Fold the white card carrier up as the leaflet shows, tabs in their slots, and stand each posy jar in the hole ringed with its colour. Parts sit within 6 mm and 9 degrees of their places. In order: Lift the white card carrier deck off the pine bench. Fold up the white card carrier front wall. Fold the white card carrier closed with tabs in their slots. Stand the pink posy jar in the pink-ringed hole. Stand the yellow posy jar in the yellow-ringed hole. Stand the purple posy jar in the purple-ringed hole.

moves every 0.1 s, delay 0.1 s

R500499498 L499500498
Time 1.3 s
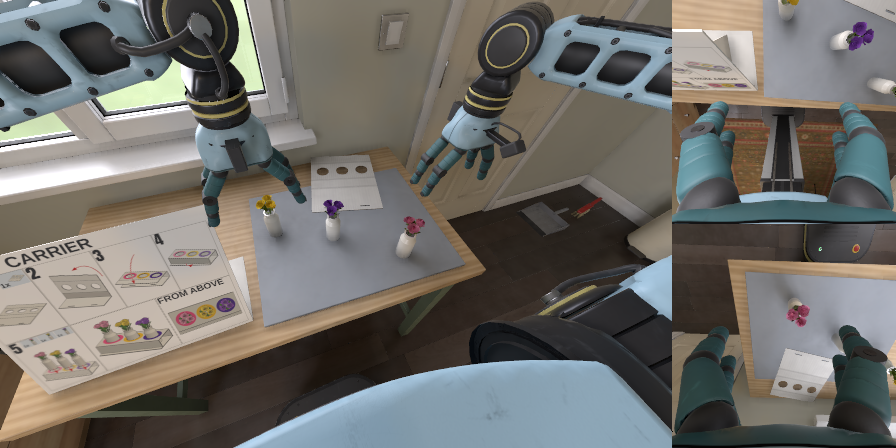C552 R555579342500600500407500464112t519434631i519566631m481566631r481434631e609526287 L468567315500600500593500536112t519566631i519434631m481434631r481566631e409523267

B502497497
B508489488
B516478475
L503500503 B524466463
B529457454
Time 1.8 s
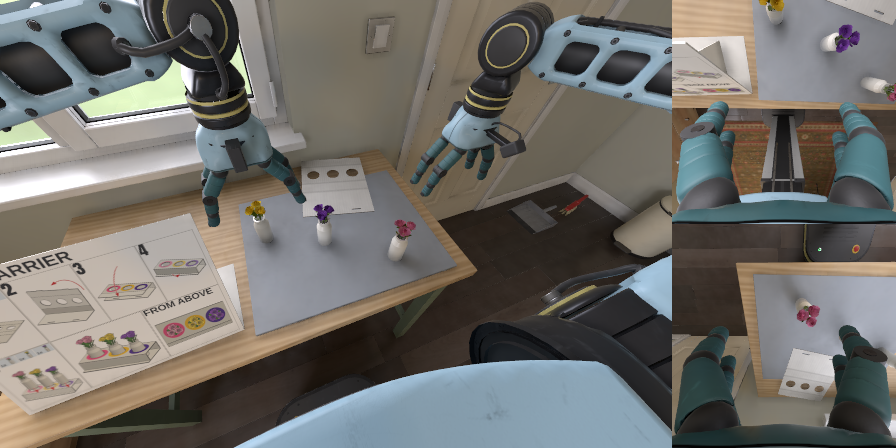C552 R556578343500600500407501464112t519434631i519566631m481566631r481434631e610526289 L468567316500600500593499536112t519566631i519434631m481434631r481566631e411523269

B533450447
B536446442
B537445440
B535448442
B532452448
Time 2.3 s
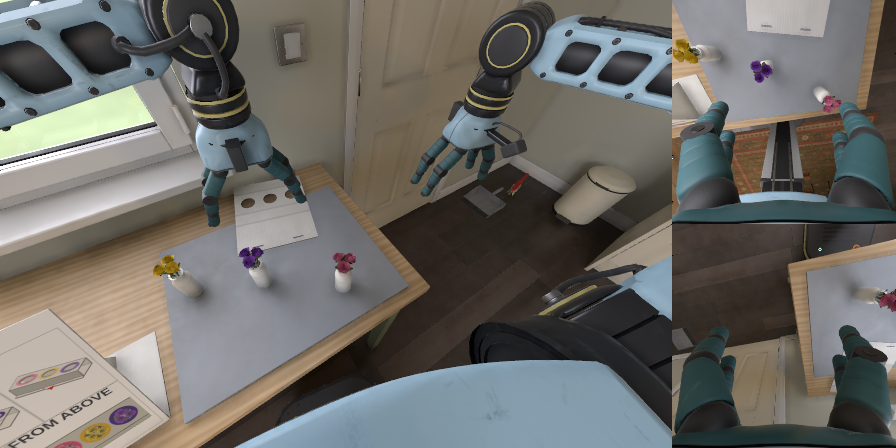C552 R555579342500600500407500464112t519434631i519566631m481566631r481434631e609526287 L468568315500600499593500536112t519566631i519434631m481434631r481566631e409523266

B528459456
B522468466
B514480477
hold
hold
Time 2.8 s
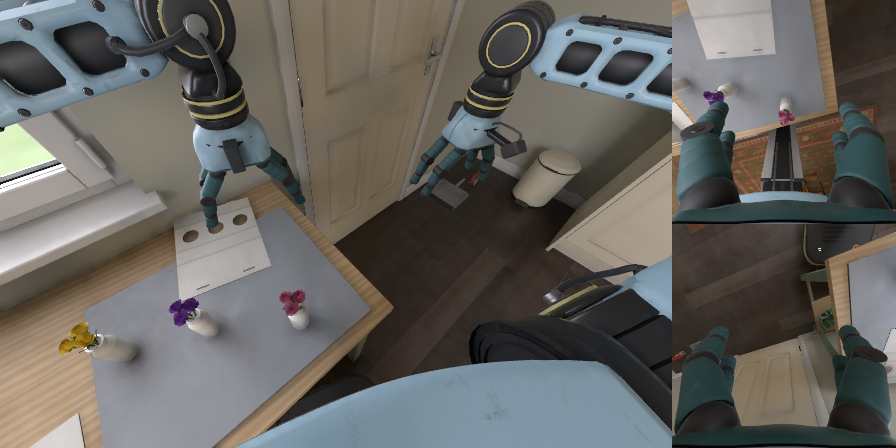C552 R555579341500600499407499464112t519434631i519566631m481566631r481434631e608526285 L467567314500600499593501536112t519566631i519434631m481434631r481566631e407523265

hold
hold
hold
hold
R500500500
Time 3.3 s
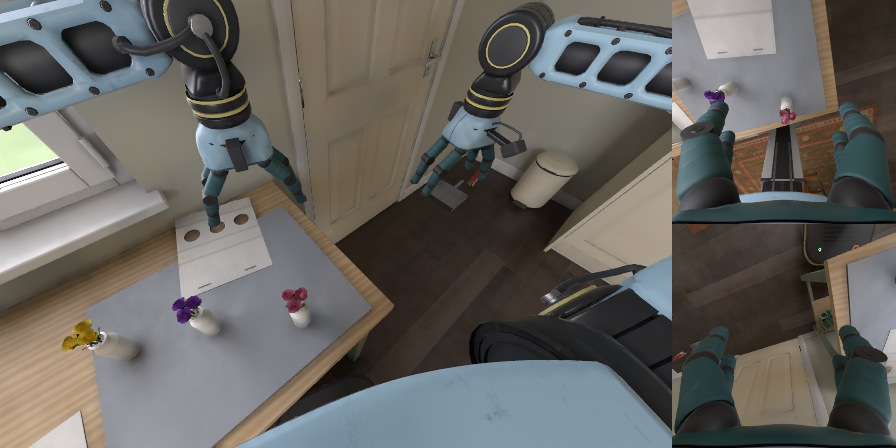C552 R555579342500600500407500464112t519434631i519566631m481566631r481434631e609526287 L468568315500600499593500536112t519566631i519434631m481434631r481566631e409523267

hold
hold
hold
hold
hold
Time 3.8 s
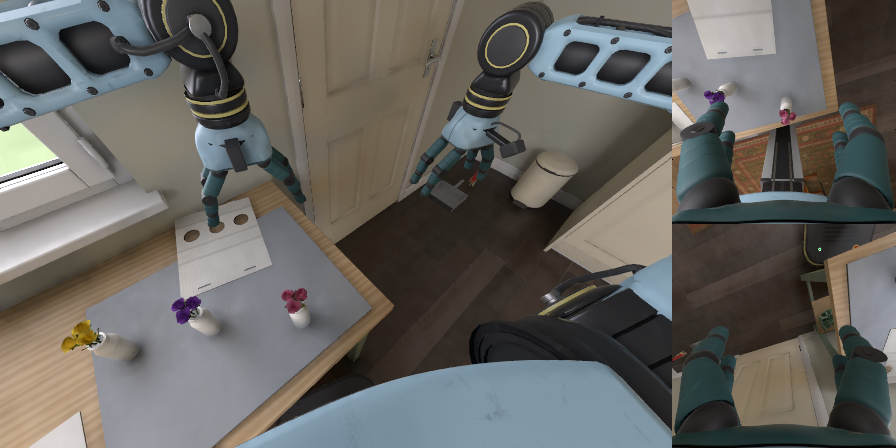C552 R555578342500600500407500464112t519434631i519566631m481566631r481434631e609526288 L468567315500600500593500536112t519566631i519434631m481434631r481566631e410523267

hold
hold
hold
hold
hold
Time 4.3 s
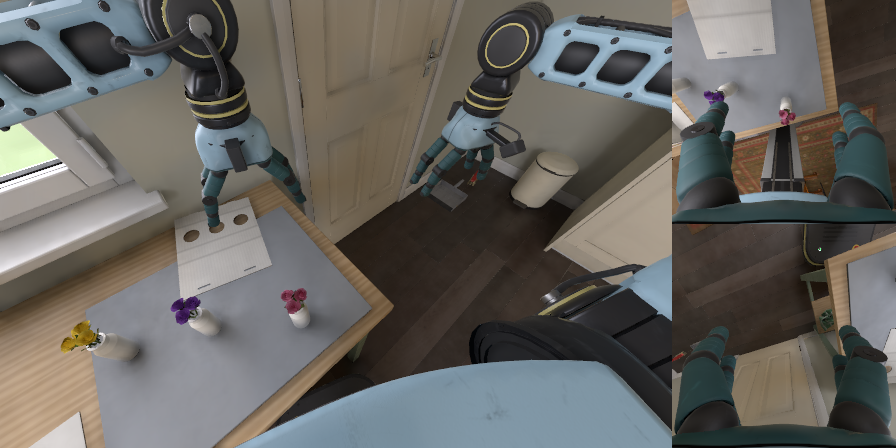C552 R555578342500600500407500464112t519434631i519566631m481566631r481434631e609526288 L468567315500600500593500536112t519566631i519434631m481434631r481566631e409523267

hold
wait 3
R493516503512505502500t500512500i500488500m500488500r500512500 L489509505502500501500t500488500i500512500m500512500r500488500
R485532508522511505500 L479519512504499502500
R478543514528516511500t500511500i500489500m500489500r500511500e519554494 L470528517506499502500t500489500i500511500m500511500r500489500
R472543518527519516500t500510499i500490499m500490499r500510499e515545494 L467531519507499503500t500489499i500510499m500510499r500489499
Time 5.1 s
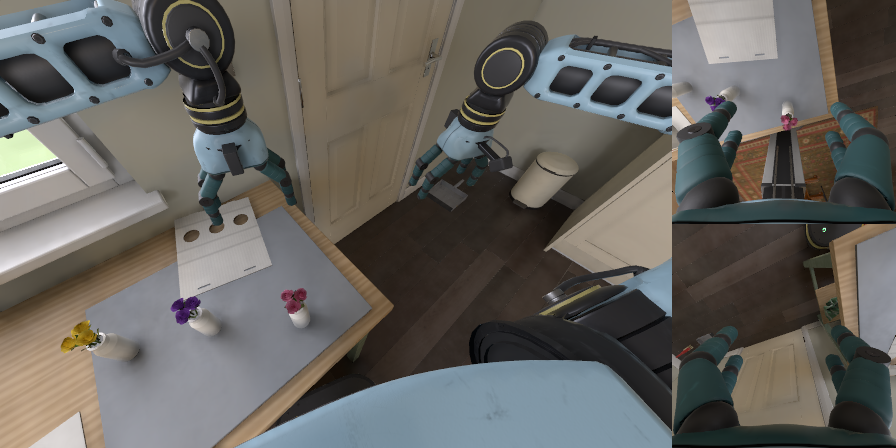C552 R553586345497599516404502473092t519446631i519555632m481555632r481445632e612534286 L463572318498600502593501537093t519554631i519445631m481445631r481555631e407525266

R468541521524521522500t500511500i500490500m500490500r500510500e510530494 L466532520507499503500t500489498i500511500m500511500r500489500
R465540522521523526500t500511500i500489500m500489500r500511500 L466532520507499503500t500489492i500511495m500511495r500489495
R464539521519523530500t500512500i500489500m500489500r500511500 L466532520507499503500t500484484i500512488m500512488r500488487
R463538520517522532500t500511500i500489500m500489500r500511500 L466532520507499503500t500485483i500517482m500517482r500483482
R464535518514520533500t500512500i500489500m500489500r500511500 L466532520507499503500t500488487i500514484m500514484r500486484
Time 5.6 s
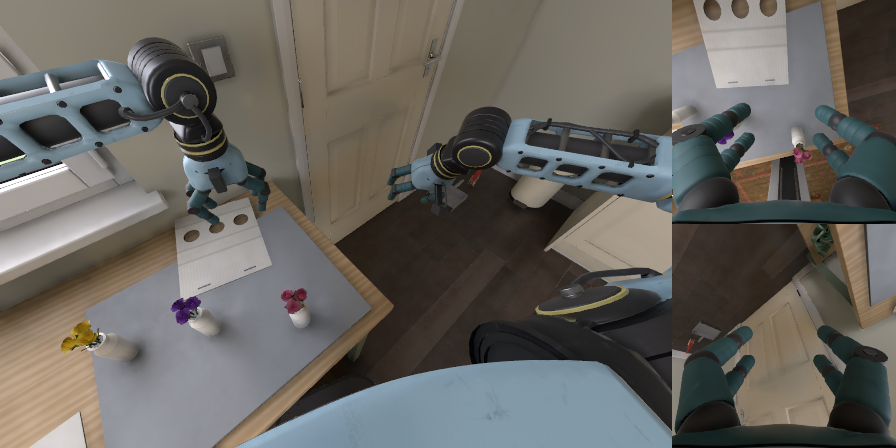C552 R540602355476585548404473500060t519463631i519540631m481540631r481460631e615544286 L450585327495599511592501538052t519532617i519464622m481464622r481536621e401531264

R465533515512518533500t500512500i500488500m500488500r500511500 L466532520507499503500t500496495i500511489m500511489r500489489
R468529513511515532500t500505500i500488500m500488500r500512500 L466532520508499503500t500497497i500504495m500504495r500496495
R469526510510513531500t500505500i500495500m500495500r500505500 L466532520508499503500t500498498i500502497m500502497r500498497
R472522508510510529500i500494500m500494500r500506500 L466532520508499503500t500498499i500502499m500502499r500498499
R474520506509508528500t500509498i500488497m500488497r500512497 L466532520507499503500t500492496i500512494m500512494r500488494
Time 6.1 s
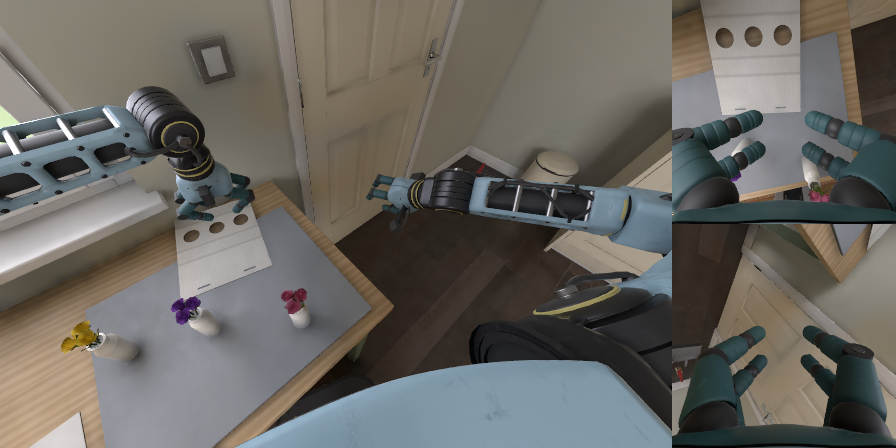C552 R526613362457562565425435512036t519475631i519527632m481527632r481473632e614558288 L437598336491598520592501539036t519525610i519474611m481474611r481526610e397537263

R476518504509506527500t500502499i500497499m500497499r500502499 L466532521507499503500t500497498i500504498m500504498r500496498
R477516503509504528500t500499500r500500499 L466532521507498503500t500502500i500498500m500498500r500502500
R478513501510501528500r500497501 L466532521508499503500t500504502
R480511499510498528500i500502501m500502501 L466532521508499503500i500496501m500496501
R483509497511494526500 L466532520508499503500
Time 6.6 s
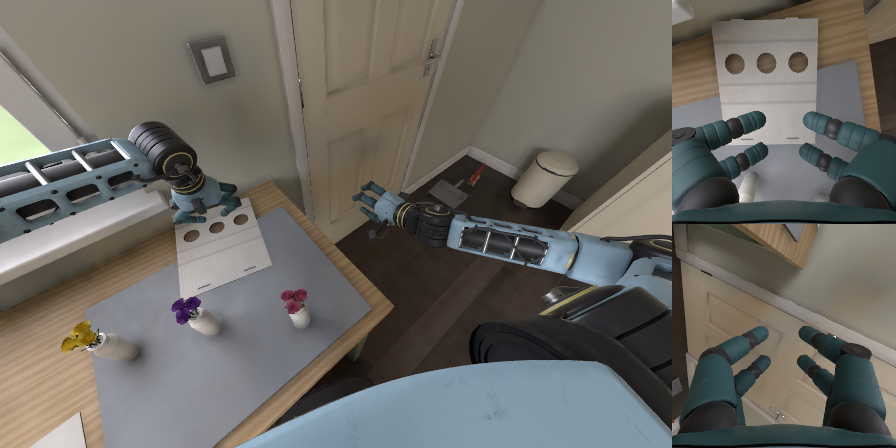C552 R516618364441534573455411505031t519476631i519524631m481524631r481476631e610579282 L424611344487595528591501541033t519525609i519475609m481475609r481524609e395544262

R487508495511491523500 L466531520508499503500
R491507494510488520500 L466532520508499504500
R494506494509485516500 L466532520507499504500
R496504495509480513500 L466532521507499503500
R497502496510475510500 L467532521508499503500
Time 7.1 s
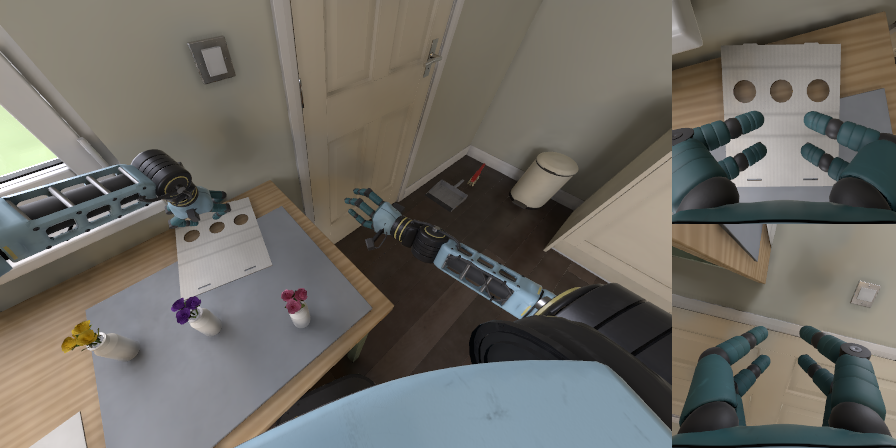C552 R512620362424507564481403488032t519476631i519524631m481524631r481476631e600601267 L411623353482592536591501542034t519525610i519475609m481475609r481525609e396551264

R497501499510469504500 L467532521508498503500
R496501502510464498500 L467532521508499503500
R491501506509462490500 L468530520507499503500
R487502509509464485500 L471527518507499503500
R490500508506474486500 L480518512
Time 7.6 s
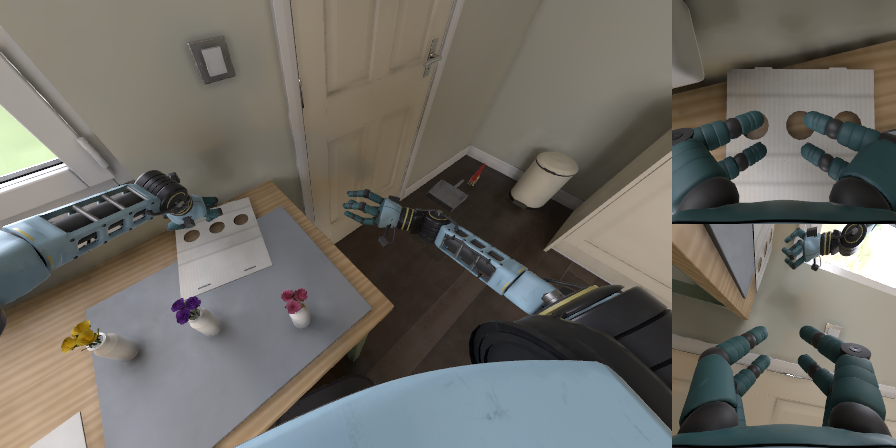C552 R508621362403503524489406469032t519476631i519524631m481524631r481476631e595599283 L398636361479587544590500544034t519525610i519475609m481475609r481525609e399560266

R494500505504485490500 L488510506
hold
hold
hold
L500499499
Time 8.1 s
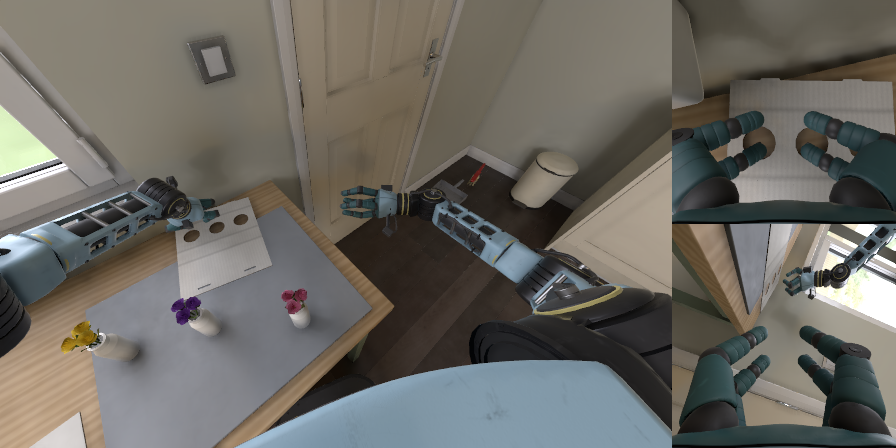C552 R506621363401511511486408464032t519476631i519524631m481524631r481476631e593596290 L395638363477586546590500544034t519525610i519475609m481475609r481525609e401562267

hold
R500499499
R500498498 L500498498
hold
hold
hold
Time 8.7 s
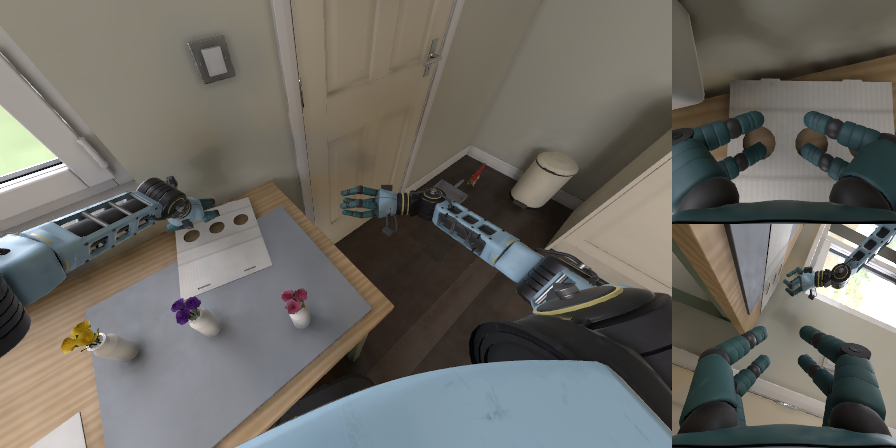C552 R506621363401511512485408464032t519476631i519524631m481524631r481476631e593595290 L395638363477586546590500544034t519525610i519475609m481475609r481525609e401562266

L501509500
L502519501
L503525501
L502523500
L501519499
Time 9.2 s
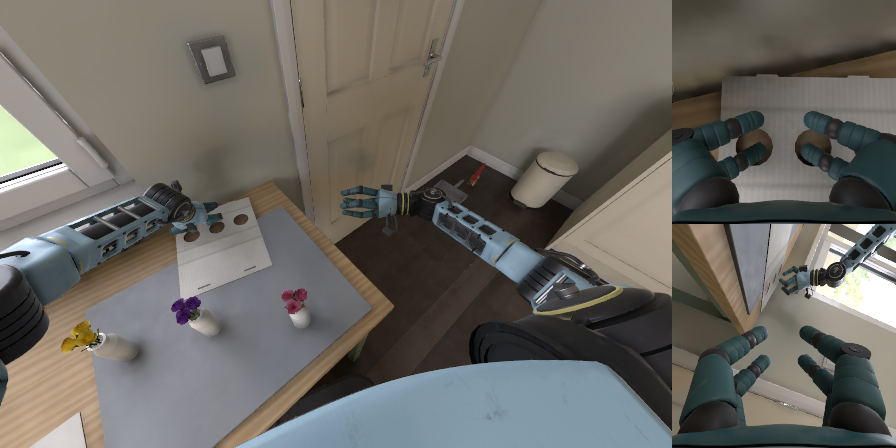C552 R506621363401511512485408464032t519476631i519524631m481524631r481476631e593595290 L395645364477586546590500544034t519525610i519475609m481475609r481525609e404566268

L500515499
L500514499
L500513499
L500509498
hold
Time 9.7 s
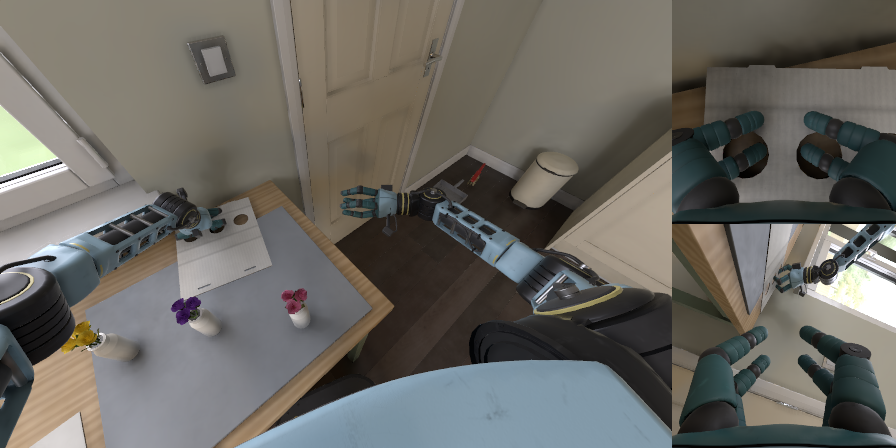C552 R506621363401511512485408464032t519476631i519524631m481524631r481476631e593595290 L395650364477586546590500544034t519525610i519475609m481475609r481525609e407570269

L500504498
L500504498
Lm500499501r500501501
hold
Lt500489500i500512500m500512501r500488501
hold
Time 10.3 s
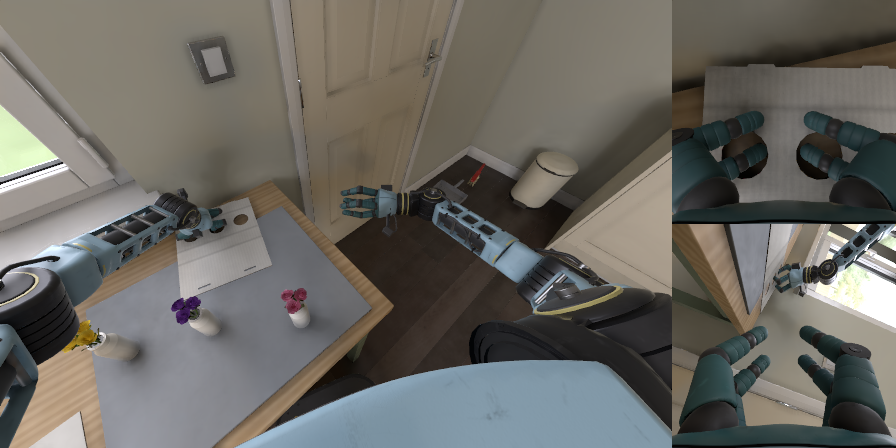C552 R506621363401511512485408464032t519476631i519524631m481524631r481476631e593596290 L395650364477586546590500544033t519524610i519475609m481476609r481524609e407570270

Lt500489499i500512499m500512500r500488500
Lt500501498i500500498m500502498r500498498
Lt500498495i500505493m500510491r500490491
Lt500493491i500512487m500518484r500482484
Lt500488489i500517483m500522480r500478480
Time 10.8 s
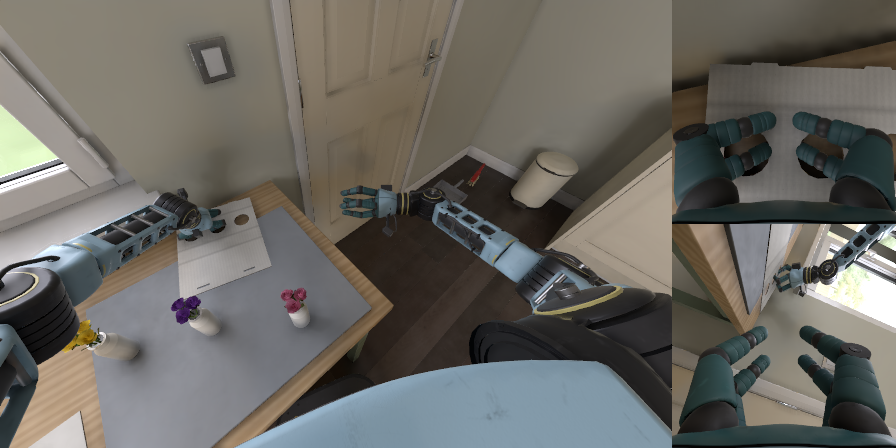C552 R506621363401511512485408464032t519476631i519524631m481524631r481476631e593596290 L395650364477586546590500544011t519514606i519487606m481481608r481519608e407570269

Lt500491492i500512490m500521482
Lt500495494i500505497
Lt500498496i500500501m500518486r500482486
Lt500501498i500496503m500514490r500486490
Lt500503500i500493505m500510494r500490494
Lt500506502i500490507m500505498r500495498
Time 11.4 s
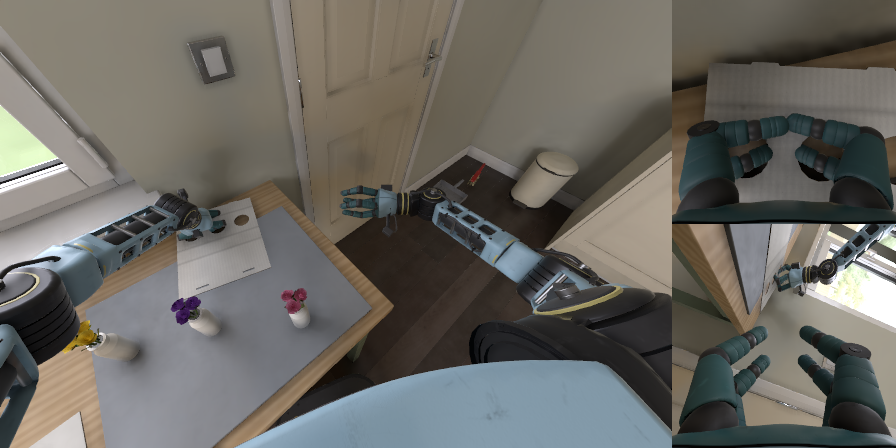C552 R506621363401511512485408464032t519476631i519524631m481524631r481476631e593595290 L395650364477586546590500544000t519510605i519494602m481481607r481519607e407570269

Lt500499498i500499501m500513492r500487492
Lt500492493i500510491m500520484r500479484
Lt500491491i500513487m500521482r500479482
Lt500494493i500508492
Lt500497495i500502499m500520484r500481484
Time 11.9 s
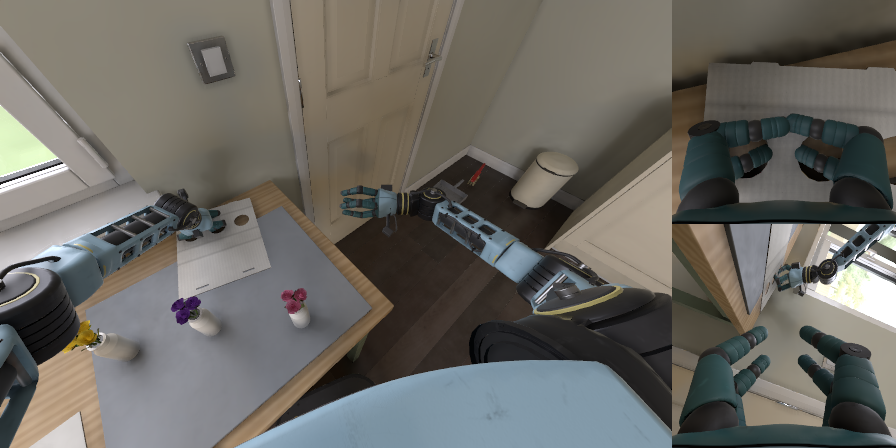C552 R506621363401511512485408464032t519476631i519524631m481524631r481476631e593595290 L395650364477586546590500544000t519509605i519497600m481482607r481518607e407570269

Lt500500497i500498502m500516489r500484489
Lt500503499i500494504m500512493r500488493
Lt500505501i500491505m500508496r500492496
Lt500503500i500494504m500509496
Lt500495495i500505496m500517488r500483488
Lt500491491i500512489m500521482r500479482
Lt500491492i500511490m500521483r500479483
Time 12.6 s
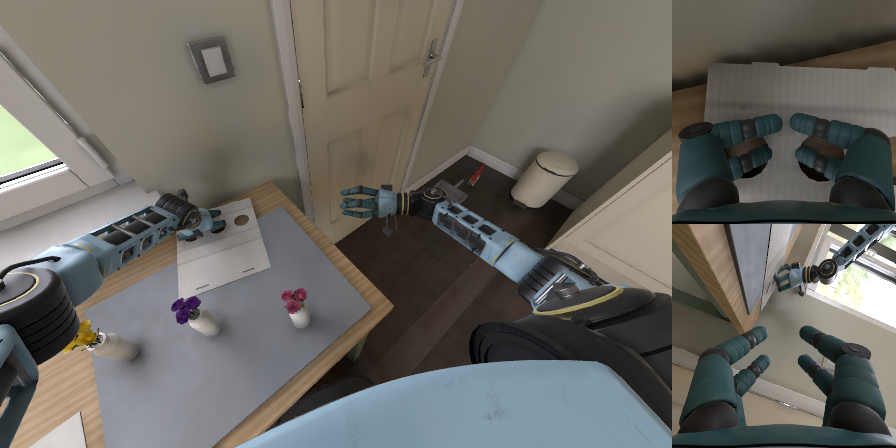C552 R506621363401511512485408464032t519476631i519524631m481524631r481476631e593595290 L395650364477586546590500544000t519510605i519495600m481481607r481518607e407570269

Lt500495494i500505497
Lt500498496i500500501m500518487r500482487
Lt500501498i500496503m500514491r500486491
Lt500503500i500493505m500510495r500490495
Lt500505501i500490506m500505498r500495498
Lt500499498i500499501m500513493r500487493
Lt500492493i500510491m500521484r500480484
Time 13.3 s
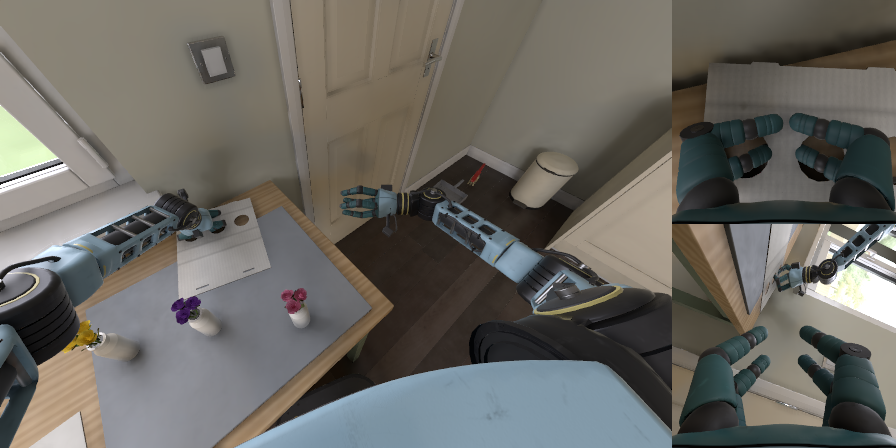C552 R506621363401511512485408464032t519476631i519524631m481524631r481476631e593596290 L395650364477586546590500544007t519513606i519490604m481481607r481519607e407570269

Lt500491492i500512489m500521483r500479483
Li500508493m500521483
Lt500497495i500502499m500519485r500480485
Lt500500497i500498502m500516489r500484489
Lt500503499i500494504m500512493r500488493
Lt500505501i500491505m500508496r500492496
Lt500503500i500494504r500491496
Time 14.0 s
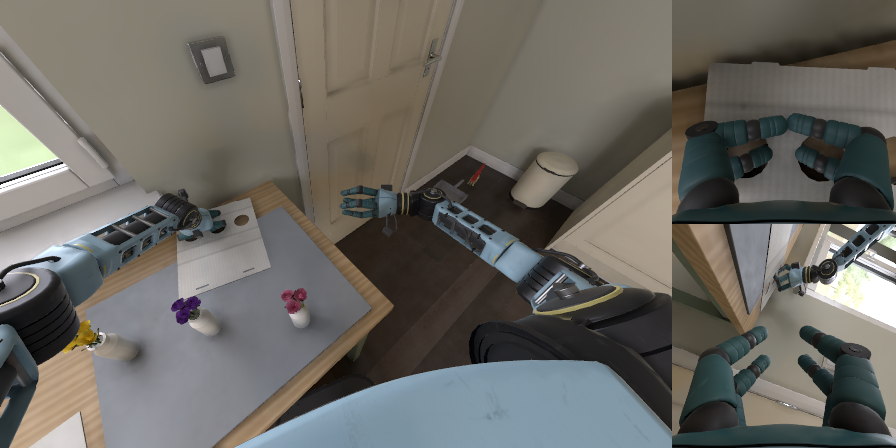C552 R506621363401511512485408464032t519476631i519524631m481524631r481476631e593596290 L395650364477586546590500544004t519512606i519492603m481481607r481519607e407570269

Lt500495495i500505496m500517488r500483488
Lt500491491i500512489m500521482r500479482
Lt500491492i500511490m500521483r500479483
Lt500495494i500505497
Lt500498496i500500501m500518487r500482487
Lt500501498i500496503m500514491r500486491
Lt500503500i500493505m500510495r500490495
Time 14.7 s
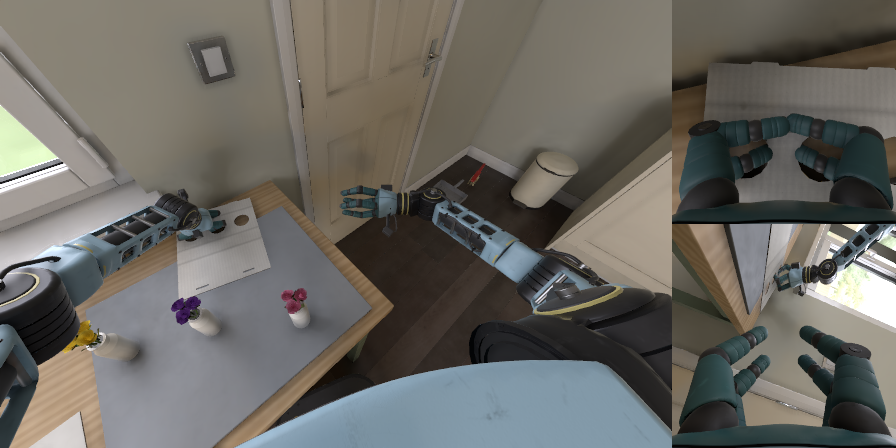C552 R506621363401511512485408464032t519476631i519524631m481524631r481476631e593595290 L395650364477586546590500544000t519509605i519496600m481482606r481518606e407570269

Lt500506501i500490506m500505498r500495498
Lt500499498i500499501m500513493r500487493
Lt500492493i500510491m500520484r500479484
Lt500490492i500512489m500521483r500479483
L499499499502500501500t500493493i500508493r500479483
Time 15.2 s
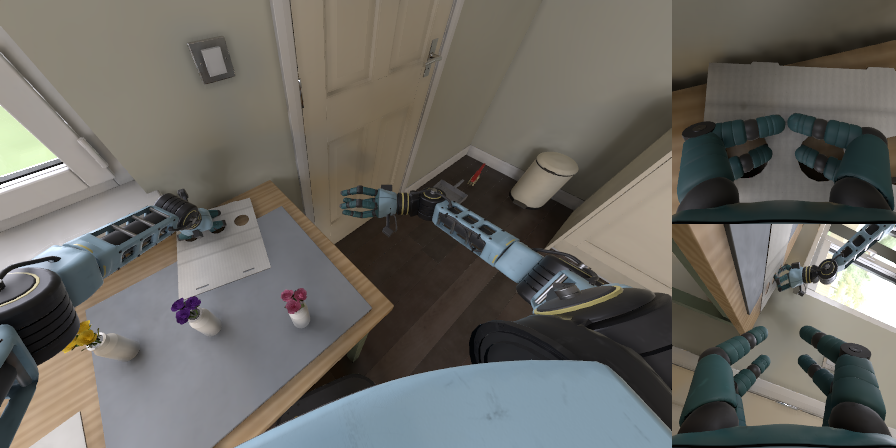C552 R506621363401511512485408464032t519476631i519524631m481524631r481476631e593595290 L395650364477586546590500544000t519508605i519497599m481481607r481518607e407570269

L500494499503500502500t500497495i500502499m500520485r500481485
L503488500505501502500t500500497i500498502m500516489r500484489
L509482501507503503500t500503500i500494504m500512493r500488493
L520478503509507503500t500505501i500491505m500508496r500492496e488483497
L532475506511511504500t500503500i500494504m500509495
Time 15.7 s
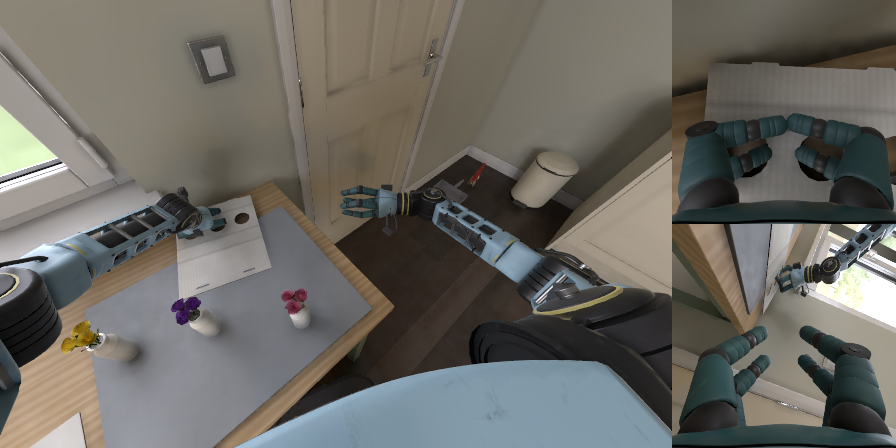C552 R506621363401511511485408464032t519476631i519524631m481524631r481476631e594595290 L398646365476582552591500542003t519511606i519492603m481481608r481519607e403567267

L542474509512514504500t500496495i500505496m500518487r500483487
L548474509512516504500t500491491i500512489m500522481r500478481
L550474509513517503500t500492492i500511490r500479482
L551474508513517503500i500505497m500521482r500479482
L551475507513517502500t500497495i500501500m500520484r500480484
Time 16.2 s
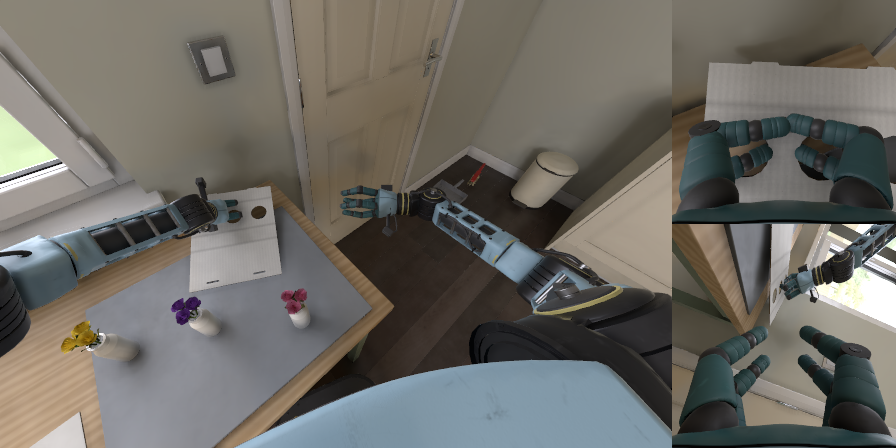C552 R506621363401511511485408464032t519476631i519524631m481524631r481476631e593595290 L416636369484571569597500522000t519509605i519497599m481482608r481518607e401562267

L552476506513517502500t500499497i500498502m500516488r500484488
R494503500 L552481507511518501500t500502499i500494504m500512492r500488492
R484510502 L554486509508519500500t500505501i500491506m500508496r500492496
R474517504500499500500 L555491511505519499500t500503500i500494504m500509495r500491495e518498513
R468521506 L555495512503519499500t500496495i500505496m500518486r500483487
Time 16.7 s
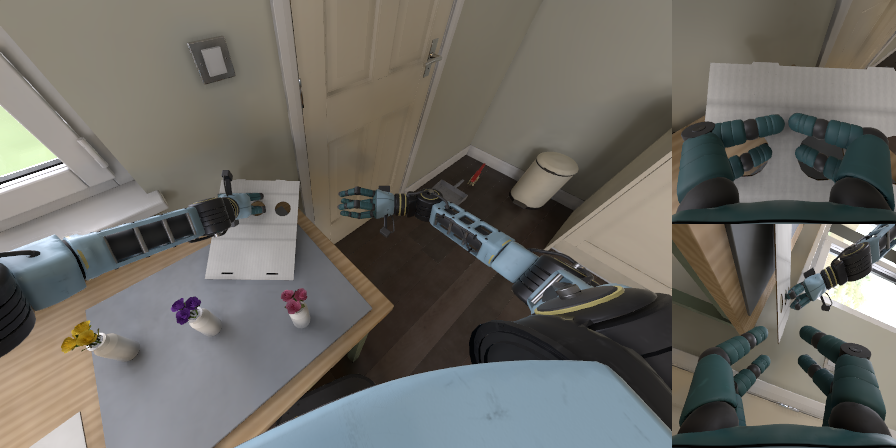C552 R503623364401511511486408464032t519476631i519524631m481524631r481476631e590597291 L437629374501561579600500498007t519513606i519490604m481481608r481519608e403562269

R472519505 L546498510501516500500t500491492i500512489m500522481r500478481
R481512503 L530499505
L514499501500505500500i500505497
Lt500498496i500500501m500518485r500482485
Lt500501498i500496504m500514490r500486490
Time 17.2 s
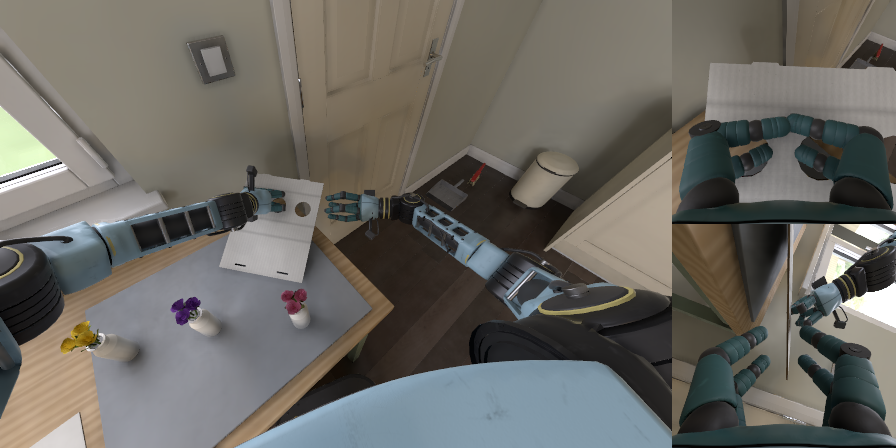C552 R496628365401511510486408464032t519476631i519524631m481524631r481476631e583600294 L449628376512560579599500484000t519509605i519497600m481482608r481518608e409561272

Lt500503500i500493505m500510493r500490493
Lt500505502i500490506m500506497r500495497
Lt500499498i500499500m500514491r500487491
Lt500493493i500510491m500521483r500479483
Lt500491492i500512488m500522481r500478481
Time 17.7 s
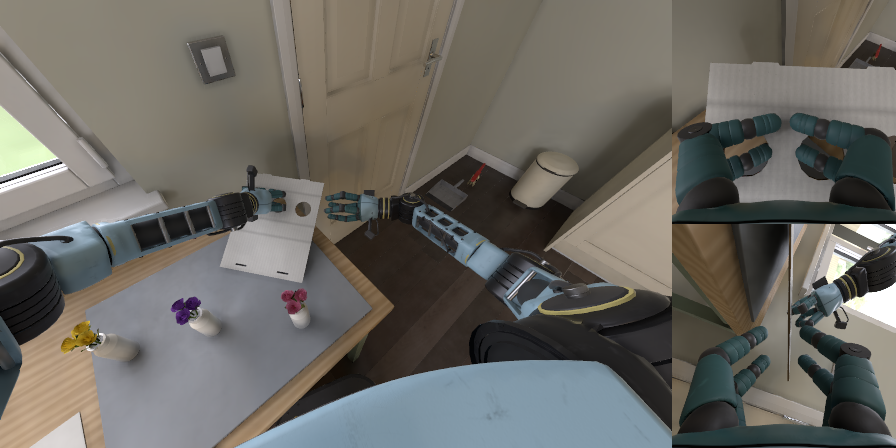C552 R496628365401511511486408464032t519476631i519524631m481524631r481476631e583600294 L449628376512560579599500484001t519511605i519493602m481482608r481519608e409561272

L499500498i500508493m500521481
Lt500497495i500502500m500520483r500480484
Lt500500497i500498502m500516487r500484488
Lt500502499i500495504m500512491r500488492
Lt500504501i500491506m500508495r500492496
Lt500502499i500495503m500510493r500490493
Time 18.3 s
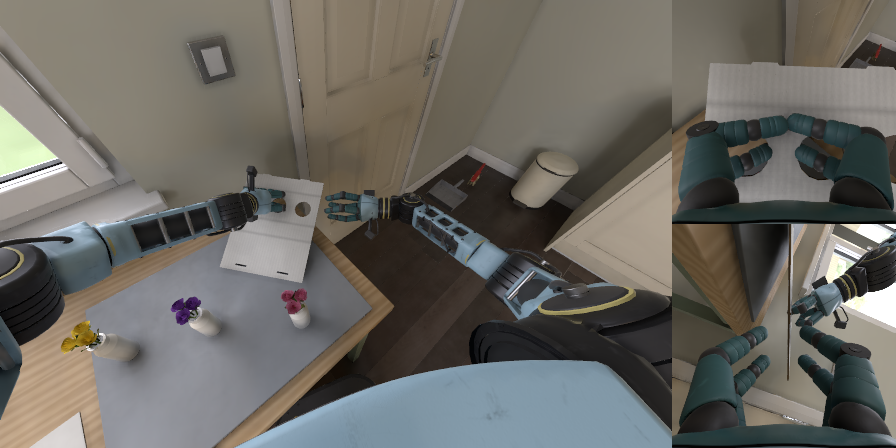C552 R496628365401511511486408464032t519476631i519524631m481524631r481476631e583600294 L449628376512560579599500484002t519511606i519493603m481481608r481519608e409561272

Lt500495495i500505495m500519485r500482486
Lt500492492i500511489m500522481r500478481
Li500510491r500479481
Lt500495494i500504498
Lt500498496i500500501m500518486r500482486
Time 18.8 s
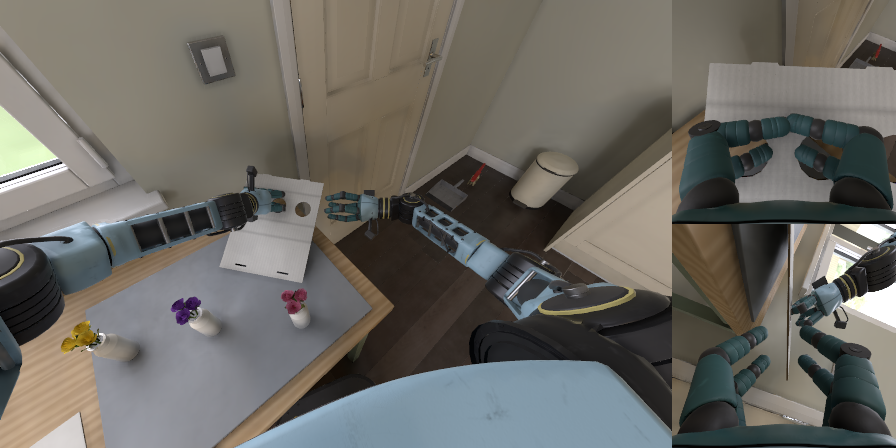C552 R496628365401511511486408464032t519476631i519524631m481524631r481476631e583600294 L449628376512560579599500484000t519508605i519497599m481482608r481518607e409561272

Lt500501498i500496503m500515490r500486490
Lt500503500i500493505m500510493r500490494
Lt500506502i500490506m500506497r500495497
Lt500499498i500500499m500515490r500486490
Lt500492492i500511490m500522481r500478481
Li500512489
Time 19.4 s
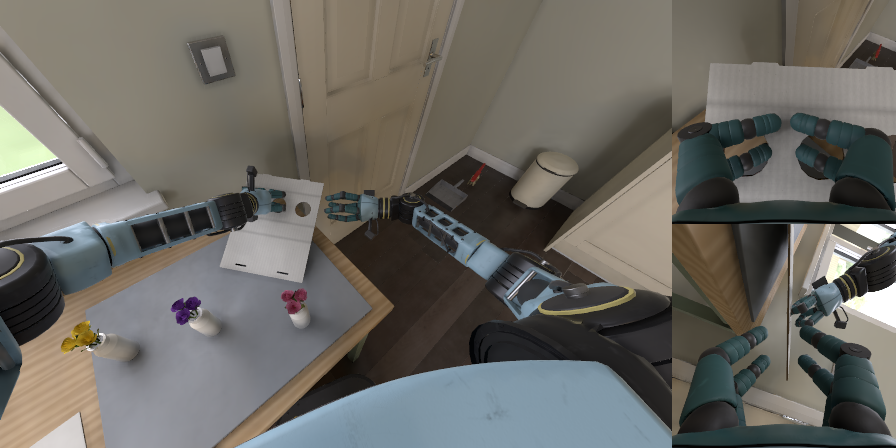C552 R496628365401511511486408464032t519476631i519524631m481524631r481476631e583600294 L449628376512560579599500484005t519512606i519491603m481481608r481519608e409561272

Li500507494
Lt500496495i500502500m500520483r500480483
Lt500499497i500498502m500517487r500483487
Lt500502499i500495504m500513491r500487491
Lt500504501i500492505m500508495r500492495
Lt500504501i500493505
Lt500497496i500503497m500517487r500484488
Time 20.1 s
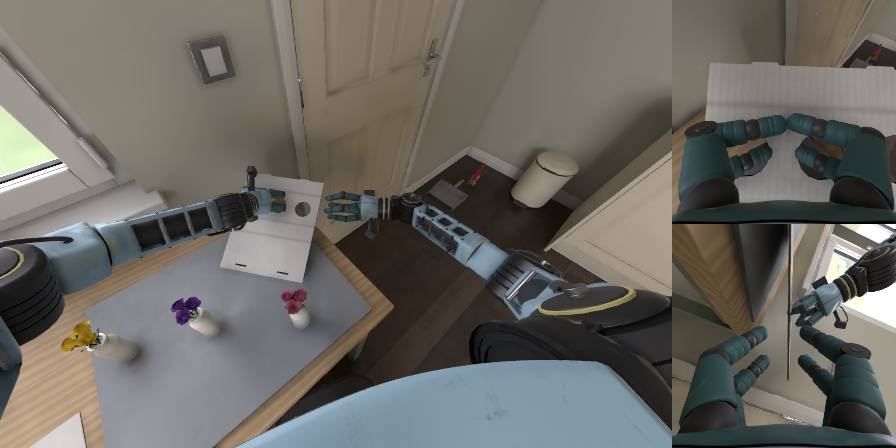C552 R496628365401511511486408464032t519476631i519524631m481524631r481476631e583600294 L449628376512560579599500484004t519512606i519492603m481481608r481519608e409561272

Lt500492492i500511490m500522481r500478482
hold
Li500506496r500479482
Lt500498496i500500501m500519485r500482485
Lt500500498i500496503m500515489r500485489
Lt500503500i500493505m500511493r500490493
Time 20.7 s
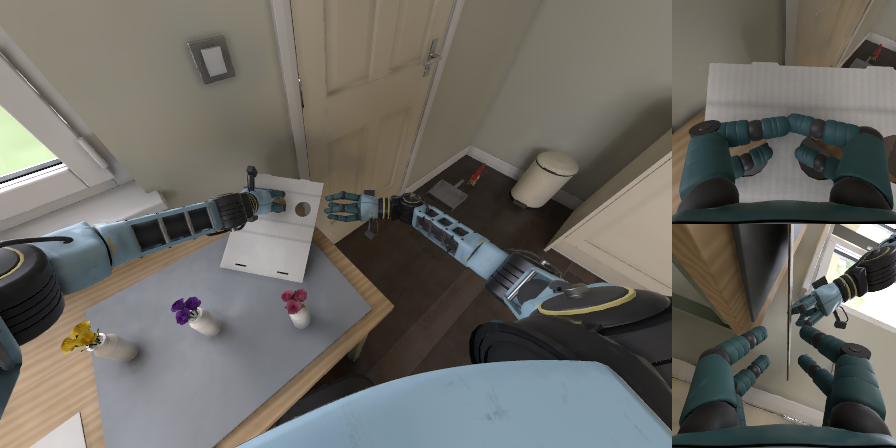C552 R496628365401511511486408464032t519476631i519524631m481524631r481476631e583600294 L449628376512560579599500484000t519509605i519496600m481481608r481518608e409561272

Lt500505502i500490506m500506497r500494497
Lt500499498i500499501m500514491r500486491
Lt500492493i500510491m500521482r500479482
Lt500492492i500512488m500522481r500478481
Lt500494493i500508493
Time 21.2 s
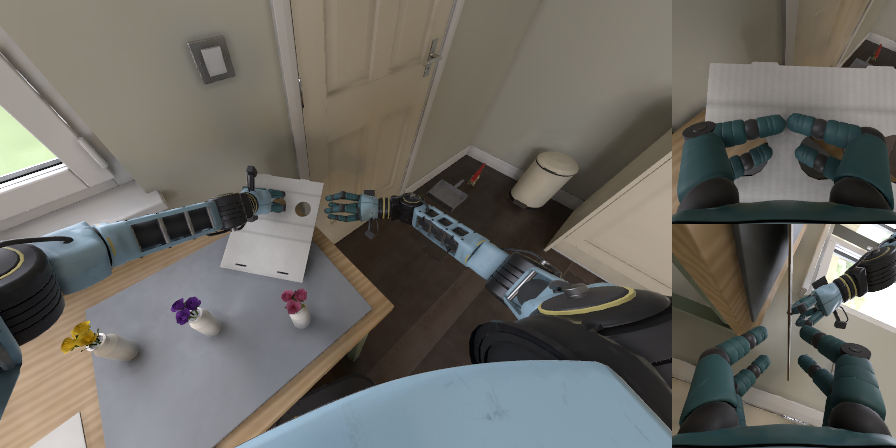C552 R496628365401511511486408464032t519476631i519524631m481524631r481476631e583600294 L449628376512560579599500484000t519508605i519497599m481481608r481518607e409561272

Lt500498495i500502499m500520483r500481484
Lt500500498i500498503m500516488r500484489
Lt500503499i500494504m500512491r500488492
Lt500505501i500491505m500508495r500493496
Lt500502500i500495503m500510494r500490494
Lt500495495i500506495m500519486r500482486
Lt500491491i500512489m500522480r500479481
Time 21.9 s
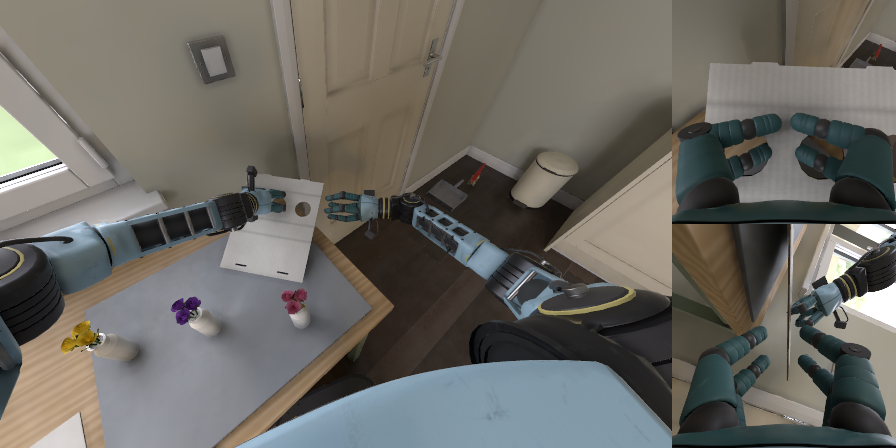C552 R496628365401511511486408464032t519476631i519524631m481524631r481476631e583600294 L449628376512560579599500484004t519512606i519491603m481481608r481518608e409561272

Lt500492492i500510491m500522481
Lt500495494i500504497m500521481r500479482
Lt500498497i500499502m500518486r500482487
Lt500501499i500496504m500514490r500486491
Lt500504500i500493505m500510493r500491494
Lt500506502i500490506m500505497r500495497
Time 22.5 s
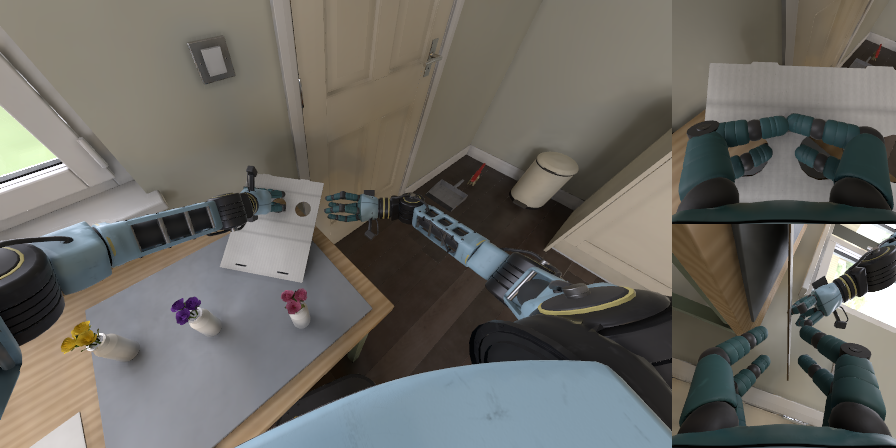C552 R496628365401511511486408464032t519476631i519524631m481524631r481476631e583600294 L449628376512560579599500484000t519510605i519494602m481481608r481519608e409561272

Lt500503500i500494503m500508495r500492495
Lt500495496i500505495m500517488r500483488
Lt500490491i500514487m500522481r500478481
Li500512488
Lt500494493i500506496
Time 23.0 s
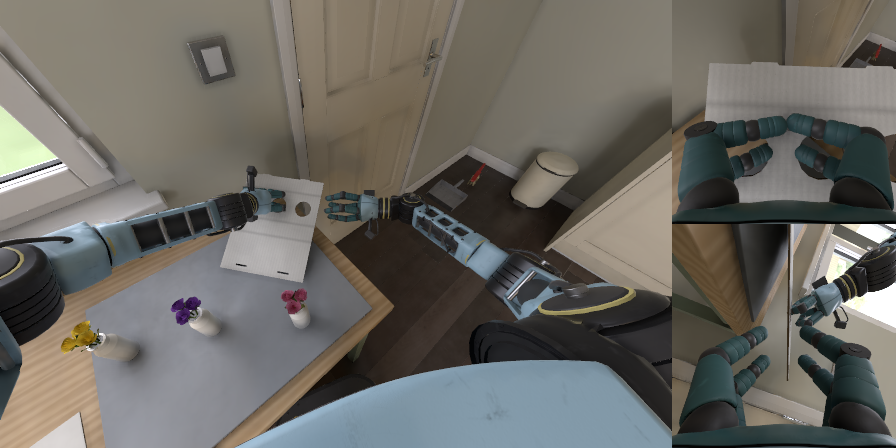C552 R496628365401511511486408464032t519476631i519524631m481524631r481476631e583600294 L449628376512560579599500484000t519508605i519497599m481482608r481518607e409561272

Lt500497495i500501500m500520484r500481484
Lt500500498i500498503m500516488r500484489
Lt500502500i500494505m500512492r500488493
Lt500505501i500491506m500508496r500493496
Lt500506502i500490506m500504498r500496498
Lt500499497i500501498m500514490r500486490
Lt500491492i500512488m500521481r500479482
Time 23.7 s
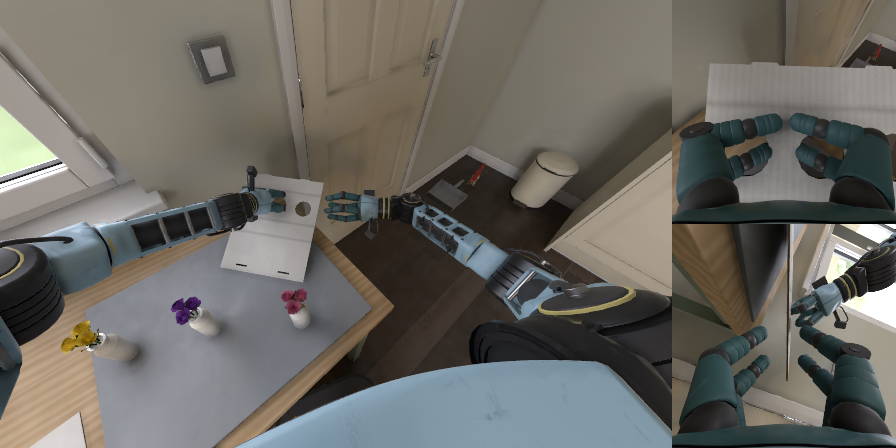C552 R496628365401511511486408464032t519476631i519524631m481524631r481476631e583600294 L449628376512560579599500484010t519514606i519488606m481481608r481519608e409561272

Lt500490491i500514487m500522481r500478481
Lt500493492i500508493
Lt500497495i500501500m500519484r500481484
Lt500500497i500498502m500516488r500484488
Lt500502499i500494504m500512492r500488492
Lt500505501i500491506m500507496r500493496
Lt500502500i500494504m500510494r500490494
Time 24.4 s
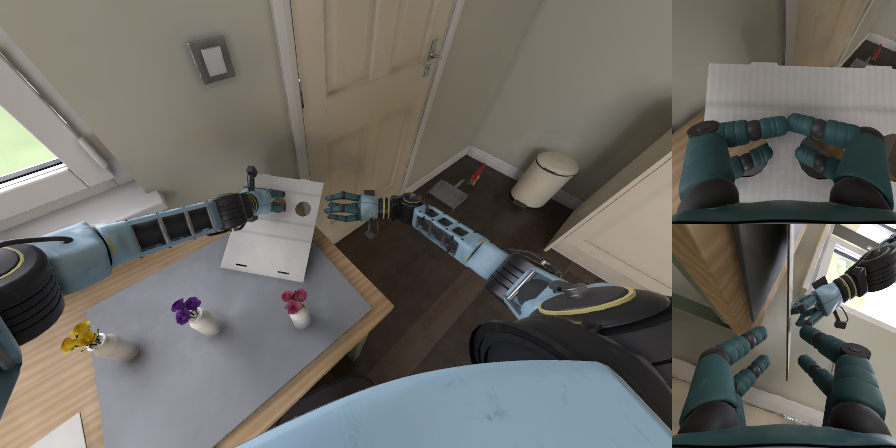C552 R496628365401511511486408464032t519476631i519524631m481524631r481476631e583600294 L449628376512560579599500484000t519511605i519494601m481481608r481519608e409561272

Lt500495495i500505496m500518486r500482486
Lt500491492i500512489m500522481r500478481
Li500511490
Lt500495494i500505497r500479482
Lt500498496i500501501m500519485r500481485
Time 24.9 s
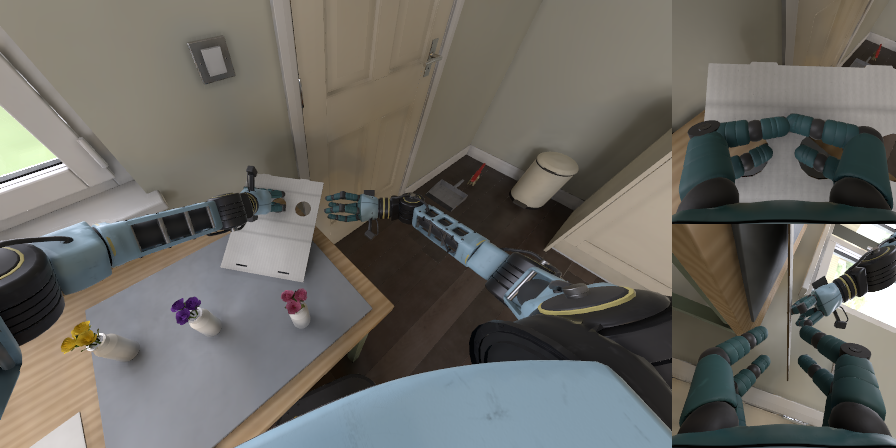C552 R496628365401511511486408464032t519476631i519524631m481524631r481476631e583600294 L449628376512560579599500484000t519509605i519497600m481482608r481518608e409561272

Lt500500498i500497503m500515489r500485489
Lt500503500i500494504m500511493r500489493
Lt500505501i500490505m500507496r500494496
Lt500502500i500495503m500510494r500490494
Lt500495494i500506494m500519485r500481485
Lt500491492i500513489m500522481r500478481
Li500511490
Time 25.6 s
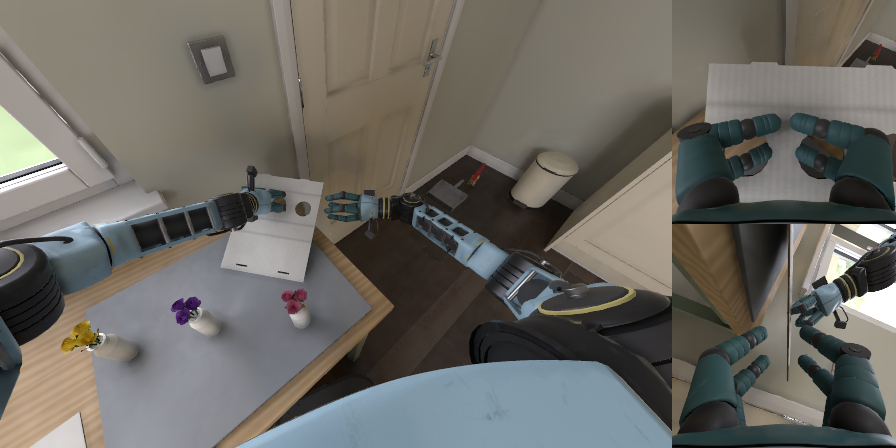C552 R496628365401511511486408464032t519476631i519524631m481524631r481476631e583600294 L449628376512560579599500484001t519511605i519493601m481481608r481518608e409561272

Lt500495494i500504498r500479482
R499499499t500504500i500495500m500495500r500505500 Lt500498496i500500501m500518485r500482486
R492499499500502500500t500505500 Lt500501498i500496503m500514489r500486490
R483499499500503499500t500505500i500494500m500494500r500505500 Lt500503500i500493505m500510493r500490494
R478499499t500505500i500494500m500494500r500505500 Lt500506501i500490506m500506496r500495497
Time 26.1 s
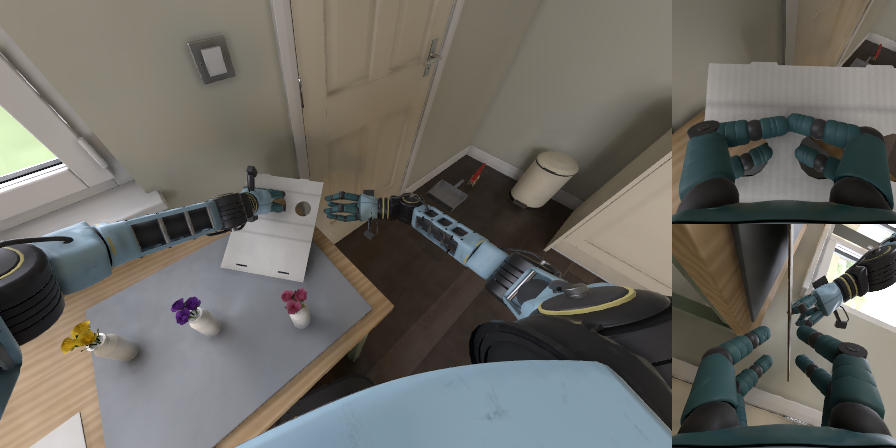C552 R494628366401511512485408464023t519480631i519520631m481520631r481480631e582600294 L449628376512560579599500484000t519511605i519494602m481481608r481518608e409561272

R478499500t500505500i500495500m500495500r500505500 Lt500500498i500498501m500512491r500488492
R481499500500501500500t500505500i500494500m500494500r500505500 Lt500493493i500509492m500520483r500480484
R483499501t500505500i500494500m500494500r500505500 Lt500490491i500513488m500522481r500478481
R488498501t500505500i500495500m500495500r500505500 Lt500492492i500509492m500521482
R493499500t500505500i500494500m500494500r500505500 Lt500496495i500502499m500520484r500480483
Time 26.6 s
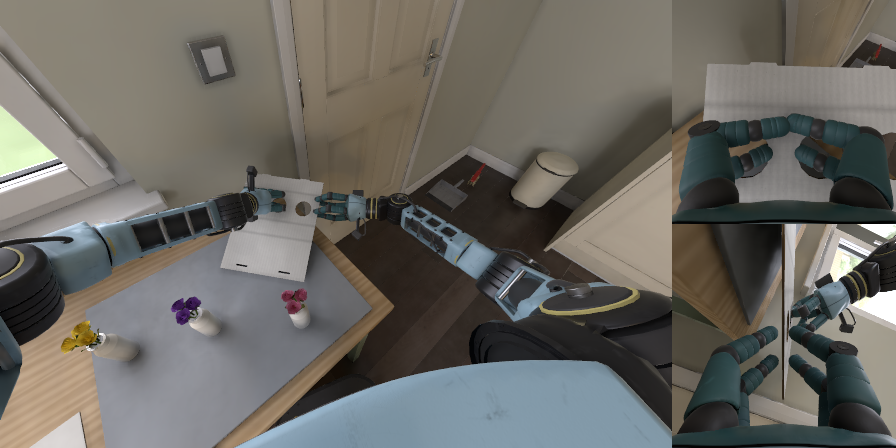C552 R486628366402512513484408464007t519488631i519511631m481511631r481487631e579601295 L449628376512560579599500484000t519509605i519497599m481482607r481518608e409561272

Rt500505500i500494500m500494500r500505500 Lt500499497i500498502m500517488r500483487
Rt500505500i500494500m500494500r500505500 Lt500502499i500495504m500513492r500487491
Rt500499500i500499500m500498500r500505500 Lt500504501i500492506m500508496r500492495
Rt500505497i500491495m500491495r500508496 Lt500504501
Rt500518490i500473483m500473483r500526484 Lt500497496i500503497m500517488r500484488
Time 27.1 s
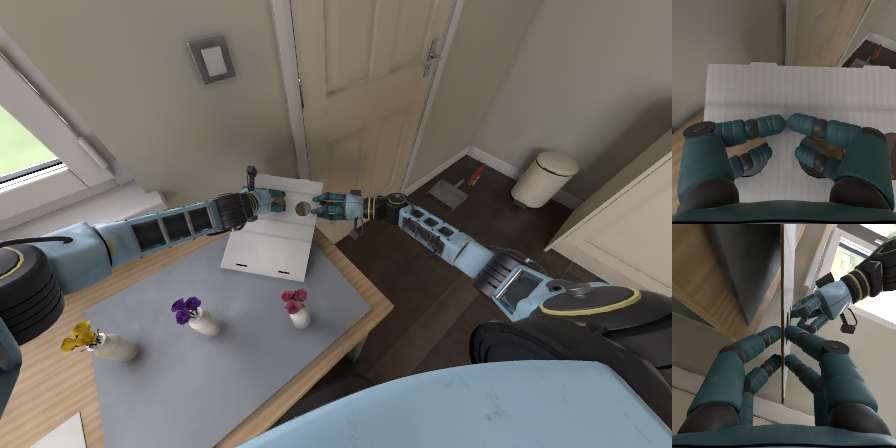C552 R486628366402512514484408464000t519491631i519507632m481507632r481492632e578601295 L449628376512560579599500484005t519512606i519491604m481481608r481519608e409561272

Rt500528481i500460467m500461467r500539468 Lt500491492i500511489m500522481r500478481
Rt500530479i500458462m500458462r500542463
Rr500541463 Lt500494493i500506495
Lt500498496i500500501m500518485r500481484
Lt500501498i500497503m500514489r500485489
Lt500504500i500493505m500510493r500489493
Lt500506501i500490506m500506496r500494496
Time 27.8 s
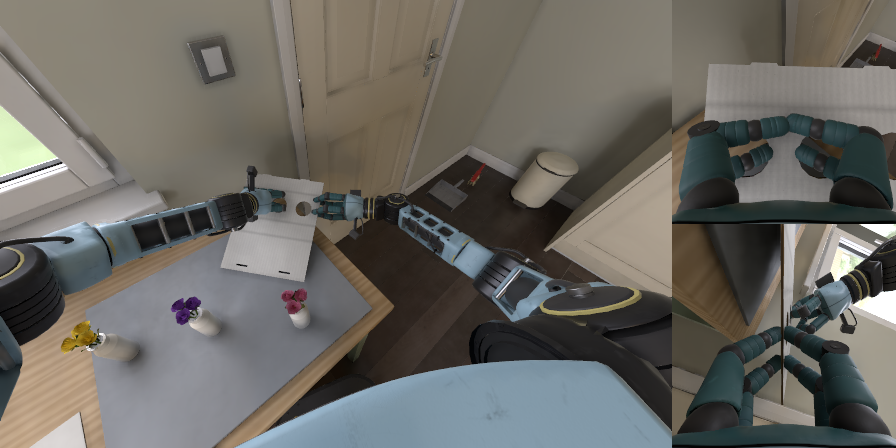C552 R486628366402511513484408464000t519493630i519505630m481505630r481493631e578601295 L449628376512560579599500484000t519510605i519496601m481482608r481519608e409561272

Lt500499497i500499500m500514490r500486490
Lt500492492i500510491m500521482r500478482
Lt500490492i500512489r500478481
Lt500493493i500508492m500520483r500479482
Lt500501498i500498501m500514490r500485489
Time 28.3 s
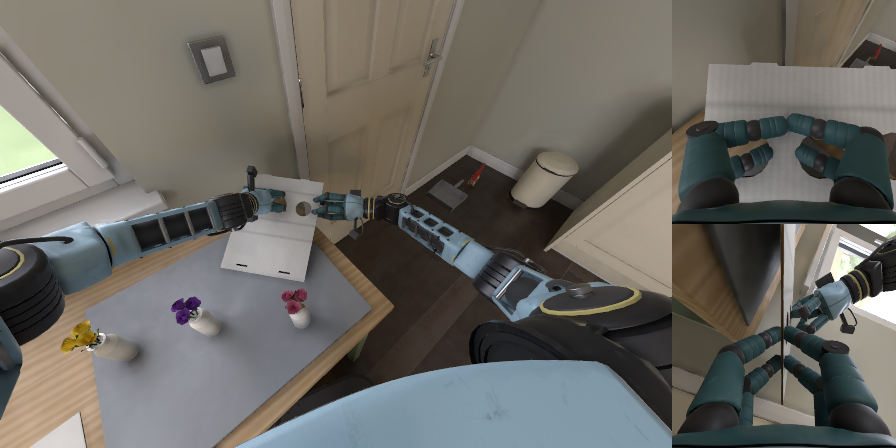C552 R486628366402511513484408464000t519493630i519505630m481505630r481493631e578601295 L449628376512560579599500484000t519508605i519497599m481482607r481519608e409561272

Lt500510503i500486508m500502499r500497498
Lt500515504i500479509m500494501r500505501
Li500481508m500493501r500506501
Lt500508502m500494501r500505501
Lt500503501i500495502m500497501
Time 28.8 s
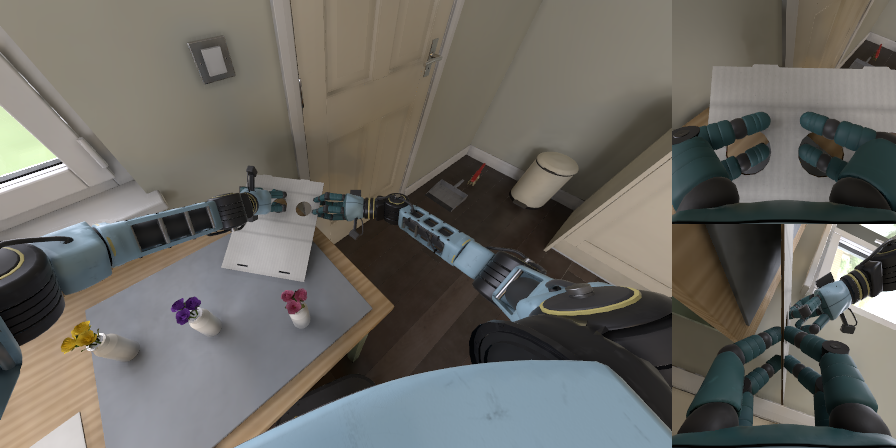C552 R486628366402512513484408464000t519493630i519505630m481505630r481493631e578601295 L449628376512560579599500484030t519523609i519477608m481476609r481524609e409561272

Lr500501501
L500497497
L500489494m500501500r500499500
L499484487499500500500
L501485476496498500500
L503492463493496500500
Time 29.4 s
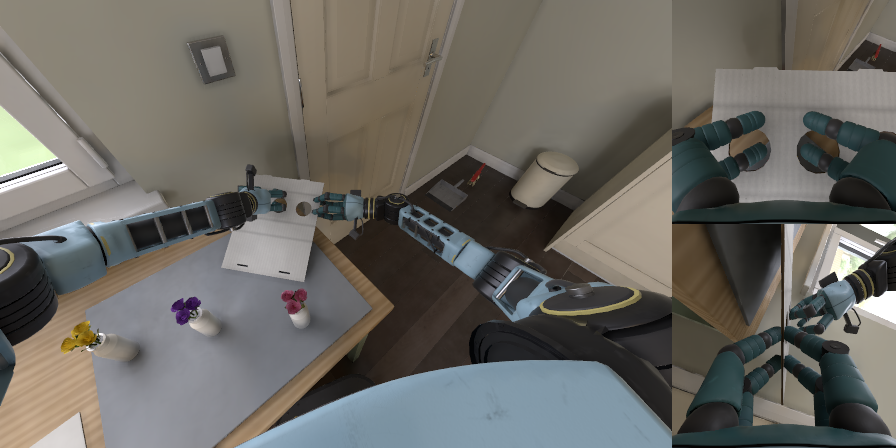C552 R486628366402512513484408465000t519493630i519505630m481505630r481493631e578601295 L449625374512561579599500484033t519524609i519476609m481476609r481524609e406558271

Rm500460464r500541462 L506503450489494501500e483485489
L508513440486493501500e486489491
L508523437485493502500e490494493
L507531436485493502500
L506536438485493502500
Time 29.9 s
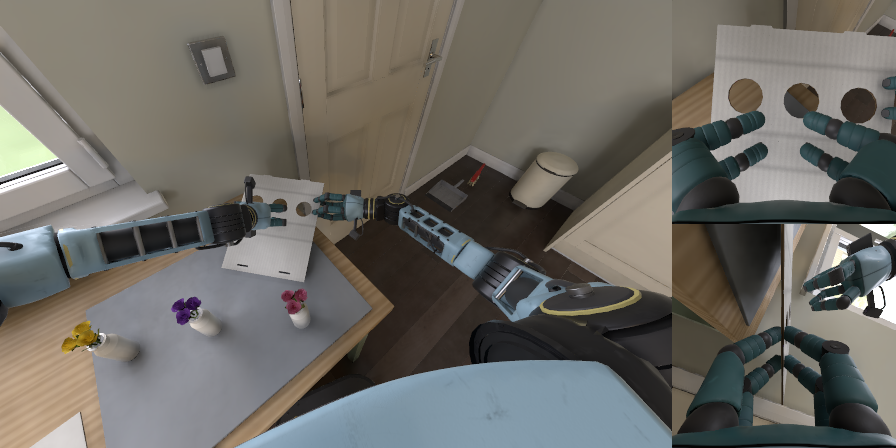C552 R486628366402511513484408465000t519493630i519505630m481505630r481493630e578601295 L452629354506572570600500492033t519524609i519476609m481476609r481524609e400555267

R500499499502500499500 L506537444486494501500
R500499498507500499500 L504533460
R500500498513500498500 L502527477
R499501497518499498500 L501520490
R499501496520499498500 L500515497
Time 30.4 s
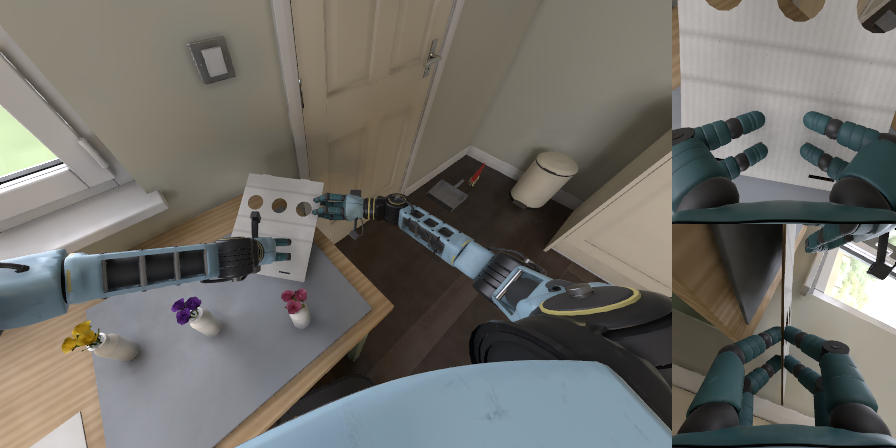C552 R486629366402511514483411457000t519493630i519505630m481505630r481493631e578602295 L453642338501580559600500499033t519524609i519476609m481476609r481524609e399560266

R499501494521498498500t500528481 L500512498
R498501492521498498500 L499512499
R498502491522498498500 L499513498r500502502
R497501489522498498500 L499513498
R497496486524497498500 L499511498m500499501
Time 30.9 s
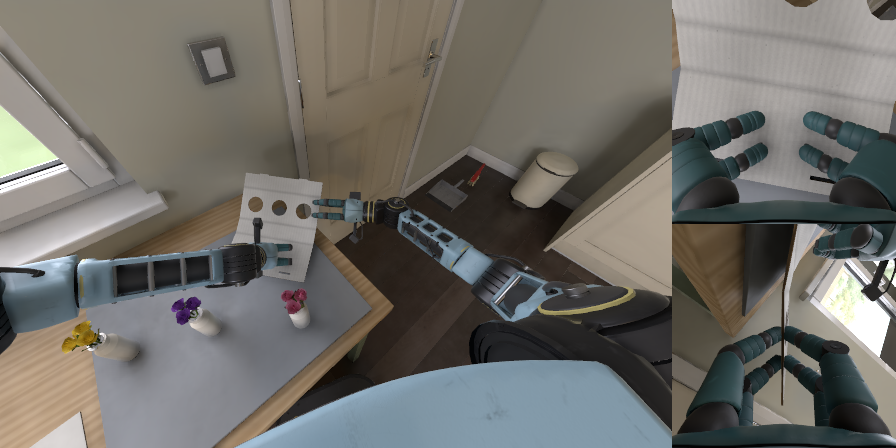C552 R485630364402510515483427434000t519493630i519505630m481505630r481493631e577605292 L453646338501581559600500499033t519524609i519476609m481476608r481523608e400562266

R496491484525497498500 Lr500502503
R496487482526497497500
R495487480526498496500
R495488479526499495500 Lr500503504
R495489478527499495500 Lm500498503
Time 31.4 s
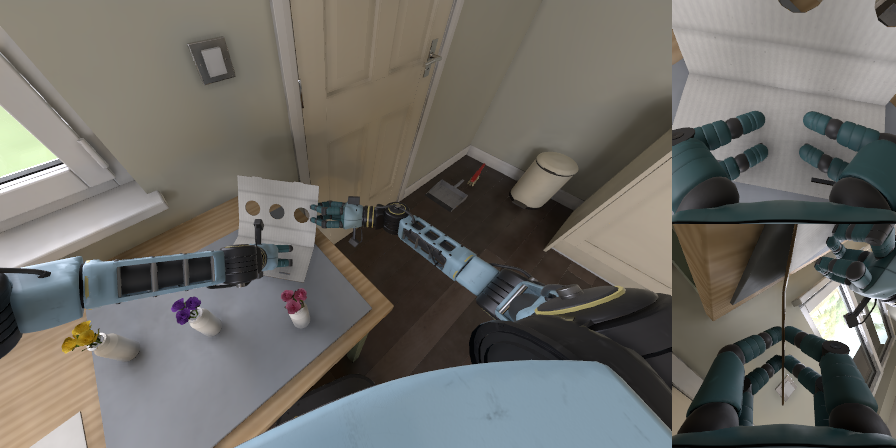C552 R484626358402508515483454413000t519493630i519505630m481505630r481493630e581606287 L453647338501581559600500498033t519524609i519476609m481476608r481523608e400563266

R495491477527499495500
R494493476527499495500 Lr500504504
R494496476526499495500
R494498478524499495500 Lm500497503
R496500484517499496500
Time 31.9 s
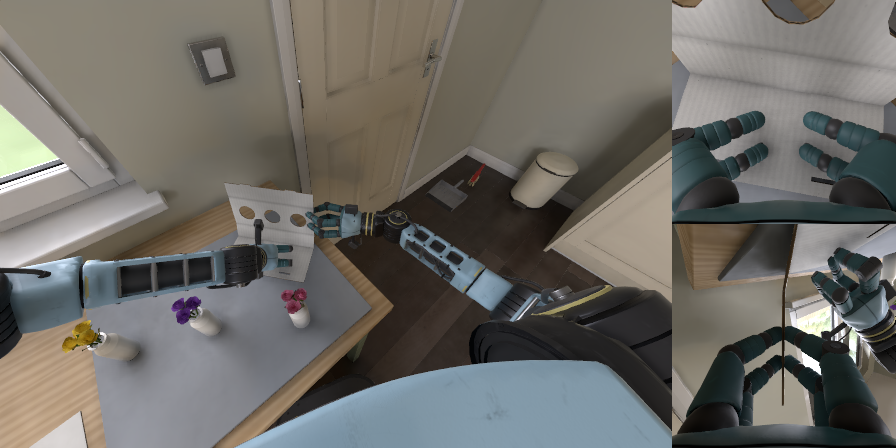C552 R482623350402509518481488402000t519494630i519506630m481505630r481493630e584607281 L453647338501581559600500498033t519524609i519476609m481476609r481523609e400563266

Lr500505504
hold
Rr500542461
Lr500506504
Lm500496503
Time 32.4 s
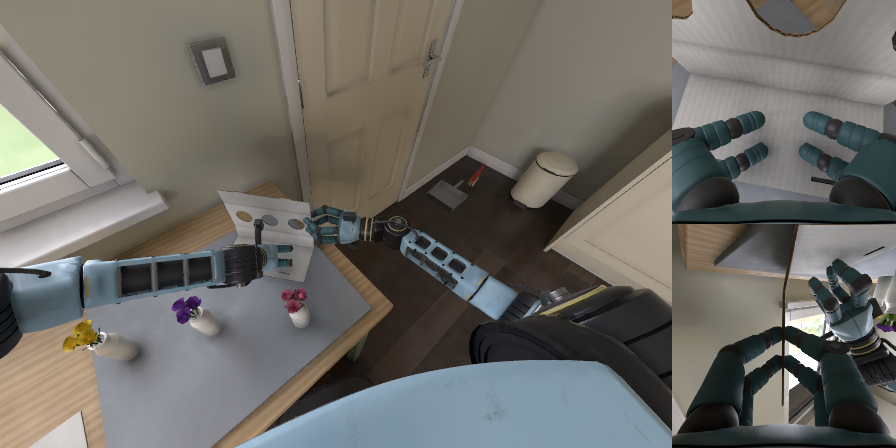C552 R482623347402509519481500402000t519494630i519506631m481505630r481493630e585608279 L453647338501581559600500498033t519524609i519476609m481477609r481523609e400563267

R498503498504500499500
R498503496509500498500
R497504494514500497500 L498499496r500507504
R497505493517500496500e496507490 L498491492e495492498
R497506491520500495500e496508487 L499479482499496498500m500496503
R497507489522500495500 L501467471498492496500m500499500r500503501
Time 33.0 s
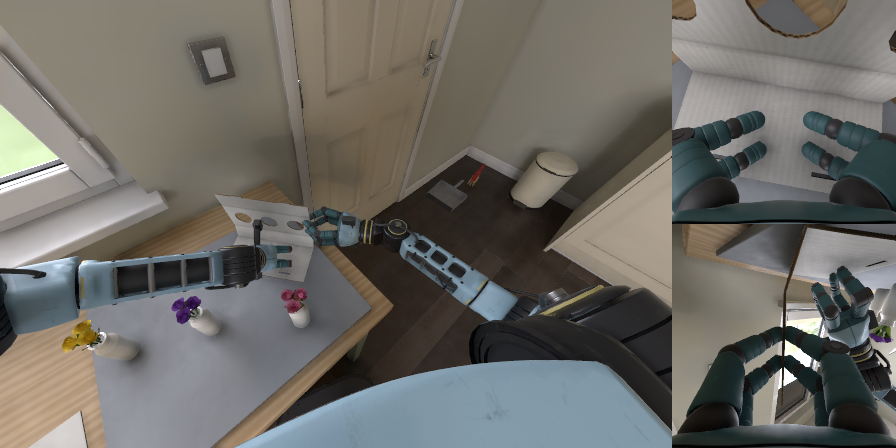C552 R482623345402508520481517403000t519494629i519506631m481505630r481493630e584609276 L453644336501581558600500499033t519524609i519476609m481473612r481528612e398561266

R496507487524499494500 L501459460495487492500m500502498r500498498
R496508487526497493500 L501457453493482489500r500496497
R496509487526495491500 L500456453491478486500
R496510488525492490500 L501456456489474484500m500501499
R497511489524490488500 L503458465488473483500r500499499
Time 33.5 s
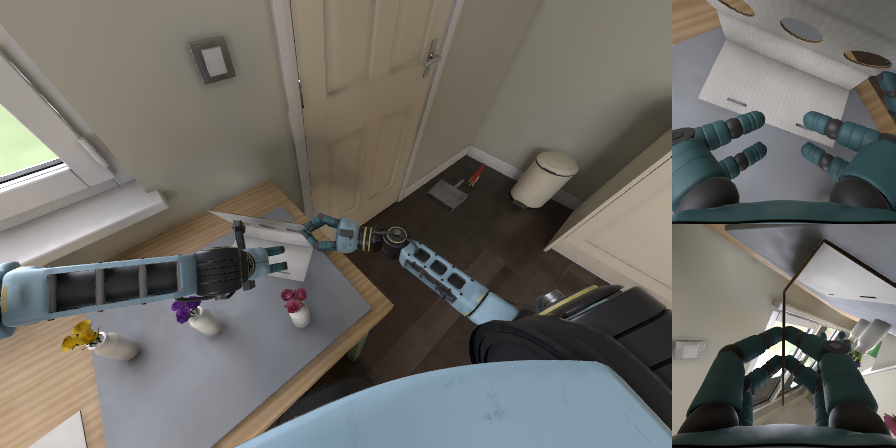C552 R481625340402510519488550414000t519494629i519506631m481505630r481493630e584611272 L453628320500586552596486523033t519524609i519476609m481475610r481525610e390554258

R497511490524490487500 L505461475488472482500e491486490
R497512490524490485500e502496506 L507465486488471482500e497488496
R497512491523490485500t500527482i500458461m500459463e507493511 L509469496488471482500
R497512491523491484500 L512475505488471482500
R497513492523492483500 L513482513488472482500
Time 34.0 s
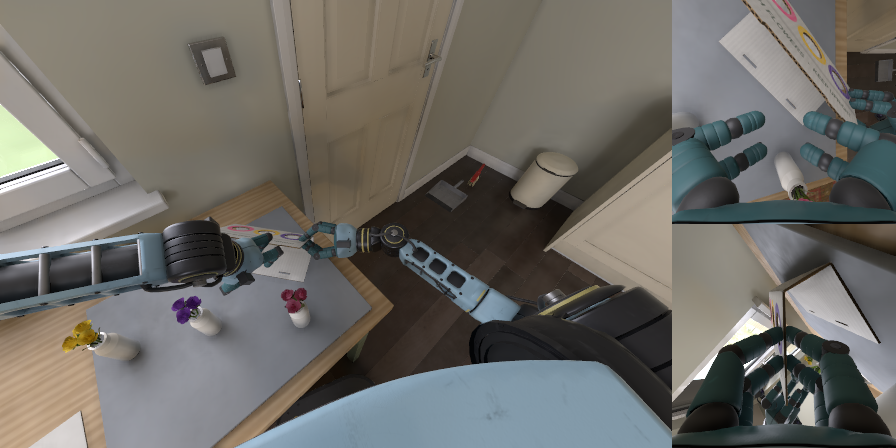C552 R480628337403522511509575435000t518494629i519506631m481506631r481494630e586609275 L457615314504592538574471561033t519524609i519476609m481475609r481524609e388550256

R498513493523493483500 L515490521488472482500
R498514494523494483500t500526483m500458462r500540464 L515496528489473482500
R498514494523495484500 L516502532490474483500
R499515494523497485500m500457460r500539464 L515507533490475484500
R498511493518498489500 L512507526493481487500
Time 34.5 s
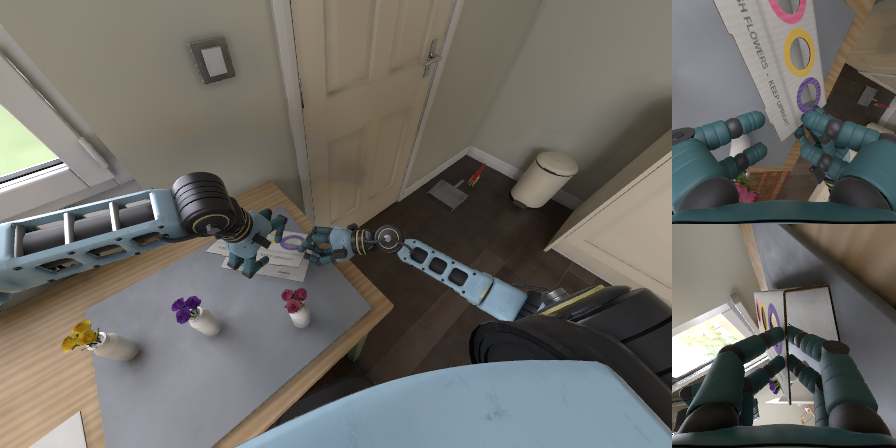C552 R479633334408538514530588463000t518494629i519506631m481507631r481495629e589605279 L463613324514595527539469587033t519524609i519476609m481475609r481524609e394553263

R498507490 L507505516496488492500
R498503490t500525484i500457459r500538466
hold
hold
L500500499
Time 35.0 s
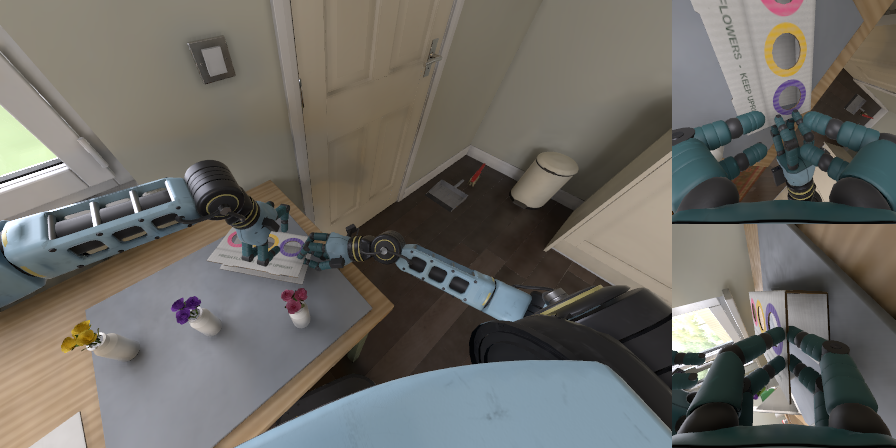C552 R479634331410541517535589472000t518495629i519507631m481507632r481495629e591604278 L465614328518595525528470591033t519524609i519476609m481475609r481524609e397555264

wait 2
R500505497 Lt500506505i500494505m500495505r500506505
R500508496t500524485i500457458m500457458 Lt500516516i500481519m500482519r500519519
R499508492 Lt500529521i500473521m500473521r500527521
R498505489 Lt500535515i500464515m500464515r500535515
R498501490i500458459r500537467 Li500474506r500526506
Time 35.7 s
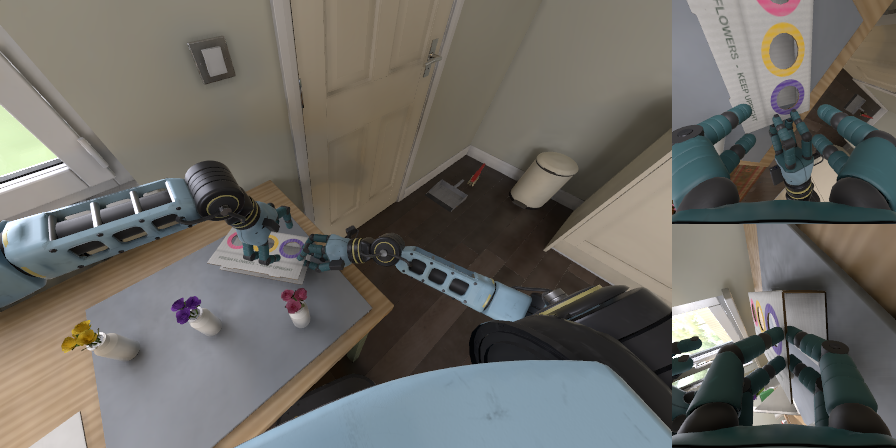C552 R479635330410540518535590473000t518494629i519505631m481507632r481495629e591605277 L465614328518595525528470591089t519554631i519449630m481449630r481551630e397555265

R499497493
hold
R500498498m500456457r500538468
hold
hold
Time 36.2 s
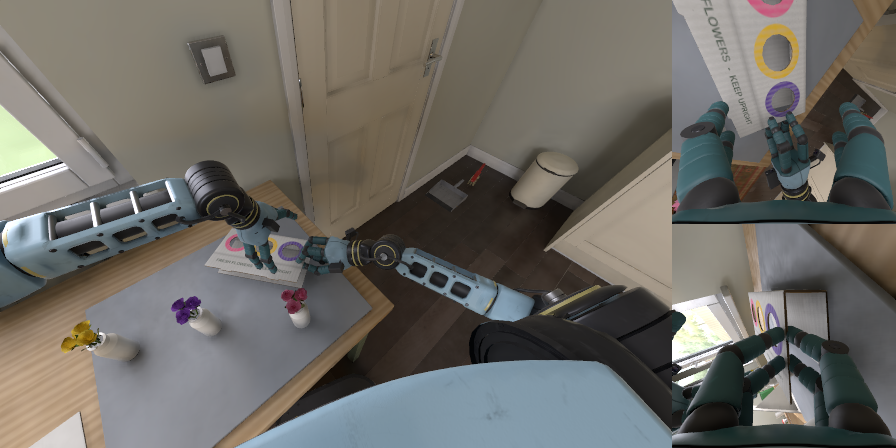C552 R478634328410541517535589472000t518494629i519506631m481507632r481495629e591605276 L465614328518595525528470591112t519566631i519434631m481434631r481566631e397555264

hold
L500511502498495496500
L500523505496491494500
L499529505496491494500
L499527502498494496500
L499523499500497498500
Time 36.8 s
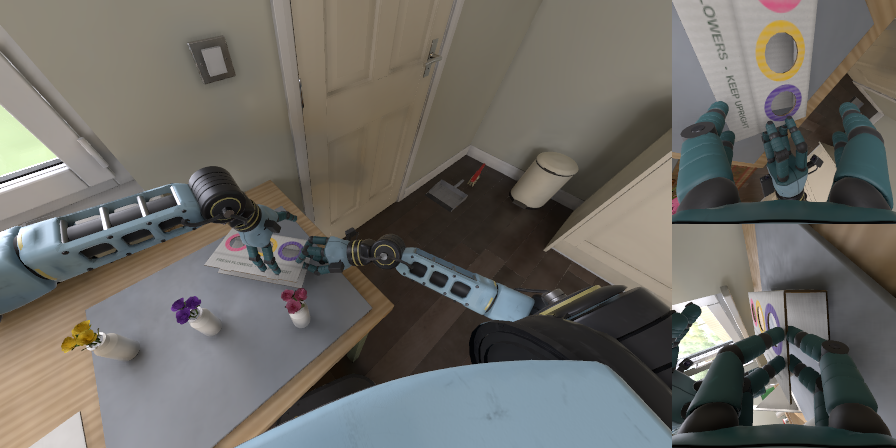C552 R478634328410541517535589471000t518494629i519506631m481507632r481495629e591605276 L465621329521595523520473594112t519566631i519434631m481434631r481566631e397560265

Rt500524486i500457457m500456455r500537468 L499522497502499499500
Rm500456456r500537469 L499521497504500499500e498507497
L500523497506500499500
Rr500535470 L500523499509500498500
Rm500454455r500533473 L501523502510500498500
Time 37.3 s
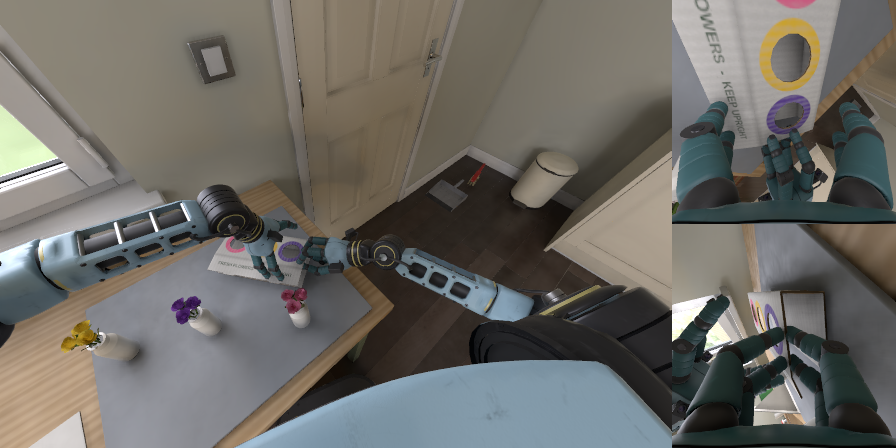C552 R478634329411541518536589473000t518494629i519506631m481510632r481499628e591605276 L465628329522594526518470594112t519566631i519433631m481434631r481566631e397562264

Rt501525486m500453454r500531475 L501522505509500498500
L501522507i500502501
Rm500452453r500529477 L501521506i500504502
L501518505i500507503
Li500509504
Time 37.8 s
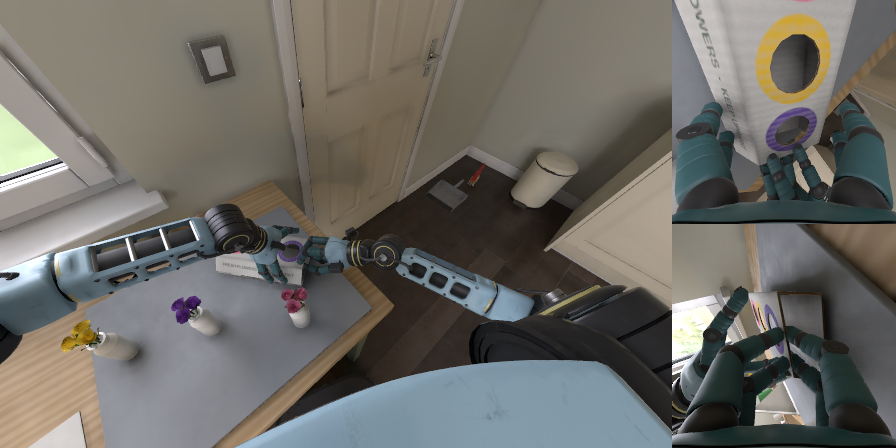C552 R478634329411541518536589473000t518494629i519506631m481511633r481500628e591605276 L465636331523592532517463591112t519566631i519428629m481432630r481566631e398566263

L500506502503500499500i500510504m500504502
R499501494t501524486m500452452 Li500510504m500505502
R498502491 Li500511504m500506502
R498502488 Li500512504m500507502
R497503487 Li500513505m500507503
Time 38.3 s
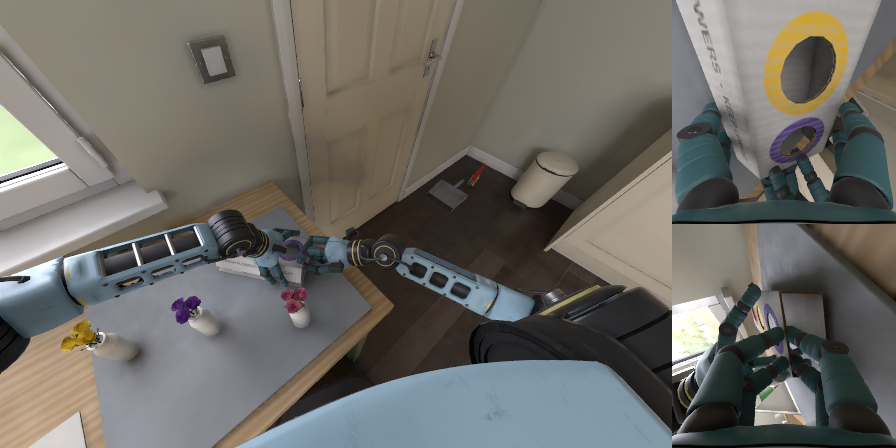C552 R478634328411541518535589472000t518494629i519506631m481510633r481499628e591605276 L465638331524591533517462591112t519566631i519429629m481430629r481566631e398567263

Li500514505m500508503
Li500515505m500509504
Lm500510504
Rt500524487i500457456m500453451 Li500516506m500511504
Li500517506m500511504
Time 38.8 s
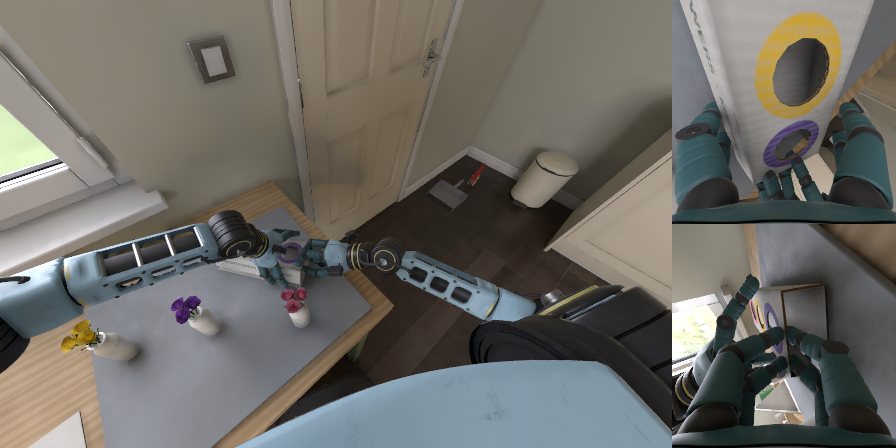C552 R478634327410541518535590472000t519494629i519506631m481509632r481498628e591605275 L465638331523591533517463591112t519566631i519430629m481431630r481566631e397567263

Lm500512504
Li500518506
Li500518506m500512504
Li500519506m500512504
Rm500454450 Lm500513505
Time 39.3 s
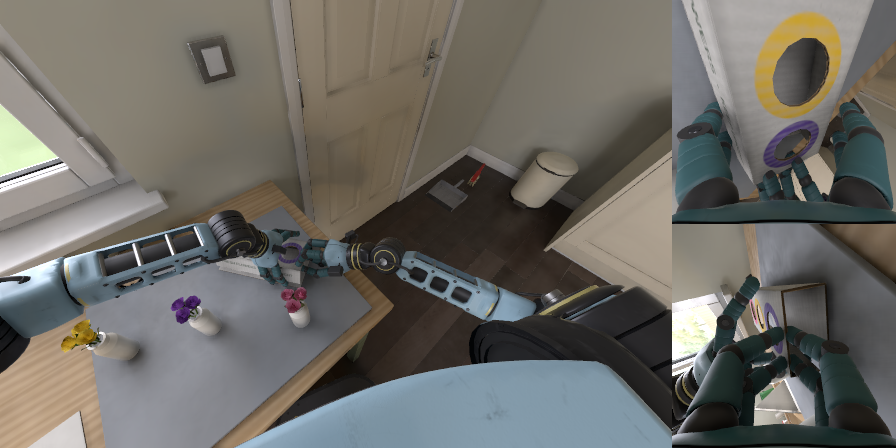C552 R478634327410541518535589472000t519494629i519506631m481509632r481497628e591605275 L465638331523592533517463591112t519566631i519431630m481432630r481566631e398567263

R498504494500499499500 Li500519506
R498505493501499498500 L501500505i500520506
R498506491503498497500i500457455m500454449r500531477 L501500506m500513504
R497507491506498496500 L501500507i500520506
R497507492509498495500 Li500521506
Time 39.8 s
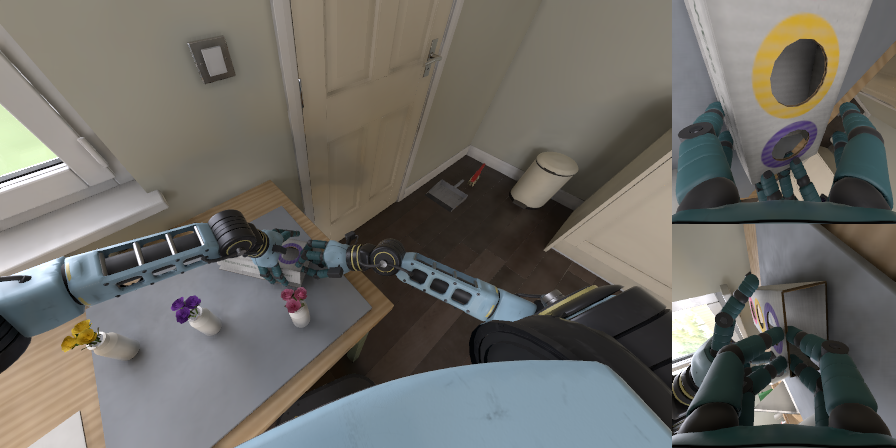C552 R478634326411541519536590474000t519494629i519506631m481508632r481497629e591605274 L465638332523592533517463591112t519566631i519433630m481433631r481566631e398567264

R498507493510498495500 L501500505m500512504
R498506494510498495500
R498505495508498495500
Rt500523488m500454448 Lm500510503
R498505497503499497500 Li500518505
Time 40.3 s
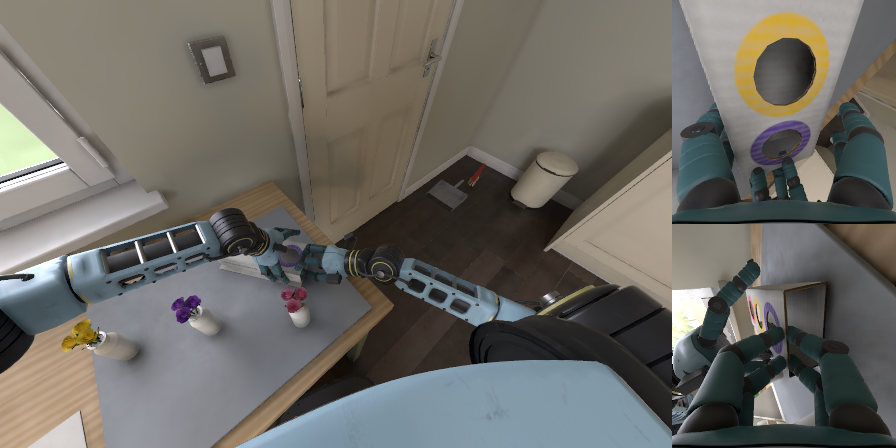C552 R478635325413542525540591486000t519494629i519506631m481507632r481496629e591606272 L465638332523592533517463591112t519566631i519435631m481435632r481566631e398567264

hold
R499505497 Lm500509502
hold
Li500517505
Lm500508502
R499505498
R499506499501499497500
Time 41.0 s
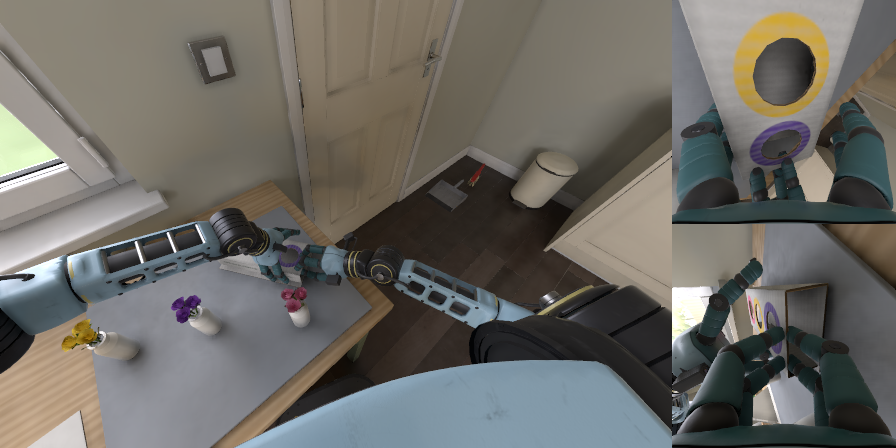C552 R478635325413542525541591488000t519494629i519506631m481506632r481495629e591607272 L465638332523592533517463591112t519566631i519434631m481435631r481566631e398567264

R499506500t500522488i500456454m500455448 Lm500508503
Lm500507503
R499505500501499498500 L501499503
L501497504i500517505
R499504499 L501496504m500506502
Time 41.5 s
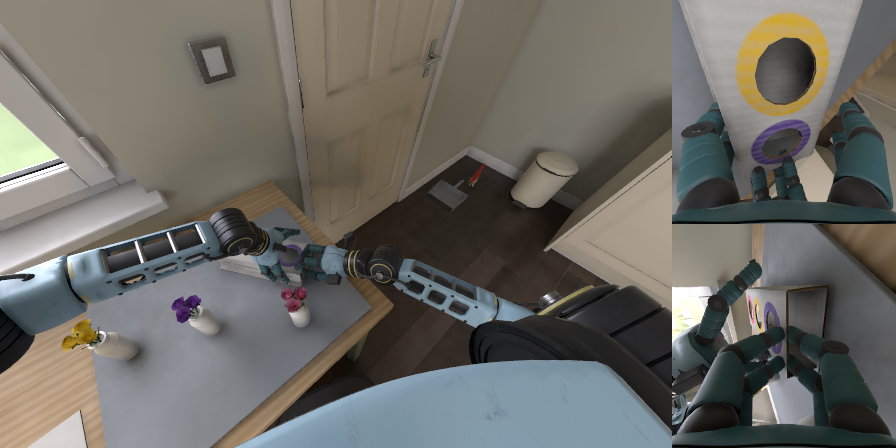C552 R478636326413543526541590489000t519494629i519506631m481506631r481494629e591607272 L465638333523591533517463591112t519566631i519434631m481435632r481566631e398567264

R499503499i500456453m500456447r500534478 L501496504
L501496504
R499502497 L501496504i500516504m500505502
Li500515504
hold
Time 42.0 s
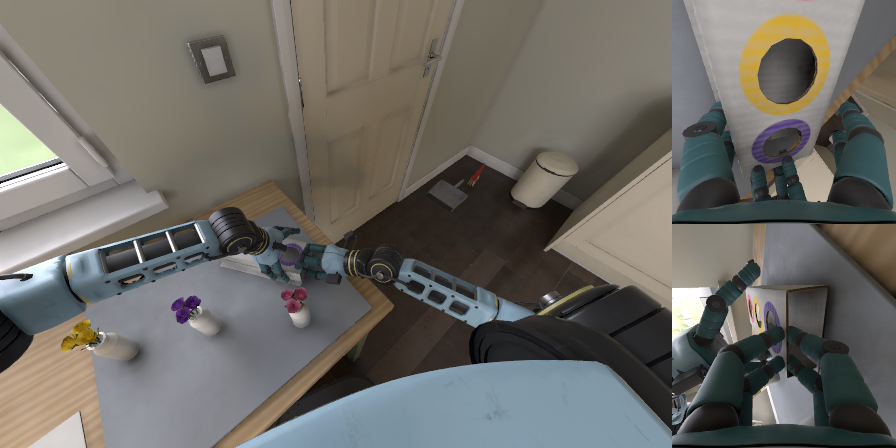C552 R478635326414543526541590489000t519494629i519506631m481506631r481494629e591607271 L465638333524591534517462591112t519566631i519435632m481435632r481566631e398567264

R499505497 L501498503m500505501
R499507496 L501499502i500514504m500505501
L501500502m500504501
hold
hold
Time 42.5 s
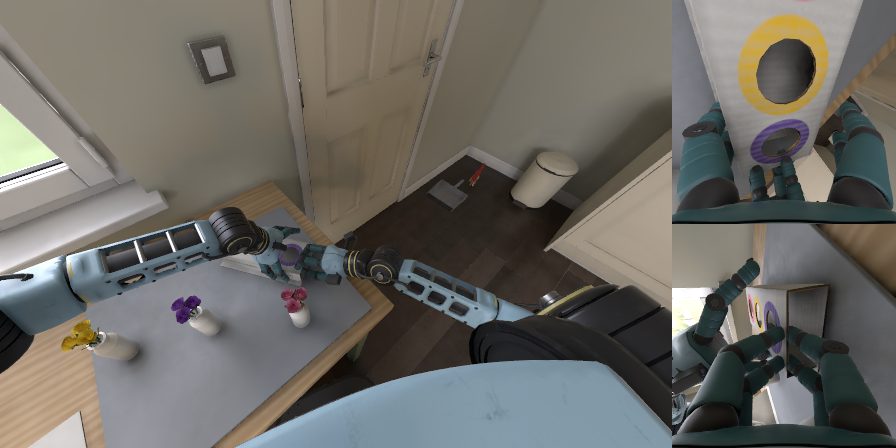C552 R478636326413542526541591489000t519494629i519506631m481506631r481494629e590607271 L465638333524591534517462591112t519566631i519435632m481435631r481566631e398567264

L501499502
R499507498501498498500 L501498500502500499500i500513503
L500496497503500499500
R499505498t500521489i500456451r500534478 L500494495504500499500m500503501
R499503498500499498500 L499492494504500499500i500511503
R499500498498499498500 L499492495
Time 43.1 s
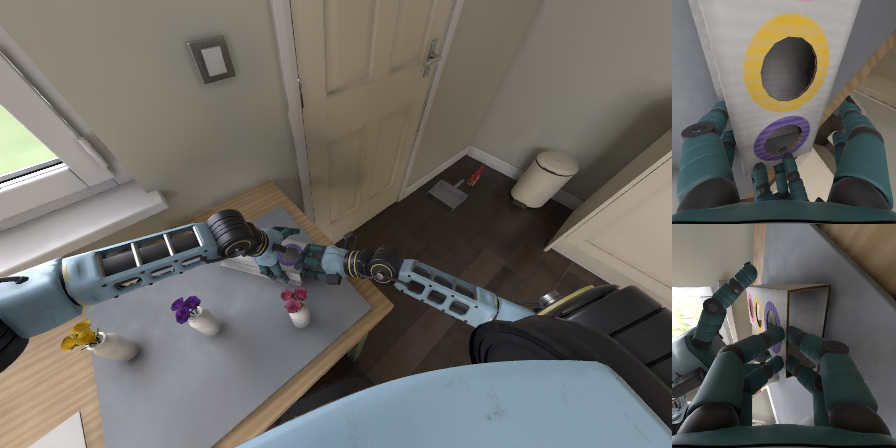C552 R478636326413542526541591489000t519494629i519506631m481505631r481493629e591606272 L465637332524590536517460590111t519566631i519439633m481437632r481566631e397567262

R499497498496499499500 L499493497502500499500i500507502m500498499
R499495498494499500500 L499494498i500505502m500497499
R500494498494499501500 Li500505502m500497499
R500497498498499499500 Li500505502
R500501497503499498500r500533479 L501499500i500505502
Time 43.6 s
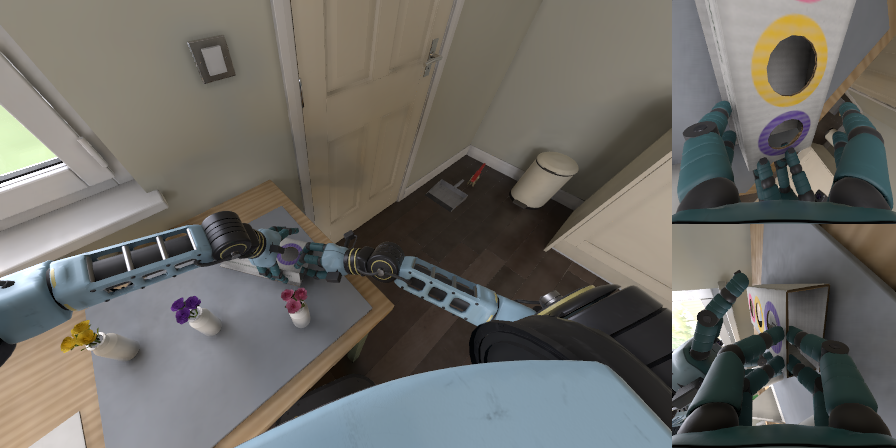C552 R478634326413543524540590484000t519494629i519506631m481506631r481494629e591606272 L465635331524590537516459589112t519566631i519437632m481435631r481566631e396566261

R500503497 Li500504501
R500503497503498498500 Li500504501
hold
Li500505502
R499501498
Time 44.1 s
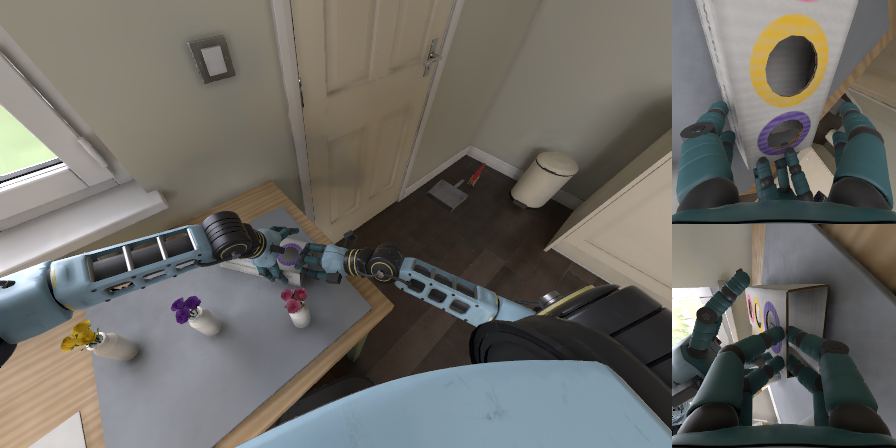C552 R478635325413543525541590488000t519494629i519506631m481506631r481494629e591606272 L465635331524590537517458589112t519566631i519434631m481434631r481566631e396566261

hold
Ri500456450r500533480
hold
L500501502497502501500t500489500i500502501m500510500r500489500
R500503498501499498500 L501506506489505503500t500493502i500511503m500510503r500490503
R500504498 L501510508482506504500
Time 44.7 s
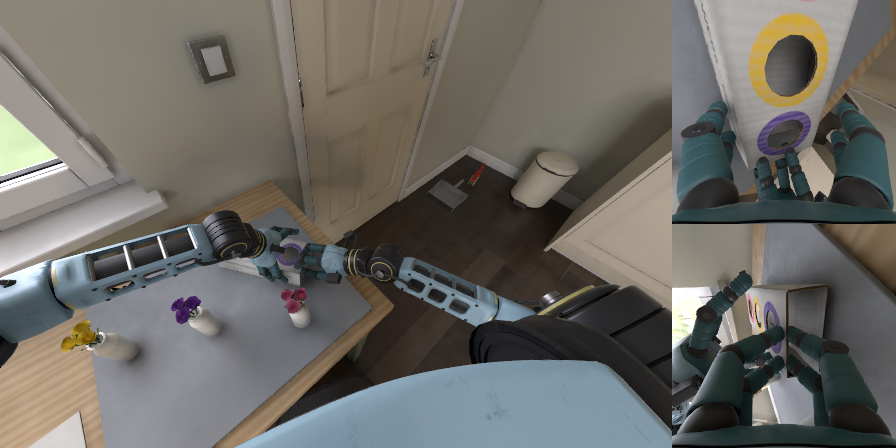C552 R478635326413543525542590489000t519494629i519506631m481506631r481494629e591606272 L465636331524591533519462591109t519559632i519434631m481437631r481559632e397566263

L502512509478505505500
R500503497500499499500 L502512507477503505500m500507503
L502512505478501505500
R500502497 L501510503483501504500i500509503m500508503r500498501
L501507502490501503500t500498501i500510503m500509503r500496501
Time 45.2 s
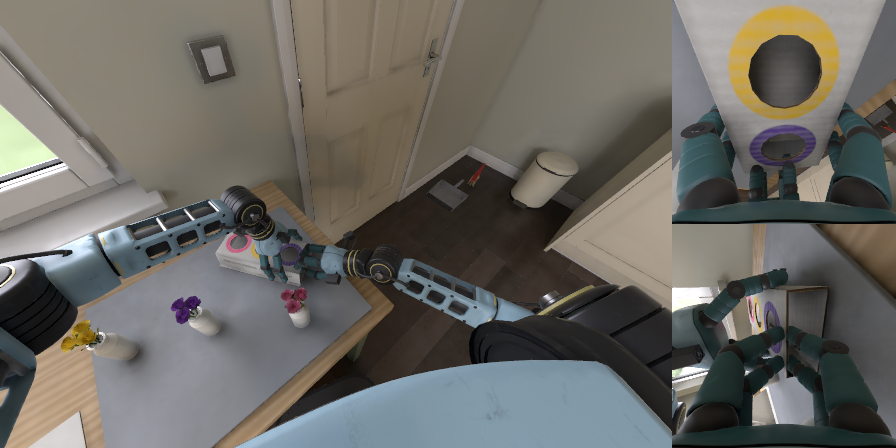C552 R478636326413543526541590489000t519494629i519506631m481505631r481494629e590607271 L465641333519598503524492597107t519560633i519437632m481438632r481557634e410567272

Lt500497501i500511504m500511503r500494502
L500502500499500501500t500495501i500513504m500513503r500492502
Lt500495501i500515504m500514503r500491502
Lt500494501i500517504m500516503r500489502
Lt500494502i500518505m500517504r500487503
Lt500493502i500520504m500519504r500486502
L500501501t500492502i500521504m500520504r500484502
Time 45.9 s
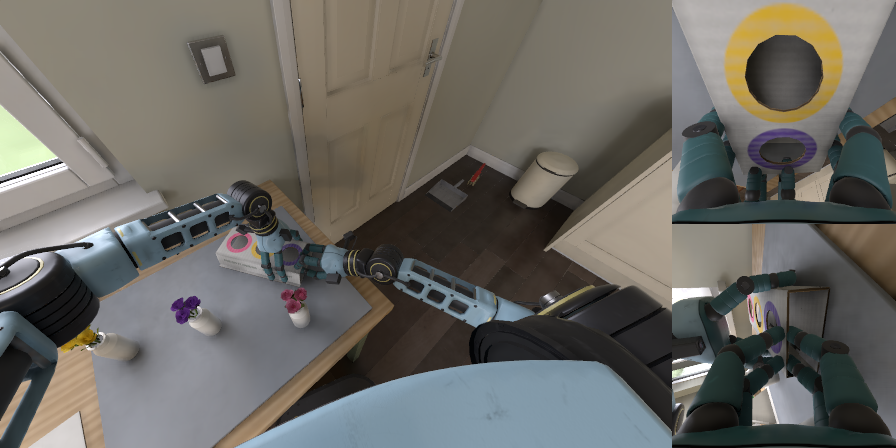C552 R478636326413543526541590489000t519494629i519506631m481505631r481494629e590607272 L465641333517598499524497597105t519558634i519437632m481439632r481556634e412567273

L500500502504500499500t500491502i500523505m500522504r500483503
R500502497t499521489i500456448 L501499504508500498500t500490502i500524505m500524504r500482503
L501497504513500496500t500490502i500526505m500526504r500481503
L501496503516500496500t500489502i500529505m500528504r500479502
L500496503514500496500i500532505m500531504r500479502
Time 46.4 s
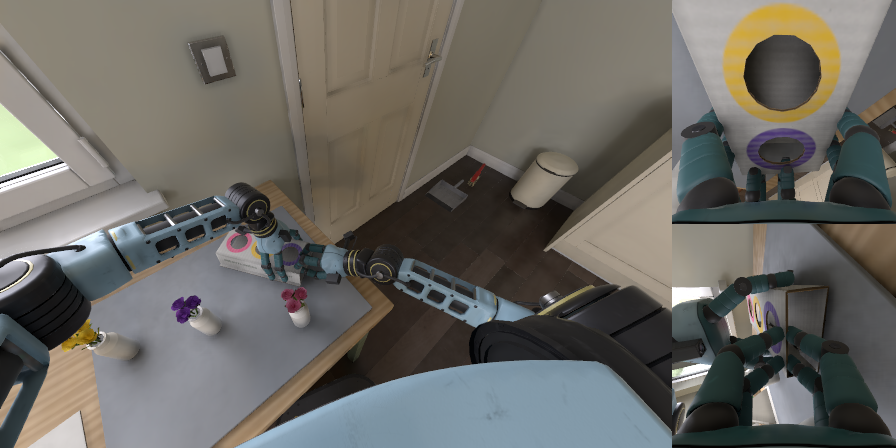C552 R478635326413542526541591490000t519493629i519505631m481506631r481494629e590607272 L465641334519598507524488596103t519555634i519436632m481438632r481554635e409567272

Lt500489502i500534505m500534504r500477502
L501500504t500488502i500536505m500535504r500476502
Lt500487502i500537505m500537504r500474502
Lt500486502i500539504m500538504r500473502
Lt500485502i500540504m500540503r500471501
L501503504502501500500t500484502i500542504m500541503r500469501
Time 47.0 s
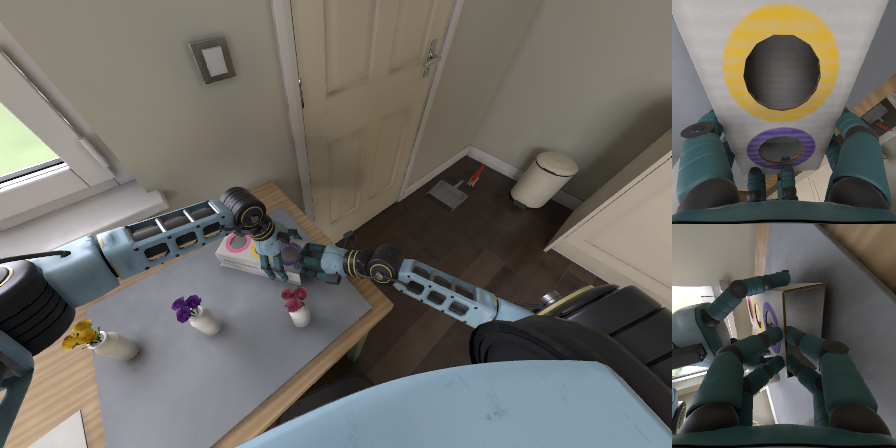C552 R478635326413542527541591491000t518493629i519505630m481506631r481494629e590607272 L465640334520597511523484596101t519554634i519437632m481438632r481553635e407567271

R500506499 L500506503496501501500t500483502i500543503m500543503r500468501
L501507503493501502500t500482502i500544503m500544502r500466500
Lt500481502i500546503m500545502r500464500
Lt500480502i500546502m500546501r500462500
R500502497 Lt500479502i500548502m500548501r500461499
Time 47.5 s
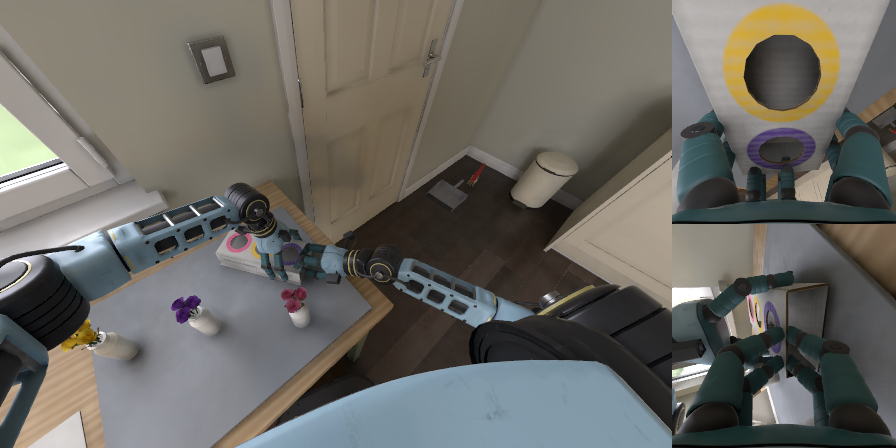C552 R477636326413542526541591489000t519494629i519506631m481505631r481493629e590607272 L465641333518598503524493597099t519554634i519439632m481440632r481553635e410567273

L500501501t500478502i500549501m500549500r500459499
Lt500476502i500550501m500550500r500457498
R500501497 Lt500475502i500550500m500551499r500455498
L500500502t500474502i500551500m500552499r500454497
R500500496 Lt500473501i500552499m500553498r500452496
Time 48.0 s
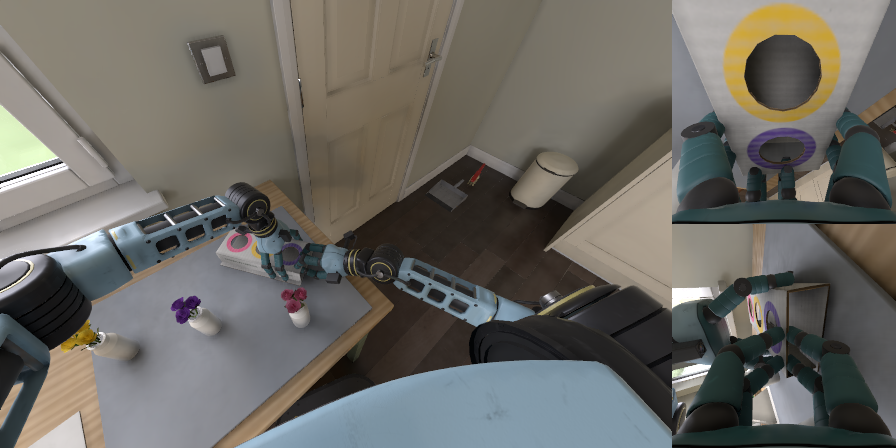C552 R478636326413543525541590489000t519494629i519506631m481505631r481494629e591606272 L466641333519598503524492597097t519554634i519441633m481442633r481554635e410567272

Lt500472502i500553499m500554498r500450496
R499500496 Lt500471501i500554498m500555497r500449495
L499499501t500470501i500555497m500557496
R499501496 L499501501t500469501i500557496m500558495r500447494
R500503496 L500502501t500468501i500557496m500559495r500446494
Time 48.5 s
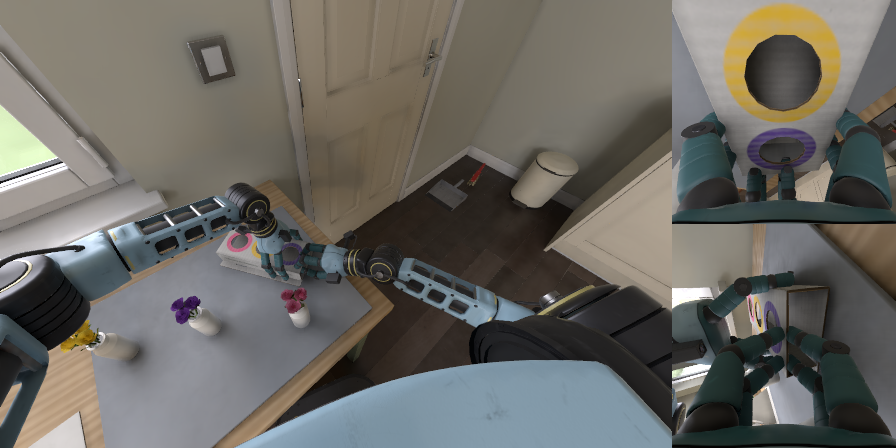C552 R478636326413543526541590489000t519494629i519506631m481506631r481494629e590607272 L466641333519598504524491597095t519553634i519443633m481443633r481553635e410567272

R500505496 L500503501
hold
hold
hold
hold
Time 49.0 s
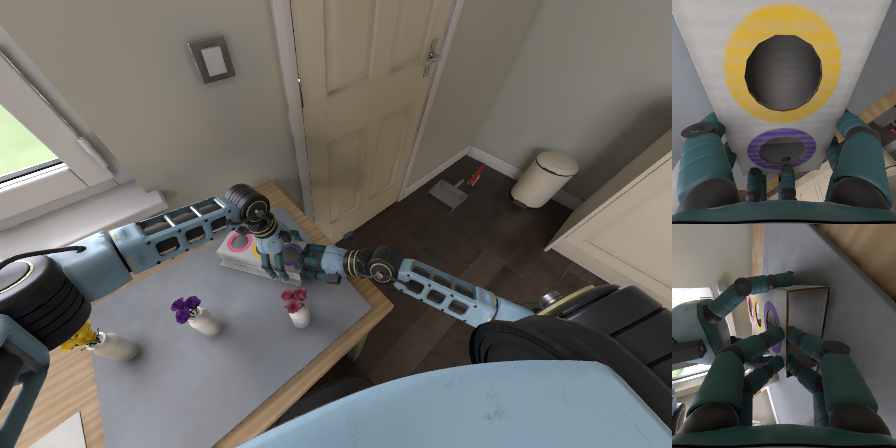C552 R478636326413543526541591489000t519494629i519506631m481505631r481494629e590607272 L466642333519598504525491597094t518554634i519443633m481443633r481553635e410568272

R500505497502499498500 Lt500475502i500544501m500545500r500458499
R500506497504499497500 Lt500492502i500515503m500515503r500486502
R500507497 Lt500501500i500499500m500499500r500501500
R500507497 Lt500503500i500497500m500497500r500502500
L499498501t500502501r500501501
Ri500456448r500535478 L499494501
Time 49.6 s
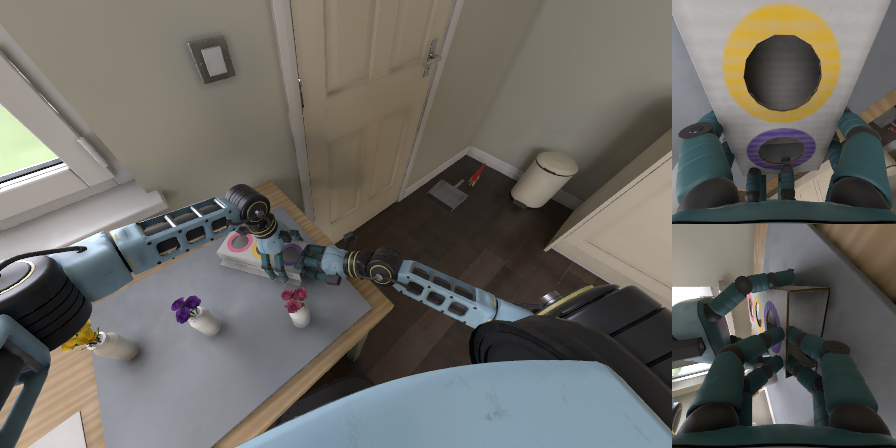C552 R478637326413542527541591492000t519494629i519506631m481505631r481493630e590607272 L466642334519598504524491597104t518558633i519437631m481437632r481556634e410568272

R500503497498499498500 L499488500i500503502m500502502
R500500497495499498500 L500482500i500504502m500503502
R500496498493499499500 L500475500m500504502r500498500
R500494498493499500500 L500470500t500499500i500505502r500499500
R500496498497499500500 L500467499m500504501
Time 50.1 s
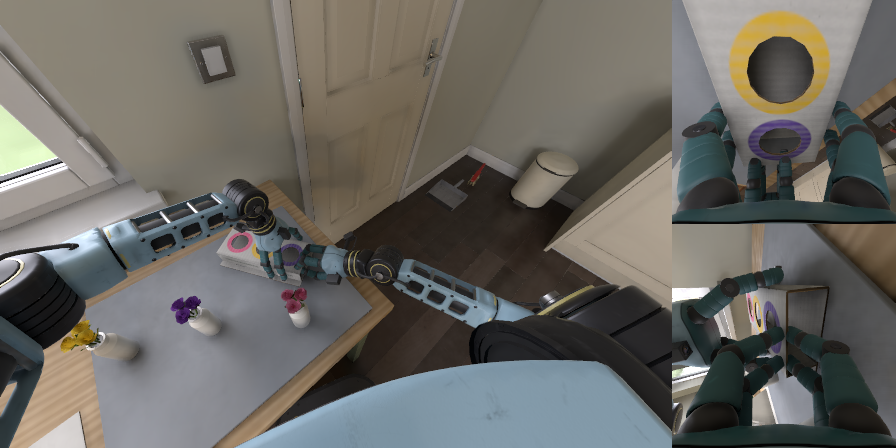C552 R478636326413543525541590487000t519494629i519506631m481505631r481493629e591606272 L466637333519598505524491597105t518558635i519437632m481438633r481555635e409565272

R500500497501499498500 L500467499i500505502
R500503498 L500469499m500503501
L500474499i500503501m500499500
L500482499t500505498i500496498m500496498r500505498
Lt500507498i500494498m500495498r500508497
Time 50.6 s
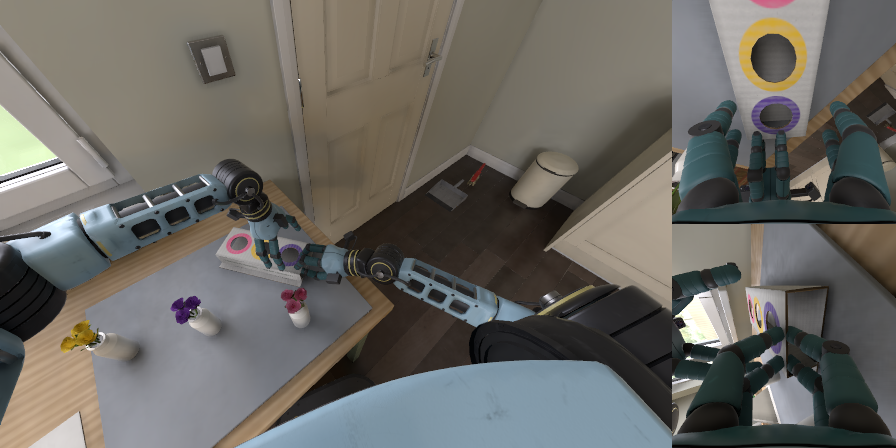C552 R478636325413543525541590488000t518494629i519506631m481505631r481494629e591606272 L466625333519598505524491597100t518557634i519442634m481440634r481555635e407560272

R499500499500499499500 Lt500507498i500494498m500495498r500508497
Lt500504498i500496498r500506498
Lt500502499i500497499r500504499
Lr500503499
Rt500512496i500471479m500470478r500518492
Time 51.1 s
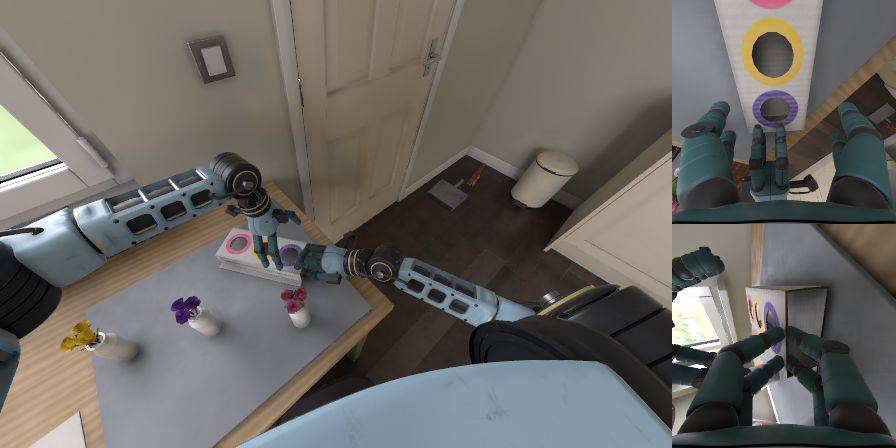C552 R478636325413543525542590488000t518494629i519506631m481505631r481494629e591606272 L466623333519598504524491597112t518565632i519434631m481435631r481565632e407559272

R500501499t500499500i500500501m500501500r500501500 Lt500501500
Rt500498500i500502500m500502500r500498500
Rt500496500i500503499m500503499r500495500
Rt500490501i500509499m500510499r500490501
Rt500488501i500510499m500511498r500488501
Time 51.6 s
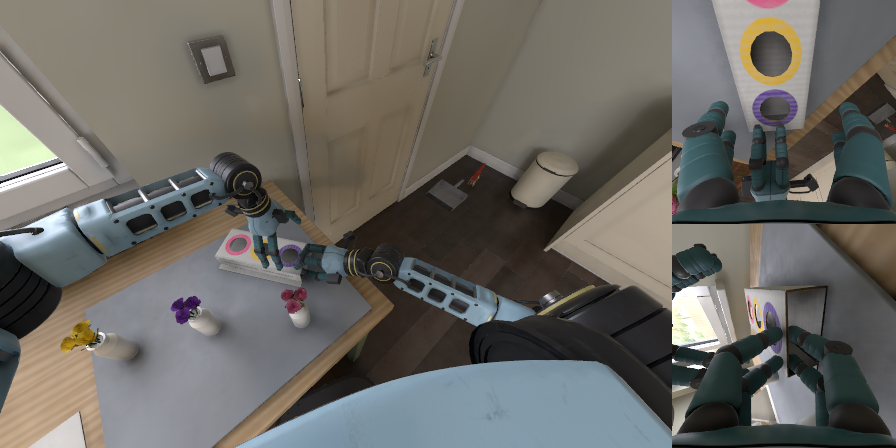C552 R478636325413544524542590488006t518489630i519511631m481511632r481489630e591606272 L466624333519598504524491597112t518566632i519434631m481435631r481566631e407559272

Rt500493501m500508499r500493501
Ri500503500m500503500r500497501
R500499498t500501500
Rt500501500m500499500
R503499498
R506499497
R513499496
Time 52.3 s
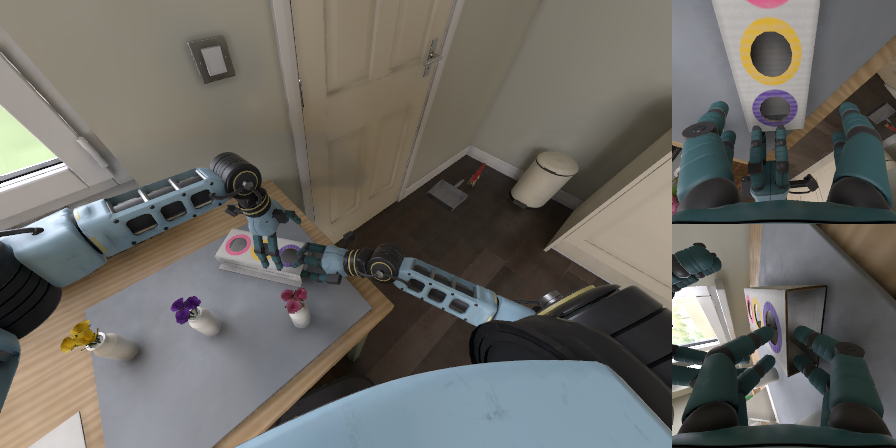C552 R478636325414544524542590488020t518482631i519518631m481518631r481482631e591606272 L466624333519598504524491597112t518566632i519434631m481435631r481566631e407559272

R521498494
R533496493
R545493493
R554491494
R559491496e548426517
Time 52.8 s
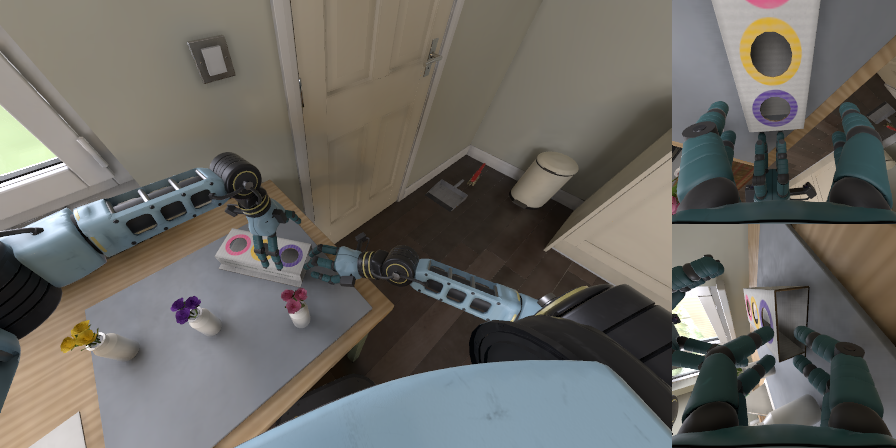C552 R490635323414544524542590488020t518482631i519518631m481518631r481482631e604594272 L466624333519598504524491597112t518566632i519434631m481435631r481566631e407559272

R556492499e538435508
R540494501e523457501
hold
hold
hold
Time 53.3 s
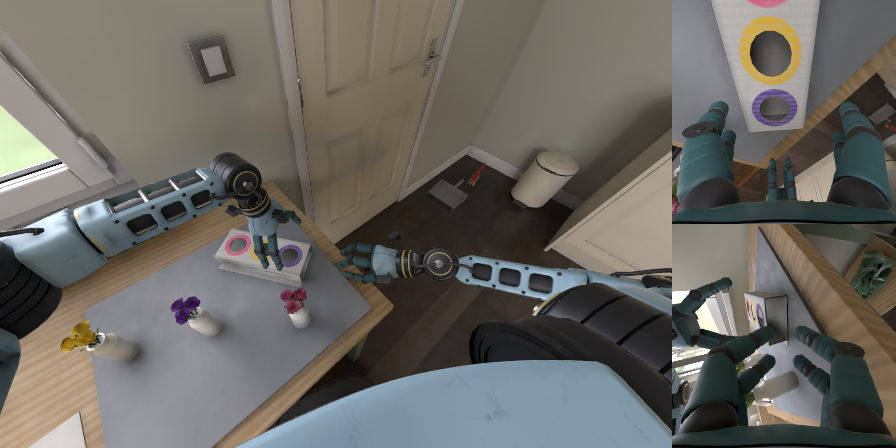C552 R506633323414544524542590488020t518482631i519518631m481518631r481482631e614577274 L466624333519598504524491597112t518566632i519434631m481435631r481566631e407559272

hold
hold
R500498499 L500498499e501494501
R500493499e500493500 L499493498e501490501
R500485499e500485500 L499485499e501484501
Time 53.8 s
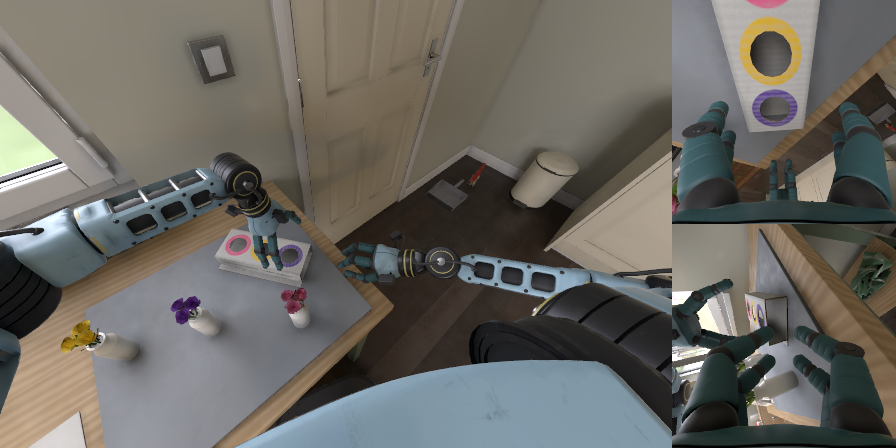C552 R507632323414544524542590488020t518482631i519518631m481518631r481482631e614577273 L466624333519598504524491597112t518566632i519434631m481435631r481566631e407558272

R500476498e500477501 L499476499e500477500
R500469498e501469503 L499469499e500473500
R500465498e501466504 L500465498e500469500
R500467499e501467503 L500466498e500470500
R499469499e500471501 L500469499e501471500
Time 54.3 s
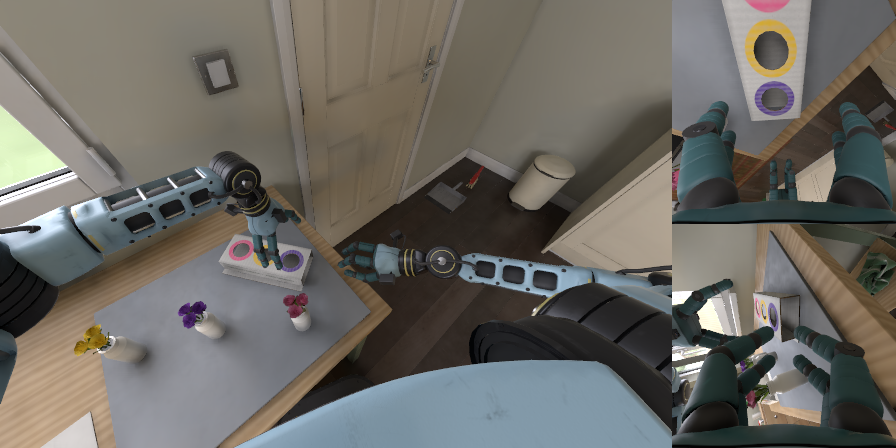C552 R507631323414544524542590488020t518482631i519518631m481518631r481482631e615574274 L466622333519598504524491597112t518566632i519434631m481435631r481566631e407557272

R499471499e499473500 L499471499e501472500
R499470499e500472500 L499470499e501471500
R500470498e500472500 L499470498e501471500
R500471498e500473500 L499471498e501472500
R500471498e500473500 L499472498e501473500
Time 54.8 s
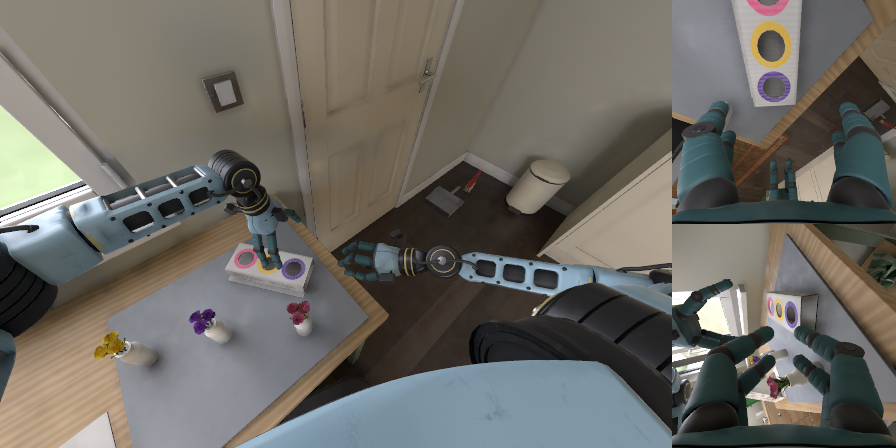C552 R507631323414544524542590488020t518482631i519518631m481518631r481482631e615574275 L466622333519598504524491597112t518566632i519434631m481435631r481566631e407557272

R499472499e499474500 L500473499e501473501
R499472499e499474500 L500472499e501472501
R499474499e499476498 L500474499e501473501
R500479498e498481495 L499478499e501476500
R500486498e498488496 Le501484500
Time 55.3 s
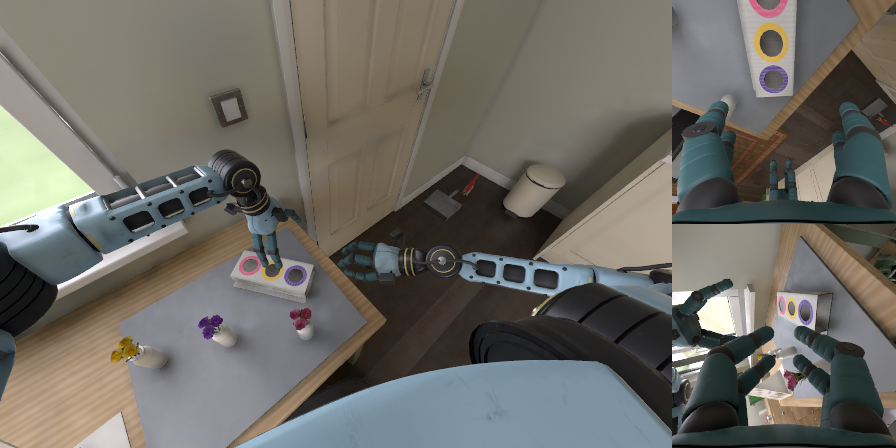C552 R507631323414544524542590488020t518482631i519518631m481518631r481482631e614575274 L466622333519598504524491597112t518566632i519434631m481435631r481566631e407557272

Re498495497 L499493498
hold
hold
hold
hold
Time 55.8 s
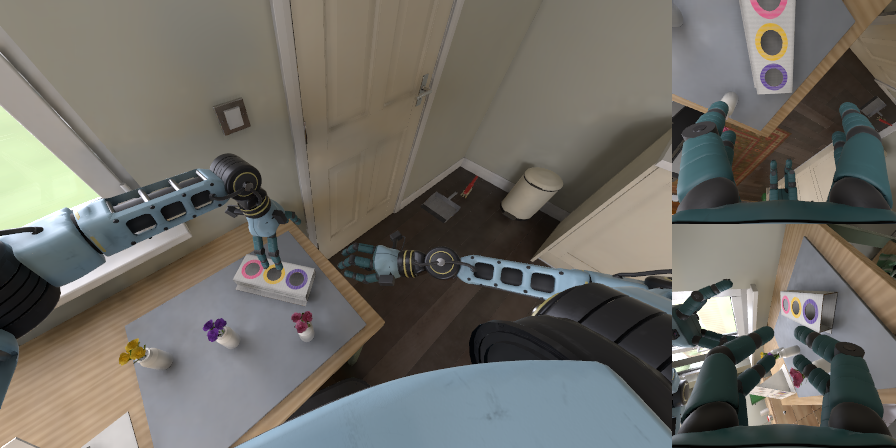C552 R507633323414544524542590488020t518482631i519518631m481518631r481482631e614578273 L466624333519598504524491597112t518566632i519434631m481435631r481566631e407559272

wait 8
L497499495492497493500t500497500i500504500m500503500r500497500
L493499491484494487500t500488500i500512500m500511500r500488500
L491498487477492482500m500511500
L490497485475491480500t500490499i500510499m500510499r500489499
L492495482474490480500t500490499i500510499m500510499r500490499
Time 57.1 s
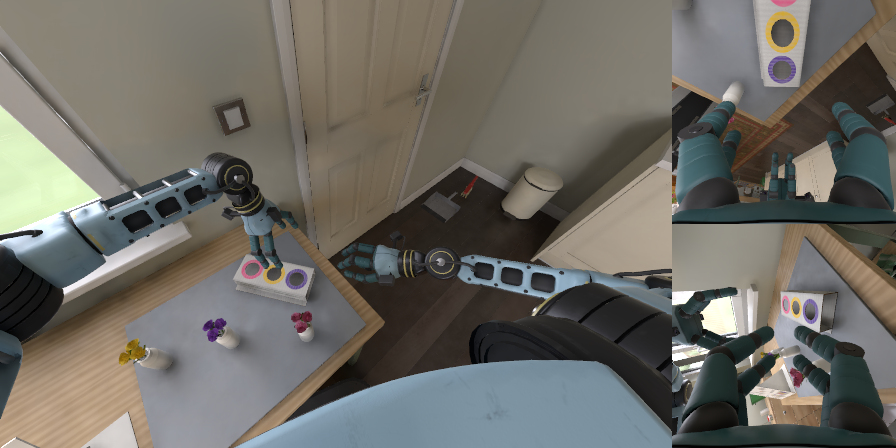C552 R507633323414544524542590488020t518482631i519518631m481518631r481482631e614577273 L464624331531594490518504598095t518555632i519444632m481444632r481555632e407562271

L493492480474490480500t500489500i500511500m500510500r500489500
L495490477473490480500t500488500i500512500m500512500r500488500
L495488476473490480500t500497500i500505500m500505500r500495500
L496487475473489480500t500486499i500523498m500523498r500477498
L496486474473489481500t500496500i500505500m500505500r500496500
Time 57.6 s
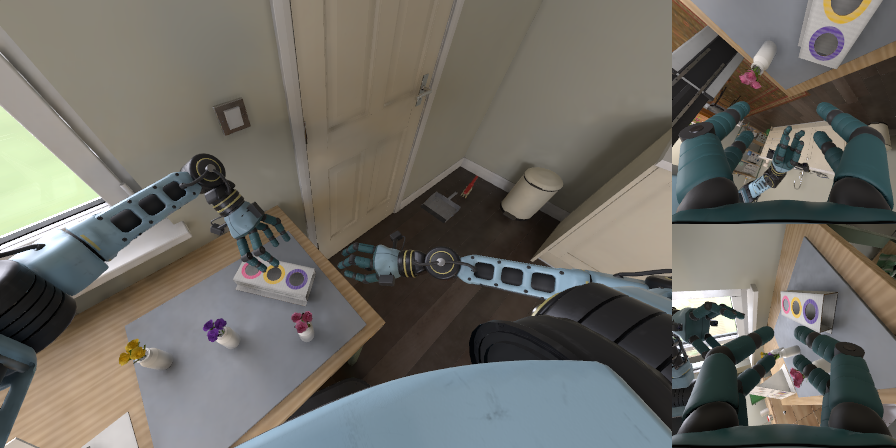C552 R507633323414544524542590488020t518482631i519518631m481518631r481482631e614577273 L463620322558574466510535593068t519542631i519458631m481458631r481542631e406569269

L497484473473488481500t500491499i500512499m500512499r500488499
L497483473472488481500t500503500i500495500m500495500r500506500
L497482472472488481500i500495500m500495500
L497482473472488482500
L496483473472488483500
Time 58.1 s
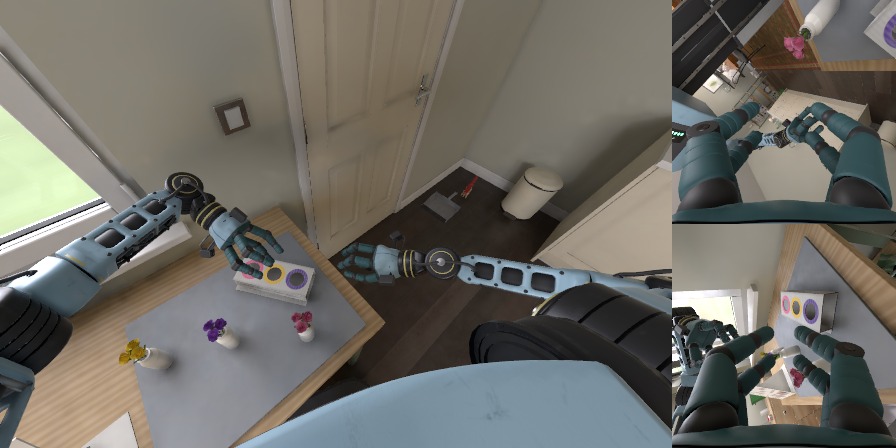C552 R507633323414544524542590488020t518482631i519518631m481518631r481482631e614577273 L462613312580541456508564576057t519537631i519464631m481464631r481536631e401576262

L497484473472488483500
L497485473472488483500
L497486474471487483500
L496487474471487484500
L496489475471487484500
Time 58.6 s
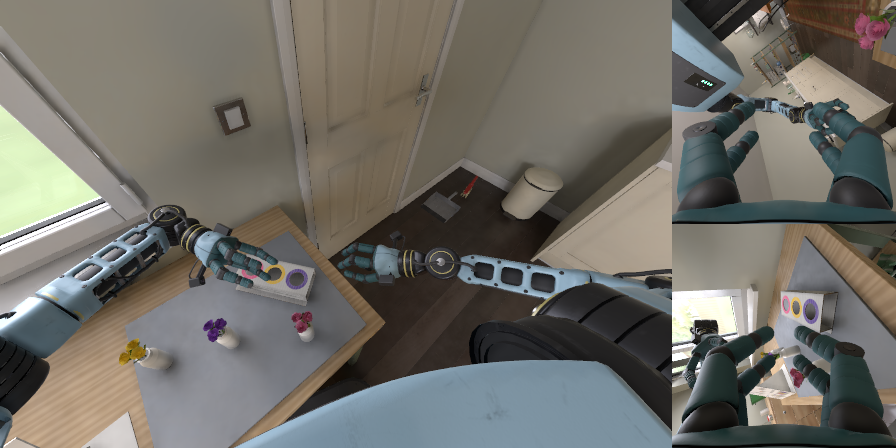C552 R507633323414544524542590488020t518482631i519518631m481518631r481482631e614578273 L462606303592506462515586549060t519538631i519462631m481462631r481538631e394583250

L495491475471487485500
L495494476471487485500
L495497476470487486500
L496500476470486487500
L496503476470487487500
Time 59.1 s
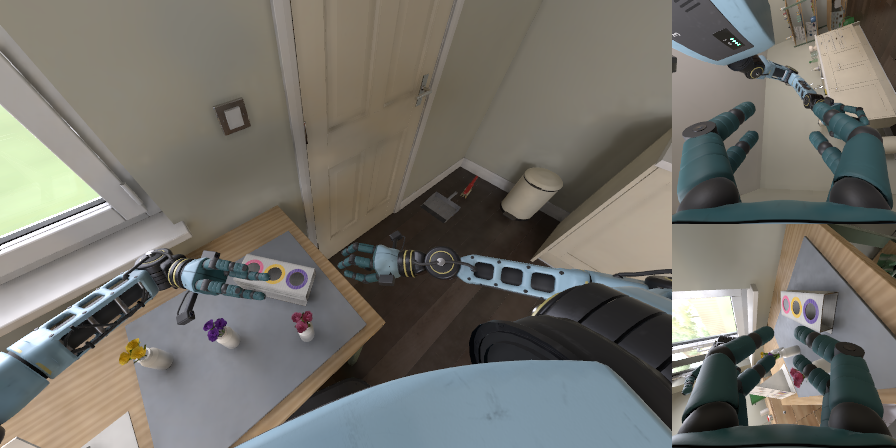C552 R507633323414544524542590488020t518482631i519518631m481518631r481482631e614578273 L460603295596476484527595517060t519538631i519462631m481462631r481538631e388587233

L496506477470487488500
L496509477470487488500
L497513477470487489500
L498516477469487490500
L498520477469487490500
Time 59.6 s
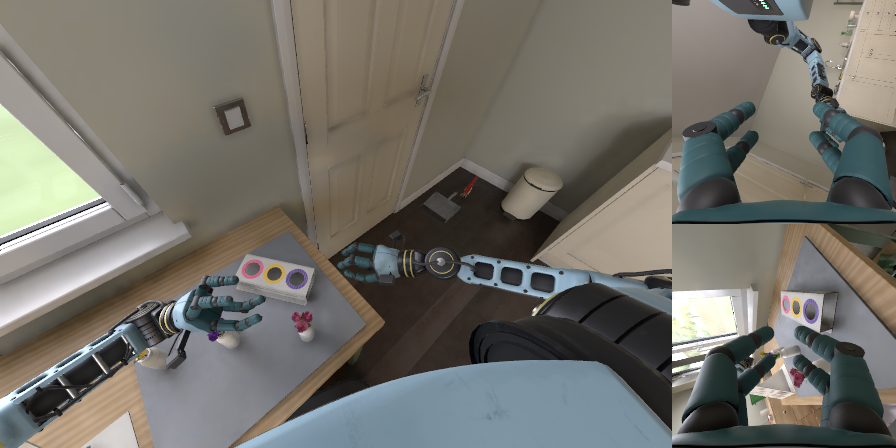C552 R507633323414544524542590488020t518482631i519518631m481518631r481482631e614578274 L458605287591460515542590485060t519538631i519462631m481462631r481538631e384586217

L499523477469488491500
L500526477469488492500e496491472
L501529477468489492500
L503532478468489493500
L504536479468489494500
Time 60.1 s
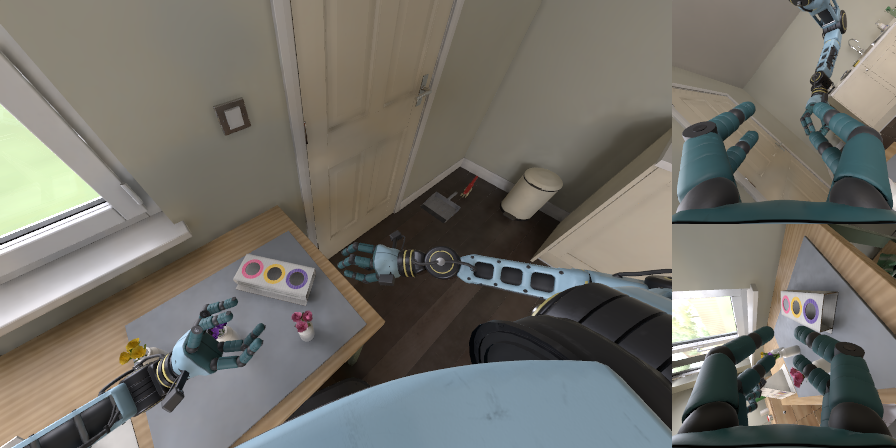C552 R507633323414544524542590488020t518482631i519518631m481518631r481482631e614577274 L458615279581463546556571458060t519538631i519462631m481462631r481538631e383583205

L506538481468490494500
L507541482467491495500
L509543485466492495500
L510546489466493496500
L511548494466493497500
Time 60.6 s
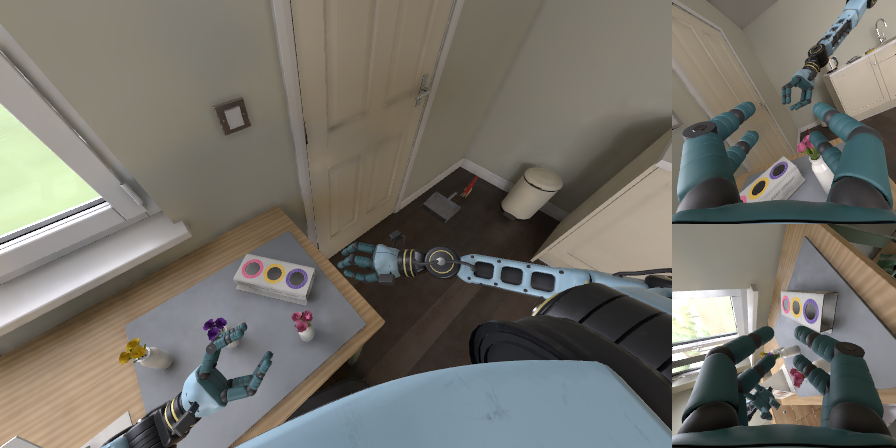C552 R507633324414544524542590488020t518482631i519518631m481518631r481482631e614577274 L460631273571483569568543441060t519538631i519462631m481462631r481538631e385584200

L512552501466494498500
L512555507465496499500
L512558516465497499500
L510557522468498500500
L507542519477499500500
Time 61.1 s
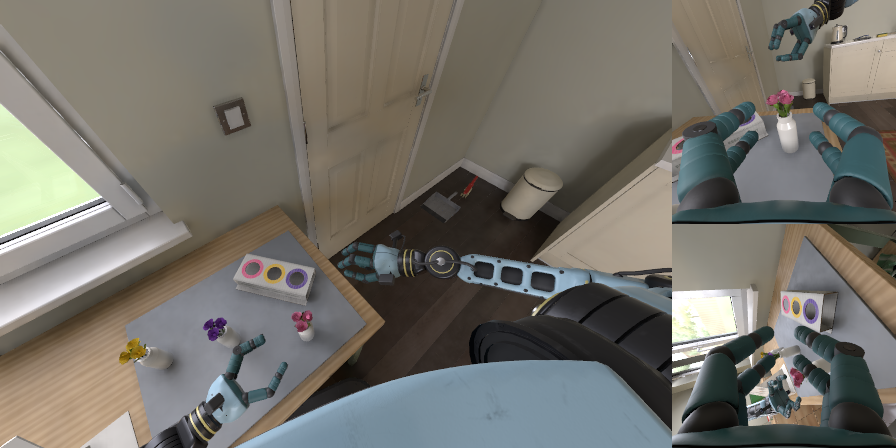C552 R507633324414544524542590488020t518482631i519518631m481518631r481482631e614577274 L464653276566514574573510433060t519538631i519462631m481462631r481538631e388591202

L503524512
L501509504494500501500
hold
hold
hold
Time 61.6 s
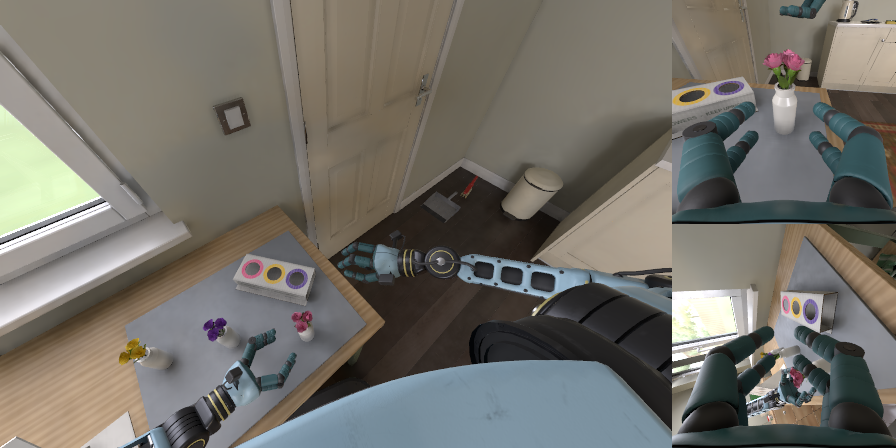C552 R507633324414544524542590488020t518482631i519518631m481518631r481482631e614577274 L466662280566526571573500432060t519538631i519462631m481462631r481538631e389593205

Le497498506
Le495495514
Le493493521
L500500499500500500500e492492525
Le493492528
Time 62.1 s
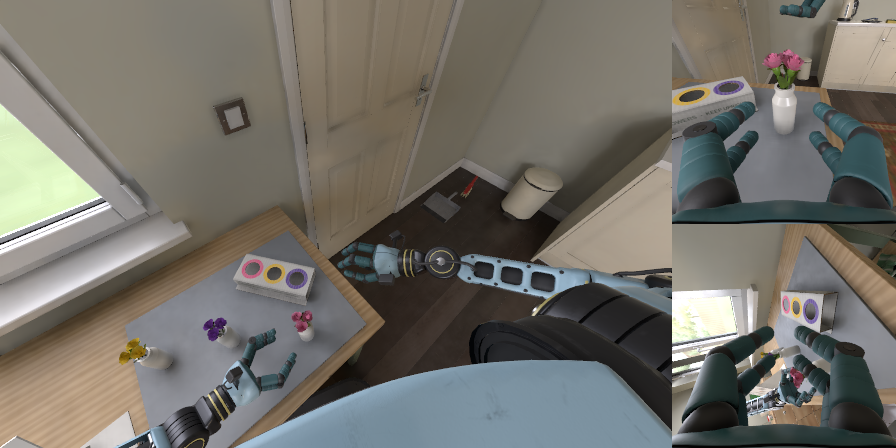C552 R507633324414544524542590488020t518482631i519518631m481518631r481482631e614578274 L466662280566526571573500432060t519538631i519462631m481462631r481538631e388591210

Le494491530
Le495491527
hold
hold
L500500499
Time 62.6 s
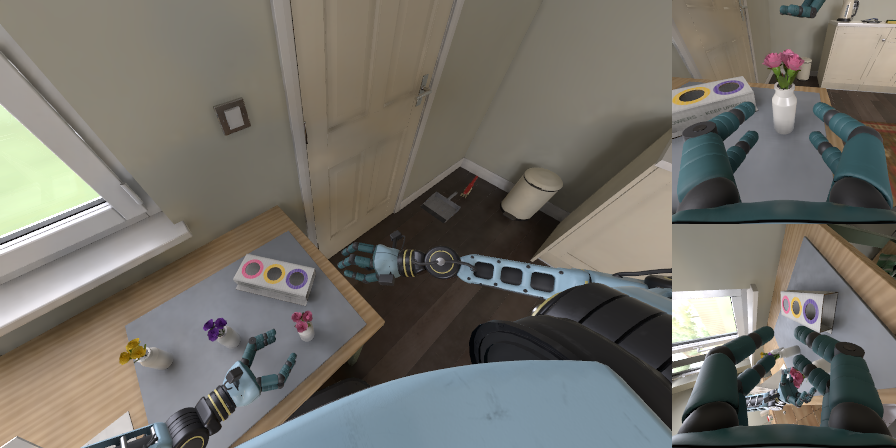C552 R507633323414544524542590488020t518482631i519518631m481518631r481482631e614577274 L466662280566526571574500432060t519538631i519462631m481462631r481538631e386589219

hold
hold
L509502508t500498500i500504500m500504500r500496500
L518504517t500489499i500516498m500516498r500484498
L525505525t500494499i500509499m500509499r500491499
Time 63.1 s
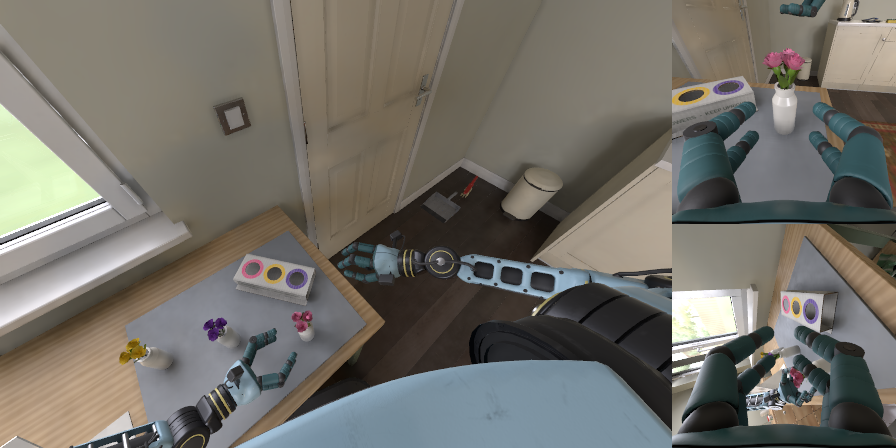C552 R507633324414544524542590488020t518482631i519518631m481518631r481482631e614577274 L468662282566526571573500432052t519535631i519467631m481467631r481534631e387590220

L526505527t500501500i500498500m500498500r500502500
L523504523
L519502519
L516500515e510508512
L514500514
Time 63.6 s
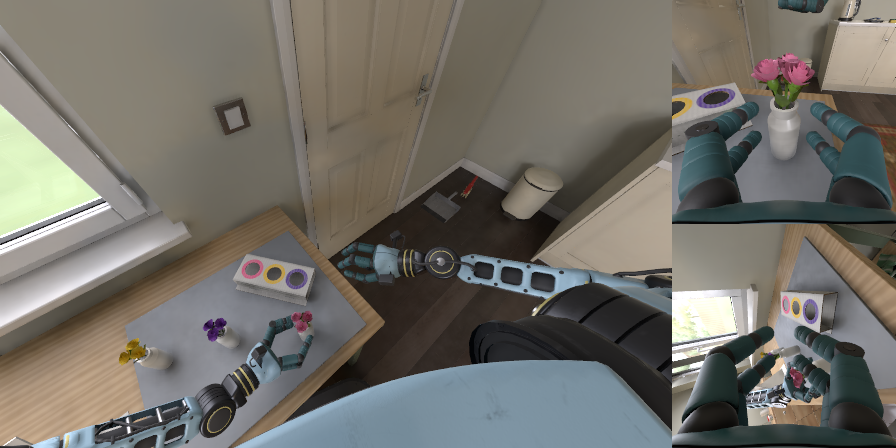C552 R507633323414544524542590488020t518482631i519518631m481518631r481482631e614577274 L476664291566526571573500432054t519535631i519465631m481465631r481535631e392596226

L510499510
hold
hold
hold
hold
Lt500494500i500506500m500506500r500494500
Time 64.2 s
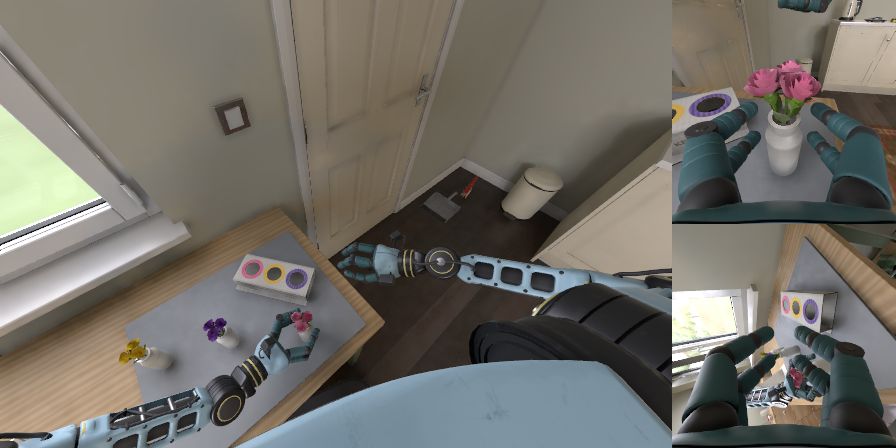C552 R507633323414544524542590488020t518482631i519518631m481518631r481482631e614577274 L479664294566526571573500432054t519535631i519465631m481465631r481535631e394597228

Lt500488500i500512500m500512500r500488500
Lt500491500i500508500m500508500r500492500
Lt500491498i500514497m500514497r500486497
Lt500482494i500529489m500530489r500470489
Lt500472487i500542477m500544476r500456476
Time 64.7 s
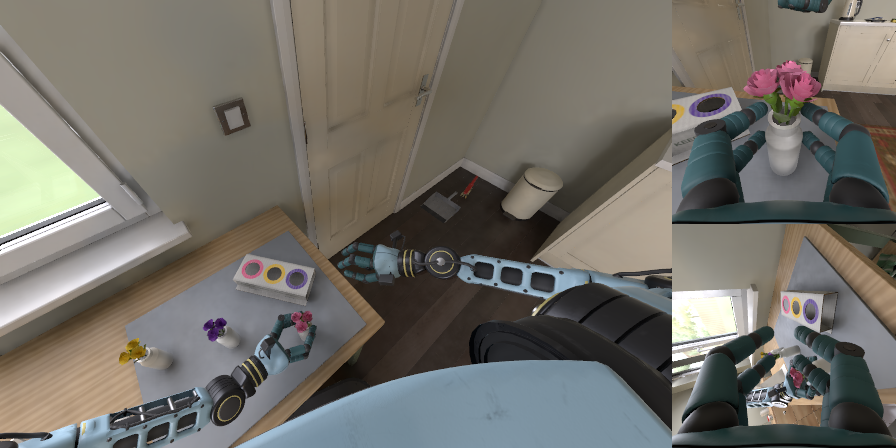C552 R507633323414544524542590488020t518482631i519518631m481518631r481482631e614578274 L479664294566526571573500432022t519520629i519482629m481474630r481527630e394597228

Lt500476488i500536477m500545473r500454473
Lt500483492i500528484m500538480r500460480
L500499499t500489496i500520491m500530487r500469487
L500491499t500491497i500518492m500528488r500470488
L499483500500499500500
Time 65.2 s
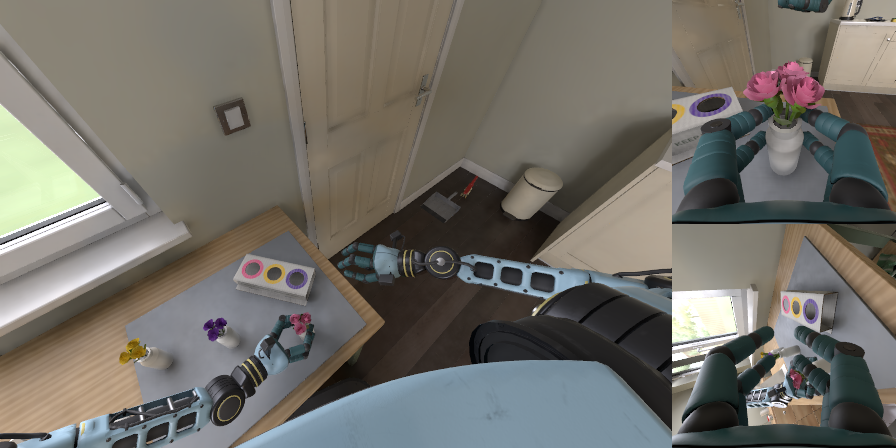C552 R507633323414544524542590488020t518482631i519518631m481518631r481482631e614578274 L479663294566526571573500432018t519518628i519484628m481475630r481526630e394597228

L494477505500495500500
L488476510500490500500
L480477516501484500500
L476479520501479500500
L472481522501476500500i500517492m500529488e499502488
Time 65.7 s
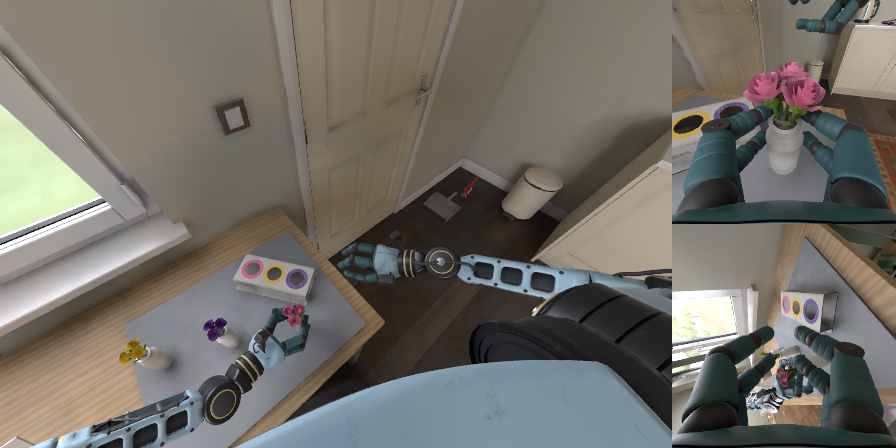C552 R507633323414544524542590488020t518482631i519518631m481518631r481482631e614578274 L474655298555526579582500443018t519518628i519484628m481475630r481526630e391595222

L471481524500475500500
L470482524500475500500
L471483524500475500500
L472483524500475500500
L472484525500474500500
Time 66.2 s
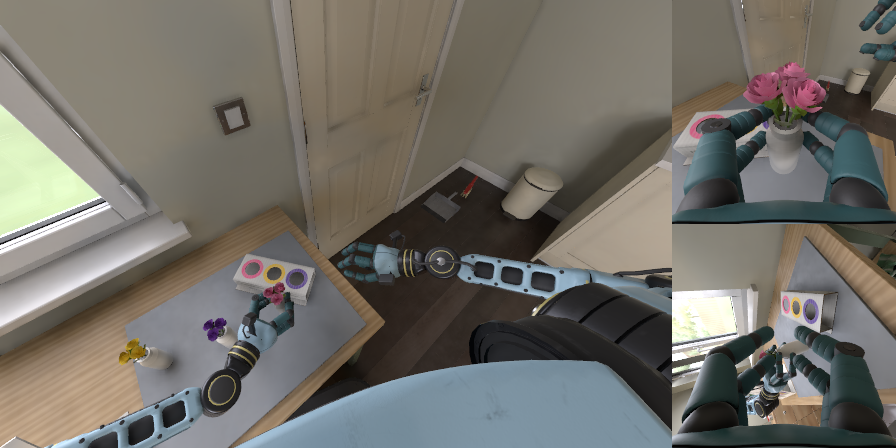C552 R507632323414544524542590488020t518482631i519518631m481518631r481482631e614577274 L462648308526526593596500473018t519518628i519484628m481475630r481526630e392596220

L473485526500474500500i500517493
L473487526500474500500
L473489527500475500500
L474491528501475500500e518513518
L475493529501474500500r500470488e522514521
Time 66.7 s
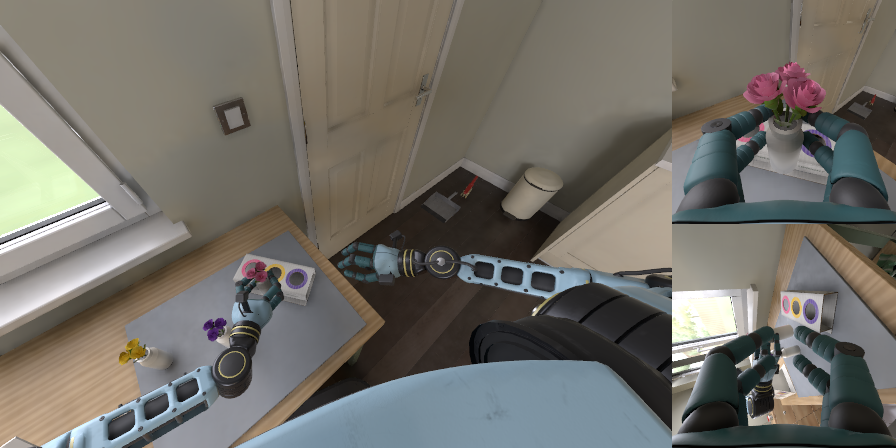C552 R507632323414544524542590488020t518482631i519518631m481518631r481482631e614577274 L450643319494526596600500506018t519518628i519485628m481475630r481526630e397601223

L476496530501474500500t500491497i500516493e525515524
L476499530500474500500m500528488
L477502530500475500500
L477505529500475500500
L479507528500476500500
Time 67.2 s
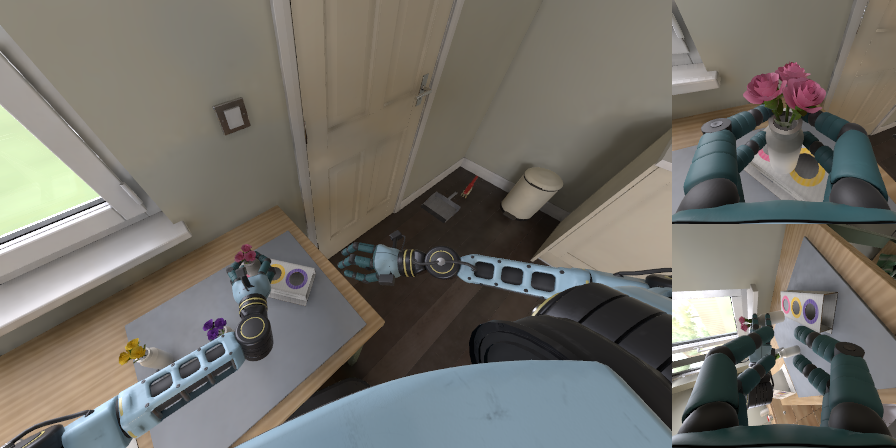C552 R507633323414544524542590488020t518482631i519518631m481518631r481482631e614577274 L440643331462526589592500539018t519518628i519485628m481475630r481526630e407606233

L480509525500478500500
L483509521500481500500
L489507513500486500500
hold
L498500502
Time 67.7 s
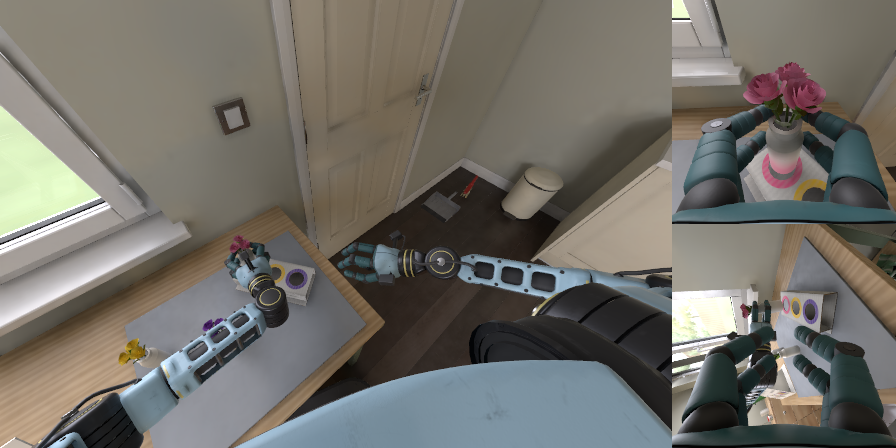C552 R507633323414544524542590488020t518482631i519518631m481518631r481482631e614577274 L433647339442526577580501560018t519518628i519485628m481475630r481526630e418609240

hold
hold
hold
hold
L499505498
L499511496e501499501
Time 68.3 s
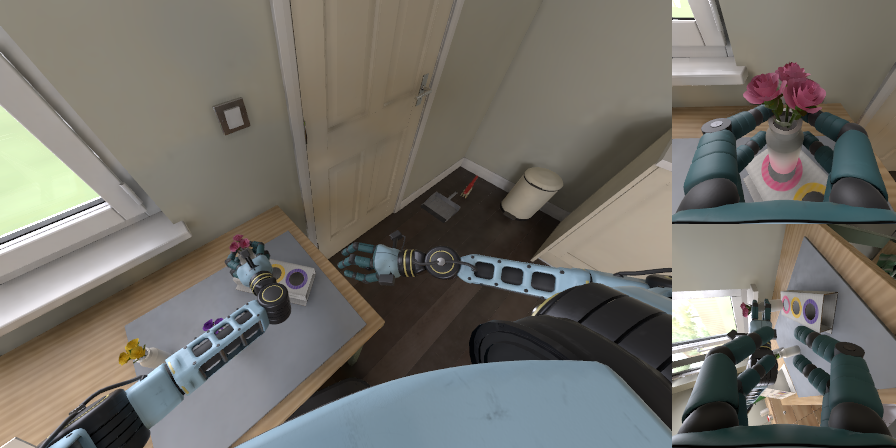C552 R507633323414544524542590488020t518482631i519518631m481518631r481482631e614577274 L433647339441526577580500561018t519518628i519485628m481475630r481526630e419609241

L499515496
L499516497
L499518498t500492497
L499521499
L500525499t500492498
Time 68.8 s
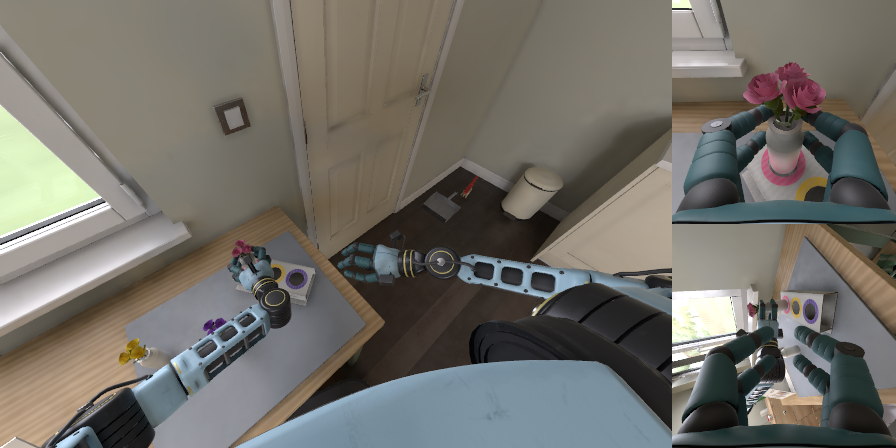C552 R507633323414544524542590488020t518482631i519518631m481518631r481482631e614577274 L433654339441526577579500561018t519518628i519485628m481475630r481526630e421610241

L500526499r500471488
L500525499
L500521498i500515494m500528489
L499514498t500493498i500514495m500526490r500472490
L500507498t500494498i500513495m500525490r500473490
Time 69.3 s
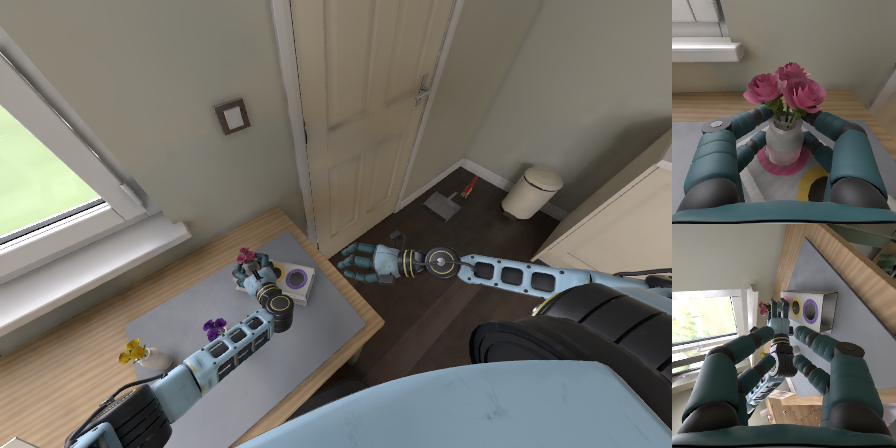C552 R507633323414544524542590488020t518482631i519518631m481518631r481482631e614577274 L433663339441526577579500561018t519518629i519484628m481475630r481526630e426611243

Lt500495498i500512495m500524491r500474491
Lt500495499i500511496m500523492r500475492
Lt500496499i500510496m500522492r500476492
hold
Lt500497499i500505498m500512497r500487497
Lt500499500i500501500m500501500r500499500
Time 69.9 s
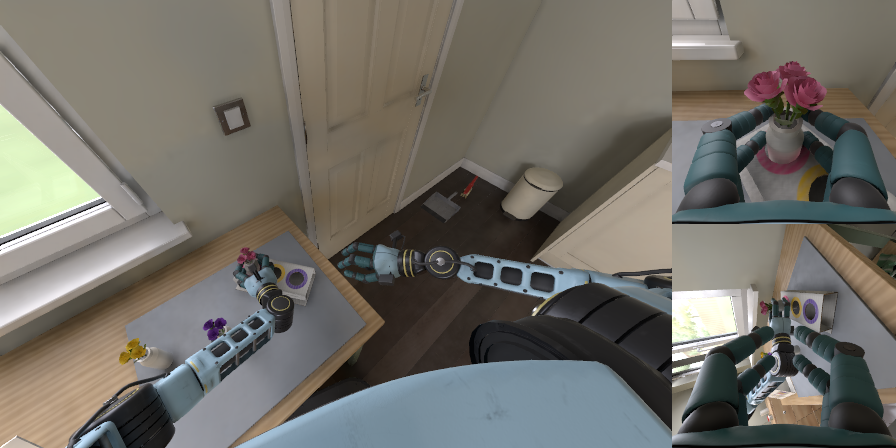C552 R507633324414544524542590488020t518482631i519518631m481518631r481482631e614578274 L433663339441526577580500561019t519519629i519484629m481475630r481527630e426611243

Lt500502500i500498500m500498500r500502500
Lt500504500i500496500m500496500r500504500
Lt500513501i500485501m500490500r500510500
Lt500516501i500481501m500487500r500514500
Lt500513501i500484501m500492500r500508500
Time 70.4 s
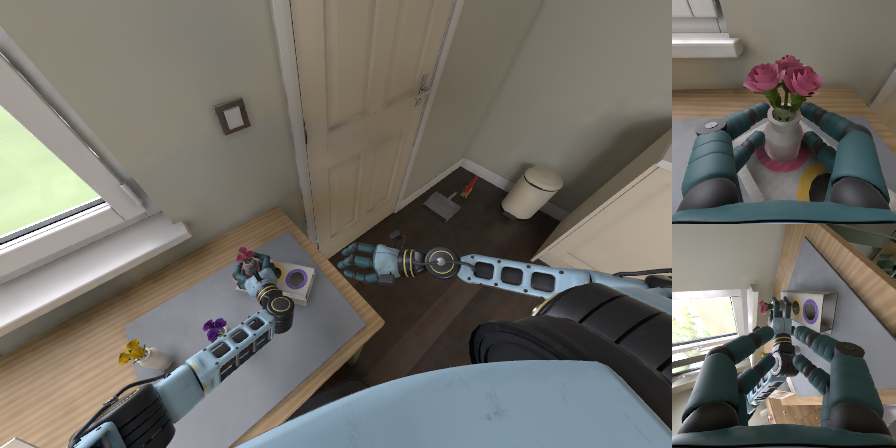C552 R507633323414544524542590488020t518482631i519518631m481518631r481482631e614577273 L433664339441526577580500561042t519530630i519472630m481466631r481536631e426611242

Lt500507501i500491501r500502500
L499499499t500503501i500496501
hold
hold
L500498498i500499500
L502498496
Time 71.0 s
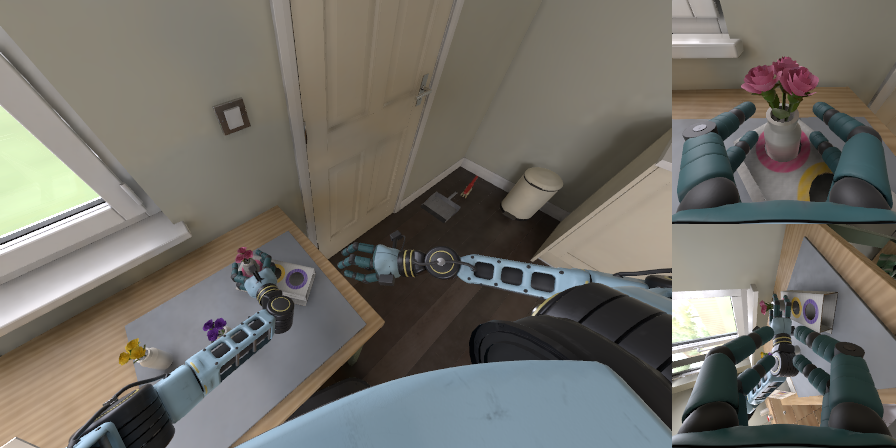C552 R507633323414544524542590488020t518482631i519518631m481518631r481482631e614577274 L433664339441526577580500561059t519538631i519463631m481462631r481538631e426611243

L504498492
L509497486e496501495
L515495479
L521487474
L525475472
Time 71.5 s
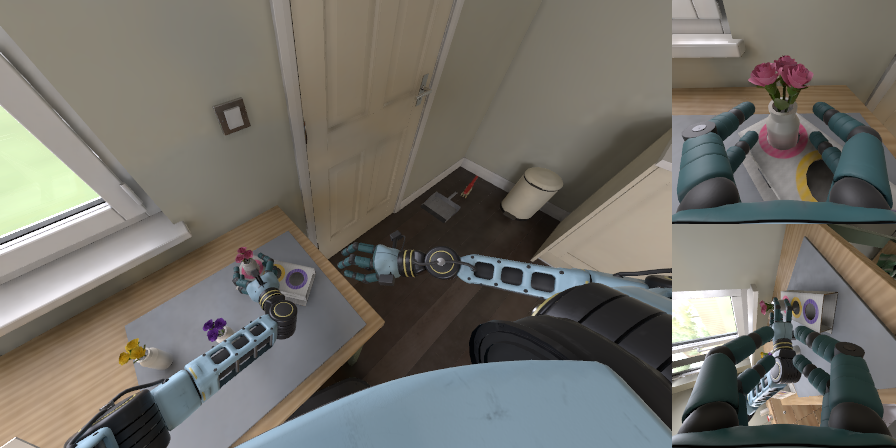C552 R507633323414544524542590488020t518482631i519518631m481518631r481482631e614577274 L437662333442526577580500560060t519538631i519462631m481462631r481538631e425612240

L527461471501499500500
L526449472501498500500e492502488
L517442474501497500500e488499491
L502437478501497500500e481496493
L482441481500496501500e473492490
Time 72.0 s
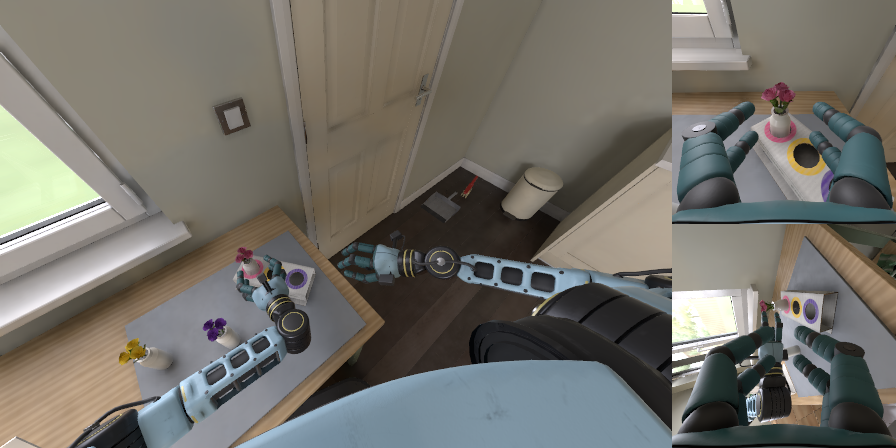C552 R507633323413544524542590488020t518482631i519518631m481518631r481482631e614577274 L446643323441527576579500562060t519538631i519462631m481462631r481538631e420613234

L461450483500496501500e464488486
L445462481501495501500e457484479
L437473476501496501500e453480472
L436481468501496501500e453477464
L440486459501496501500e454473459
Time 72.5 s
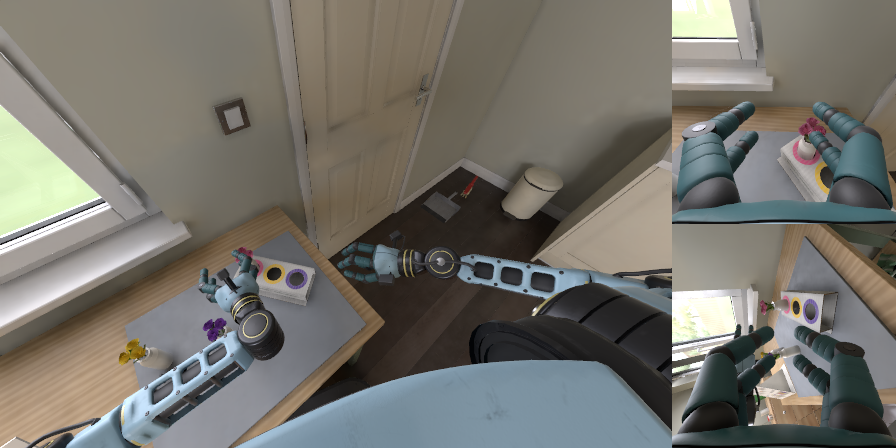C552 R507633323413544524542590488020t518482631i519518631m481518631r481482631e614577274 L427629315437527573576500565060t519538631i519462631m481462631r481538631e404606225

L446491450501496501500e458469455
L453494443501496501500
L461498438500496500500
L468502434500496500500
L474508431
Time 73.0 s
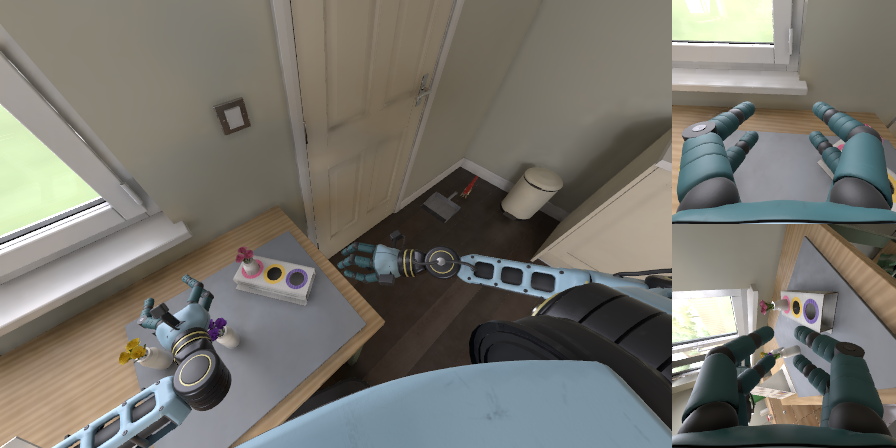C552 R507633323414544524542590488020t518482631i519518631m481518631r481482631e614577274 L409627294434527570573500568060t519538631i519462631m481462631r481538631e389593207

L479515430500497501500
L484524433500496501500
L487534438
L490546448500496501500
L491557460500497500500e510513494
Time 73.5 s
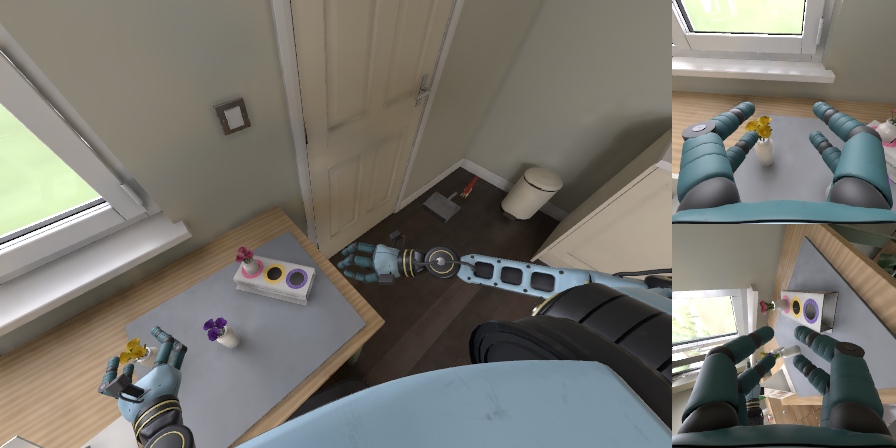C552 R507633324414544524542590488020t518482631i519518631m481518631r481482631e614578274 L403637269431526568570500571060t519538631i519462631m481462631r481538631e386584195

L492565475500497500500e515524501
L492569488e520531507
L493560497e519529508
L496539500499499499500
L498518500499499499500
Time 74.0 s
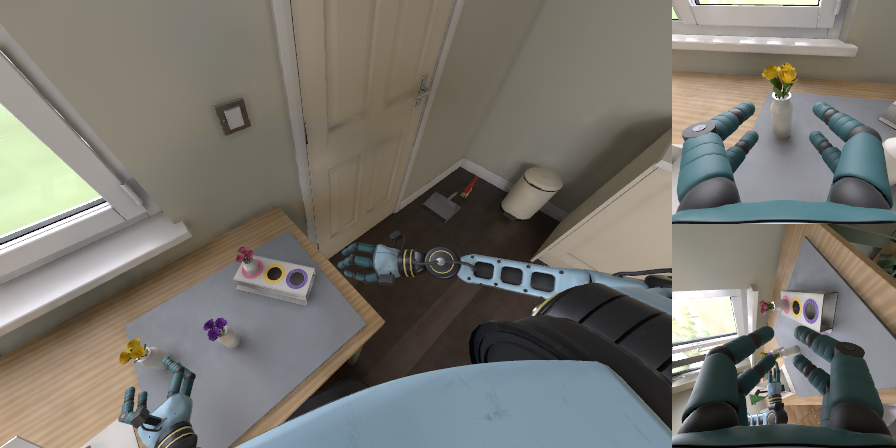C552 R507633324414544524543590488020t518482631i519518631m481518631r481482631e614577274 L400660263429525566569500573060t519538631i519462631m481462631r481538631e392594196

hold
hold
L500500499
L498500501t500499500i500501500m500501500r500499500
L491502508t500493499i500511499m500511499r500489499
L481504516t500499500i500502500m500502500r500498500
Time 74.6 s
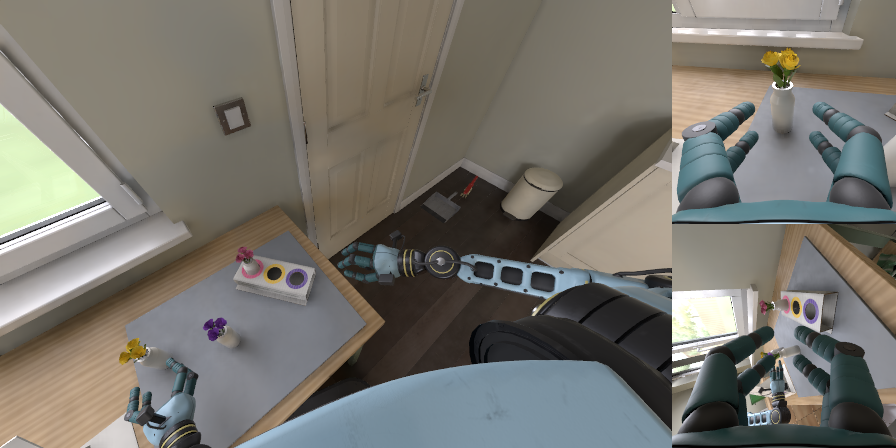C552 R507633324414544524542590488020t518482631i519518631m481518631r481482631e614577274 L399662264429526566568500573056t519536631i519464631m481464631r481536631e393594197

L474506522t500490498i500515498m500515498r500485498
L472505524t500502501i500497501m500497501r500503501
L475504521
L479502518t500505501i500493501r500507501
L483501515
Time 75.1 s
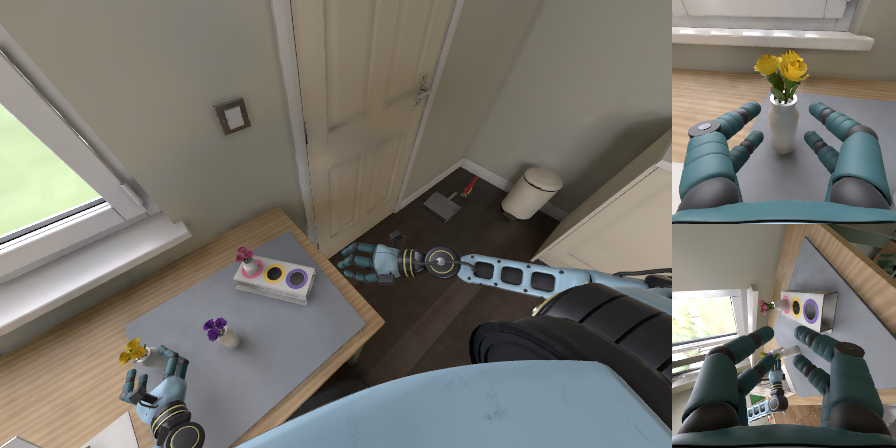C552 R507633324414544524542590488020t518482631i519518631m481518631r481482631e614577274 L389664272429526566568500573053t519535632i519466631m481466631r481534631e391594199

L485500513
L490499509
L494499505
hold
hold
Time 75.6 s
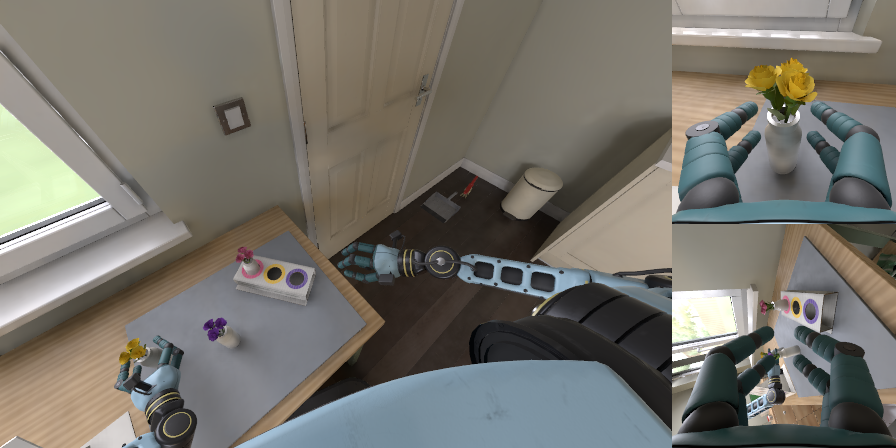C552 R507633324414544524542590488020t518482631i519518631m481518631r481482631e614577274 L385664276429526566568500573055t519535631i519465631m481465631r481535631e391593200

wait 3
L501500499
hold
hold
Lt500488500i500512500m500512500r500488500
hold
Lt500498499i500502499m500502499r500498499
Lt500492497i500514496m500515496r500486496
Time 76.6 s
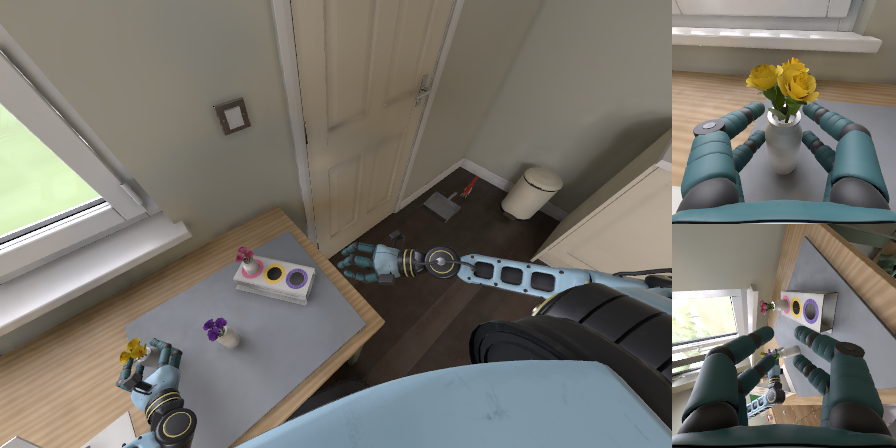C552 R507633324414544524542590488020t518482631i519518631m481518631r481482631e614577274 L385664276429526566568500573036t519526631i519474631m481472632r481528632e391593201

Lt500482493i500529488m500531488r500470488
Lt500471487i500542477m500544476r500456476
Lt500476489i500536479m500544475r500455475
Lt500480491i500532481m500541477r500458477
L500495500t500482493i500529484m500539480r500461480
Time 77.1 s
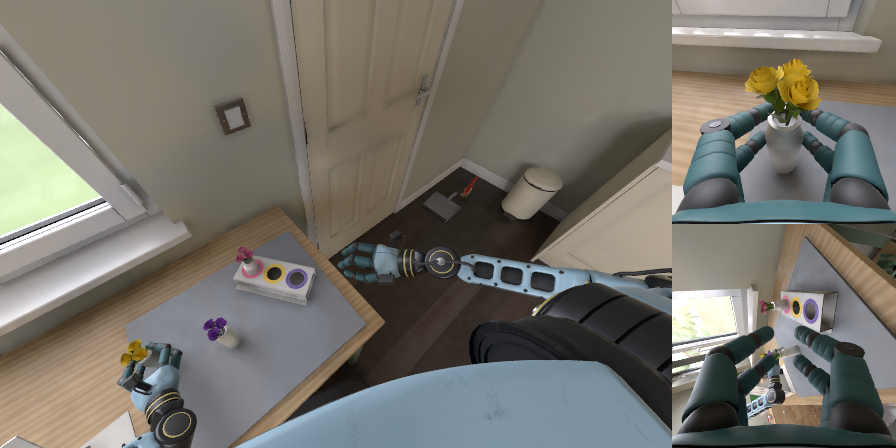C552 R507633324414544524542590488020t518482631i519518631m481518631r481482631e614577274 L385664276429526566568500573019t519519628i519483629m481475630r481526630e390593201

L500486501t499484494i500527486m500537482r500463482
L503474505500501500500t499487495i500523488m500535483r500464483
L509461512500502500500t500501501i500504498m500528488r500470488e488483500
L516453522500504501500t500506503i500496502m500520493r500479493e488483503
L524449532501506501500t500509504i500491504m500514496r500485496e490488508
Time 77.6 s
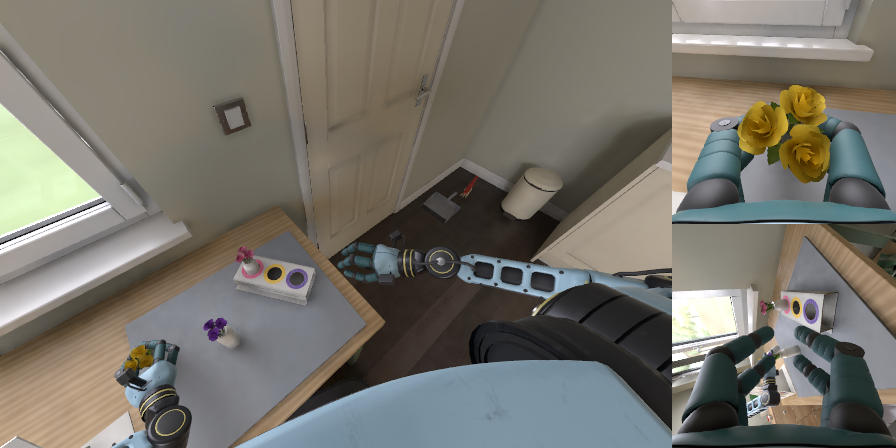C552 R507633324414544524542590488020t518482631i519518631m481518631r481482631e614578274 L387654279430527567569500572000t519510626i519495624m481475630r481526630e387588200

L530451540501507501500t500510504i500488505m500510498r500489498
L536456545501507500500t500509504i500482507m500503501r500496501
L542463547501508500500i500484505m500504501r500495501
L548471547501508500500i500492502m500505500r500494500
L554480545501508500500i500499500m500507499r500493499
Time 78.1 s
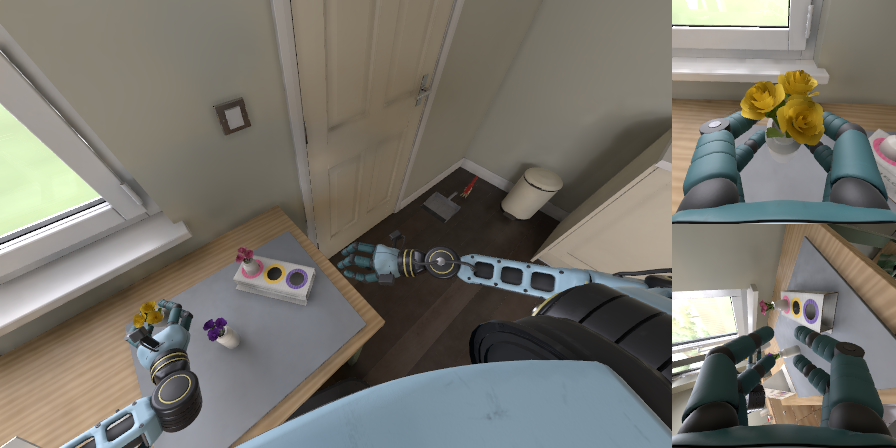C552 R507633323414544524542590488020t518482631i519518631m481518631r481482631e614577274 L401638296437527573576500565030t519522631i519476632m481473632r481527632e388591206

L559488543501508500500t500501500m500508499r500492499e525532535
L562495540500508500500m500509499e530532537
L564502537500508500500r500491498e534531538
L565508535500508500500m500510498r500490498e538529536
L565512533500508500500m500511497r500489497e541526536
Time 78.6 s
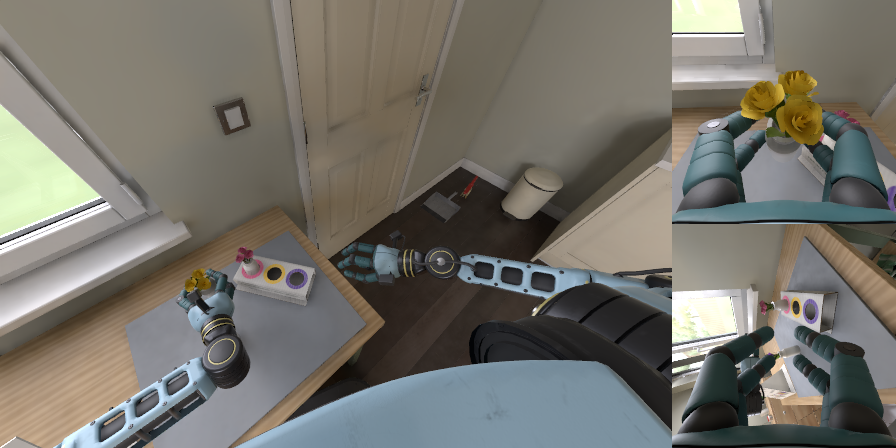C552 R507633323414544524542590488020t518482631i519518631m481518631r481482631e614577274 L425636313444526579582500558030t519523631i519477631m481473632r481526632e400604220

L563517534500508500500r500489497e543522535
L560520537500508500500m500512497r500488497e544518535
L552522540500509499500e542512534
L542523543500508499500m500513496r500487496e537506533
L528518537500507499500m500514496
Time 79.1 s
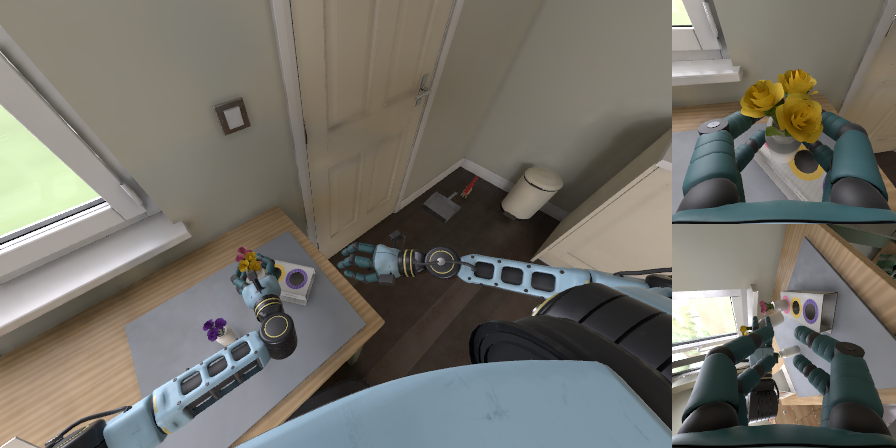C552 R507633323414544524542590488020t518482631i519518631m481518631r481482631e614577274 L447644329452526584587501549030t519523631i519477631m481474632r481526632e417611235

L515512524r500486496
Lm500515496r500485496
Lm500516495r500485495
Lr500484495
Lm500517495
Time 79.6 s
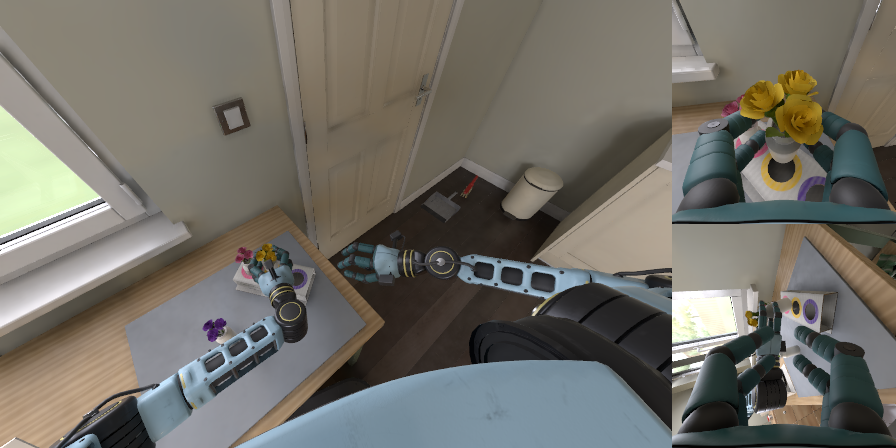C552 R507633323414544524542590488020t518482631i519518631m481518631r481482631e614577274 L451647335455526586589500546030t519523631i519477631m481474632r481526631e421611239

Lr500483495
Lm500518494r500482495
hold
Lm500519494r500481494
hold
Lm500520494r500480494
Lm500521493r500479494
L499500499r500479493
Lm500522493r500478493
L499499499499500499500
L498500499496500496500m500523492r500477493
L497501500492500493500
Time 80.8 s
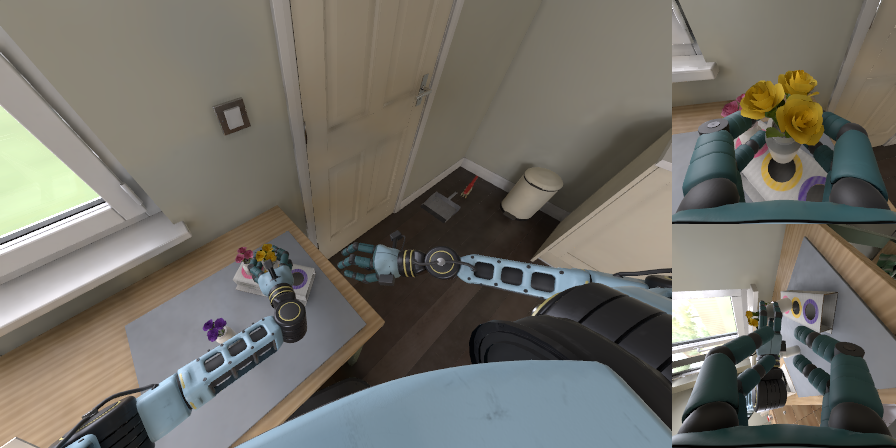C552 R507633323414544524542590488020t518482631i519518631m481518631r481482631e614577274 L451647335456527586589500546030t519523631i519477631m481474632r481526631e420611239

L496503501489500490500m500524492r500476492
L497503502488500489500
L498504501491500492500m500525491r500475492
L499505500
L499508499m500526491r500474491
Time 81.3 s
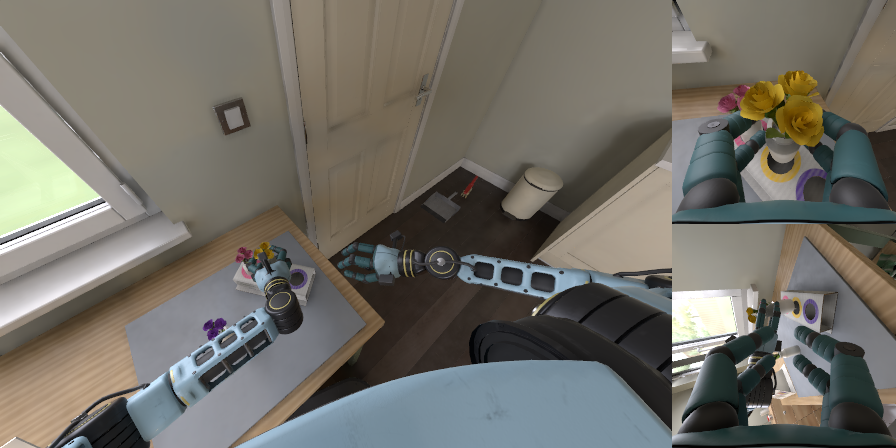C552 R507633323414544524542590488020t518482631i519518631m481518631r481482631e614577274 L450649336460543581589496546030t519523631i519477631m481474632r481526631e419611238

L499512499m500526490
L499516499m500527490r500473491
L500520499r500473490
L500524498m500528490r500472490e506501502
L500531498m500528489
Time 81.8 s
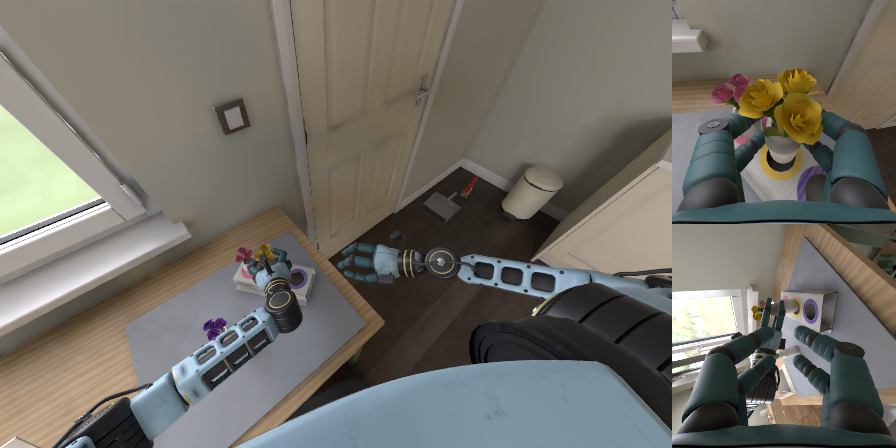C552 R507633323414544524542590488020t518482631i519518631m481518631r481482631e614578274 L450654336460543581588495547030t519523631i519477631m481474632r481525631e421611239

L499531501499501499500m500529489r500472490
L499528502m500530489
L499520503
Lm500531488r500471489
L498508501499500500500m500532488
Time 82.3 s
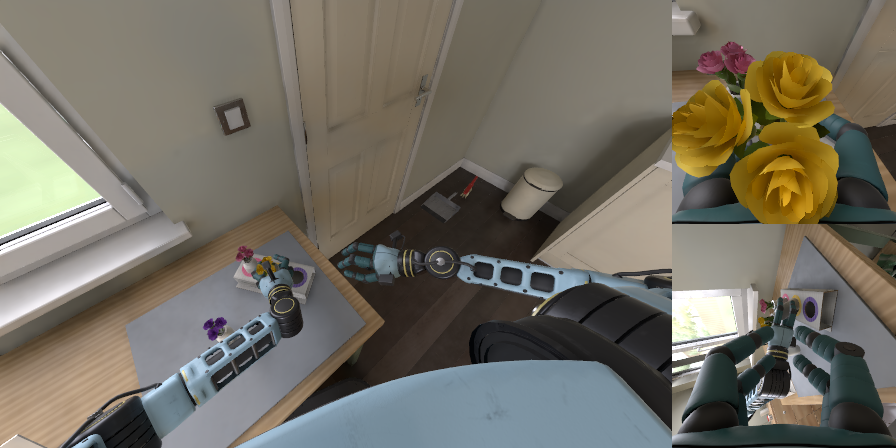C552 R507633324414544524542590488020t518482631i519518631m481518631r481482631e614578274 L450662336461543581589495546030t519523631i519477631m481474631r481525631e423612240

hold
Lm500533487r500470489
hold
L498502502496500499500m500534487
L499494502491500498500m500535486r500469488
L499488500485500496500e497500499
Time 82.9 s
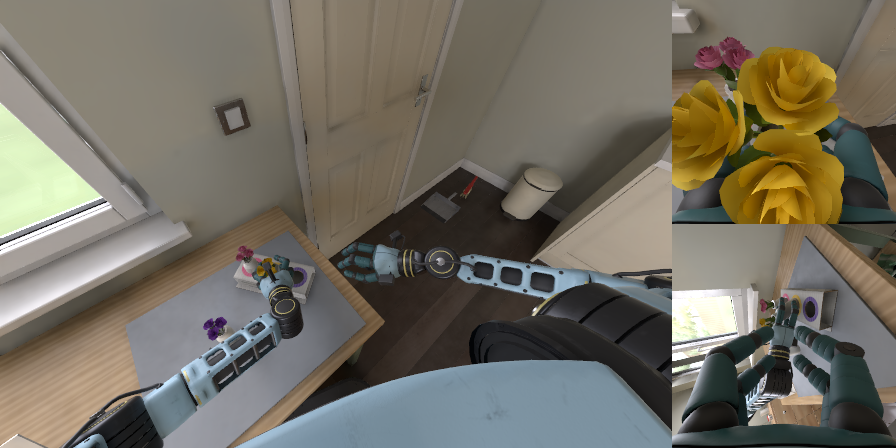C552 R507633324413544524542590488020t518482631i519518631m481518631r481482631e614578275 L450662336461545580589495546030t519523631i519477631m481474631r481525631e423612240

L501479496481500495500e499501496
L502479486480500495500m500535485r500467487e502504490
L504482476480500495500e505507486
L506489466482500496500r500466486e509510478
L509494458486500497500m500535484r500465486e514513468
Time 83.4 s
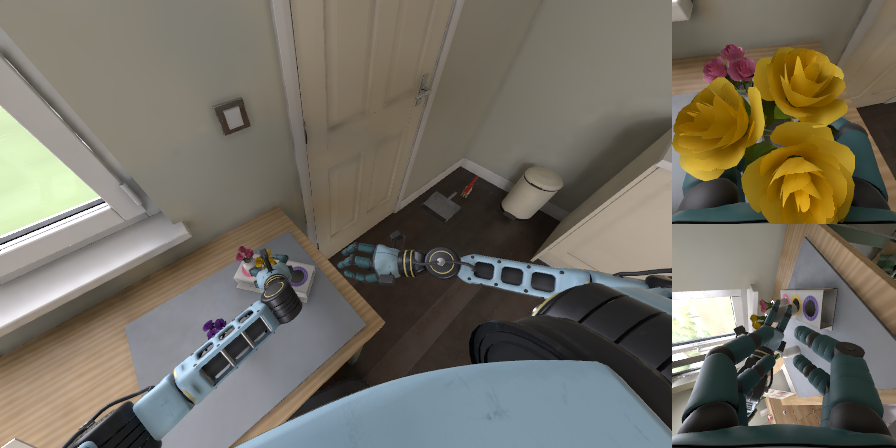C552 R507633323413544524542590488020t518482631i519518631m481518631r481482631e614577274 L451657332464566566589501546030t519523631i519477631m481475631r481526632e423613235

L511499452489500498500m500536484r500465485e518515460
L511503449491500498500r500464485e521514454
L511508449493500499500e523512451
L509514452r500463484e518508454
L508520456m500537483r500463483e510504461
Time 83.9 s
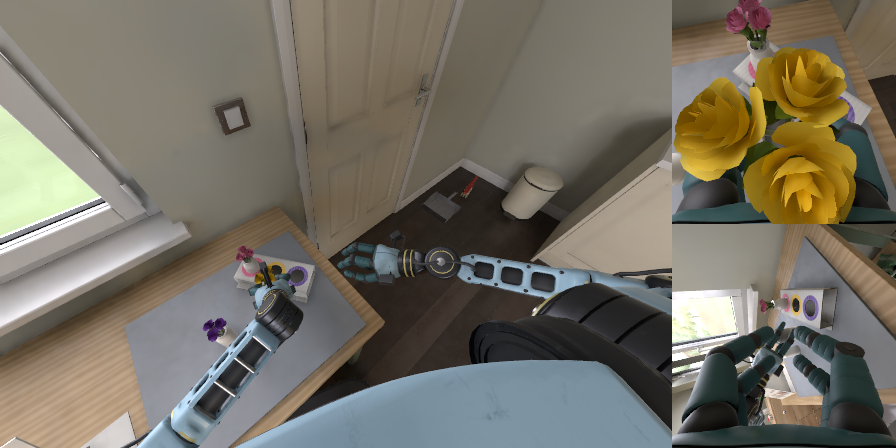C552 R507633323413544524542590488020t518482631i519518631m481518631r481482631e614577274 L456657313467576557589505545030t519523631i519477631m481475631r481526632e430618218

L506524462
L505527471500499500500r500462483
L503529481r500462482
L501524489m500538482r500461482
L500516494r500461481
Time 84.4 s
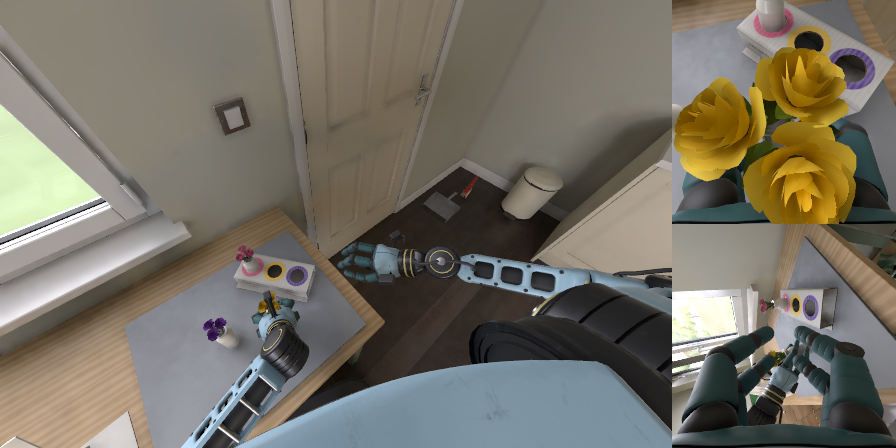C552 R507633324414544524542590488020t518482631i519518631m481518631r481482631e614577274 L458667302467576556589505546030t519523631i519477631m481475631r481526632e431619209

Lr500460481
hold
Lr500460480
Lm500539481
L500500499
L499504499501500498500
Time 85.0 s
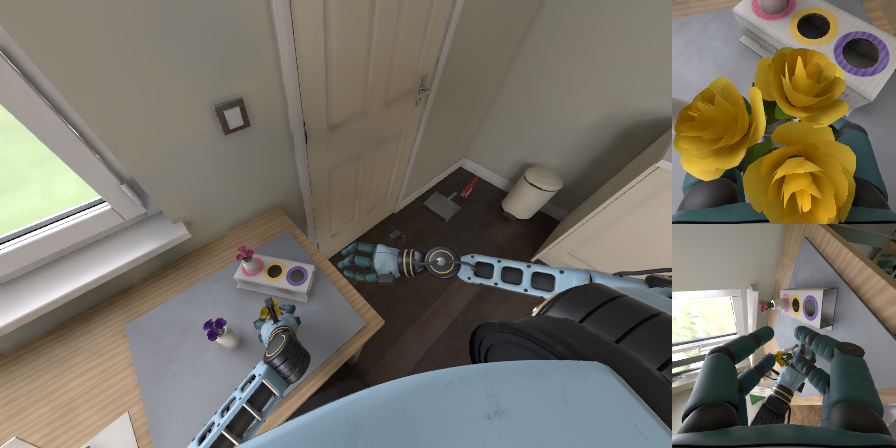C552 R507633323414544524542590488020t518482631i519518631m481518631r481482631e614577274 L458670301467576556589505546030t519523631i519477631m481475631r481526632e432619209

L498509498502500497500
L498513498
L499513498501500498500
L499510498
hold
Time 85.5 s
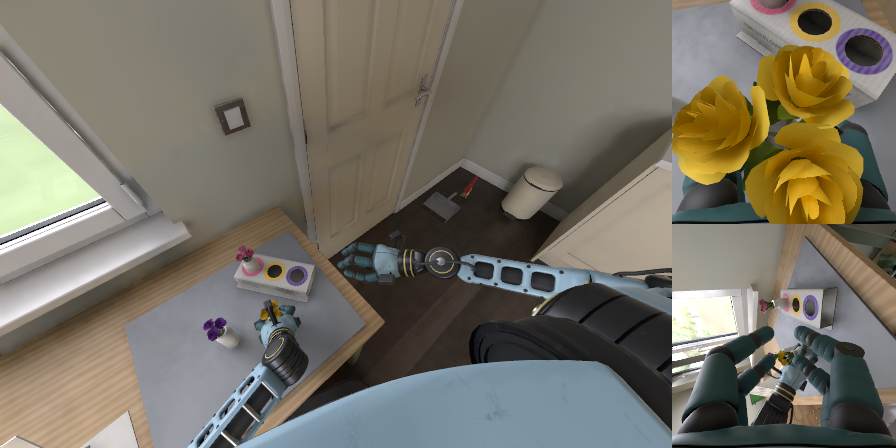C552 R507633324413544524542590488020t518482631i519518631m481518631r481482631e614578275 L458673301468576557589502546030t519523631i519477631m481475631r481526632e431619209

hold
hold
Lt500512500i500488500m500528487r500471487
L499507498t500513500i500487500m500526488r500474488
L499506498m500524489r500475489
L499504498501500500500m500522490r500477490
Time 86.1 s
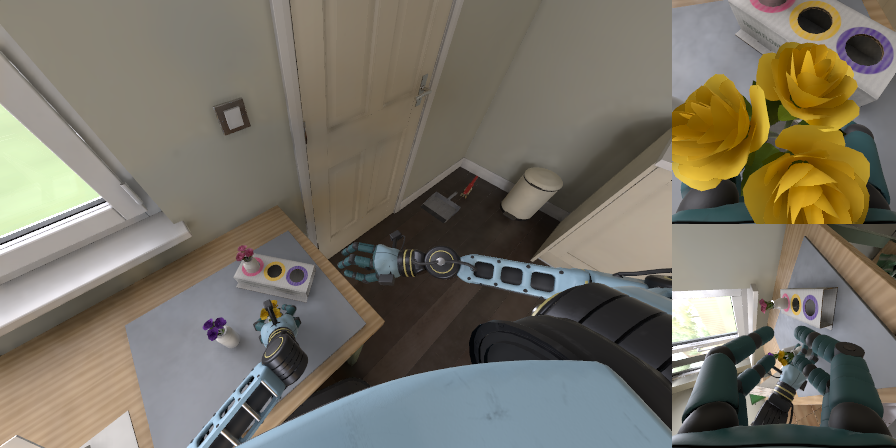C552 R507633324413544524542590488020t518482631i519518631m481518631r481482631e614577274 L458673301469576557589502546050t519534631i519468631m481475630r481526630e431619209

L500501496506500503500m500521492r500479492
L501497494512500506500m500519493r500481493
L502492492518500509500m500517495r500482494
L503488492523501511500m500516496r500484495e498497489
L504485492526501512500m500514497r500485496e498498491
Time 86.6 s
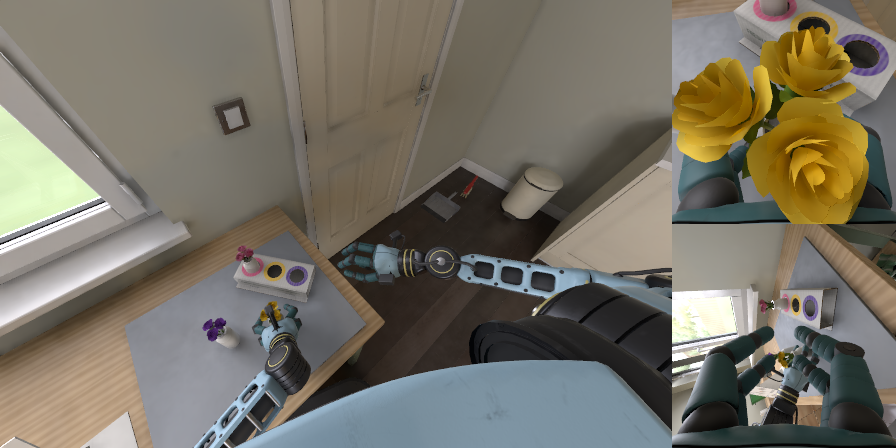C552 R507632323414544524542590488020t518482631i519518631m481518631r481482631e614577274 L458672300464567566589502546055t519536631i519464631m481474629r481526630e431618205

L504484492527501513500m500512497r500487497e499498495
L504484492527501513500m500511498r500489498
L504484493526501512500m500509498r500491498
L504489494519501508500m500507499r500493499
L502493496m500506499r500494499
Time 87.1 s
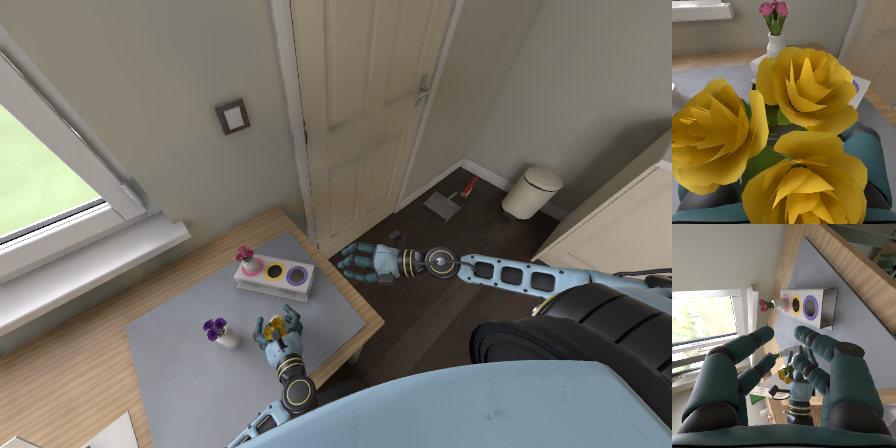C552 R507633324414544524542590488020t518482631i519518631m481518631r481482631e614577274 L459665298456533584589501546055t519536631i519464631m481473630r481526630e431618204

L501497498505500502500m500504499r500496499
Lm500502500r500498500
Lm500501500r500499500
L499500499m500499500r500501500
Lm500498500r500503500
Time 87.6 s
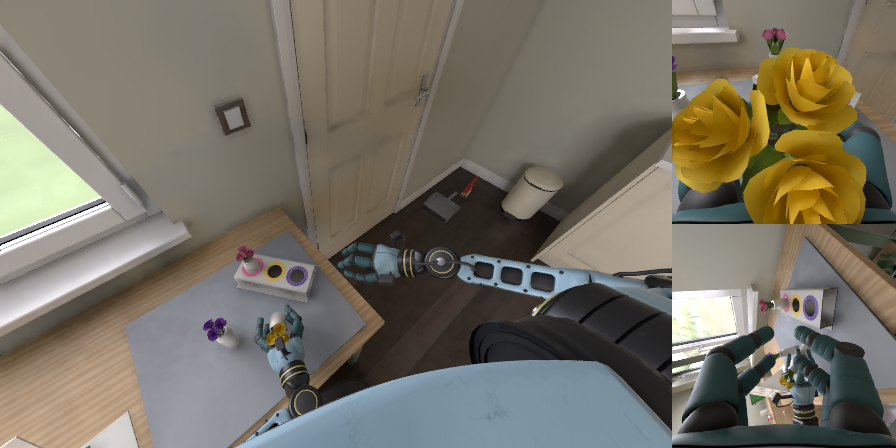C552 R507633323414544524542590488020t518482631i519518631m481518631r481482631e614577274 L460664298456526586589500546055t519536631i519464631m481472630r481527630e432618204

L498501500496500498500m500496500r500504500
L497503501489500495500m500494501r500506501
L497505503483500492500m500494501r500506501
L497506504480500490500m500495501
L497506504478500489500m500497500r500503500
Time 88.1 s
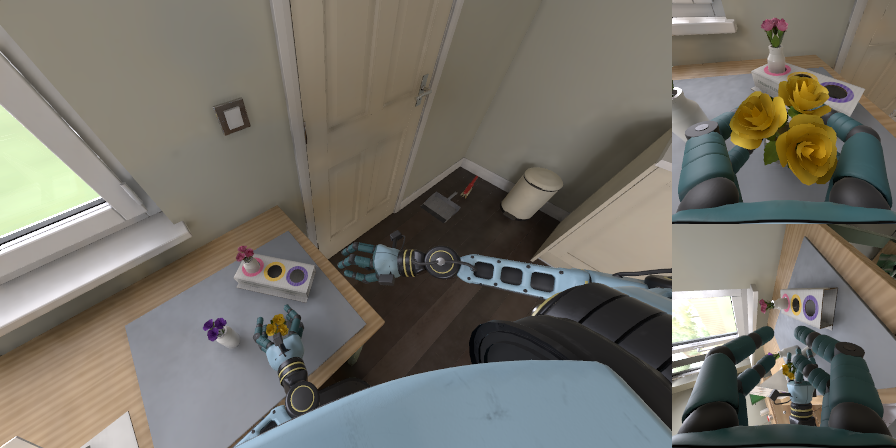C552 R507633324414544524542590488020t518482631i519518631m481518631r481482631e614578274 L459665298457538582589501546055t519536631i519464631m481466631r481534631e431618203

L497506504478500489500e498500503
L496506505478500489500e498501507
L496506505478500489500
L497507505479500490500
L498508504481500491500
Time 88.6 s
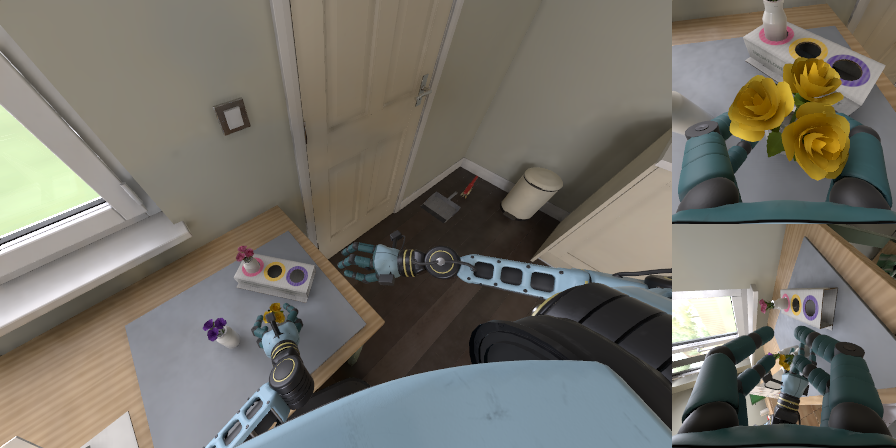C552 R507633324414544524542590488020t518482631i519518631m481518631r481482631e614577274 L458669300464566566589502546055t519536631i519464631m481464631r481536631e431618205

L499510503486500493500
L498512501
L499512500
hold
hold
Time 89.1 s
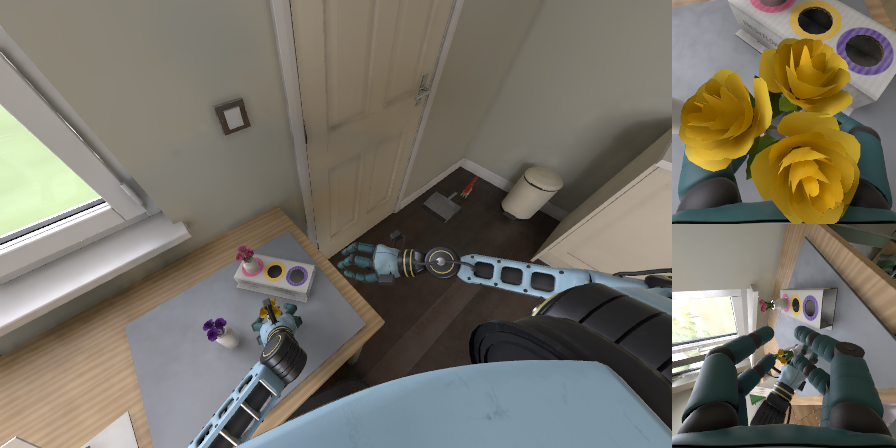C552 R507633323414544524542590488020t518482631i519518631m481518631r481482631e614577274 L458673301470578555589502546055t519536631i519464631m481464631r481536631e432619208

L499501498
hold
hold
hold
L500495497508500504500
L501491496515500507500
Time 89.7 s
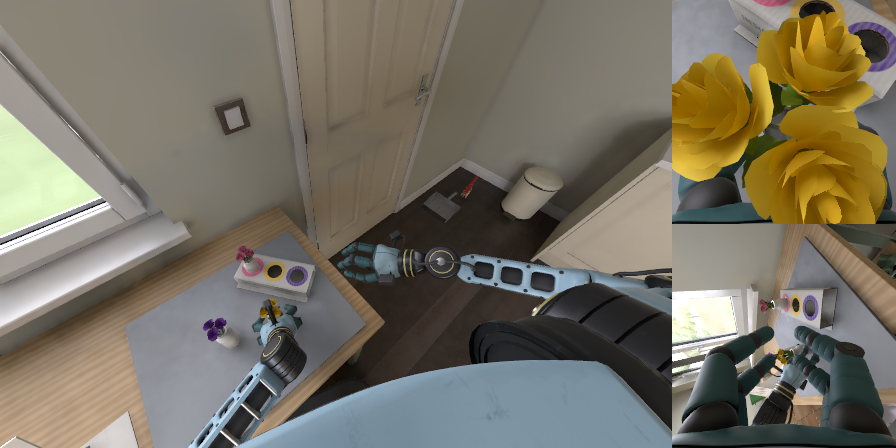C552 R507633323414544524542590488020t518482631i519518631m481518631r481482631e614577274 L458674301469577556589502546055t519536631i519464631m481464631r481536631e432619208

L502487494522500511500
L503486493525501512500
L503486493527501512500e498498491
L504486494527501512500e498499496
L503486494527501512500
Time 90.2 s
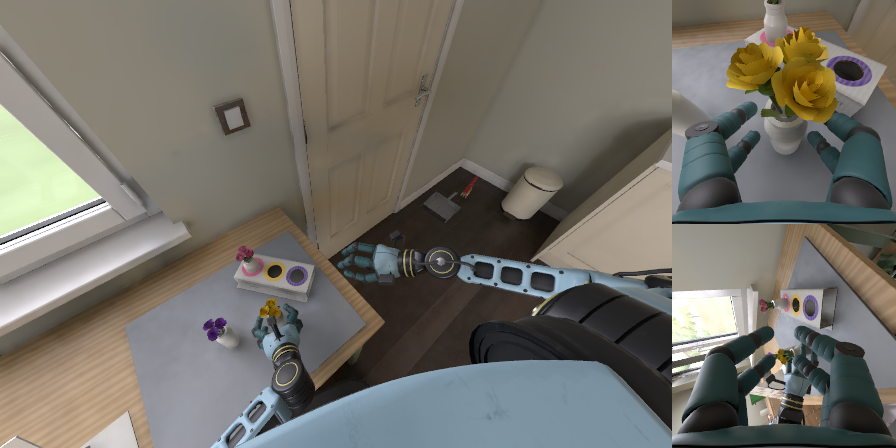C552 R507633324414544524542590488020t518482631i519518631m481518631r481482631e614578274 L458668299460550576589501546055t519536631i519464631m481464631r481536631e432618203

L503486494526501512500
L502490495519501509500
hold
hold
L500499499
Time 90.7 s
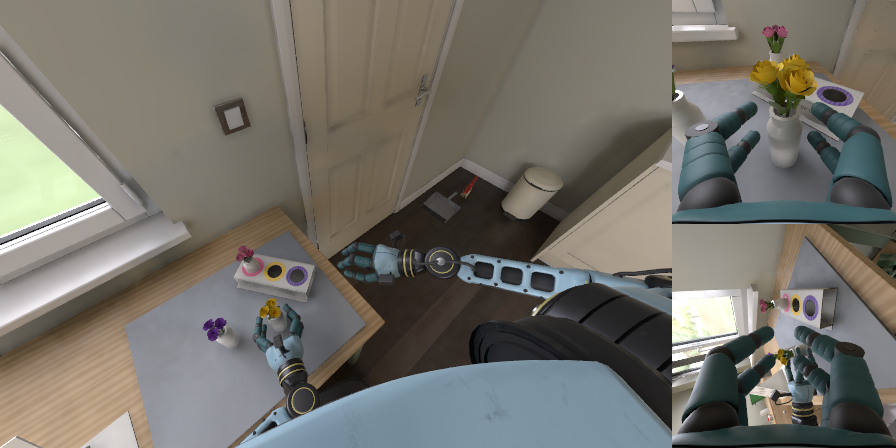C552 R507633324414544524542590488020t518482631i519518631m481518631r481482631e614577274 L459664298456527586589500546055t519536631i519464631m481464631r481536631e432618204

hold
hold
L499499503
L498499506
L498499507
hold
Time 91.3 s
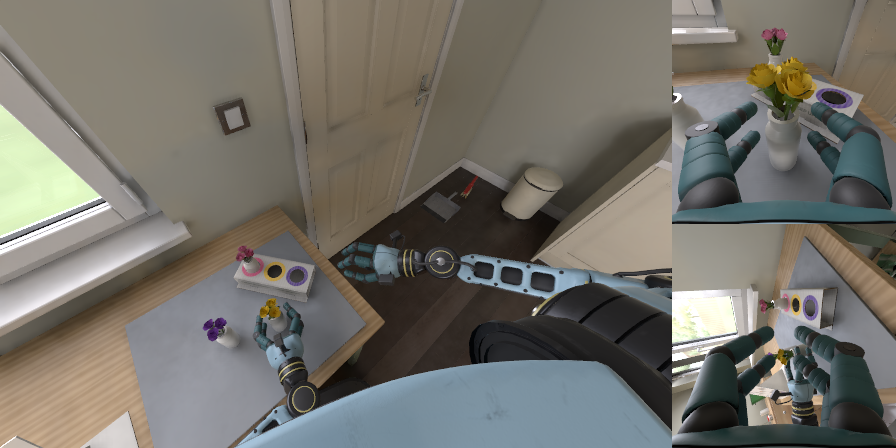C552 R507633324414544524542590488020t518482631i519518631m481518631r481482631e614577274 L459664300456526586589500546055t519536631i519464631m481464631r481536631e432618205

L499500501
hold
hold
Lt500488500i500512500m500512500r500488500
hold
Lt500492500i500508500m500508500r500492500
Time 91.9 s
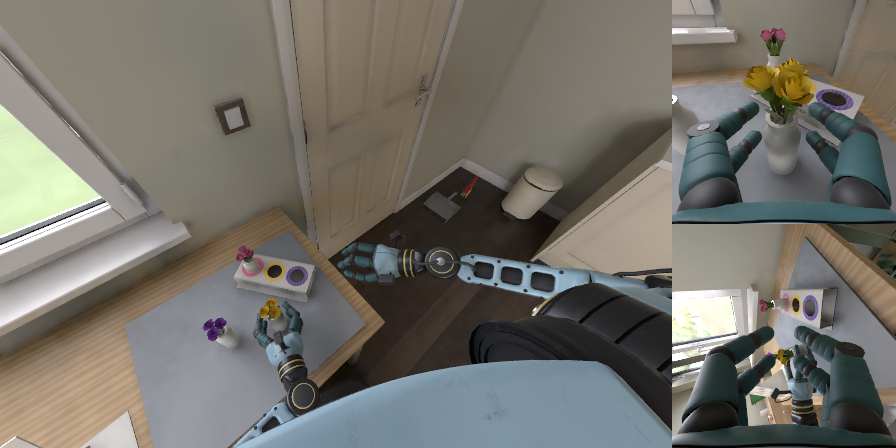C552 R507633324414544524542590488020t518482631i519518631m481518631r481482631e614577274 L459664300456526586589500546040t519527631i519472631m481471631r481529631e433618205

Lt500493498i500513497m500513497r500487497
Lt500483494i500527489m500529489r500472489
Lt500474488i500539478m500542478r500459478
Lt500482491i500529484m500538481r500463481
Lt500490496i500519491m500528488r500472488
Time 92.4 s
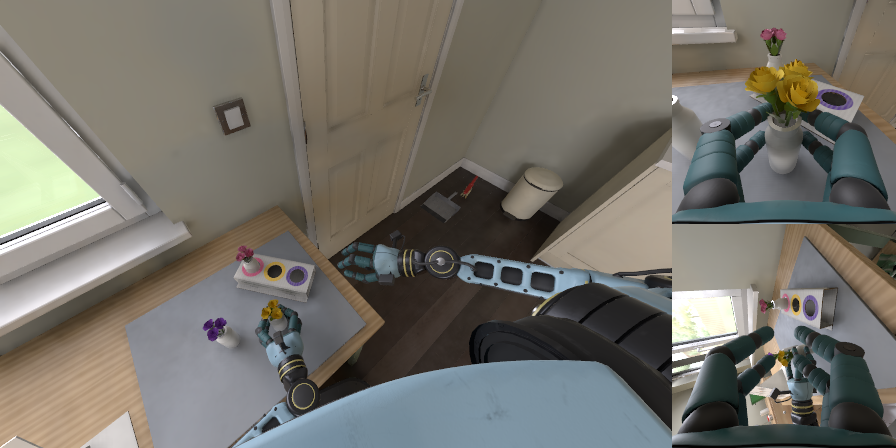C552 R507633324414544524542590488020t518482631i519518631m481518631r481482631e614577274 L459664300456527586589500546018t519517628i519483629m481474631r481525630e432618205

L499495500t500496499i500513495m500522492r500478492
L499487500t500494498i500514494m500524491r500476491
L497476507t500492497i500516493m500528489r500472489
L495466518t500496499i500508497m500525491r500475491
L491460532t500501501i500502500m500520493r500479493e495501514
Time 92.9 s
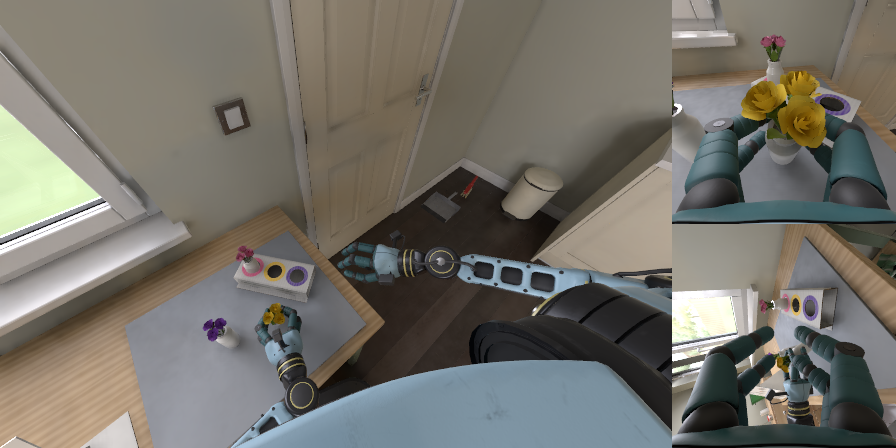C552 R507633323414544524542590488020t518482631i519518631m481518631r481482631e614577274 L458658302456527586589500546008t519514627i519489626m481475630r481526630e432618204

L489455544501500500500t500504502i500497502m500517495r500483495e496502522
L487459553t500505502i500495502m500514496r500485496e499502531
L486466561i500498500m500512497r500488497e504502538
L486481565i500498500m500510498r500489498e508501545
L487499566t500504502i500491503m500504501r500496501e511499549
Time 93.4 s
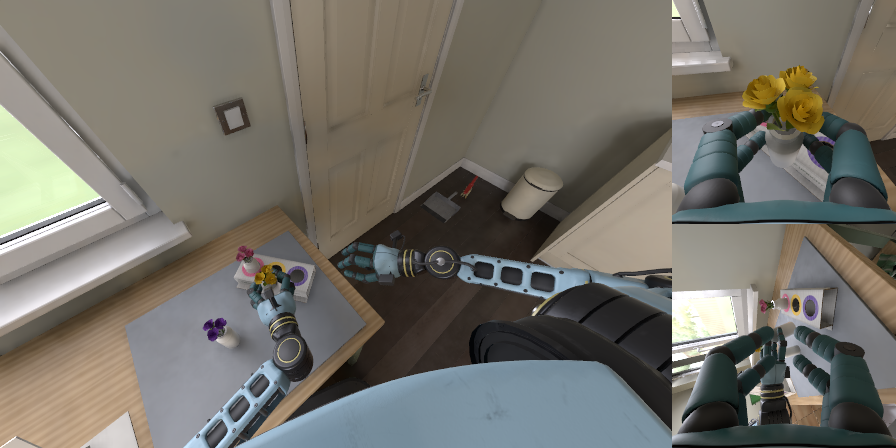C552 R507633323414544524542590488020t518482631i519518631m481518631r481482631e614577274 L454644323456526586589500546018t519519629i519485628m481474631r481527631e432619216

L490509554i500489504r500495501e510497543
L493509534i500492502m500506500r500494500
L497505515i500498500r500493499
Lm500508499r500492499
Lr500491499
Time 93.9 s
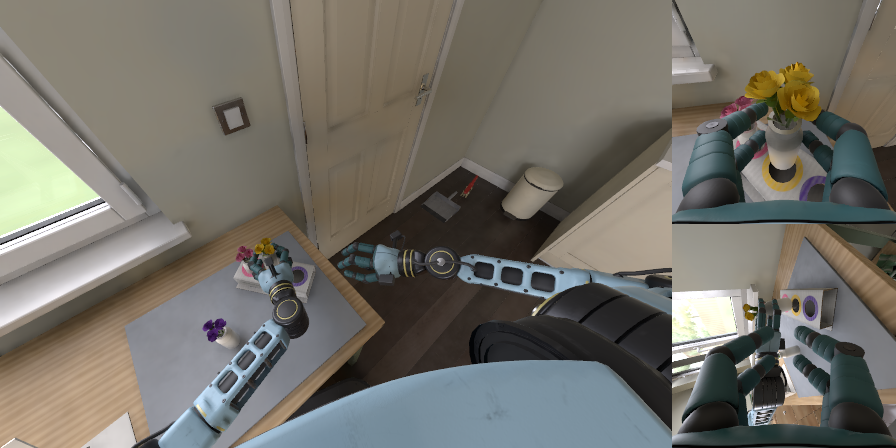C552 R507633323414544524542590488020t518482631i519518631m481518631r481482631e614577273 L451647337456526586589500546030t519522631i519476631m481473632r481527632e434618226

Li500501500m500509498r500490498
Lm500510498
Lm500511497r500489497
hold
Lm500512497r500488497
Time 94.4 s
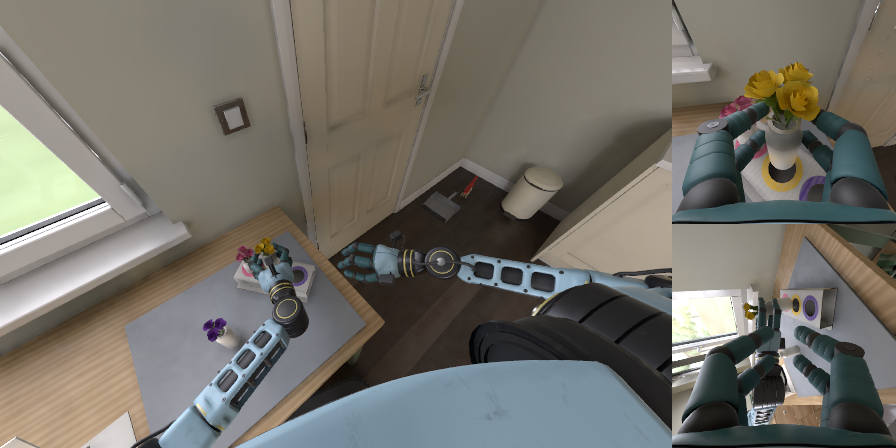C552 R507633323414544524542590488020t518482631i519518631m481518631r481482631e614577274 L451647337456526586589500546029t519522631i519477631m481473632r481526632e434618227

L499501498498500498500m500513496r500488496
L498504498494500495500r500487496
L497506499491500493500m500514496
L498505499m500514496r500486496
Lm500515496
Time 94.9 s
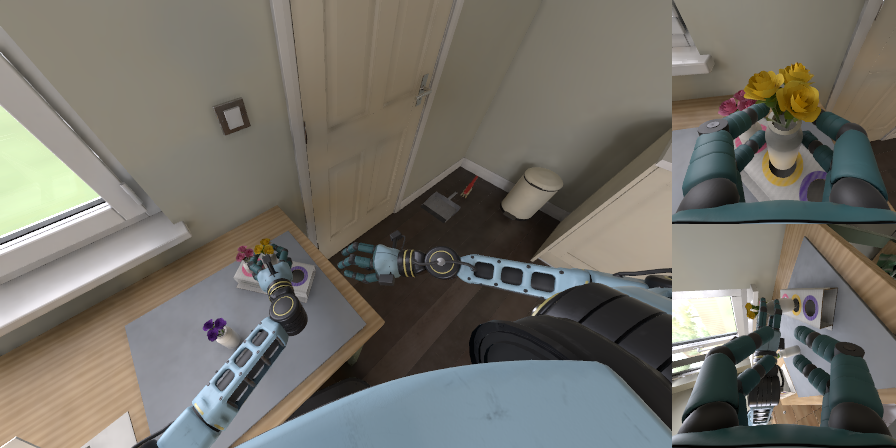C552 R507633323414544524542590488020t518482631i519518631m481518631r481482631e614577274 L450649337458535584589498546029t519522631i519477631m481474632r481526632e435618226

Lm500516495r500485495
Lr500484495
Lm500517495
Lm500517495r500483495
L500501498m500518495
L500503498r500482495
L500507498m500519494r500481494
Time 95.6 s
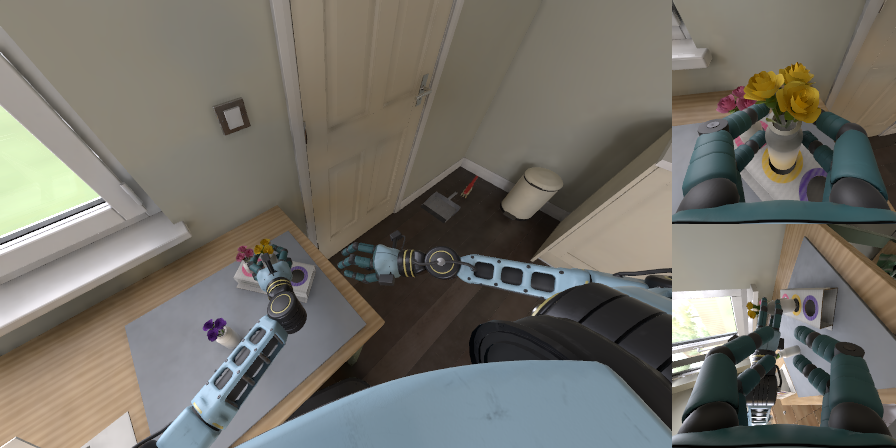C552 R507633323414544524542590488020t518482631i519518631m481518631r481482631e614577274 L451649337458536583589498546029t519522631i519477631m481474632r481526631e435618226

L500510498m500520494
L500515498r500480494
L500519498m500521493
L499524499r500479494
L499526499m500522493r500479493
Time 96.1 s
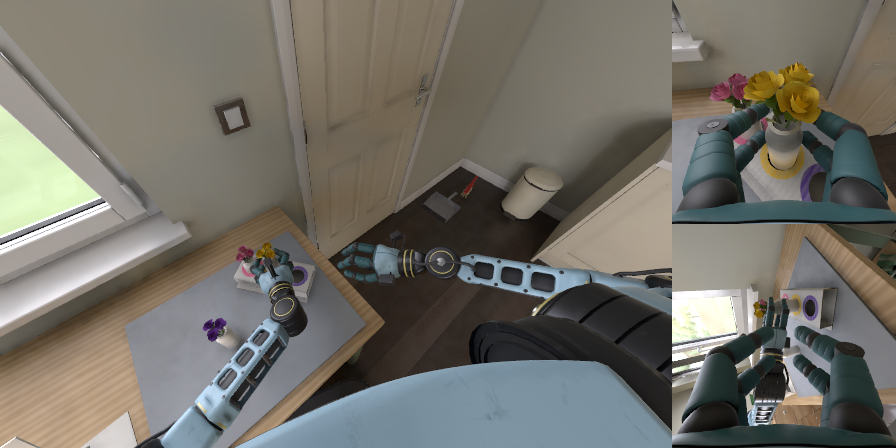C552 R507633323414544524542590488020t518482631i519518631m481518631r481482631e614577274 L451656337458536583589498546029t519522631i519477631m481474631r481526631e436618227

L499525499m500523493r500478493
L500521499
L500514499m500524492r500477493
hold
Lr500476492
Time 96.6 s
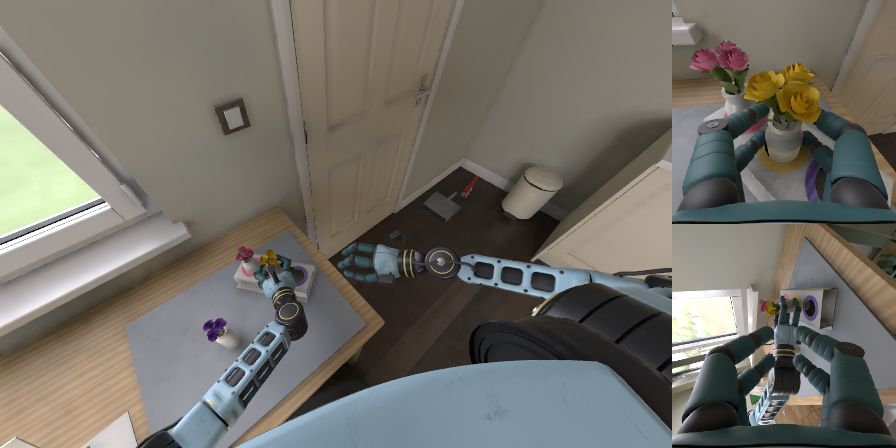C552 R507633323414544524542590488020t518482631i519518631m481518631r481482631e614577274 L451663337458536583589498546029t519522631i519477631m481474631r481526631e438618229

Lm500525492r500475492
Lm500525491
Lm500526491r500474491
Lt500512500i500489500m500515494r500485494
Lt500516500i500485500m500509496r500491496
Lm500507496r500493497
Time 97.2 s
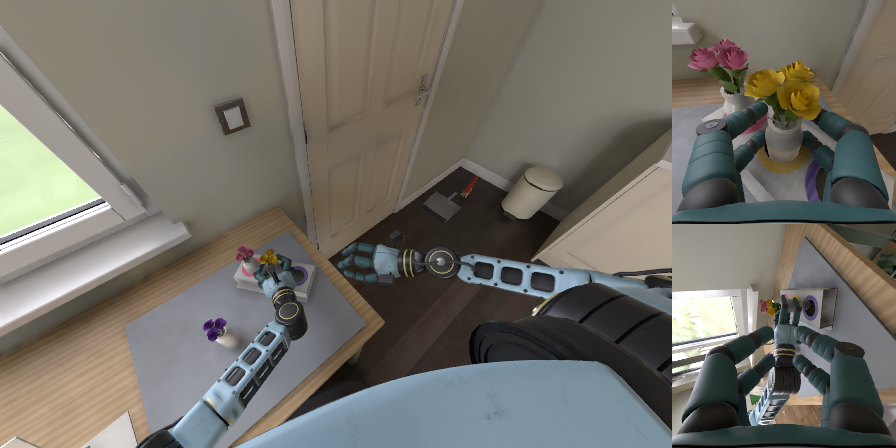C552 R507633323414544524542590488020t518482631i519518631m481518631r481482631e614577274 L451663337458536583589498546046t519532631i519470631m481474631r481526631e438618229

Li500492500m500505497r500495498
Lm500503498r500497498
Lm500501499r500499499
Lm500499500r500501499
Lm500497501r500503500
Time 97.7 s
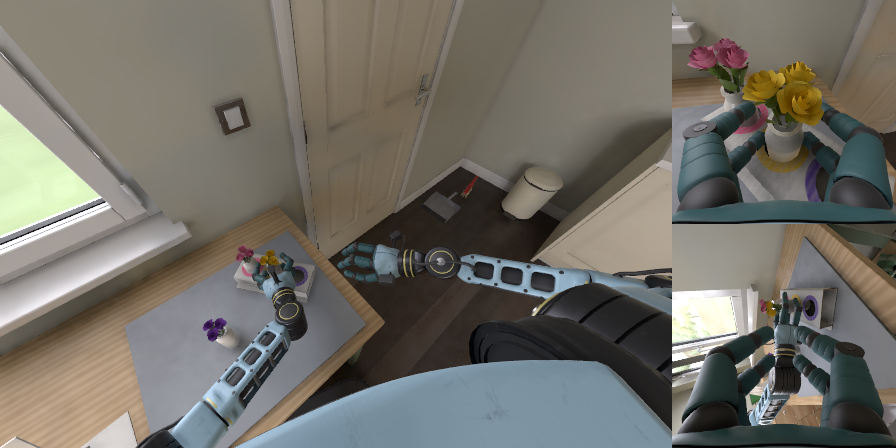C552 R507633323414544524542590488020t518482631i519518631m481518631r481482631e614577274 L451664337458536583589498546060t519538631i519462631m481472629r481528630e438618229

Lm500496501r500504501
Lm500493501r500506501
Lm500492501r500508501
hold
Lm500496501
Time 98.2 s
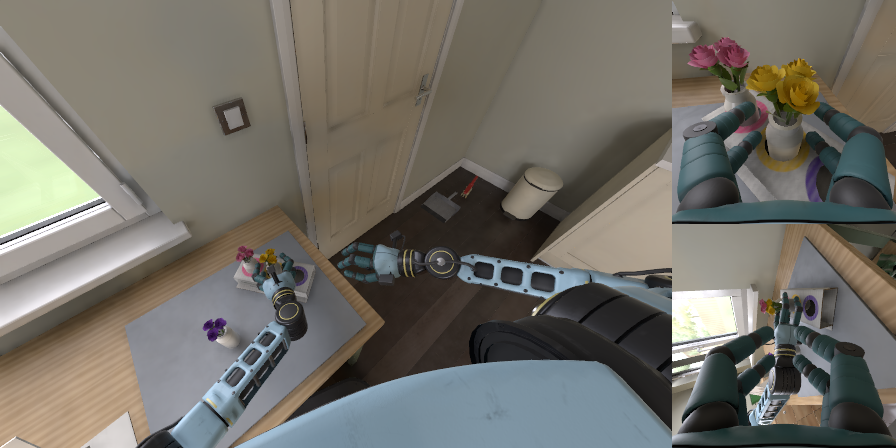C552 R507633323414544524542590488020t518482631i519518631m481518631r481482631e614577274 L451664337458536583589498546060t519538631i519462631m481464631r481536631e438618229

hold
hold
L505497488
L510494477e497503485
L513485471
L513475473501500501500
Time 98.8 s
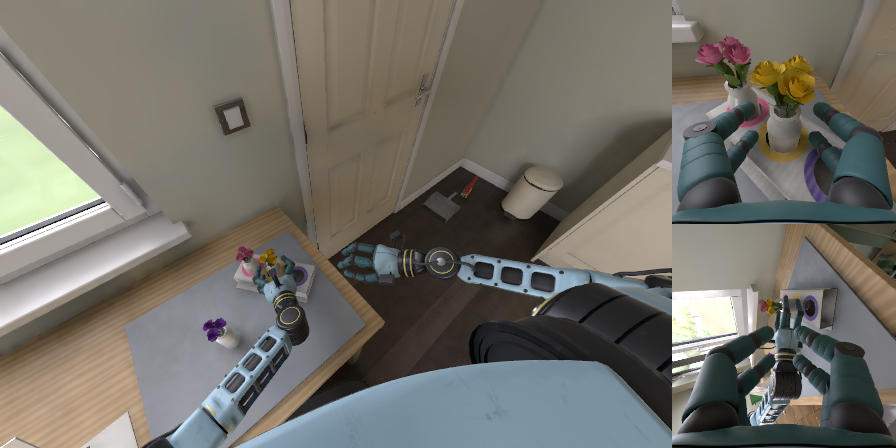C552 R507633323414544524542590488020t518482631i519518631m481518631r481482631e614577274 L453662332458536583589498546060t519538631i519462631m481462631r481537631e437619225

L510461480502500502500
L507450485
L503439490502500503500e493500488
L499433492503500503500e491500492
L494428493504500504500e489499495
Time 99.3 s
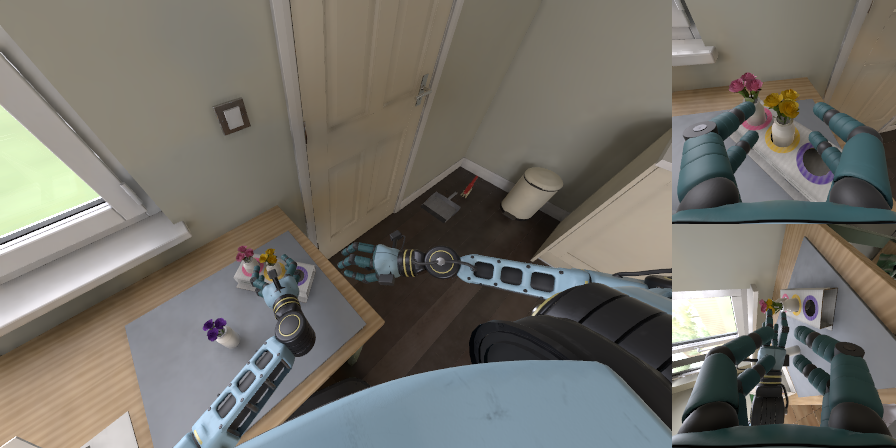C552 R507633323413544524542590488020t518482631i519518631m481518631r481482631e614578274 L456643327458534584589500545060t519538631i519462631m481462631r481537631e434619218

L489427493504501505500
L480428495504501505500
L470432496505502506500
L457442496505502506500
L445454494505503506500
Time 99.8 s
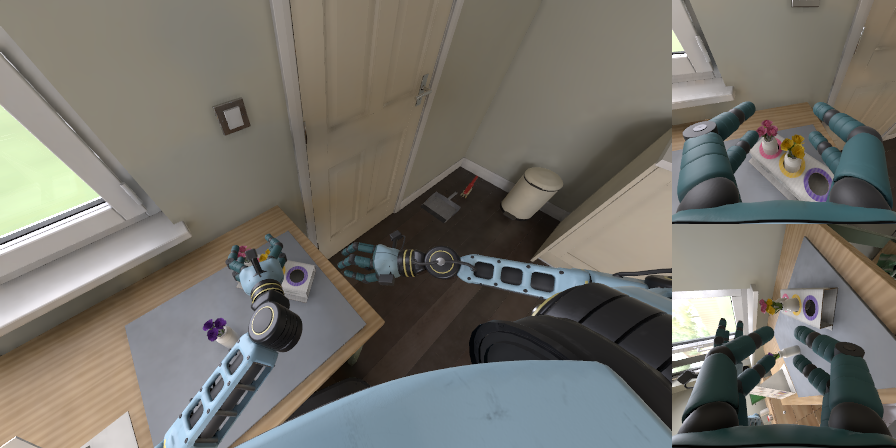C552 R507633323413544524542590488020t518482631i519518631m481518631r481482631e614577274 L448616325458527587590503543060t519538631i519462631m481462631r481537631e427618216

L435470490505504506500e445481478
L430485485505504505500e439473468
L430500478505505505500
L433511470504505504500
L440518461503505503500
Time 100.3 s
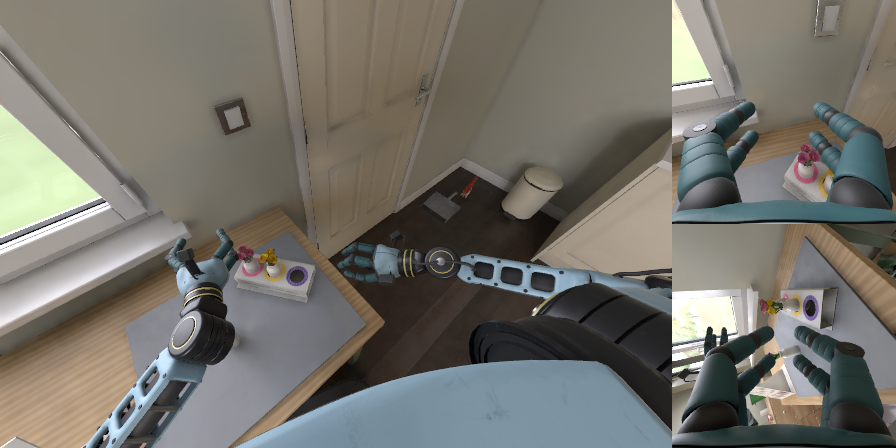C552 R507633323414544524542590488020t518482631i519518631m481518631r481482631e614578274 L422611319462519590592507538060t519538631i519462631m481462631r481537631e405607203

L448523453502505502500
L459526446502505502500
L468528440501506501500
L480529435500506501500
L490528432500506500500
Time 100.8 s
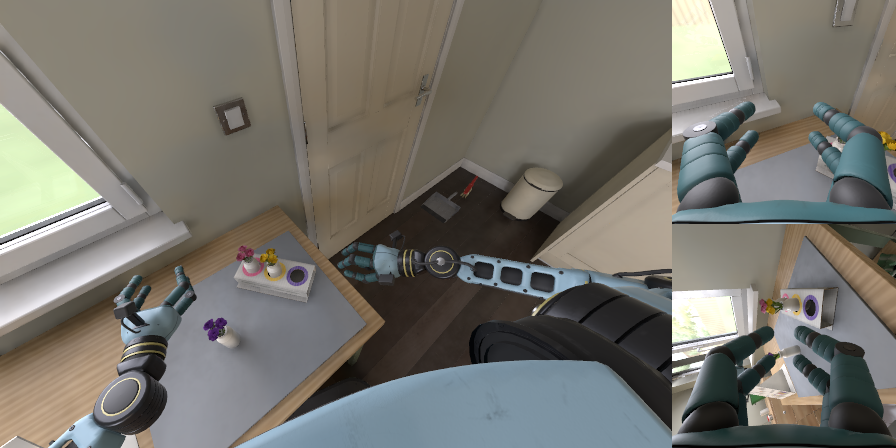C552 R507633324414544524542590488020t518482631i519518631m481518631r481482631e614578274 L406621298469517594595508530060t519538631i519462631m481462631r481537631e391583183

L501527431500505499500
L509527432500505498500e483458500
L519528434499505498500e490475503
L526531438498505497500e498492500
L533536447498505497500e511512488
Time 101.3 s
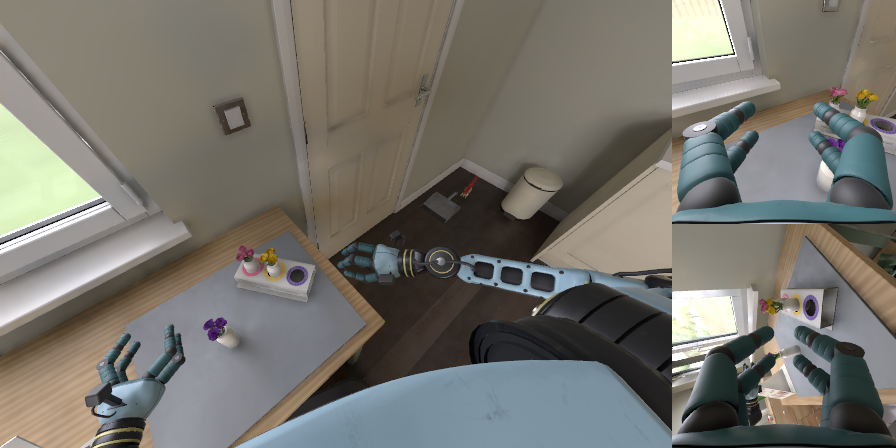C552 R507633324414544524542590488020t518482631i519518631m481518631r481482631e614577274 L410632272477519596597506522060t519538631i519462631m481462631r481537631e385567182

L539543459497504496500e523529479
L541550477497504496500
L542556495496504496500
L538559513496504496500
L533557525496504496500
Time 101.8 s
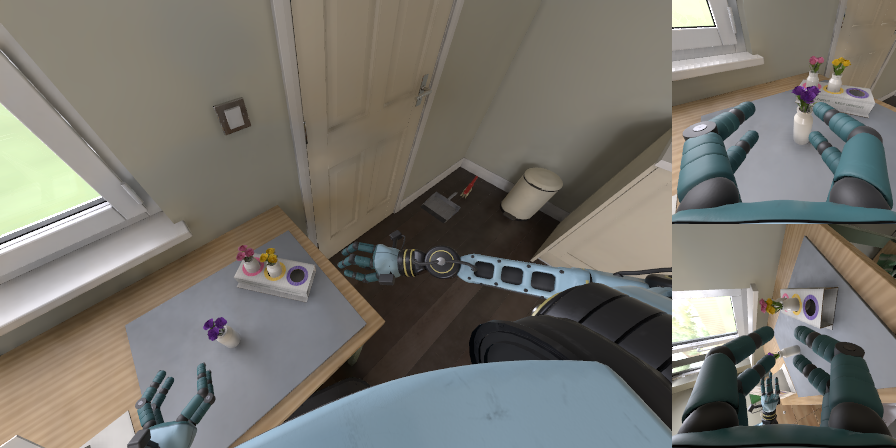C552 R507632324414544524542590488020t518482631i519518631m481518631r481482631e614577275 L424651264483523596599502517060t519538631i519462631m481462631r481537631e397582175

L523542523
L514524515
hold
hold
hold
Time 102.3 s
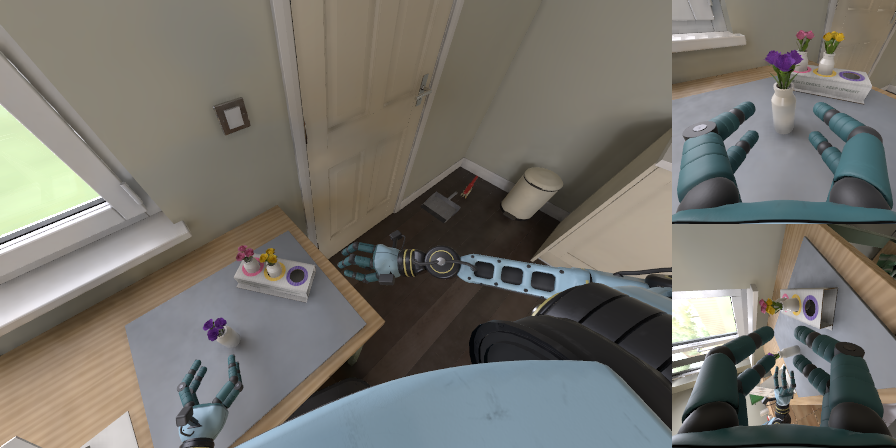C552 R507632324414544524542590488020t518482631i519518631m481518631r481482631e614577274 L430662270486526596599500514060t519538631i519462631m481462631r481537631e404593176

L500500500
L499501507t500497500i500505500m500505499r500495500
L497503519t500488499i500518498m500518497r500482498
L496505530t500495499i500508499m500507499r500492499
L495505536t500501500i500497500m500497500r500503500
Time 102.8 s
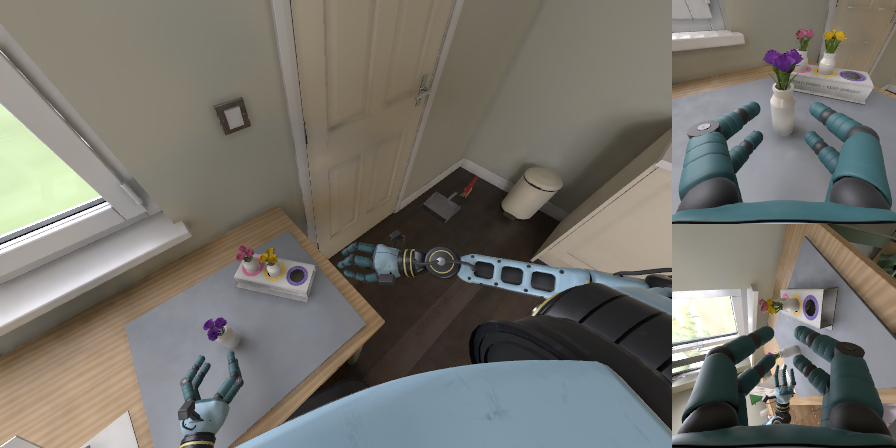C552 R507632324414544524542590488020t518482631i519518631m481518631r481482631e614577274 L429663275486526596599500514041t519530630i519473630m481473630r481527630e405595178

L495504535r500509501
L496503530
L497501525
L497500521t500501500
L498500517
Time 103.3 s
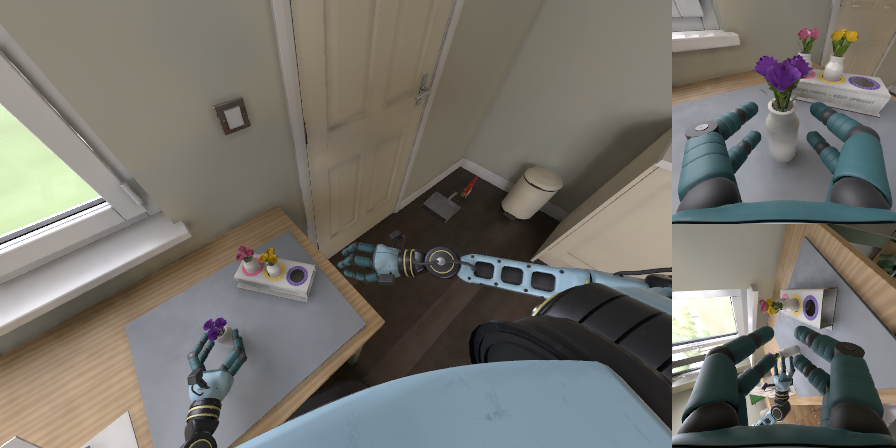C552 R507632324414544524542590488020t518482631i519518631m481518631r481482631e614577274 L428664286486526596599500514054t519535631i519465631m481465631r481535631e408600182

hold
L499499505
L499499501
hold
hold
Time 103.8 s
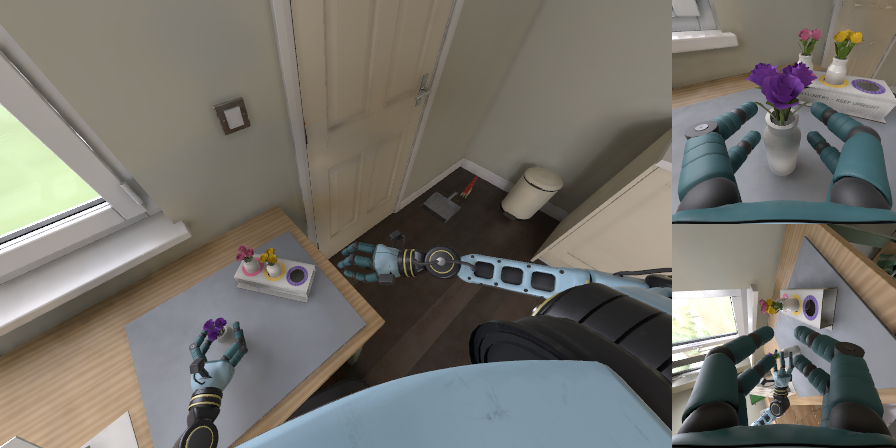C552 R507632324414544524542590488020t518482631i519518631m481518631r481482631e614577274 L427664289486526596599500514055t519535631i519465631m481465631r481535631e408602183

Lt500494500i500506500m500506500r500494500
Lt500497500i500505500m500505500r500495500
Lt500486497i500522495m500522495r500478495
Lt500495500i500505500m500505500r500495500
Lt500496501i500504501m500498501r500500501
Lt500497500i500506500m500509499r500491499
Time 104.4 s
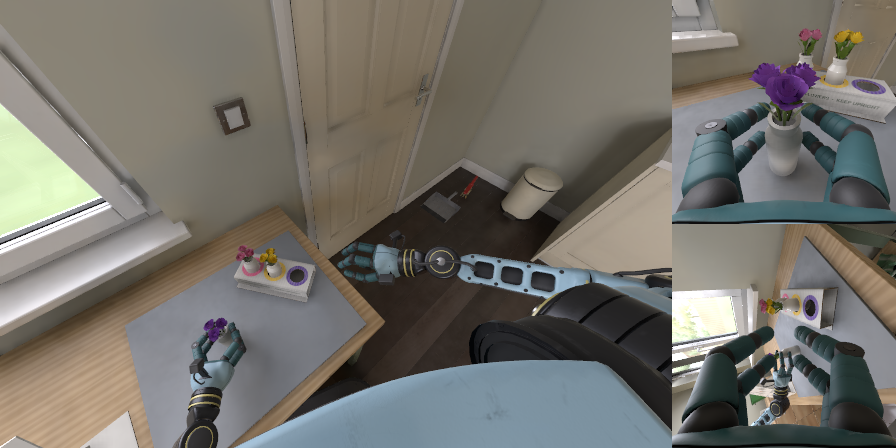C552 R507632324414544524542590488020t518482631i519518631m481518631r481482631e614577274 L427664289486526596599500514033t519526631i519477630m481472631r481528631e408601183

Lt500482494i500527489m500530489r500470489
Lt500472487i500540476m500545476r500456476
L500498500t500504502i500493502m500502501r500498500
L500491500t500507503i500490503r500498501
L502483503t500507503i500489503r500497500
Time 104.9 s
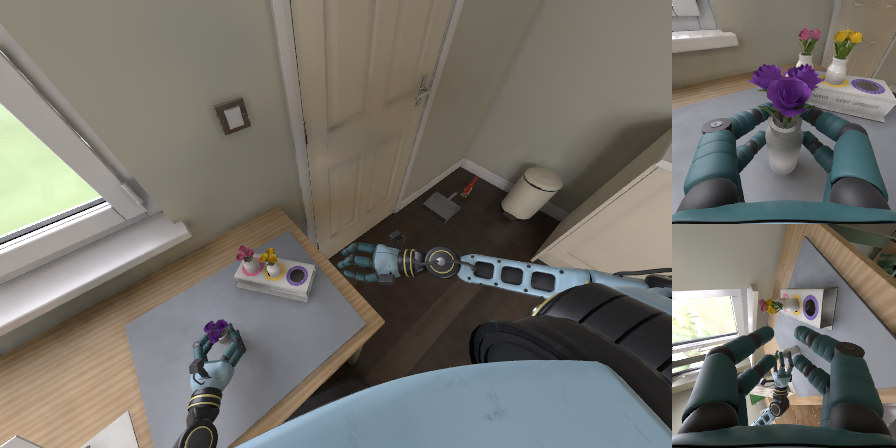C552 R507632324414544524542590488020t518482631i519518631m481518631r481482631e614577274 L427663289486526595599500514026t519522630i519480630m481473631r481527631e408601183

L511476511500501500500i500493501m500504500r500495500
L521473523500503500500t500499500i500499500
L527472538500505500500m500505499r500494499
L531471549501506500500i500502500m500506499
L536471553501507500500m500507499r500493499
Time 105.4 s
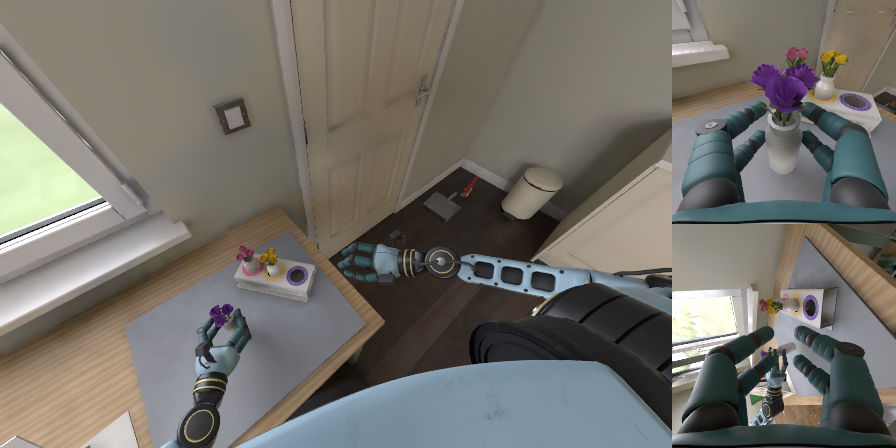C552 R507632324414544524542590488020t518482631i519518631m481518631r481482631e614577274 L434654299490527596599500511033t519524631i519475631m481473632r481527632e411604185

L542471552500507500500
L550473546500507500500m500508498r500492498
L557477540500507499500
L561485538500507499500m500509498
L560494540500506499500r500491498
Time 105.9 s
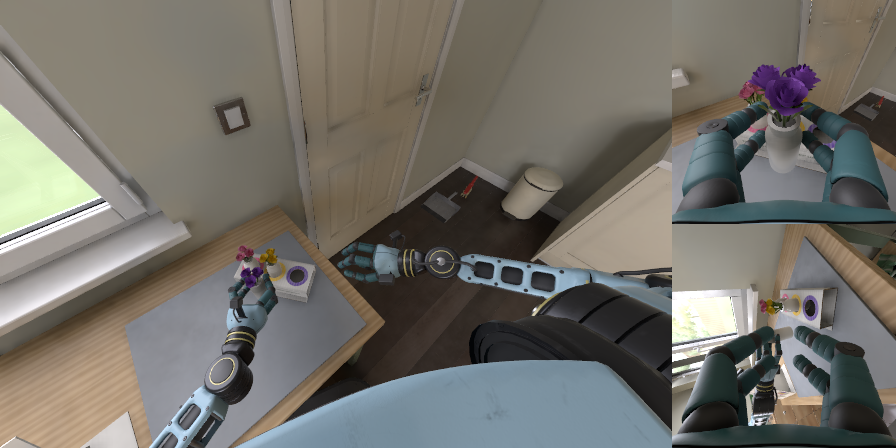C552 R507632323414544524542590488020t518482631i519518631m481518631r481482631e614577274 L453644318498526596600500503032t519524631i519476631m481473632r481526632e420614199

L552503544500505500500m500510497r500491497
L541509545500505500500r500490497
L527509534
Lm500511497r500489497
hold
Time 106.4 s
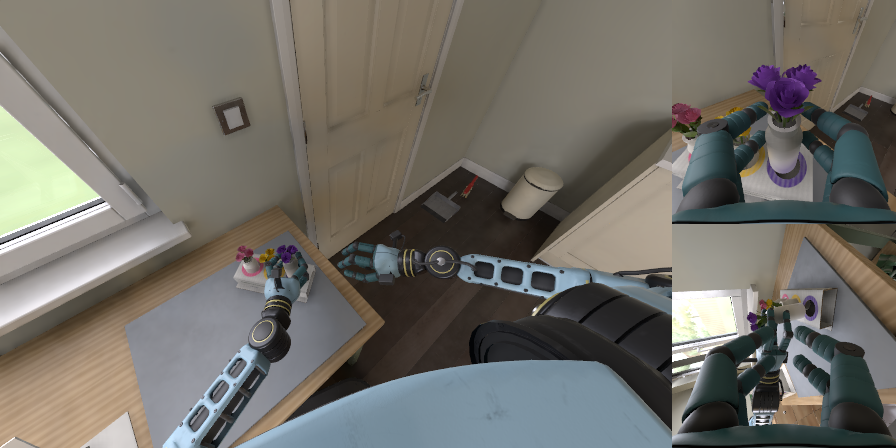C552 R507633323414544524542590488020t518482631i519518631m481518631r481482631e614577274 L468646333503526597600500497032t519524631i519476631m481474631r481526631e430618214

Lr500489497
Lm500512497r500488497
hold
Lm500513497r500487497
L499502499499500500500
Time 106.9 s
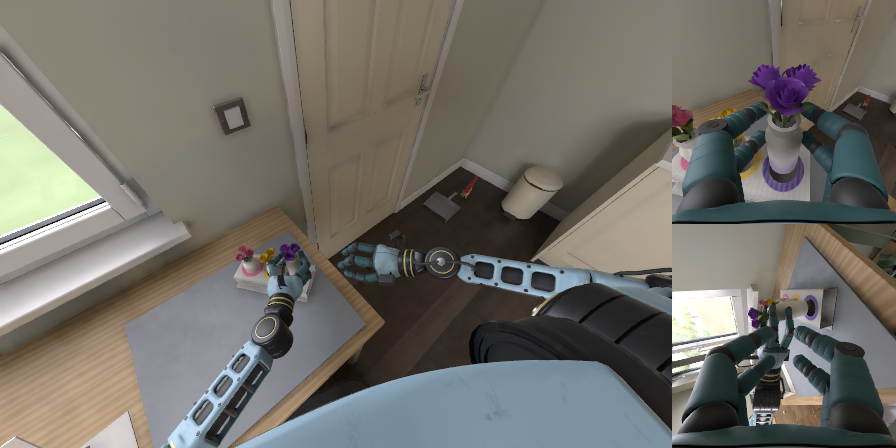C552 R507632323414544524542590488020t518482631i519518631m481518631r481482631e614577274 L469647333503526596600500497032t519524631i519476631m481474631r481526631e430618215

L499507499498500499500
L499512498497500499500m500514497r500486497
L500515498m500514496r500486496
L500517498m500515496r500485496
L500520499
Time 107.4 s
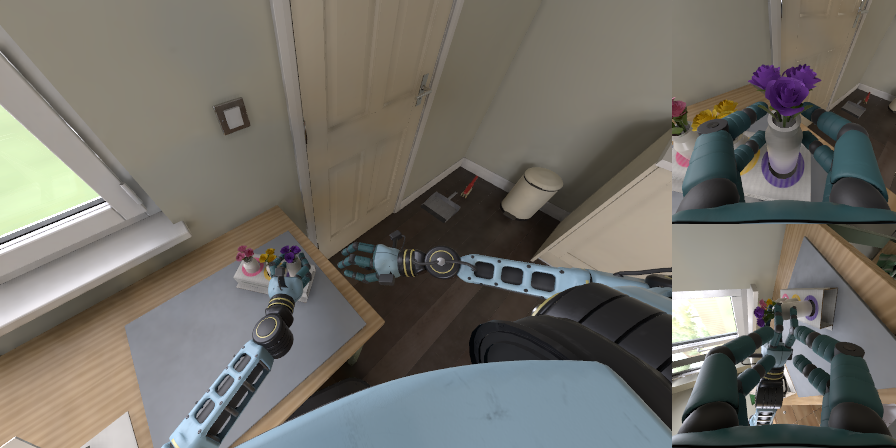C552 R507632323414544524542590488020t518482631i519518631m481518631r481482631e614577274 L469651333504529596600499497032t519524631i519476631m481474631r481526631e431619215

L499524499
L500526499m500516496r500484496
L500526499
L500524498m500516496r500483496
L499518498m500517495
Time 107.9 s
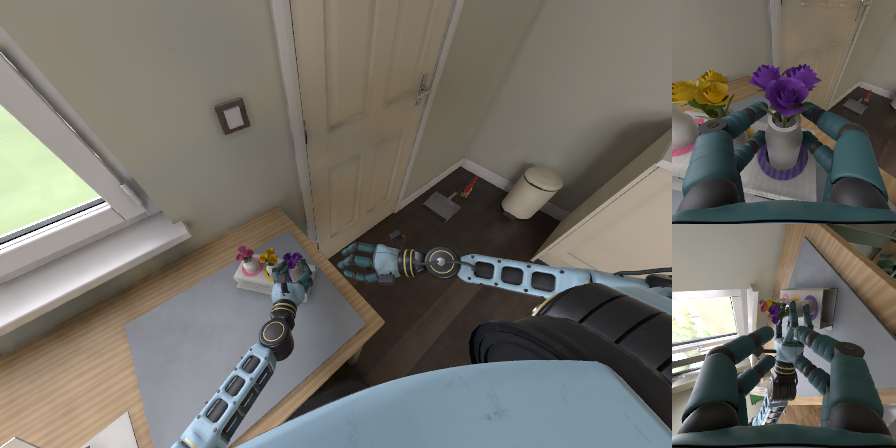C552 R507632323414544524542590488020t518482631i519518631m481518631r481482631e614577274 L469661334503529596600499497032t519524631i519476631m481474631r481526631e435619216

Lr500483495
Lr500482495
Lm500518495
hold
hold
Lt500512500i500488500m500507497r500493497
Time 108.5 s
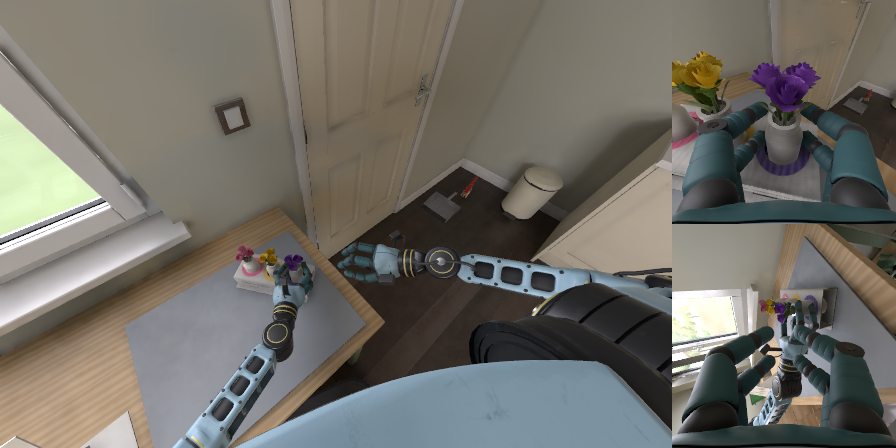C552 R507633324414544524542590488020t518482631i519518631m481518631r481482631e614577274 L469663334503529596600499497032t519524631i519476631m481474631r481526632e435619217

Lt500513500m500504497r500496497
Lm500502497r500498497
Lm500501498r500499498
Lm500499499r500501499
Lm500498500r500502500
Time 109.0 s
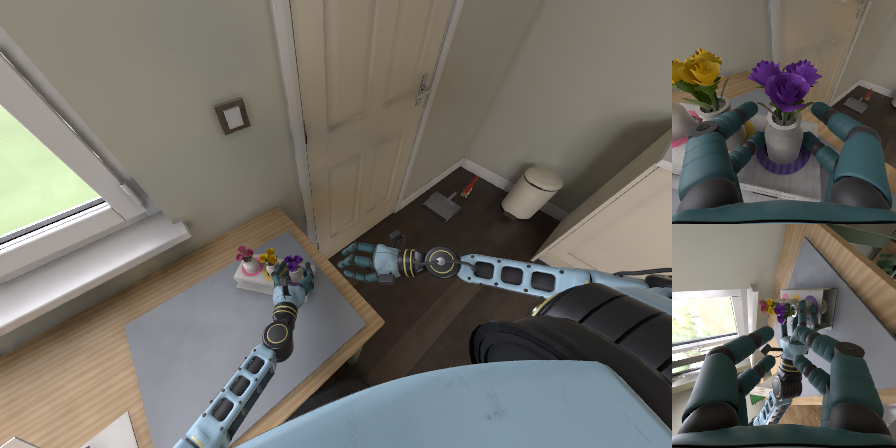C552 R507632323414544524542590488020t518482631i519518631m481518631r481482631e614577274 L469664334503529596600499497056t519536631i519464631m481472629r481528629e435619217

Lm500496501r500504501
Lm500494502r500506502
Lm500493502r500507502
hold
hold
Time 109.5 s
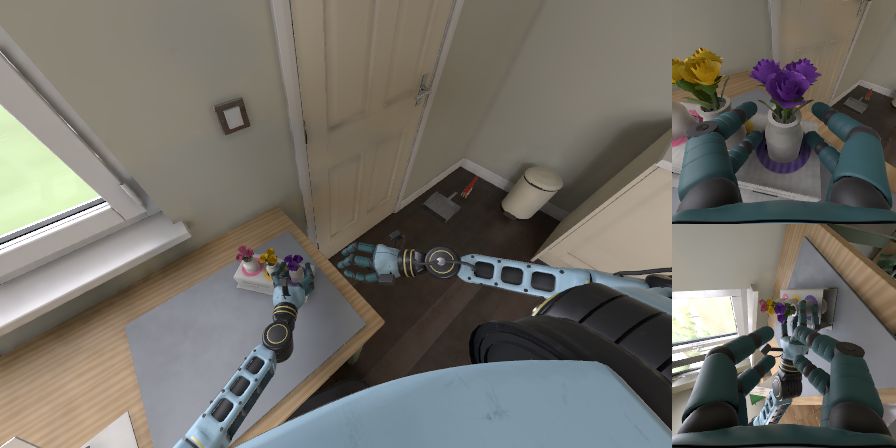C552 R507633323414544524542590488020t518482631i519518631m481518631r481482631e614577274 L469664333503529596600499497056t519536631i519464631m481465631r481535631e435619217

Lr500502500
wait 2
L499499489
L499498480
L498496471
L496494467
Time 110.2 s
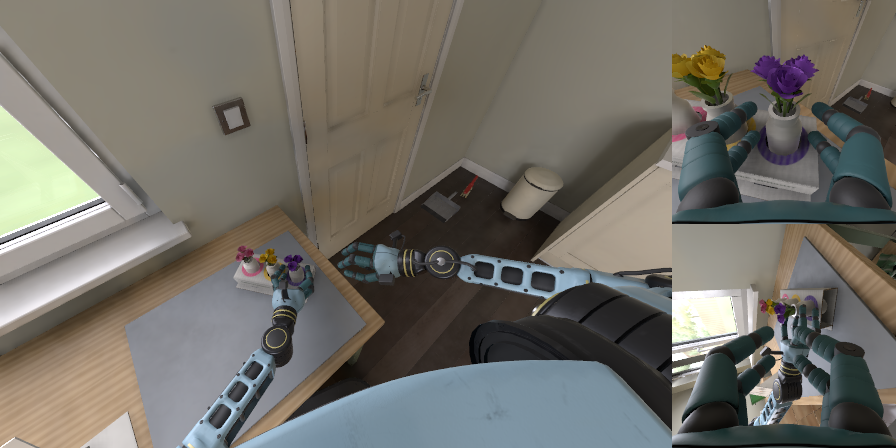C552 R507632323414544524542590488020t518482631i519518631m481518631r481482631e614577274 L469663329503529596600499497056t519537631i519464631m481464631r481537631e434619213

L492490460
L488486453
L485482448e473486455
L484481449
L488485462
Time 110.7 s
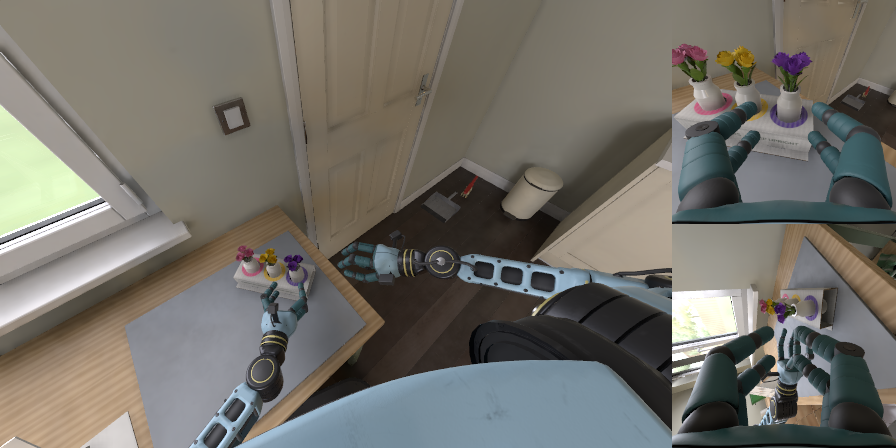C552 R507633324413544524542590488020t518482631i519518631m481518631r481482631e614577274 L465658312504530595600499497056t519537631i519464631m481464631r481537631e426615197

hold
hold
hold
hold
hold
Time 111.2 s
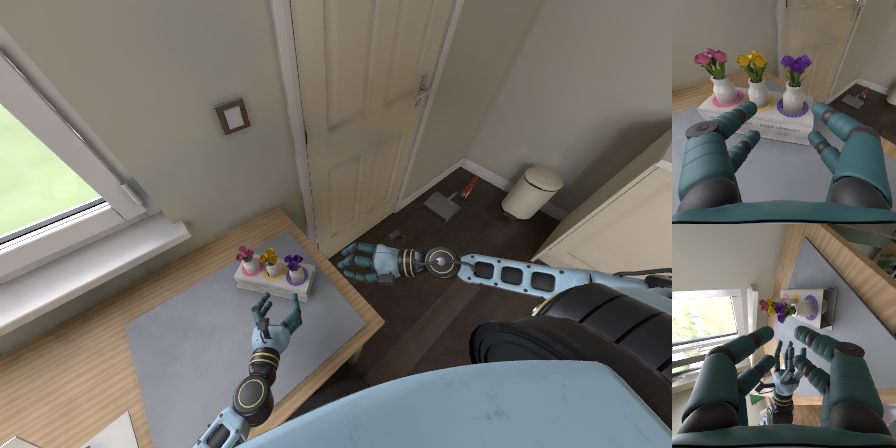C552 R507633323414544524542590488020t518482631i519518631m481518631r481482631e614577274 L463656306503529596600499497056t519537631i519464631m481464631r481537631e423613193

hold
hold
hold
hold
hold
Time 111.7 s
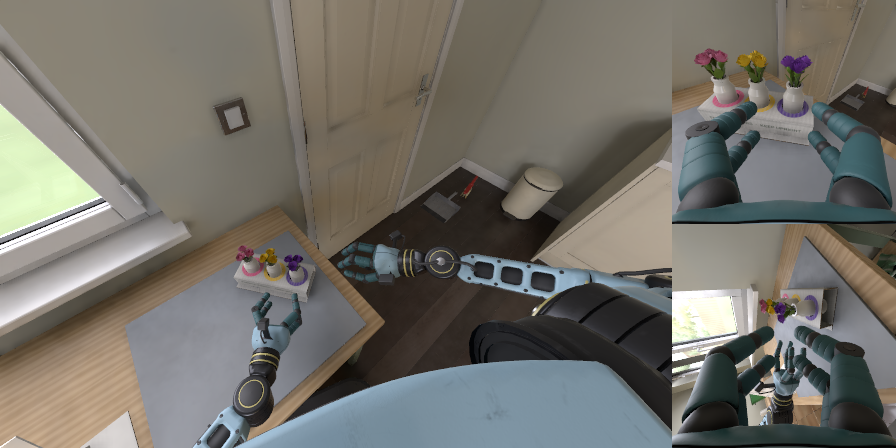C552 R507633324414544524542590488020t518482631i519518631m481518631r481482631e614577274 L463656306503529596600499497056t519537631i519464631m481464631r481537631e423613193

hold
hold
hold
hold
hold
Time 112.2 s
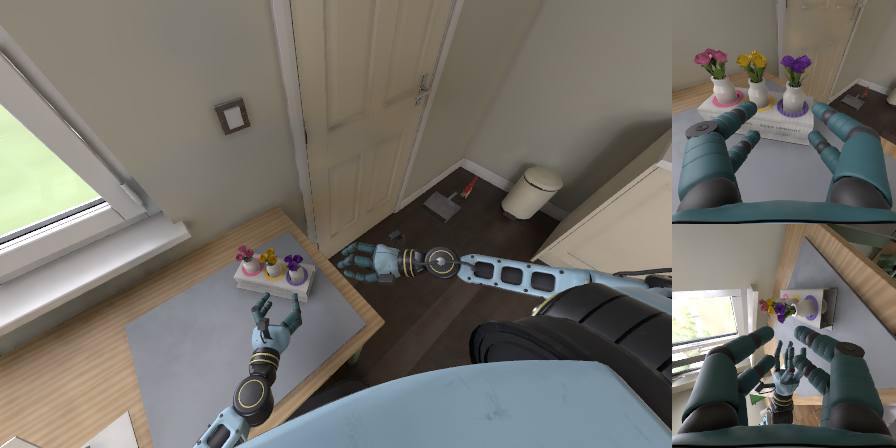C552 R507633324414544524542590488020t518482631i519518631m481518631r481482631e614577274 L463656306503529596600499497056t519537631i519464631m481464631r481537631e423613193

done
